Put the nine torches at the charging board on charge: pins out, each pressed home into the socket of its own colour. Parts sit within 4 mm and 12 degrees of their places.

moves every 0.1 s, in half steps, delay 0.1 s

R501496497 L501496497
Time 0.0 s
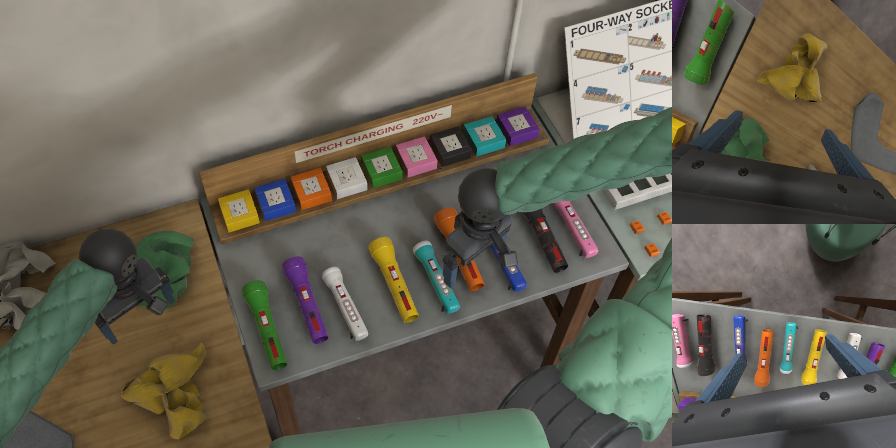C557 R542834446500600500423500437110e640702419 L393834423500600500423500436110e343775306

R501496497 B500498500
B500494498
L501498497 B501488497
B502482495
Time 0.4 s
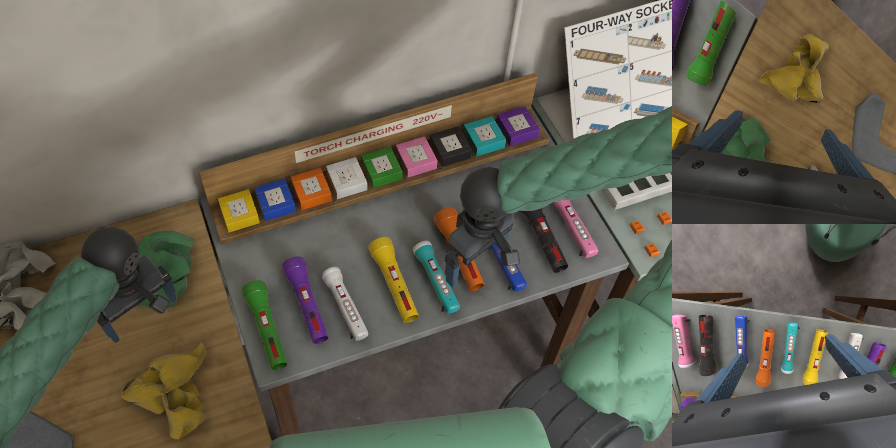C557 R545833447500600500422500437110e643702420 L395833425500600500423500437110e345775309

B502476494
B502470492
B502465490
B503461489
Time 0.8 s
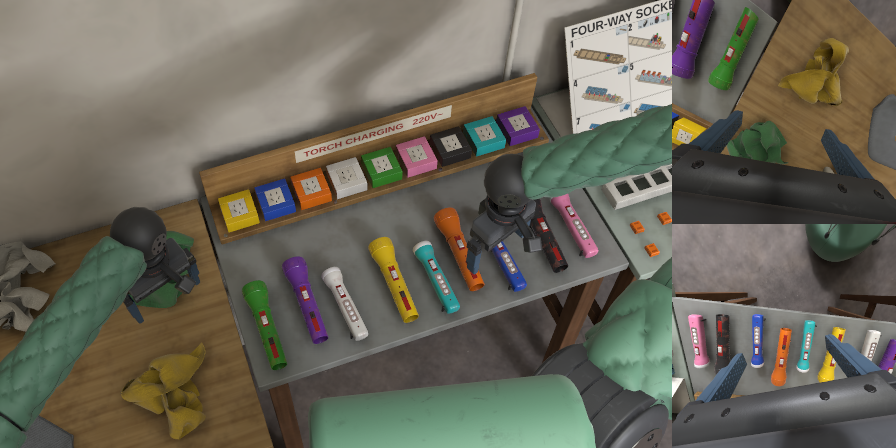C557 R558834455500600500421500439110e655702425 L408834436500600500421500438110e355775321

B503458489
B503454487
B503452486
B503450486
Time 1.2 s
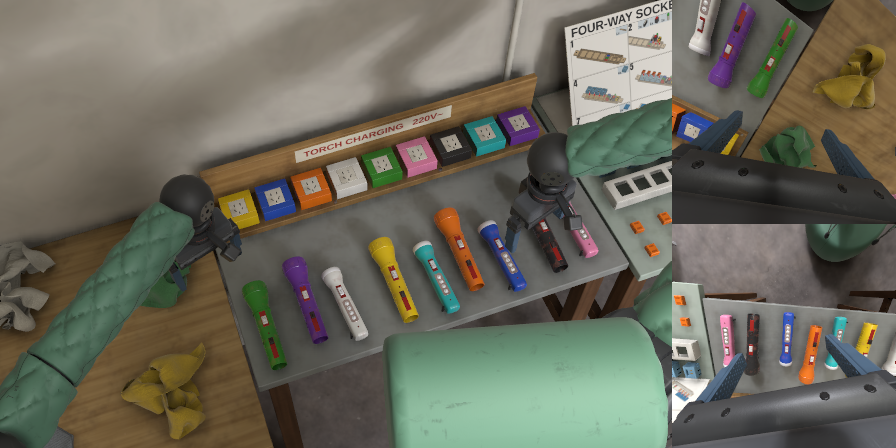C557 R578834466500600500419500442110e674702433 L427834453500600500419500441110e370775339

B503450486
B503449486
B503452487
B503453487
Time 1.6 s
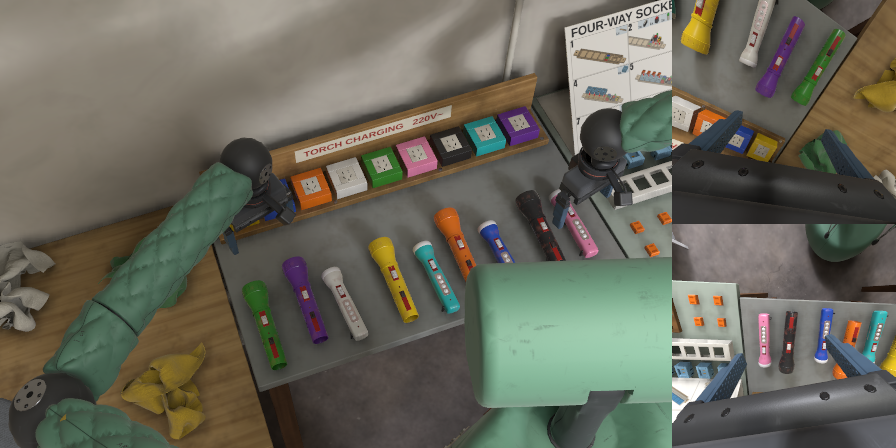C557 R601834478500600499417500445110e695702440 L450834470500600500417500445110e388775359

B503455487
B503459489
B503462489
B502467491
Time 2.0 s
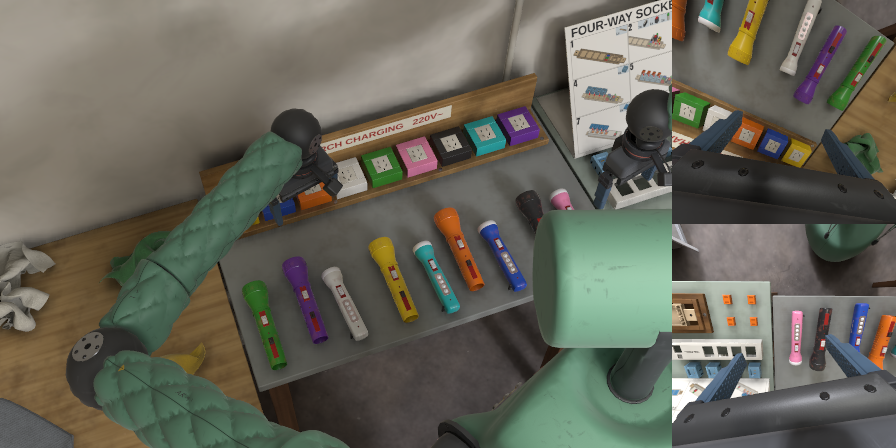C557 R621834486500600500415500448110e714702446 L470834484500600500415500447110e404775375

B502472492
B502477494
B501483495
B500490497
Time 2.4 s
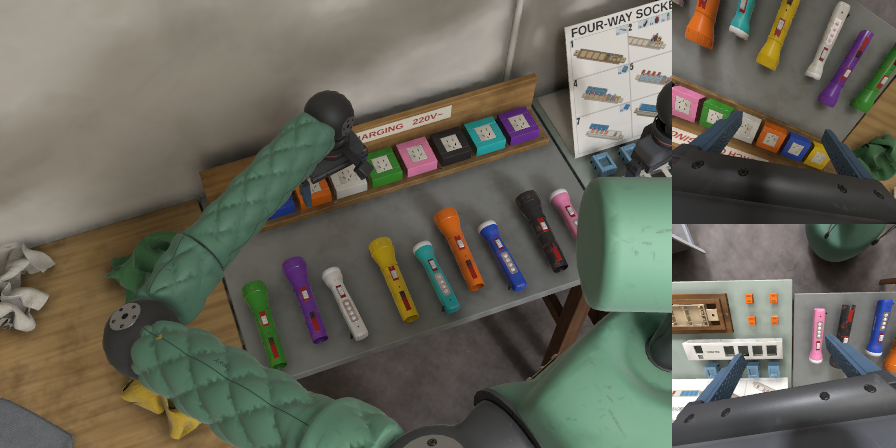C557 R632834491500600500414500449110e723702449 L480834491500600500414500449110e412775382

hold
hold
hold
hold
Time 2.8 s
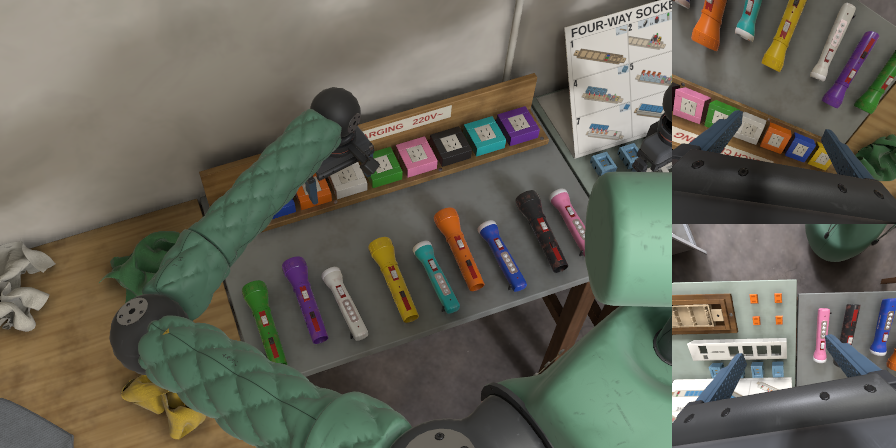C557 R633833491500600500414500450110e726702449 L482834492500600500414500449110e414775385

hold
hold
hold
hold
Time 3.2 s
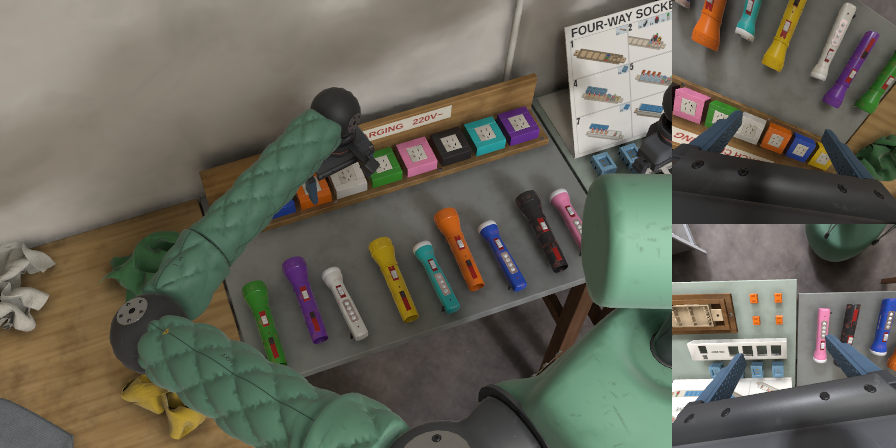C557 R634834492500600500414500450110e726702449 L482834493500600500414500449110e415775385

hold
R497498495500492500460 L505498491497496495460
R493504494501480502460 L513500485495490489460
R488512493499460503460 L526504475488482479460
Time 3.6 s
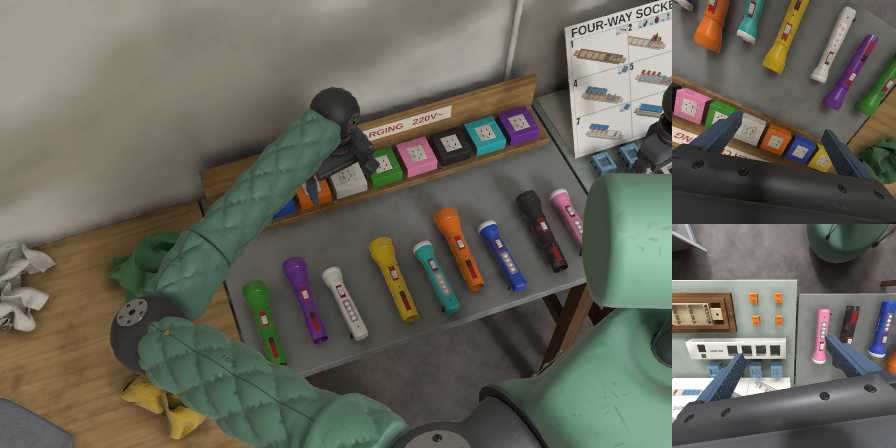C557 R633834491499600500417499444089e726703449 L484834491504600498416502446091e415777384

R481518493497442504460 L537504465482474471460
R476524491498424505474 L547506454478466462460
R475526490498416505500 L552506451476462458460
R472528487498410505500 L557508447473460453469e515564462
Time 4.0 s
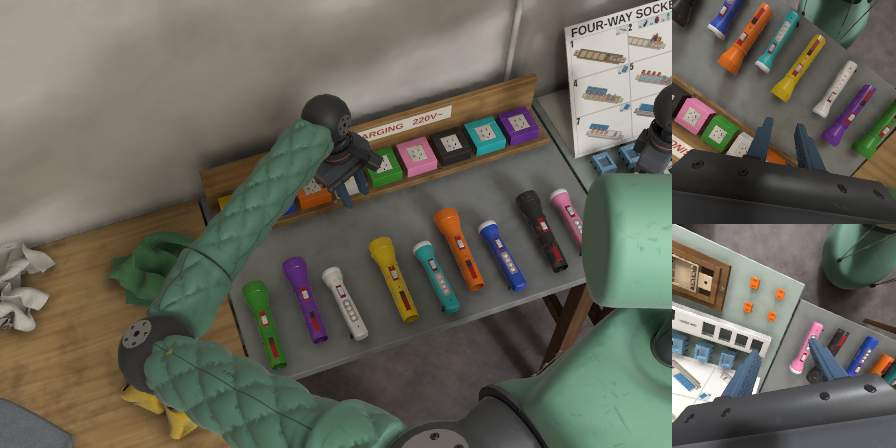C557 R629839491497600497448496414055e728713448 L491835484526596488429511431020e416783380

R473528489498412505500 L556504450473462453500
R473530489499412507500 L555502452473460453500
R473528489499412507500 L554502455474460455500
R473528489500410504500 L554504455474460455500
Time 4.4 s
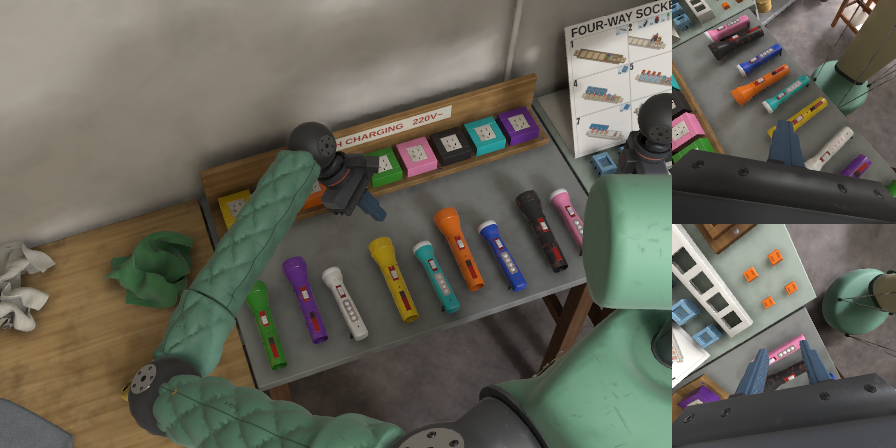C557 R623847488496600493518493402044e731745441 L505837473563576484460514409000e418801366

R471528489500410504500 L554502455473460453500
R472530491498410505500 L552502456473460453500
R474528492498412505500 L551500458474460455500
R475530490498412505500 L549500459474460455500
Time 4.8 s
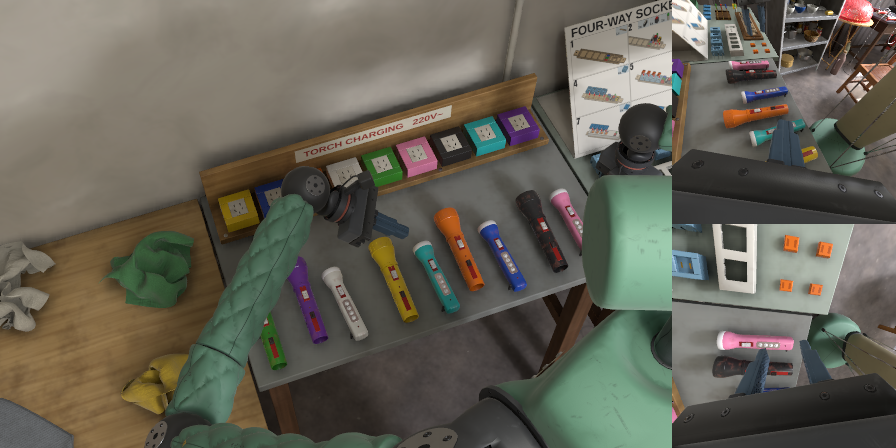C557 R617853487498599489574494433044e727761441 L515837465587548494491503400000e423816349

R473530490499410507500 L549500459473460453500
R473528490499412507500 L548500460476460454500
R473528490498410505500 L548502460473460453500
R476526491498418505500 L540502463475464456500e552554414
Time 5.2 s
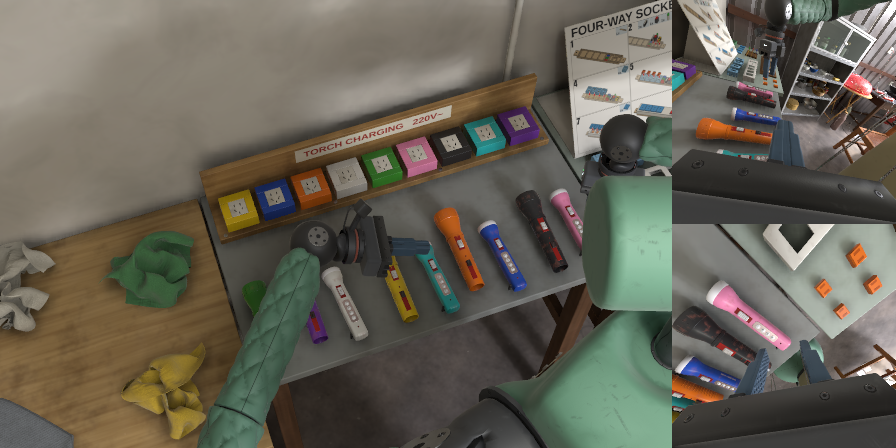C557 R611860485501599487600498492044e721771443 L526838456597518515518482403000e432830328

R481522493498432505500 L533500471481470465500
R486516493499450503500 L525500477486476475500
R489508496501470502500 L514498487492486484500
R495502498500486500500 L506498493496494491500
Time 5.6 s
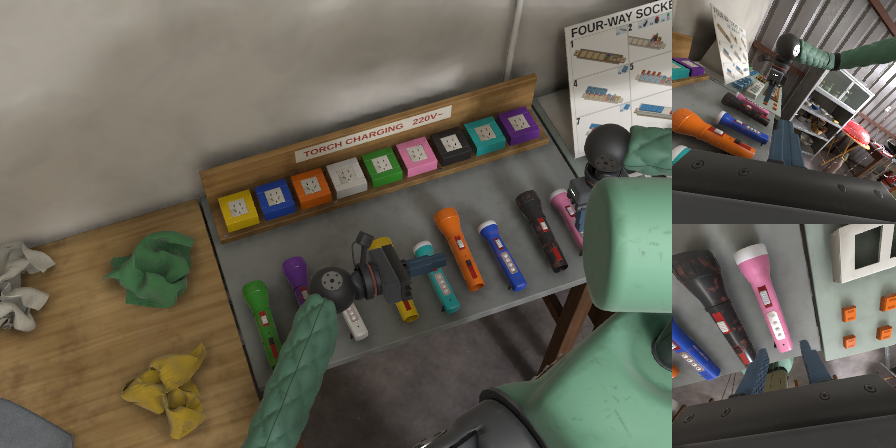C557 R608864485504599487596500529044e718776444 L531838452595501531529467410000e440836315

R499498498500496500500
hold
hold
hold
hold
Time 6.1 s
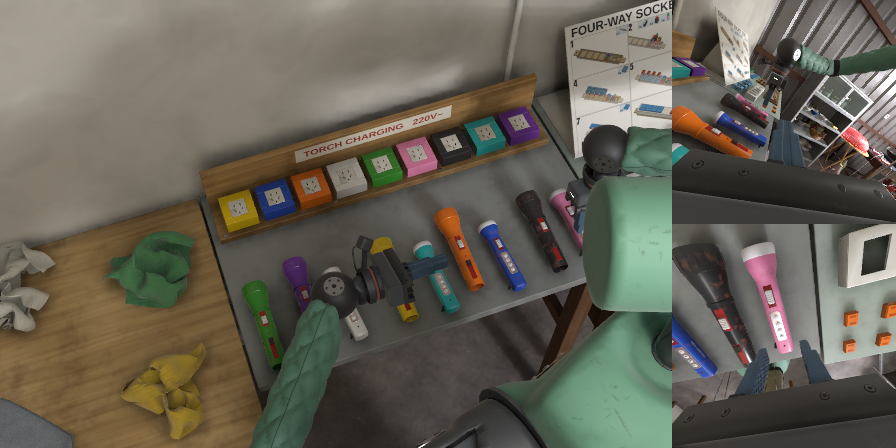C557 R608864485504599487595500531044e718776444 L531838452595500531530465411000e440837314

R498496496 L500496496
R500494496 L500494496
R500494496 L500494496
L500496496
hold
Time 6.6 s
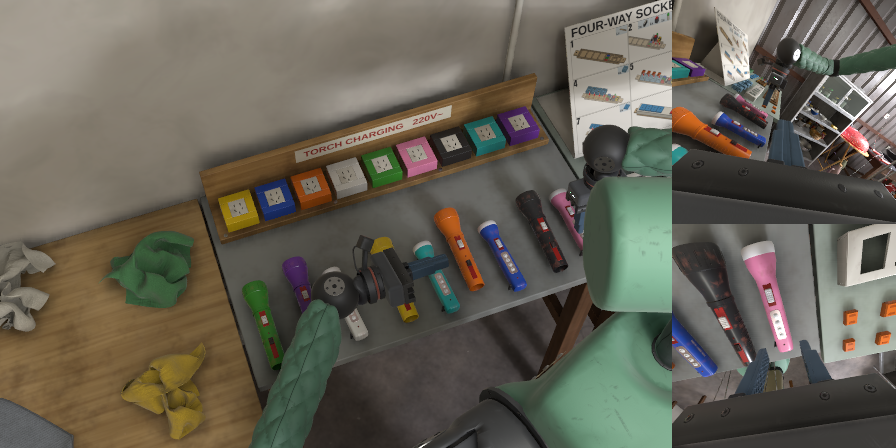C557 R608864484504599487595500531044e718776444 L531838452595500531529465411000e440837314

hold
R497510499
R496528500502498499500e484536494
R496550500
R498560501
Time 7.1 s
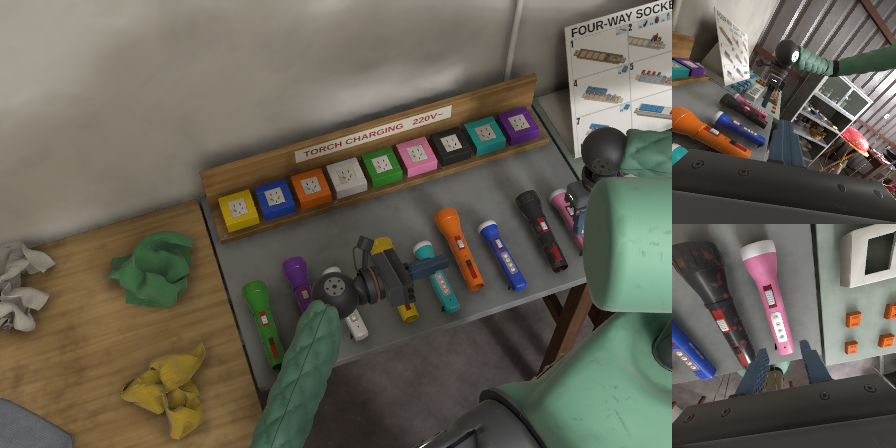C557 R607868485504599488595500532044e716780443 L531838452595500531529465411000e440837314

R497552499
R499530498500500500466
R499512498
R501504497
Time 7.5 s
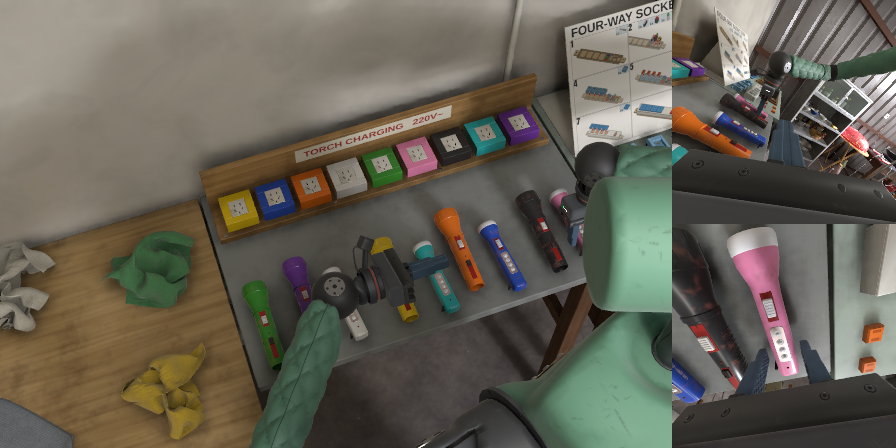C557 R607878485504599487595500532044e714785442 L531838452595500531529465411000e440837314

hold
hold
hold
R499494498
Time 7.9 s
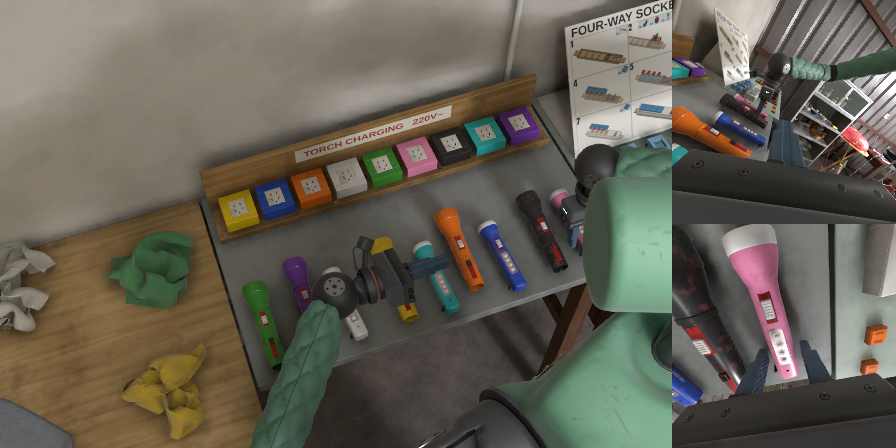C557 R607878485504599487595500532044e714785442 L531838452595500531529465411000e440837314

R499482498
R497464499 L502498499
R491438495 L514498502
R479420492 L535498508
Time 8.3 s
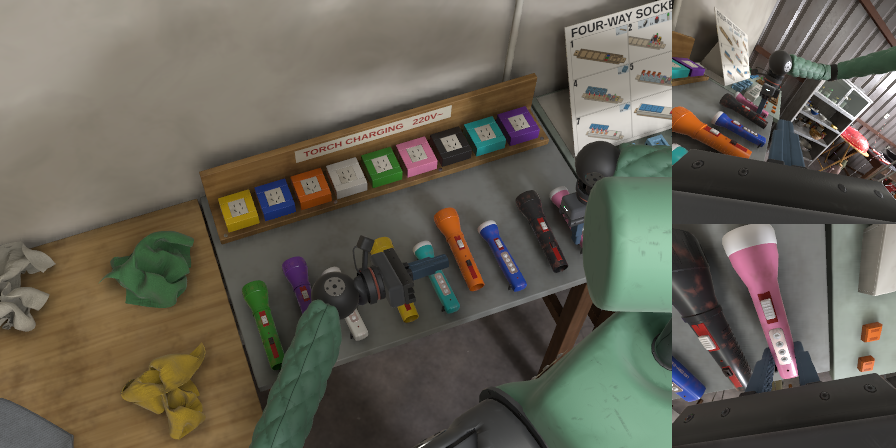C557 R607875485504599487595500532027e715783443 L531838452595500531529465411000e440837314

R452414487499500498500 L567498520
R425418482497500499500 L594500531503500501500
R405428476e433564527 L603500536
R398434475497500499500e421574528 L598500534
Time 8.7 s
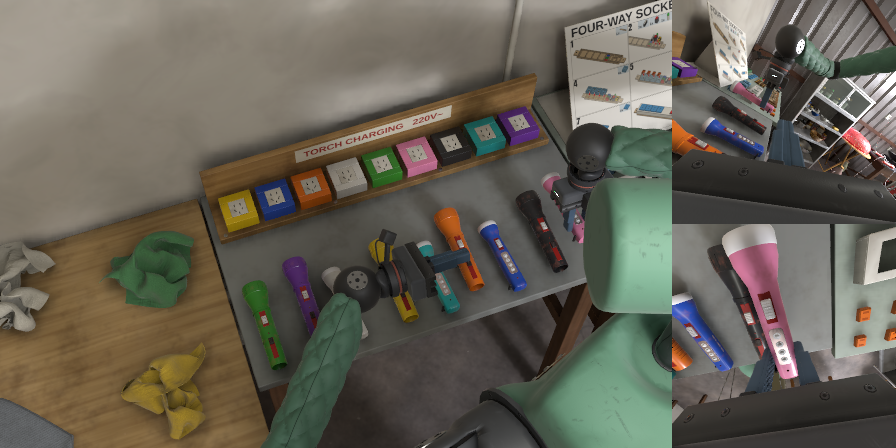C557 R595857482505599486595500532027e708787448 L547838457595500531529466411000e449841324

R394434472497500499500 L583498525
R402436475497500499500 L564496519
R429452480497500499500 L540496510
R451468485e453516527 L527496505
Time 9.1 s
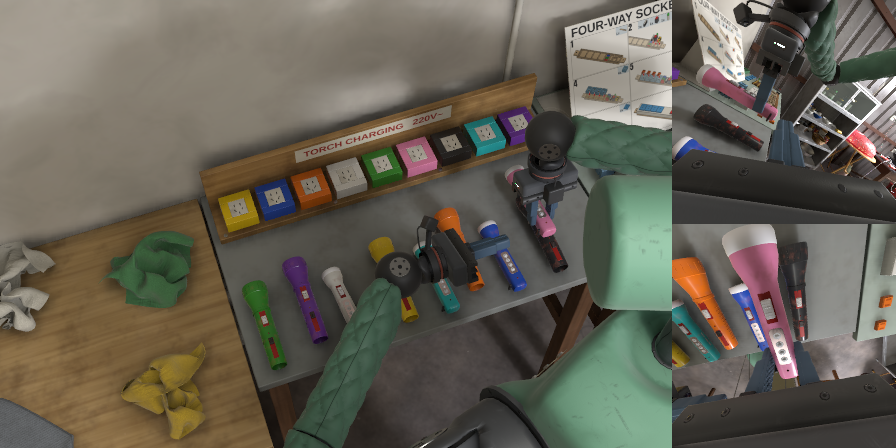C557 R575845478506599484595500532027e692798455 L563839463595500531529466411000e457844332

R479484492e478500519 L512498501
R493492494e492498511
hold
hold
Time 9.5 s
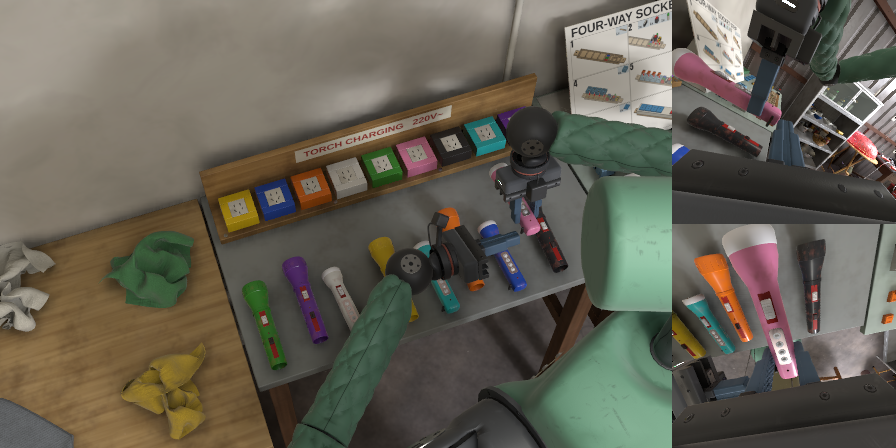C557 R571842477506599484595500532027e690798457 L566839464595500531529466411000e458844333

hold
hold
R497498499 L498498496
L498498496
R499498498
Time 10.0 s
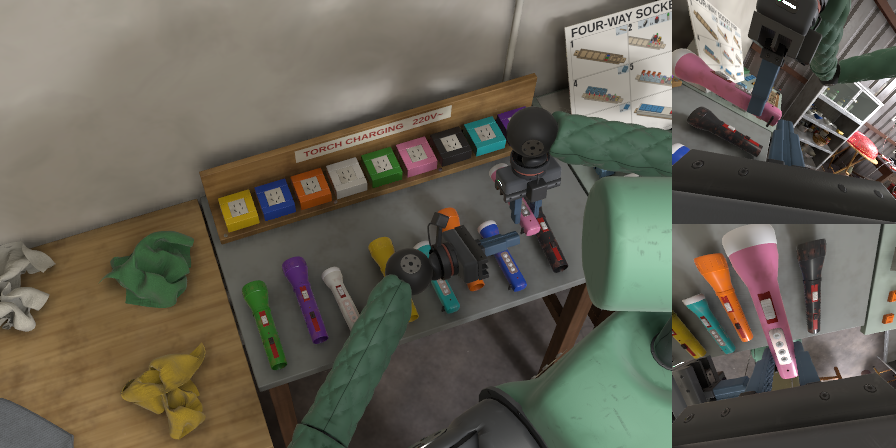C557 R570842477506599484595500532027e689798457 L565839464595500531530466411000e457844333

hold
hold
L511496504
L522496510499498498500
L525496510
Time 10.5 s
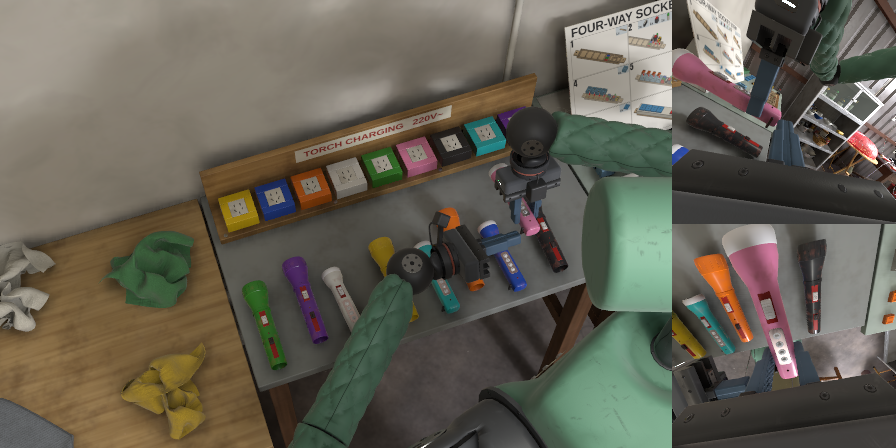C557 R570842477506599484595500532027e689798457 L567839465595500532530466411000e459844334

L518498509
L505496511
L496496515
L493496519
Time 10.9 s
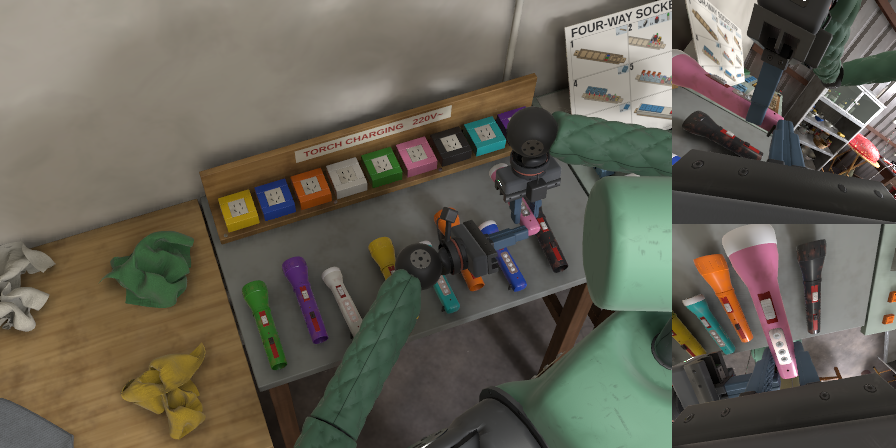C557 R571842477506599484595500532027e689798457 L570839468595500532530466411000e461845337

L491498519
L494502511
L497506504
L499508498
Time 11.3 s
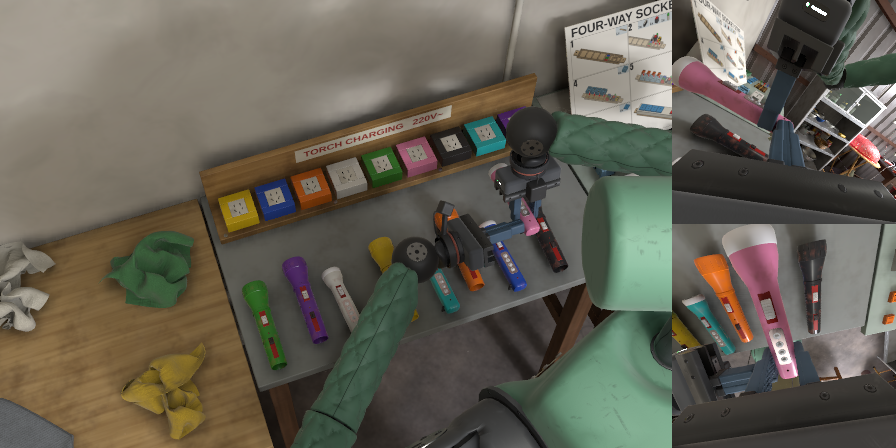C557 R570843477506599484595500532027e689798457 L569840471595500532530466411000e462845339

L498506496
L498502496
L497500495
L486494489
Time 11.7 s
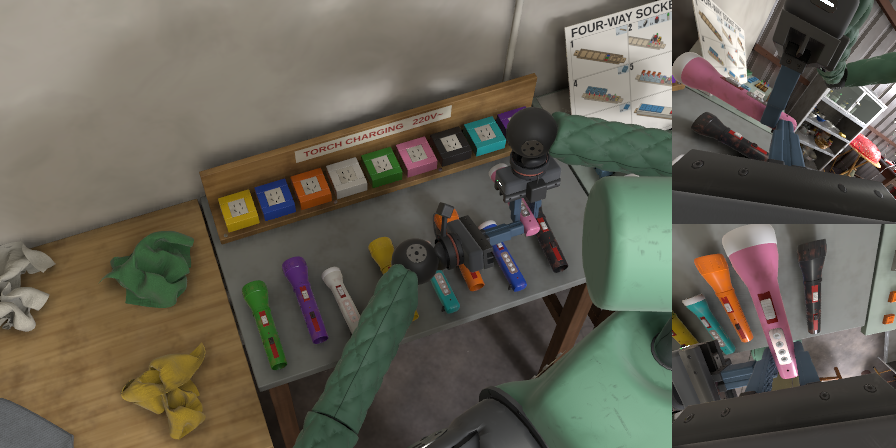C557 R570843477506599484595500532027e689798457 L568841471595500532530466411000e462845338

L473488484
L460488481
R497496499500502500500 L453492480
R493498503500510500500 L424496469
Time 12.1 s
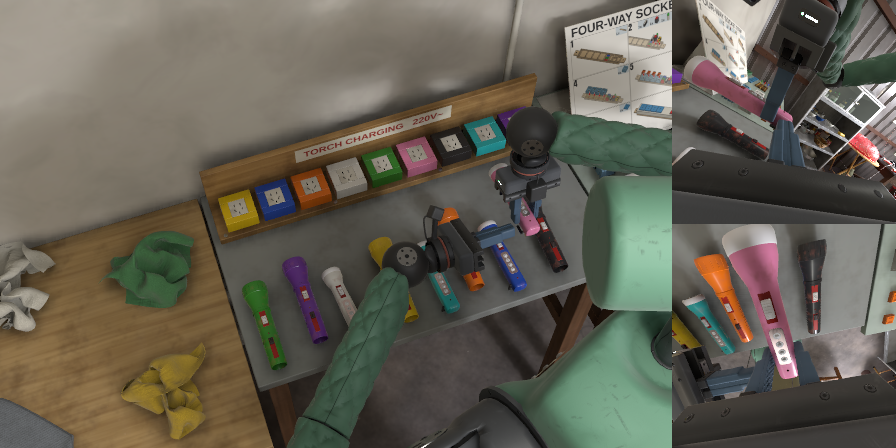C557 R570842477506598484595500531027e689798457 L561839468595500532530466411000e457844334

R487500510500522500500 L398496457e446480450
R475502523501544502500 L376498448
R465502534501564502500 L375496446
R459506544500578500500 L375496446
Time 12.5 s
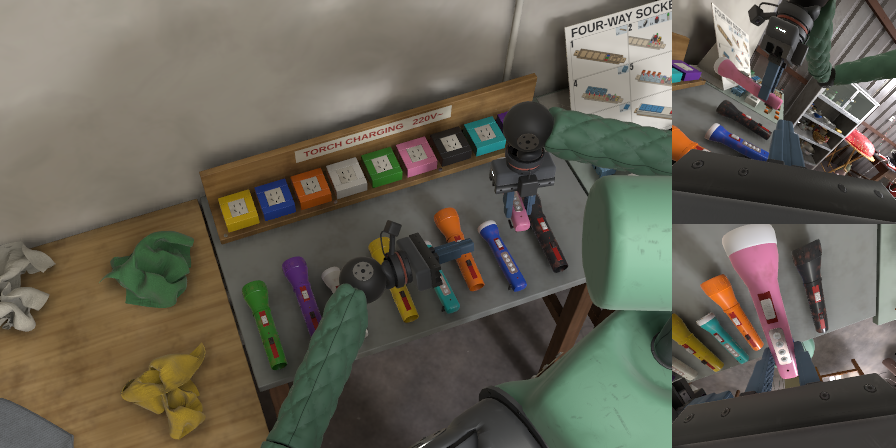C557 R566843482500598483600501501027e686802456 L537839458595500532530466411000e445839320

R454506548500586500500e452552487 L377494445
R451506552501590502500e448556483 L373496445500502500500
R453506551501588502500e446552483 L375496446
R454506553501588502500e442550485 L380496446
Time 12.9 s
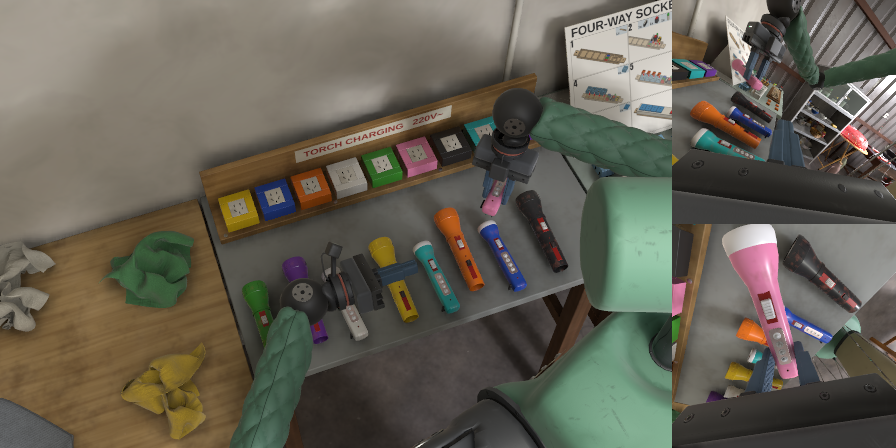C557 R556845493489598485581501441027e677813452 L510839447595500532530466411000e433832306

R454506553501588502500e437552483 L388496449
R454506553501588502500 L413496461
R455506554502590499500 L444498475
R455506554502592499500 L474498488
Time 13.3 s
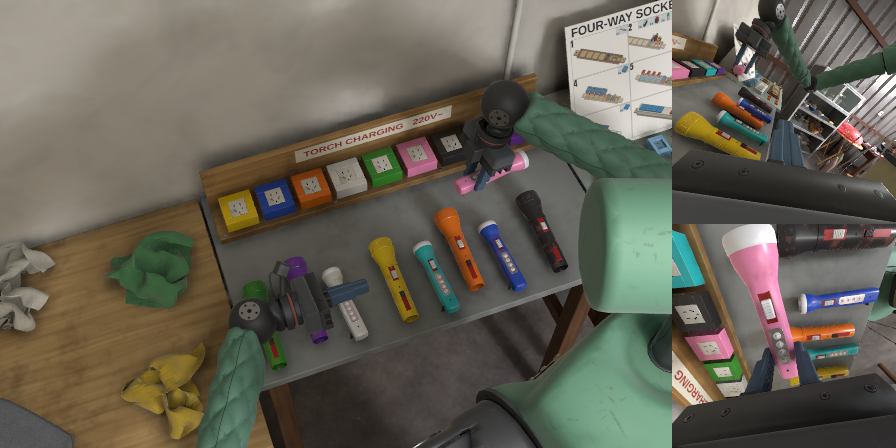C557 R547847503482598494537501407027e668820449 L493838440595500532530465411000e427827297

R456506556501590502500
R457508555501590502500e407546482
R459506554501588502500
R457506553501590502500
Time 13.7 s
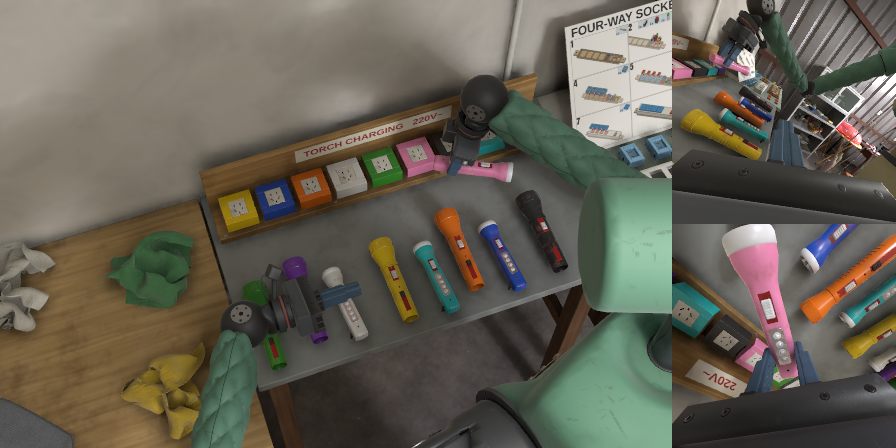C557 R537850517481598507465500406027e647832445 L490839439595500532530465411000e426826296

R458504553502588499500
R460504552502588499500
R462508551503584501500
R469518541506570504500
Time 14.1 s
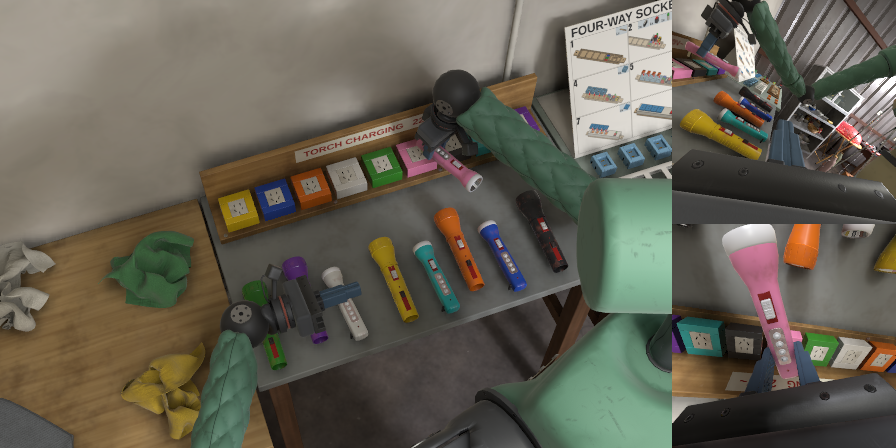C557 R529852528489598517416500446027e627837442 L490839439595500532530465411000e426826296

R477526531510552507500
R489536519514530507500
R496540511516512506500
R502532504515502504500
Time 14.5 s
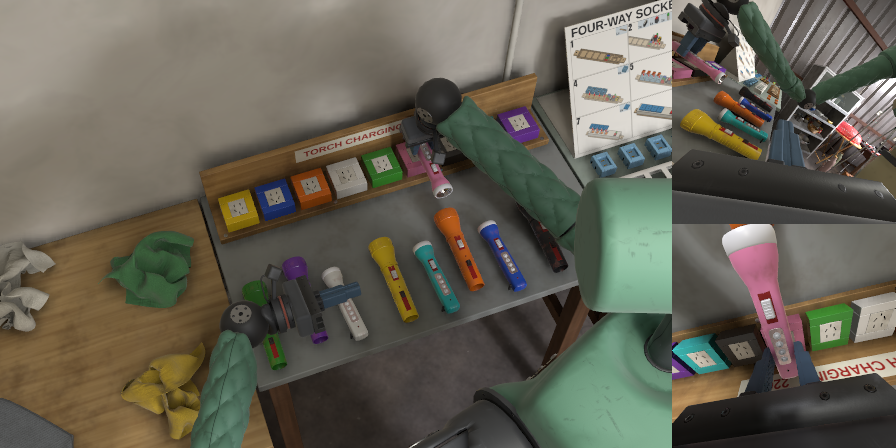C557 R525858533491596526405500469027e621840438 L490838439595500532530466411000e426826296

R503520501510500502500
R501508502505500502500
R500502500
hold
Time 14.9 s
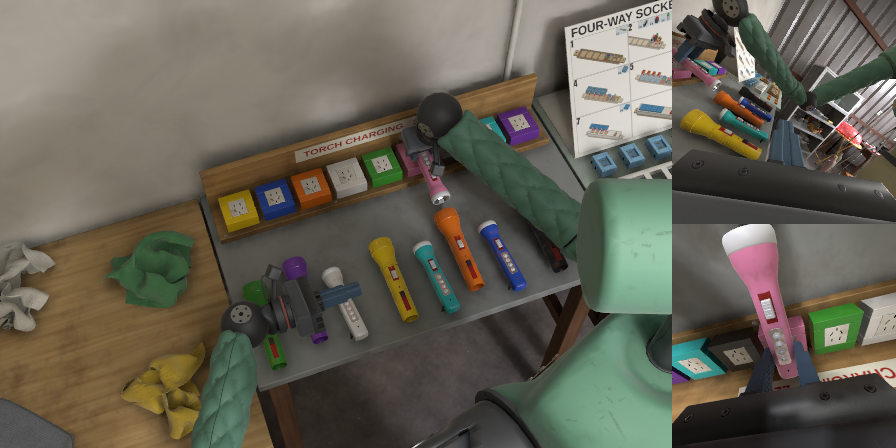C557 R525862534489594532405500469027e623842435 L490838439595500532530466411000e426826296

hold
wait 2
R504498498
R506498499 L506498499
L507498501
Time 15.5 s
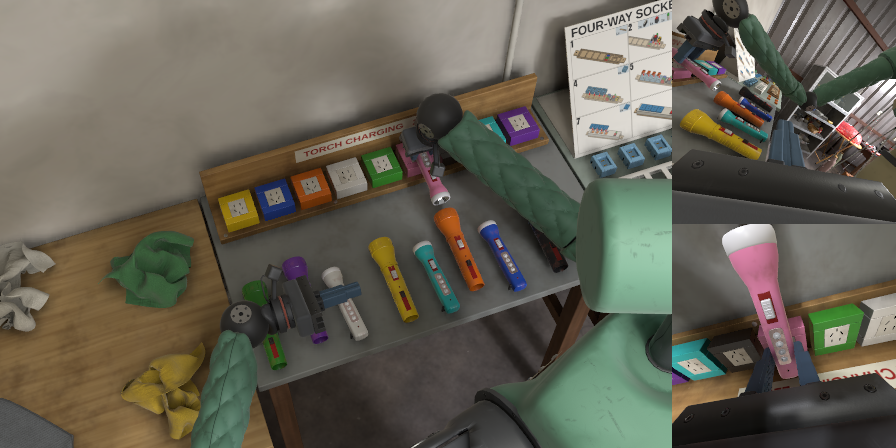C557 R525863534489594532405500469027e623842435 L491839439595500532530466411000e426826296

R504496500
hold
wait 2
R500498500
R496498500
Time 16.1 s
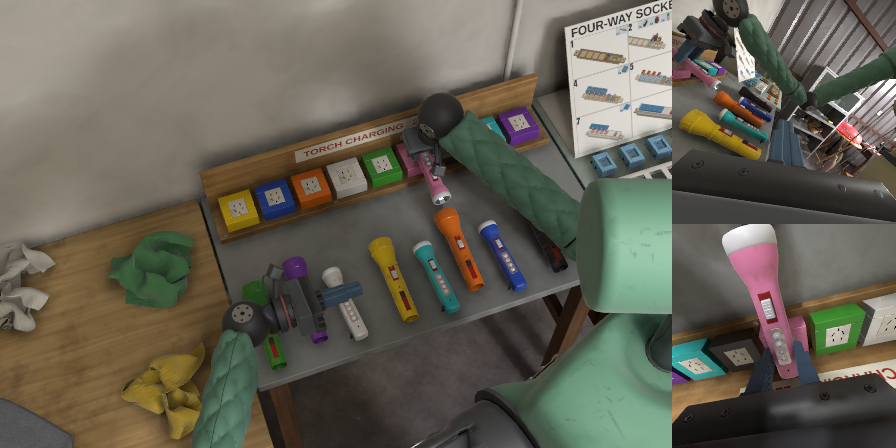C557 R525863534489594532405500469027e623842435 L491839439595500532530466411000e427826296

R496500500
R500504500
R504508498
R506504499
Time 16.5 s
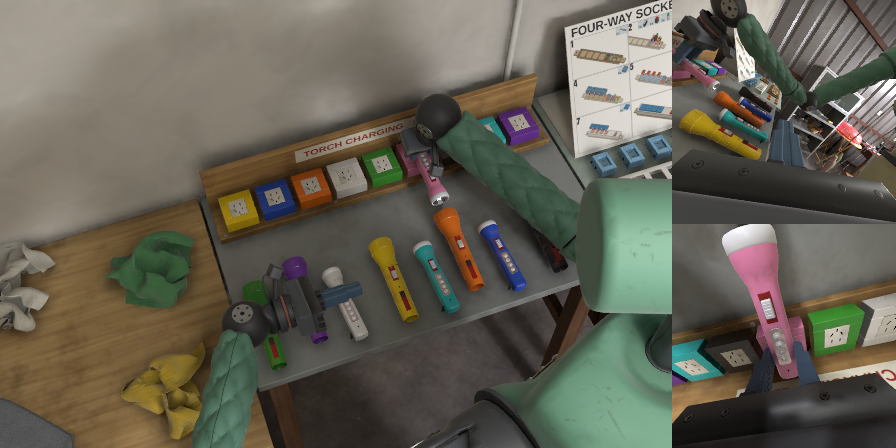C557 R524864534489594532405500469027e623842435 L491839439595500532530465411000e427826296

R507502501
R510502502
hold
R509500500
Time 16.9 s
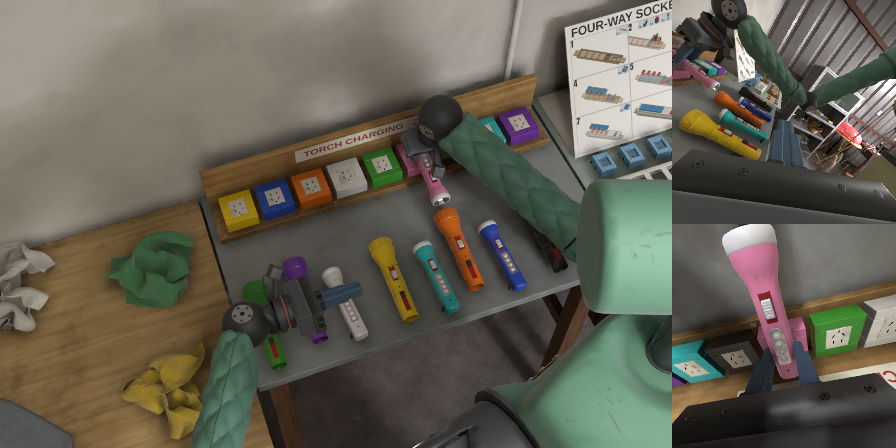C557 R525864534488594532405499468027e623842434 L491839439595500532530466411000e427826296

R506500499
R505500497
R505500496
R504500494496500497500
R505500496494500496500
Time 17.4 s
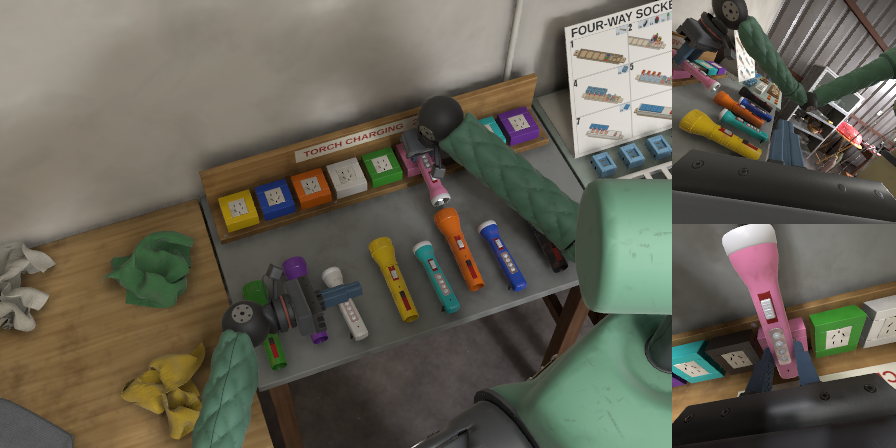C557 R525864533488594533405499468027e624842434 L491839439595500532530466411000e427826296

R503500501489502496500
R504500503484502494500
R502502504481500493500
R502502504481500493509
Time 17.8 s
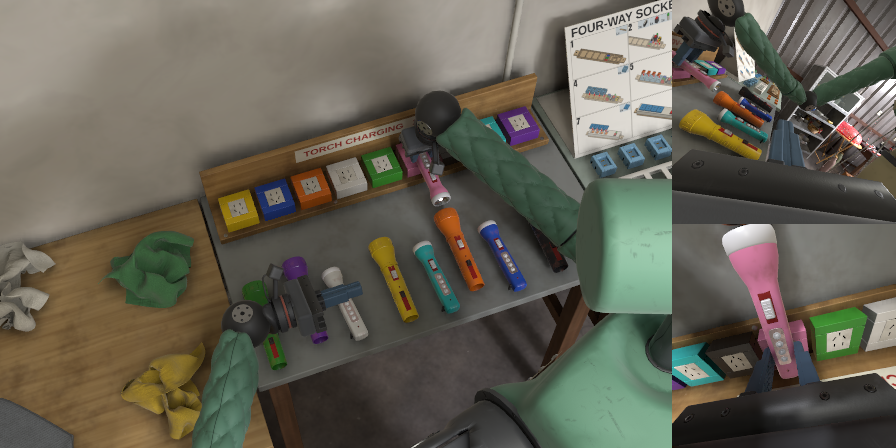C557 R525865534491596526405499469027e621841436 L491839439595500532530465411000e427826296

R502502504487500495500
R503502501
hold
hold
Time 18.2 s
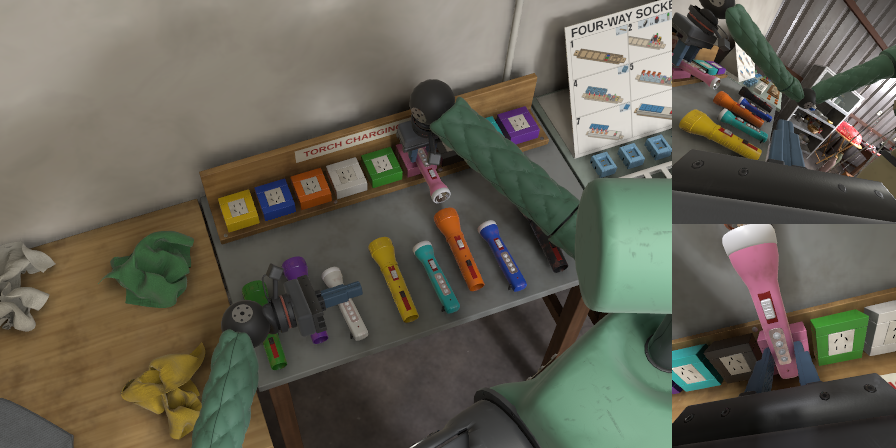C557 R525866534494599516405500468028e617839439 L491839439595500532530466411000e427826296

hold
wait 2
R499498507
R497498517
R494496529
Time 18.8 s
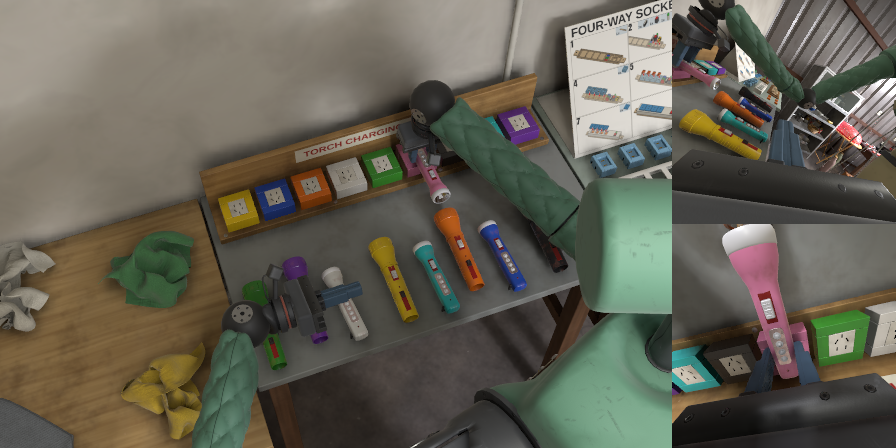C557 R524866535494599516405500469028e616839440 L491838439595500532530466411000e427826296

R492496535
R493496528
R499498512503500501490
hold
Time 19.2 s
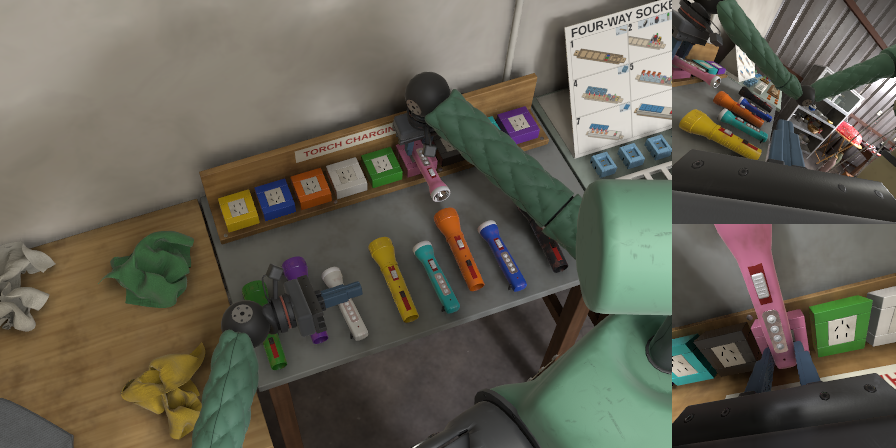C557 R523866540495599516405500469028e614837443 L491839439595500532530465411000e427826296

R504496498
R504500498500500500500
R504504498
R504512498
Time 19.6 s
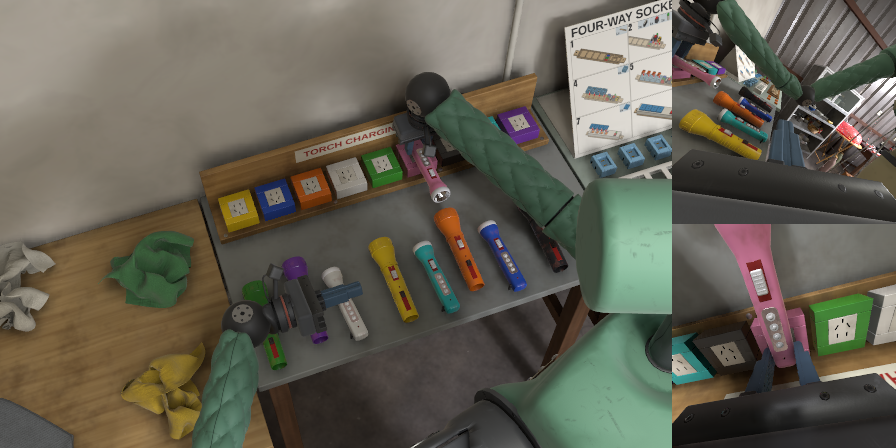C557 R523866540494598516405500469027e614837443 L491839439595500532530466411000e427826296

R504520498
R504528498
R504532498
R504534498
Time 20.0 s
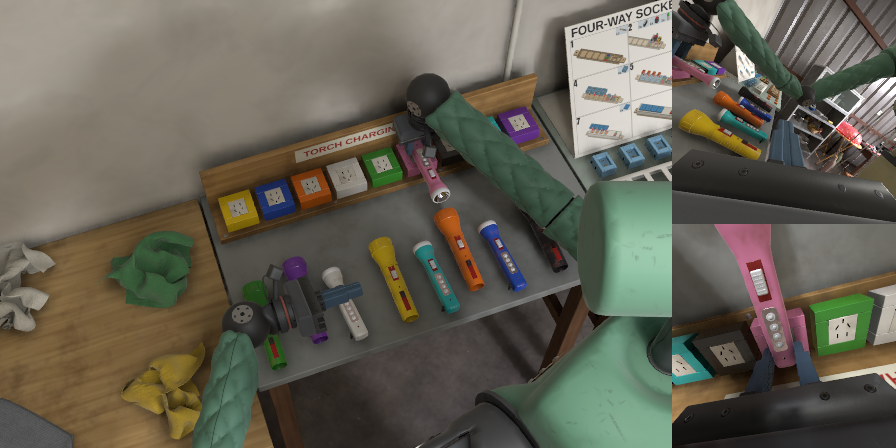C557 R523866540494598518405500469027e614837443 L491838438595500532530466411000e427826297

R504530498
R504514500
R504498500
R504496500
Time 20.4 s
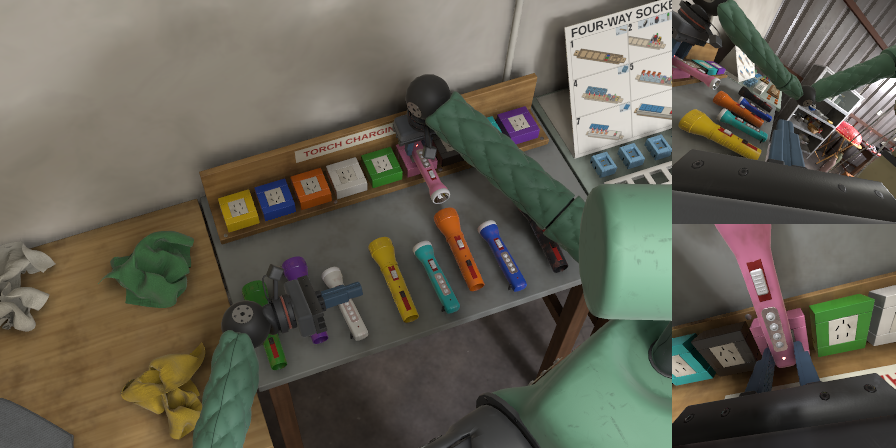C557 R523867540494598518405500469027e614837443 L491839439595500532530465411000e427826297

hold
hold
hold
R503496501497500499517
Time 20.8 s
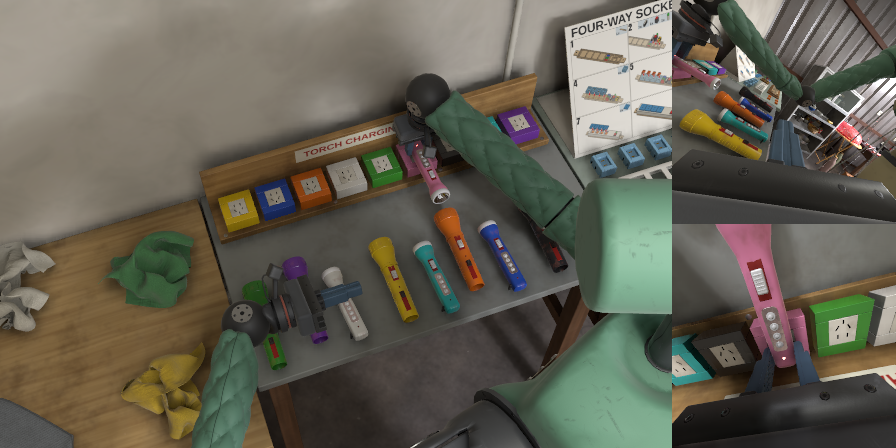C557 R523867540494598517405500469027e614837443 L491839439595500532530465411000e427826296

R503498501
R503496501
R504494498
R503486496
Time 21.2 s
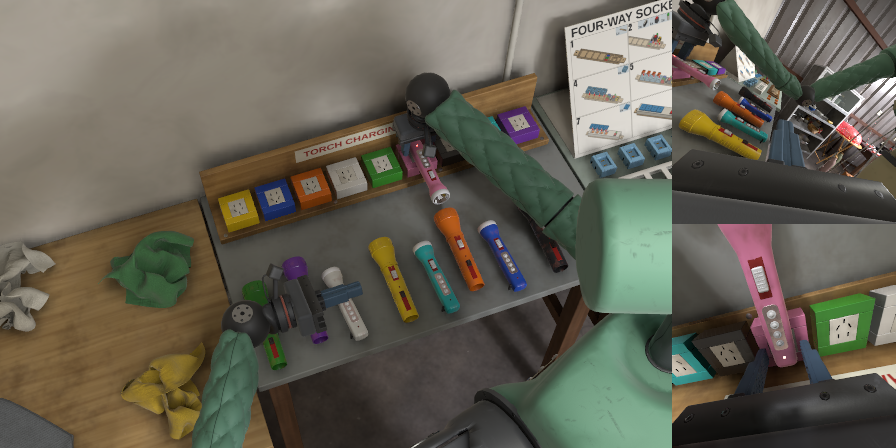C557 R523867540494598516405500469044e614837443 L491839439595500532530465411000e427826296

R503474496
R503458492500494500500
R504448485500484500500
R505452469500466500500
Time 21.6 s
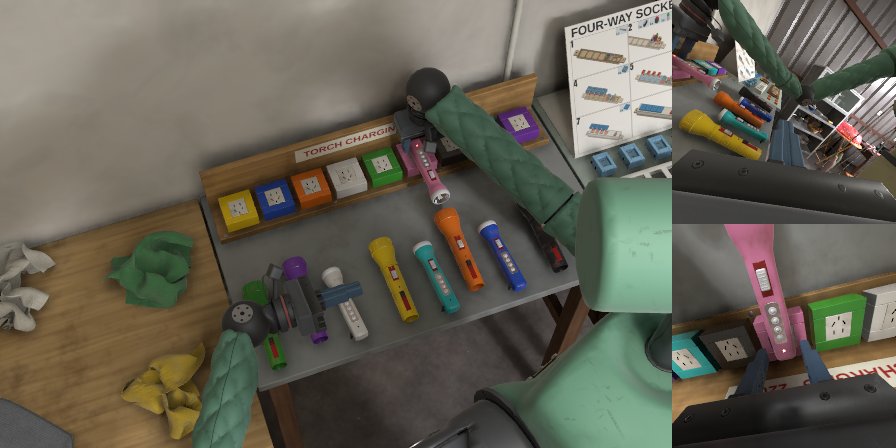C557 R523861539494599516406500466044e615836444 L491839439595500532530466411000e427826296

R506462451500448500500
R509480434500428500500
R508490423500416500500
R510498418501412497500
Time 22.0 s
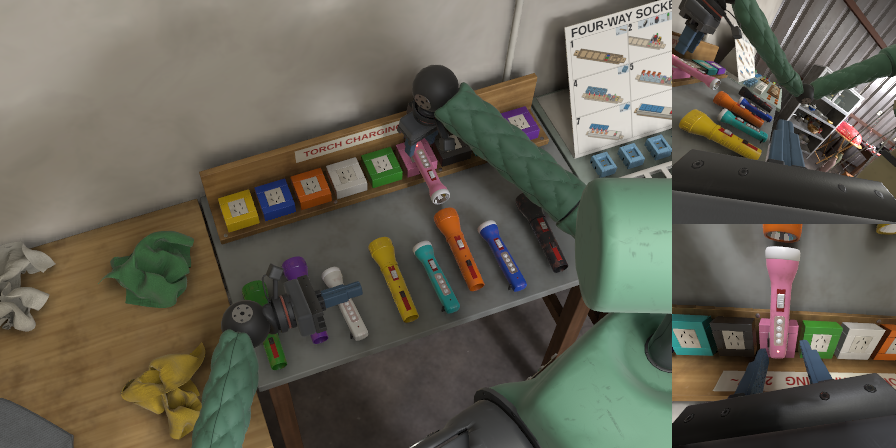C557 R524854528489599513428501431044e627835445 L491839439595500532530466411000e427826296

R509498416501410497500
R509500416499412498500
R511500415497410499500
R512498417499412498500
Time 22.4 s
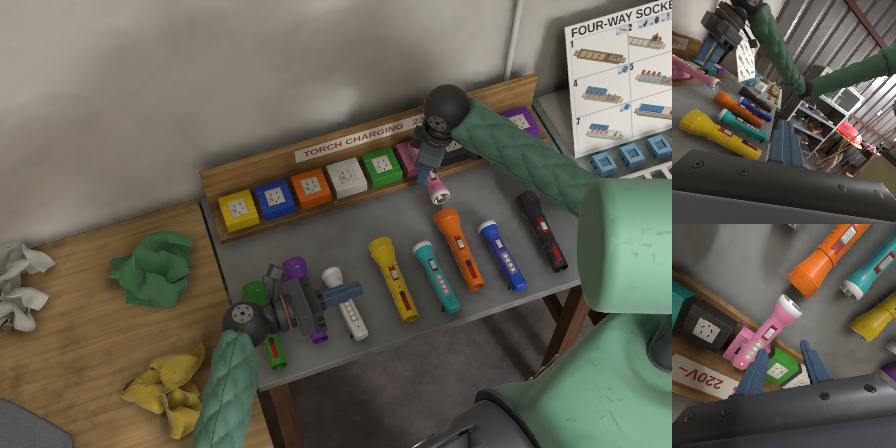C557 R525854511485599505484502401044e642831448 L491839439595500532530466411000e427826296

R512498417500412500500
R511502415500412500500
R512508413499408498500
R512514417499410498500e520478519
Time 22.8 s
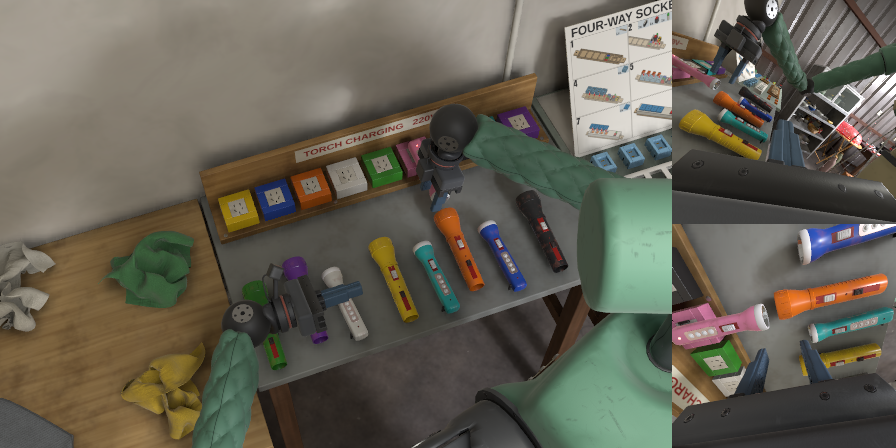C557 R528855493486599495547503412044e652825452 L491839439595500532530466411000e427826296

R513516419499412498500e516480515
R514518416499410498500e513480518
R515518418499412498500e508478523
R513520419499412498500e503482521
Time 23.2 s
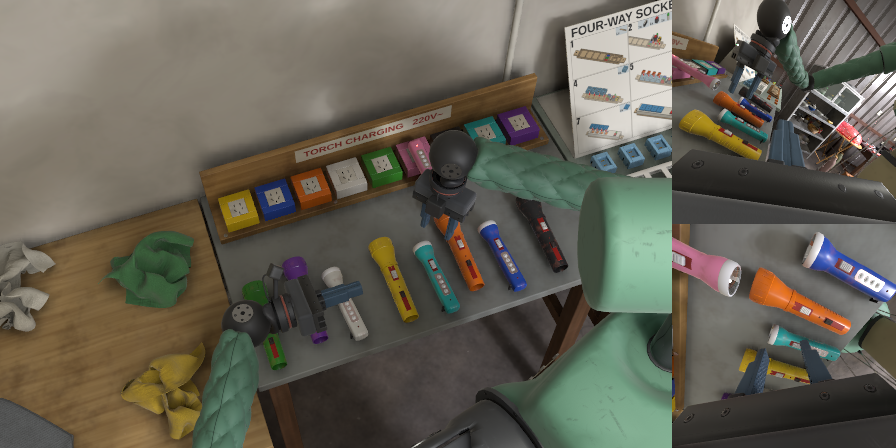C557 R530859476493599489591501458044e656821455 L491839439595500532530466411000e427826296

R514520421499412498500
R512518426499420498500
R511514439500434500500
R509510454500450500500
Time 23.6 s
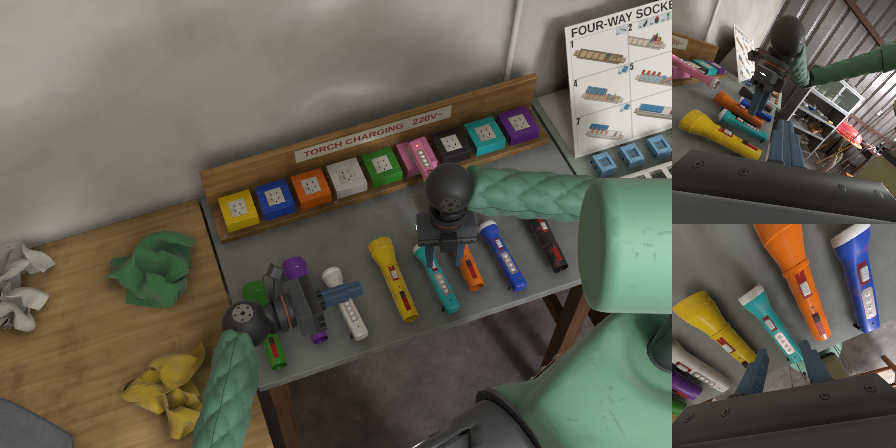C557 R532863461502599487599500517044e657817459 L491839439595500532530466411000e427826296

R507504472500470500500
R505502487500486500500
hold
hold
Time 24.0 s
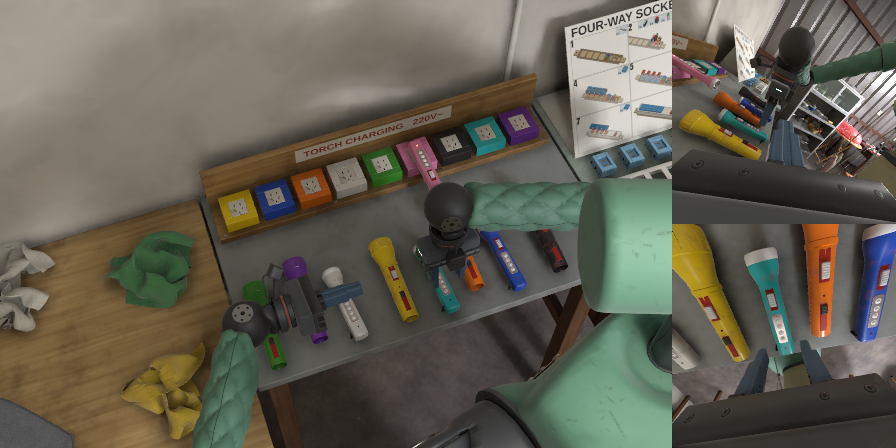C557 R533864456505599488593500536044e657816460 L491839439595500532530465411000e427826296

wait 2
R499496498
hold
R499498498
hold
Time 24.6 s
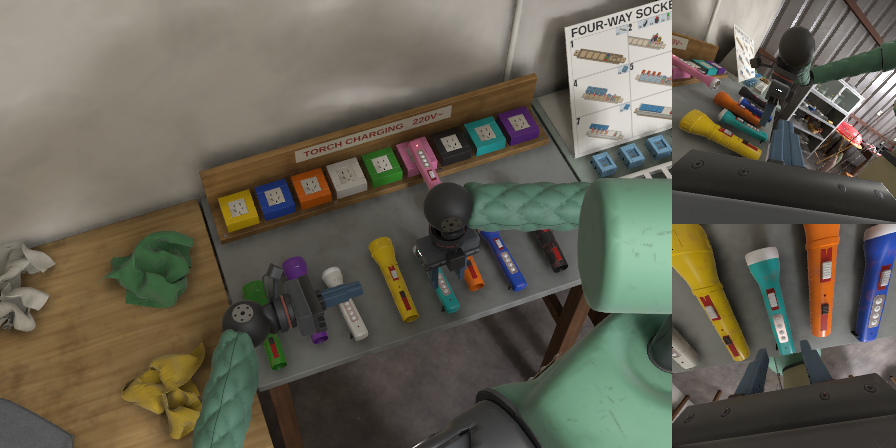C557 R533864456504599488594500535044e656816460 L491839439595500532530466411000e427826296

hold
hold
R502512499
R502528499
R502548499499500498500
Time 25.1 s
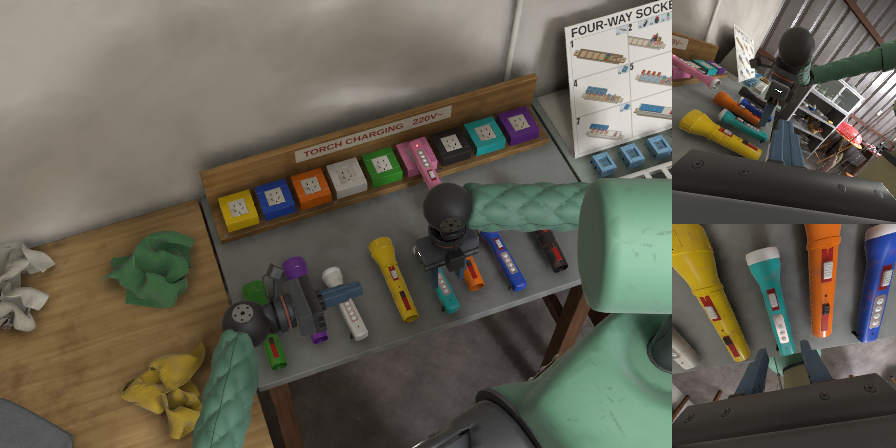C557 R533866456505599488594500535044e656817459 L491839439595500532530466411000e427826296

R501560497
R501550497
R502528499500500500466e495514489
R500512500
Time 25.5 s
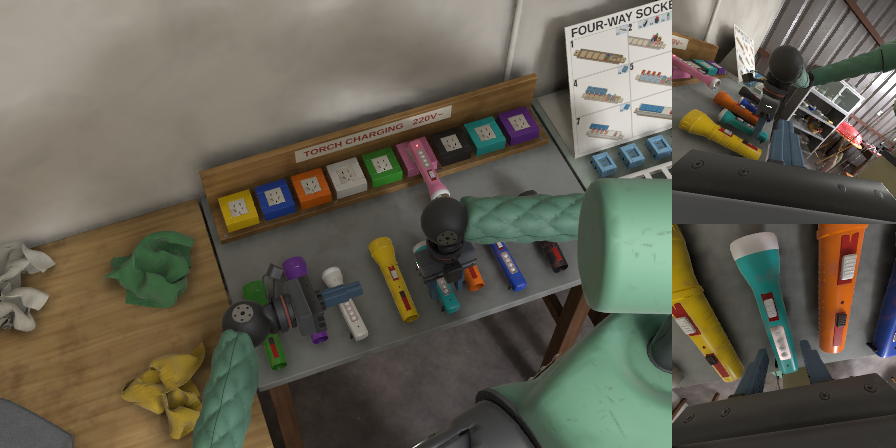C557 R533877455506599487594499535044e656820457 L491839439595500532530465411000e427826296

hold
R501502497
hold
hold
R502498499 L504498500
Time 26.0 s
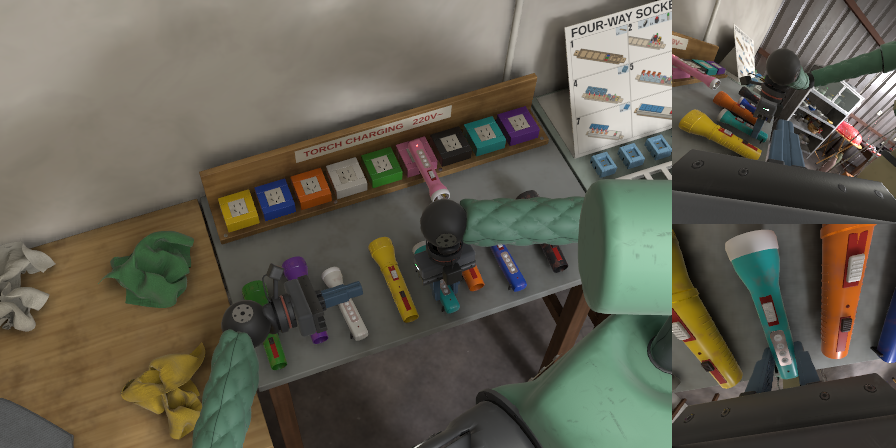C557 R533878456506599487594499535027e656820456 L491839439595500532530466411000e427826296

R502484499 L517496503
R502460499 L536496510
R498420505500502500500 L567496521
R495390513 L593498529
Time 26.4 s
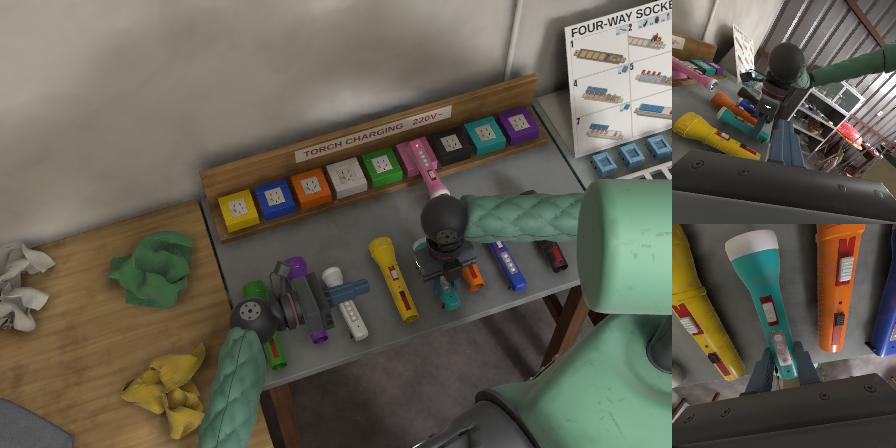C557 R533870456506599487594499535027e656818459 L498838442595500532530466411000e429829299

R490372527496504500500 L604498533
R488374536495504498500 L599498533
R488398532495504498500e473460546 L585496526
R493436519e483458543 L564496519
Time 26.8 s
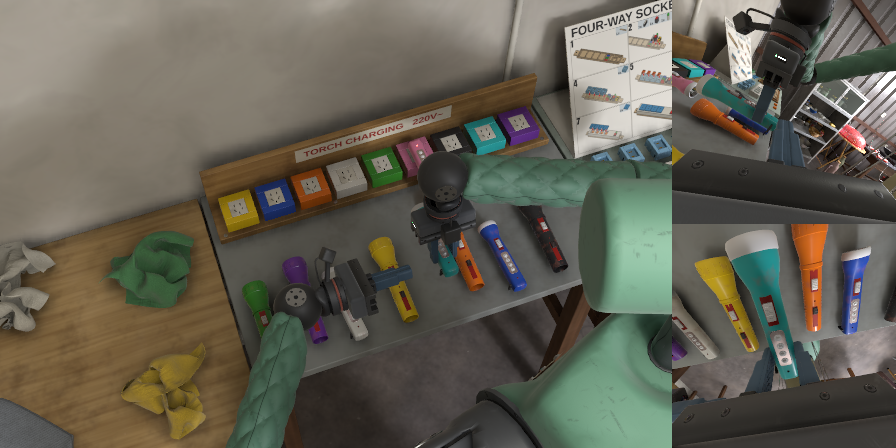C557 R530846462506599484595500533027e651811467 L518839448595500531529465411000e436834308

R497466508e491468528 L544496513
R498488501e493488512 L527498505
R499496498
L504498498
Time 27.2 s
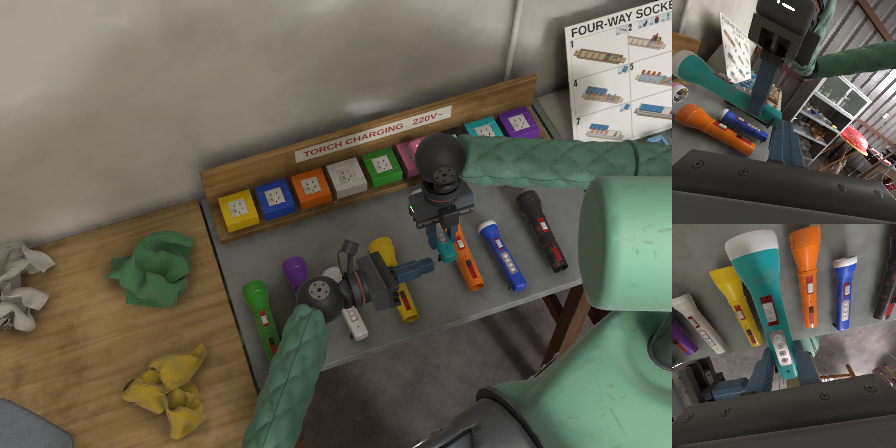C557 R530842464506598484595500532027e651807471 L525838450595500532530465411000e439836311

L499498498
hold
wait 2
L498498496
hold
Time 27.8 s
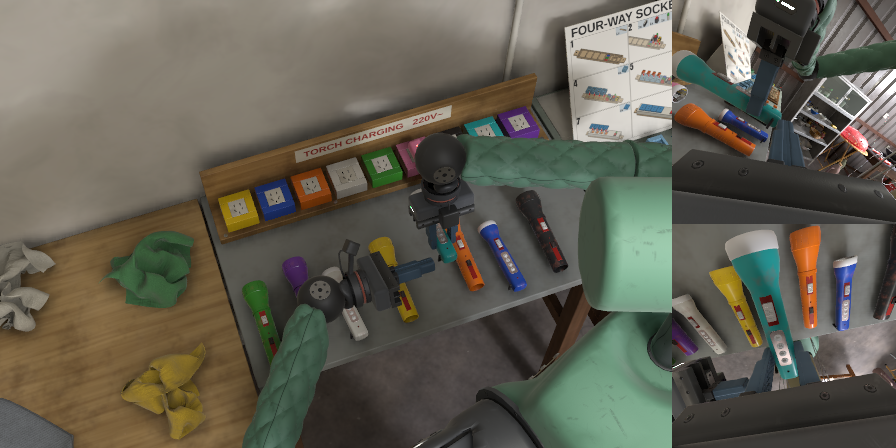C557 R530842464506598484595500532027e651807471 L525838450595500532530465411000e439836311

L498498496
hold
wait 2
L514498502503500501500
L528500507
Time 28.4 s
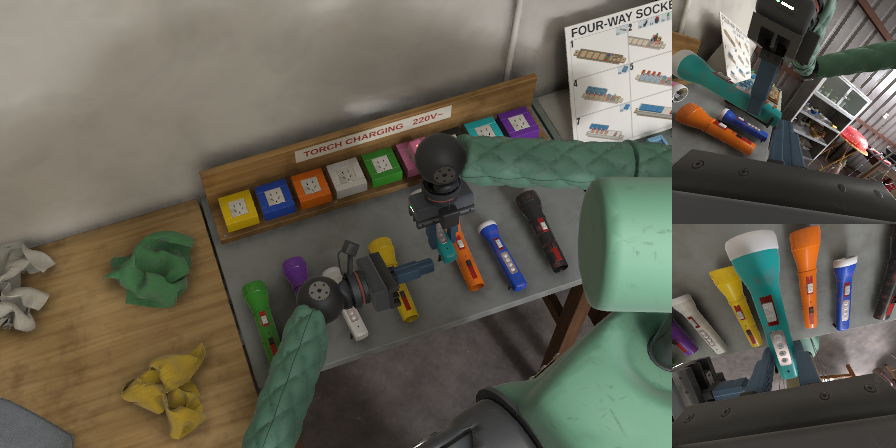C557 R530842464506598484595500532027e651807471 L525839450595500532530466411000e439836311

L530500508
L519498509
L508498512
L499498516
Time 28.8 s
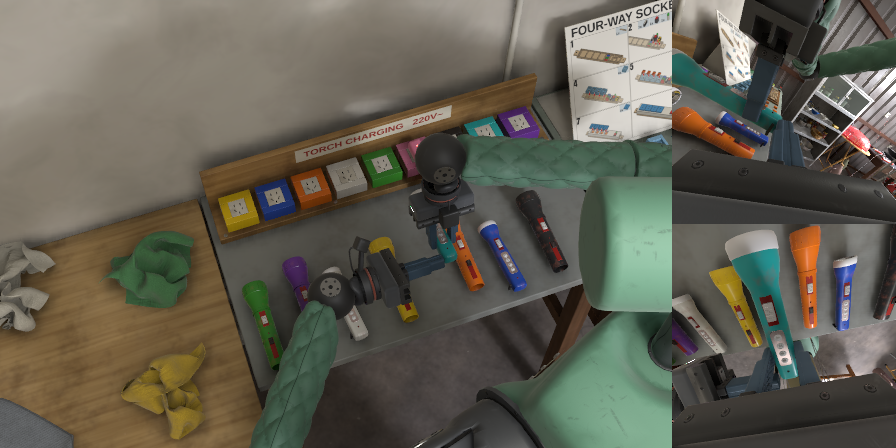C557 R530842464506598484595500532027e651807471 L530839453595500532530467411000e441837313

L493498519
L491498519
L493502514
L498506505
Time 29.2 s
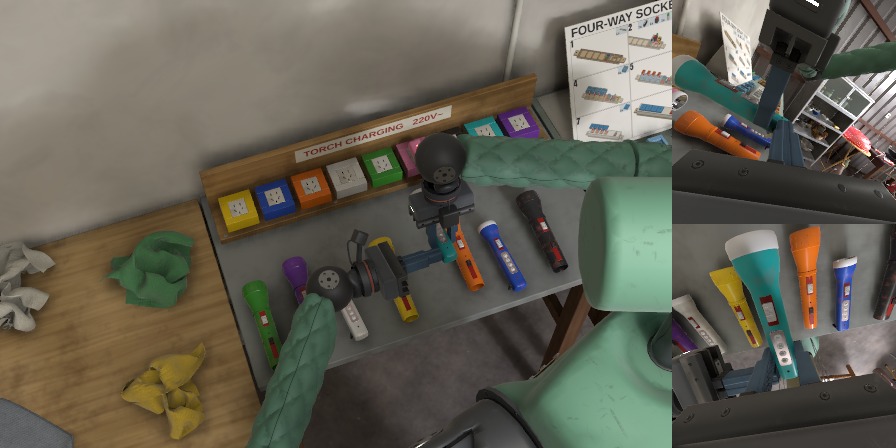C557 R530842464506598484595500532027e651807471 L528839457595500531530467411000e442838318

L499508498
L500506496
L500502496
L497500495
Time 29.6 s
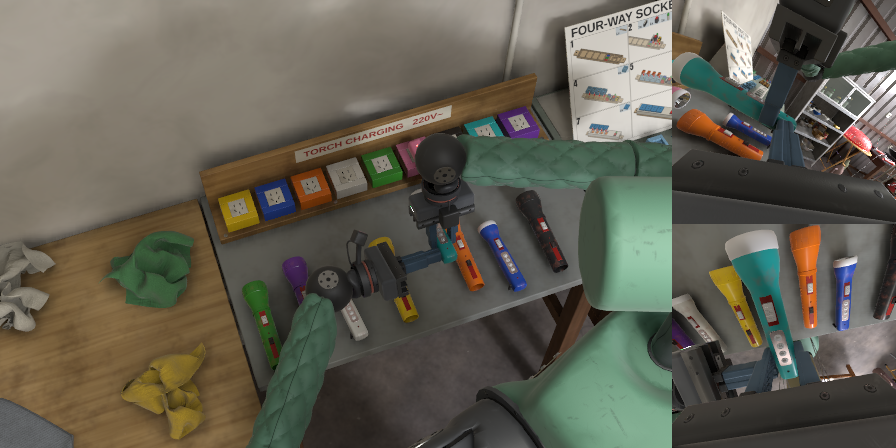C557 R530842464506598484595500532027e651807471 L528841457595500532530467411000e443838318

L487494491
L473488484e481488491
L463488482e476486487
R499496498500502500500 L455494479e479488483
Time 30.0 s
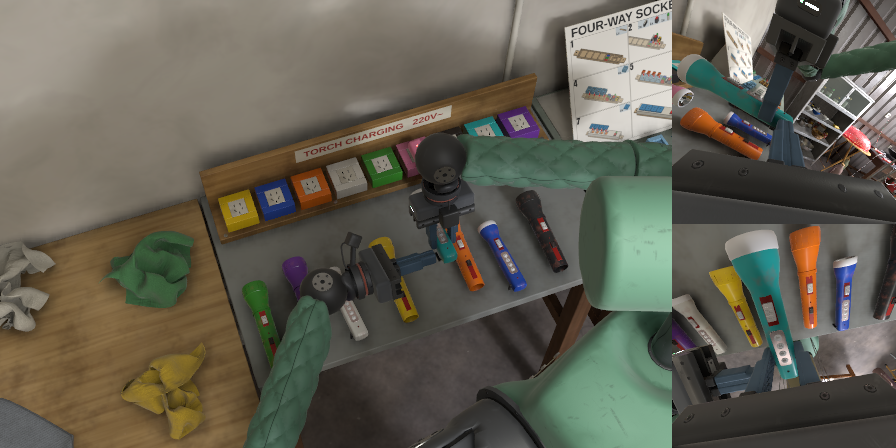C557 R530842464506598484595500532027e651807471 L524840455595500532530467411000e439836315

R503498505500510500500e503486512 L429496467e472484469
R508500518500524500500e513470518 L401494454e462474452
R516500539500546500500e528476509 L387490443e455466442
R523504553499564503500 L386490436
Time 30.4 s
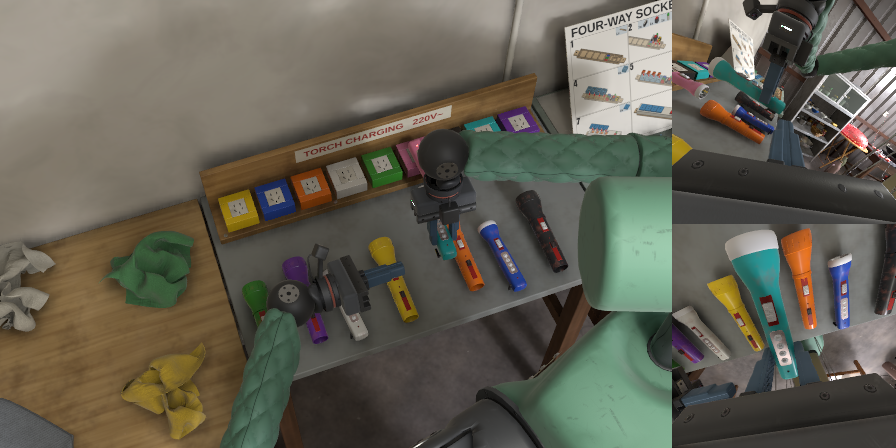C557 R531843468503598483599500515027e655803473 L505839446595500532530467411000e432831304

R527506567499578503500 L381490434
R530506574501586502500 L384490435
R532506578501590502500 L381490434
R532506578501588502500 L386490436
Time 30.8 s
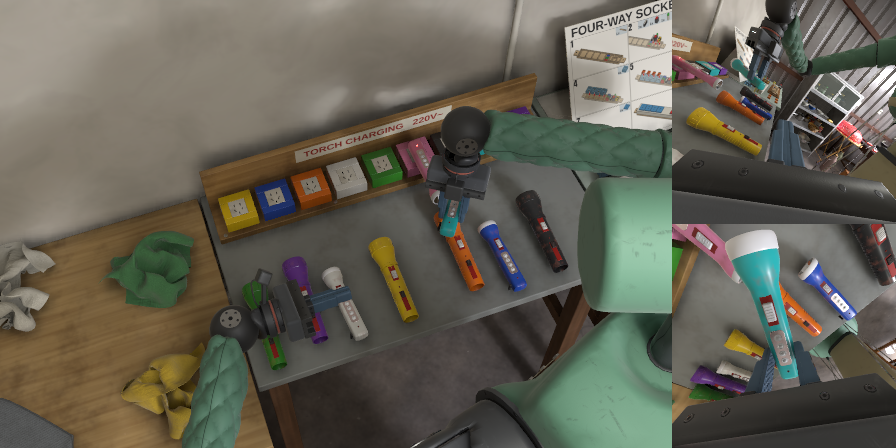C557 R537844483491598484590501456027e666803468 L480837433595500532530467411000e423822290

R531508580501590502500 L386490436
R533508580500590500500 L395490441
R534506581501590502500 L419492454
R535506583501590502500e510520475 L451494470
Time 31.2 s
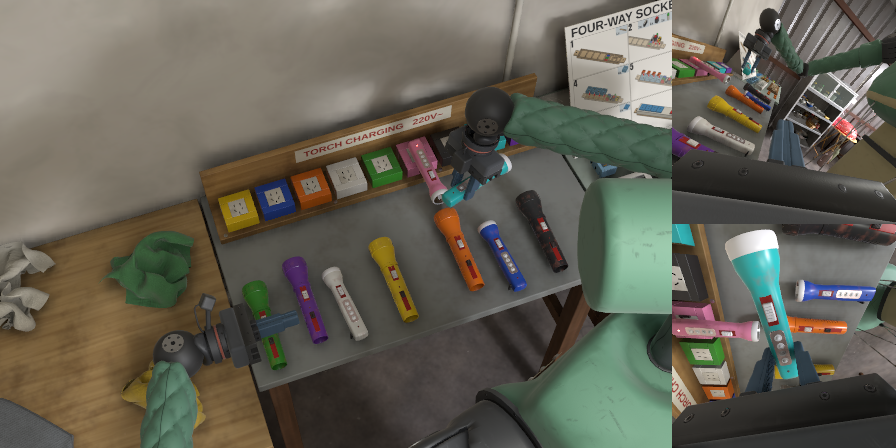C557 R543846498483598491552501414027e671804464 L460836422595500532530467411000e418815281

R536508581501590502500 L481496487
R536508581499592503500
R536506581501590502500 L502498499
R536506581500588500500
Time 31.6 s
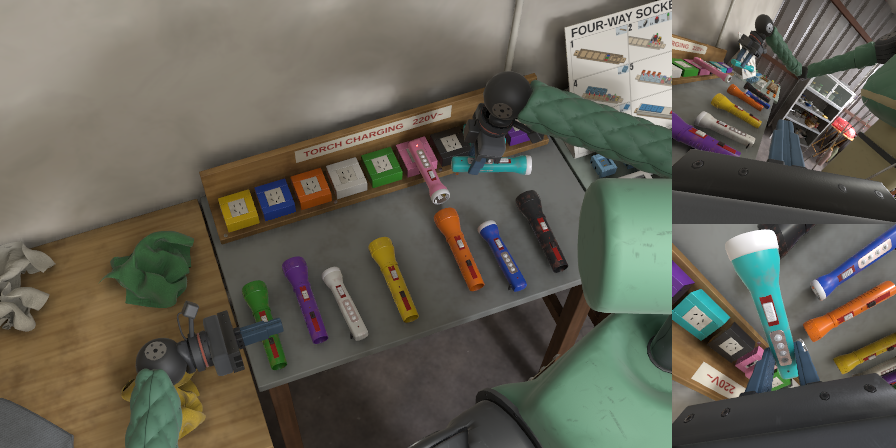C557 R551848518480598505481501402027e675809458 L455836420595500532530467411000e416812279

R536506581500590500500
R537506580500590500500
R537508575501586502500
R537508575501584502500 L502496499
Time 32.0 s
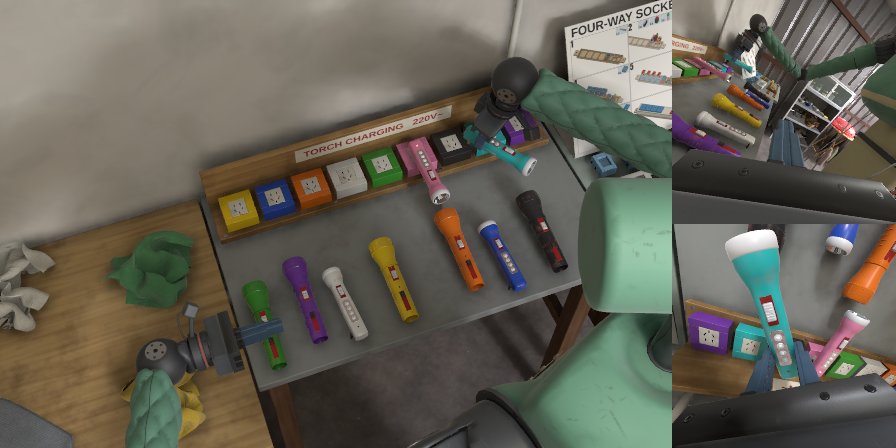C557 R559850535486598516426500433027e671813455 L455836420595500532530467411000e416812279

R529518562506572504500
R522528547511554504500
R511538524513528505500
R505540511516510506500
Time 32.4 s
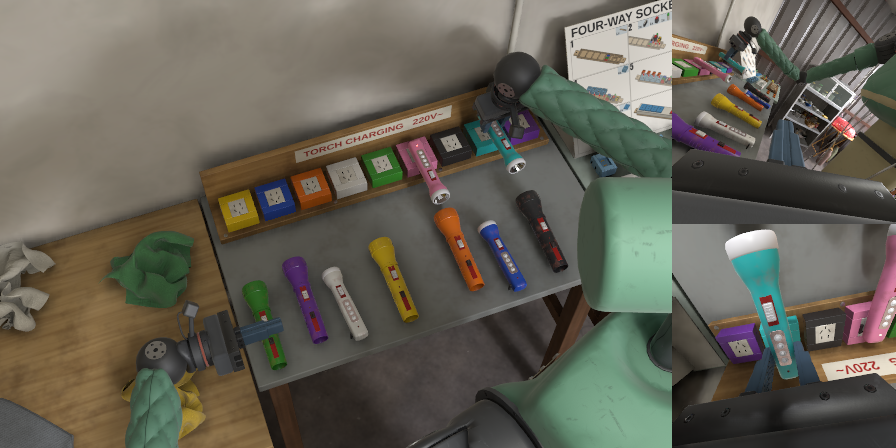C557 R564856545491596526405500467027e667819452 L455835420595500532530467411000e416812279

R501534502513502505500
R499520498508500503500
R499508498504500503500
hold
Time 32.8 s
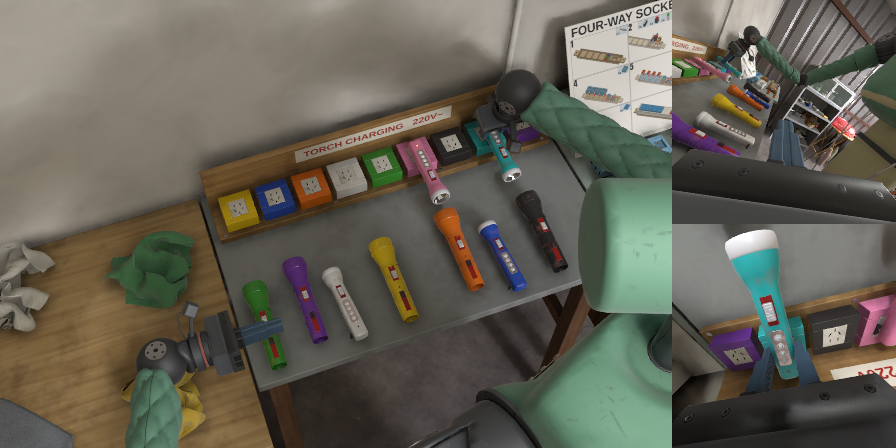C557 R564862546489594532405500468027e668821449 L456835420595500532530467411000e416812279

R502498499
hold
hold
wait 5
R501500497502500499500
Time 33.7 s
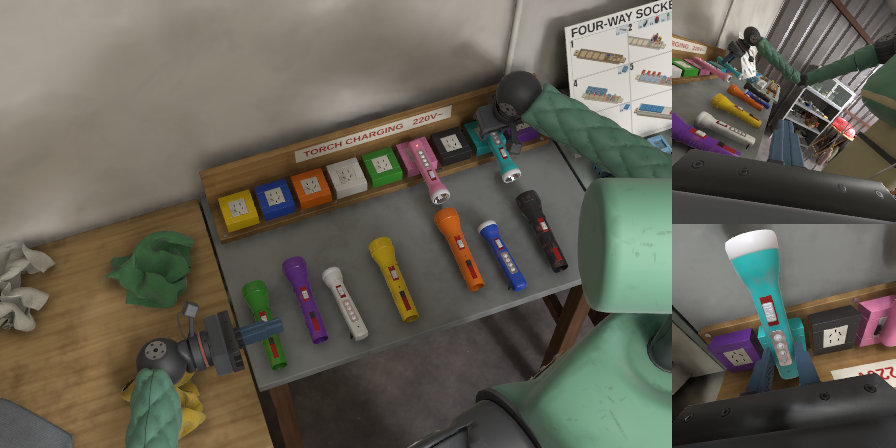C557 R564862546488594532405499468027e668821448 L455835420595500532530467411000e416812279

R499504498
R500508500
R503506501
R506502499
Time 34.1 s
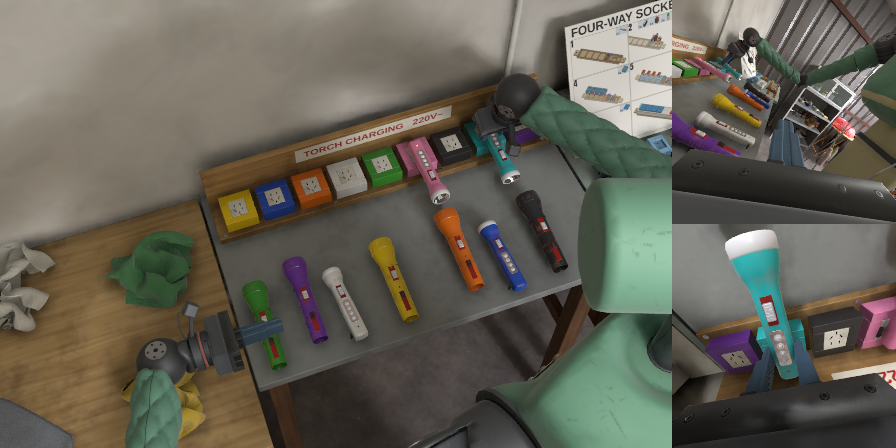C557 R563864546489594533405500468027e668821448 L455835420595500532530467411000e416812279

R508502498
R509502500
hold
R506500499
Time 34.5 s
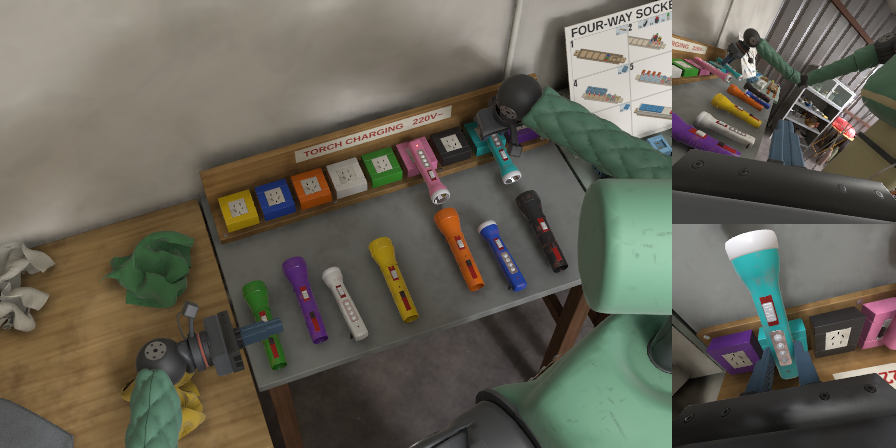C557 R564864546488594533405499468027e669821448 L455835420595500532530467411000e416812279

R505500497
R502500495
hold
R501500493496500497500
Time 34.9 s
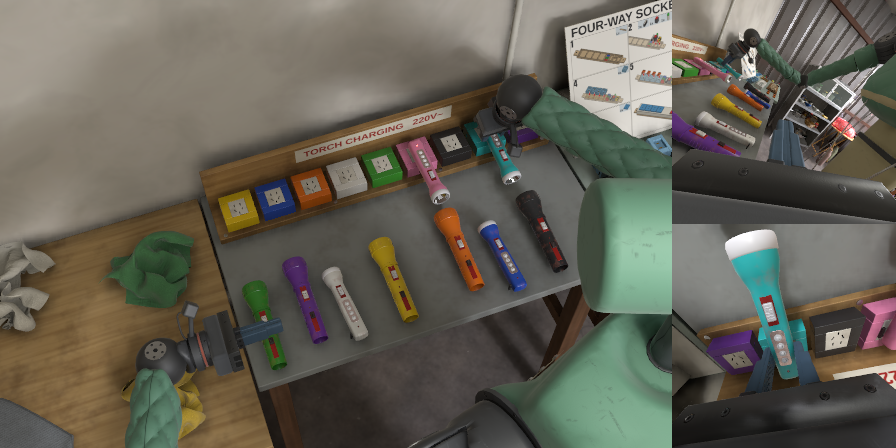C557 R564864546489593534405500468027e669821448 L455836420595500532530467411000e416812279

R502500495491500495500
R500500500487500495500
R501500502482500495500 L502498499
R500500504480500494509
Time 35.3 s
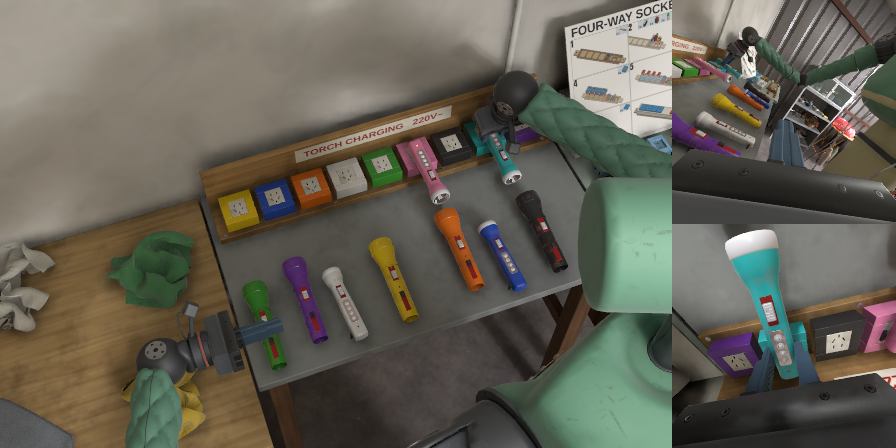C557 R564865546492596526405500468027e665821450 L455836420595500532530467411000e416812279

R501502502484500494500
R501502502489500496500
R502502499
hold
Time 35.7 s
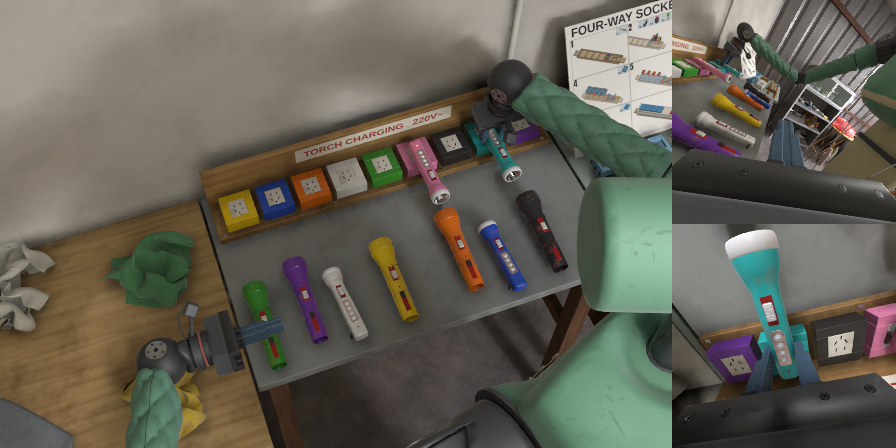C557 R564866546494598517405500468028e662820453 L456836420595500532530467411000e416812279

hold
hold
hold
R499498507
R494498516
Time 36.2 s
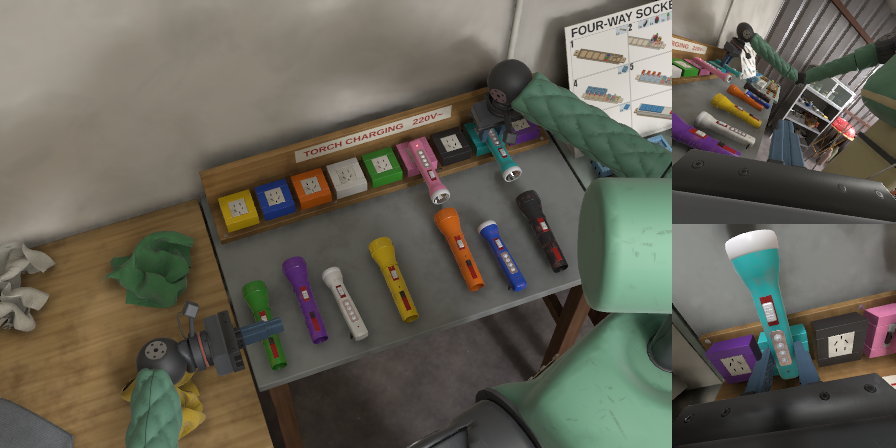C557 R564866547494598517405500468028e661820453 L456835420595500532530467411000e416812279

R490496531
R487498539
R491498528
R496498515503500501490
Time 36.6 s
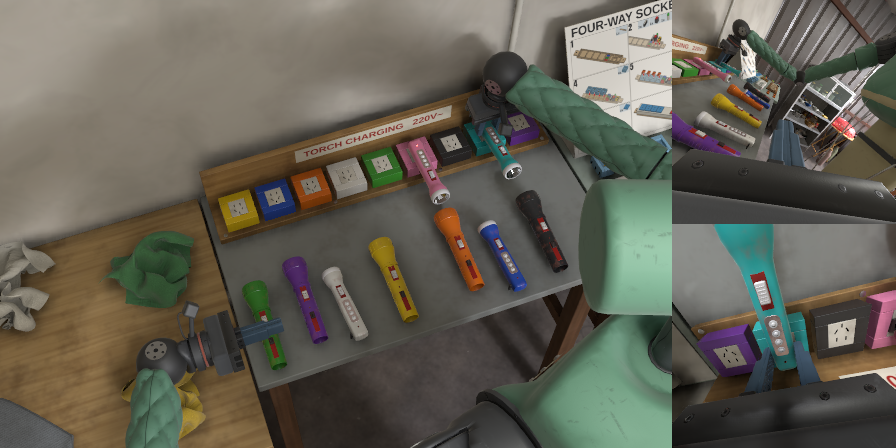C557 R562866552495598517405500468028e658819456 L456836420595500532530467411000e416812279

R501496502
R503496496
R503500496
R502504499
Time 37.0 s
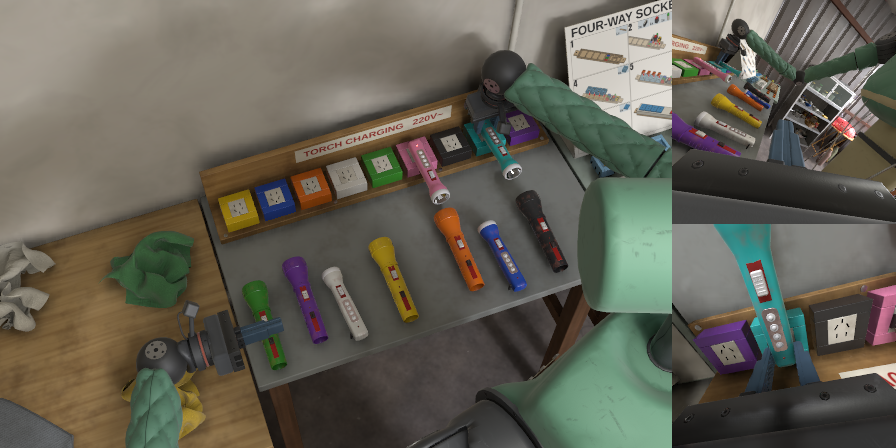C557 R562866553494598518405500468027e657819456 L456836420595500532530467411000e416812279

R502512499
R501520497
R501528497
R502532499
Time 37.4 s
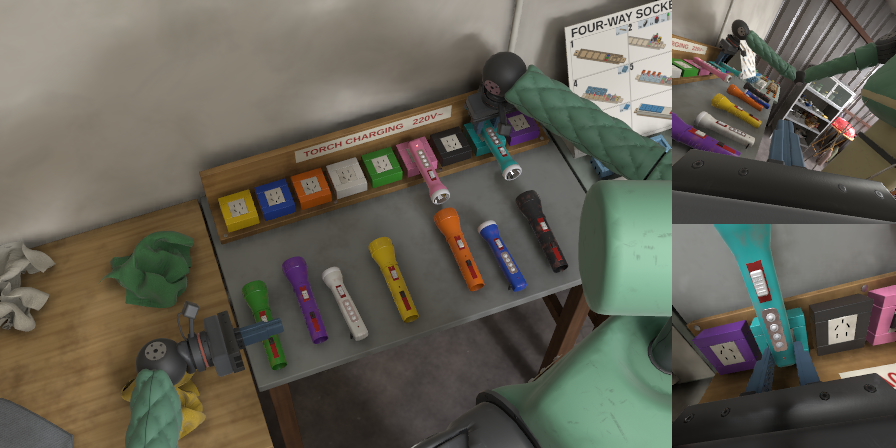C557 R562866553494598519405501468027e657819456 L455835420595500532530467411000e416812279

R502534499
R502530499
R502514499
R502498499
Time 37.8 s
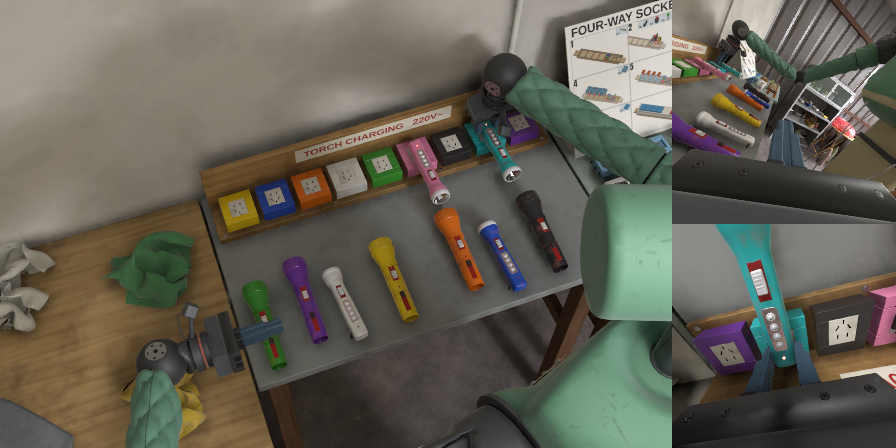C557 R562866553494598519405500468027e657820456 L455836420595500532530467411000e416812279

R502494499
hold
hold
hold
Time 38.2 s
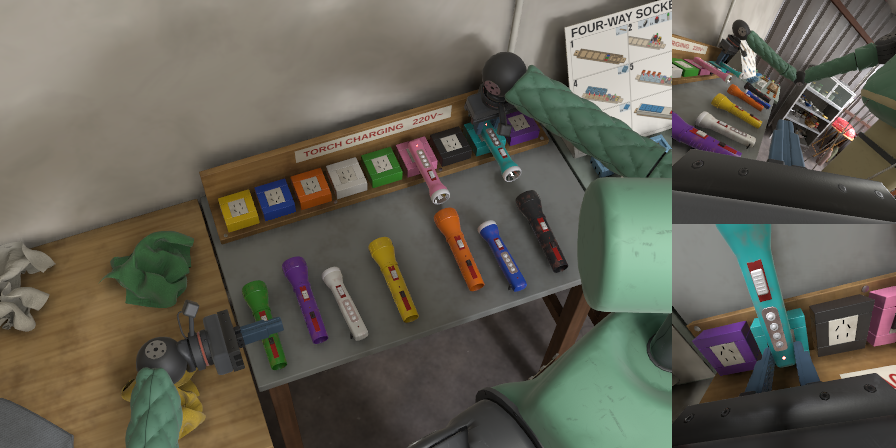C557 R562866553494598518405500468027e657820456 L456836420595500532530467411000e416812279

R500496500498500501517
hold
hold
R502494499
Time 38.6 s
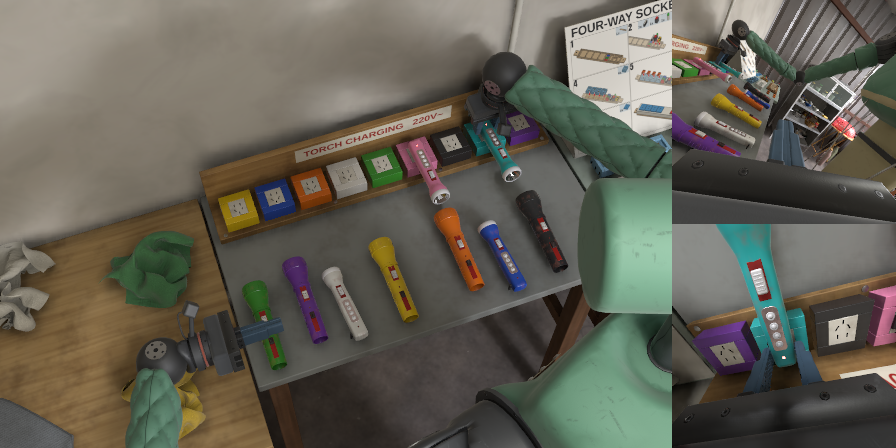C557 R561866553494598518405500468044e657819456 L456835420595500532530467411000e416812279

R503486496
R503474496
R503458492500494500500
R503450483500484500500
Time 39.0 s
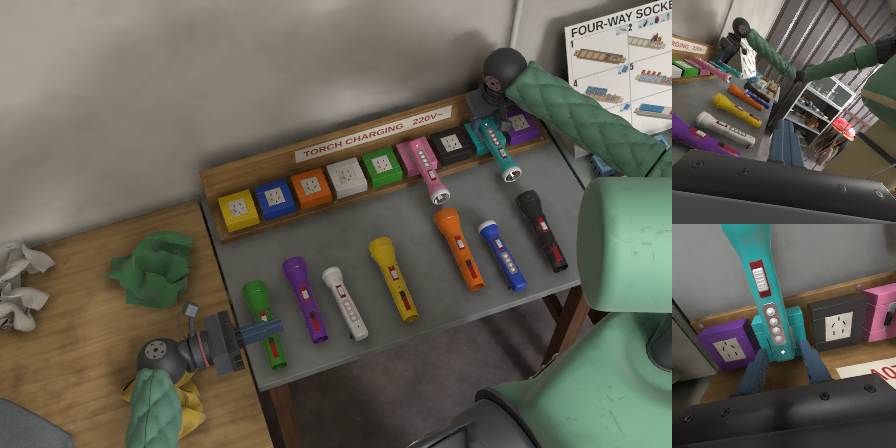C557 R562862552494598518406500467044e658818457 L456836420595500532530467411000e416812279

R502452466500464500500
R502464448501446497500
R504478434501430497500
R506490422499418498500
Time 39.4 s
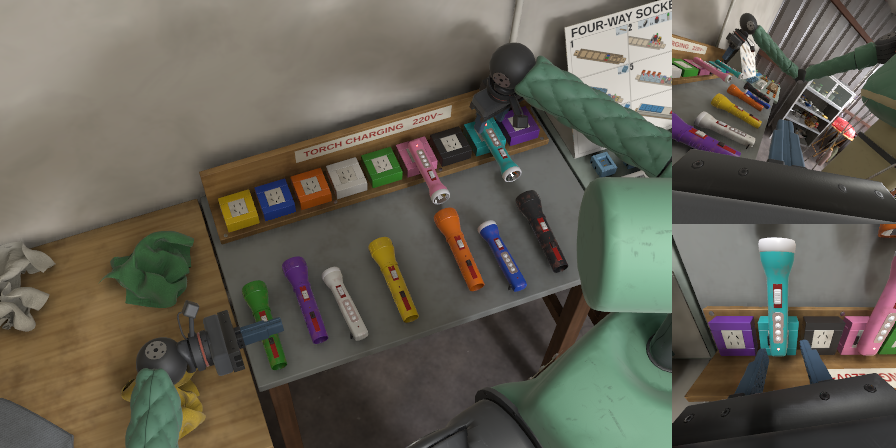C557 R562854543489598515423502436044e668813457 L456836420595500532530467411000e416812279

R505498416499412498500
R504500414500412500500
R505498412499410498500
R507496415499412498500
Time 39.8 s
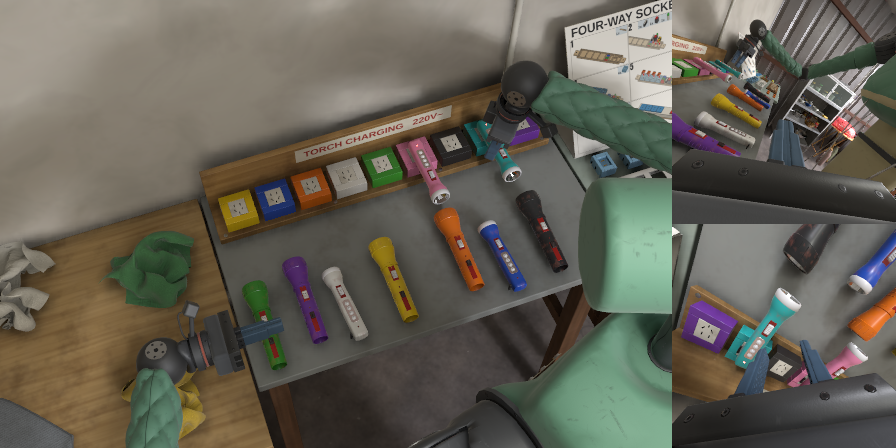C557 R562854525484598507477503403044e680806456 L456835420595500532530467411000e416812279

R507498417499412498500
R506500413499410498500
R507502415500412500500
R508506414500412500500
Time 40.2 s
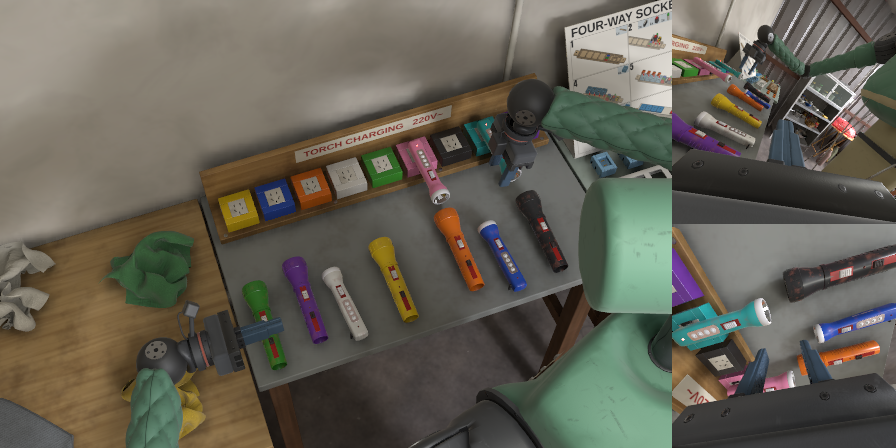C557 R564854508484599496540503408044e688799457 L456836420595500532530467411000e416812279

R508512414501412497500
R508516414501412497500
R508518414499410498500
R509520416499410498500
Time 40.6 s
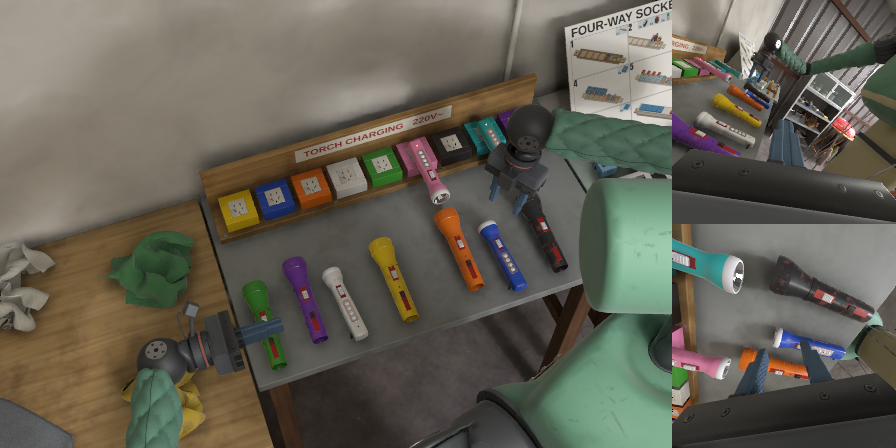C557 R565858490491599489587502450044e691795458 L456836420595500532530467411000e416812279

R509520416501410497500
R510520418501412497500
R509516425499420498500
R508514437499432498500
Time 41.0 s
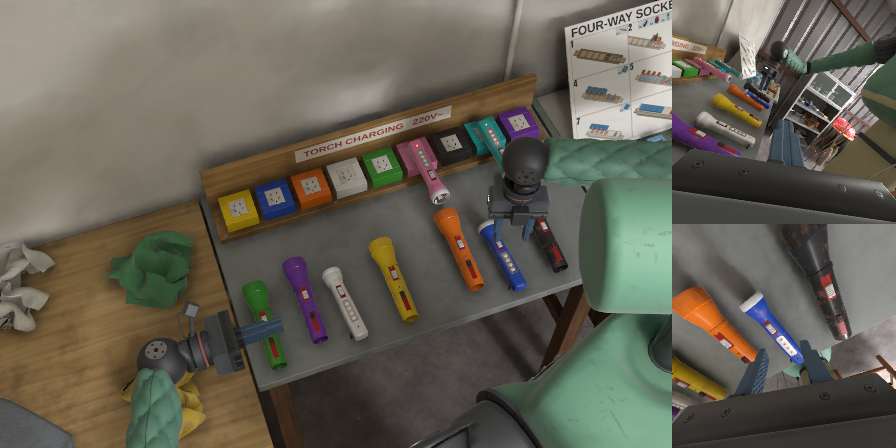C557 R567863473501599486599501511044e690794460 L456836420595500532530467411000e416812279

R505510454500450500500
R504506471500470500500
R502500486500486500500
R502498495
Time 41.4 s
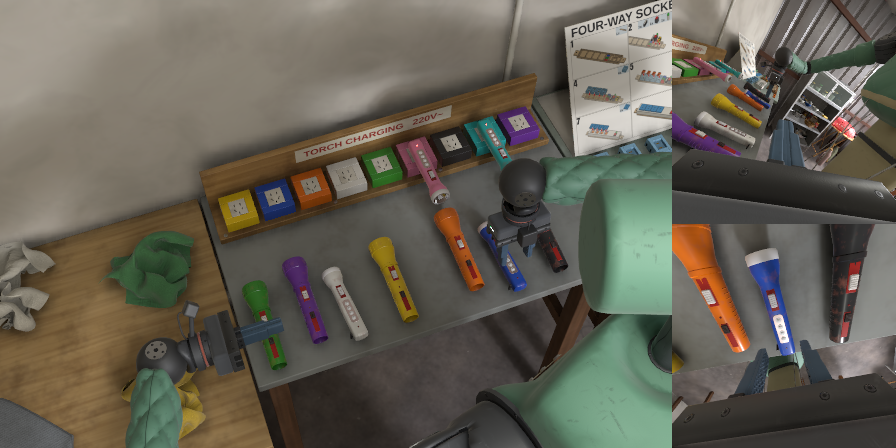C557 R568864467505599487593500536044e690794460 L456836420595500532530467411000e416812279

hold
hold
R502512499
R501530497
R501550497500502500500
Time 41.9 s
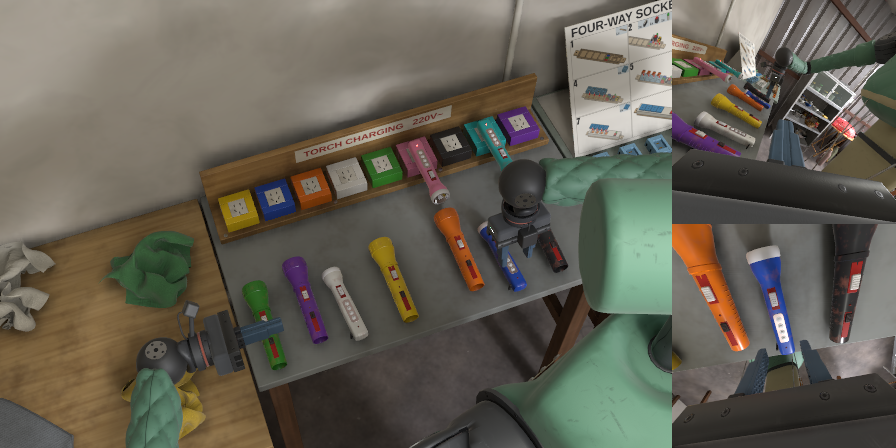C557 R568866467505599487593500536044e689795460 L456836420595500532530467411000e416812279

R501560497
R504550498
R504528498502500499466
R502512499
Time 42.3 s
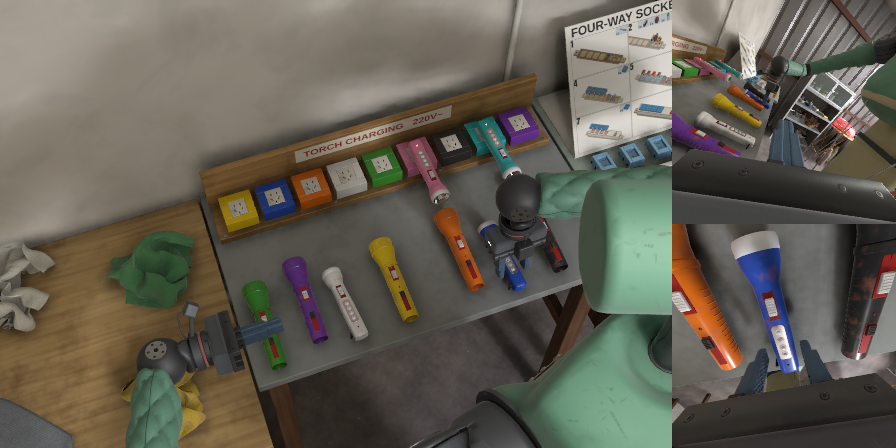C557 R568877466505599487594500535044e688798458 L456836420595500532530467411000e416812279

R499504498
hold
hold
hold
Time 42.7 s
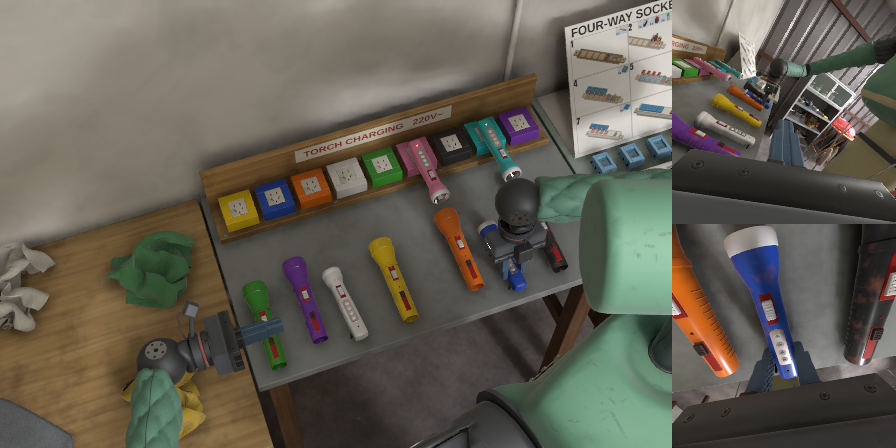C557 R568878466505599487594500535027e688798458 L456836420595500532530467411000e416812279

R502498499
R502484499
R499464498
R485438496e492498511
R467422491498502501500
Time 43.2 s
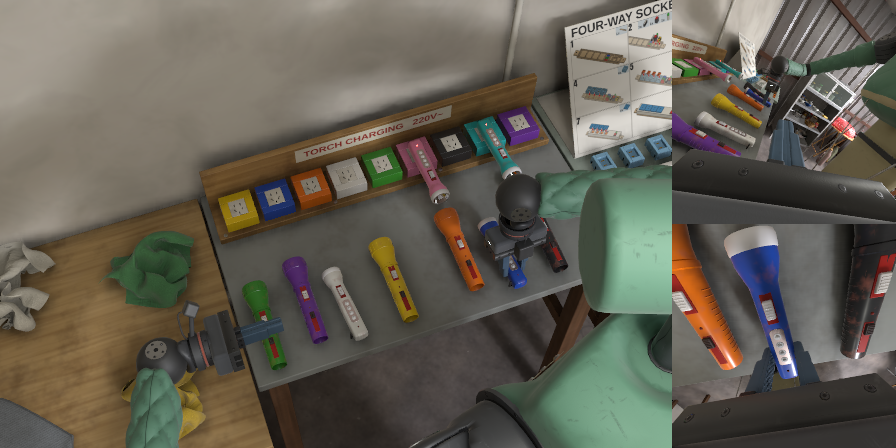C557 R567872466505599488594500535027e688797459 L456836420595500532530467411000e416812279

R432426483
R402440480 L504498498
R382452474499500498500 L515500508
R372456472497502499500 L531502519
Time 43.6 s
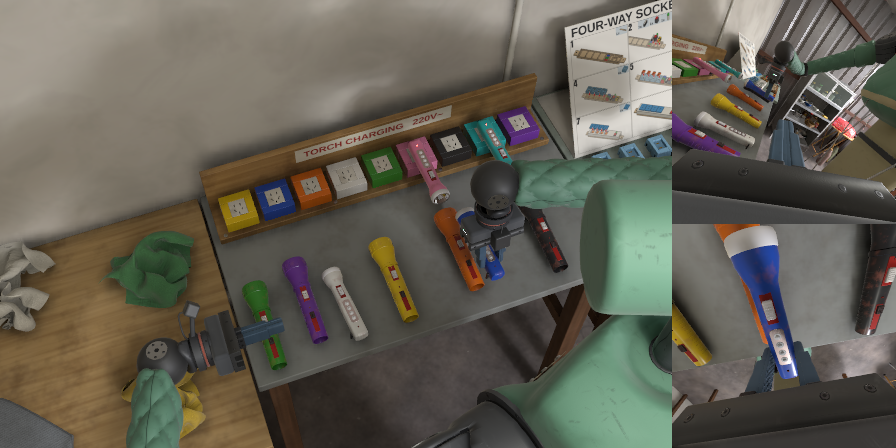C557 R551860463505599487594500534027e678801463 L456836420595500532530467411000e416812279

R367458470 L562504537499500498500
R369458471498502501500 L585506551e522536556
R369458471e351536512 L600508557
R373460473500502500500e353528507 L593506553
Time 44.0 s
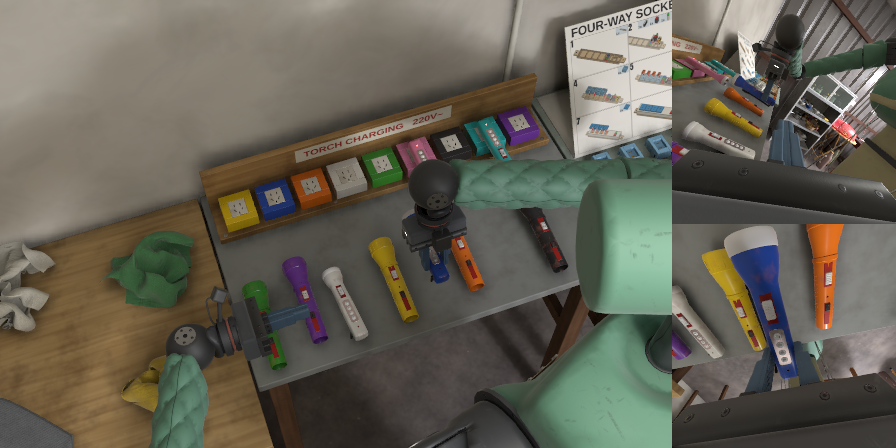C557 R520850457505599484595500533027e642812468 L472838430595499531529466411000e420819288

R376460472500502500500 L584504542498500501500
R384460475498502501500 L566500529
R413470479e399486516 L547498516
R447480485e438470527 L528496507
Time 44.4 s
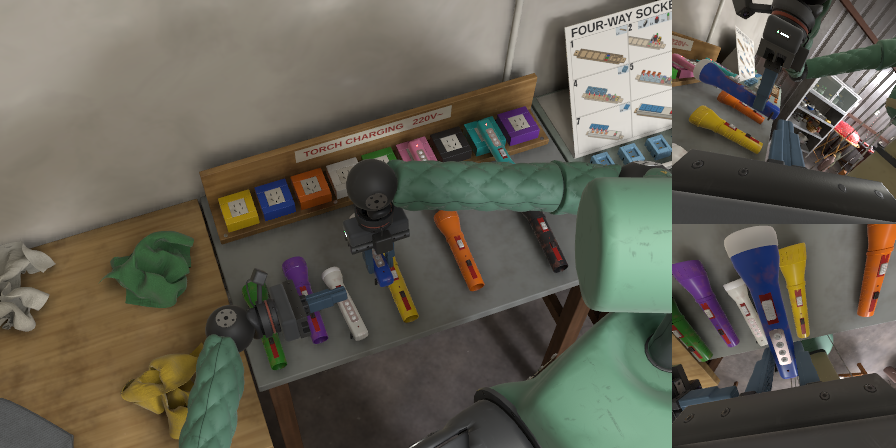C557 R497844452506598483595500532027e620815469 L485838437595499531529465411000e424824294

R477488493e468474522 L514496502
hold
hold
R504496500500500500500
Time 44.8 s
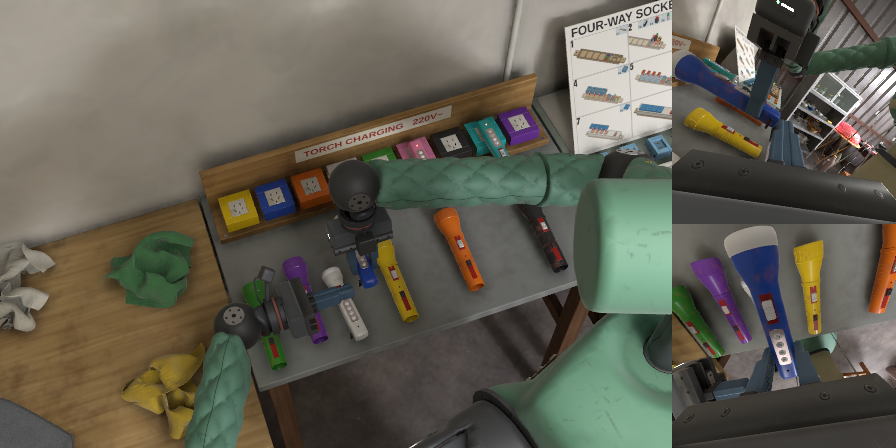C557 R493842451505598483595500532027e613811473 L487838438595500531529465411000e425825295

L504498500
L513500505501500502500
R502498499 L524502509502500504500
L527502510
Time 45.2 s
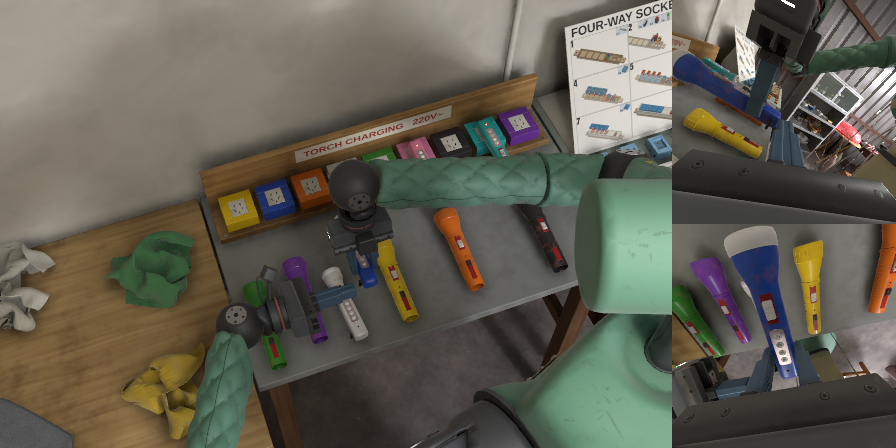C557 R492842451505598483595500532027e613811473 L489839439595500531530466411000e426825296

L522498510
L509498514
L500498518
L496498520
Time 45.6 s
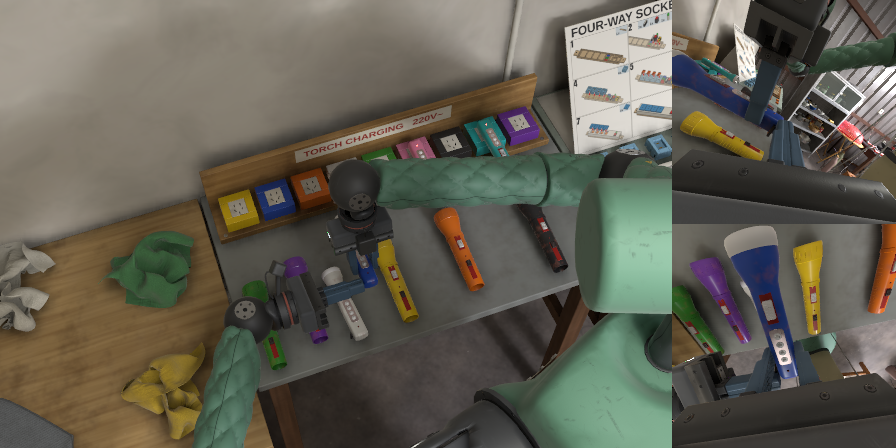C557 R493842451505599484595500531027e613811473 L492839441595501531529466411000e427827299

L495498522
L497502517
L500506509
L503508501
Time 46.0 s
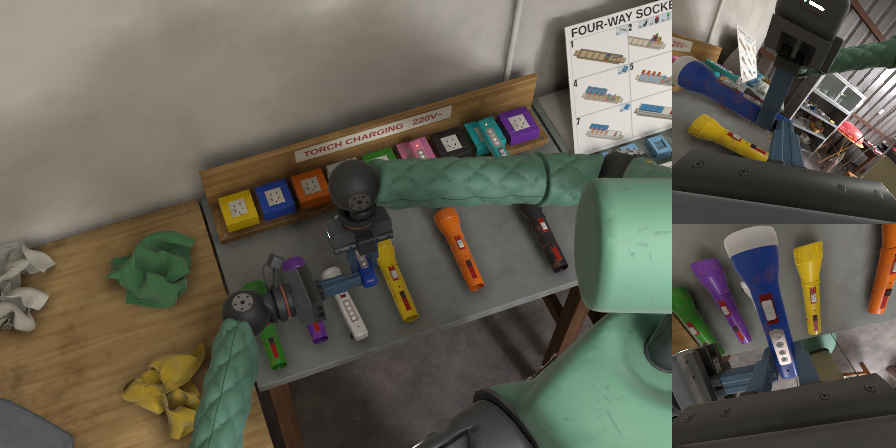C557 R492843451505598484595500532027e613811473 L491840445595501531530466411000e427827302

L502508499
hold
L498500496
L489494492
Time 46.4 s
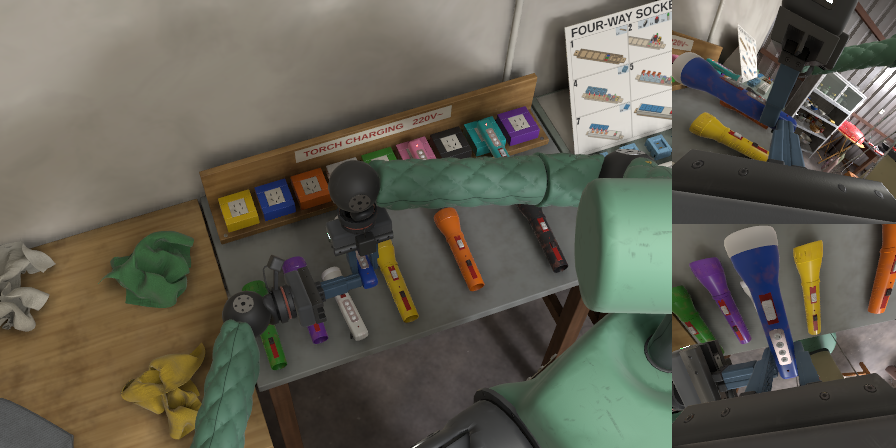C557 R492843451505598484595500532027e613811473 L491841445595500531530466411000e428828302

L475488485
L465488481
R502496499500502500500 L459492479
R496498506500510500500e494484511 L441492464
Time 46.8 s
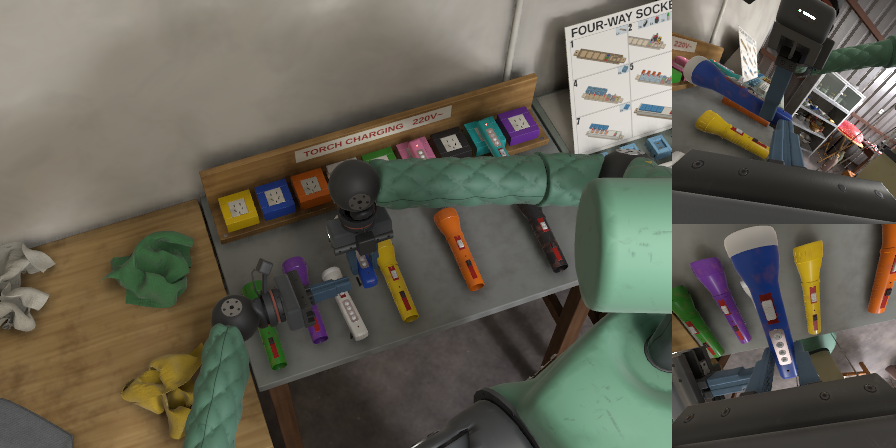C557 R492842451505598483595500531027e613811473 L484840441595501531530466411000e425825298

R491500513500524500500e494474520 L419488445
R479502525500546500500e491488509 L410482425
R466504536499564503500 L413478413
R458504546499578503500 L412472406
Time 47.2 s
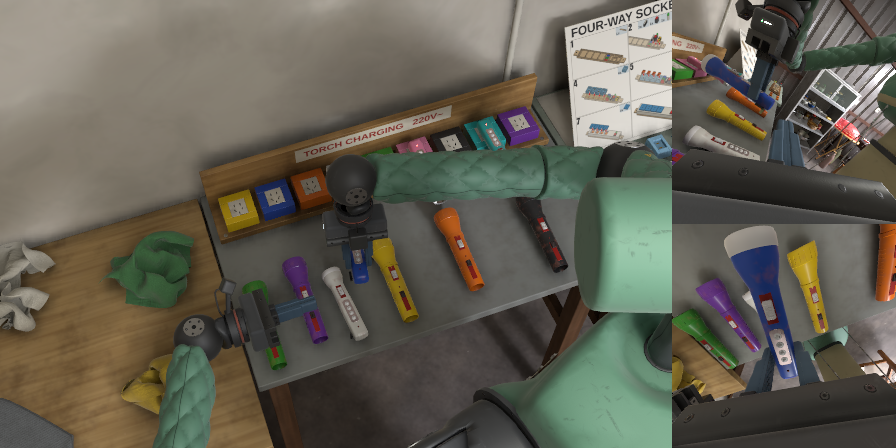C557 R487843456500598482600500501027e612809474 L465837427595501532530466411000e418816284

R458506551501586502500 L414472406
R456506552501590502500 L415474407
R455506554501590502500 L415476407
R456508556501590502500 L416476409
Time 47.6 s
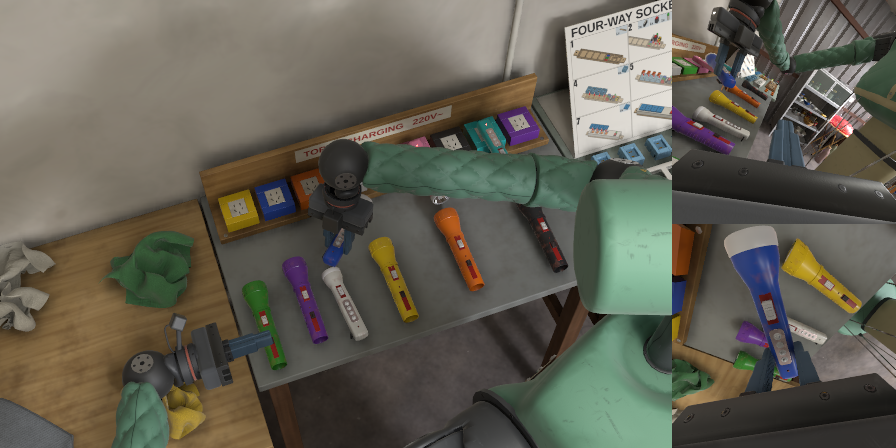C557 R478845467488598485581501441027e608815469 L446832408595501532530466411000e412803268

R455506554501588502500 L423476417
R455506554501590502500 L443480436e481456469
R456504556501590502500 L465486459e487472486
R458506557501590502500 L487492482
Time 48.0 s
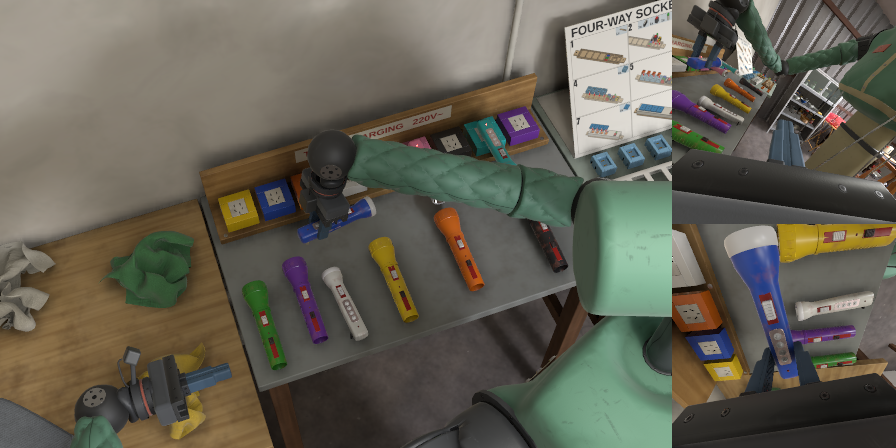C557 R468847479481598495529501404027e601820462 L433829394595501532530466411000e408791258

R460506556501588502500 L497494495
R459506554501588502500 L504498500499500498500
R457504555501590502500
R457504555501590502500
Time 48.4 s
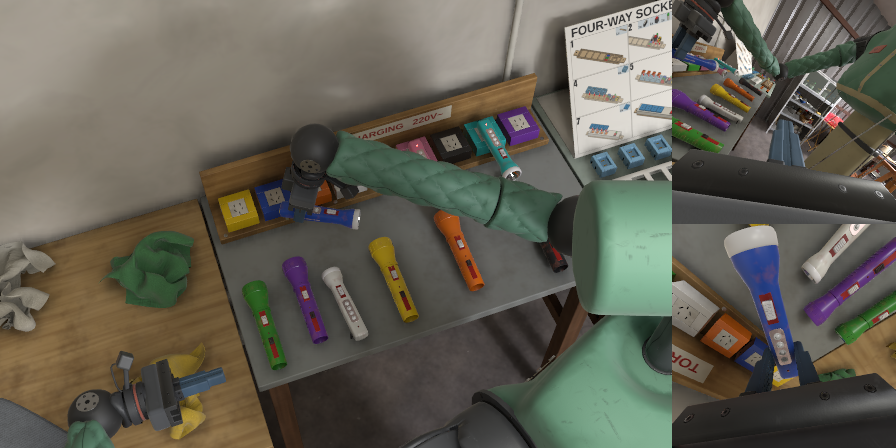C557 R459849491481598507465500406027e589824455 L433828394595500532530466411000e408791258

R460504552501588502500
R461506554501590502500
R464508550503584501500 L504496498
R471516542506570504500
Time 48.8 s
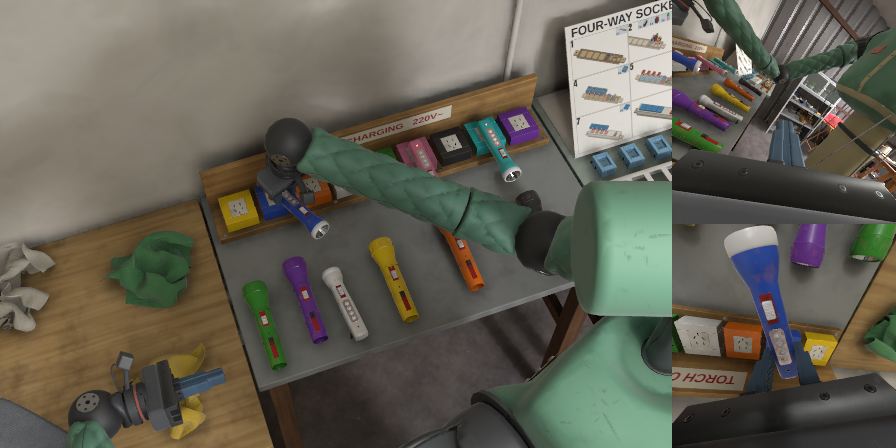C557 R450852503488598517416499446027e573823449 L433828393595500532530466411000e408791258

R479526530511550506500
R489536519514530507500
R495540509516512506500
R502530504513502505500
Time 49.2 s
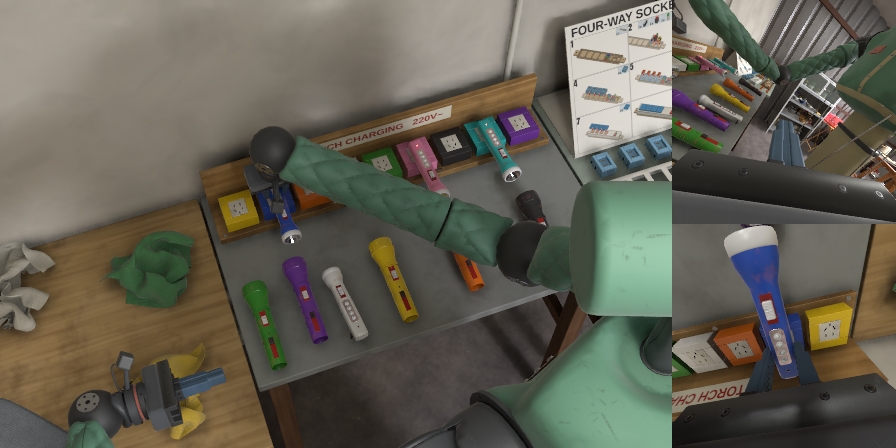C557 R447859508490595528405499468027e569825444 L433828393595500532530466411000e408791258

R503520501510500502500
R503506501505500502500
R502502499
hold
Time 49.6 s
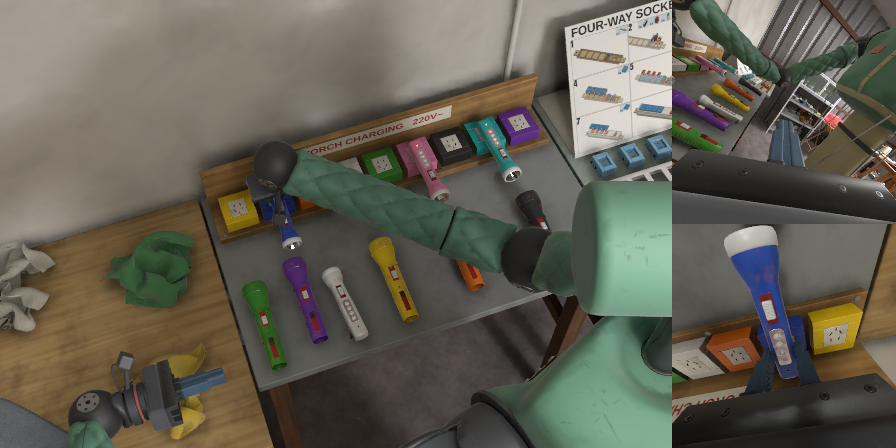C557 R447863508489594533405499468027e570826443 L433828393595500532530466411000e408791258

hold
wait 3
R504494500 L504496500
hold
hold
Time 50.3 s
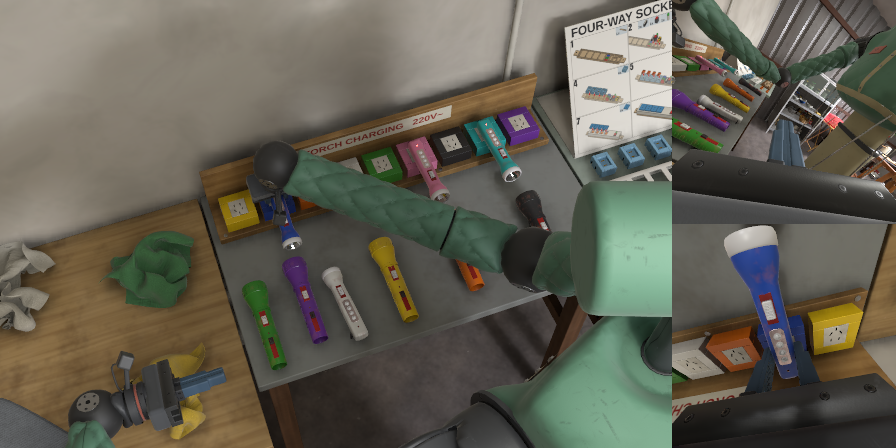C557 R447862508488594533405499468027e571826443 L433828394595500532530466411000e408791258

hold
R504498498
R504504498
R504508498
R504506500
R507500501
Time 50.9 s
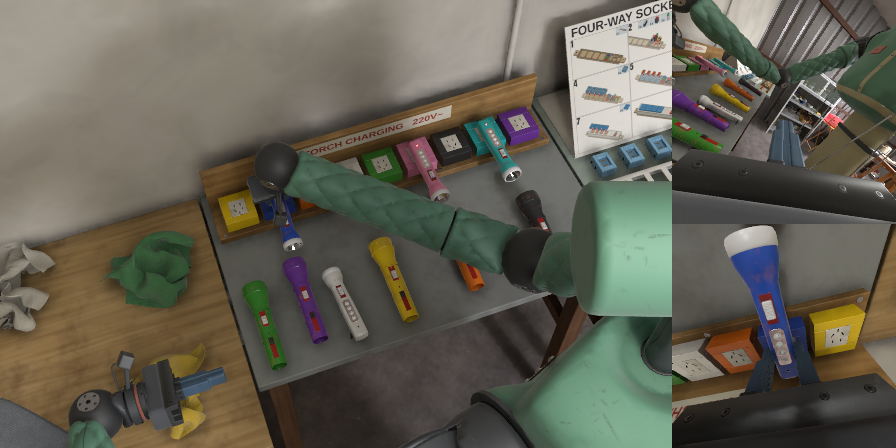C557 R447864508488594533405499468027e571827443 L433828394595500532530466411000e408791258

R510500502
hold
R506500499
hold
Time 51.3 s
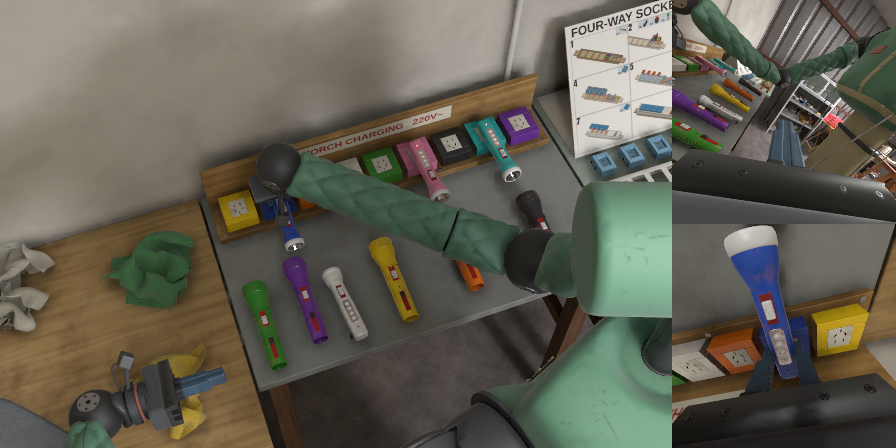C557 R448864508488594533405499468027e572827443 L433828394595500532530466411000e408791258

R503500496
R502500495
R501500493496500497500
R501500493495498498500
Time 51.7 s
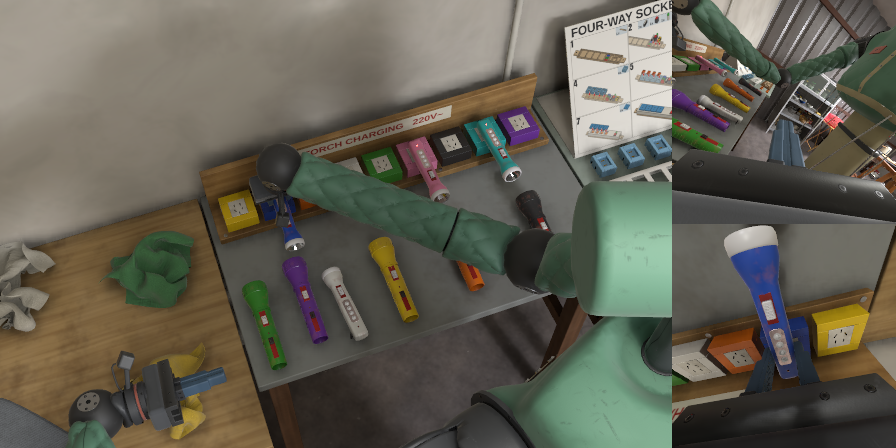C557 R448864508488594533405499468027e571827443 L433828394595500532530466411000e408791258

R500500496489500496500
R502502499484500494500
R501504502481500493500
R502508504480500494509
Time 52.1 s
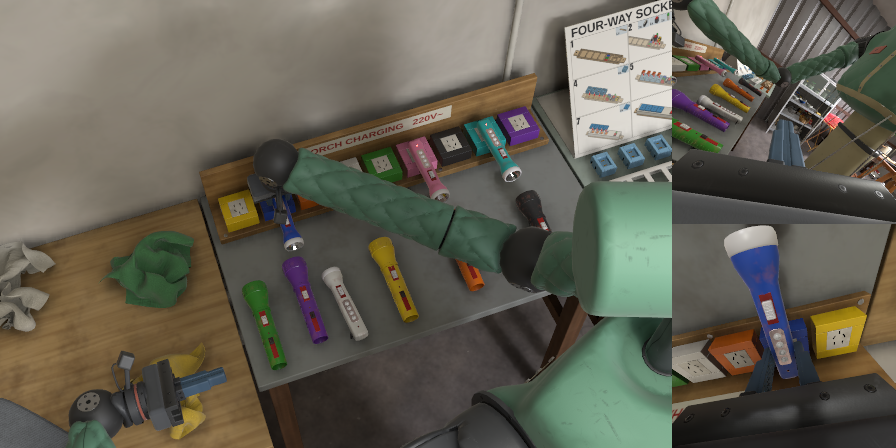C557 R448863508491596526405500468027e568825444 L433828394595500532530466411000e408791258

R502514504482500495500
R502496499505500502500
hold
R505486496
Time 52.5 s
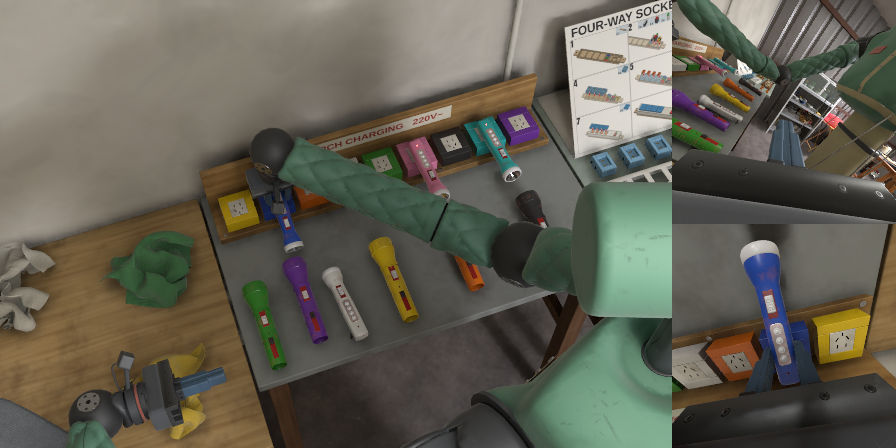C557 R447864508492597524405500468028e568825444 L433828394595500532530466411000e408791258

hold
hold
R502498499
R502498499500500500490
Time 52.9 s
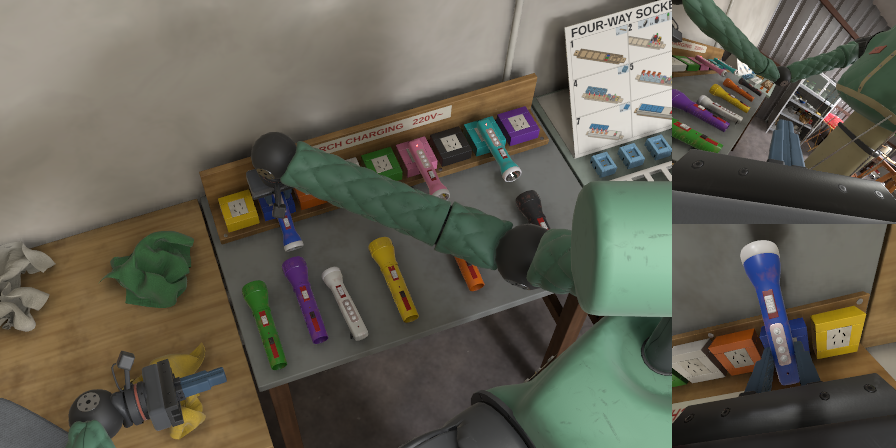C557 R448863508492597524405500468028e568825444 L433828394595500532530466411000e408791258

R502496499
R504492498
R504490498
R504490498
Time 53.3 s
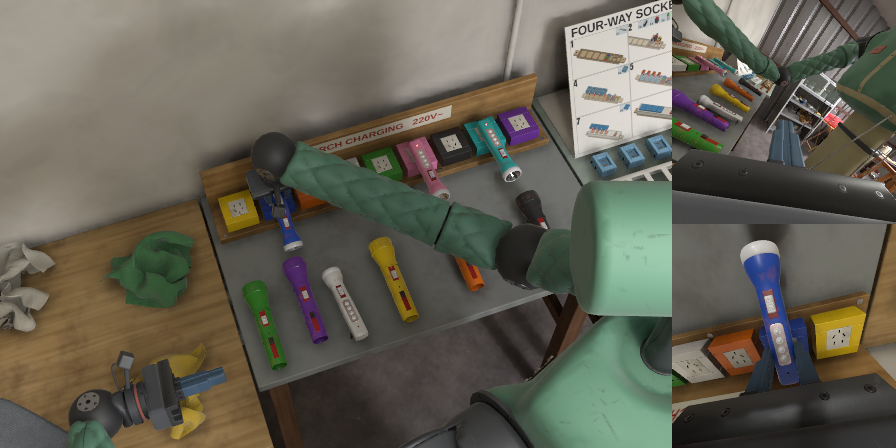C557 R448863508492597525405500468027e568825444 L433828394595500532530466411000e408791258

R502490499
R502490499
hold
hold
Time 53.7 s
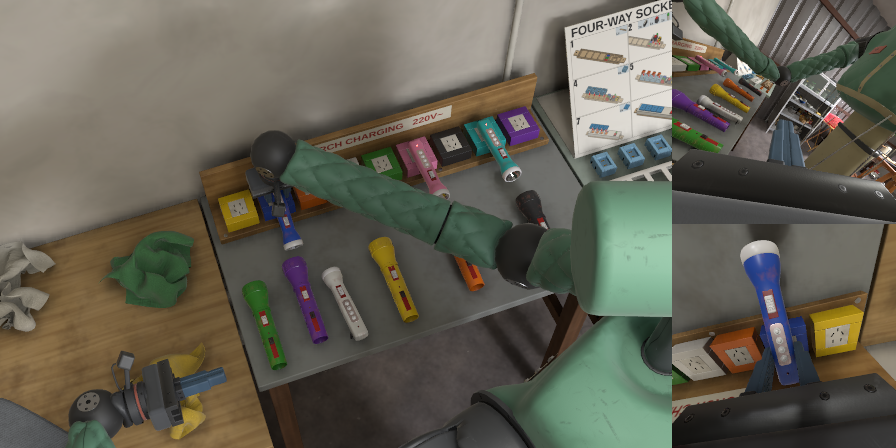C557 R448862508492597524405500468027e568825444 L433828394595500532530466411000e408791258

hold
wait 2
R506482493
R512468483
R532458474
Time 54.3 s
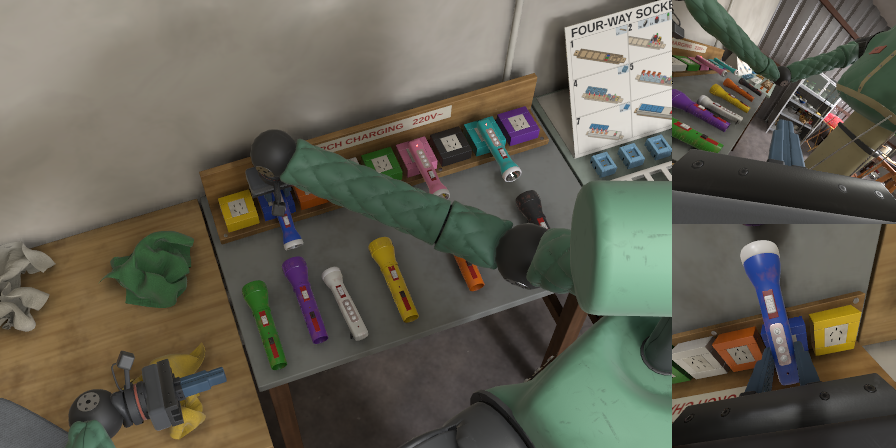C557 R448860507492597525405500468027e568825444 L433828394595500532530466411000e408791258

R558456468
R593468472503500501500
R619486475505500502500
R637496478508500503500e622542491
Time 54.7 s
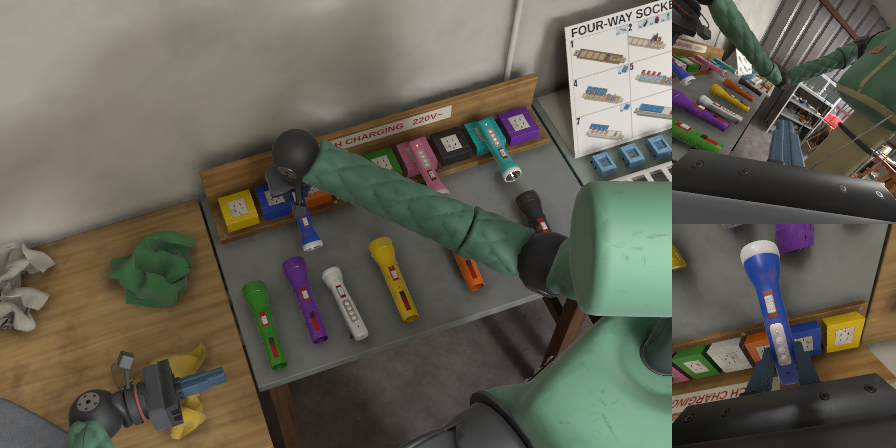C557 R465853501490596527405499468027e585833442 L433828394595500532530466411000e408791258

R639498477508500503500e626534490
R636498478507500501500
R636500478507500501500
R636500478507500501500
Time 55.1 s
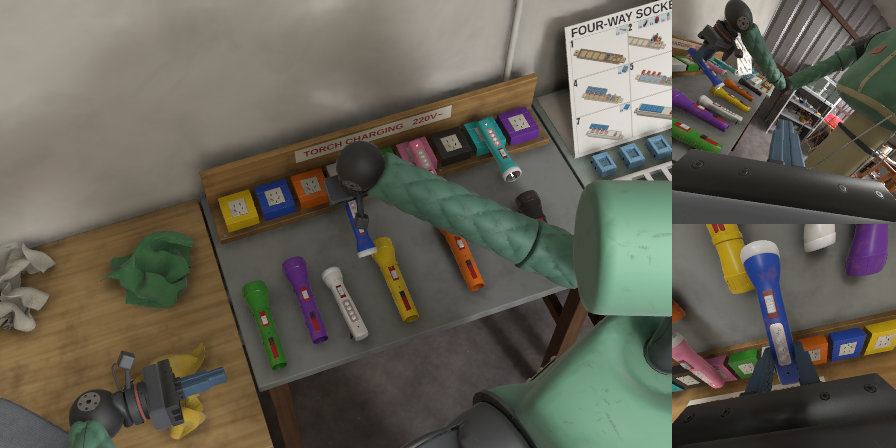C557 R493852496489594532405500468027e613840438 L433828394595500532530466411000e408791258

R637500478507500501500
R637498478507500501500
R640498479507500501500e636494474
R639498477506500504500e639486472
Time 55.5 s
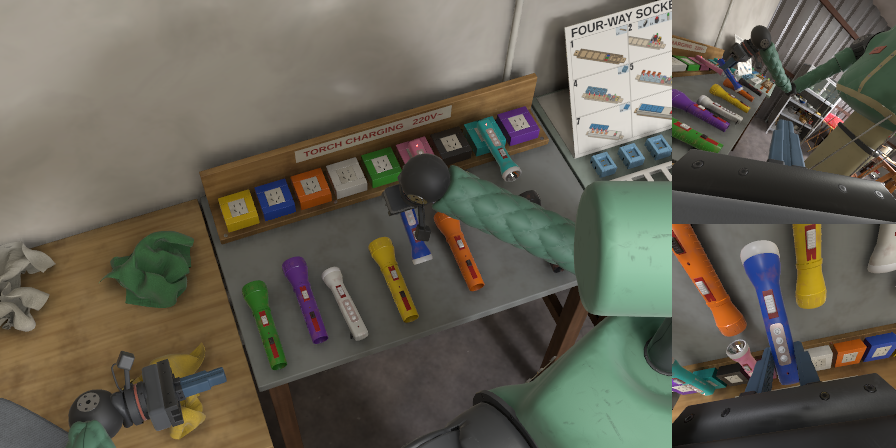C557 R521853491487592537405500467027e642841431 L433828394595500532530466411000e408791258

R637498478506500504500
R635498477507502501500
R629498479507502501500
R611508483505500502500
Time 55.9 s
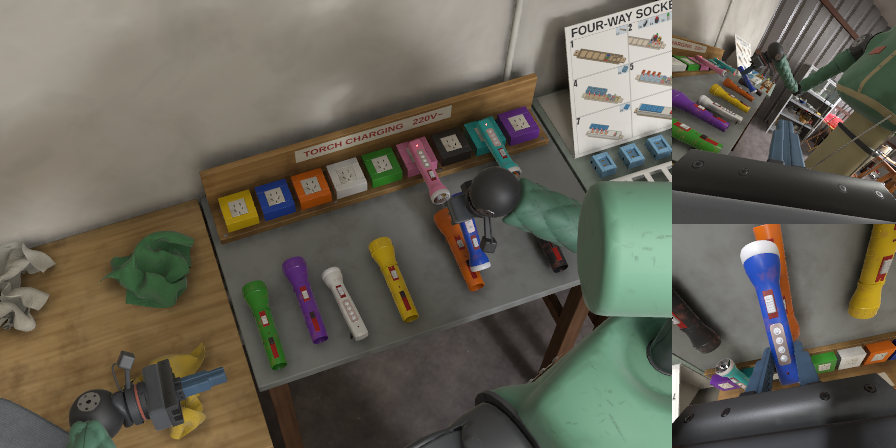C557 R549852486485590542405500468027e672835422 L433828394595500532530466411000e408791258

R589522487504500500500
R552536493
R519544498
R503538505500500500500e500502496
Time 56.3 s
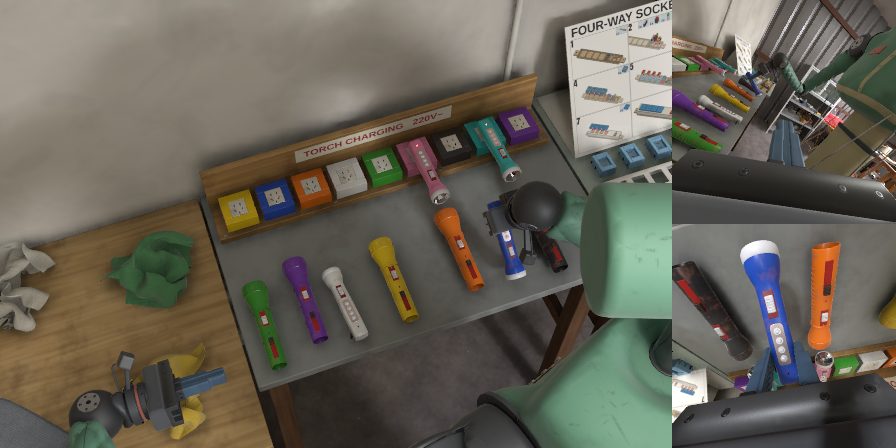C557 R561859484485589544405500468027e685831416 L433828393595500532530466411000e408791258

R498528510e495500504
R498520514
R497524517
R497526517
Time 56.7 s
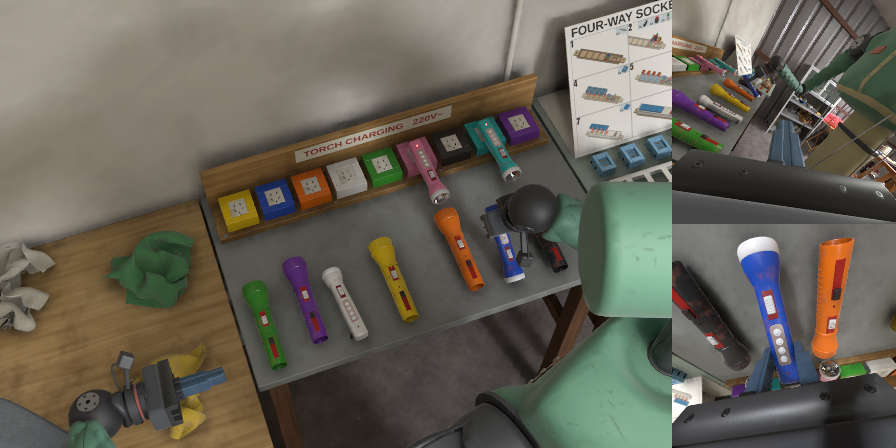C557 R560864487486589542405500468028e684831417 L433828394595500532530466411000e408791258

R498526514
R499520512
R499514507
hold
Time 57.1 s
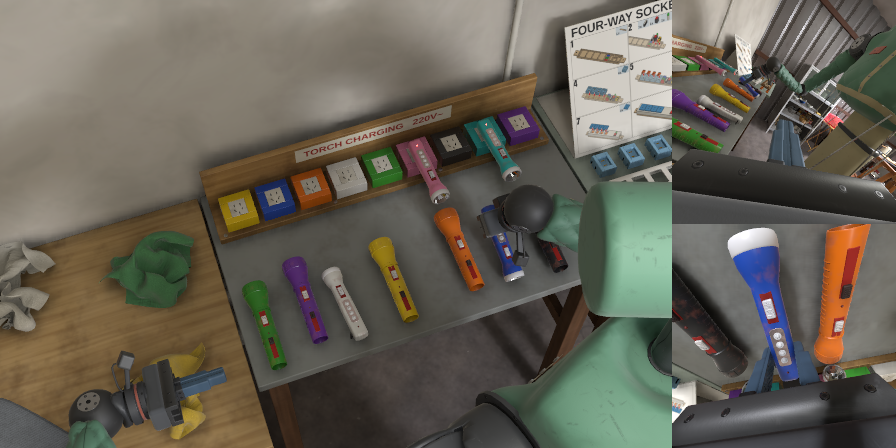C557 R560868489486590542405500468028e683832417 L433828394595500532530466411000e408791258

R503500501
R502486499
R502468499
R502438499
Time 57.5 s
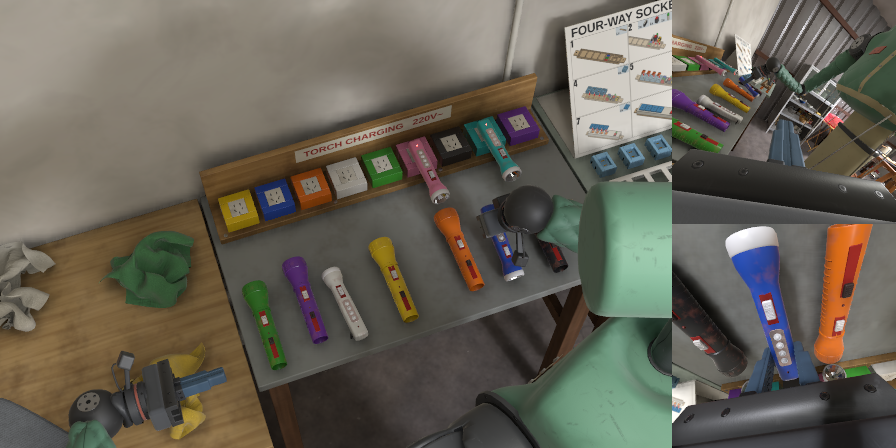C557 R560866490485589544405500468027e683831417 L433828394595500532530466411000e408791258

R502420499
R502430499
R502456499
R503476501
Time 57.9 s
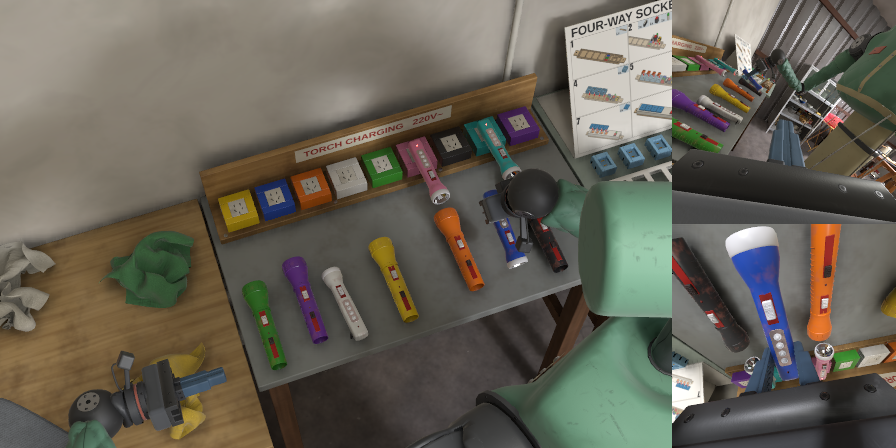C557 R559853489485589544405500468027e683830421 L433828394595500532530466411000e408791258

R503486501
hold
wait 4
R502500499
hold
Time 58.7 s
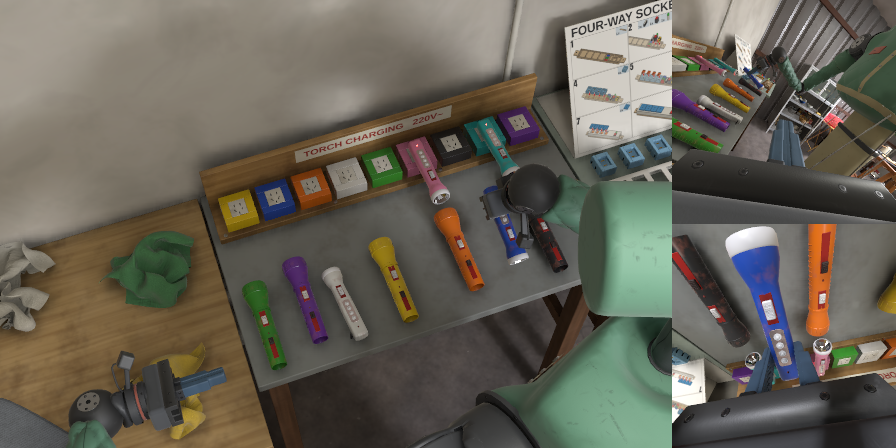C557 R559851490485589544405500468027e683830421 L433828394595500532530466411000e408791258

hold
hold
R487498500
R464498504498500501500
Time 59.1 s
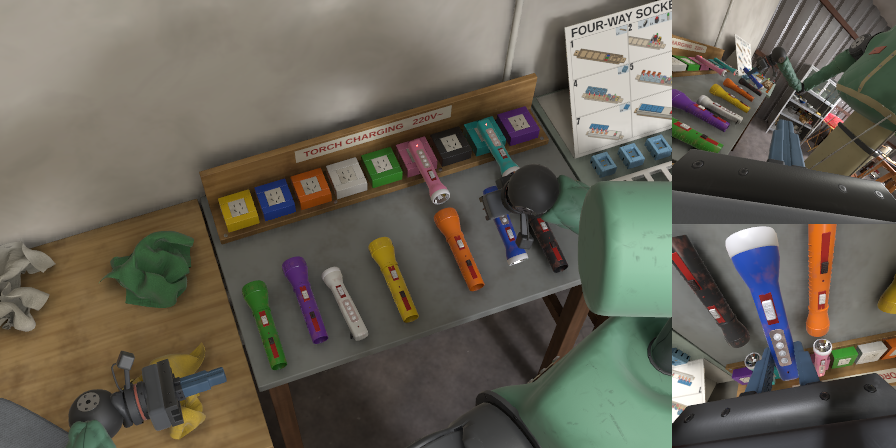C557 R558852490485589544405500468027e681831421 L433828394595500532530466411000e408791258

R430498511495500498500
R400498514492500497500e383534546
R378498517490500498500e359532553
R367498518490500498500
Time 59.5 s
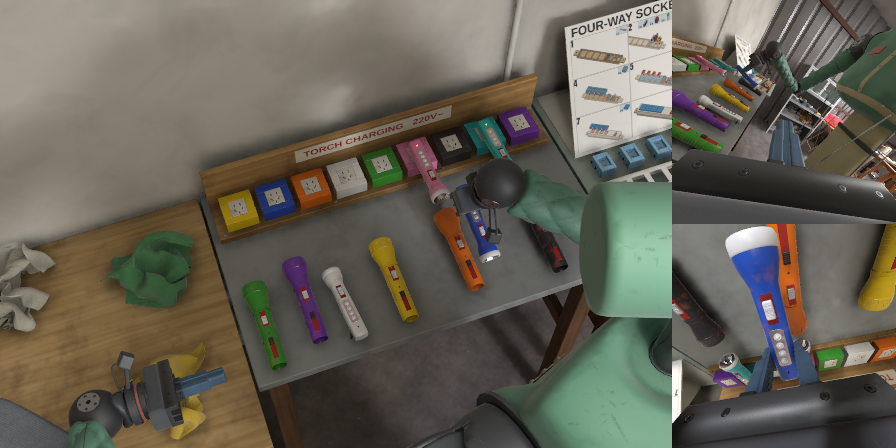C557 R542852492487591540405500468027e667835427 L433828394595500532530466411000e408791258

R364496517490500498500
R363496518490500498500
R365496519490500498500
R365496519490500498500
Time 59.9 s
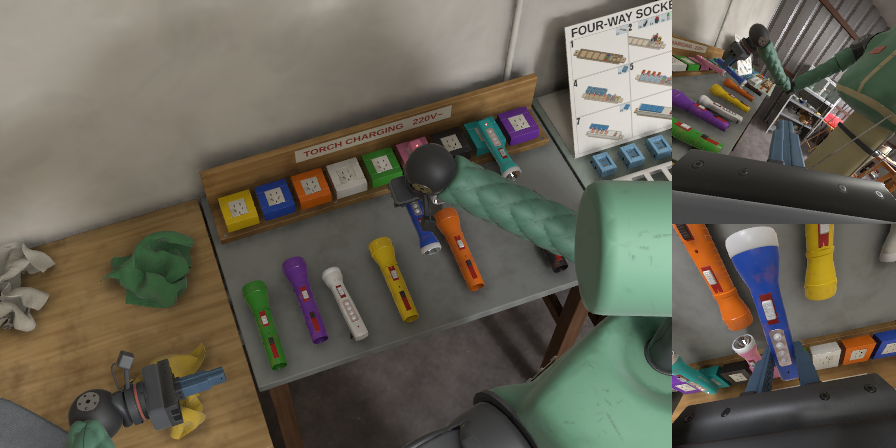C557 R510852497489594532405500468027e628840437 L433828394595500532530466411000e408791258

R363496518490498498500
R364496517490498498500e353472531
R367496518490500498500e357464529
R368496520490500498500
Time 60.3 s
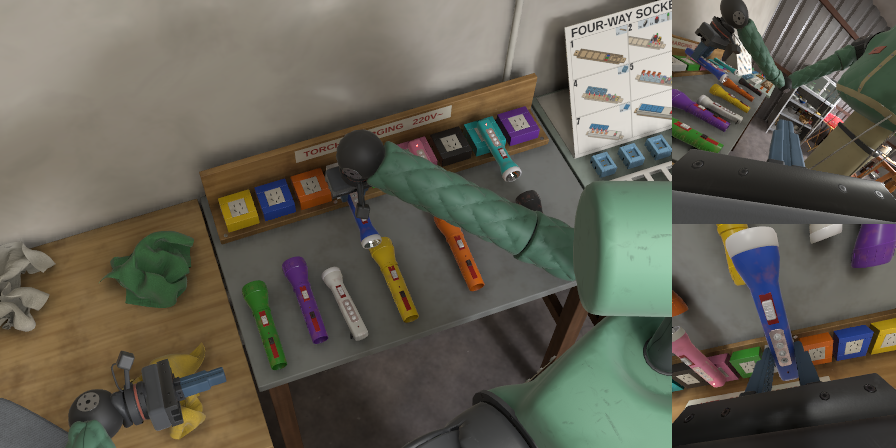C557 R480852501491596525405500468027e599835443 L433828394595500532530466411000e408791258

R365496519490500498500
R372498518493500499500
R394510514498500501500
R422522512504500503500
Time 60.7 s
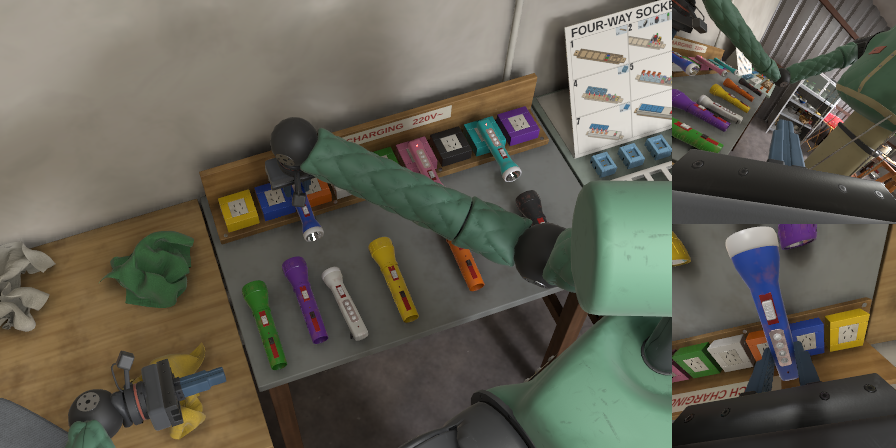C557 R453854505493598520405500468027e572825446 L433828394595500532530466411000e408791258

R456534510511500506500
R486542507516500506500
R502536504513500505500
R503522501509500505500
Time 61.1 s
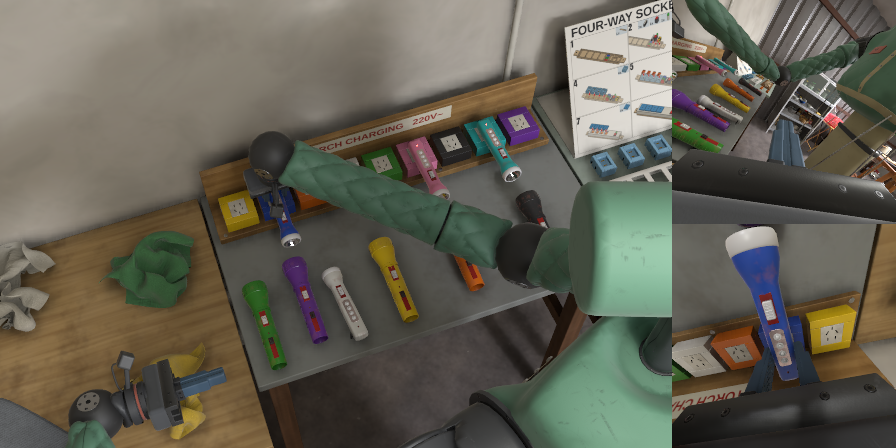C557 R447861507490595528405500468027e569825444 L433828394595500532530466411000e408791258

R503508501
R503502501
hold
R504498500
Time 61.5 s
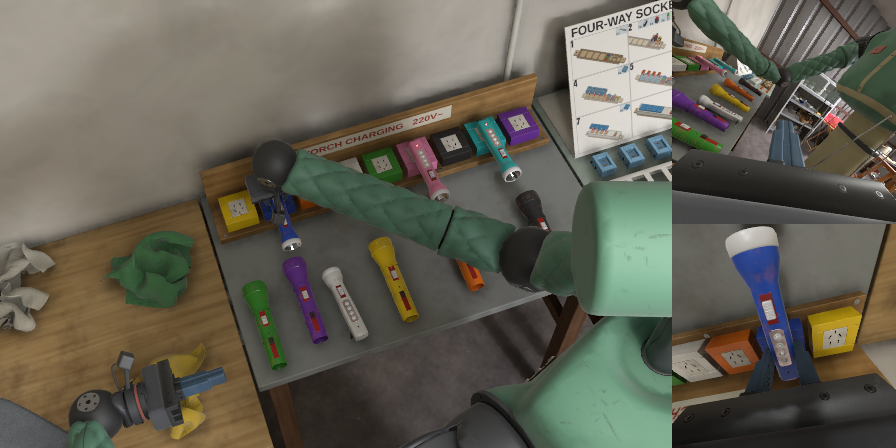C557 R446863507489595530405499468027e569826443 L433828394595500532530466411000e408791258

hold
hold
hold
hold
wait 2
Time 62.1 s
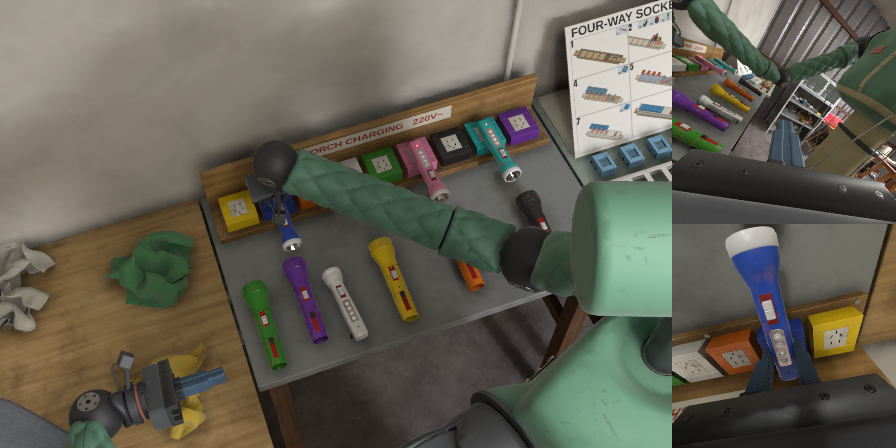C557 R447863507489595530405499468027e570826443 L433828394595500532530466411000e408791258

R502494499
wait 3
R504498498
R502502499
R503506501
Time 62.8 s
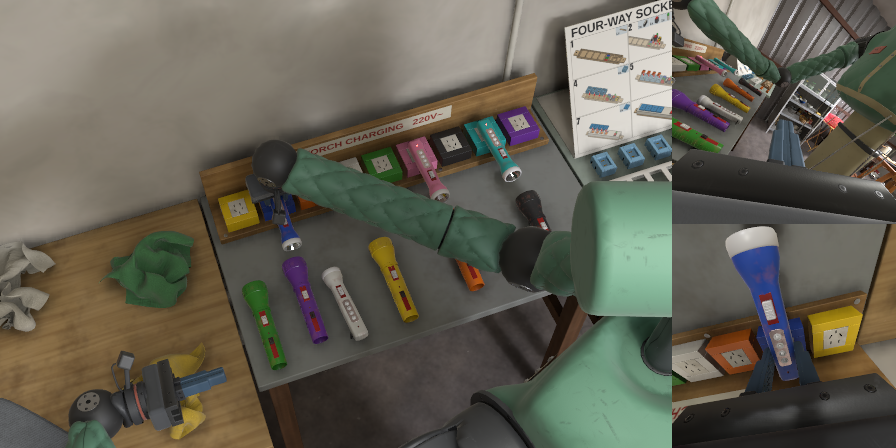C557 R447863507489595530405499468027e570826443 L433828394595500532530466411000e408791258

R505502502
R509498500
R509498500
R507498501
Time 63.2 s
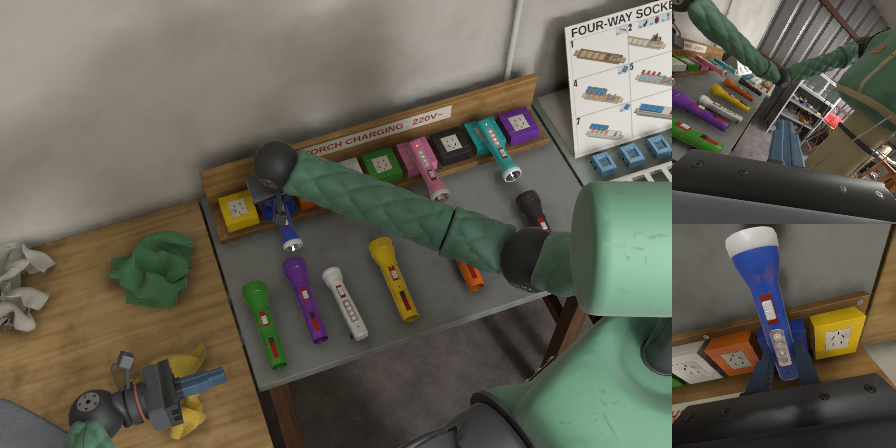C557 R447864507489595530405499468027e570827443 L433828394595500532530466411000e408791258

hold
R506498499
R505498496501502497500
R504498494
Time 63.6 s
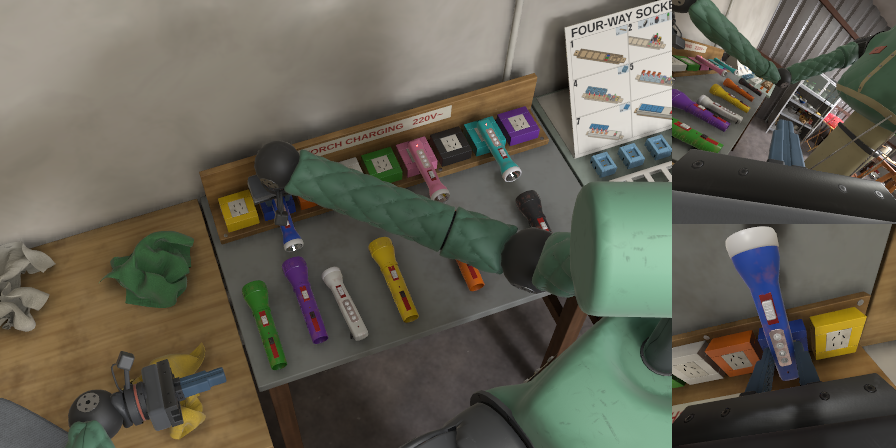C557 R447864507488595530406499467027e571827443 L433828394595500532530466411000e408791258

R502496495497500499500
R501496497493500499500
R503496501489500494500
R501498502487500495500
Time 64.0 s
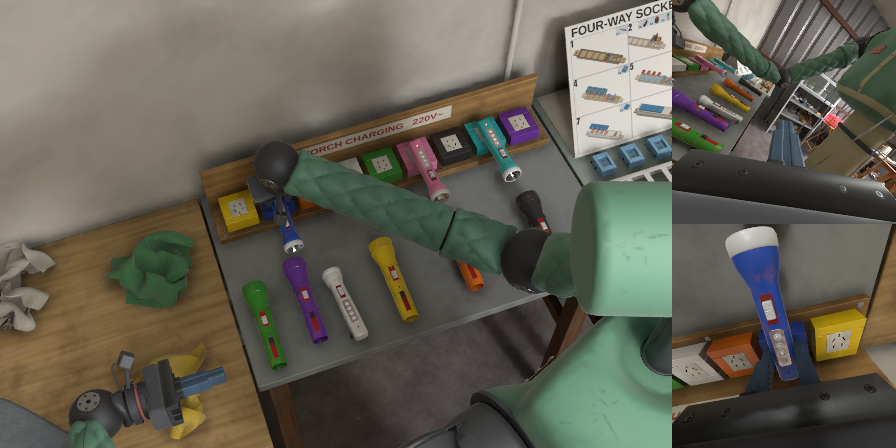C557 R447865507490596527405499468027e569826443 L433828394595500532530466411000e408791258

hold
R502496499497500499500
R504494498
hold
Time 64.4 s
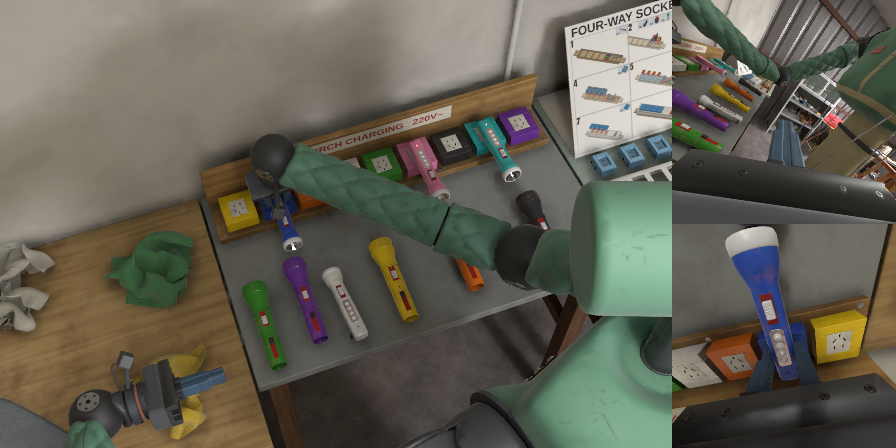C557 R447865507492597523405500468027e567825444 L433828394595500532530466411000e408791258

R504498498497500499500
R500498500492502497500
R501500502487502495509
R501504502488500497500e472476511
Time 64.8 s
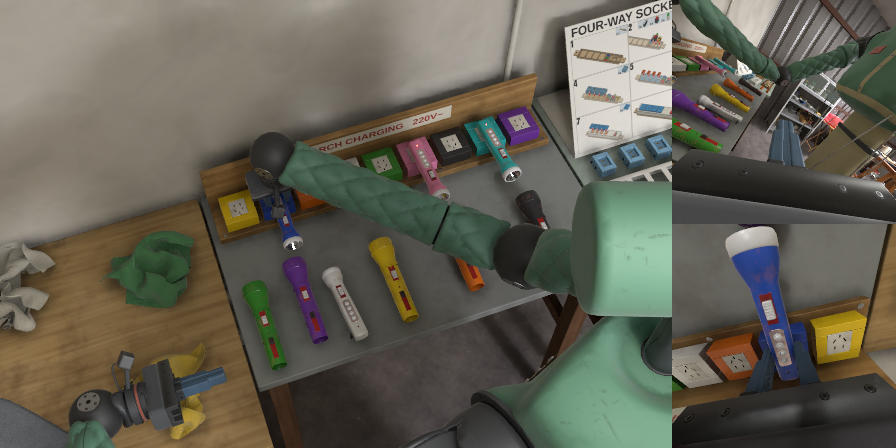C557 R447865507494598519405500468027e565823444 L433828394595500532530466411000e408791258

R503504501493500499500
hold
hold
hold
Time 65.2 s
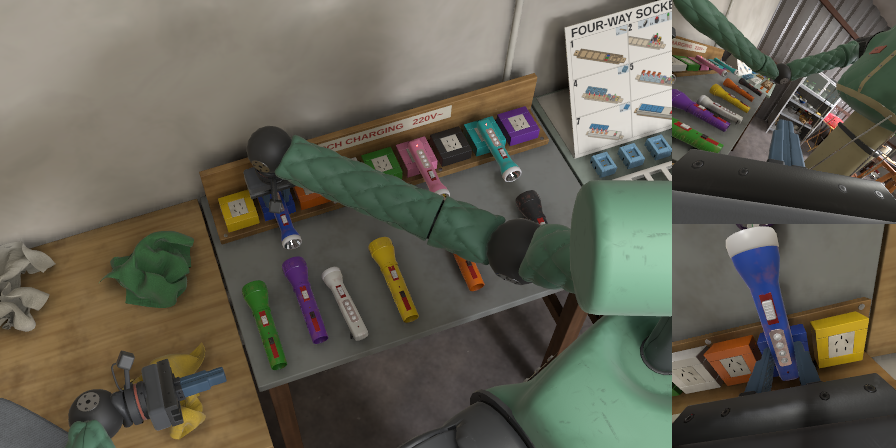C557 R447866508495599514405500469028e564822445 L433828394595500532530466411000e408791258

R502496499
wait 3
R501496506
R497496517
R490496531
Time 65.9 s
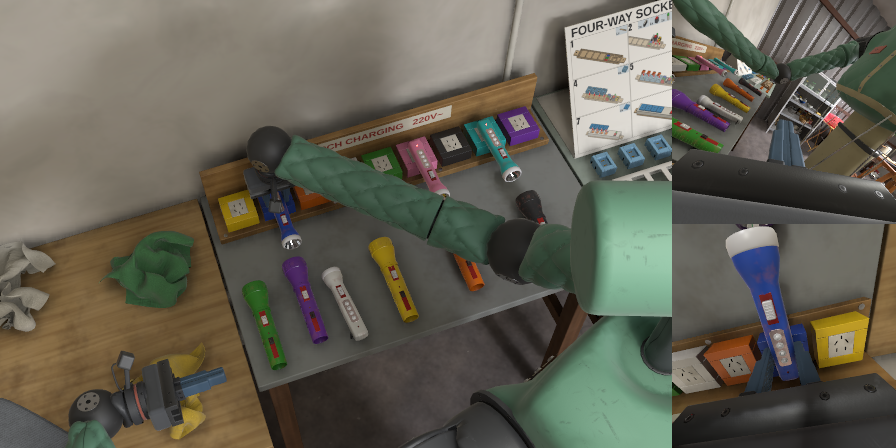C557 R447866508495599514405500469028e564822445 L433828394595500532530466411000e408791258

R487496539
R492496530
R498496514501498502490
R501496502
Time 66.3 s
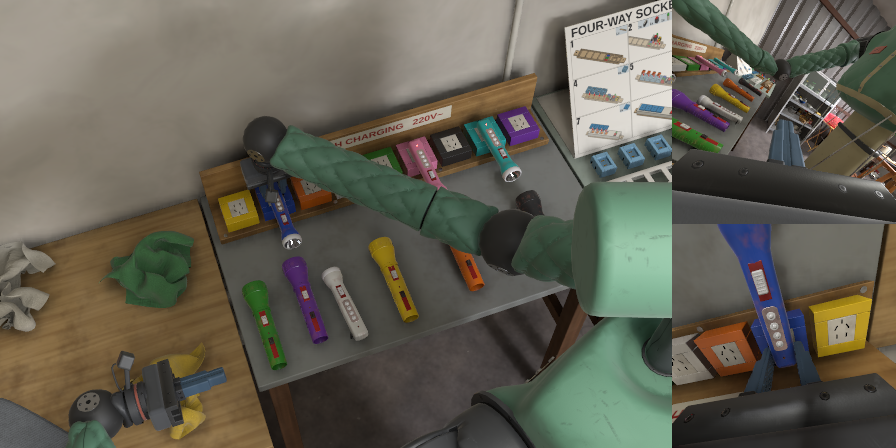C557 R445866514495599514405500468028e560818448 L433828394595500532530466411000e408791258

R502496499501500502500
R504498498
R502502499
R502510499
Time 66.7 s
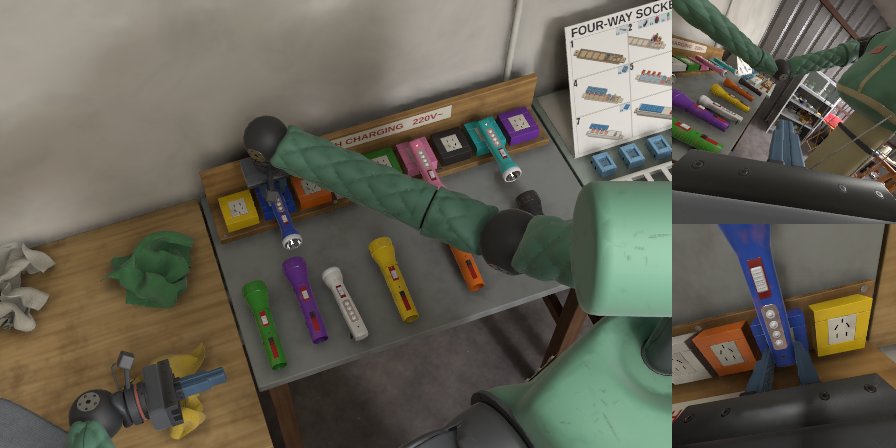C557 R445866514495599514405499468027e561818447 L433828394595500532530466411000e408791258

R502520499
R502526499
R502532499
hold
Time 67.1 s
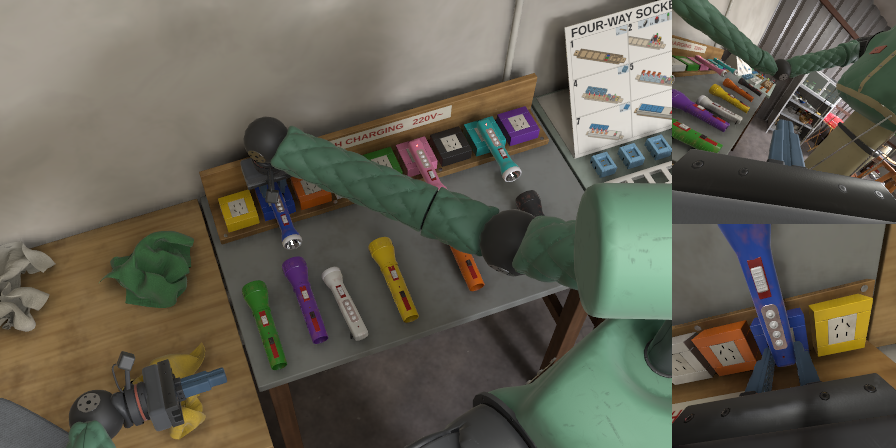C557 R445866514494599515405500468027e560818447 L433828393595500532530466411000e408791258

R502528499
R502514499
R502498499
R502494499
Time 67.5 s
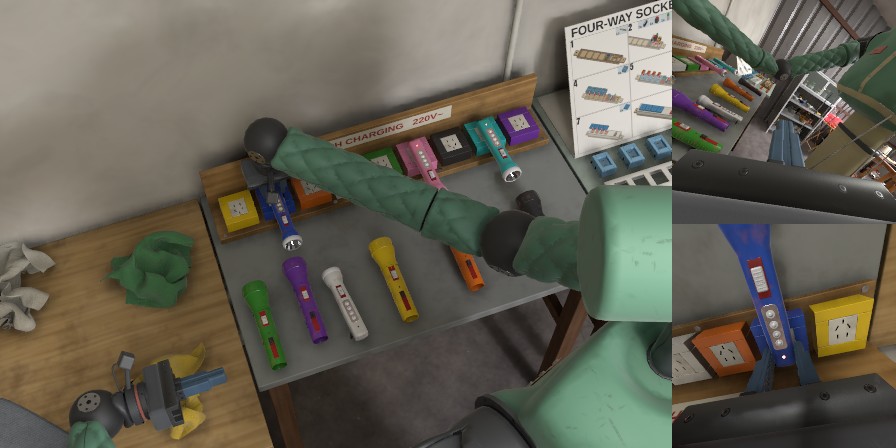C557 R445867514495599515405500468027e560818447 L433828394595500532530466411000e408792258

hold
hold
hold
R502496499498500501517
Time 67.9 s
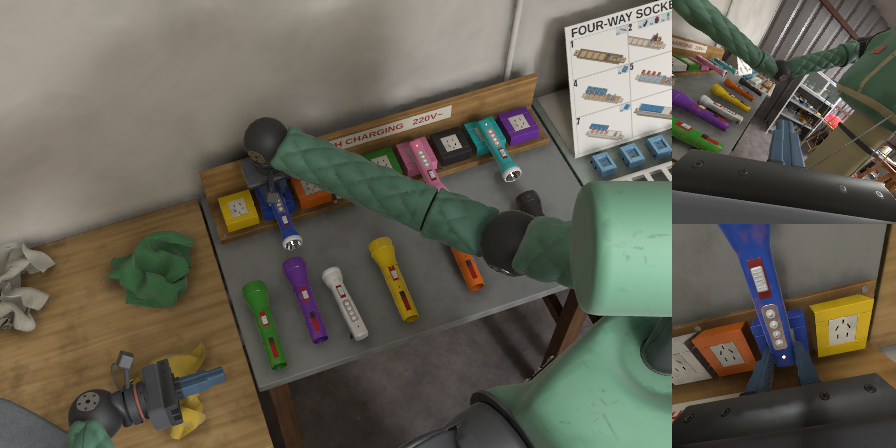C557 R445867514495599515405500468027e561818447 L433828394595500532530466411000e408791258

hold
hold
R502494499
R504484498
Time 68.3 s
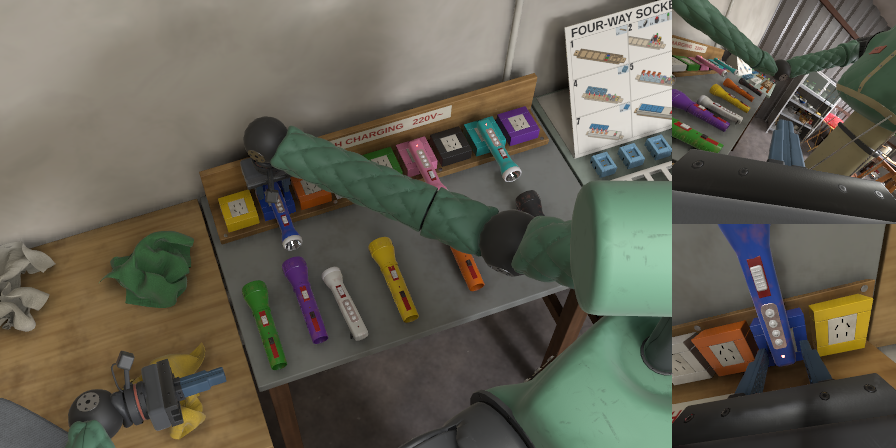C557 R445867514495599514405499468044e561818447 L433828394595500532530466411000e408791258

R503472496
R506460493500492500500
R509448487500482500500
R518450472500466500500
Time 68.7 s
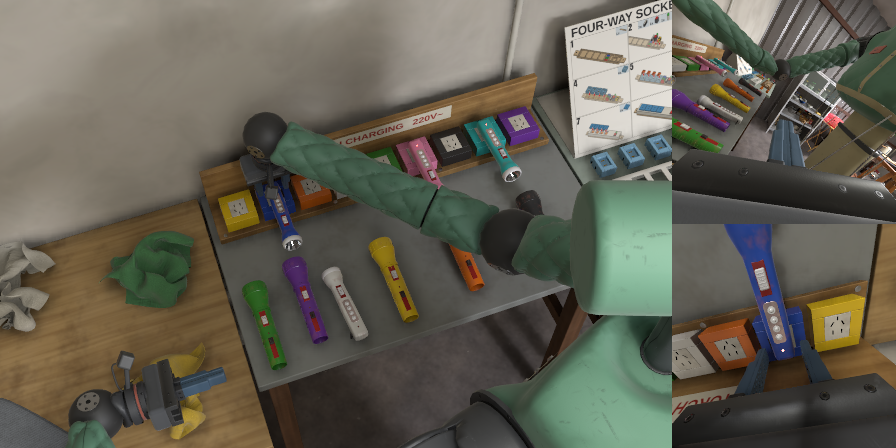C557 R445861513494599514406499465044e562818448 L433828394595500532530466411000e408791258

R526462457499446498500e535504519
R535480444499428498500e552510522
R538490436500416500500e559510523
R540498430500412500500
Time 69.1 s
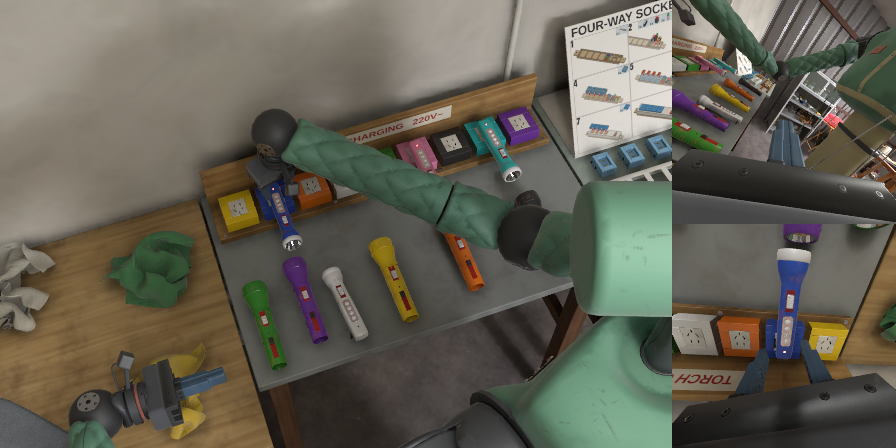C557 R450854503490599511429500429044e575821452 L433828394595500532530466411000e408791258

R540498430500410500500
R541498428499408498500
R541498428499410498500
R543498427499408498500
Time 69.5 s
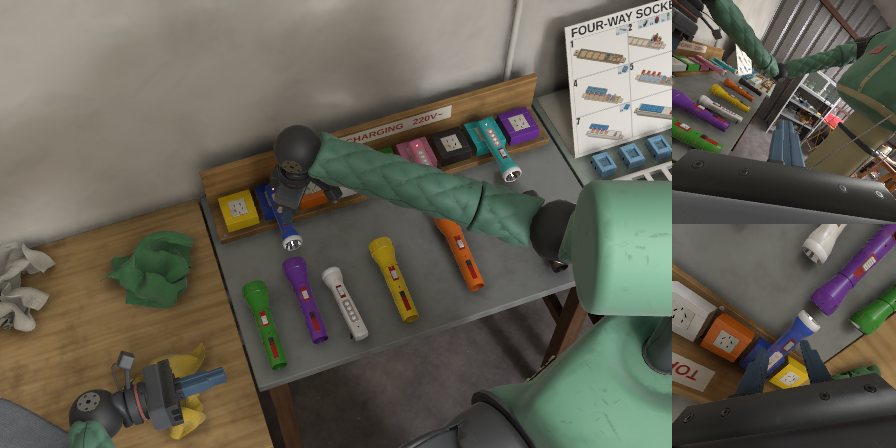C557 R458854489486599503486501401044e589822457 L433828394595500532530466411000e408791258

R544500429499410498500
R544502429500408500500
R545508430498410501500
R546514428499408498500
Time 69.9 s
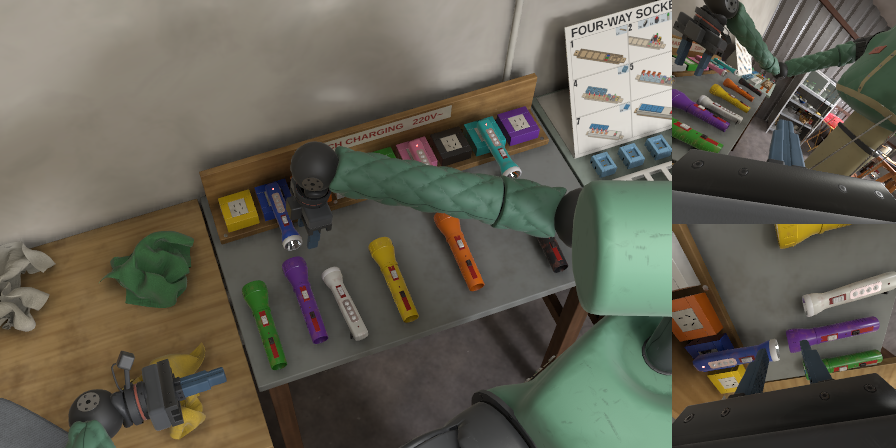C557 R466854476487599496542502409044e597821461 L433828394595500532530466411000e408791258

R545516430499410498500
R545518430499410498500
R545520430499410498500
R546520432499410498500
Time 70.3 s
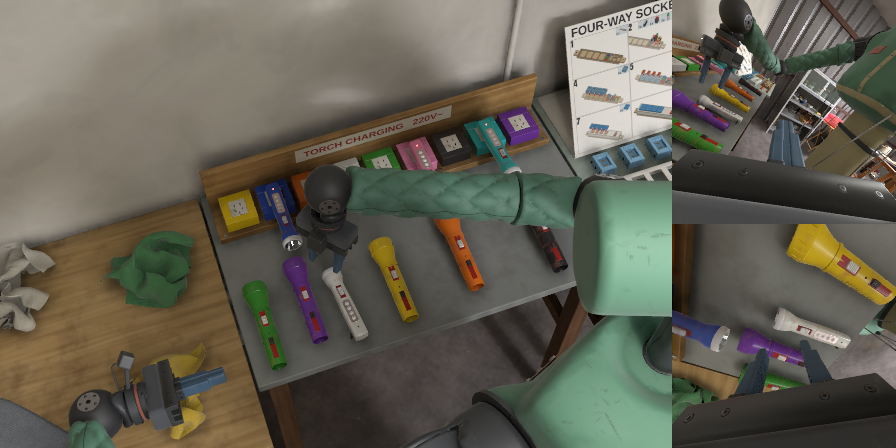C557 R476858459494599488592501461044e606816467 L433828394595500532530466411000e408791258

R546520432500412500500
R541516441500420500500
R537514447499430498500
R525508464499452498500
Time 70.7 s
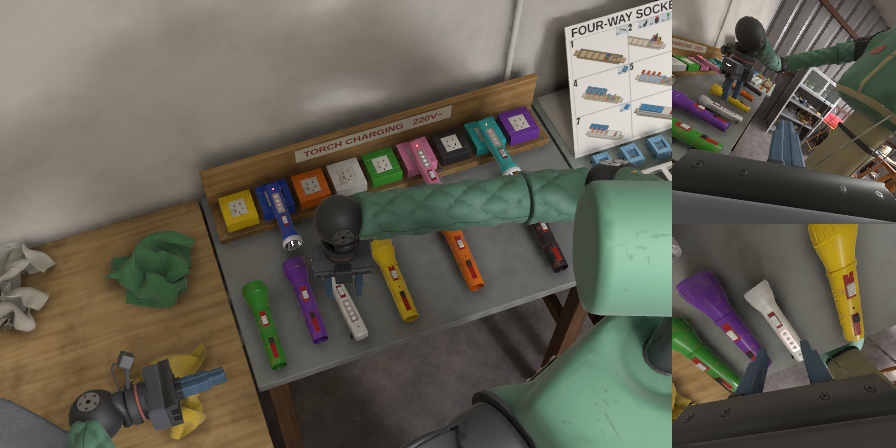C557 R484863446502599488598500521044e608812471 L433828394595500532530466411000e408791258

R517504479498470501500
R510502489498486501500
hold
hold
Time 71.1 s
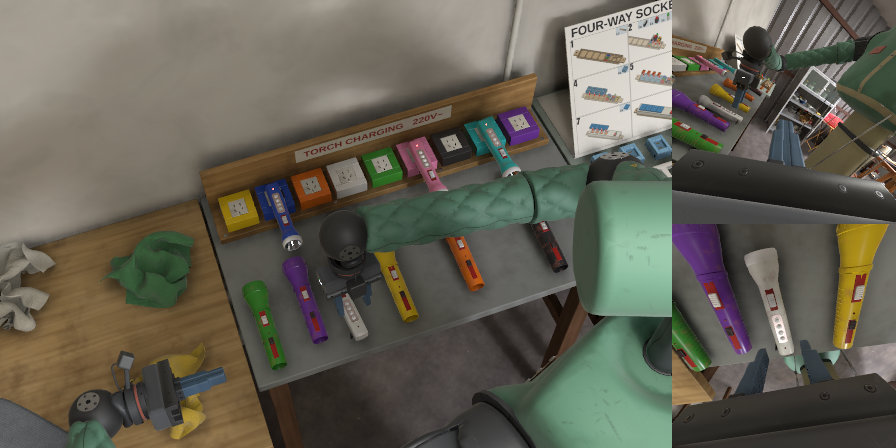C557 R487864442505599488592500540044e609811472 L433828394595500532530466411000e408791258

hold
R502512499
R499528498
R501548497500498500500
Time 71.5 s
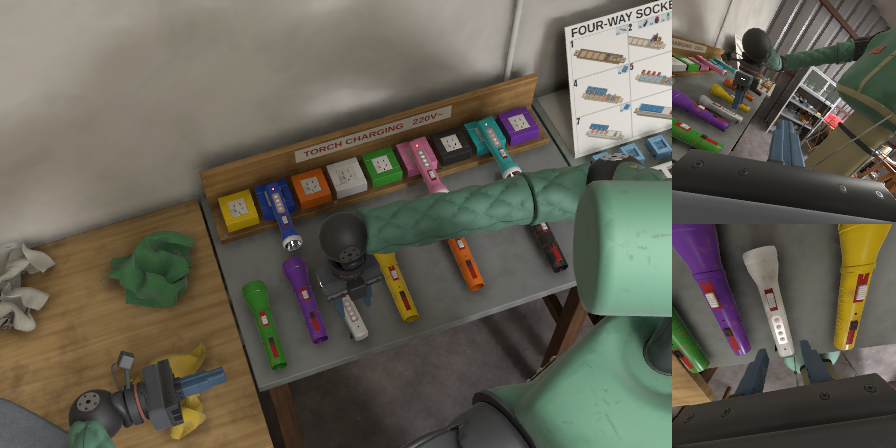C557 R487866442505599488592500540044e609812472 L433828394595500532530466411000e408791258

R500560496
R501550497502500499500
R499526498502500499466
R502512499500500500500
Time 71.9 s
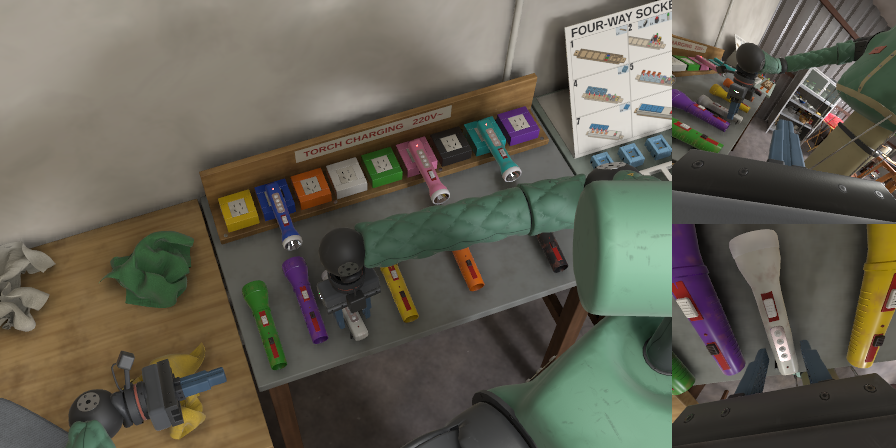C557 R486877442506599488592499540039e608815469 L433828394595500532530466411000e408791258

R504506498
hold
hold
hold
R504500498 L505498502
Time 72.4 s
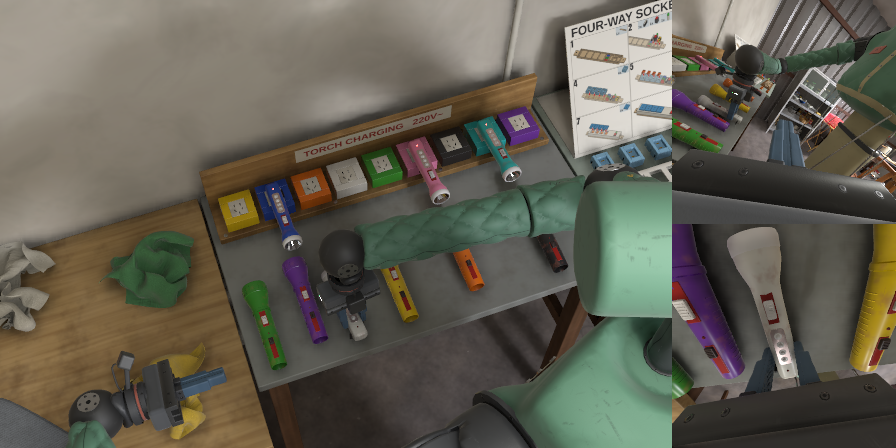C557 R486878441506599488592500540027e608815468 L433828394595500532530466411000e408791258

R504484498 L516500510
R504462500 L530504526
R503422507500502500500 L554508550
R502388514497506499500 L578514572
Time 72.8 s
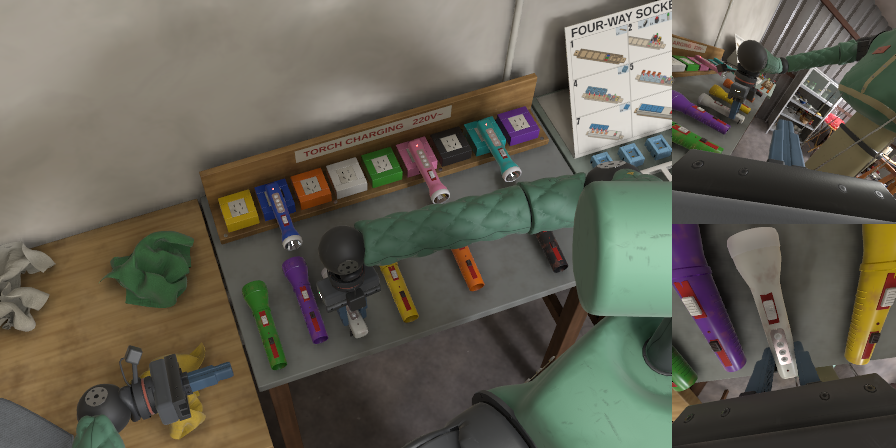C557 R487870442506599488592499540027e608813471 L439830399595500532530466411000e409796262

R502370528496510500500e489466527 L590518584
R506376537495510498500e490466527 L592520587
R505400533496510497500 L595522590
R503434521497506499500 L594522588
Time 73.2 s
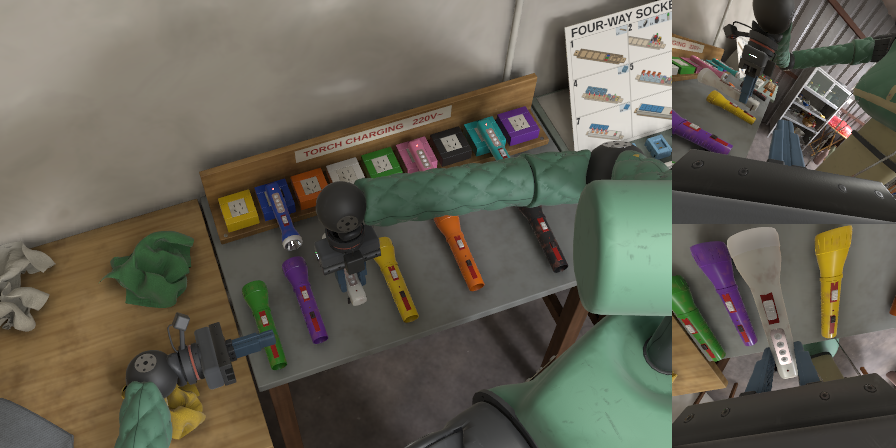C557 R487846449506599484594500533027e608806476 L458834418595500531529466411000e415810276

R502468510 L592520583
R502488504500502500500 L585514573
R501496497 L578510554
R503496496500500500500 L566502537
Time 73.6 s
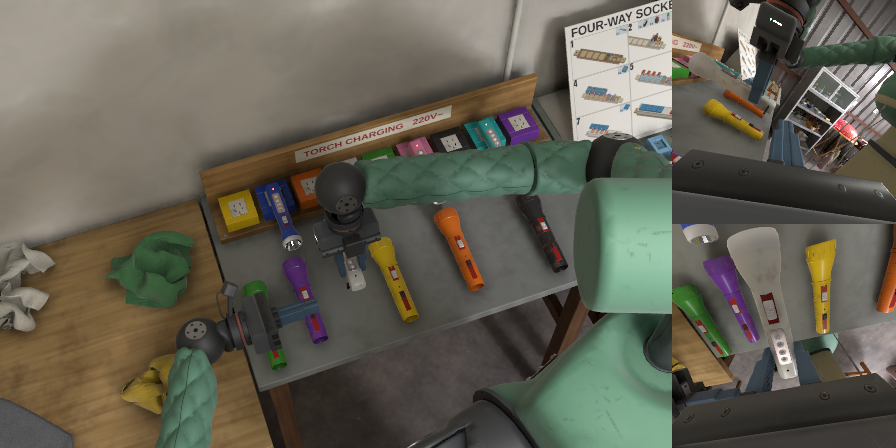C557 R487842450506598484595500532027e607805477 L475838433595500531529466411000e422821290

L547500520
L528498509
R502498499 L514498502
hold
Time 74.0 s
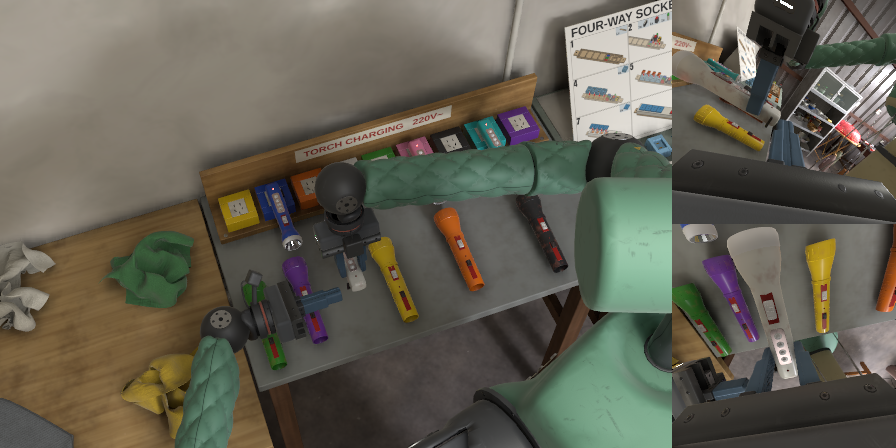C557 R487842450506598484595500532027e607805477 L482838436595500532530466411000e424823293

hold
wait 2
L512500503500502500500
L523502507
L525502510
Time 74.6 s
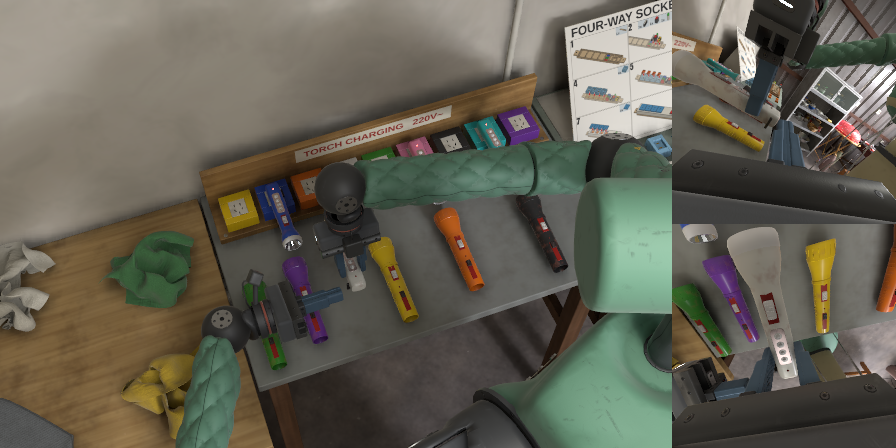C557 R487842450506598484595500532027e608805477 L483839437595500531529466411000e425824294

L518498509
L508498512
L501498517
L497498521
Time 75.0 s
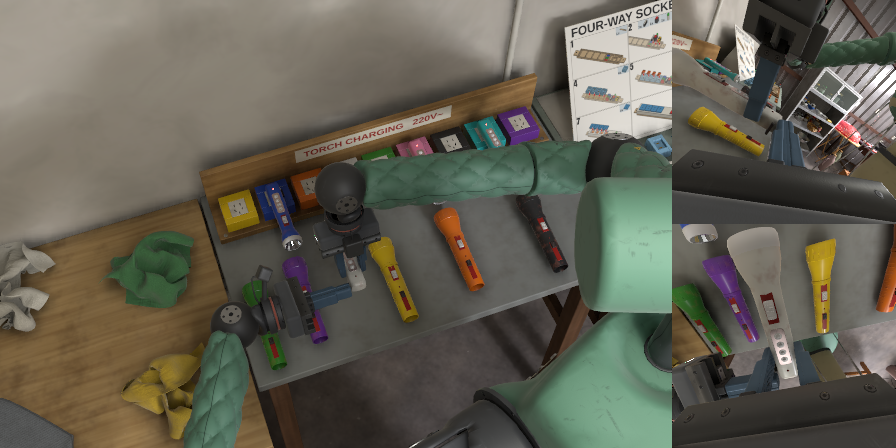C557 R487842450506598484595500532027e607805477 L486839439595500531529466411000e426825297

L497498521
L498502514
L501506506
L503508501
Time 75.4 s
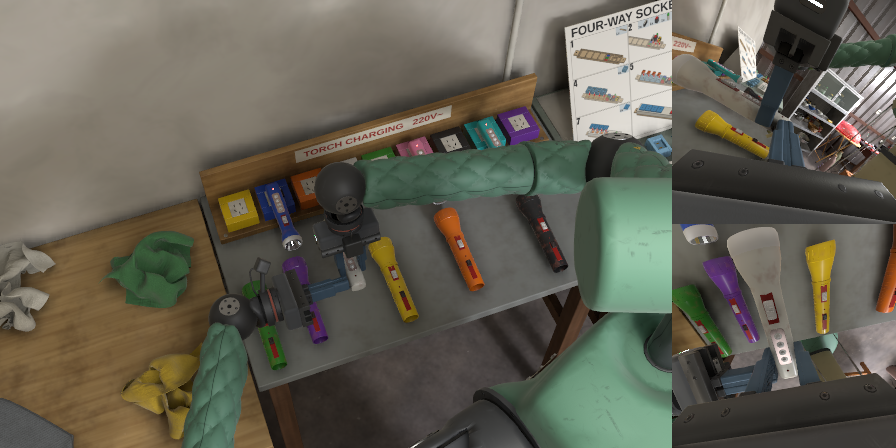C557 R487842450506598484595500532027e607805477 L485840443595500531529466411000e426826300

L504506498
hold
L501500497
L489494492
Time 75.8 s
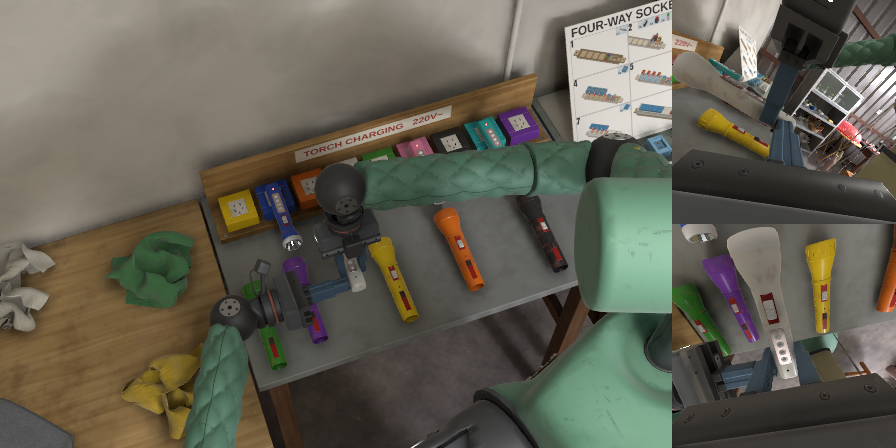C557 R487843450506598484595499532027e607805477 L485841443595500531529466411000e427826300

L475488485
L462488480501500502500
R503496501500502500500 L451490481504496503500e481482487
R501498506500510500500 L425482471511486506500
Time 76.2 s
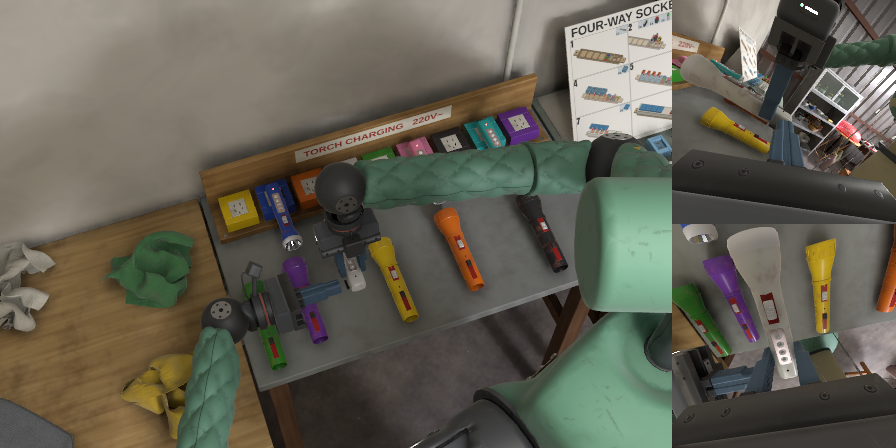C557 R487842450506598483595500532027e607805477 L479840440595500531529466411000e423823296

R501500515500524500500 L398470457521476512500
R501502530501544502500 L387456447532464516500
R502504546501564502500 L392450449535458519500
R501504559501580502500 L417458459530464517500
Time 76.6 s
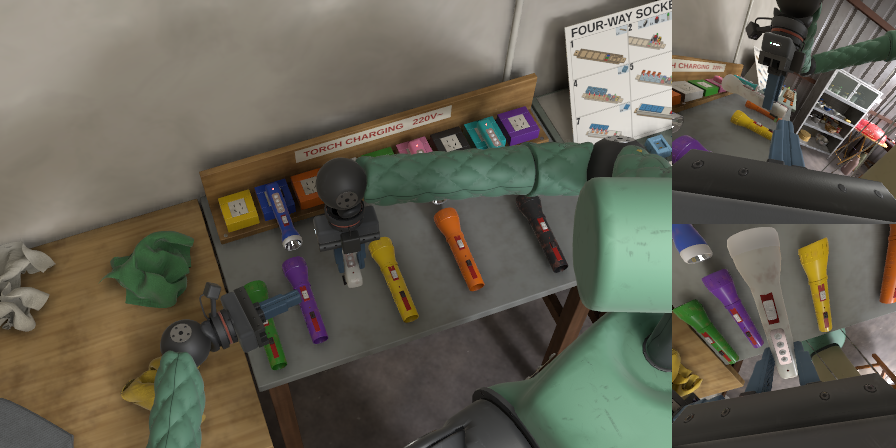C557 R486843455502598483600500509027e611807476 L457833431587501550549485414000e421816275

R500506566501586502500 L447470476521476512500
R497508570499588503500 L476486491
R496510572499590503500 L492494497504496500500
R497508570501590502500
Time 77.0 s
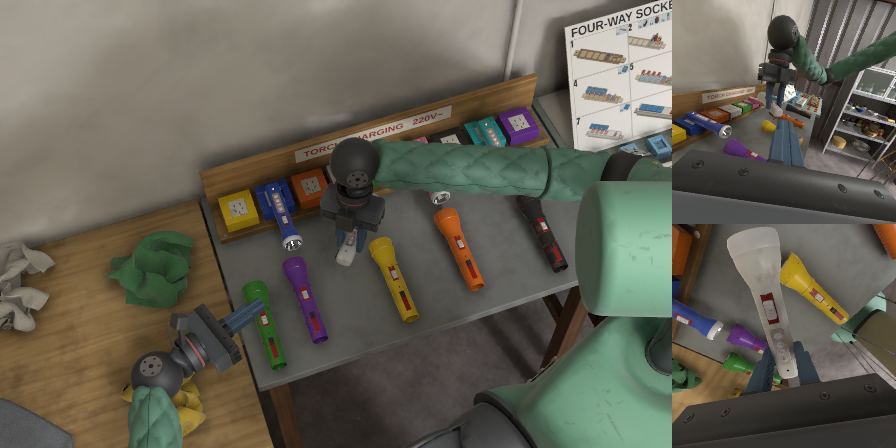C557 R486845469490598484586501448027e616813471 L447828427578501562562500422000e423815268

R498504567501588502500 L504498498500500500500
R500504566501590502500e495532469
R501504568501590502500
R502506570501590502500
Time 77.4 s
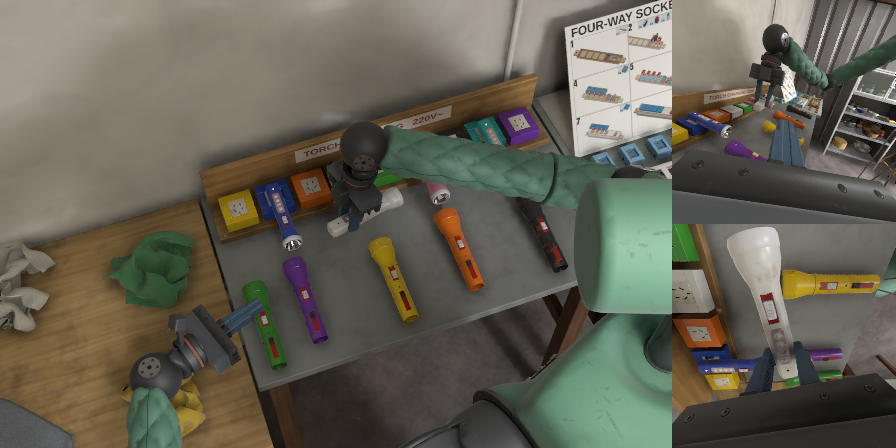C557 R485847483482598494538501407027e617819465 L446828427578500562562500422000e423815268

R503506572501590502500
R502506570501588502500
R504506569500588500500
R504506569500590500500
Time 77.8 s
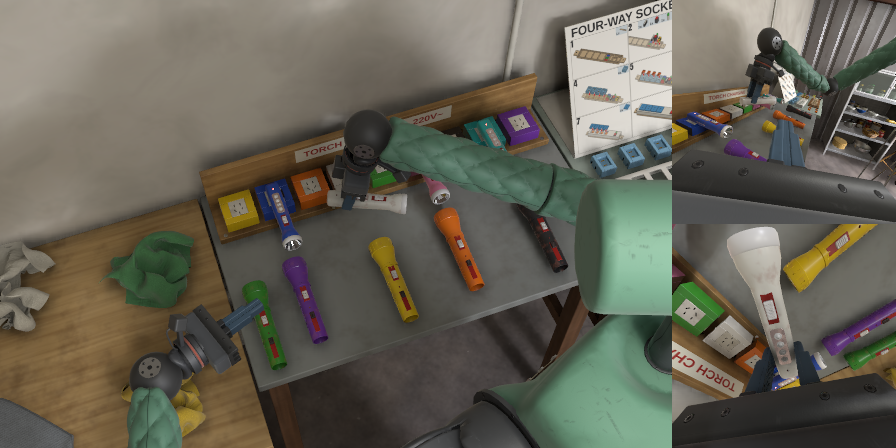C557 R485849498481598506474501404027e613824460 L447828427578500562562500422000e423815268

R503504567501588502500
R503506567501588502500
R506510564503586501500
R504518551506570504500
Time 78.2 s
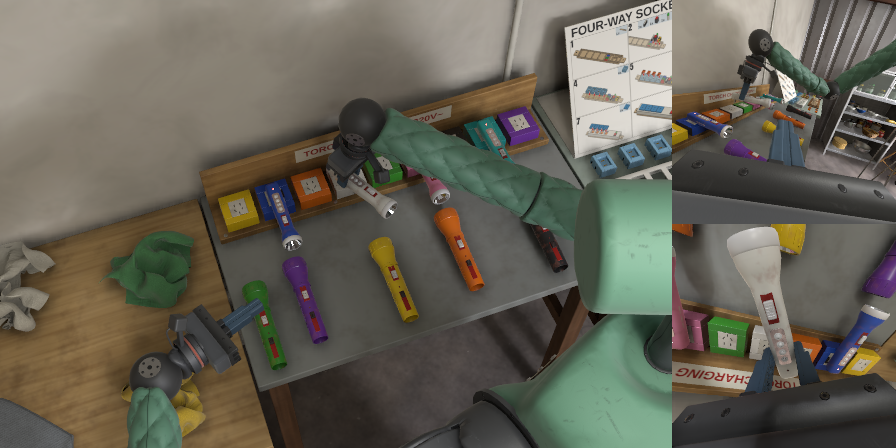C557 R486851513487598516421500439027e605827455 L447828427578500562562500422000e423815268

R503528539509550505500
R504536522514528507500
R502540508516512506500
R503534501513502505500
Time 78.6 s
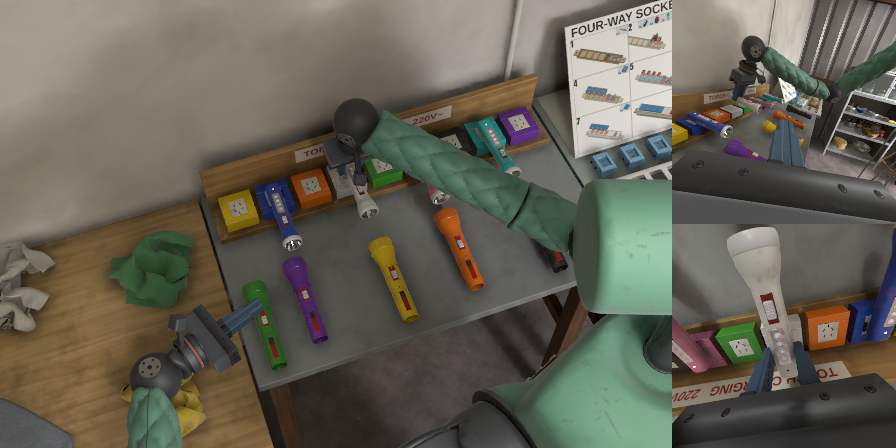C557 R486858520490596527406500467027e603831450 L447828427578500562562500422000e423815268

R500518500508500503500
R500506500505500502500
R502502499
hold
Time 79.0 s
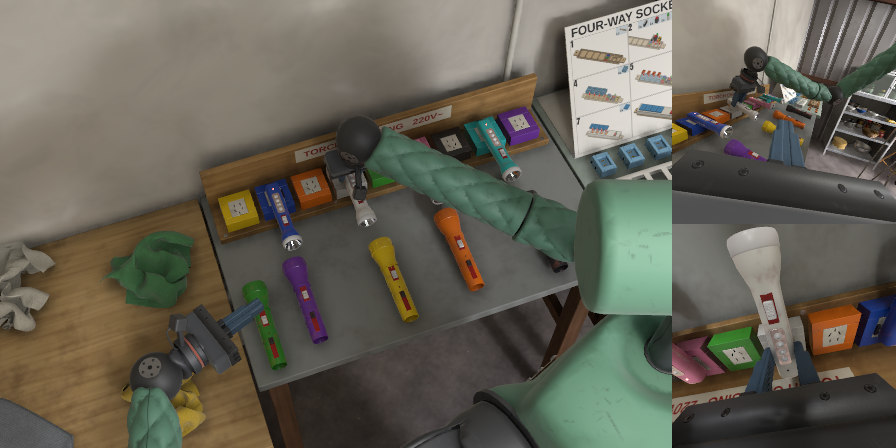C557 R486862520489594533405500467027e605832449 L447828427578500562562500422000e423815268

hold
hold
R502500499
R502504499498498501500
R504508498
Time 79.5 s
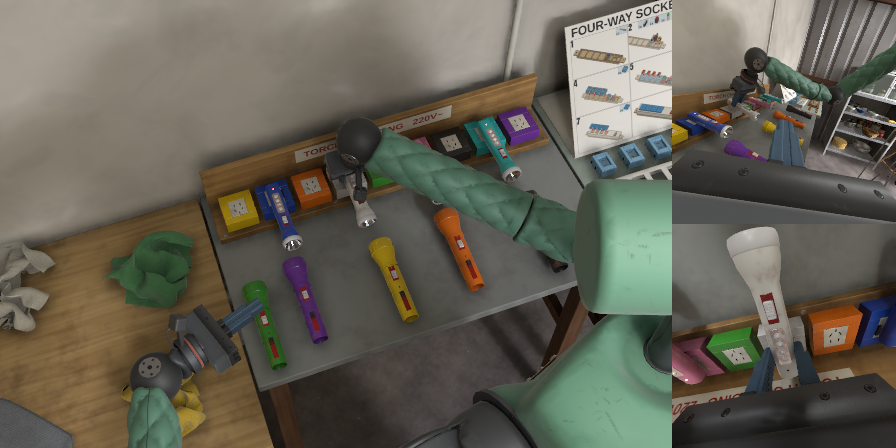C557 R486863520489594533405500467027e605832448 L447828427578500562562500422000e423815268

R506506499
R506502499
R509502500
R510502502
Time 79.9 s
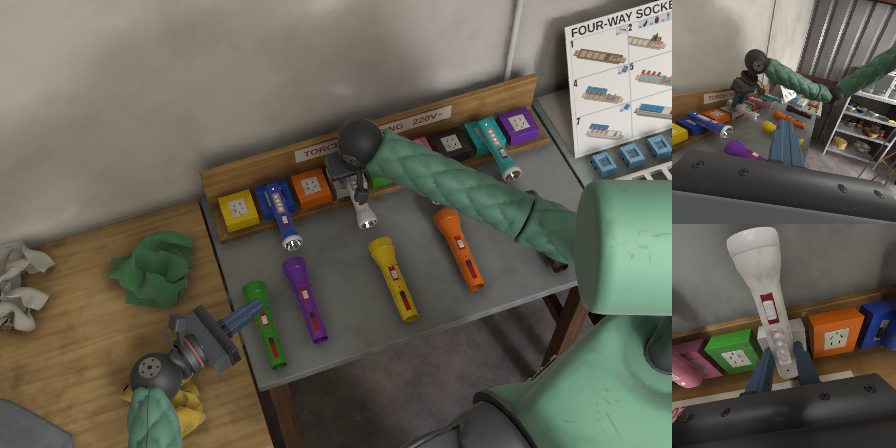C557 R486864520488594532406499466027e606833448 L447828427578500562562500422000e423815268

hold
R507500501
R506500499
R505500496
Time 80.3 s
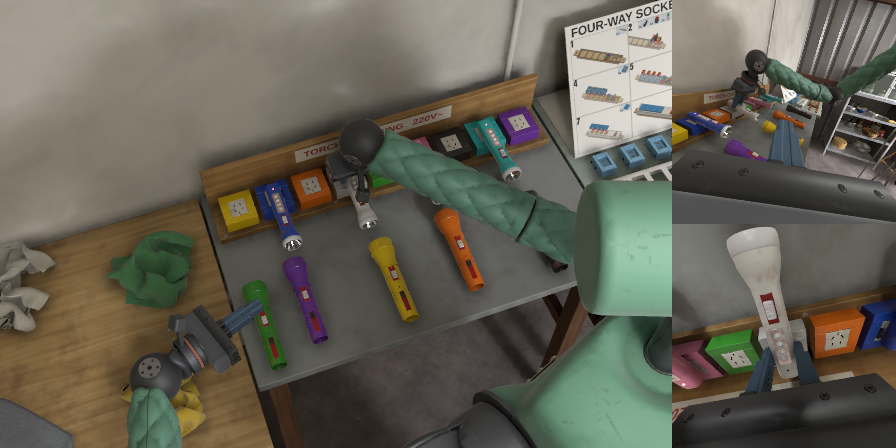C557 R486864520487594532406499466027e606833448 L447828427578500562562500422000e423815268

R504500494
R504500494496502497500
R504500498491500495500
R503500501484500494500
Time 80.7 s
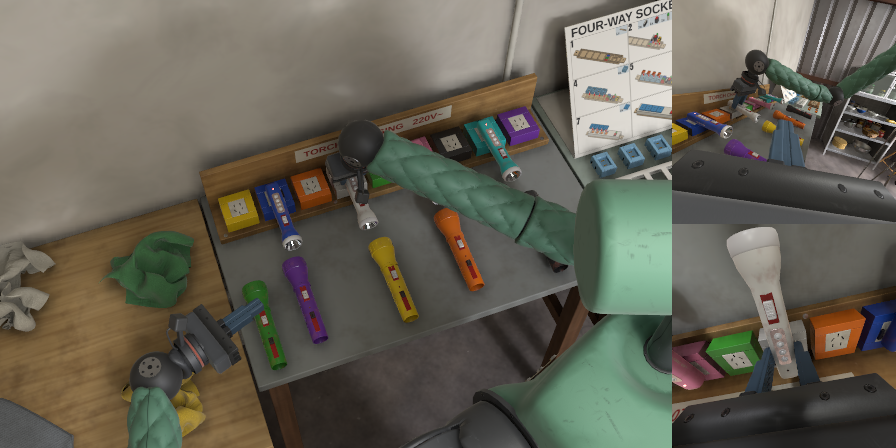C557 R486864520489595531406500467027e605833448 L447828427578500562562500422000e423815268

R503500501481500493500
R501500502481500493500
R501502502484500494509
R503502501489500496500
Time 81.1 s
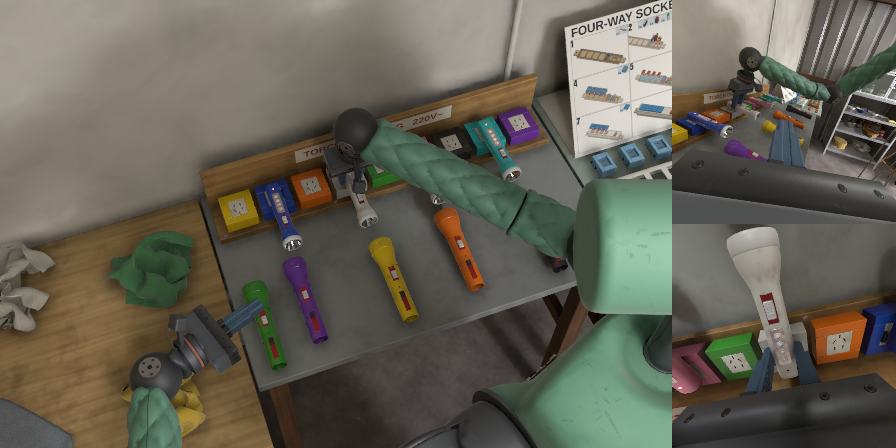C557 R486865521493598518406499467027e600830450 L447828427578500562562500422000e423815268

R503502501495500498500
hold
hold
hold
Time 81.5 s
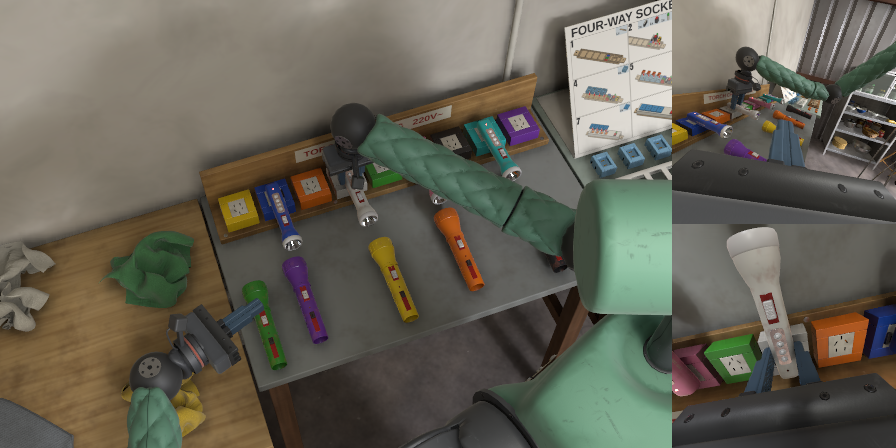C557 R486866521494599516406500467028e599830451 L447828427578500562562500422000e423815268

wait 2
R501496506
R497496517
R492496530
R488498541
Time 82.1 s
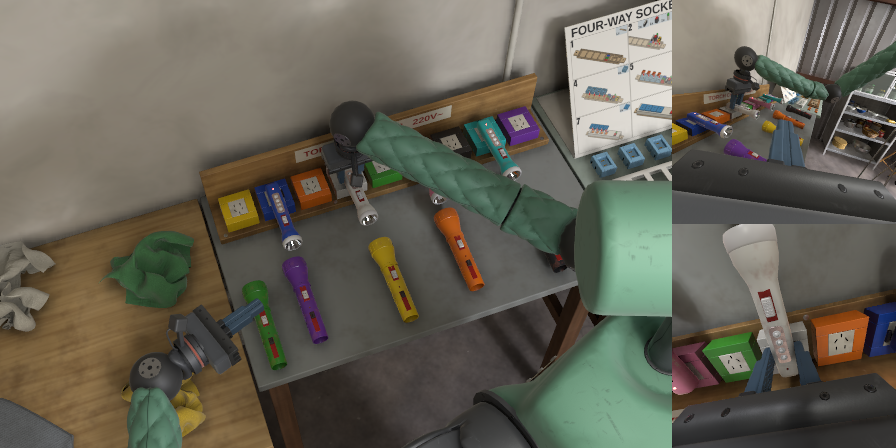C557 R485866523494599515406500467028e597828452 L447828427578500562562500422000e423815268

R492498530
R498498514501500502490
R502496504
R504496498e496494506
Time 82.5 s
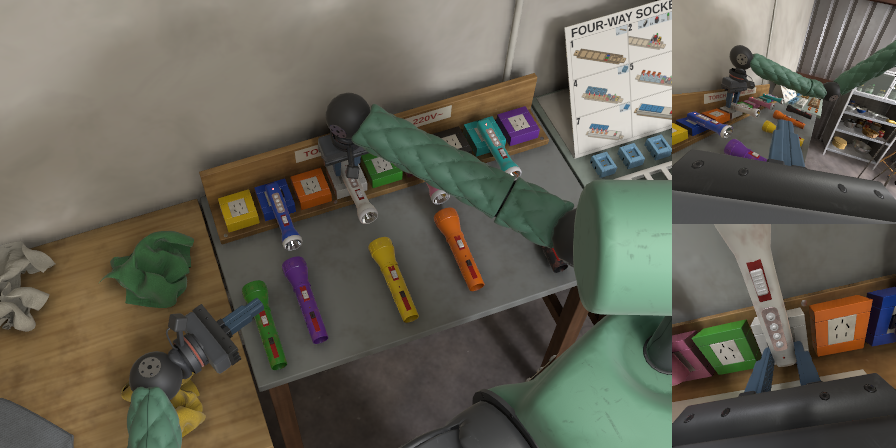C557 R484866527494599515406499467028e595827453 L447829427578500562562500422000e423815268

R504498498
R504502498
R504510498
R504518498
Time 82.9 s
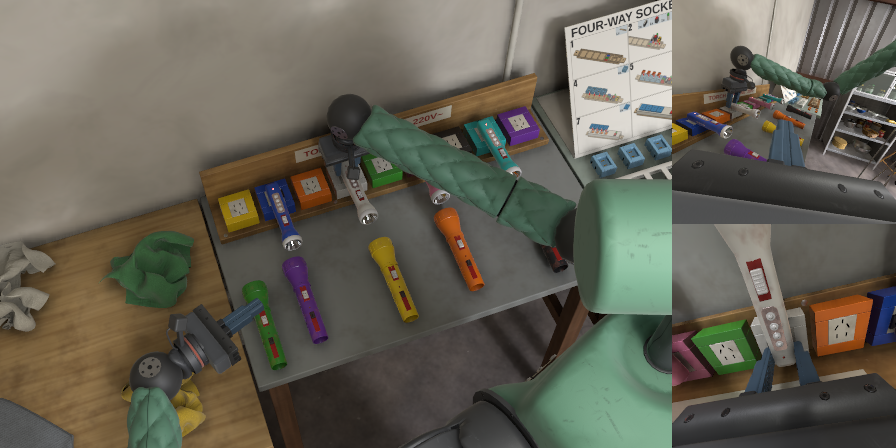C557 R484866527493598516406499467027e596827454 L447828427578500562562500422000e423815268

R504526498
R504532498
hold
R504528498
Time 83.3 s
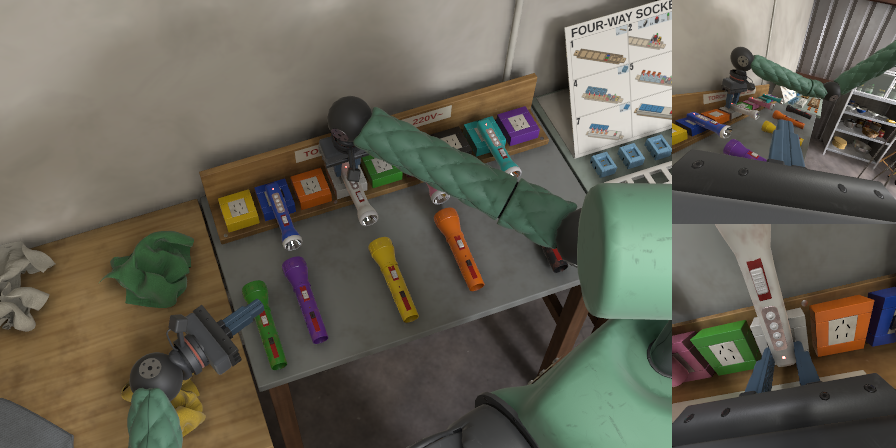C557 R484866527493598518406499467027e596827453 L447828426578500562562500422000e423815268

R504512500
R504498500
R504494498
hold
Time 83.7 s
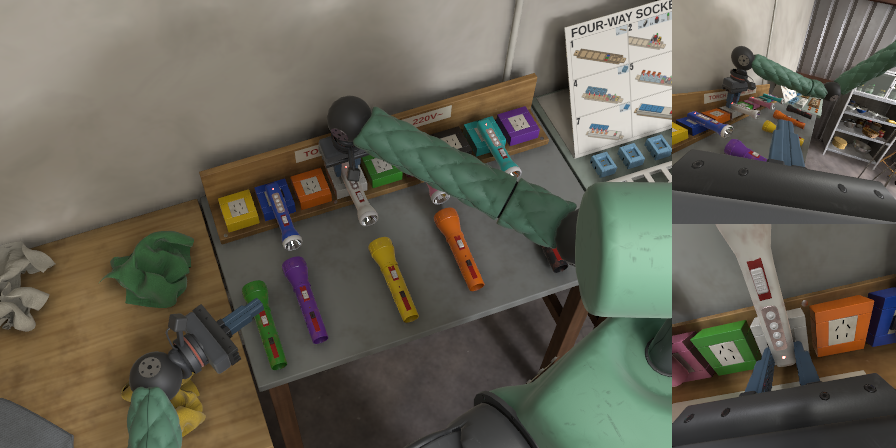C557 R484867527493598517406499467027e596827453 L446829427578500562562500422000e423816269

hold
hold
R502496499497500499517
hold
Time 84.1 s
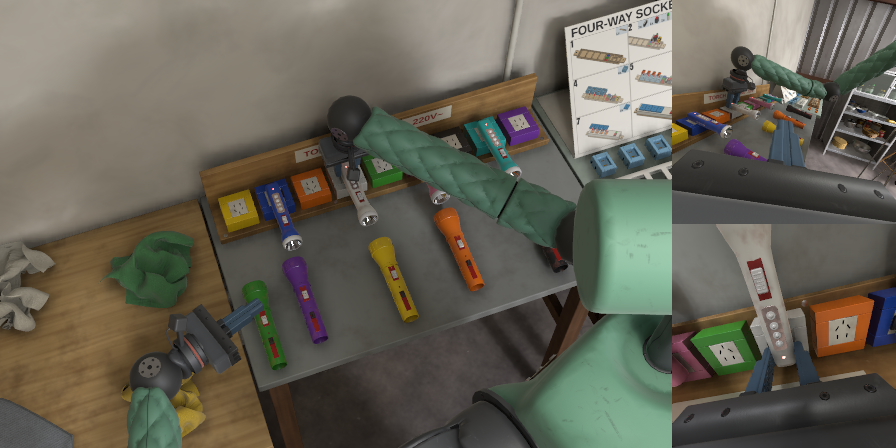C557 R484866527493598517406499467031e596827453 L447828427578500562562500422000e423815268

hold
R504494498
R504486498
R504474498
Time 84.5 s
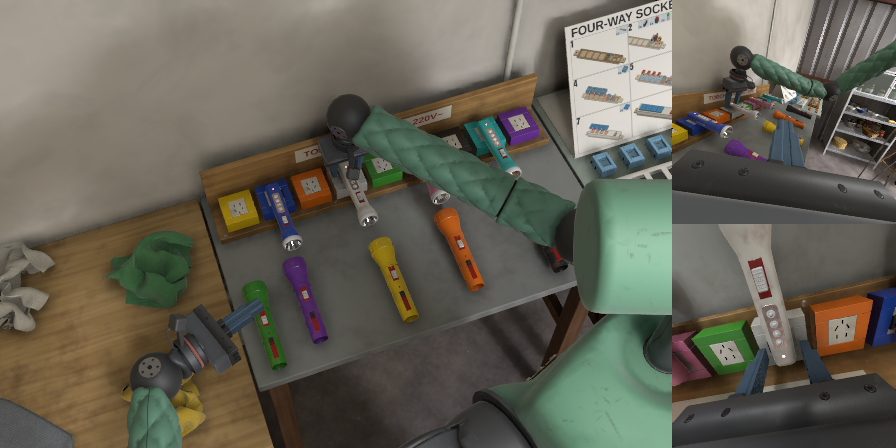C557 R484865527494599516406499467044e596827454 L447828427578500562562500422000e423815268

R505458496500494500500
R506450489500484500500
R510452475500468500500
R515464462501450502503
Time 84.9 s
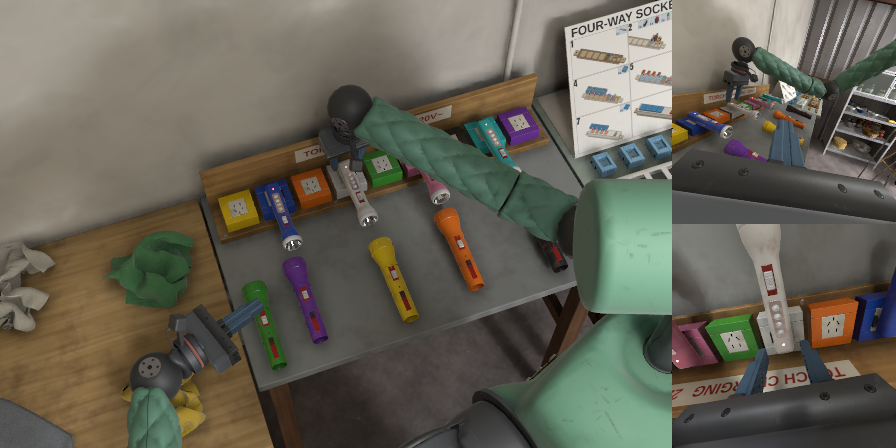C557 R485856524492599515411500455044e599825456 L447828427578500562562500422000e423815268

R521480450499432503500
R520490440498418501500
R521496437498414501500
R522498434498412501500
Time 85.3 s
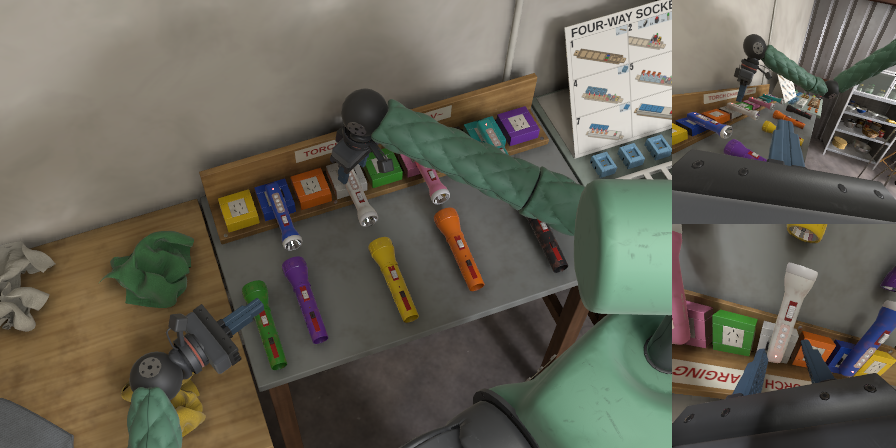C557 R488854514485598510440499420047e608825458 L447828427578500562562500422000e423815268

R525498435499412503500
R524498434499412503500
R525498435498414501500
R525500435498414501500
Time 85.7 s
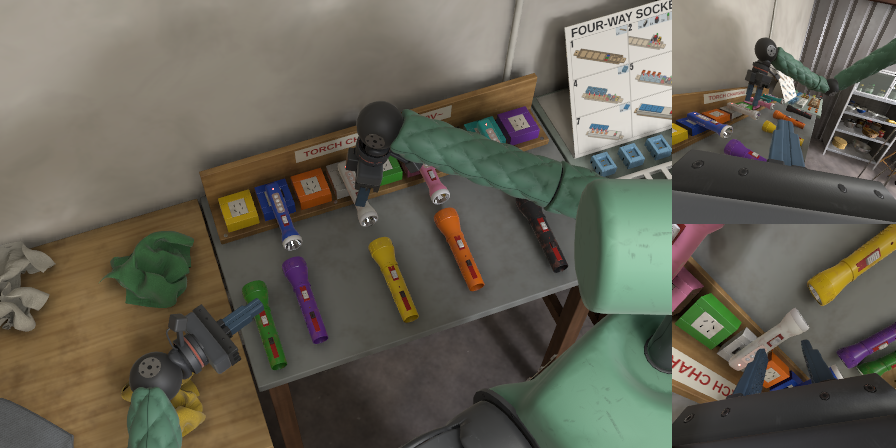C557 R493854499482598497507499400047e622821463 L447828427578500562562500422000e423815268

R527502434498412501500
R527508434498410501500
R528512436498412501500
R528518436498414501500
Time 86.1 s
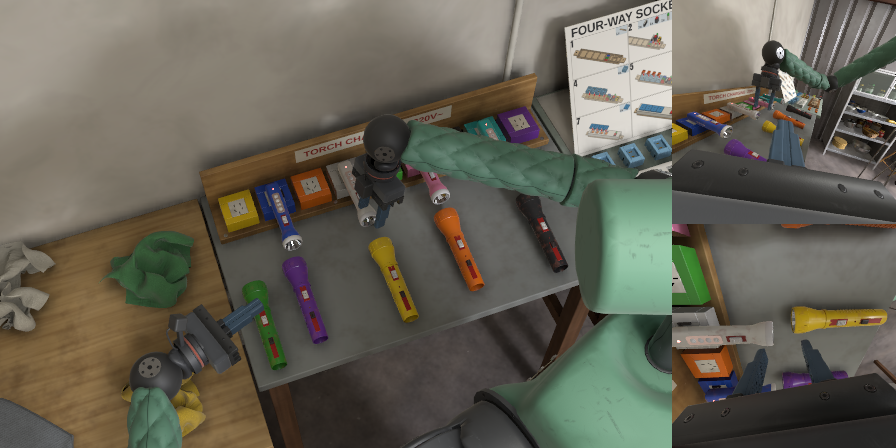C557 R498856486487598486565498424047e628817467 L447828427578500562562500422000e423815268

R529520435499414503500
R530522437499414503500
R531522439498414501500
R528520438498412501500
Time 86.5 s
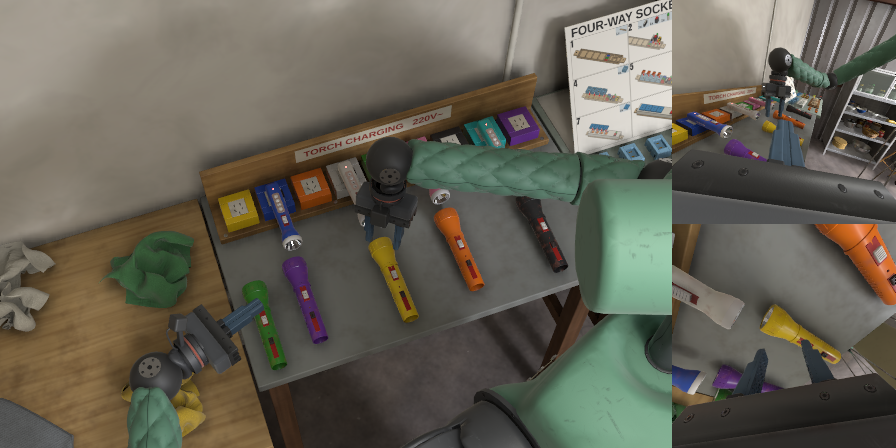C557 R504861472497598481598499478047e631813470 L447828427578500562562500422000e423815268

R526518446498422501500
R523516454498434501500
R516510468500454500500
R511504481500472500500
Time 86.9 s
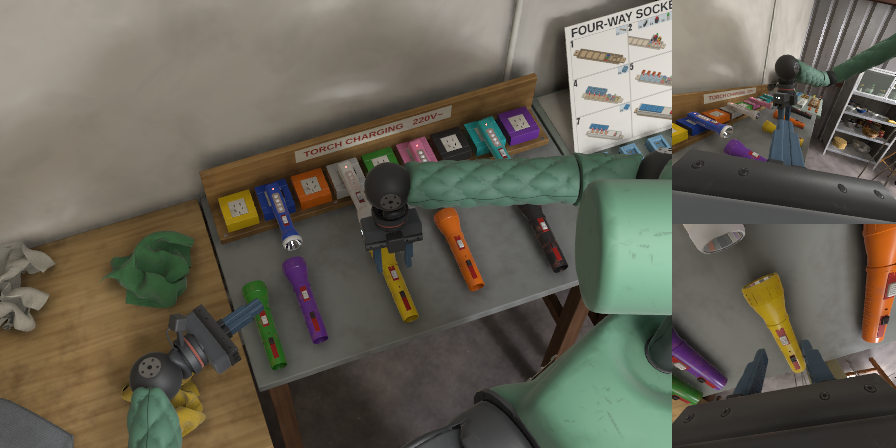C557 R508865463506598481597499526047e631810473 L447828427578500562562500422000e423815268

R508502489498486501500
R505498496
hold
hold
R502512499
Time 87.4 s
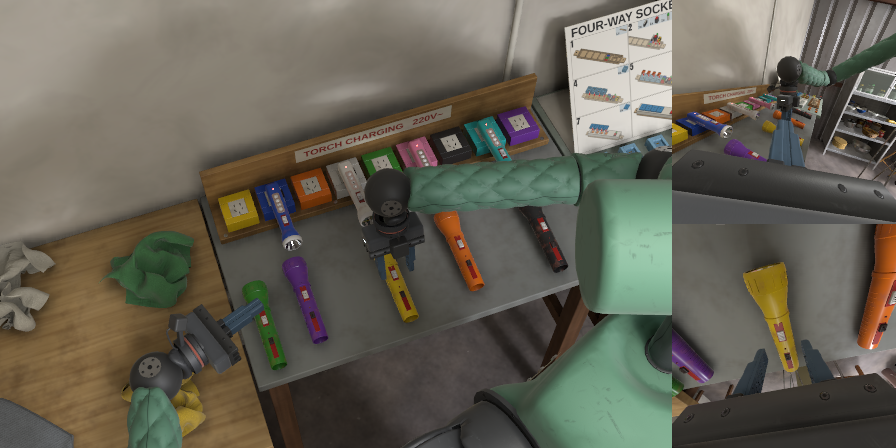C557 R508865461507598480595500532047e631810473 L447828427578500562562500422000e423815268

R502530499501500502500
R504550498
R504560498
R502548499
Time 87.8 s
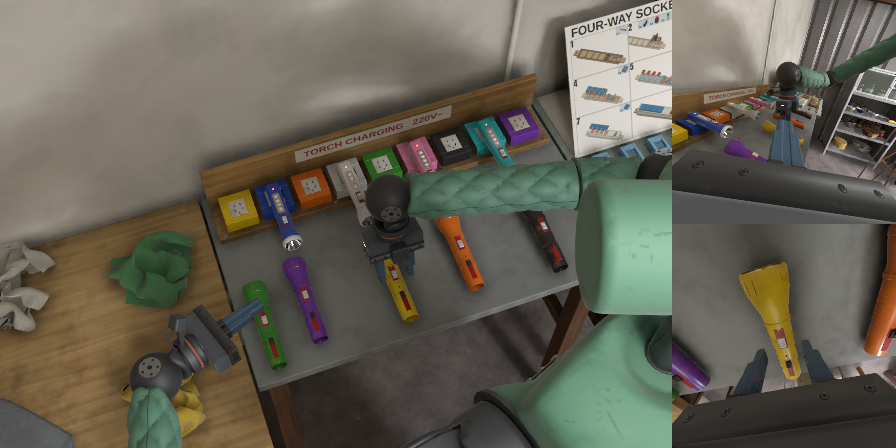C557 R508873461506598481595500532047e631812471 L447828427578500562562500422000e423815268

R502528499500500500463
R502512499
R502506499
hold
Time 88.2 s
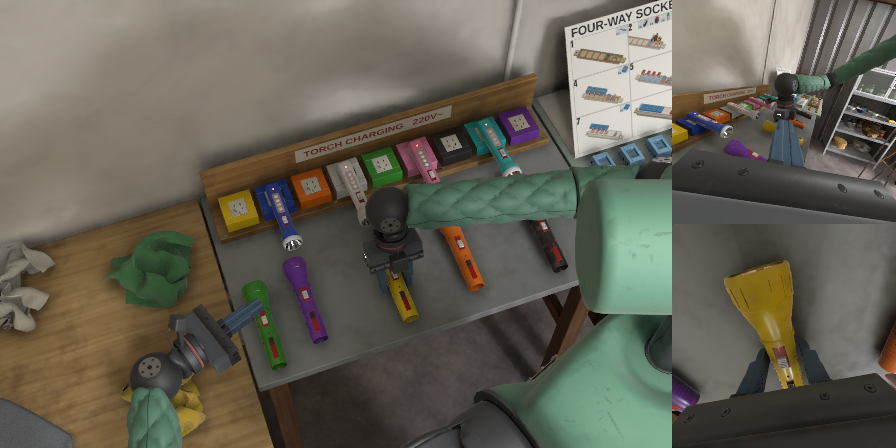C557 R508879461507598480595500532034e631813470 L447828427578500562562500422000e423815268

hold
hold
R502498499 L505498502
R502486499 L517500512
R500466500 L536502525
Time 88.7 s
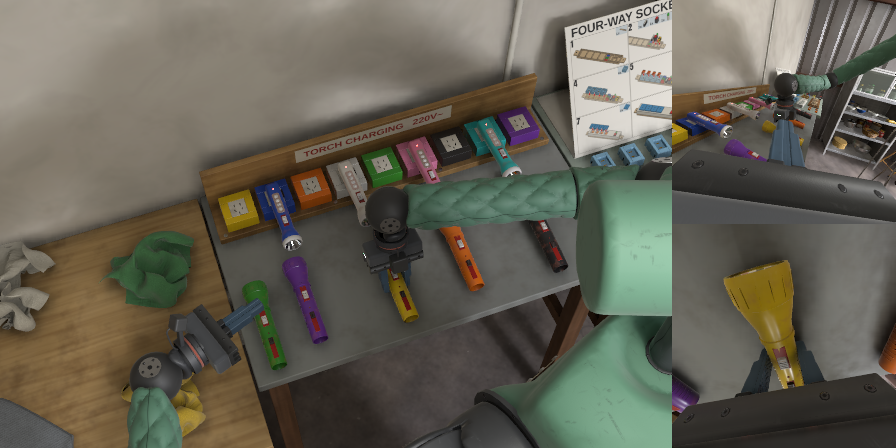C557 R508879461507598480595500532034e631813470 L447829427578500562562500422000e423816269

R493434499 L563506545
R480410496 L587510563
R456402490497500499500 L599510571e520542575
R431406484495500498500 L600510568e521538574
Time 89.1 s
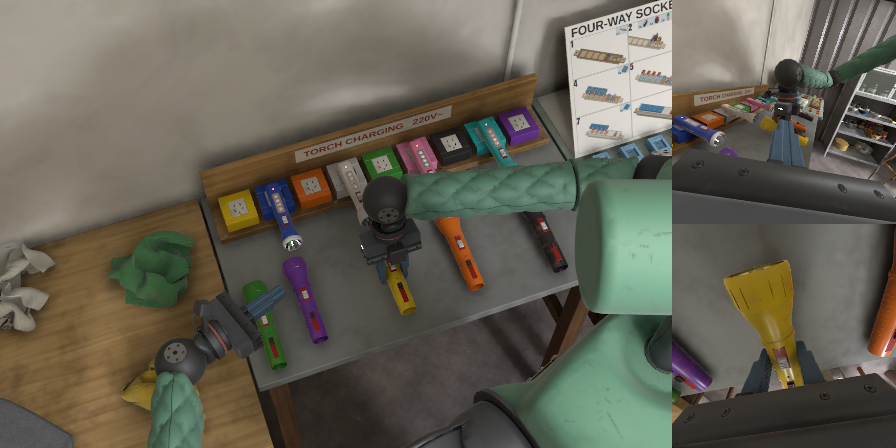C557 R505865461506598481595500532034e626810474 L461831438578500562562500422000e427823280

R416414480495500498500 L586506552e520532561
R416420480495500498500 L572502535
R435438484 L551500518
R460458490498500501500e448478511 L533496509
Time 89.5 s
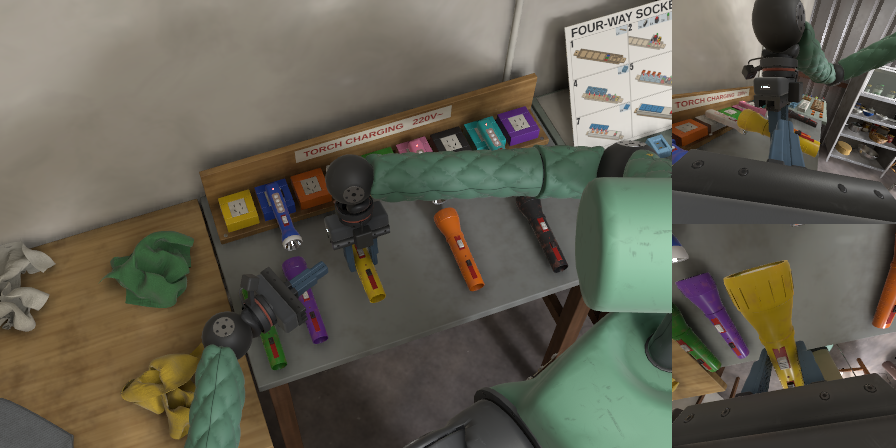C557 R488848457508597476595500532034e608807476 L478833448578500562562500422000e431828288

R484478494e472480511 L517496503
R497490499
hold
hold
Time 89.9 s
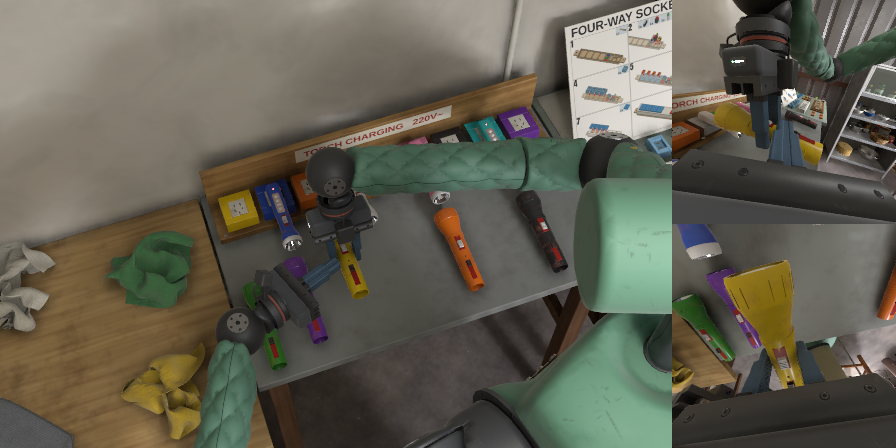C557 R484844456508597476595500532034e605804477 L481832449578500562562500422000e431829288

hold
L502498499
L502498499
R502498499 L502498499
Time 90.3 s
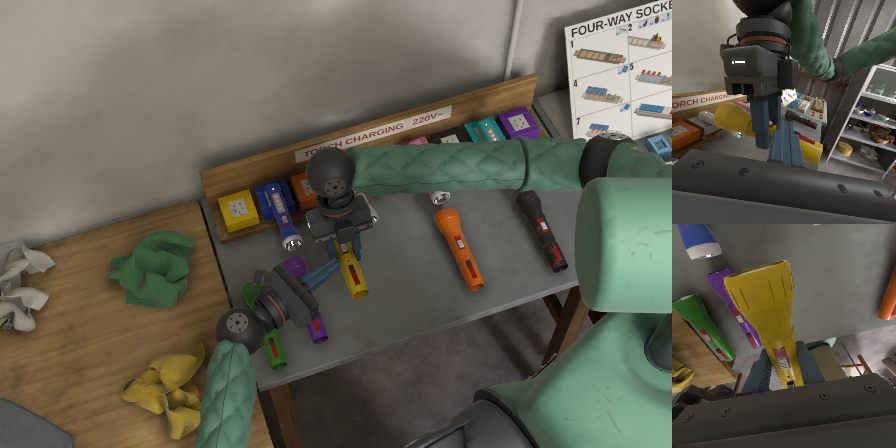C557 R484845456508597476595500532034e605804477 L480833449578500562562500422000e431829288

hold
hold
hold
L516502510501502502500
L527508520504502503500
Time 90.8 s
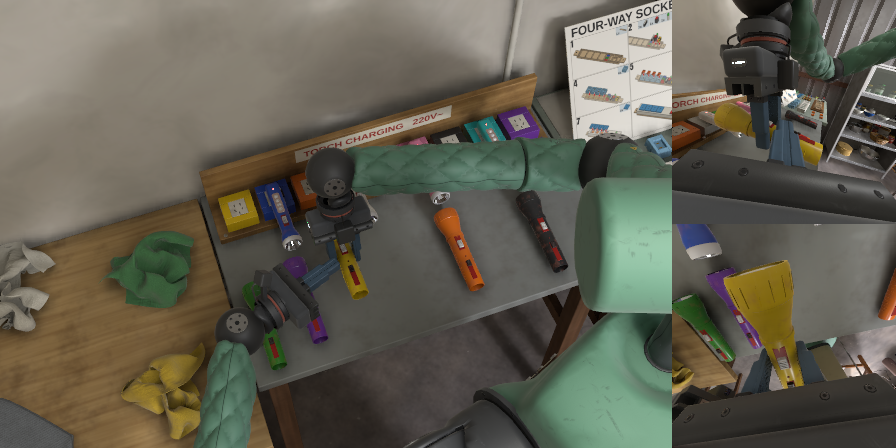C557 R484845456508597476595500532034e605804477 L480833449578500562562500422000e432829289

L533508522
L527506516
L519500502
L513498490
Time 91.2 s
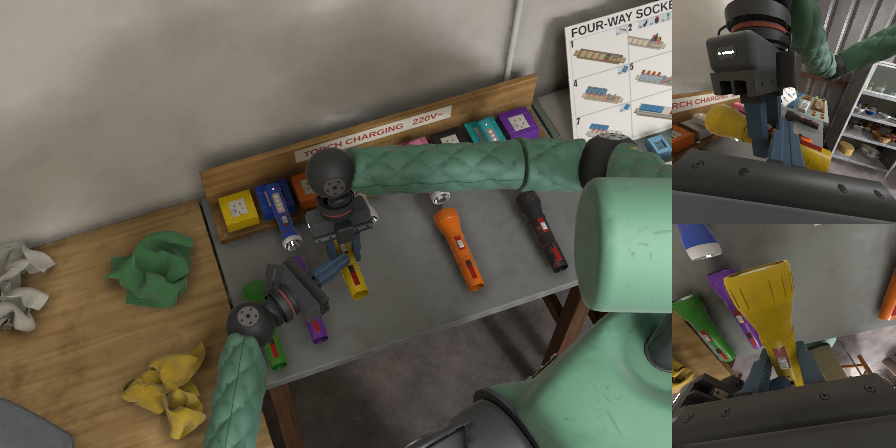C557 R484845457508597476595500532034e605804477 L486835453579500562562502421000e434831293

L511496477
L512498470
L512498470
L512498474
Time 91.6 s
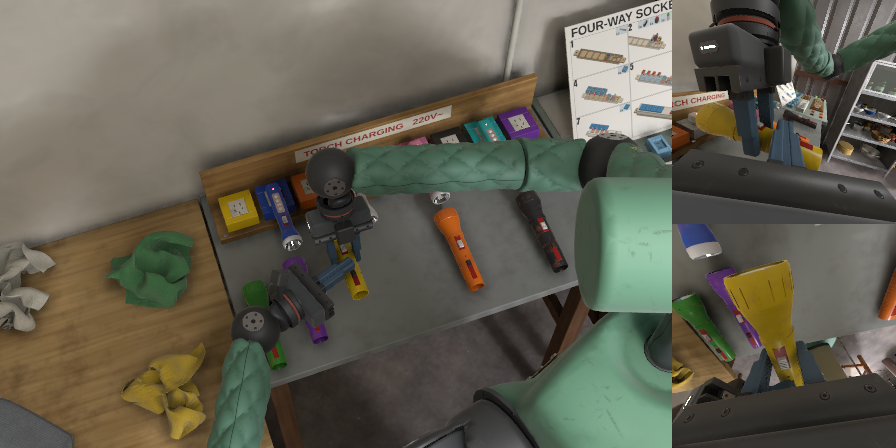C557 R484845456508597476595500532034e605804477 L488835449579500562562502421000e434831288

L510498480
L507498486
hold
L503496492
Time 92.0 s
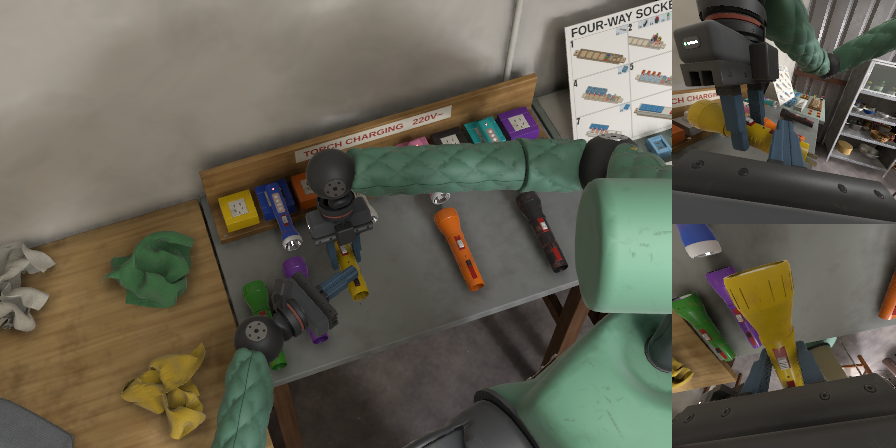C557 R484845456508597476595500532034e605805477 L489835446578500562562502422000e435831286

L494490487
L483484482
L469484477
R502498508 L457490474
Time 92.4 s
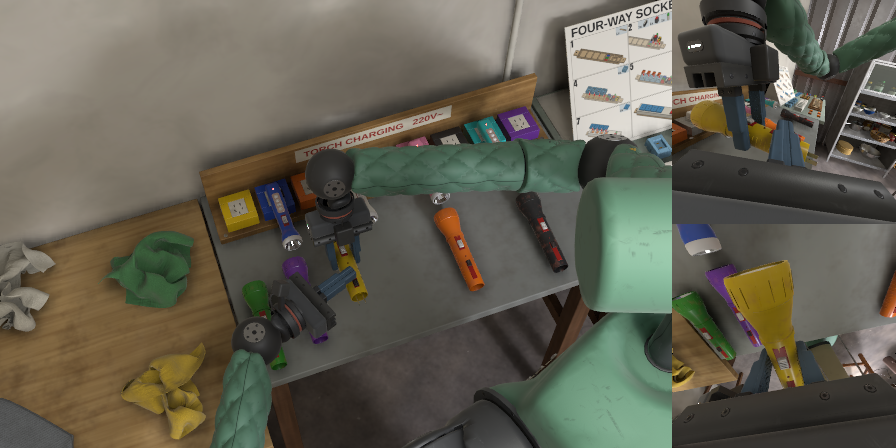C557 R484845456508597476595500531034e605804477 L486833444578500562562502422000e433829283

R491494509511500504500 L434492463
R474492519524500509500 L411488447
R445488534546500514500 L395482428e466452441
R420486551565500520500 L397478416e467446434
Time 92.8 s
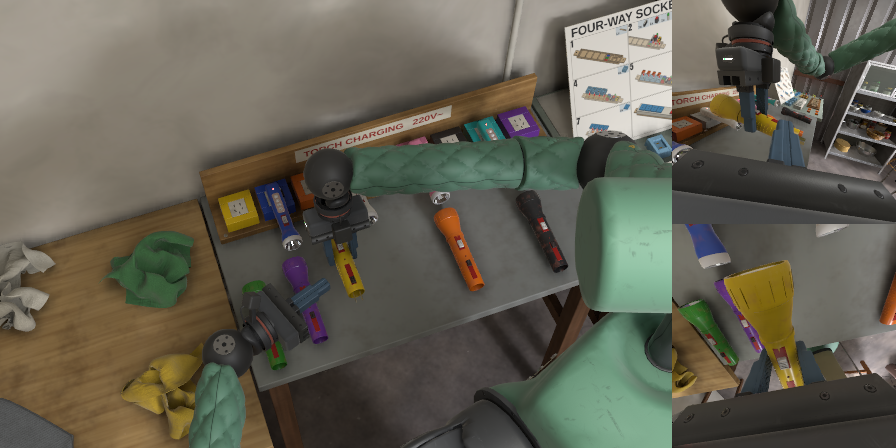C557 R481844459505598483595500532034e603803478 L473832437579500562562502421000e430824276

R401480562579500527500 L399476412e473448433
R392474571590500531500 L397476411500500500500
R390468571592500532500 L399476412
R392466571590500533500 L399476412499500498500
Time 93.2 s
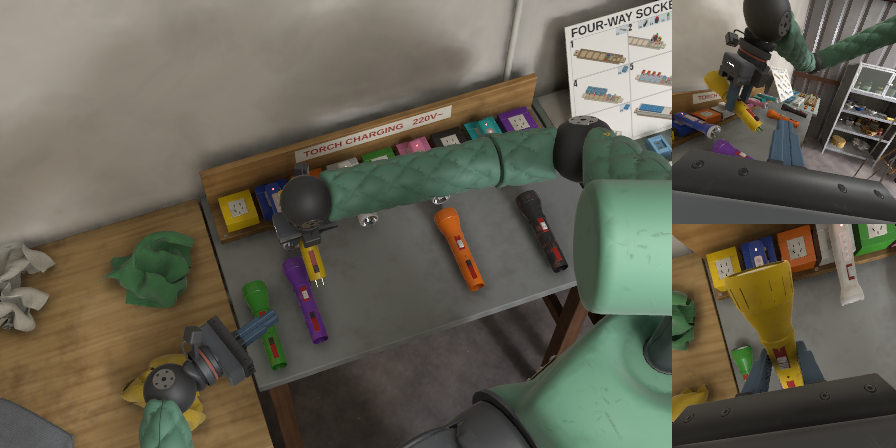C557 R462842471489593536595499531034e590795481 L450828419579500562562501421000e424812260

R396464566587500530500 L400476414
R402464564582500528500 L401476416e498466459
R410474573566498522500 L401478416e510482464
R426492583544498515500 L410480421e519500474
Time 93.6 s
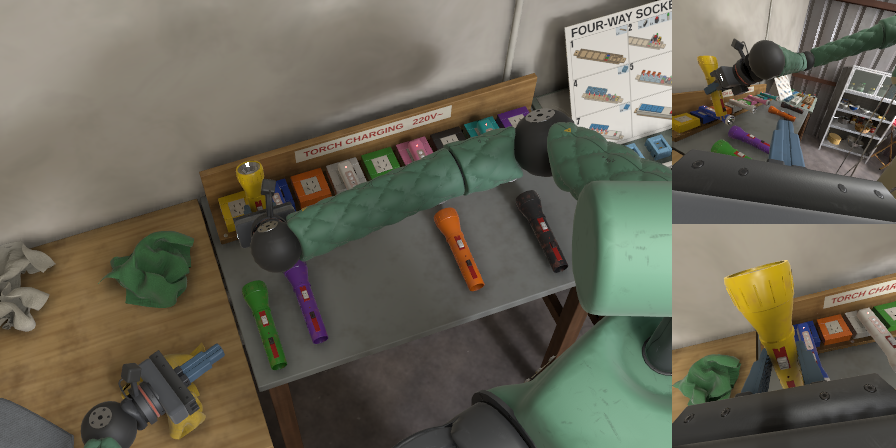C557 R437835488473545585595499530034e569787478 L426823399578500562562501422000e422799245

R448512593517500508500 L434484440e524518489
R464526592498500501500 L462488461e515518499
R476530582492500497500 L484494481e503512507
R482530561492498497500 Le497508512
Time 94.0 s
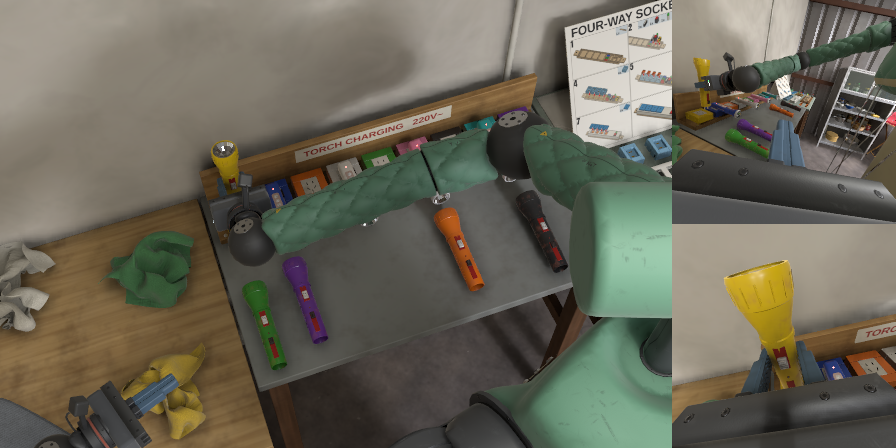C557 R426838504472534590595500530034e563786477 L413820388579500562562501421000e425800241

R491520533
R498510514498500501500 L502496499
R501504502
R503500501
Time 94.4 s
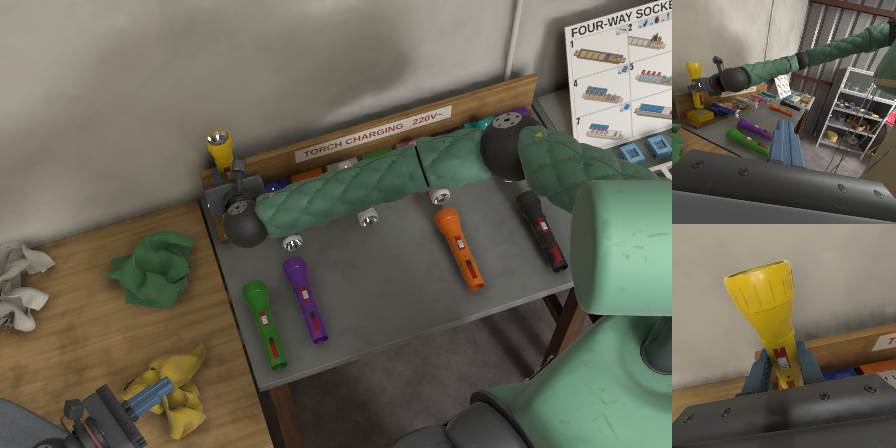C557 R423843513471538588595500531034e561786475 L412820387579500562562501421000e425800241

hold
hold
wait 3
R504494498 L505496497
hold
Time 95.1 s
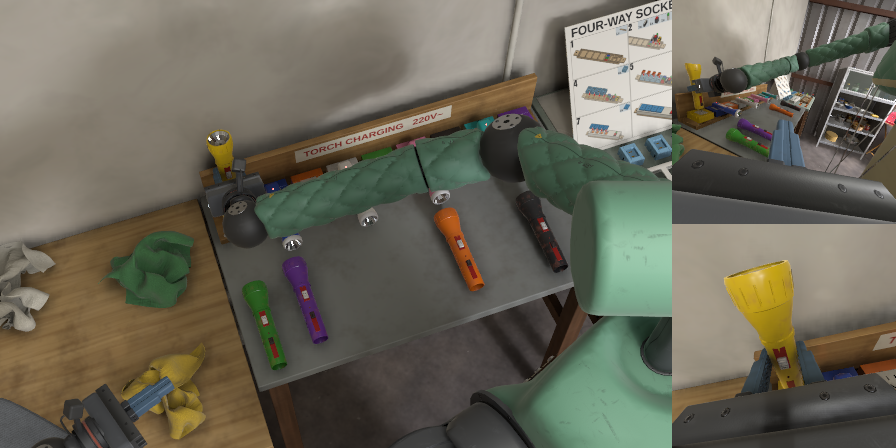C557 R423843513472538588595500531034e561786475 L412820387579500562562501421000e425800241

R504494500
hold
hold
R502498499
R501502497
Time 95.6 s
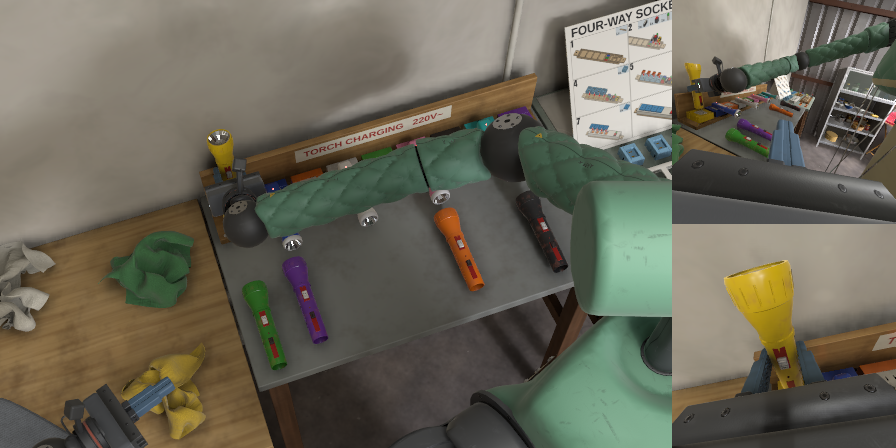C557 R423843513472538588595500531034e561786475 L413820387579500562562501421000e425800241

R503502496
R503502496
hold
hold
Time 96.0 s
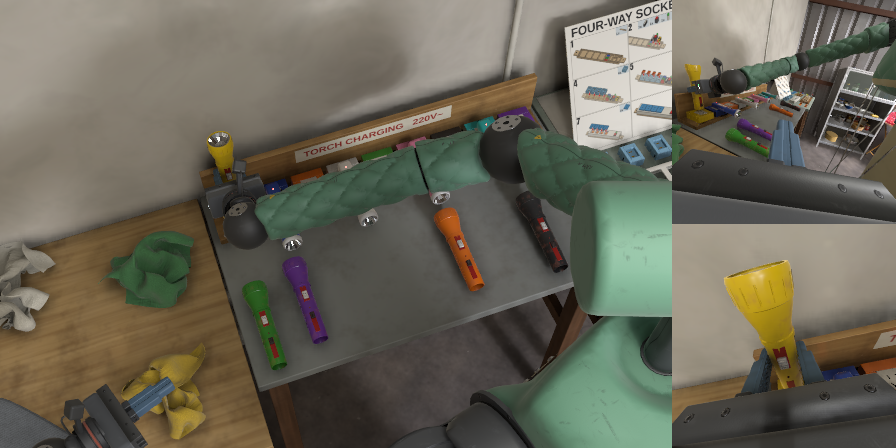C557 R423845513472538588595500531034e561787475 L412820387579500562562501421000e425800241

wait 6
R502498499
hold
hold
R504498500
L503496501
hold
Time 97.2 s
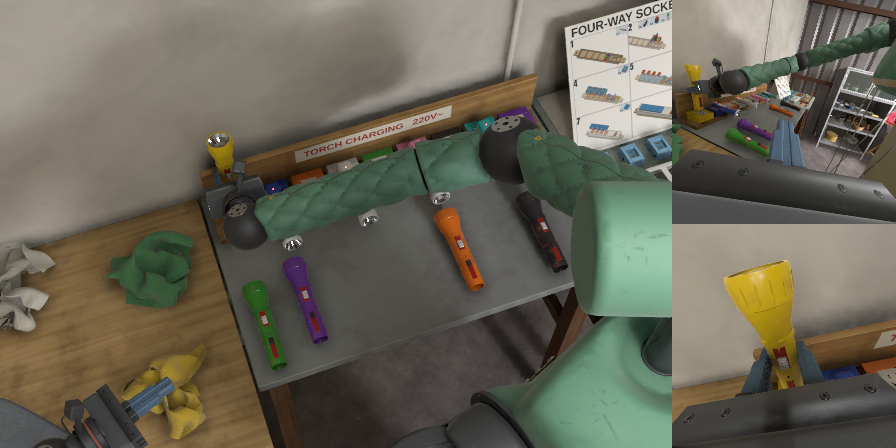C557 R423845513471538588595500531034e561787475 L413820387579500562562501421000e425800241

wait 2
R504498500
R507496501
R509496500 L504496498
R509496500
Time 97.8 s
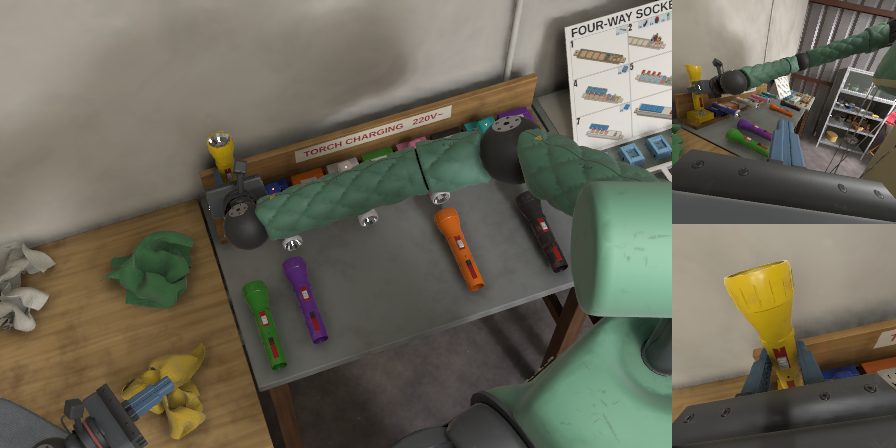C557 R424845513471538588595500531034e561787475 L412820387579500562562501421000e425800241

R504496500
hold
R500498500
R499498498
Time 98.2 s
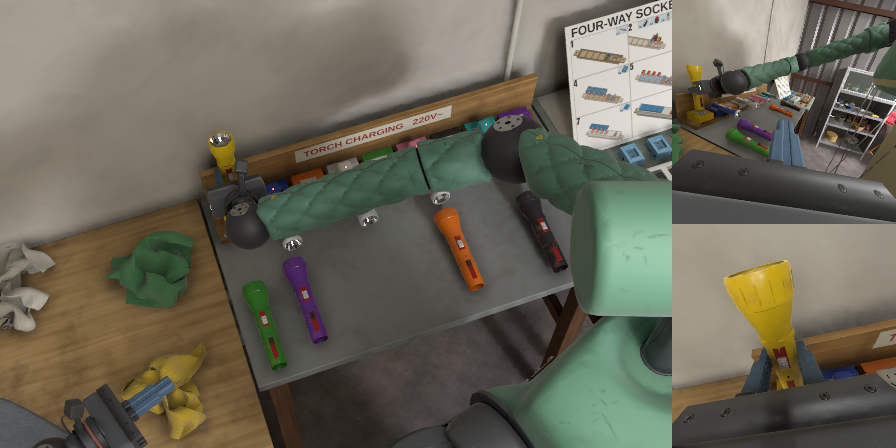C557 R424845513471538588595500531034e561787475 L413820387579500562562501421000e425800241

R500496500
R501498502
R503498505
R504498503503498501500
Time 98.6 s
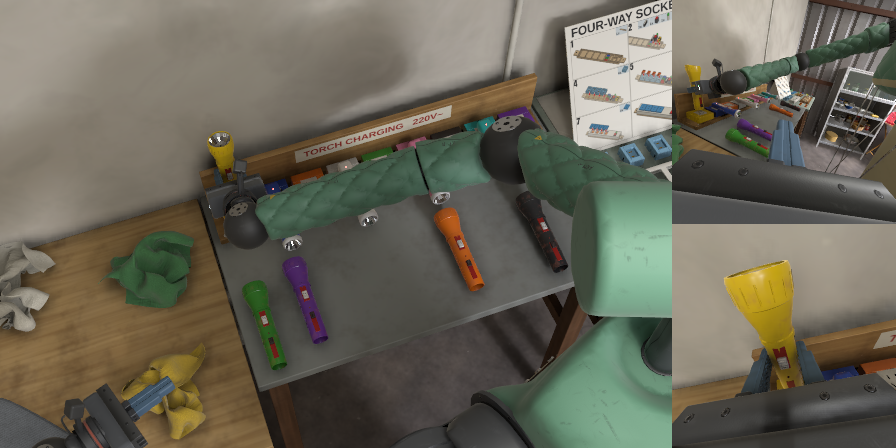C557 R423845514472538588595500531034e561787475 L413820387579500562562501421000e425800241

R505496496508500503500
R507496490513500505500
R507500486518500505500
R508502485516500506500
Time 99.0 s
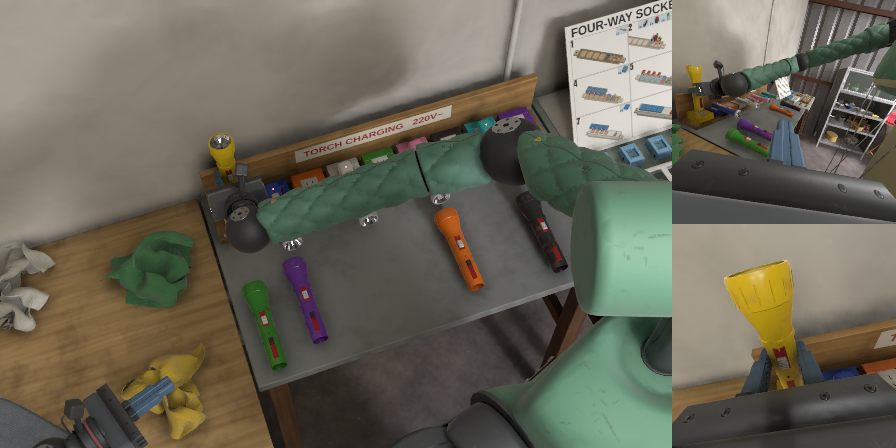C557 R424845512470532590595500531034e561788474 L413820387579500562562501421000e425800241

R507506490511500504500
R505506496
R504506498
R504504498
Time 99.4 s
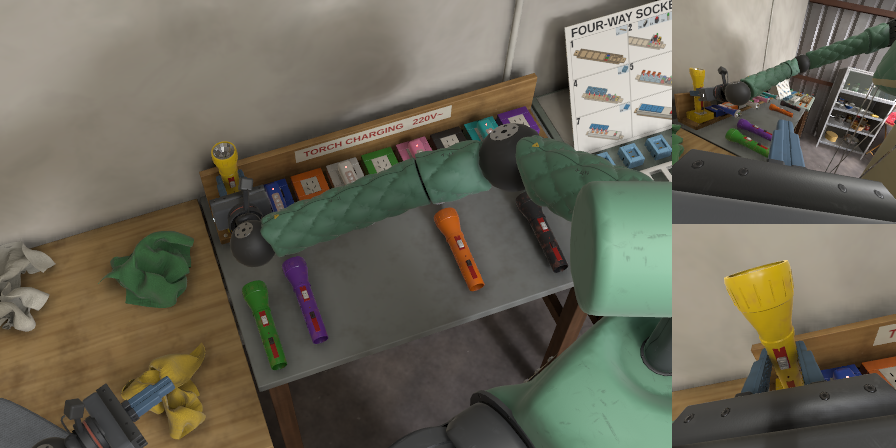C557 R424847511470526592595500531034e560790473 L412820387579500562562501421000e425800241

R504510498
R503518501
R503526501
R503530501
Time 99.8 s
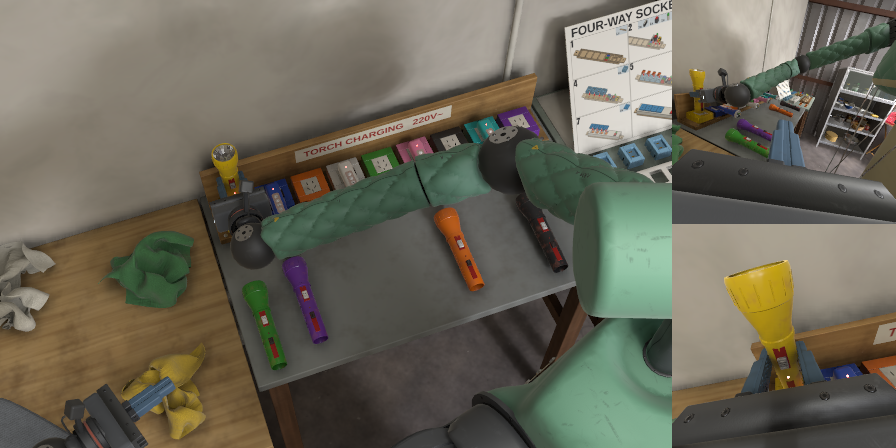C557 R424848511470525592595500531034e559791472 L413820387579500562562501421000e425800241

hold
R504528500
R504514500
R504498500
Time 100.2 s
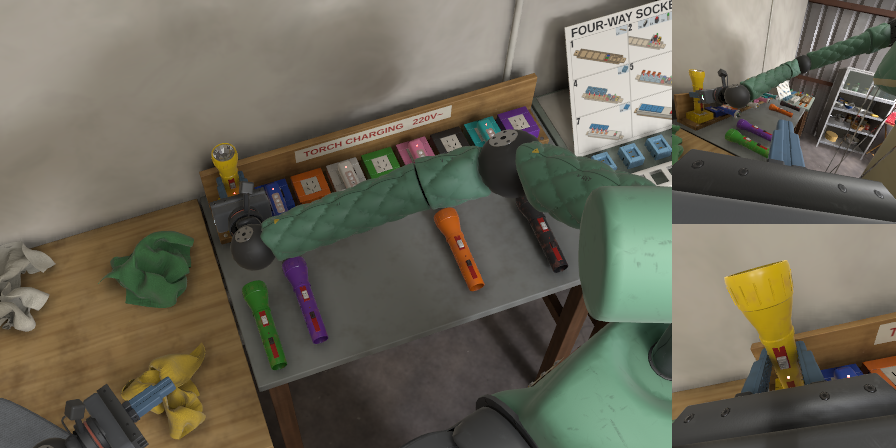C557 R424848511470524592595500531034e559791471 L413820387579500562562501421000e425801242

R504494500
hold
hold
hold
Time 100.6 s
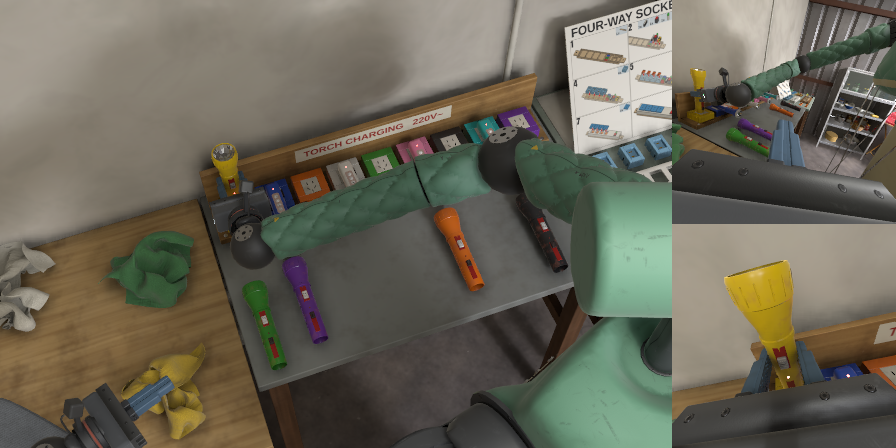C557 R424848511470525592595500531034e560791472 L412820388579500562562500421000e425800241

R502496499497500499522
hold
hold
R505496497
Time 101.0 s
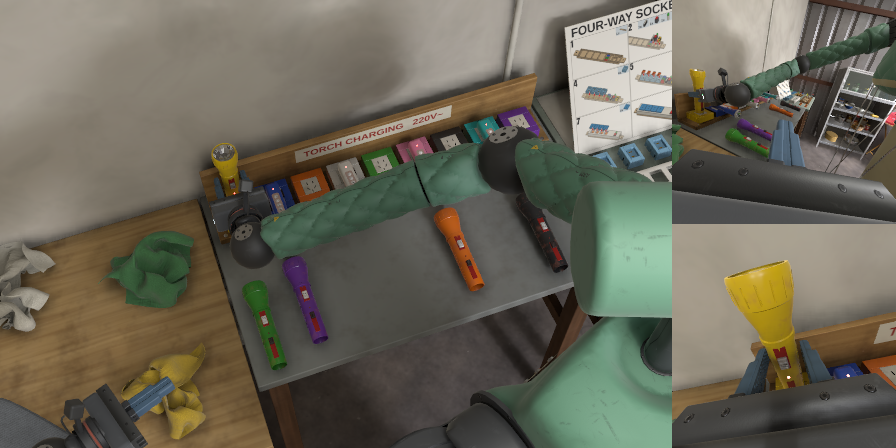C557 R424848511470526592595500531056e560790472 L413820387579500562562501421000e425800241

R508494489
R511494477e492498497
R516494455497500499500
R521496433492500497500
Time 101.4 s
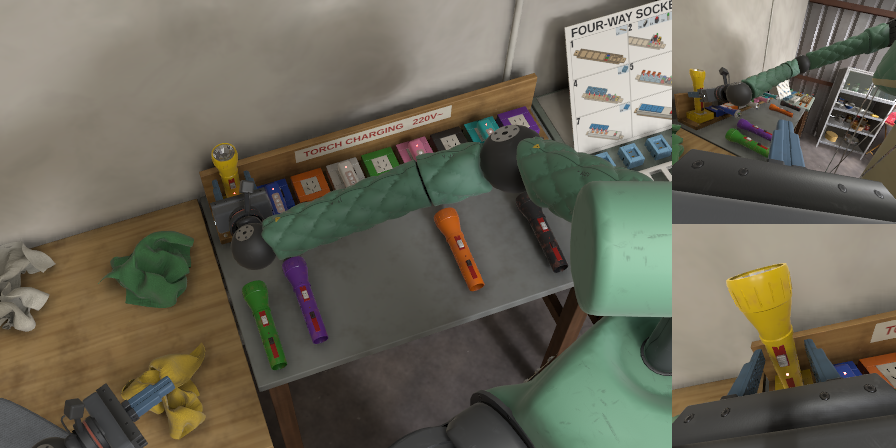C557 R426847508470526592595500531056e562790473 L413820387579500562562501421000e425800241

R529506411476500491500
R533516401460500486492
R533528392441500481500
R532538385425500476500e508528483
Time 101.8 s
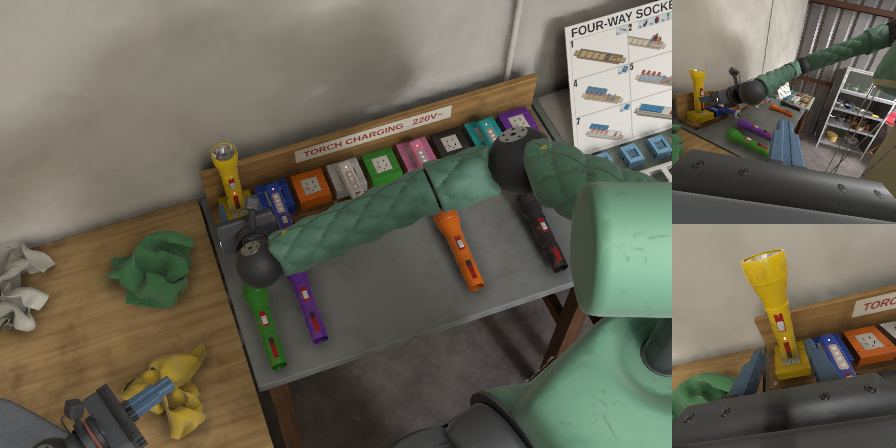C557 R431850489473547584595499531049e567795473 L413820387579500562562501421000e425800241

R532542379416500471500
R532542375413500470500
R531540373411500471500
R533534376414500472500
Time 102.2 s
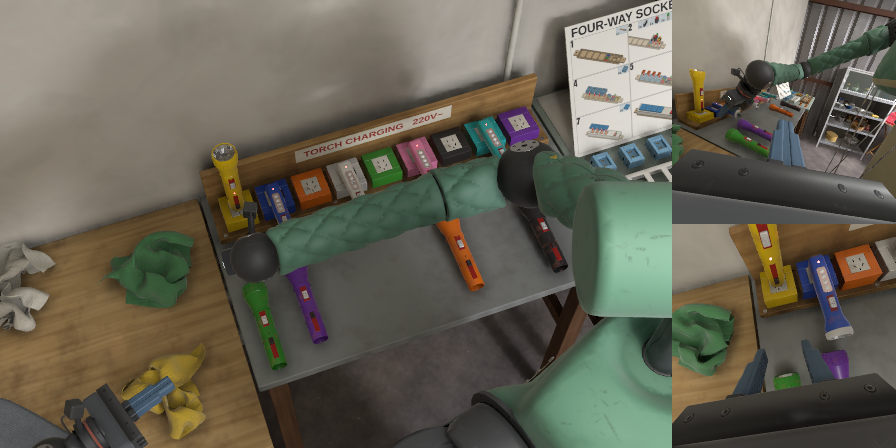C557 R437859464487590542595499532048e568802468 L413820387579500562562501421000e425800241

R531528386421500473500
R528522399430500478500
R520512429450502484500
R513506456469502490500
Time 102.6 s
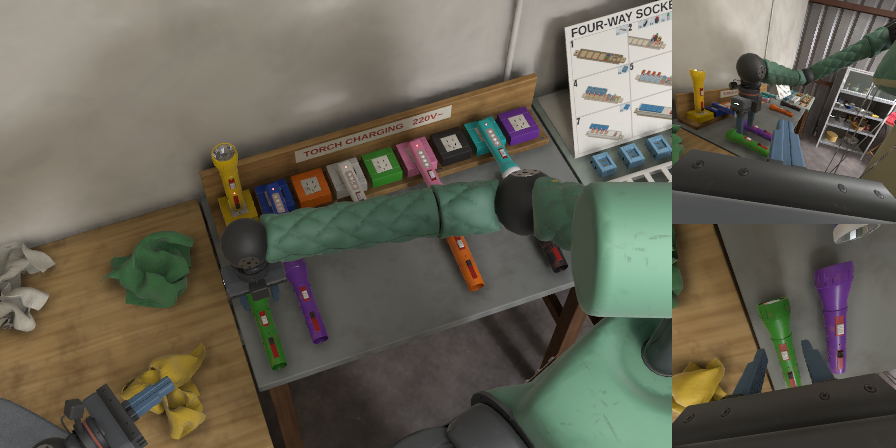C557 R443864442503599490595500532048e567811459 L412820387579500562562501421000e425800241

R508500479484500494500
hold
hold
R502498499
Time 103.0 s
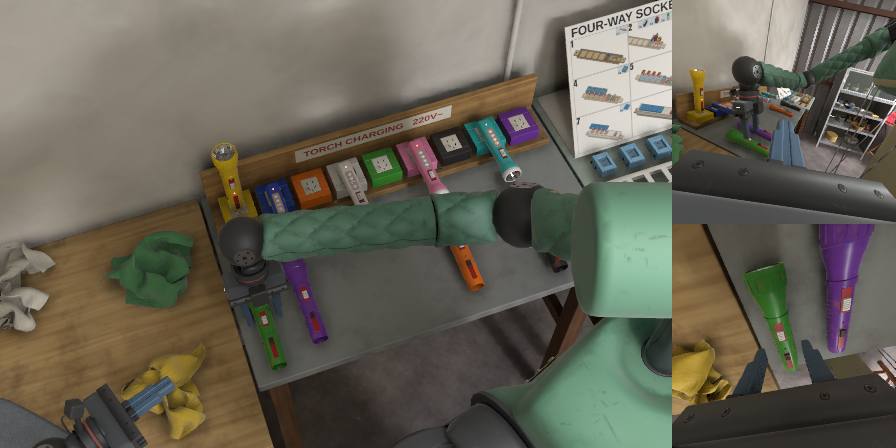C557 R444865438507598480595500532048e567812458 L413820387579500562562501421000e425800241

hold
hold
hold
R502498499
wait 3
R502512499
R502528499
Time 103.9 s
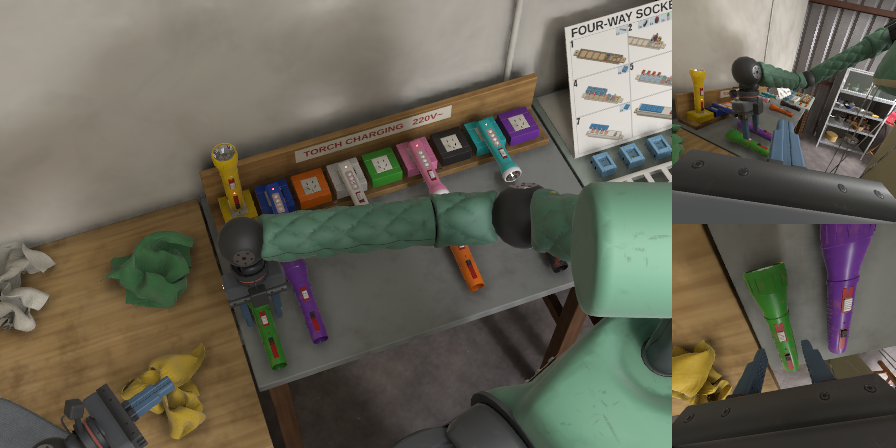C557 R443866438507598480595500532048e566812457 L413820387579500562562501421000e425800241

R503548501
R503558501
R503550501
R502526499501500502462
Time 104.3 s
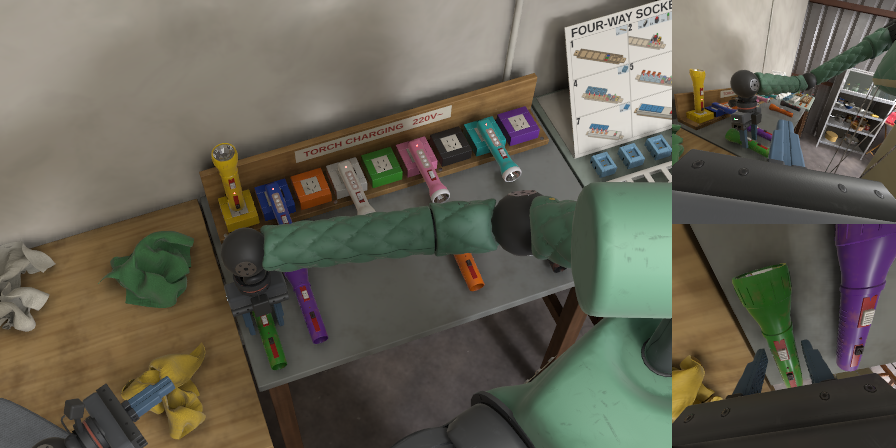C557 R443877438507598480595499532048e566815455 L413820387579500562562501421000e425800241

R502510499
R504504500
R504502500
hold
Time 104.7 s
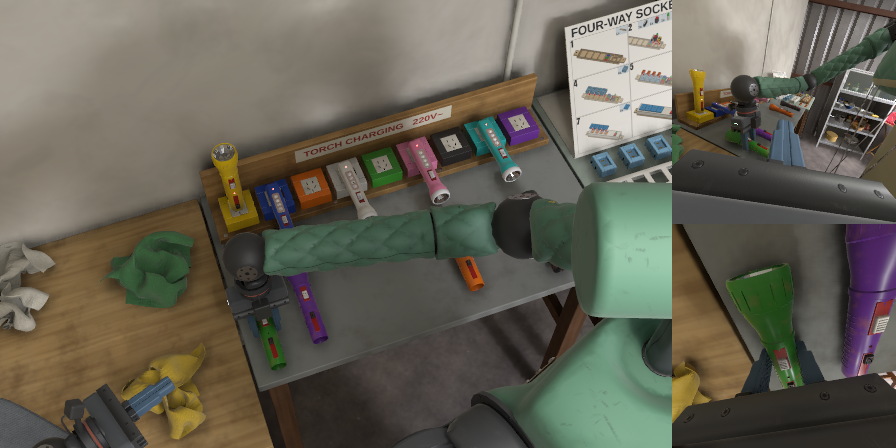C557 R443879438506598480595500532034e566815454 L413820387579500562562501421000e425800241

hold
R504500500 L504498500
R504486500 L514500511
R505466502 L530502526
R514434507 L555506552
R530414512498500501500 L577510570
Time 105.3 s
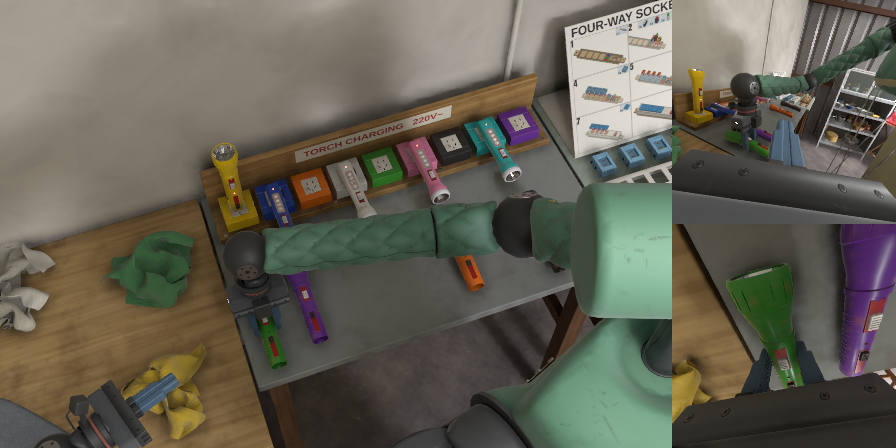C557 R444875438506598481595500532034e568814456 L416821391579500562562501421000e426804244

R563412526497500499500 L590514584
R591424539496500497500 L595516590
R609434548495500498500 L593516591
R614438550495500498500 L593516591498500501500
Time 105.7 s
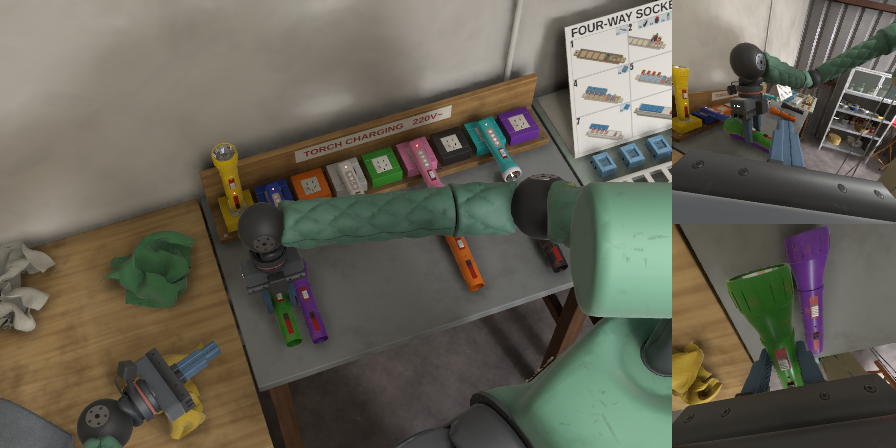C557 R458858444507598479595500531034e583812466 L435825409579500562562501421000e428814256

R613440549495500498500 L592516587
R604446544e585458555 L592518587
R582458534496500497500e566454551 L593518589500498500500
R553470524e537470531 L590516588
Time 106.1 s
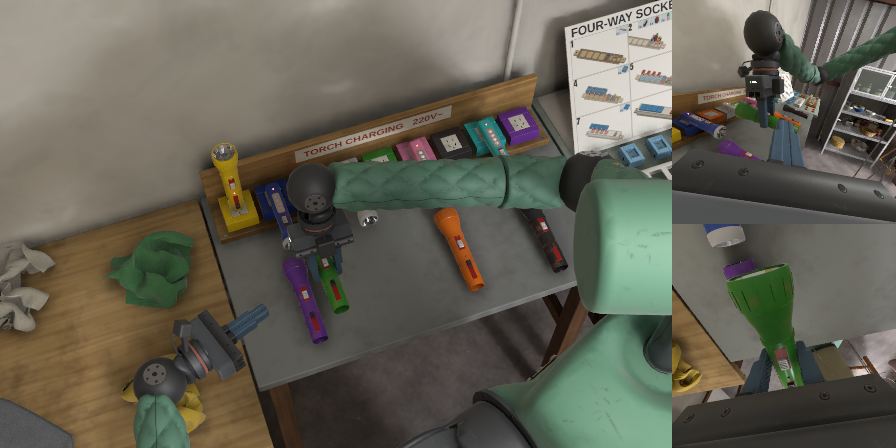C557 R480847454507597477595501531034e603805476 L454829428579500561561500421000e432825271

R527484510 L588516585
L582512572
L574508554
L564504534
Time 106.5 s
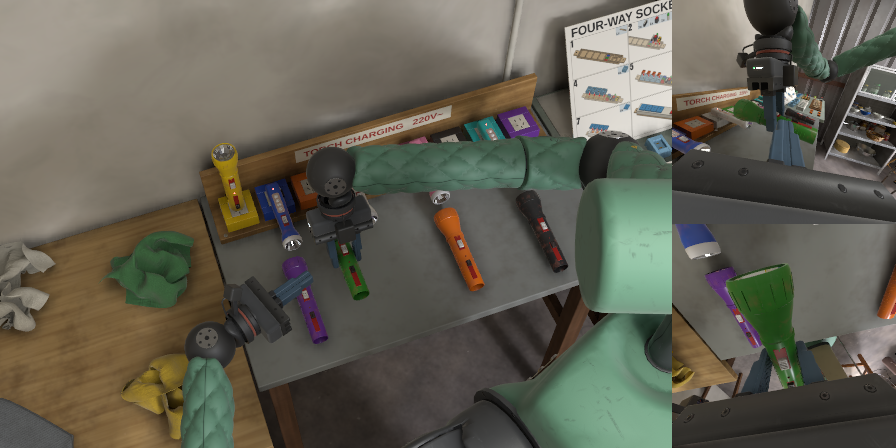C557 R484844456508597475595500531034e605804478 L472832445579500562562500421000e438833286

L546498518
L530498508
L514498502
R503498501
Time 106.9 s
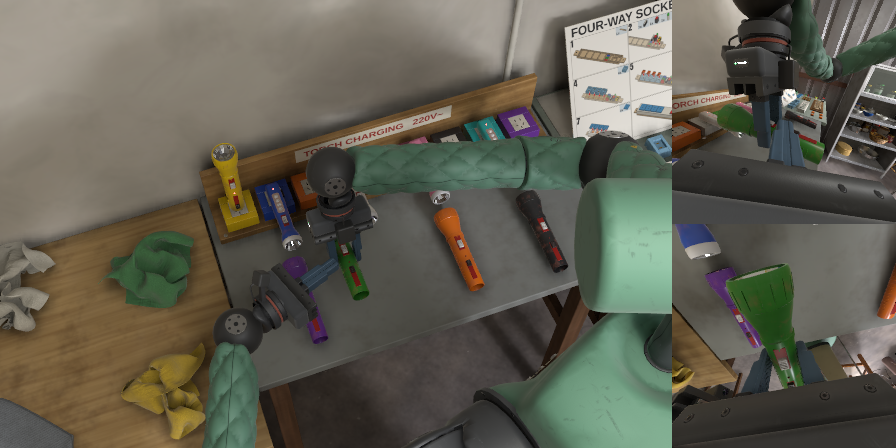C557 R484844456508597476595500531034e605804478 L481832449578500562562500422000e440835288

L502498499
hold
L505498502
L518502509498500501500
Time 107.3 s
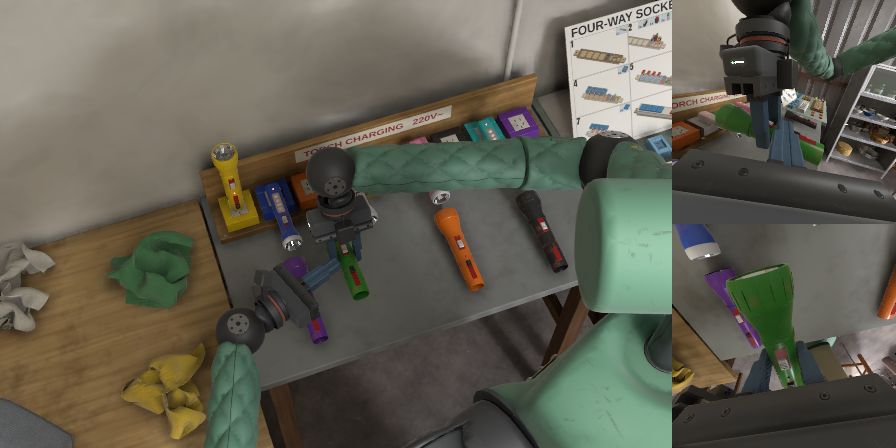C557 R484845457508597475595500531034e605804478 L481833449578500562562500422000e440835289

L530506517
L531506519
L526506514
L516502501
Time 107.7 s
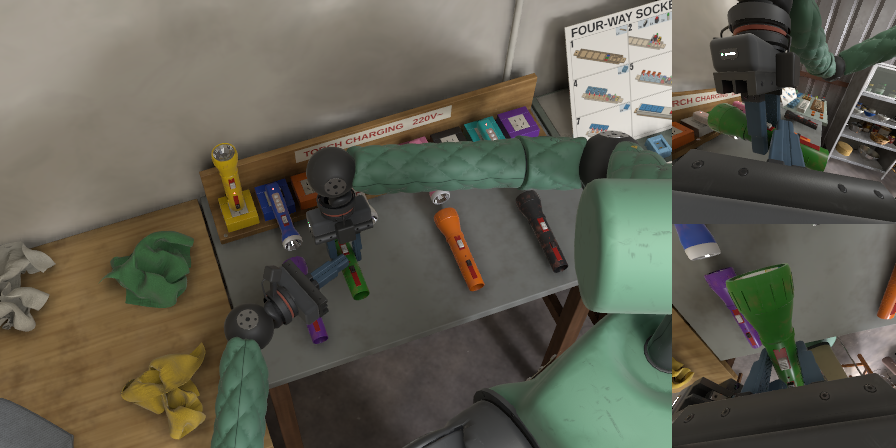C557 R484845457508597475595500531034e605804478 L485834452579501562562499421000e441837292

L512498488
L511496477
L512496470
L512498470
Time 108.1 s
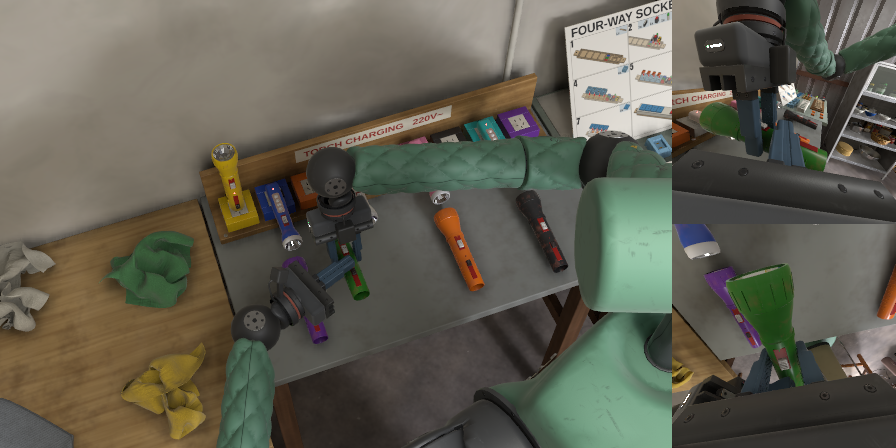C557 R484845456508597475595500532034e605804478 L487835450578501562562500422000e442836288

L512498474
L510498480
L508496485
hold
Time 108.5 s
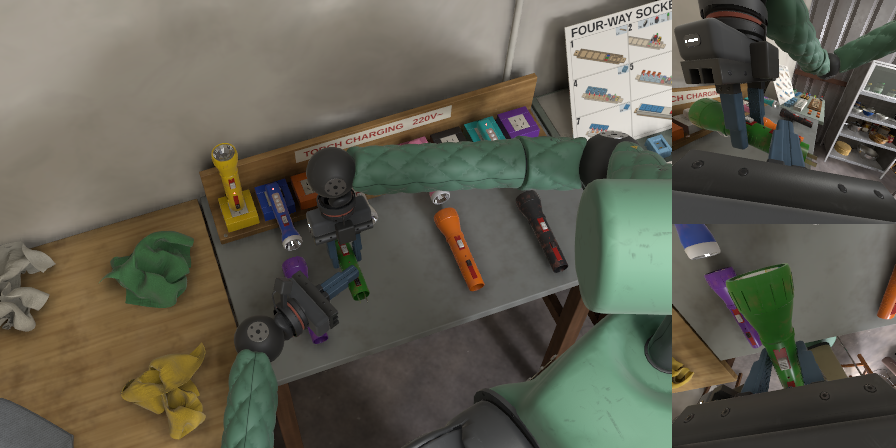C557 R484845456508597475595500532034e605804478 L489835445578501562562500422000e442836285

L505496491500502500500
L494490487
L483484482
L470484479
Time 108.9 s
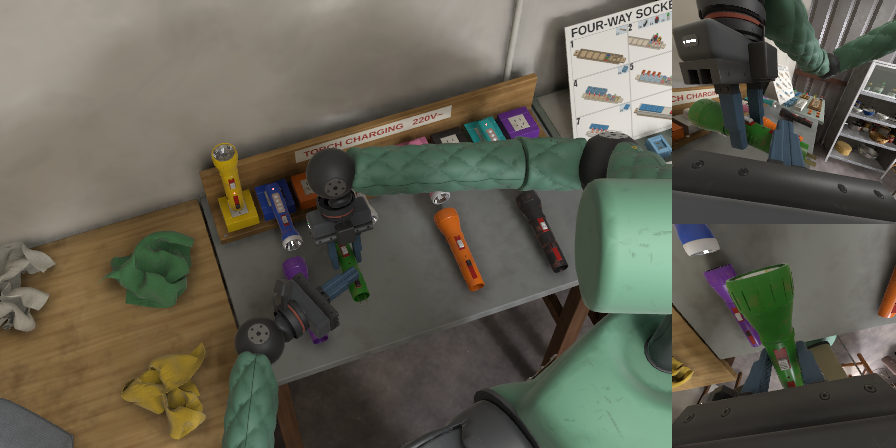C557 R484844455508596474595500531034e605804477 L488834445578501563563500422000e441835283

R505498511 L456490477
R509494514511498504500 L430494478
R515494533524500509500 L405494476
R528490564545500516500 L391490474e464470490
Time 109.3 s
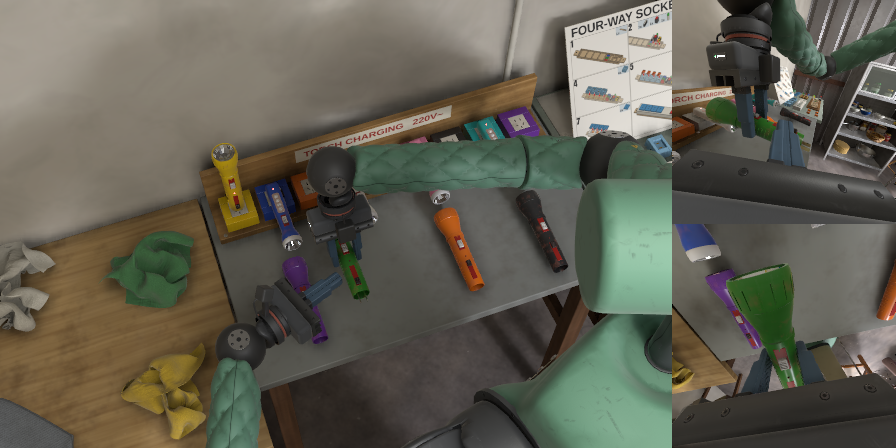C557 R485844459507598480595500532034e608802479 L476832440579501562562500421000e437831279

R541486591566500522500 L391490476
R548480612579500527500 L419490483
R552476621586500528500 L448492489
R553470623589500529500 L478494495
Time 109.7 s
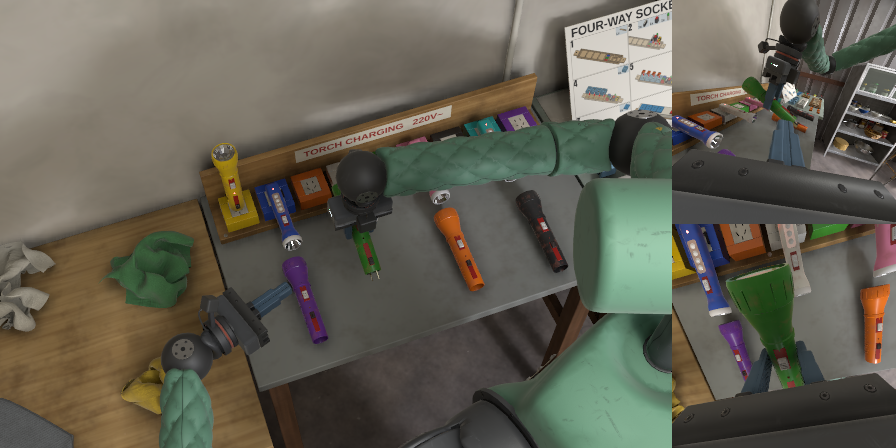C557 R493842479491596528595500532034e625793485 L456831436579501562562500421000e431826277

R552468619589500529500
R550466616586500528500
R546466613582500528500
R535476612566500522500
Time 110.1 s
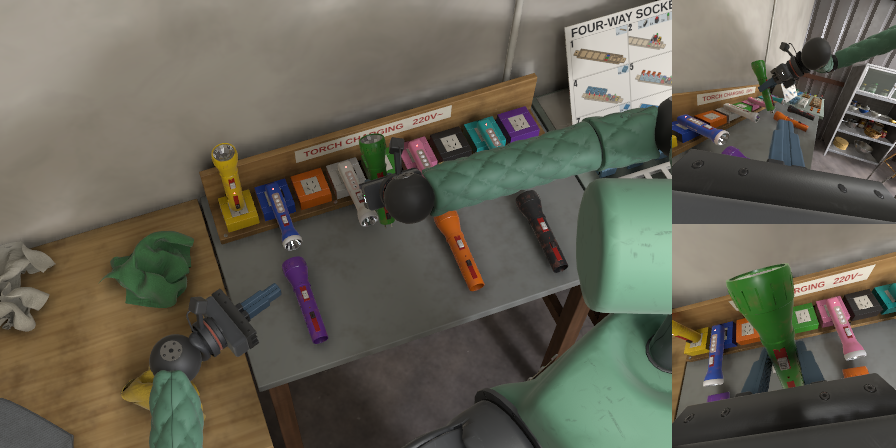C557 R502836501476564573595499531034e638789486 L454831435579501562562500421000e431826276

R519492611547500516500
R495512608520500506500
R480528604500500500500
R475532583490500498500
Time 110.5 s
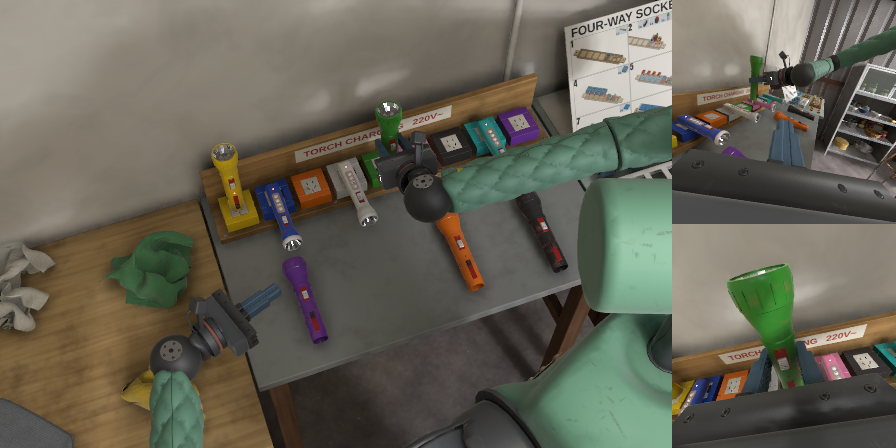C557 R505836527471533590595499531034e643788486 L454831436579501562562500421000e431826277

R482532561
R490524536496500500500
R496512515
R500504504
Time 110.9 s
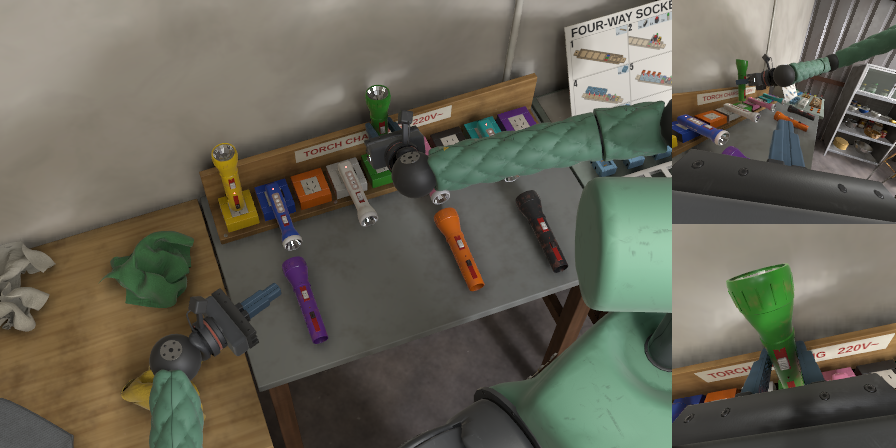C557 R501842538471537588595500531034e640788486 L454831436579501562562500421000e431826276

hold
hold
hold
hold
R502504499
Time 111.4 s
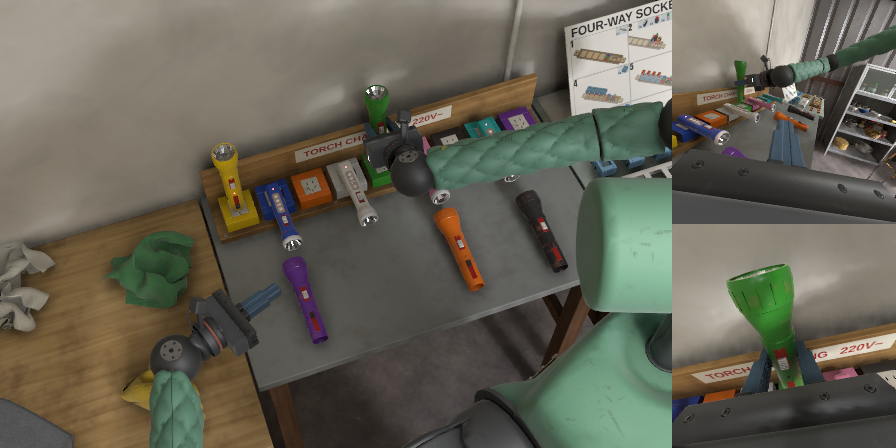C557 R501843539471537588595500531034e639788486 L454831436579501562562500421000e431826276

R502510499499500498500
R504508500
R507500501
R510500502
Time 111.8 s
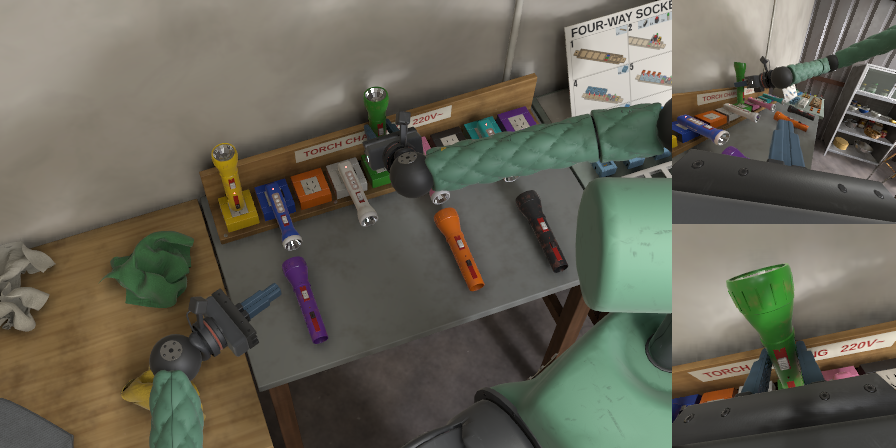C557 R501844539471538588595499531034e639789486 L454831435579501562562500421000e431826276

hold
hold
R502500499
R500500500
R498500501
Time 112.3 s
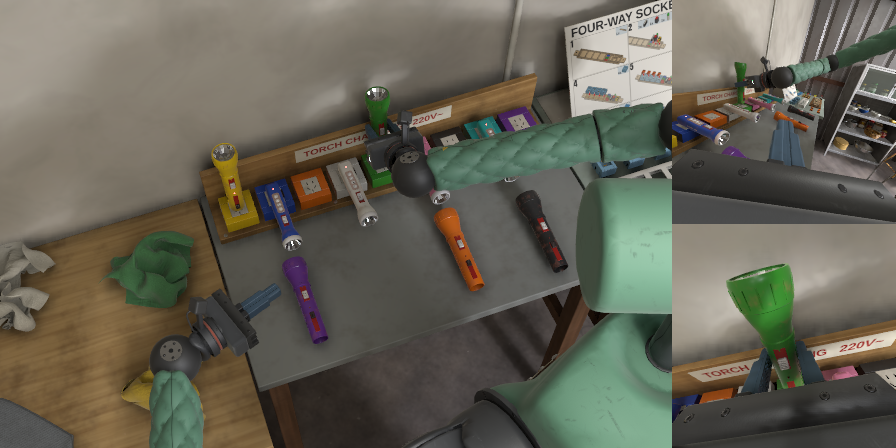C557 R501844539471538588595499531034e639789486 L454831435579501562562500421000e431826276

hold
R502498504
hold
R504498503503500501500
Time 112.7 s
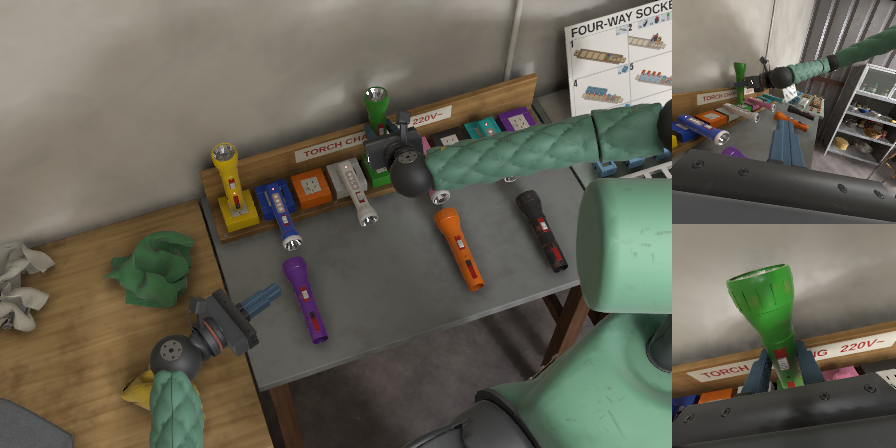C557 R501845539471538588595499531034e639789486 L454831436579501562562500421000e431826277

R505498496508500503500e491502500
R507498490513500505500
R508500485518500505500
R508504485516500506500
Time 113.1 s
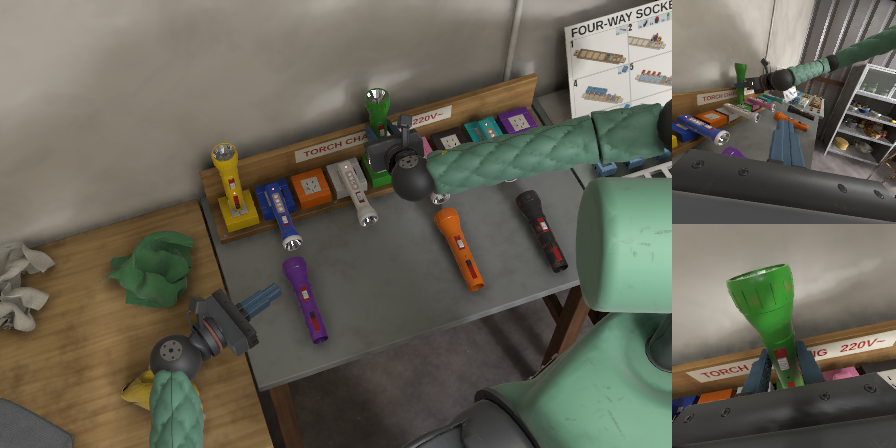C557 R502845539471534589595499531034e639789486 L454831435579501562562500421000e431825276

R507508490510500502500
R504508494504500500500
R504506498
R504506498
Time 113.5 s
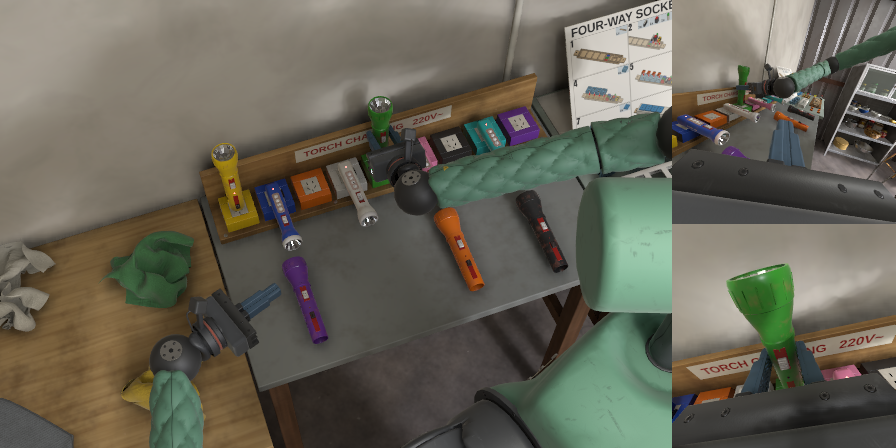C557 R502847537470526592595499531034e639792484 L454831436579501562562500421000e431825276

R504512498
R502522499
R503528501
R503534501
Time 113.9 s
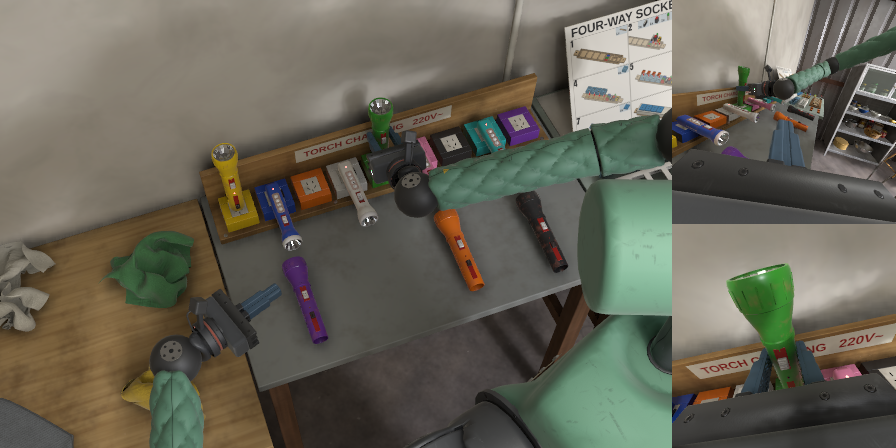C557 R502847536470525592595499531034e638793484 L454831435579501562562500421000e431825277

R504536500
R504530500
R504516500
R504500498
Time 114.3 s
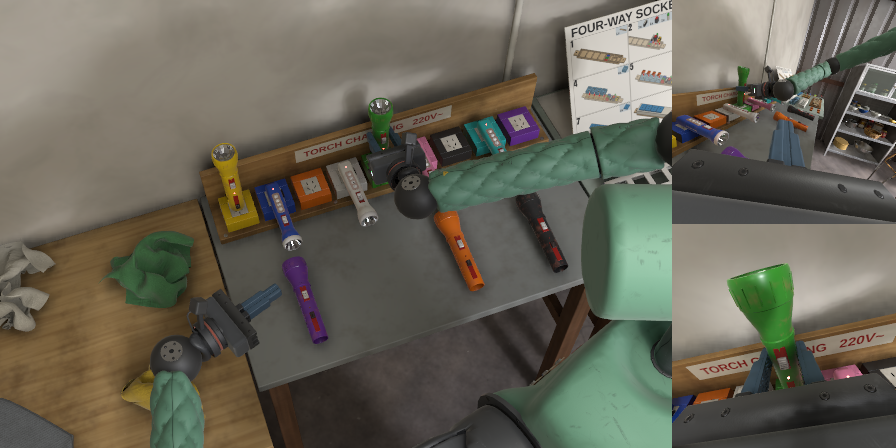C557 R502847537470523592595500531034e638794483 L454831435579501562562500421000e431826277

R504498498
hold
hold
R502496499
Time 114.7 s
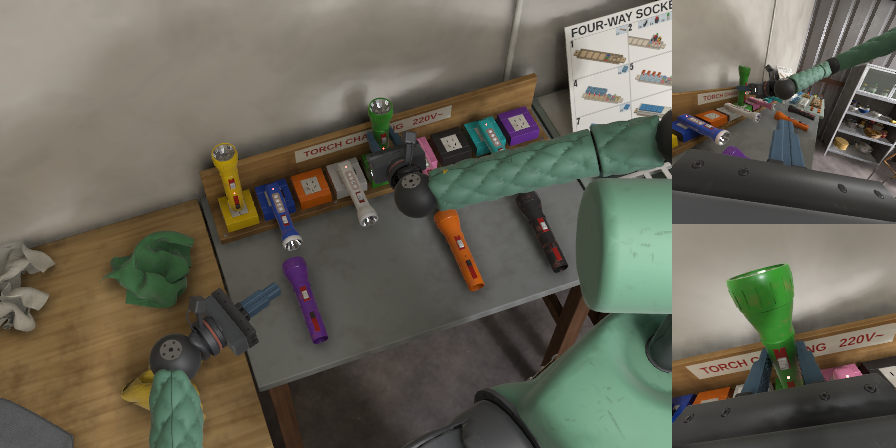C557 R502847537470525592595500531034e639793484 L454831436579501562562499421000e431826277

R502496499497500499522
R502498499
hold
hold
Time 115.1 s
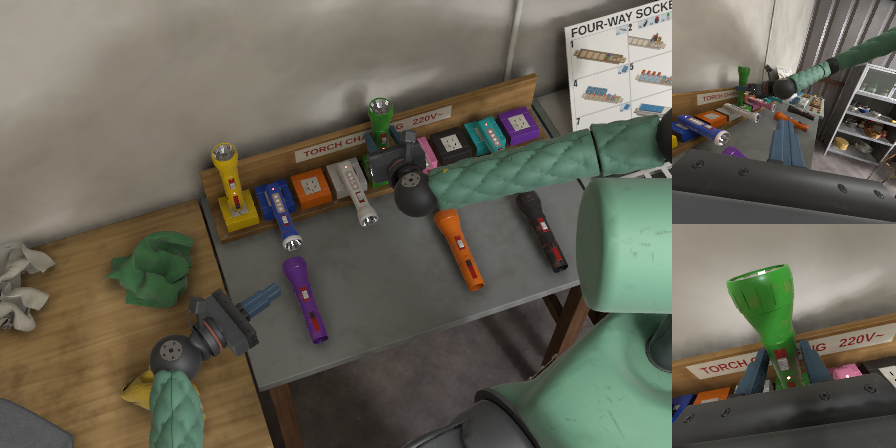C557 R502847537470526592595500531055e639793484 L454831435579501562562500421000e431825276

R504496498
R507496490
R511494477
R520496453497500499500
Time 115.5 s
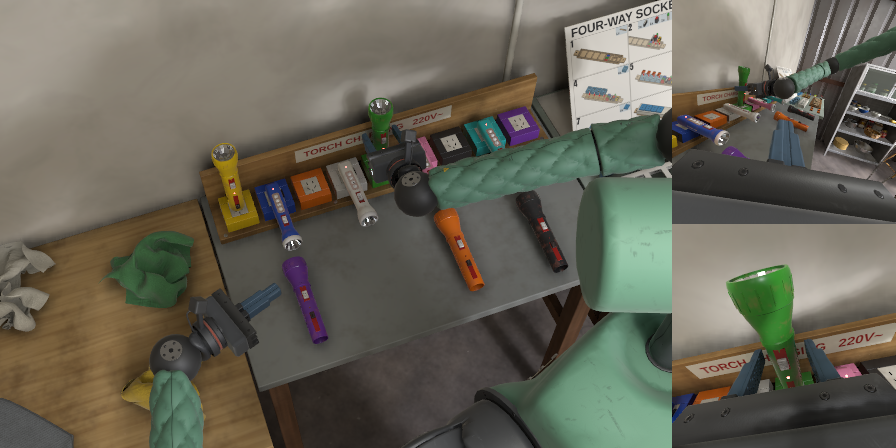C557 R503847535470526592595499531056e640793483 L454831436579501562562500421000e431825276

R528498436492500497500e519500498
R540506421477500493500
R553514415461500487492
R564530415441502481500
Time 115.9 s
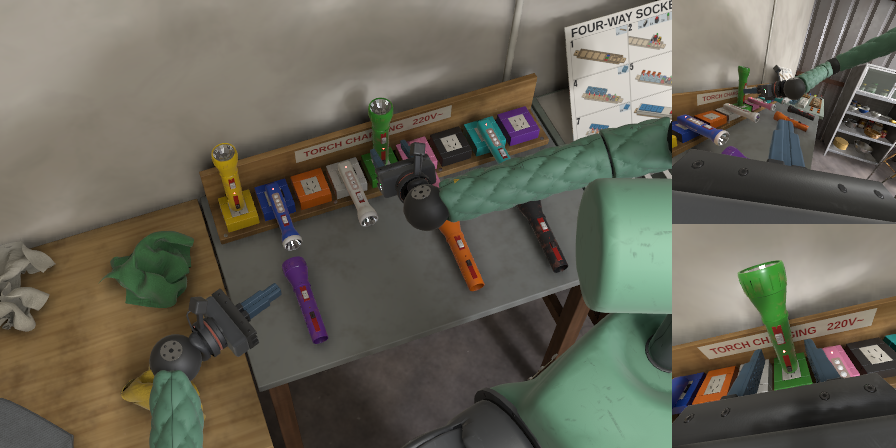C557 R509848521471538588595500531056e648792483 L454831435579501562562500421000e431826276

R572540413425504476500
R575542414417502475500e546492490
R574540412415502474500e541496488
R578540408412502473500
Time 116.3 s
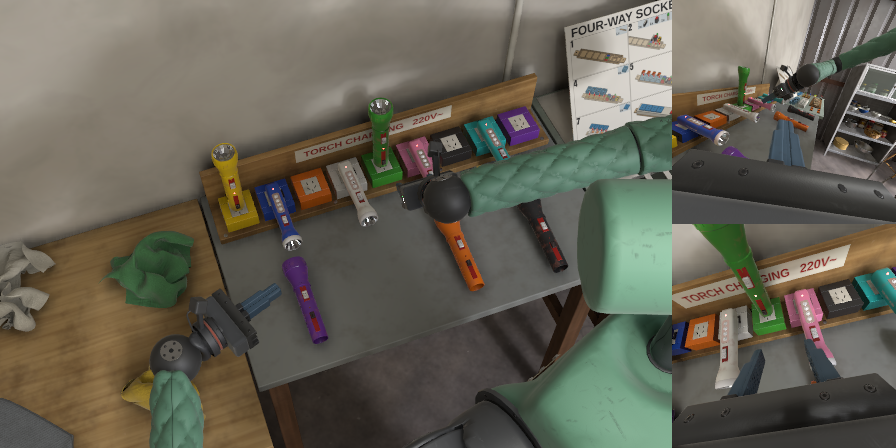C557 R524856503482581556595500530052e658789481 L454831436579501562562500421000e431826277

R578534406412502473500
R573528411417502475500
R564522419426502479500
R546514443447502485500
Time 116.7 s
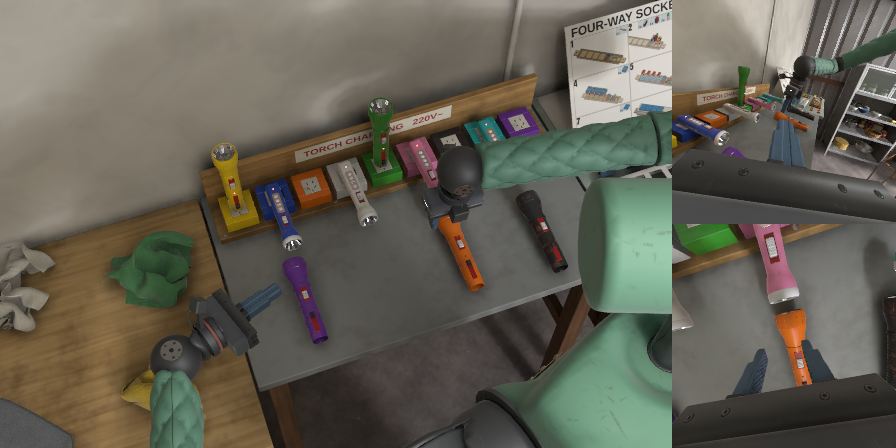C557 R538863485499600502596500529048e664787480 L454831436579501562562500421000e431825277

R531508461464502490500
R514500482484500494500
R506498493494500496500
hold
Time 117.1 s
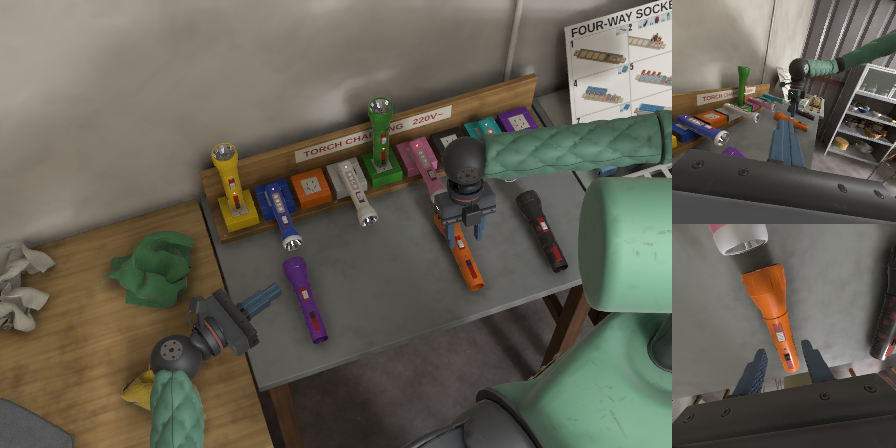C557 R544865478505598481596500528048e664787479 L454831436579501562562500421000e431825277

hold
hold
R500514500
R500530500
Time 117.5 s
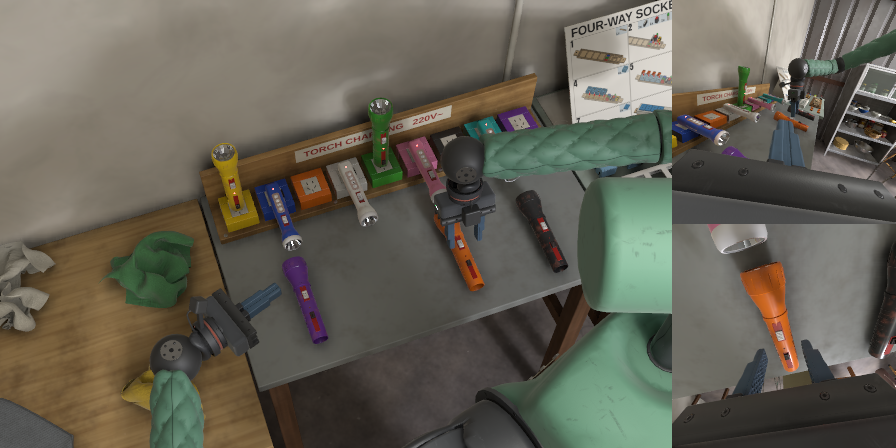C557 R544865478506598480596500528048e664788479 L454831436579501562562500421000e431825277

R500550500500498500500
R498558501
R500548500
R499530498501500502462
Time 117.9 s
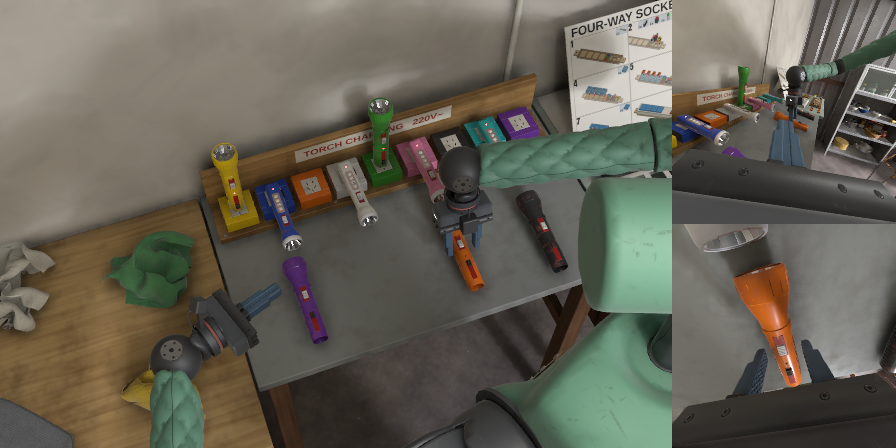C557 R543876479506598480596500529048e662792478 L454831436579501562562500421000e431825277

R501512497
R501504497
hold
hold
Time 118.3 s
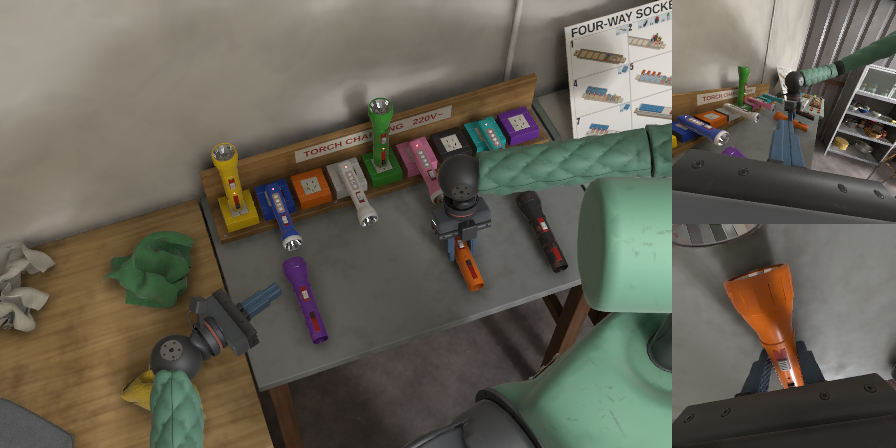C557 R543879479506598480596500529034e662793477 L454831436579501562562500421000e431825277

hold
R502498499 L504498500
R502486499 L519498507
R499468498 L538498515
R494440496 L574500530
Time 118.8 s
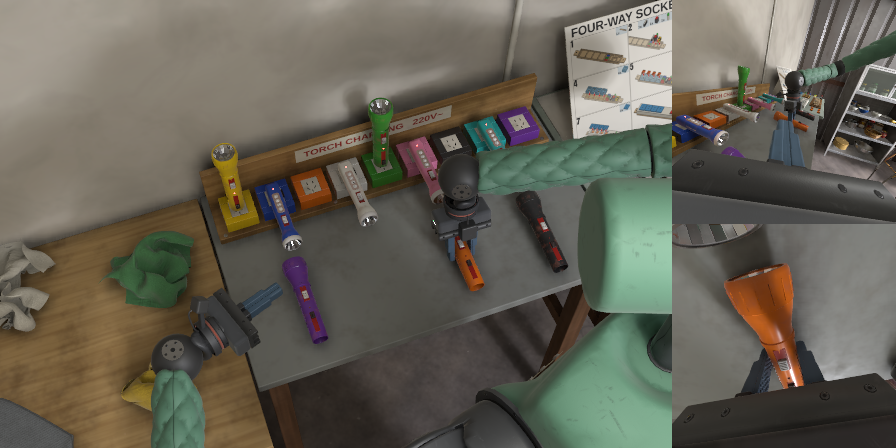C557 R543878479506598480596500528034e662792478 L456831437579501562562500421000e432827278

R485420492499498498500 L604502542
R458414482497498499500 L621502551502498499500
R434424471497498499500 L622502553
R414430463496498500500 L621504551
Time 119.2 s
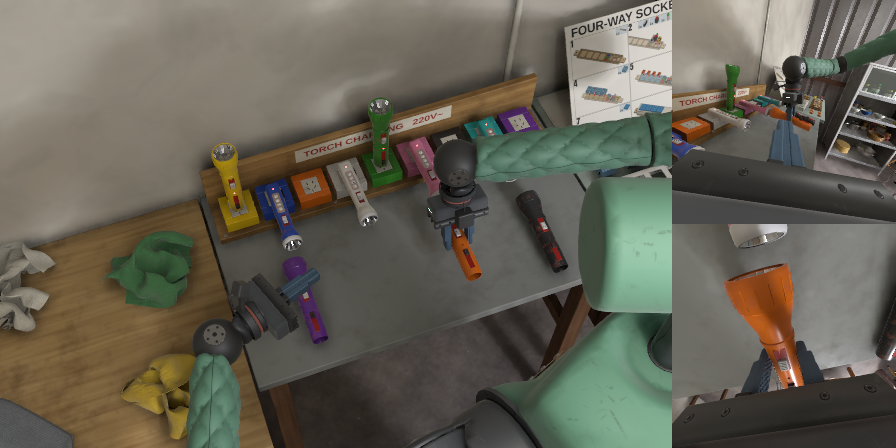C557 R537862476506598479596500529034e656789481 L478832446578500562562500422000e440834287

R408436459495498498500 L612502547
R405438458496498497500 L597500536
R413444461497498499500 L574498527
R433454470497498499500 L550498516
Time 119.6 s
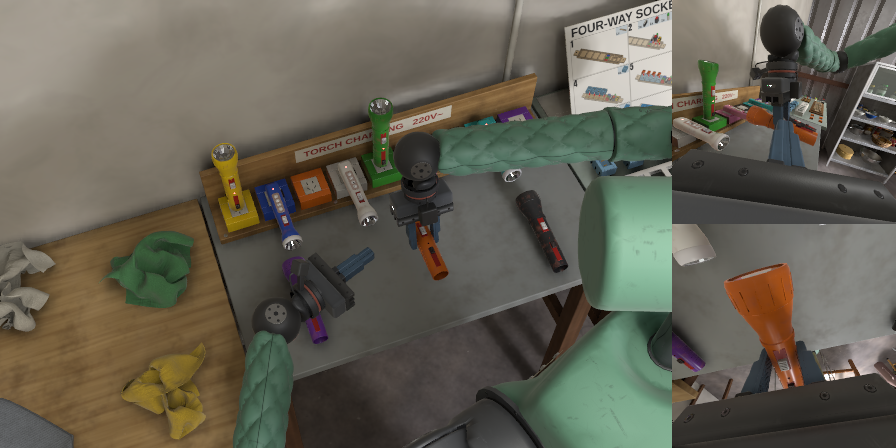C557 R517850468508597477595500531034e637791485 L500833456578500562562500422000e446839296

R457468478 L532498507
R482484491 L513498500
hold
R502498499
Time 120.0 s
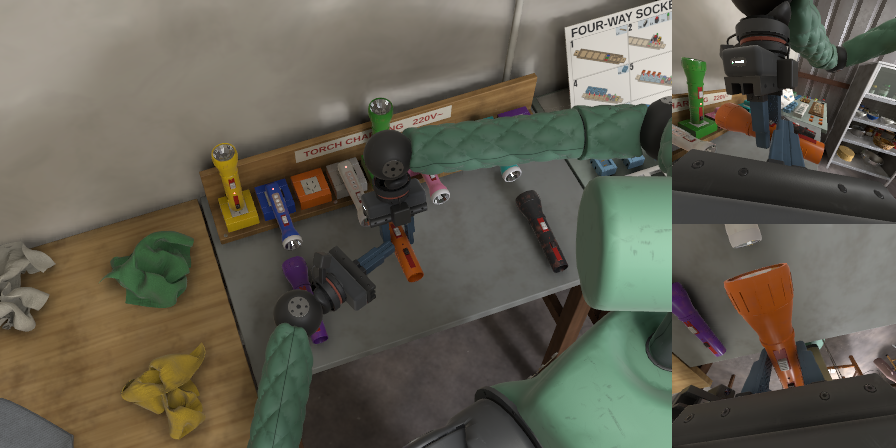C557 R509845465509597476595500531034e631791486 L506833457578500562562500422000e447840298

hold
hold
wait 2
L499498498
hold
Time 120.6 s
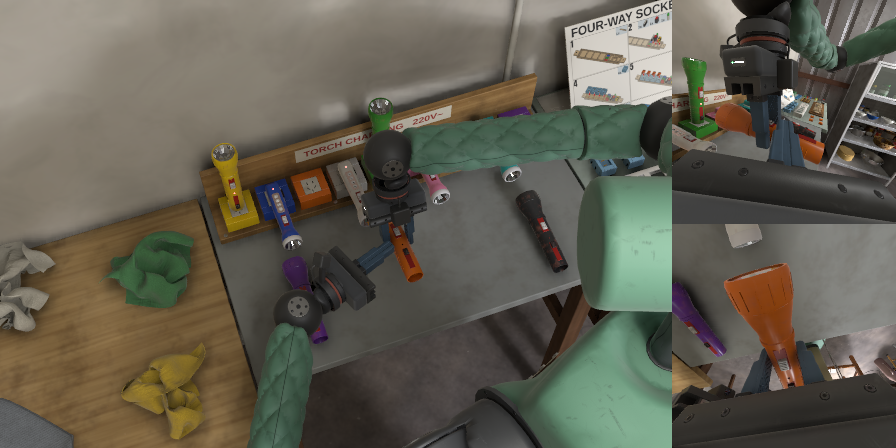C557 R509845465508597475595500531034e631791486 L506833457578500562562500422000e447840298

hold
hold
L517500508
L530504517
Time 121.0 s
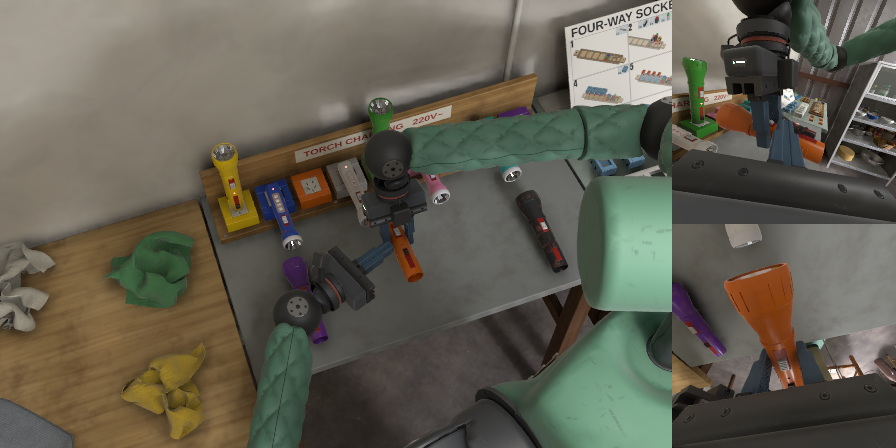C557 R509845465508597475595500531034e631791486 L506833458578500562562500422000e447840298

L533506520
L526504514
L518500500
L510498489
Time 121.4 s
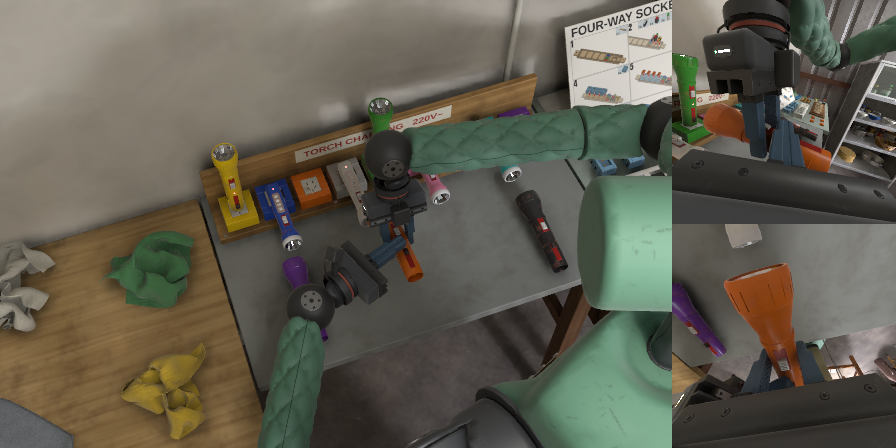C557 R509845465508597475595500532034e631791486 L512834461578500562562500422000e450842302

L509498476
L512498468
L510498469
L511498471
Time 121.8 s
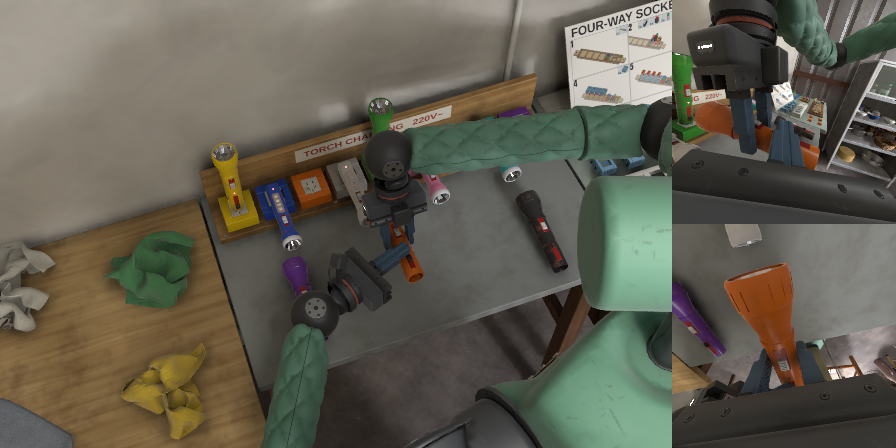C557 R509845465508597476595500532034e631791486 L513834456578500562562500422000e450842297

L508498479e497498493
L507498486e496500500
Le497500504
L502496490
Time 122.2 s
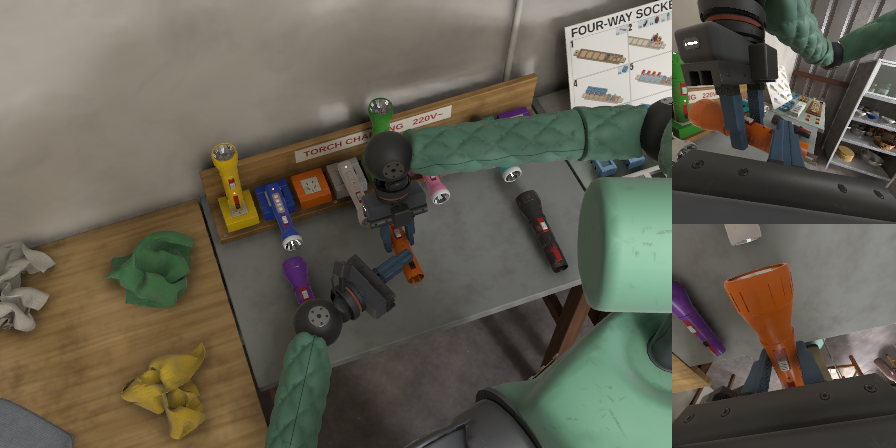C557 R510845464509597475595500532034e631792486 L514835454578500563563500422000e450841295

L493490486
L482484480
L469484477
R501498506503498501500 L454490473
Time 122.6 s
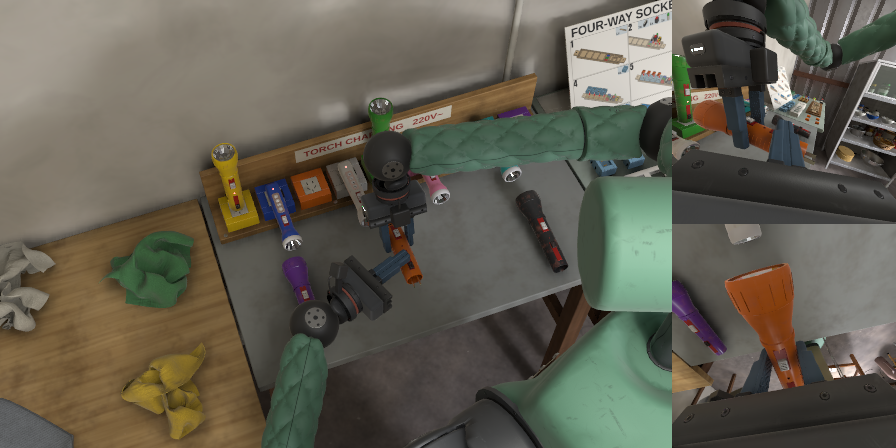C557 R509845465508597475595500531034e631792486 L511832451578500563563500422000e447840292

R491496509511500504500 L429494467
R478492519524500509500 L404492455
R459488539545500516500 L389486442
R440486557566500522500 L383484433
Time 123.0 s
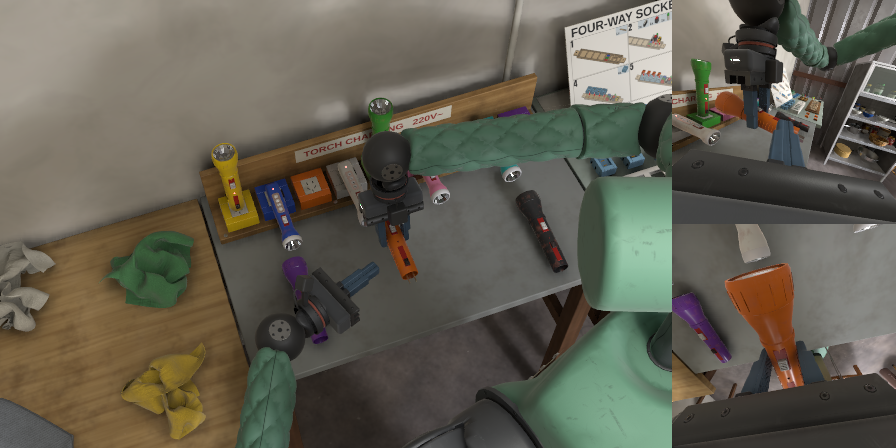C557 R505844470503600492595500531034e629790487 L492831443578500562562500422000e441834282

R426480572581500526500 L382480432
R418474576587500530500 L387482434
R415468582592500532500 L382482432
R419466578590500531500 L388482435
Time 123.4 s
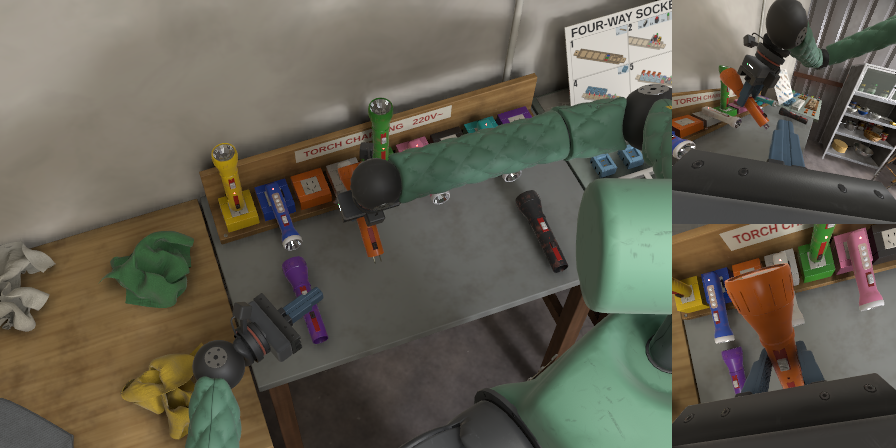C557 R490841483486590542595500531034e622787489 L470828430578500562562500422000e436827271

R420462579590498533500 L385482433
R425464575582498530500 L388482435
R434476580566500522500e437498497 L388482435
R443492586543500515500e444494498 L400484441500502500500
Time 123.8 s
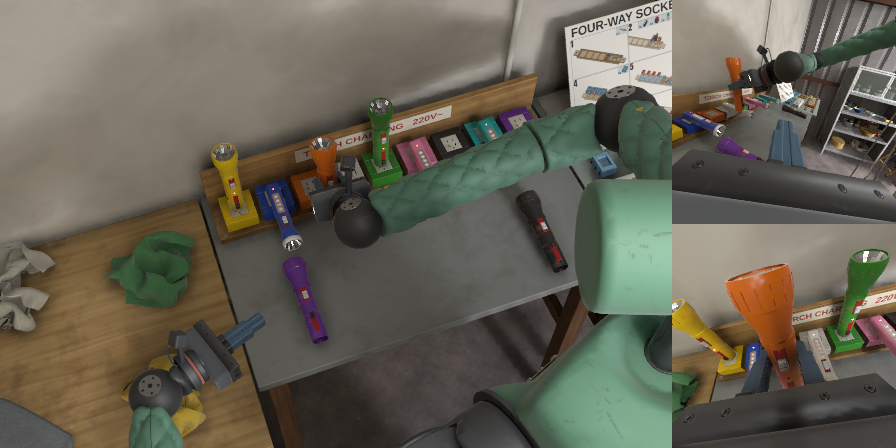C557 R472834502471541586595500531034e607786489 L442825415578500562562500422000e429815257

R454512595519500507500 L423486454
R465526596500500500500 L453490471
R477530579492498497500 L482494486
R485530562493498499500
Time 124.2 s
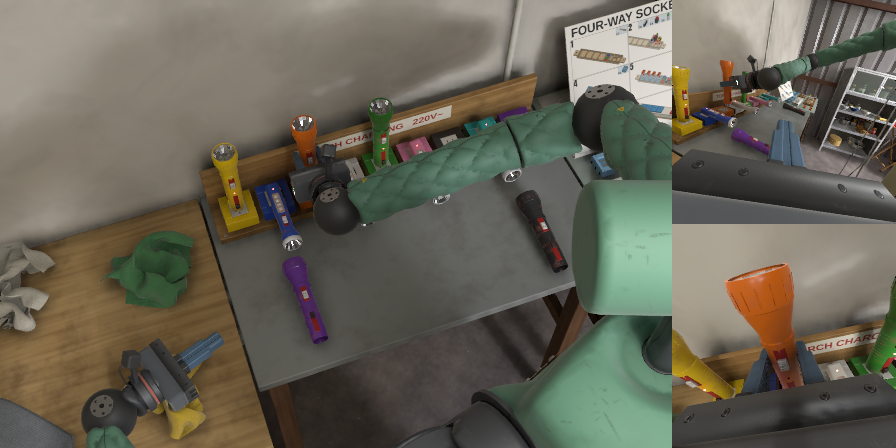C557 R464839521470536589595500532034e601785489 L430823408579500562562500421000e426810254

R492522535496500500500
R497512517
hold
R503500501
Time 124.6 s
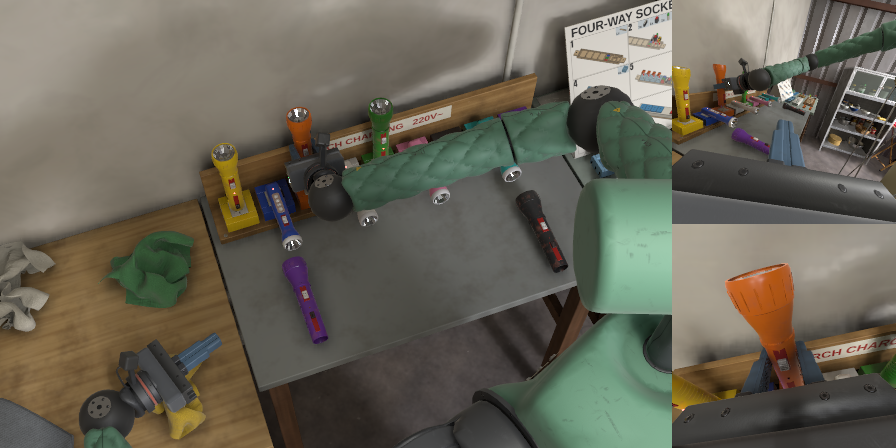C557 R462843526470538588595500532034e600786488 L430823408579500562562500421000e426811254

hold
hold
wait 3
L504496500
hold
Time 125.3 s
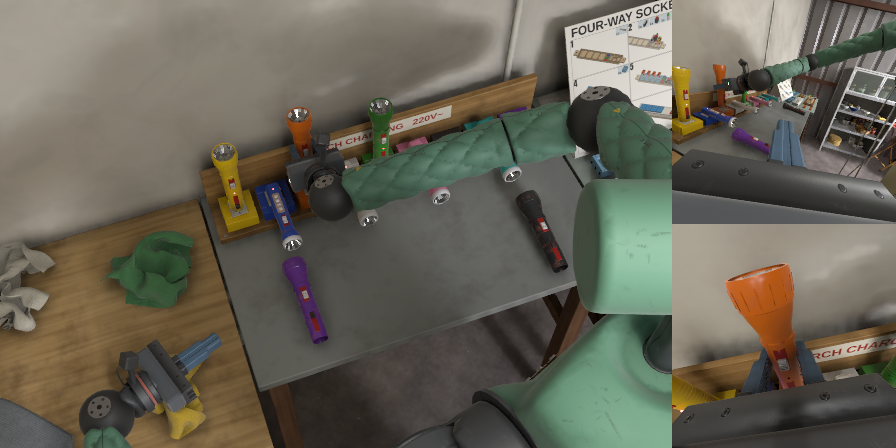C557 R462843526470538588595500532034e600786488 L430823408579500562562500421000e426811254

hold
L504496498
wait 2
R504500498
R504506500
hold
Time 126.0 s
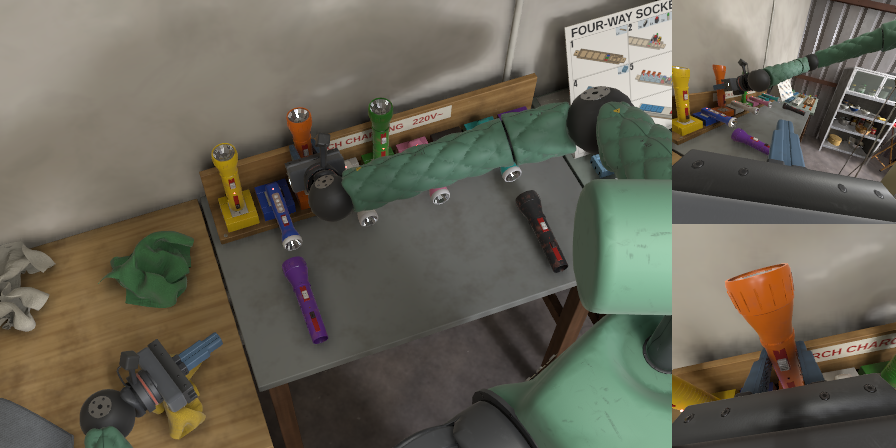C557 R462844526470538588595500532034e600786488 L430823408579500562562500421000e426811254

R507500501
R509496500
R509496500
R504498500
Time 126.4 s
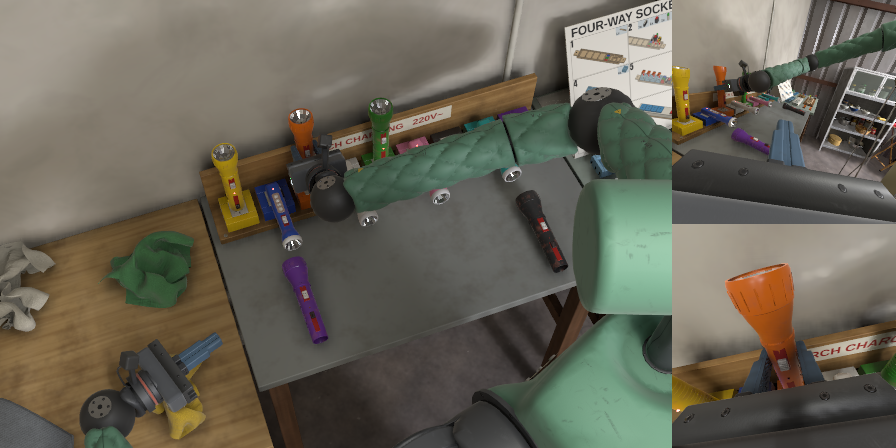C557 R463844527470538588595501532034e601787488 L430823408579500562562500421000e426811254

R499498498
R496498497
R497498499
hold
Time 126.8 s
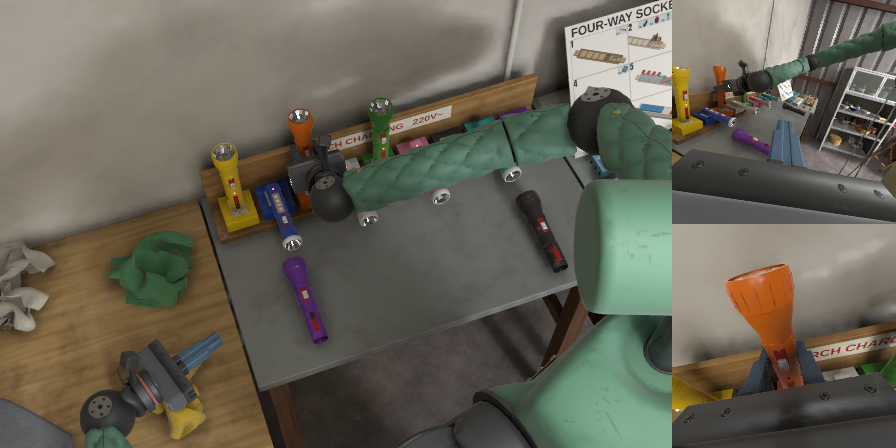C557 R462844526471538588595500532034e600787488 L430823408579500562562500421000e426811254

R502496504
R503496505
hold
R505498496507500501500
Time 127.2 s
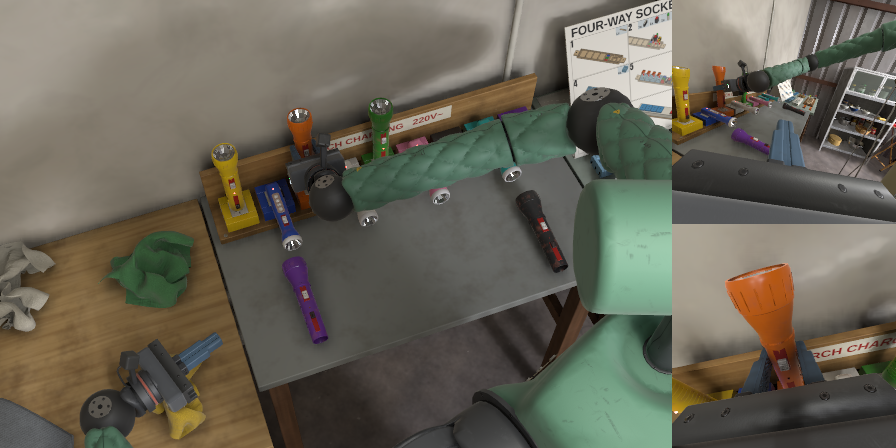C557 R462844527470538588595500532034e600786488 L430823408579500562562500421000e426811254

R507500488515500504500
R508502485518500505500
R508502485516500506500
R507506490e486508493
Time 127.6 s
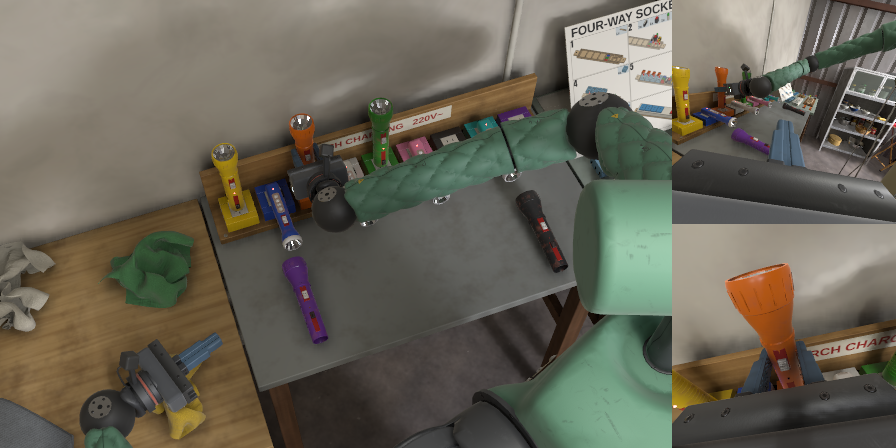C557 R463845524469528591595500532034e600789487 L430823408579500562562500421000e426811254

R505508496
R504506498500500500500
R504506498
R504510498
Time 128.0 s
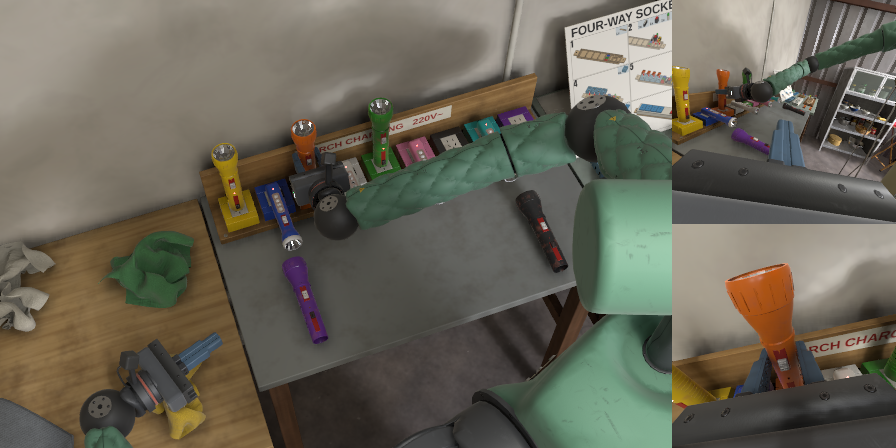C557 R463847524469526591595500532034e599790486 L430823408579500562562500421000e426811254

R504518498
R503526501
R503530501
R504530500
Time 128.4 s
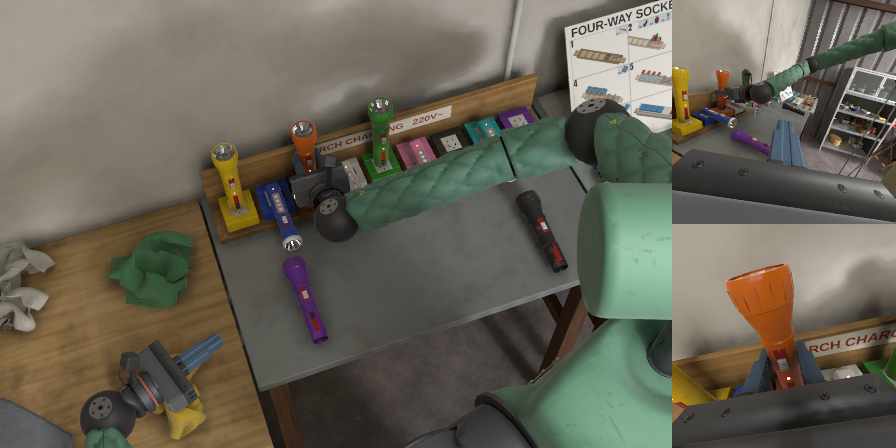C557 R463847524469524592595500532034e598790486 L431823407579500562562500421000e426811254

R504528500
R504512500
R504498500
R504494500
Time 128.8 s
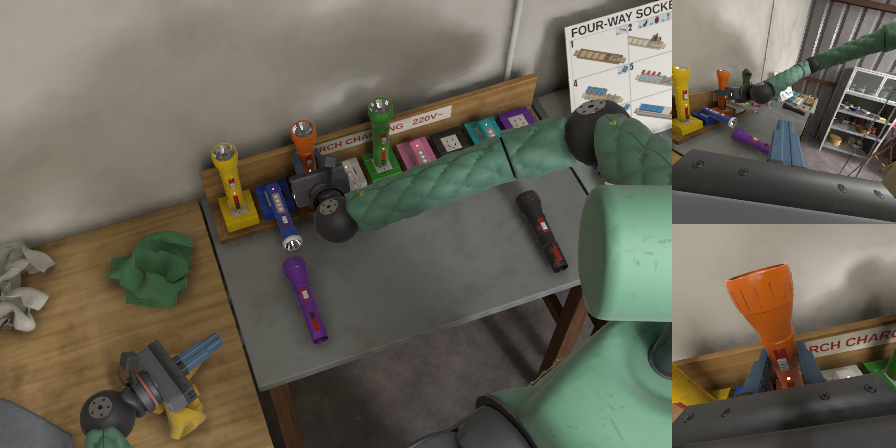C557 R463847524469525592595500532034e599790486 L430823408579500562562500421000e426811255

hold
hold
hold
R504496500497500499522
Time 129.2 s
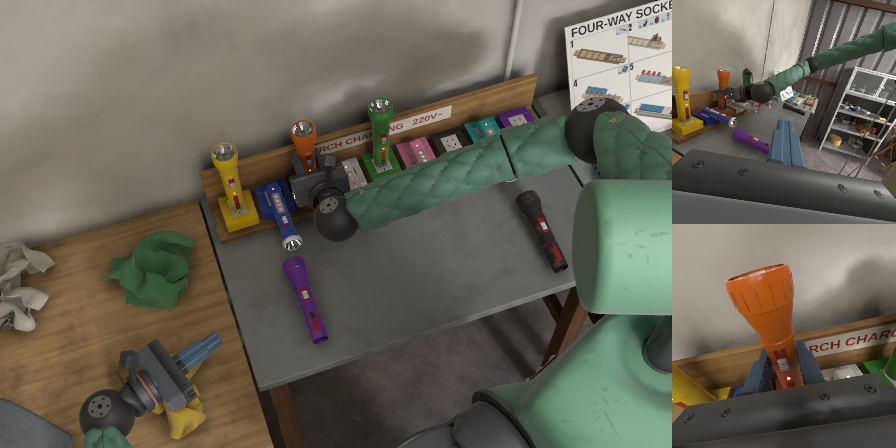C557 R463847524469526592595500532034e599790486 L430823408579500562562500421000e426811254

hold
hold
R504494498
R506492489
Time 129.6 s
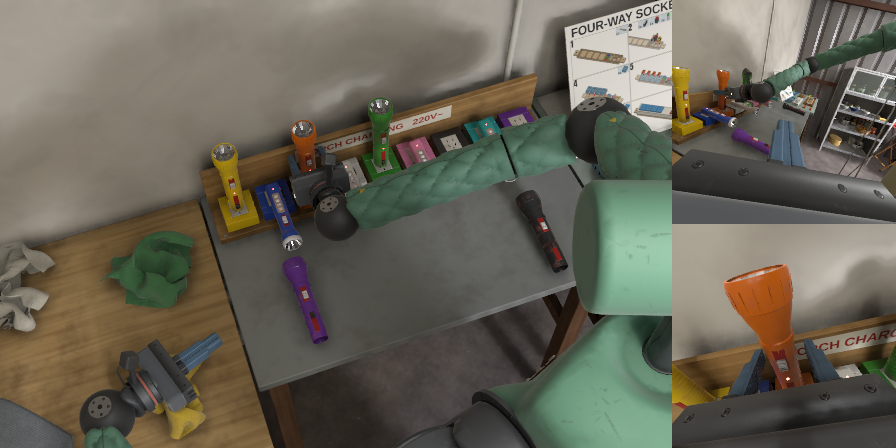C557 R464847524469526591595500532056e599790486 L430823408579500562562500421000e426811254

R509494476
R516496455497500499500e499504498
R520496433492500497500
R518504412477500493500
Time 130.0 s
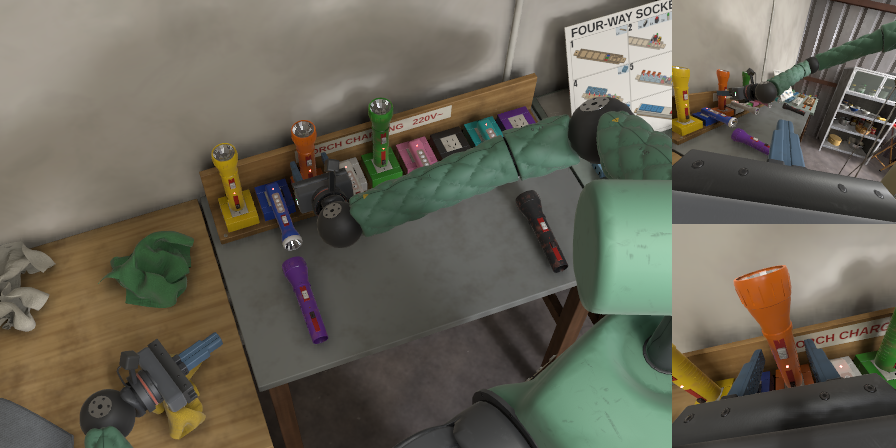C557 R466847515469529591595500532056e601790486 L430823408579500562562500421000e426811254

R512518399461500487492
R505530392441500479500
R497540384426500473500
R492542380416500471500e463516482
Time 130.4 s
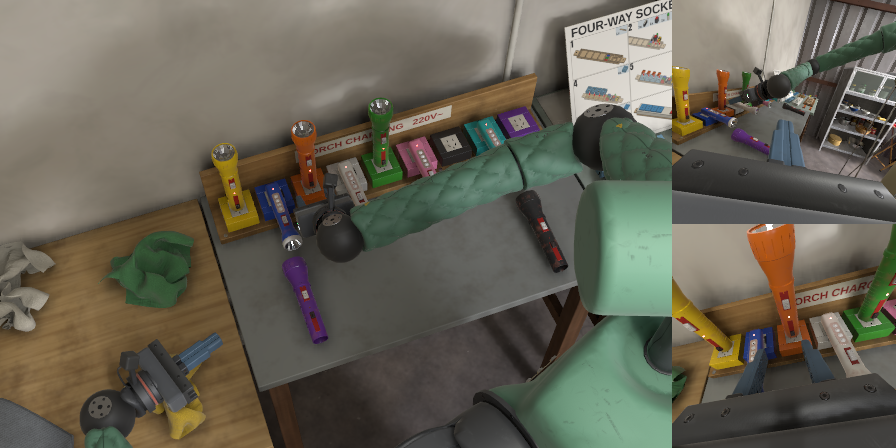C557 R467852493476565572595500532048e601794484 L430823408579500562562500421000e426811254

R493542377413500470500
R494538379414502472500
R496534374411502471500
R497528384419500474500
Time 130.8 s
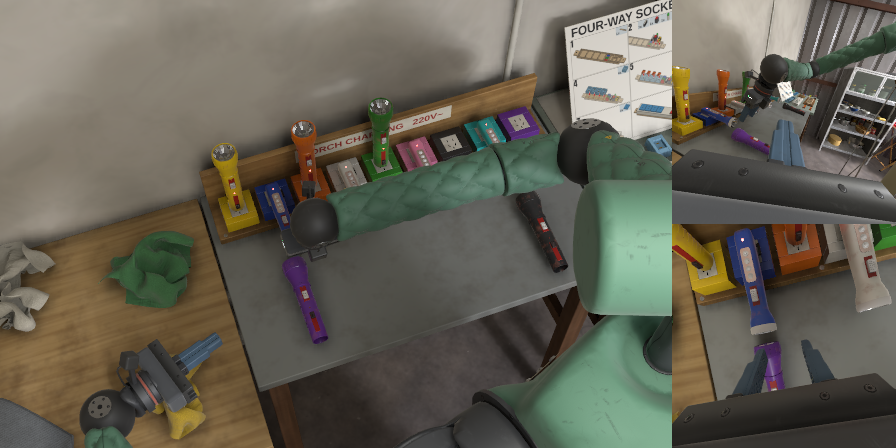C557 R465861468494598520595500531048e593800478 L430823408579500562562500421000e426811254

R495520401430500478500
R497514428450500484500
R500506458471500489500
R504502480485500496500
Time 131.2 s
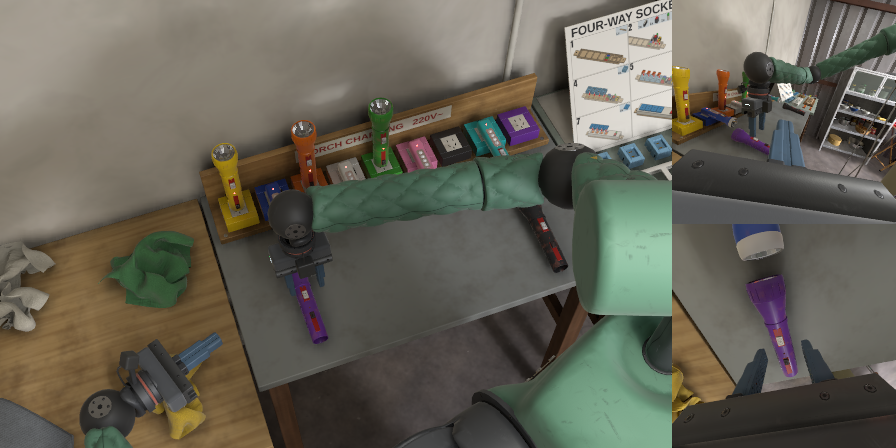C557 R464865452506598483595500532048e587806472 L430823408579500562562500421000e426811254

R503498492
hold
hold
hold
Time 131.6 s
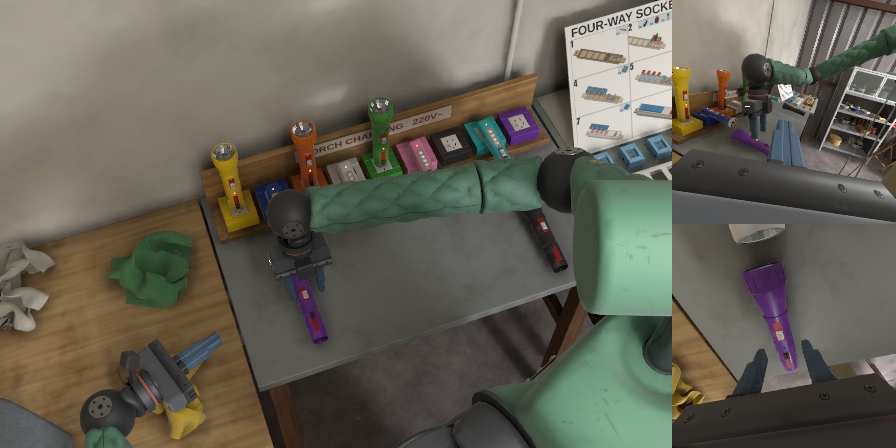C557 R464865451506598480595500532048e587806472 L430823408579500562562500421000e426811254

hold
hold
R500498500
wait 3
R503512501
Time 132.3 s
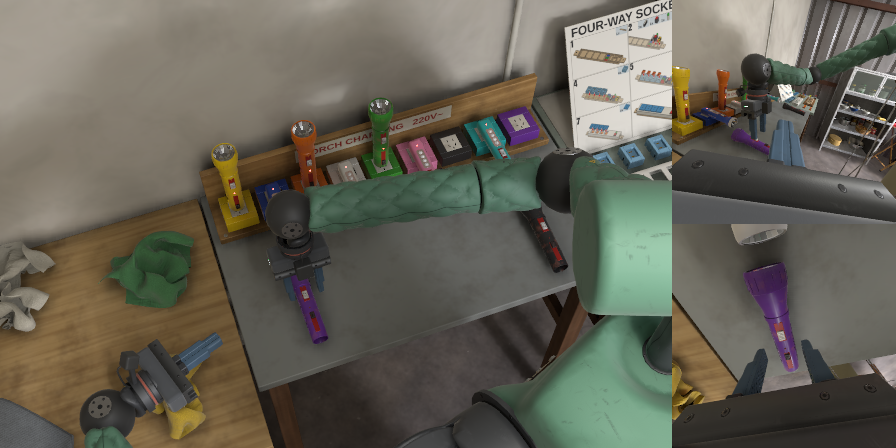C557 R464865451506598480595500532048e587806472 L430823408579500562562500421000e426811254

R503530501
R500550500499502498500
R500558500
R502548499502500499500
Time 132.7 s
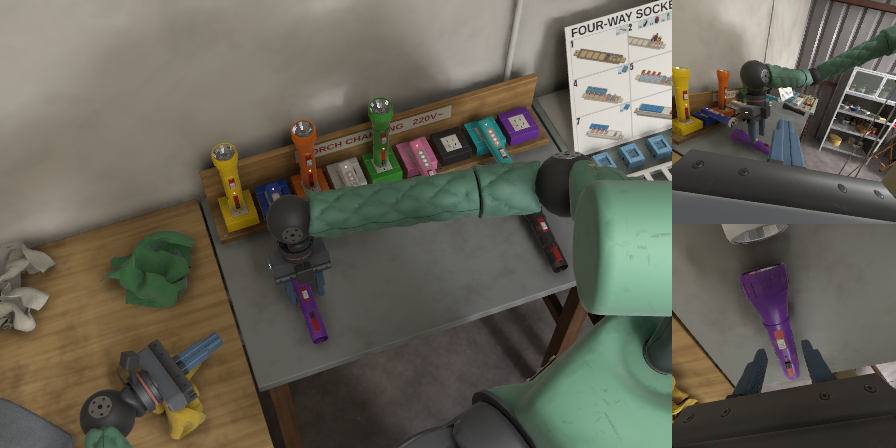C557 R463873451507598480595500531048e585809469 L430823408579500562562500421000e426811254

R503530501503500501462
R502512499
R503504501500500500500
R502500499
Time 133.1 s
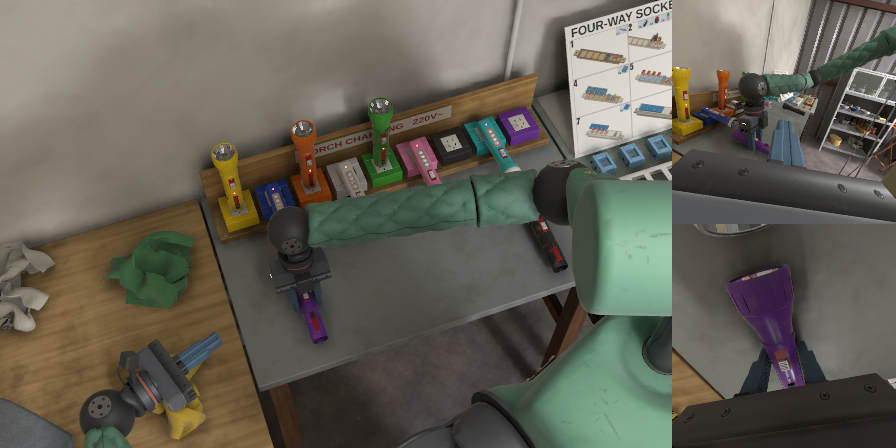C557 R463879452507598481595500531034e585810468 L430823408579500562562500421000e426811254

hold
hold
R502498499 L505498502
R502486499 L516500510
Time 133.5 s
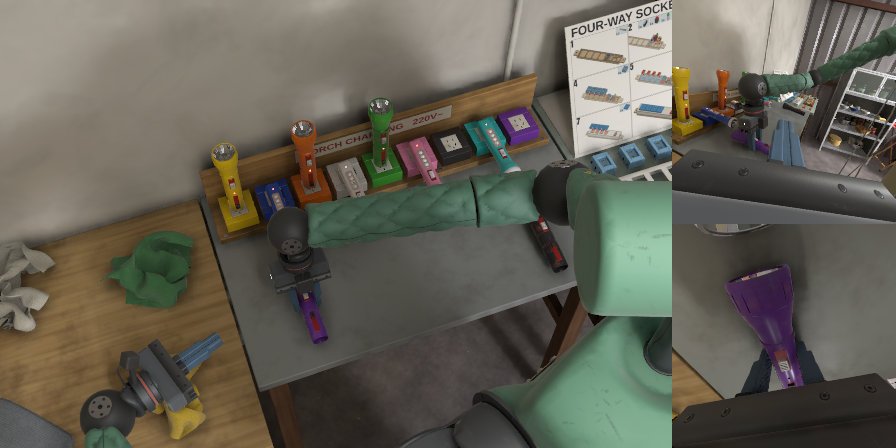C557 R463879452507598481595499531034e585810468 L431823408579500562562500421000e426811254

R504468500 L532502525
R510436502 L556508549
R521410503498500501500 L581514568
R544400508497500499500 L596516583
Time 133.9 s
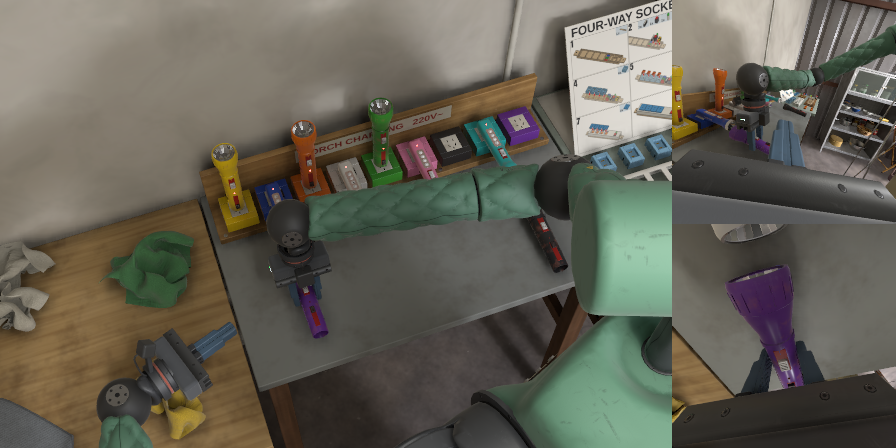C557 R465868452507598480595500531034e588807471 L441826418579500562562500421000e428817261

R564406514495500498500 L595518586
R577408519495500498500 L598520587
R579418518493500499500 L597520585
R563436512495500498500 L595518581e520542581
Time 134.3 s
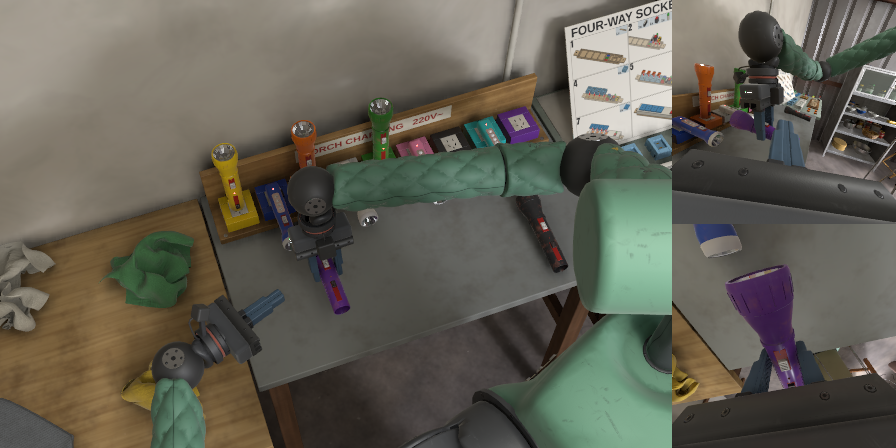C557 R479849455507597477595500531034e601802478 L461830436579500562562500421000e433827276

R541460507 L587514572
R519480502 L575508551
R507492501 L562504533
L546500518
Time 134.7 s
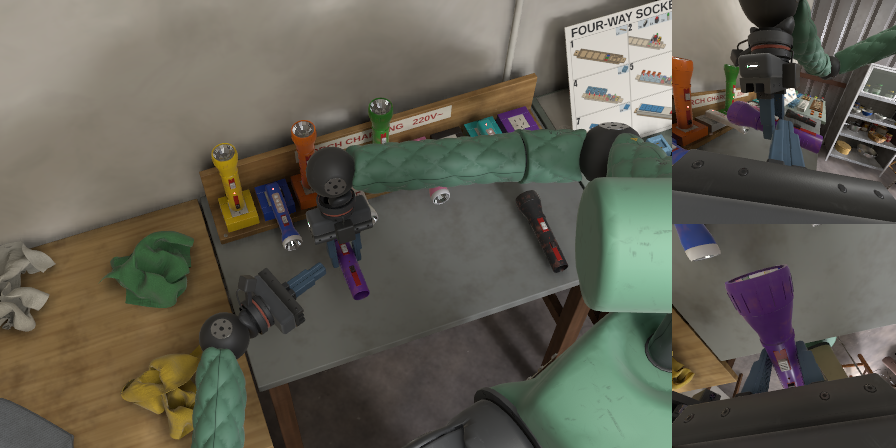C557 R484845457508597476595500531034e605801480 L477832448579500562562500421000e437833287

L531498510
R504496498
L506498499
hold
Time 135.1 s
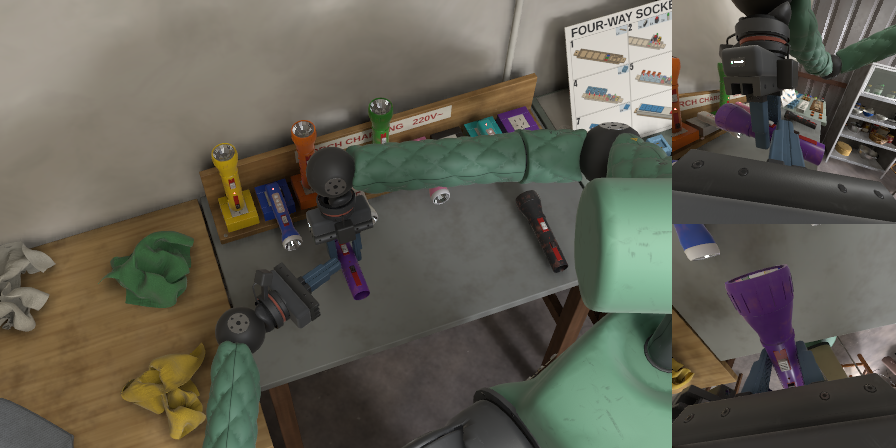C557 R484844457508597476595500531034e605801480 L481832449579500562562500421000e438834289

hold
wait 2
L517500508501498502500
L529504515
L533506520
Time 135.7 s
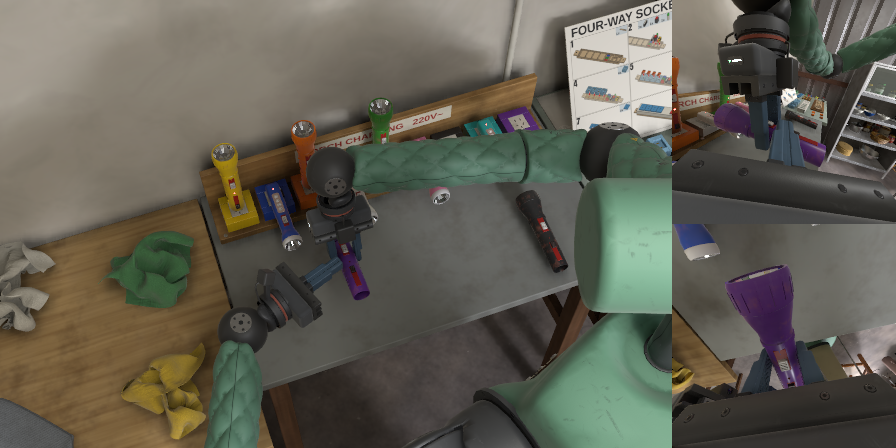C557 R484844457508597476595500531034e605801480 L483833451578500562562501422000e440835290

L527504516
L519500502
L511498486
L509498476
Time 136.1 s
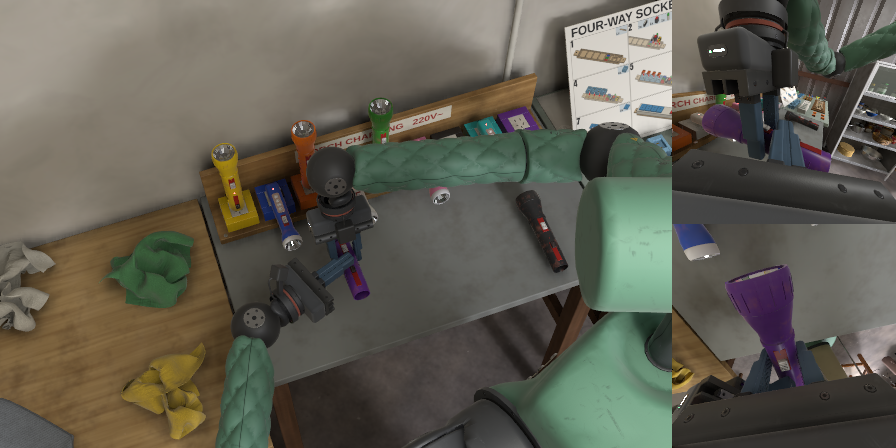C557 R484845456508597476595500531034e605801480 L487834452578500563563501422000e441836291

R502496499500500500500 L511498471
L513498472
R503496501 L512498474
L510498480
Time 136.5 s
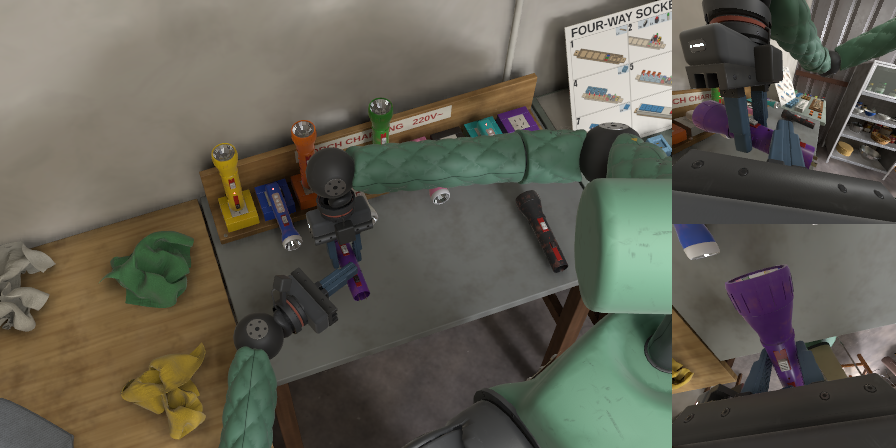C557 R484845456508597476595500531034e605801480 L489834446578500563563501422000e441835285

L508498485
hold
R502496504500500500500 L505496491
L494490487
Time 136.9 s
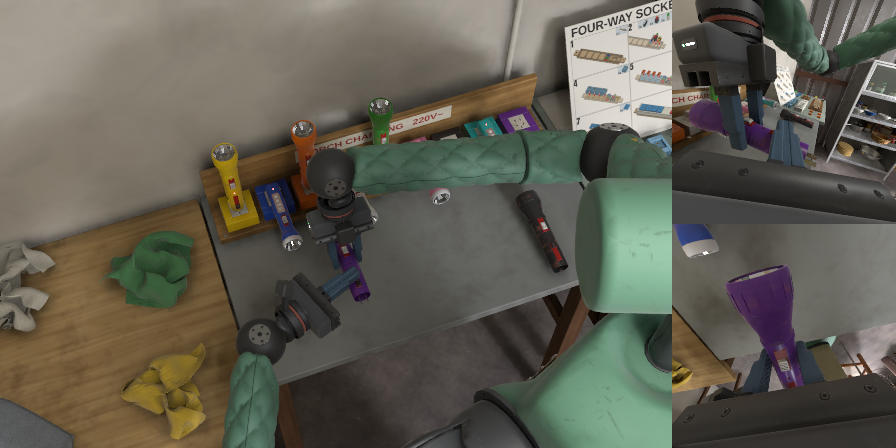C557 R484845456509597475595500532034e605801480 L489834445578500563563501422000e442835284

L483484482498502501500
L470486479
R505498506 L457492478
R515496508505500502500 L433494479
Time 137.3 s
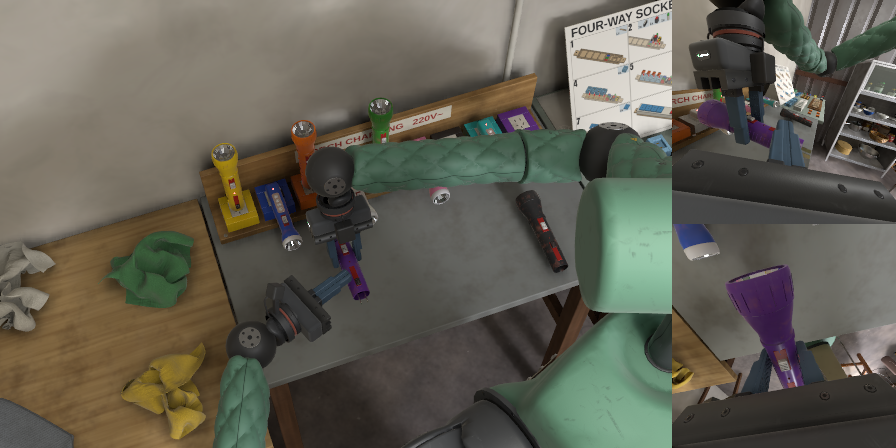C557 R484845457509597475595499532034e605801480 L483832442578501563563501422000e439832281

R531494523511500504500 L404492474
R554492545521500508500 L391492474
R579492565532500512500 L390490477
R596490577539500513500 L420490485501500497500
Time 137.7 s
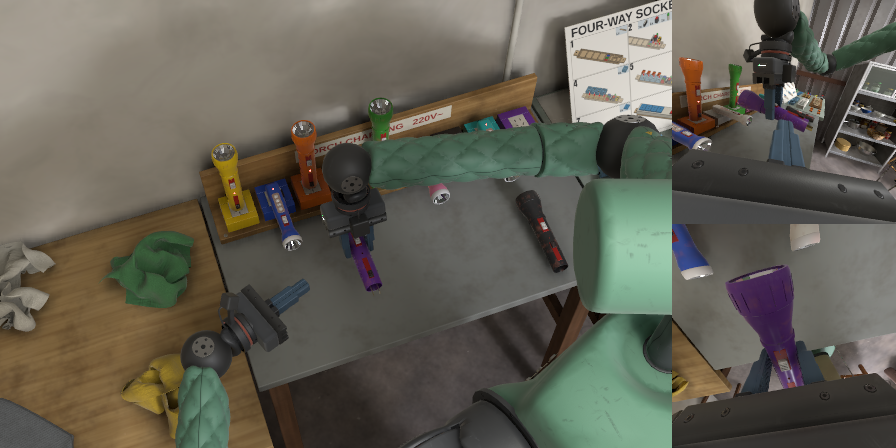C557 R494844465504599490595500531034e618797483 L461831437578501562562500422000e433827276

R604488586542500514500 L449492491
R605488588543500515500 L480496494500500500500
R606488590544500515500
R605486588544500515500 L502498499
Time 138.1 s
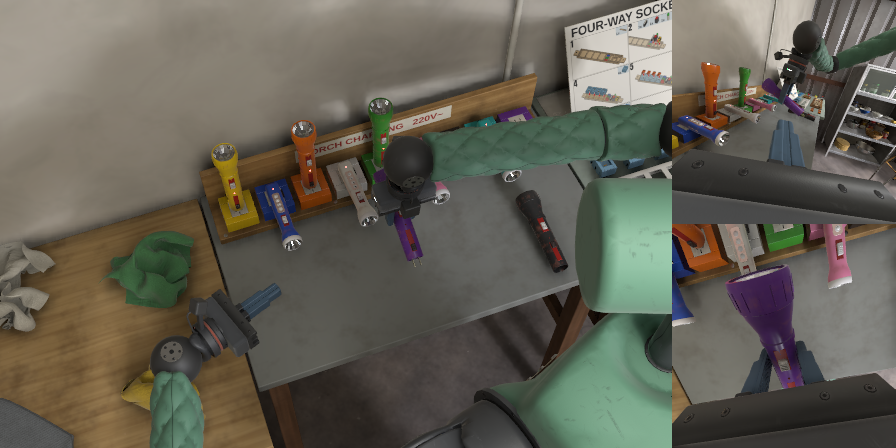C557 R516842484493598521595500531034e645788485 L454831435578500562562500422000e431825276

R605484588544502515500
R607484587544502515500
R607484587544500515500
R603482584544500515500
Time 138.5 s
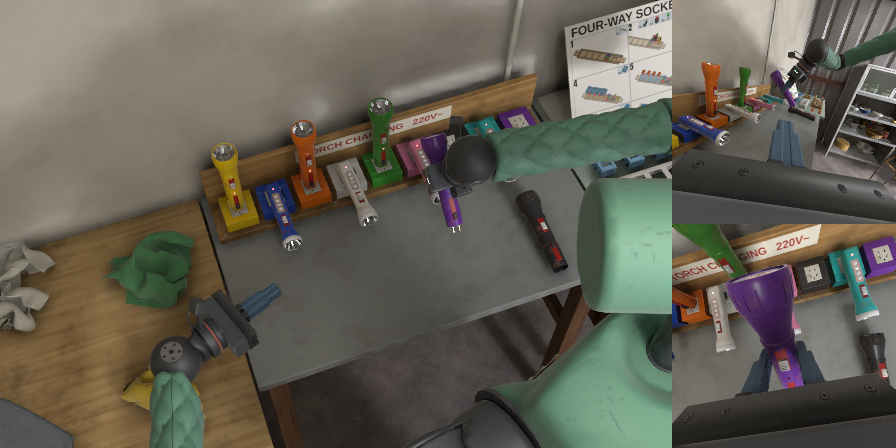C557 R538839502484585550595500531034e672779481 L454831435578500563563500422000e431826276

R606482585544500515500
R606482585544500515500
R603482584543500515500
R606480585544500515500
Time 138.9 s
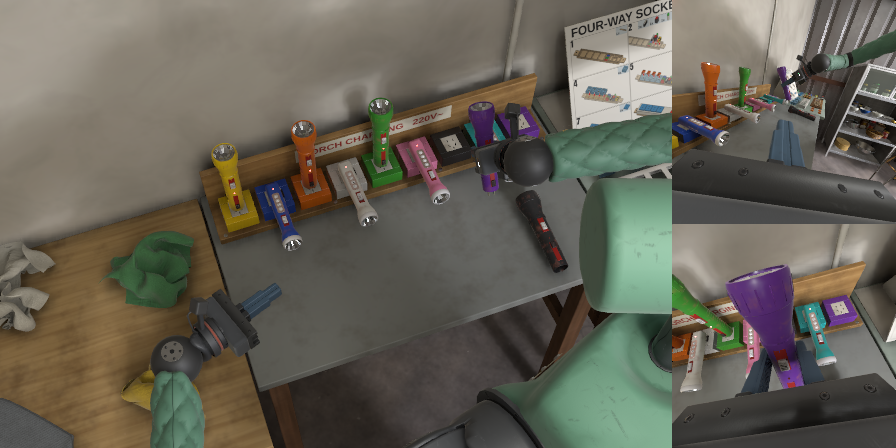C557 R560836520476563574595500531034e695769471 L454831435578500563563500422000e431826276

R602480580544500515500
R598480582542500514500
R588484585536500512500 L499498498
R559496587526502508500e514492491
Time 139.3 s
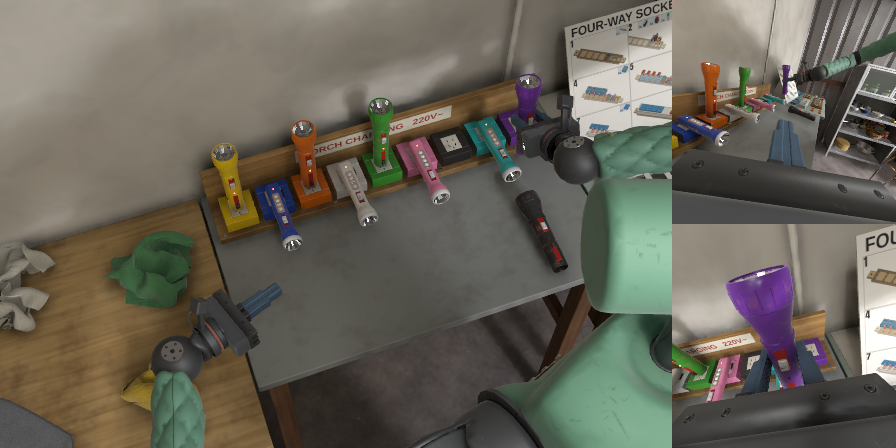C557 R581833538471536588595500531034e709762462 L454831435578500563563500422000e431826276

R524508588e484508512
R491518590497500499500e464520526
R477528588489500496500e453528531
R475528569490500498500e452530529
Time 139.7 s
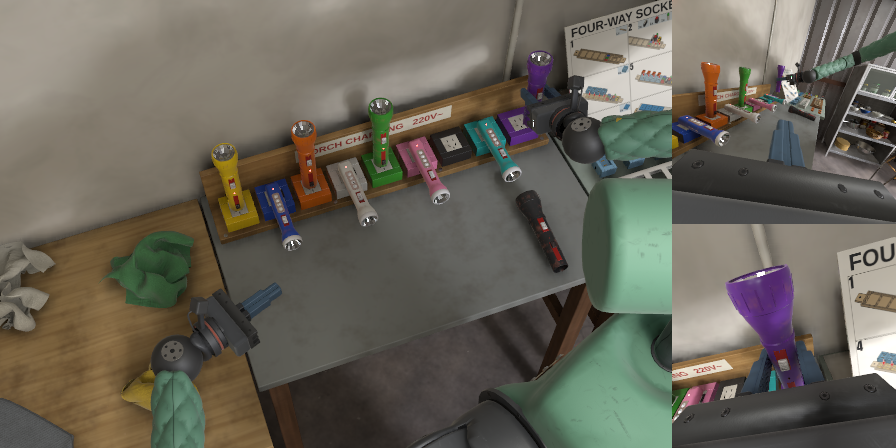C557 R582837557471535589595500531034e704764466 L454831436578500563563500422000e431826276

R483526548495500498500e460524523
R490518525497500499500
R495510509
R497502499
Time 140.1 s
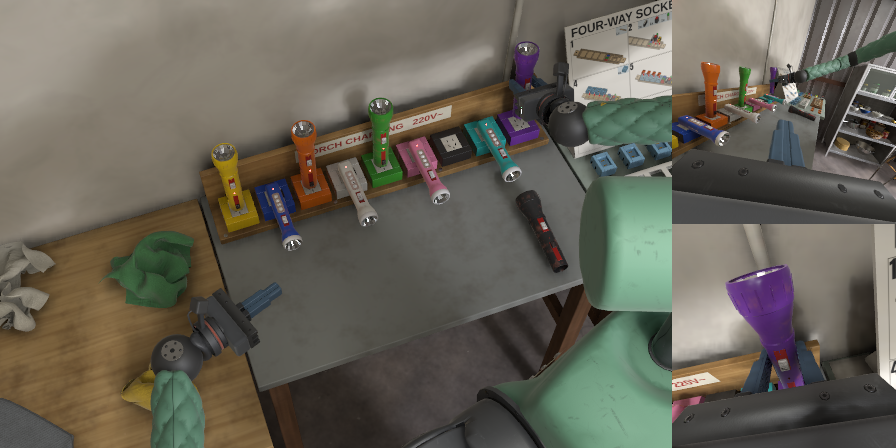C557 R580842565471538588595500531034e699767468 L454831436578500562562500422000e431825276

hold
R499496498
hold
R499496498
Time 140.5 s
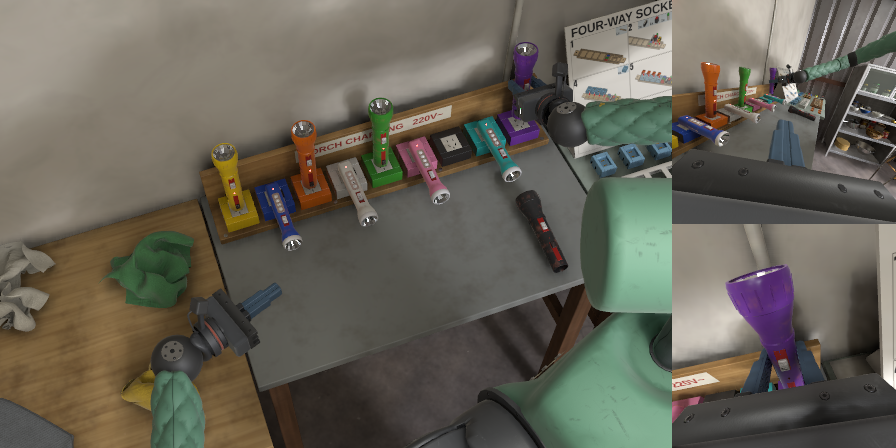C557 R579843565471538588595500531034e699768469 L454831436578500563563500422000e431826276

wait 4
R497496495 L496498497
R497494495 L496498495
hold
hold
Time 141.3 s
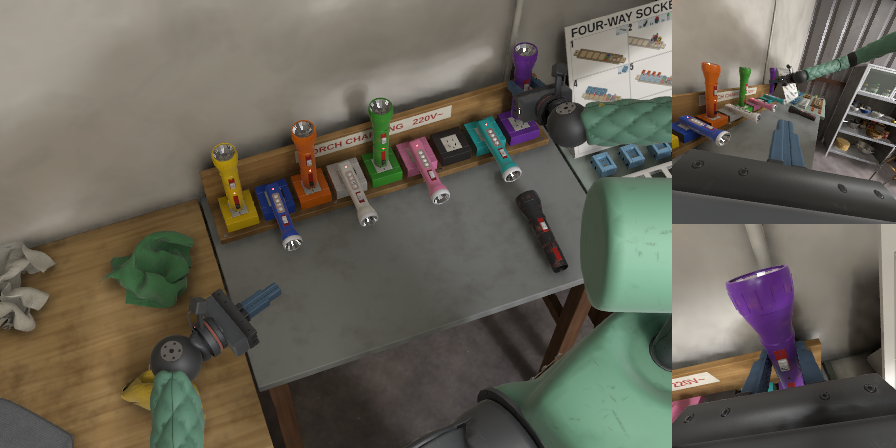C557 R579843565471538588595500531034e699768469 L454831435578500563563500422000e431825276

R500496496
hold
R499498498
R499504498502500499500
R499506498
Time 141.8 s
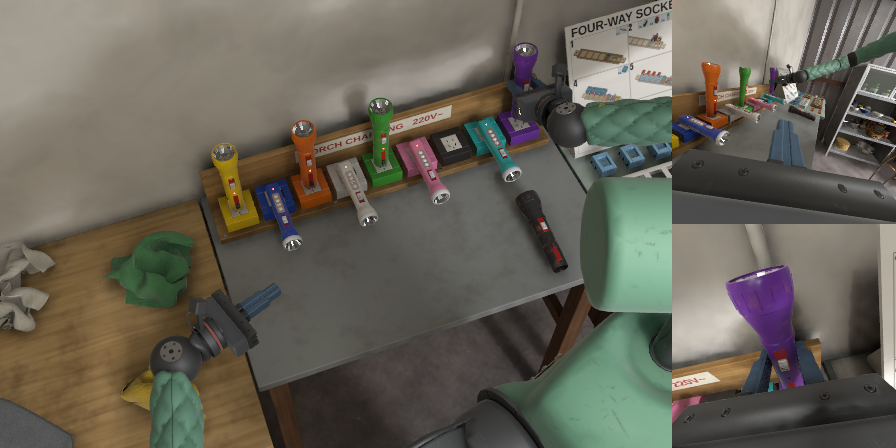C557 R579843565471538588595500531034e699768469 L454831435578500563563500422000e431825276

R501504497
R504498498
R506498499
hold
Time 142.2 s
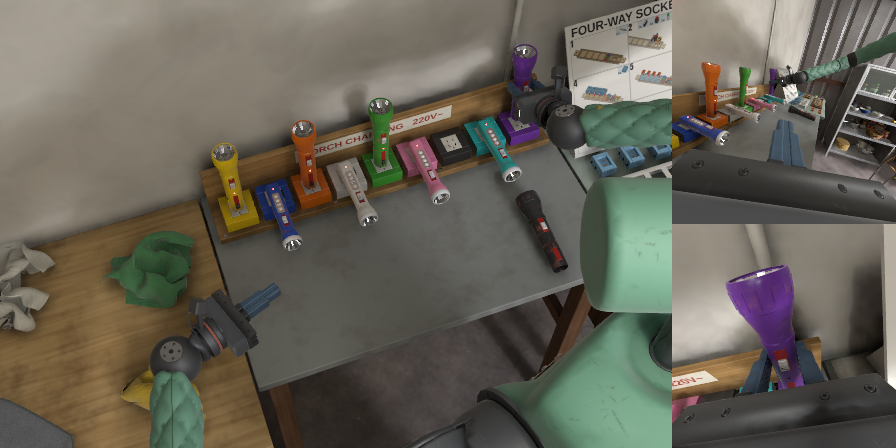C557 R579844565471537588595500531034e699769468 L454831435578500563563500422000e431825276

hold
R498498496
R496498497
R495498498
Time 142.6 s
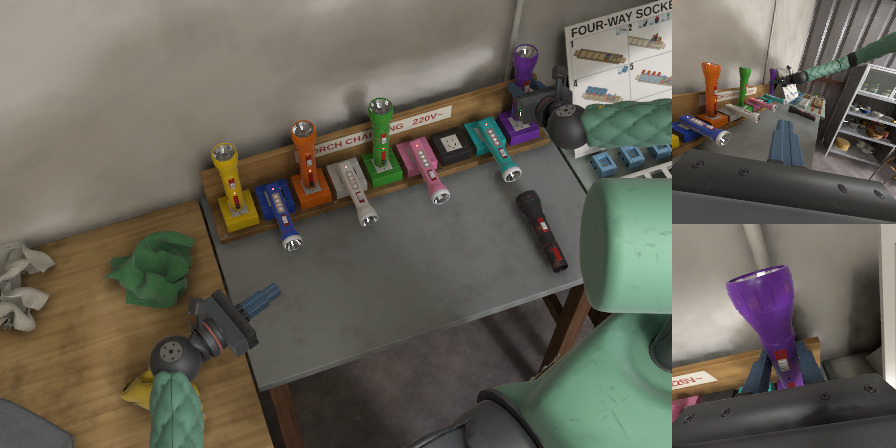C557 R579844565472538588595500531034e699769469 L454831435578500563563500422000e431825276

R498498501
R499498503
R499498503
R500498500504500500500
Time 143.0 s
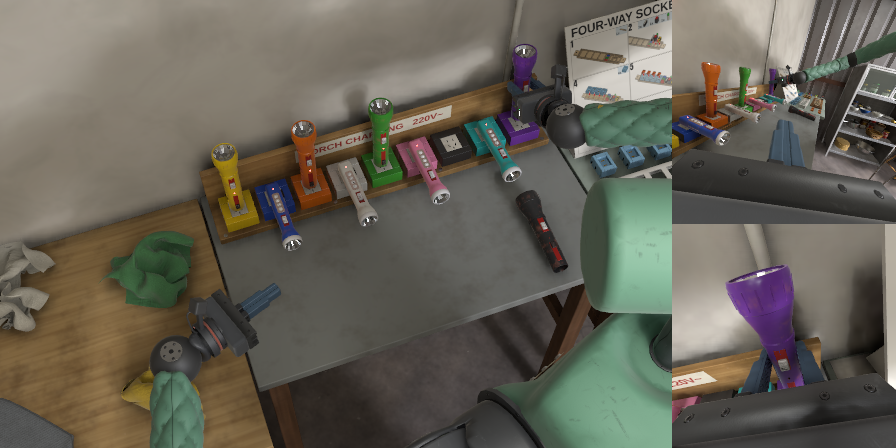C557 R579844566472538588595500531034e698769469 L454831435578500563563500422000e431825276

R503500492510500502500
R506500484515500504500
R507500481518500505500
R505502482513500505500
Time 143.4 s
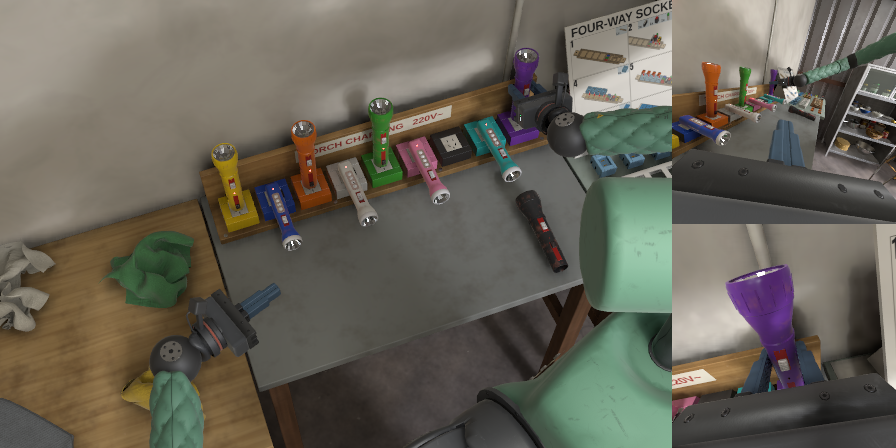C557 R580845563470529591595500531034e699772467 L454831435578500563563500422000e431825276

R502504490
R500508496502500499500
R498506496
R500506496
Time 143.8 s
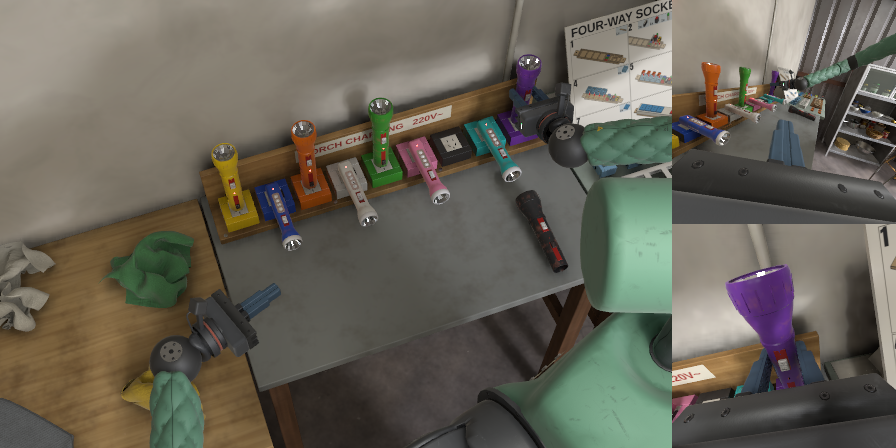C557 R580847563470526592595500531034e699774466 L454831435578500563563500422000e431825276

R500514496
R501522497
R501530497
R501534497
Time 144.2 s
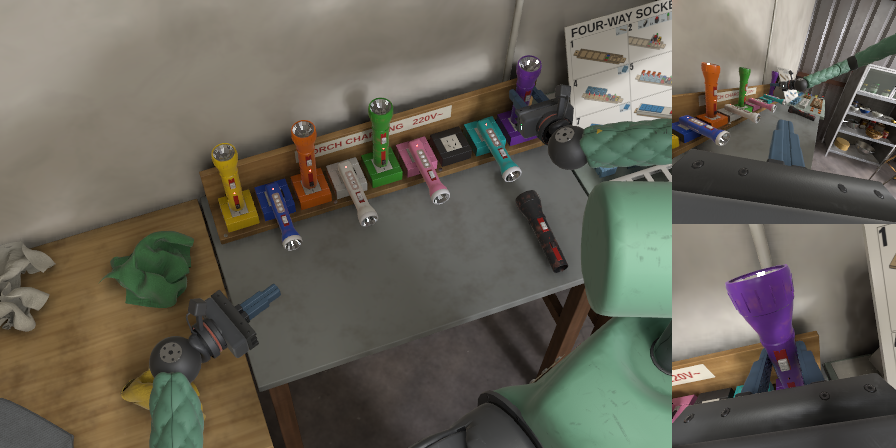C557 R580847562470524592595500531034e698775466 L454830435578500563563500422000e431825276

R501532497
R501524497
R501508497
R502496495
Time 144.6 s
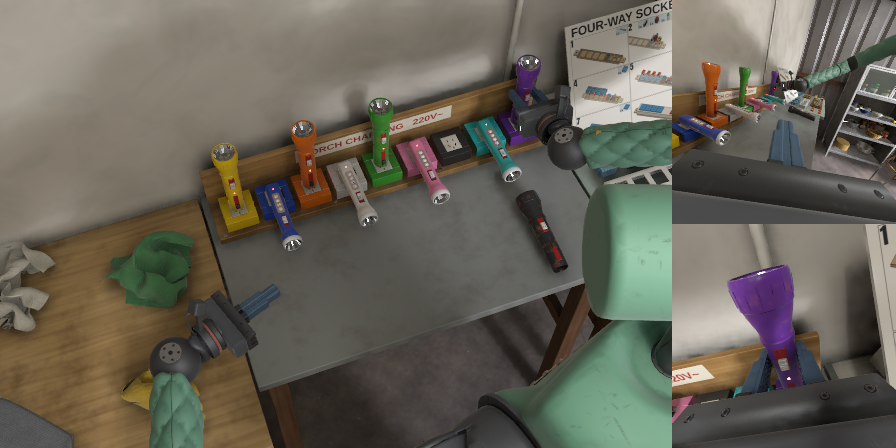C557 R580847563470524593595500531034e698775466 L453831435578500563563500422000e431826277

hold
hold
R500494496
hold
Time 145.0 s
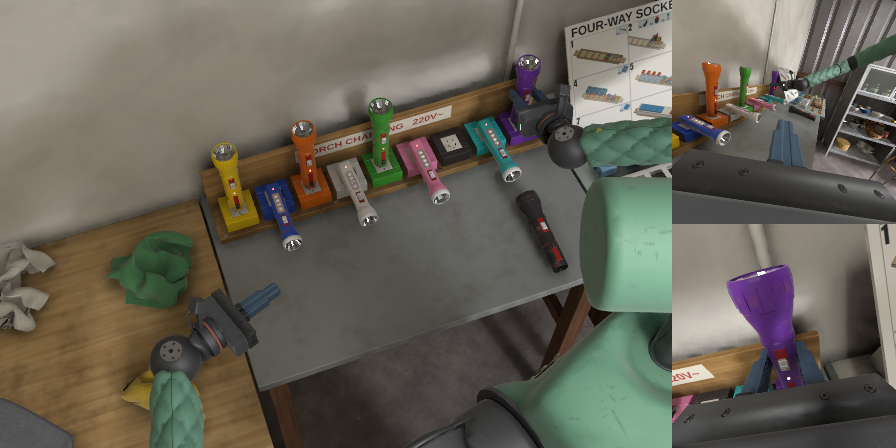C557 R580847563470525592595500531034e699774466 L454831436578500563563500422000e431825276

R500496496497500499522 L504498498
L514498502
L533498509
R500496496500500500500 L558500519
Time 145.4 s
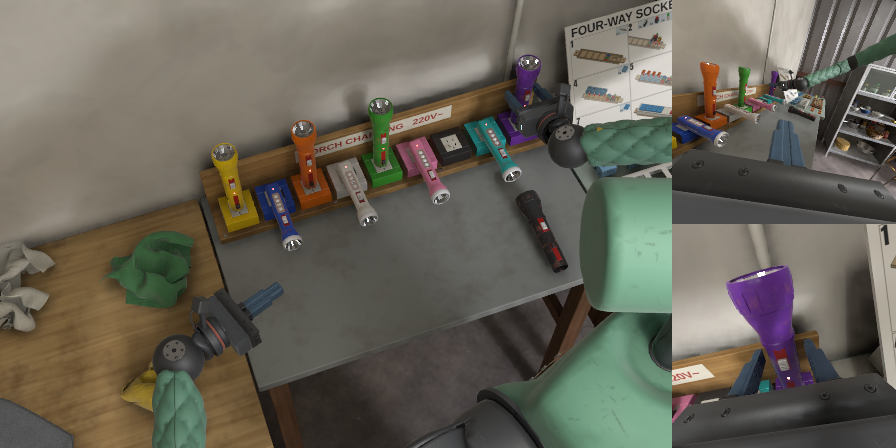C557 R580847562470526592595500531056e699774466 L457831437578500563563500422000e432826277

R501496493 L580502529
R504496485 L591500535
R509494467 L601500537
R516494444496500500500 L606500539e523528549
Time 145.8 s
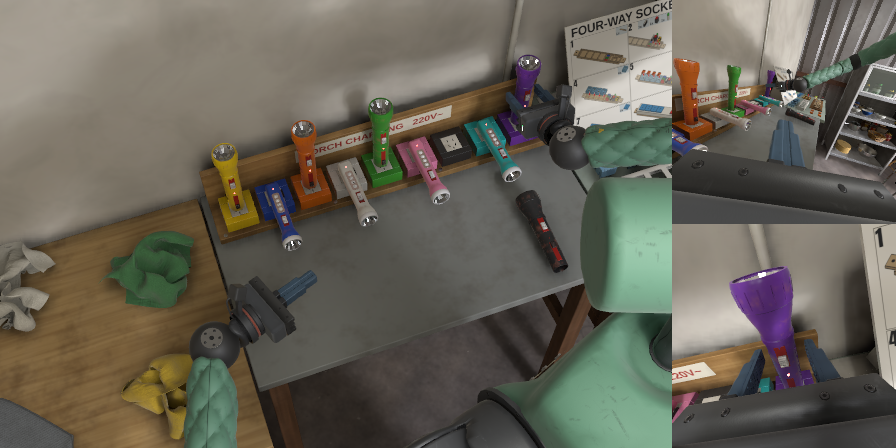C557 R581847559470526592595500531056e700773465 L475831444578500562562500422000e437832283

R520498420487500495500 L606500537e524526551
R520508402471500489500 L606498537e527526553
R513518397456500485492 L600500535e530528554
R508528399443502482500 L592500532e527526553
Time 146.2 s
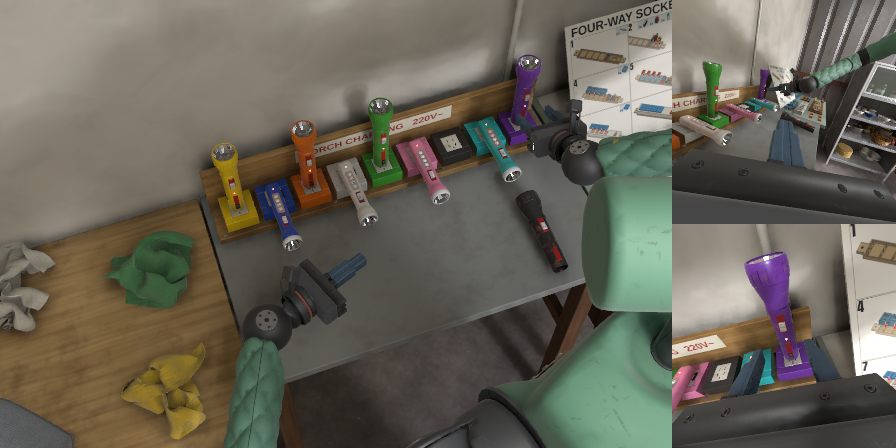C557 R585849541473545585595500530052e707766462 L498831452578500563563500422000e443837292

R504534401435502480500 L585500531e526522552
R501534398430502478500 L583500532e527520553
R503532397428500478500 L581500531e529518553
R503532393425500478500 L585500531e530520554
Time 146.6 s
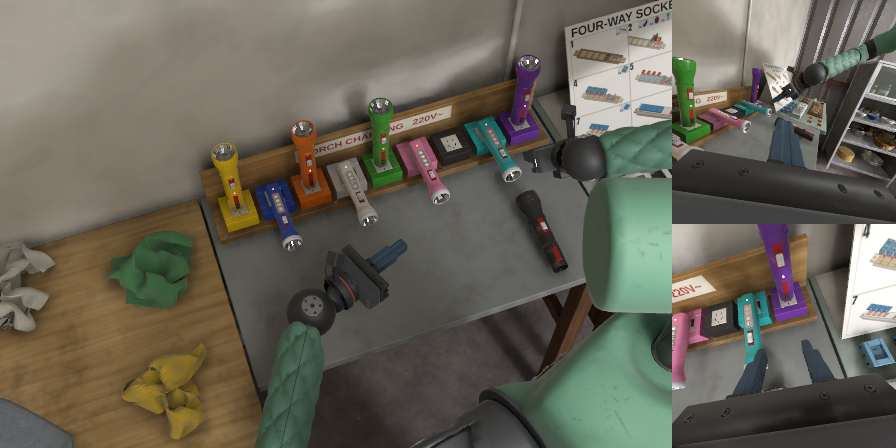C557 R586857520483582554596500529048e707759465 L516832459578500562562500422000e448841301

R505530387425502476500 L590498531502500499500e533520557
R504528381423502477500 L592500532e534520559
R503524388425500478500 L585498531e536516558
R501518402433500480500 L575498524
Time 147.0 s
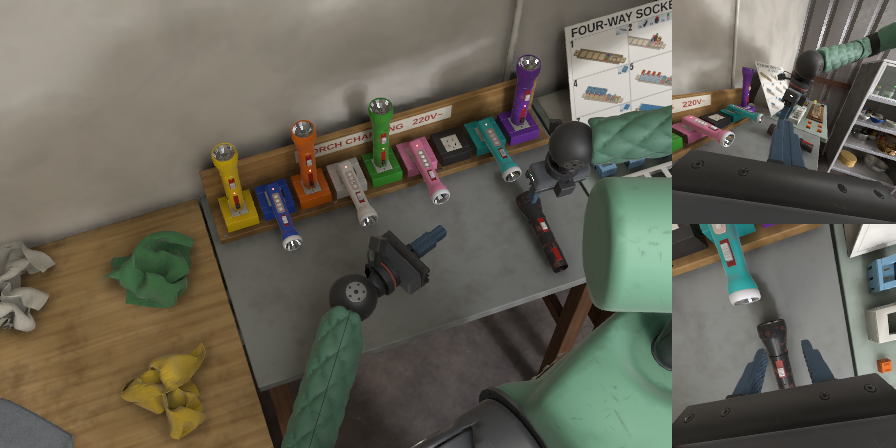C557 R587863497499600504596500528048e702760469 L535832467578499562562500422000e456845312

R501510431454502486500 L550498516
R500504458472502491500 L528498509
R500498480487500495500 L512498501
hold
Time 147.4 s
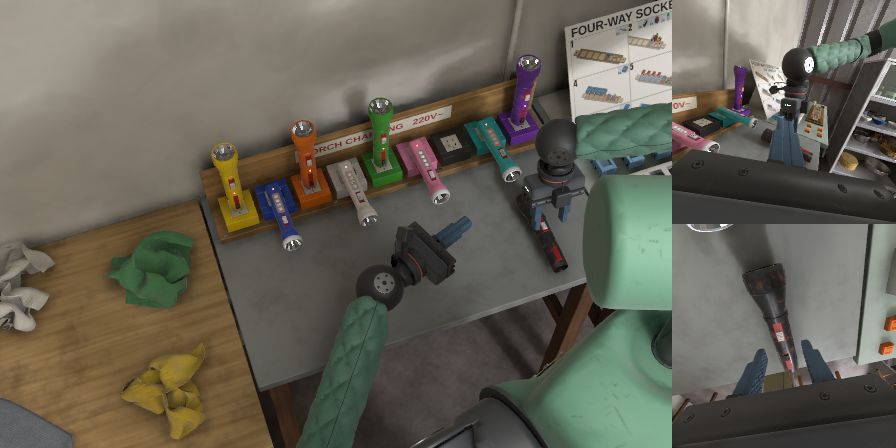C557 R587865487505598481596500528048e698763471 L543833470578500562562500422000e459847316

hold
R499498498
hold
hold
R499500498
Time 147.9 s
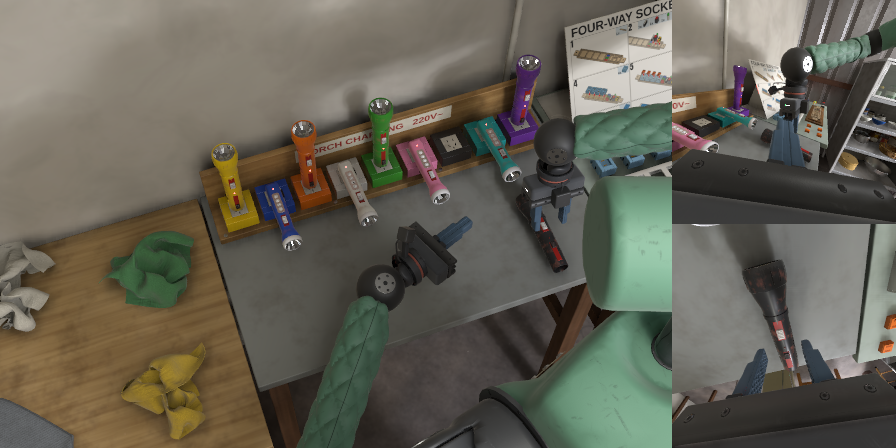C557 R587865487506598480596500528048e698763471 L543833469578500562562500422000e459847316

hold
R499498498
hold
hold
R499510498
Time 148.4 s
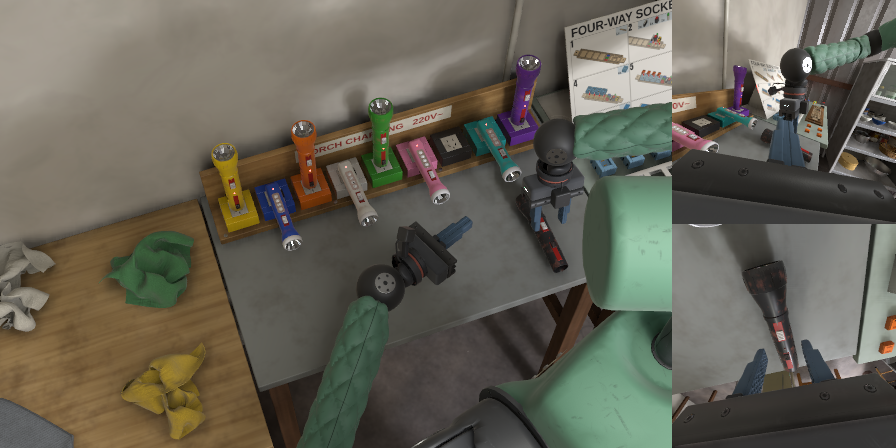C557 R587865487506598480596500528048e698763471 L543833469578500562562500422000e459847316

R497528499
R497548499
R498558501501498497500
R498546501
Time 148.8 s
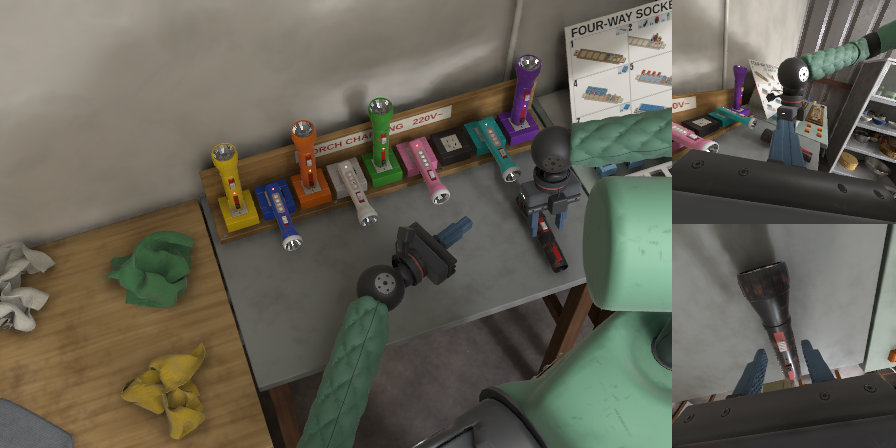C557 R587875488506598480596499528048e695768472 L543833469578500562562500422000e459847316

R497528499500500500462e482510508
R501512497e489504505
L500496496
R499498498
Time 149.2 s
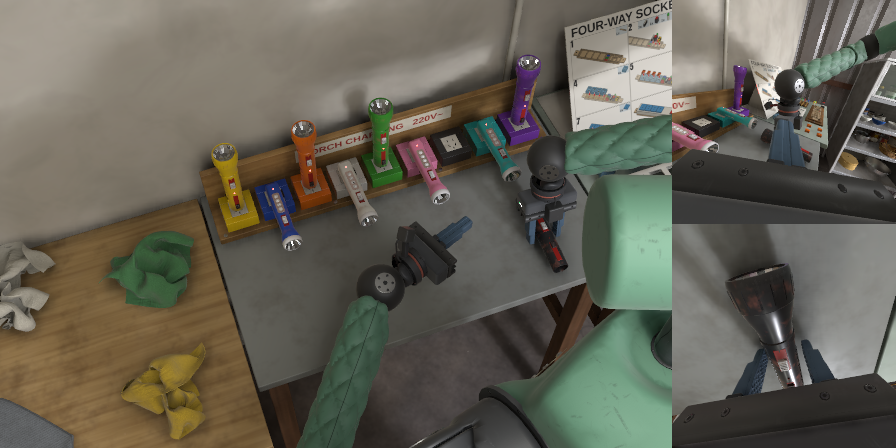C557 R587879488506598480596499528034e693769472 L543833469578500562562500422000e459846316

hold
hold
R499494498 L502498499
R499480498 L517498503
R499460498 L538496511500502500500
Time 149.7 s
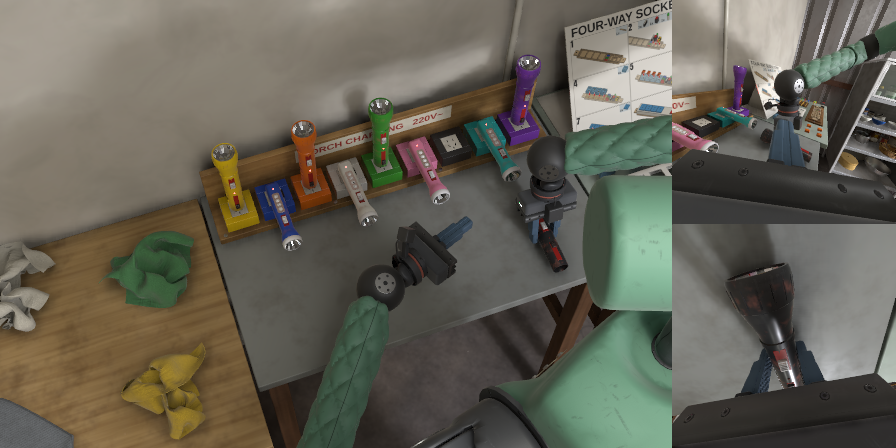C557 R587879488506598480596499528034e694769472 L543833470578500562562500422000e460847317

R497426499500498500500 L570496522
R496394500497498499500 L599498531
R490374502495496498500 L614498535
R486376504493496499500 L611496534
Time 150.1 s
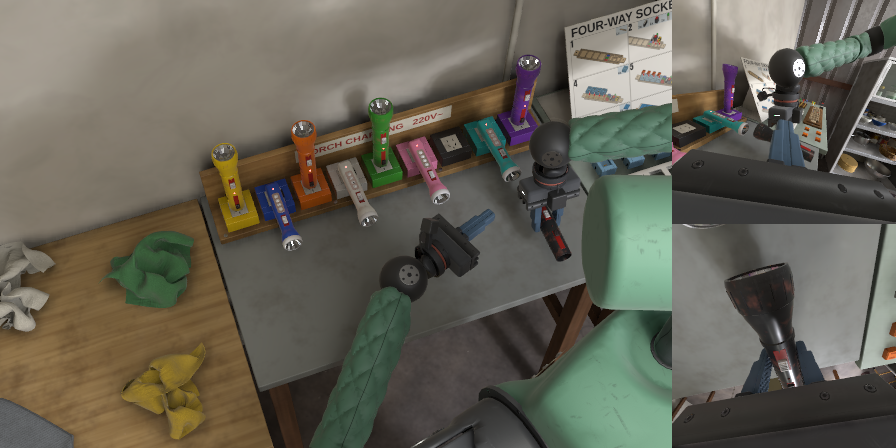C557 R586862489507598479596499529034e697761473 L560833475579500562562500421000e469849327

R486404502495496498500 L591496530498500501500
R489436501495498498500 L572496522
R493466499497498499500 L545498512
L527496505
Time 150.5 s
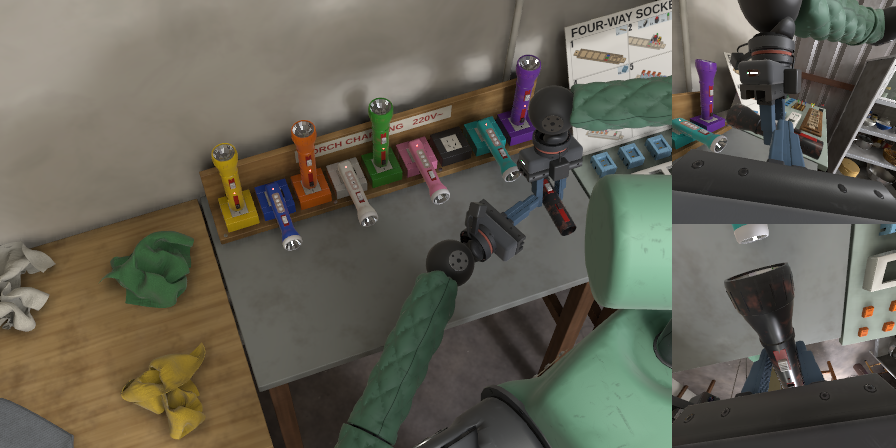C557 R584845490508597475595500531034e697758474 L578833481579500562562500421000e479851336

L511496499
L504496498
hold
hold
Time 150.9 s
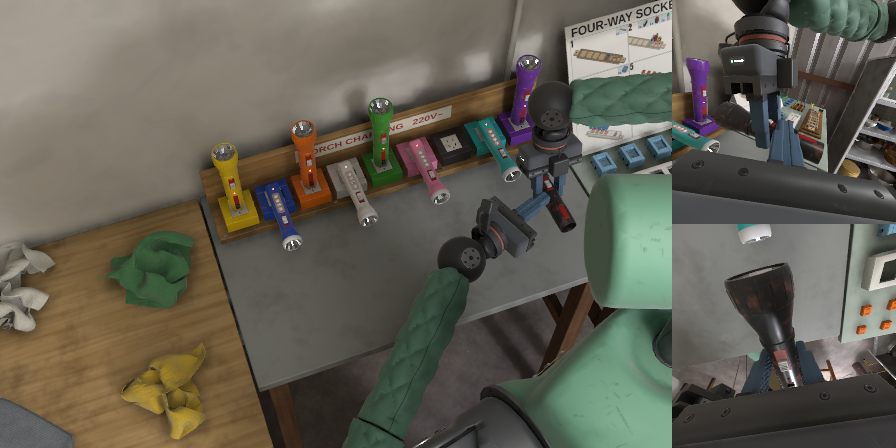C557 R584844489508597475595500532034e697758474 L580833482579500562562500421000e480851337

L512498507501500502500
L525500515
L528502518501500502500
L522504514
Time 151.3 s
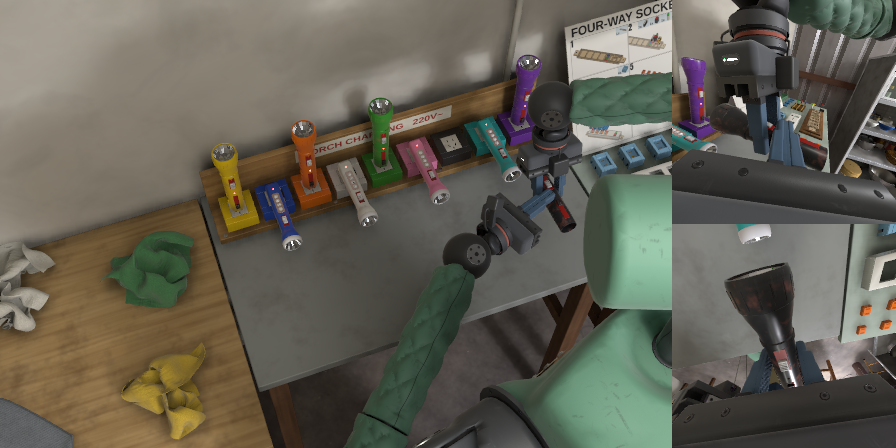C557 R584844489508597475595500532034e697758474 L584833485579501562562501421000e483851340

R499496498 L513500500
L508498485
L507498472
L509498467e499504489
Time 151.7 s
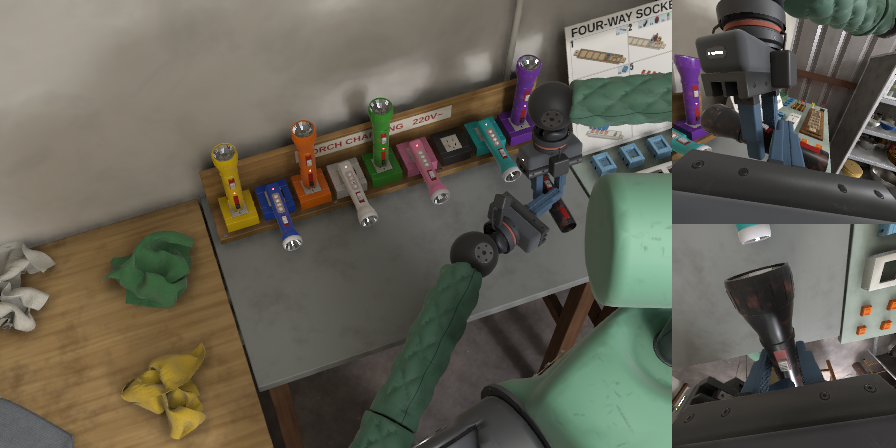C557 R584845490508597475595500532034e697758474 L587834484579501562562501421000e485851339

L510496469e499504489
L508496474e502504490
Re494496505 L507498477e504502494
L503498483e501500497
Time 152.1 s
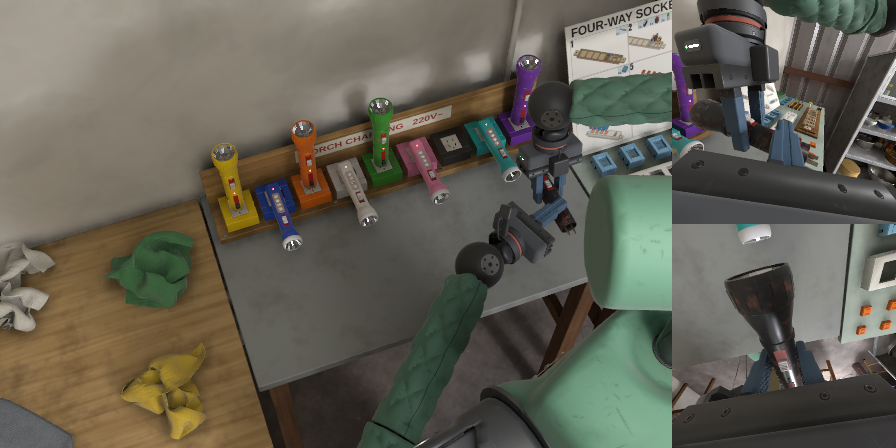C557 R584845489508597475595500532034e697757474 L588834479578501562562501422000e485852335

L503496488e501500502
L499494489e500498504
L491488485e492498502
L480482481e482496495
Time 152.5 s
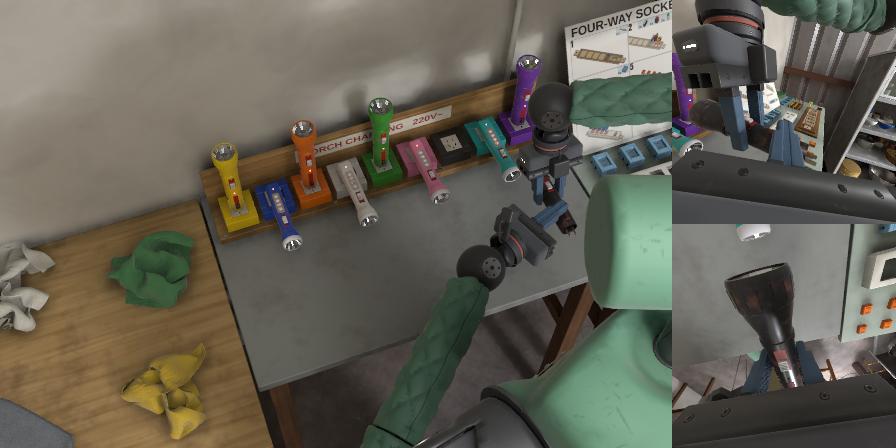C557 R584844488508596474595500531034e697757474 L588834478578501562562501422000e484852334

L468484475e472496491
R496496502503500501500 L457490478e464492488
R490494507511500504500 L433496479e448490483
R479492521523500507500 L404498474502500499540e429484471
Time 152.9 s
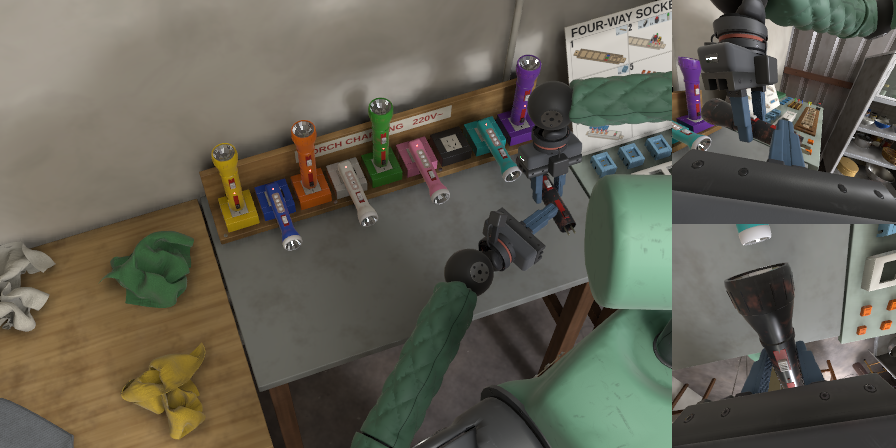C557 R583844490507597478595500532034e697757474 L579832474579501562562501421000e476851329

R461490540546500514500 L387498471502500499540
R444486559566500522500 L383498471500500500540
R435482568576500526500e491504504 L386496474500500500540
R434478571578500525500 L397498478501500497540
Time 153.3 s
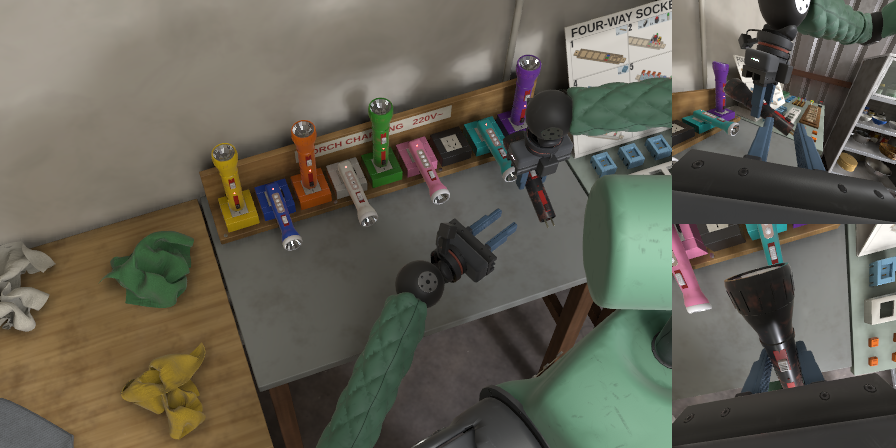C557 R573843502494598519595499531034e697757475 L555832468578501562562501422048e461847319

R436474570578500525500 L401498478501500497540
R436474565576500526500 L404500479500500500531
R437472563574500525500 L405498481500500500500
R436470565574500525500 L402498480
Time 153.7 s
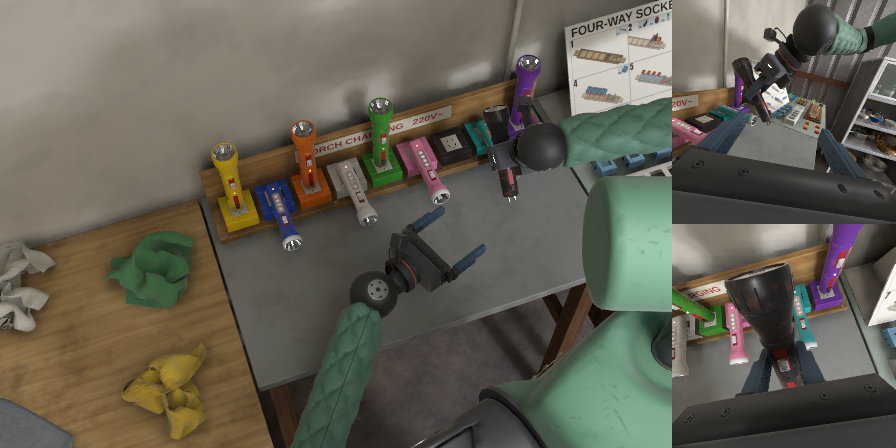C557 R561838515481576562595499531034e694762475 L537832465578501562562501422100e455845312

R438470565573500523500 L408498479
R438480571560500520500e444560508 L425498482
R443494582543500515500e439546515 L449498486
R451510594e439530522 L474498492
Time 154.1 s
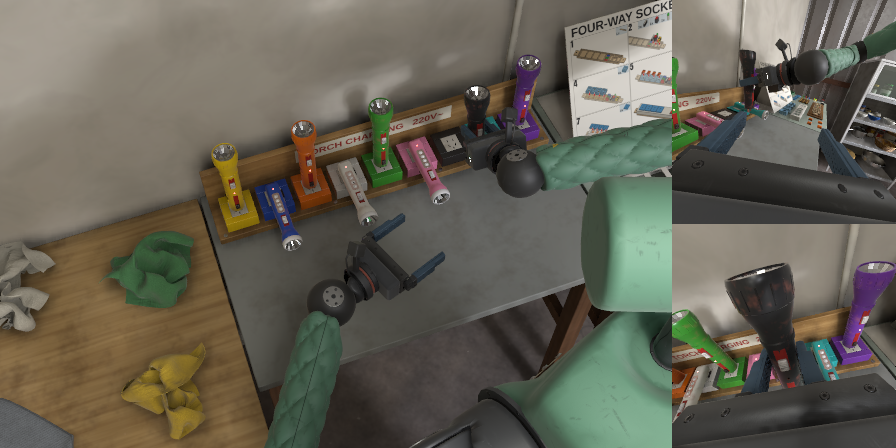C557 R547834533472536589595500530034e682776477 L518832461579500562562500421100e448841304

R463524595502500499500
R471530580492500497500 L499496498
R481528558492500497500
R488522532
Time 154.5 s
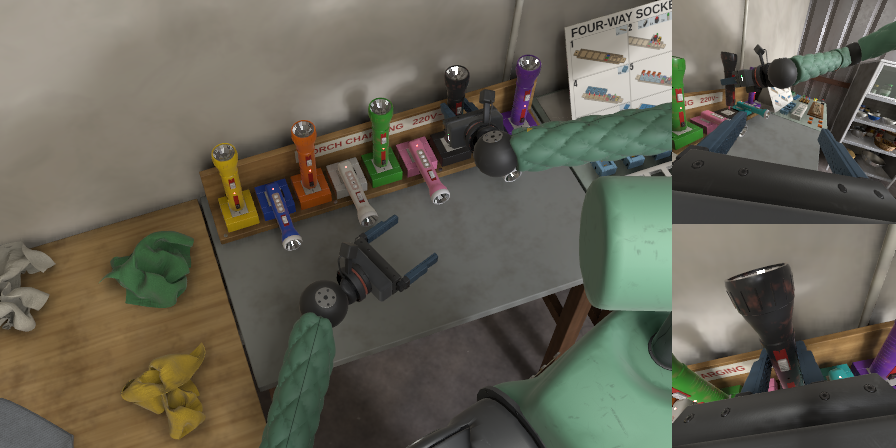C557 R541841550472537589595499530034e674779480 L517832461578500562562500422100e447841304

R493512512
R496504502
R500500500
hold
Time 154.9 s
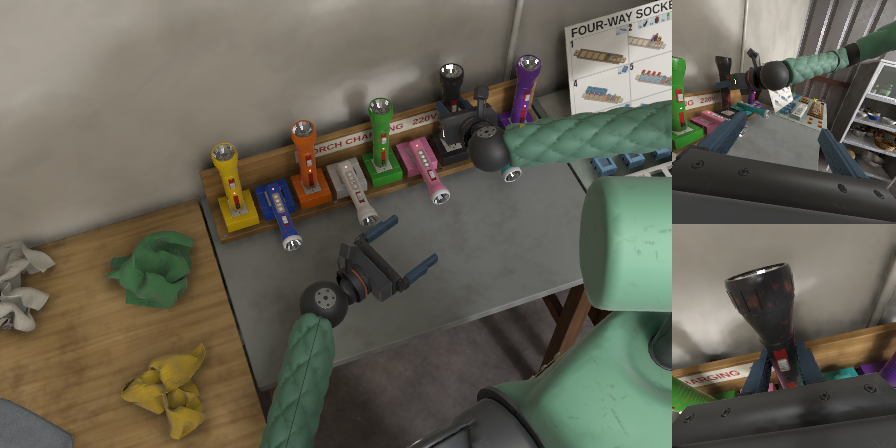C557 R540843552472538588595499530034e672779481 L517832461578500562562500422100e447841304

hold
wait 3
R501494497
hold
hold
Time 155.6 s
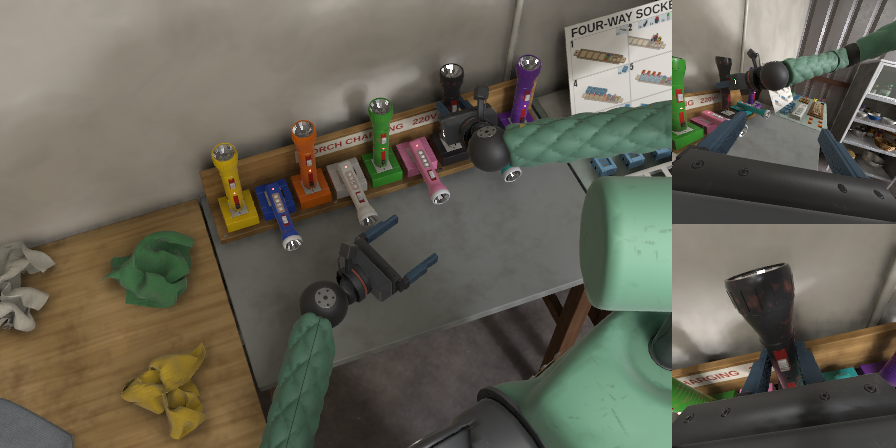C557 R540843552472538588595499530034e672779481 L517832461578500562562500422100e447841304

R498494496
hold
R498496496
R498502496
R498508496
R501506497
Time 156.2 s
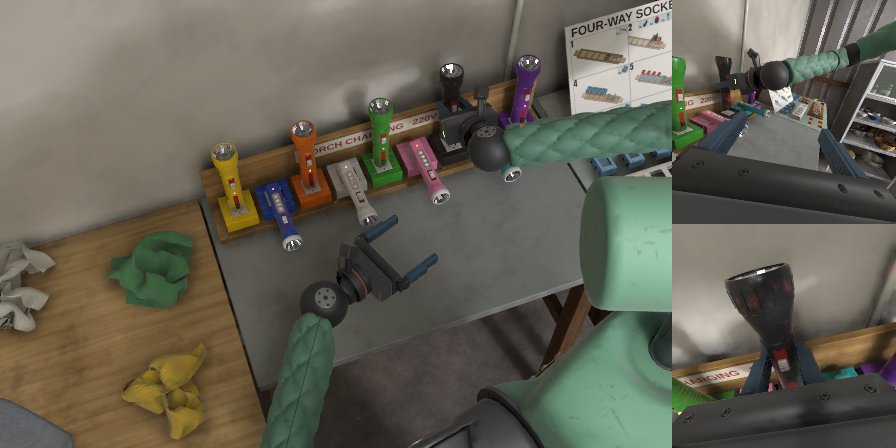C557 R540844552472538588595499530034e672780480 L517832461578500562562500422100e447841304

R504500498
R505498497499498498500
R505498497
R502496499500500500500
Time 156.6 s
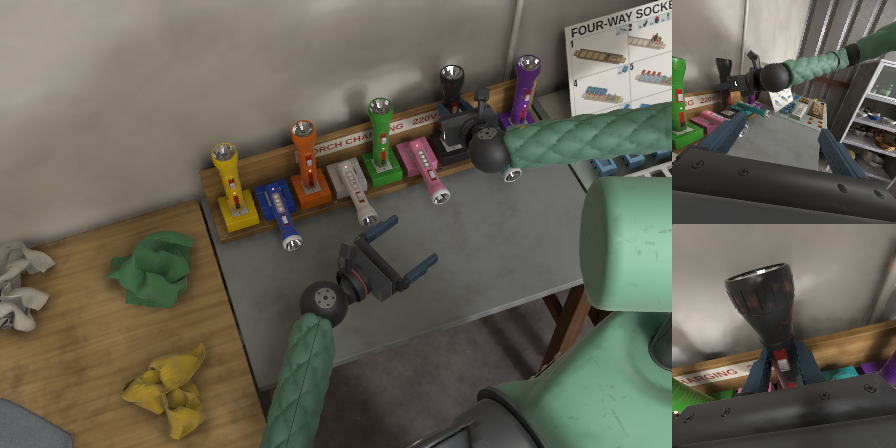C557 R540844552472538588595500531034e672780480 L517832461578500562562500422100e447841304

R499498498
R496498497
R494498496
R495498498
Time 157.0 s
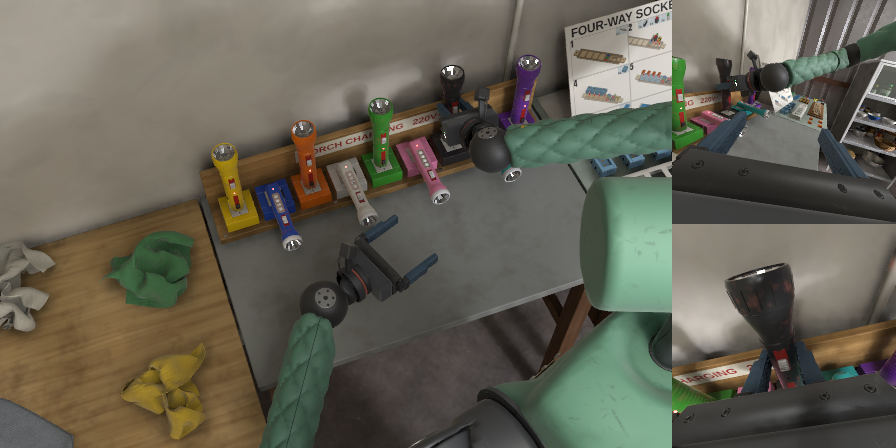C557 R540845552472538588595499531034e672780480 L517832461578500562562500422100e447841304

R498498501
R499498503
hold
R500498496507500501500
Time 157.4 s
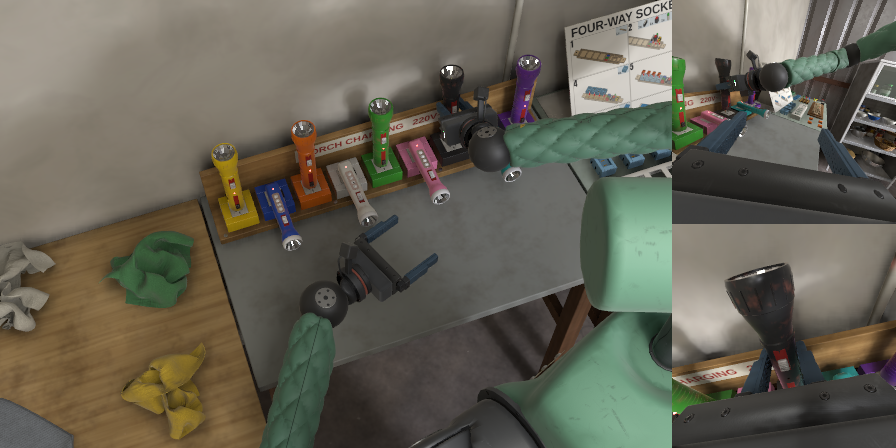C557 R540845553472539588595499531034e672780480 L517832461578500562562500422100e447841304

R502498486512500503500
R505498482516500506500
R505500482516500506500
R502504486511500504500
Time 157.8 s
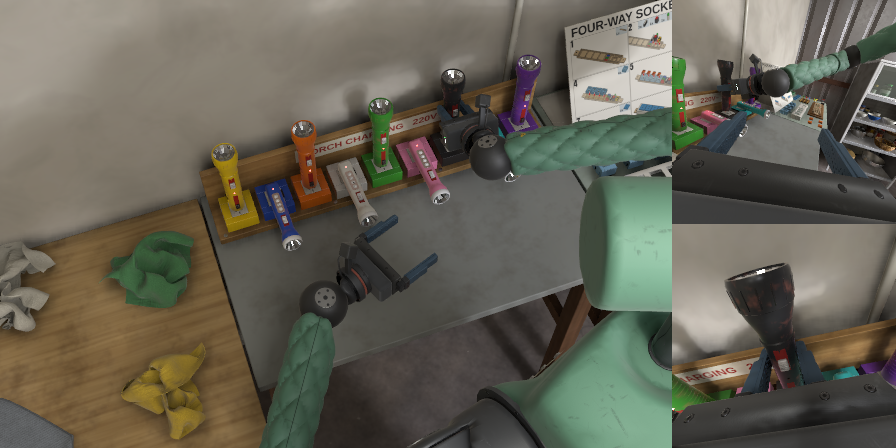C557 R541845551471530591595499531034e672783478 L517832461578500562562500422100e447841304

R500508491
R498506496
R499506498
R498510496
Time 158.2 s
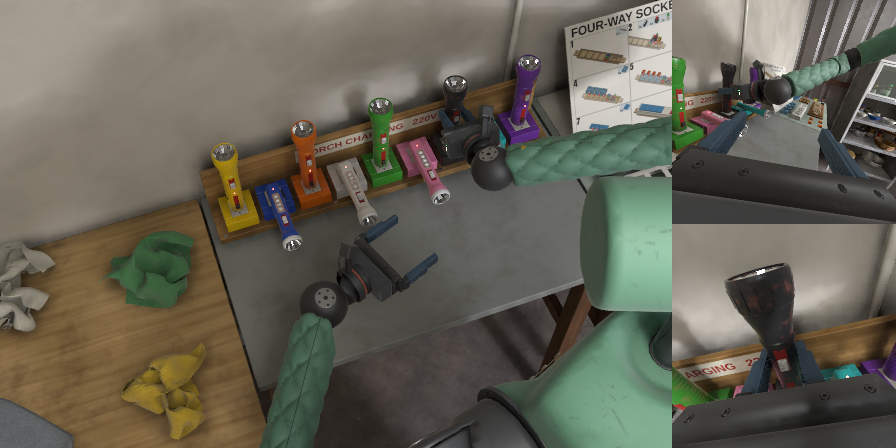C557 R541847550471527592595499531034e672785478 L517832461578500562562500422100e447841304

R500518496
R501526497
R499532498
hold
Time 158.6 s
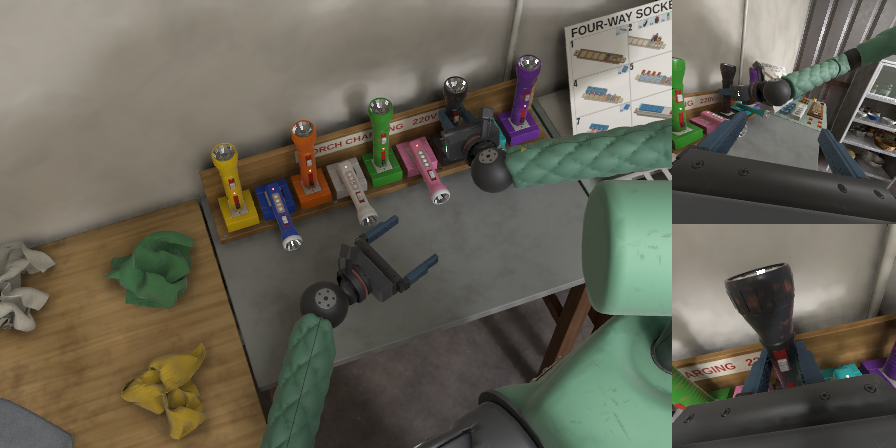C557 R541847550471525592595499530034e671786477 L517832461578500562562500422100e448841304

hold
R500514496e494498505
R500498496e497490508
R500494496
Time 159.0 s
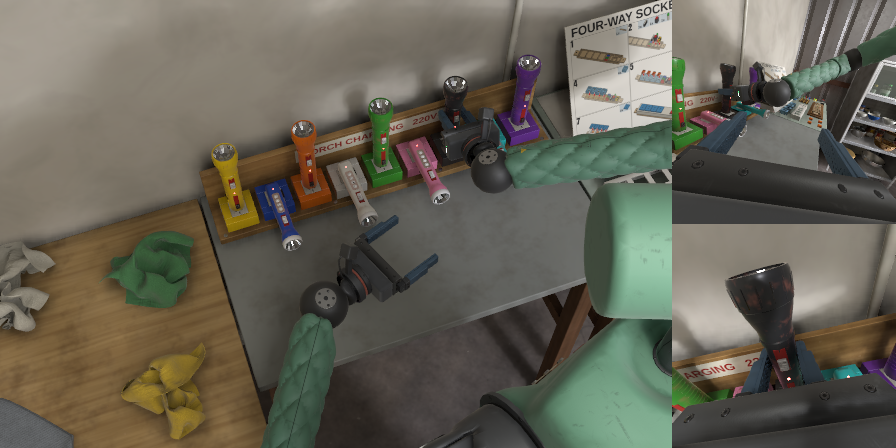C557 R541848550471525592595500530034e671785478 L517833461578500562562500422100e448841304

hold
L501494493
hold
R498494496499500498522
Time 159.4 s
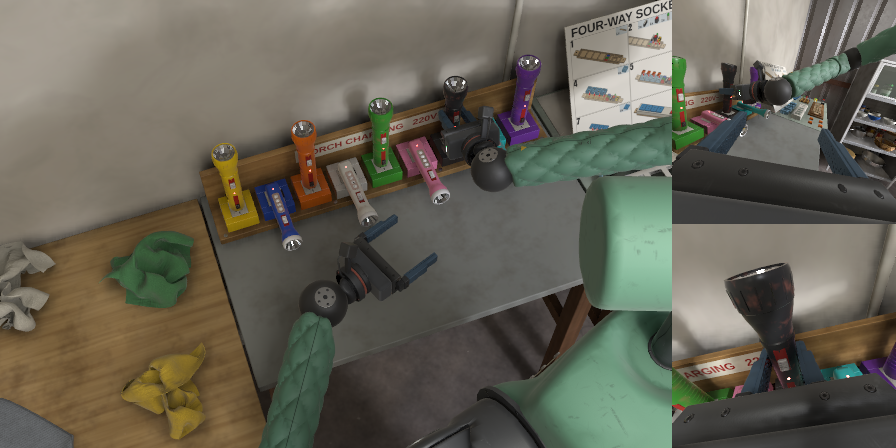C557 R541848550471526592595500530034e672784478 L517833462578500562562500422100e447841304

R498496496
hold
hold
R500496496
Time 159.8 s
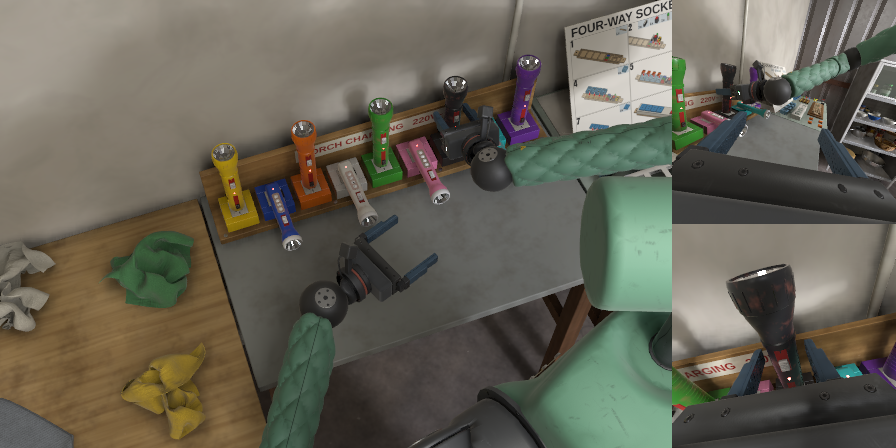C557 R541847550471527592595499530056e672784478 L517832461578500562562500422100e447841304

R503494488
R508494474
R516492450
R524486429
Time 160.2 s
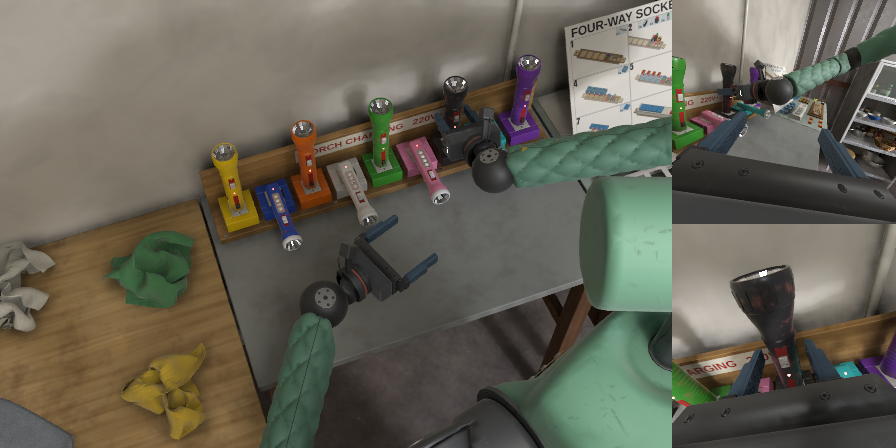C557 R542847546471527592595499530056e674784477 L517832461578500562562500422100e447841304

R529476416
R528462409501500502540
R530450409500500500540e534482488
R527446412500500500540e532478492
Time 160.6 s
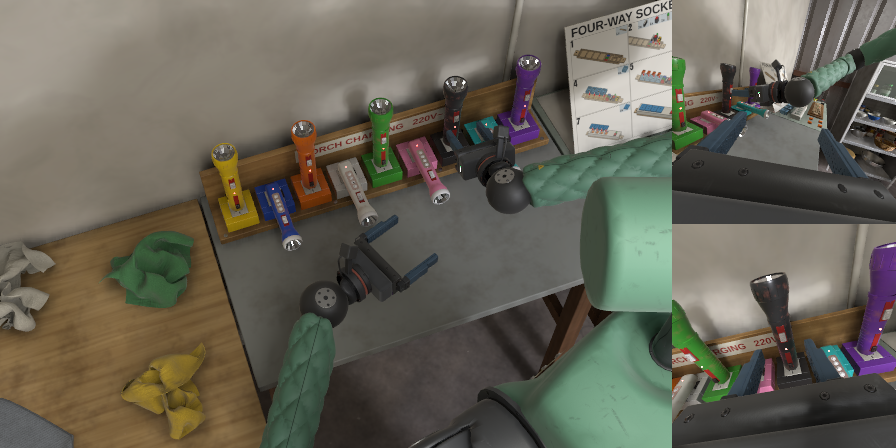C557 R548841529471527592595500530056e683782473 L517832461578500562562500422100e447841304

R521454433500500500536
R512470455
R507482477
hold
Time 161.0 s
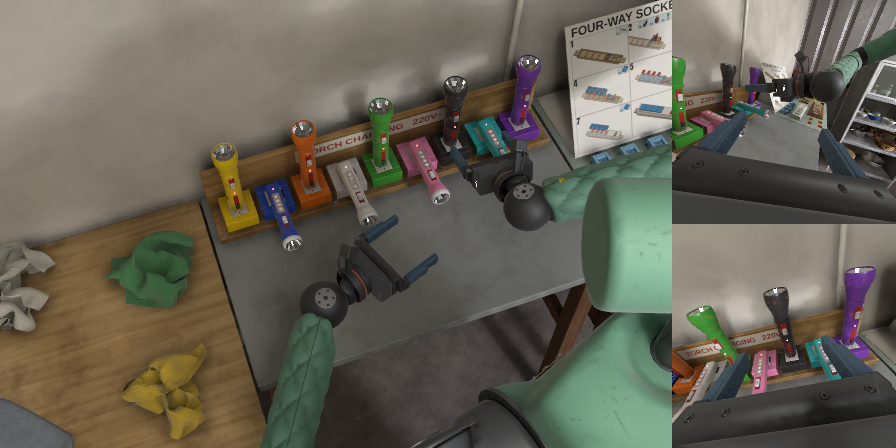C557 R552834516471527592595500531100e688779472 L517832461578500562562500422100e448841304

R499496498
hold
hold
hold
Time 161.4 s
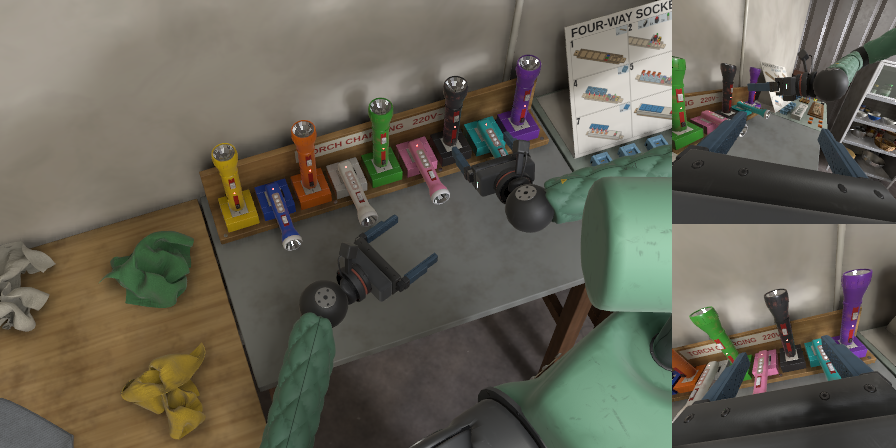C557 R552833516471527592595500530100e688779472 L517832461578500562562500422100e448841304

hold
hold
hold
hold
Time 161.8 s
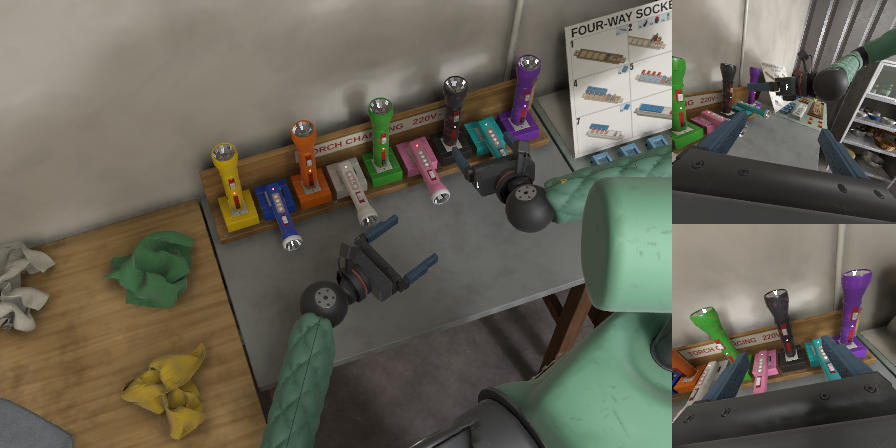C557 R552833516471527592595500530100e688779472 L517832461578500562562500422100e448841304

hold
hold
hold
hold
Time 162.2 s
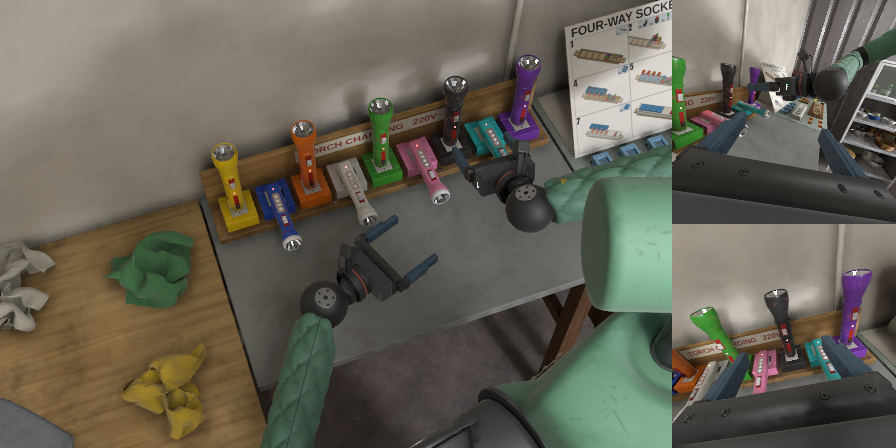C557 R552833516471527592595500530100e688779472 L517832461578500562562500422100e448841304

done
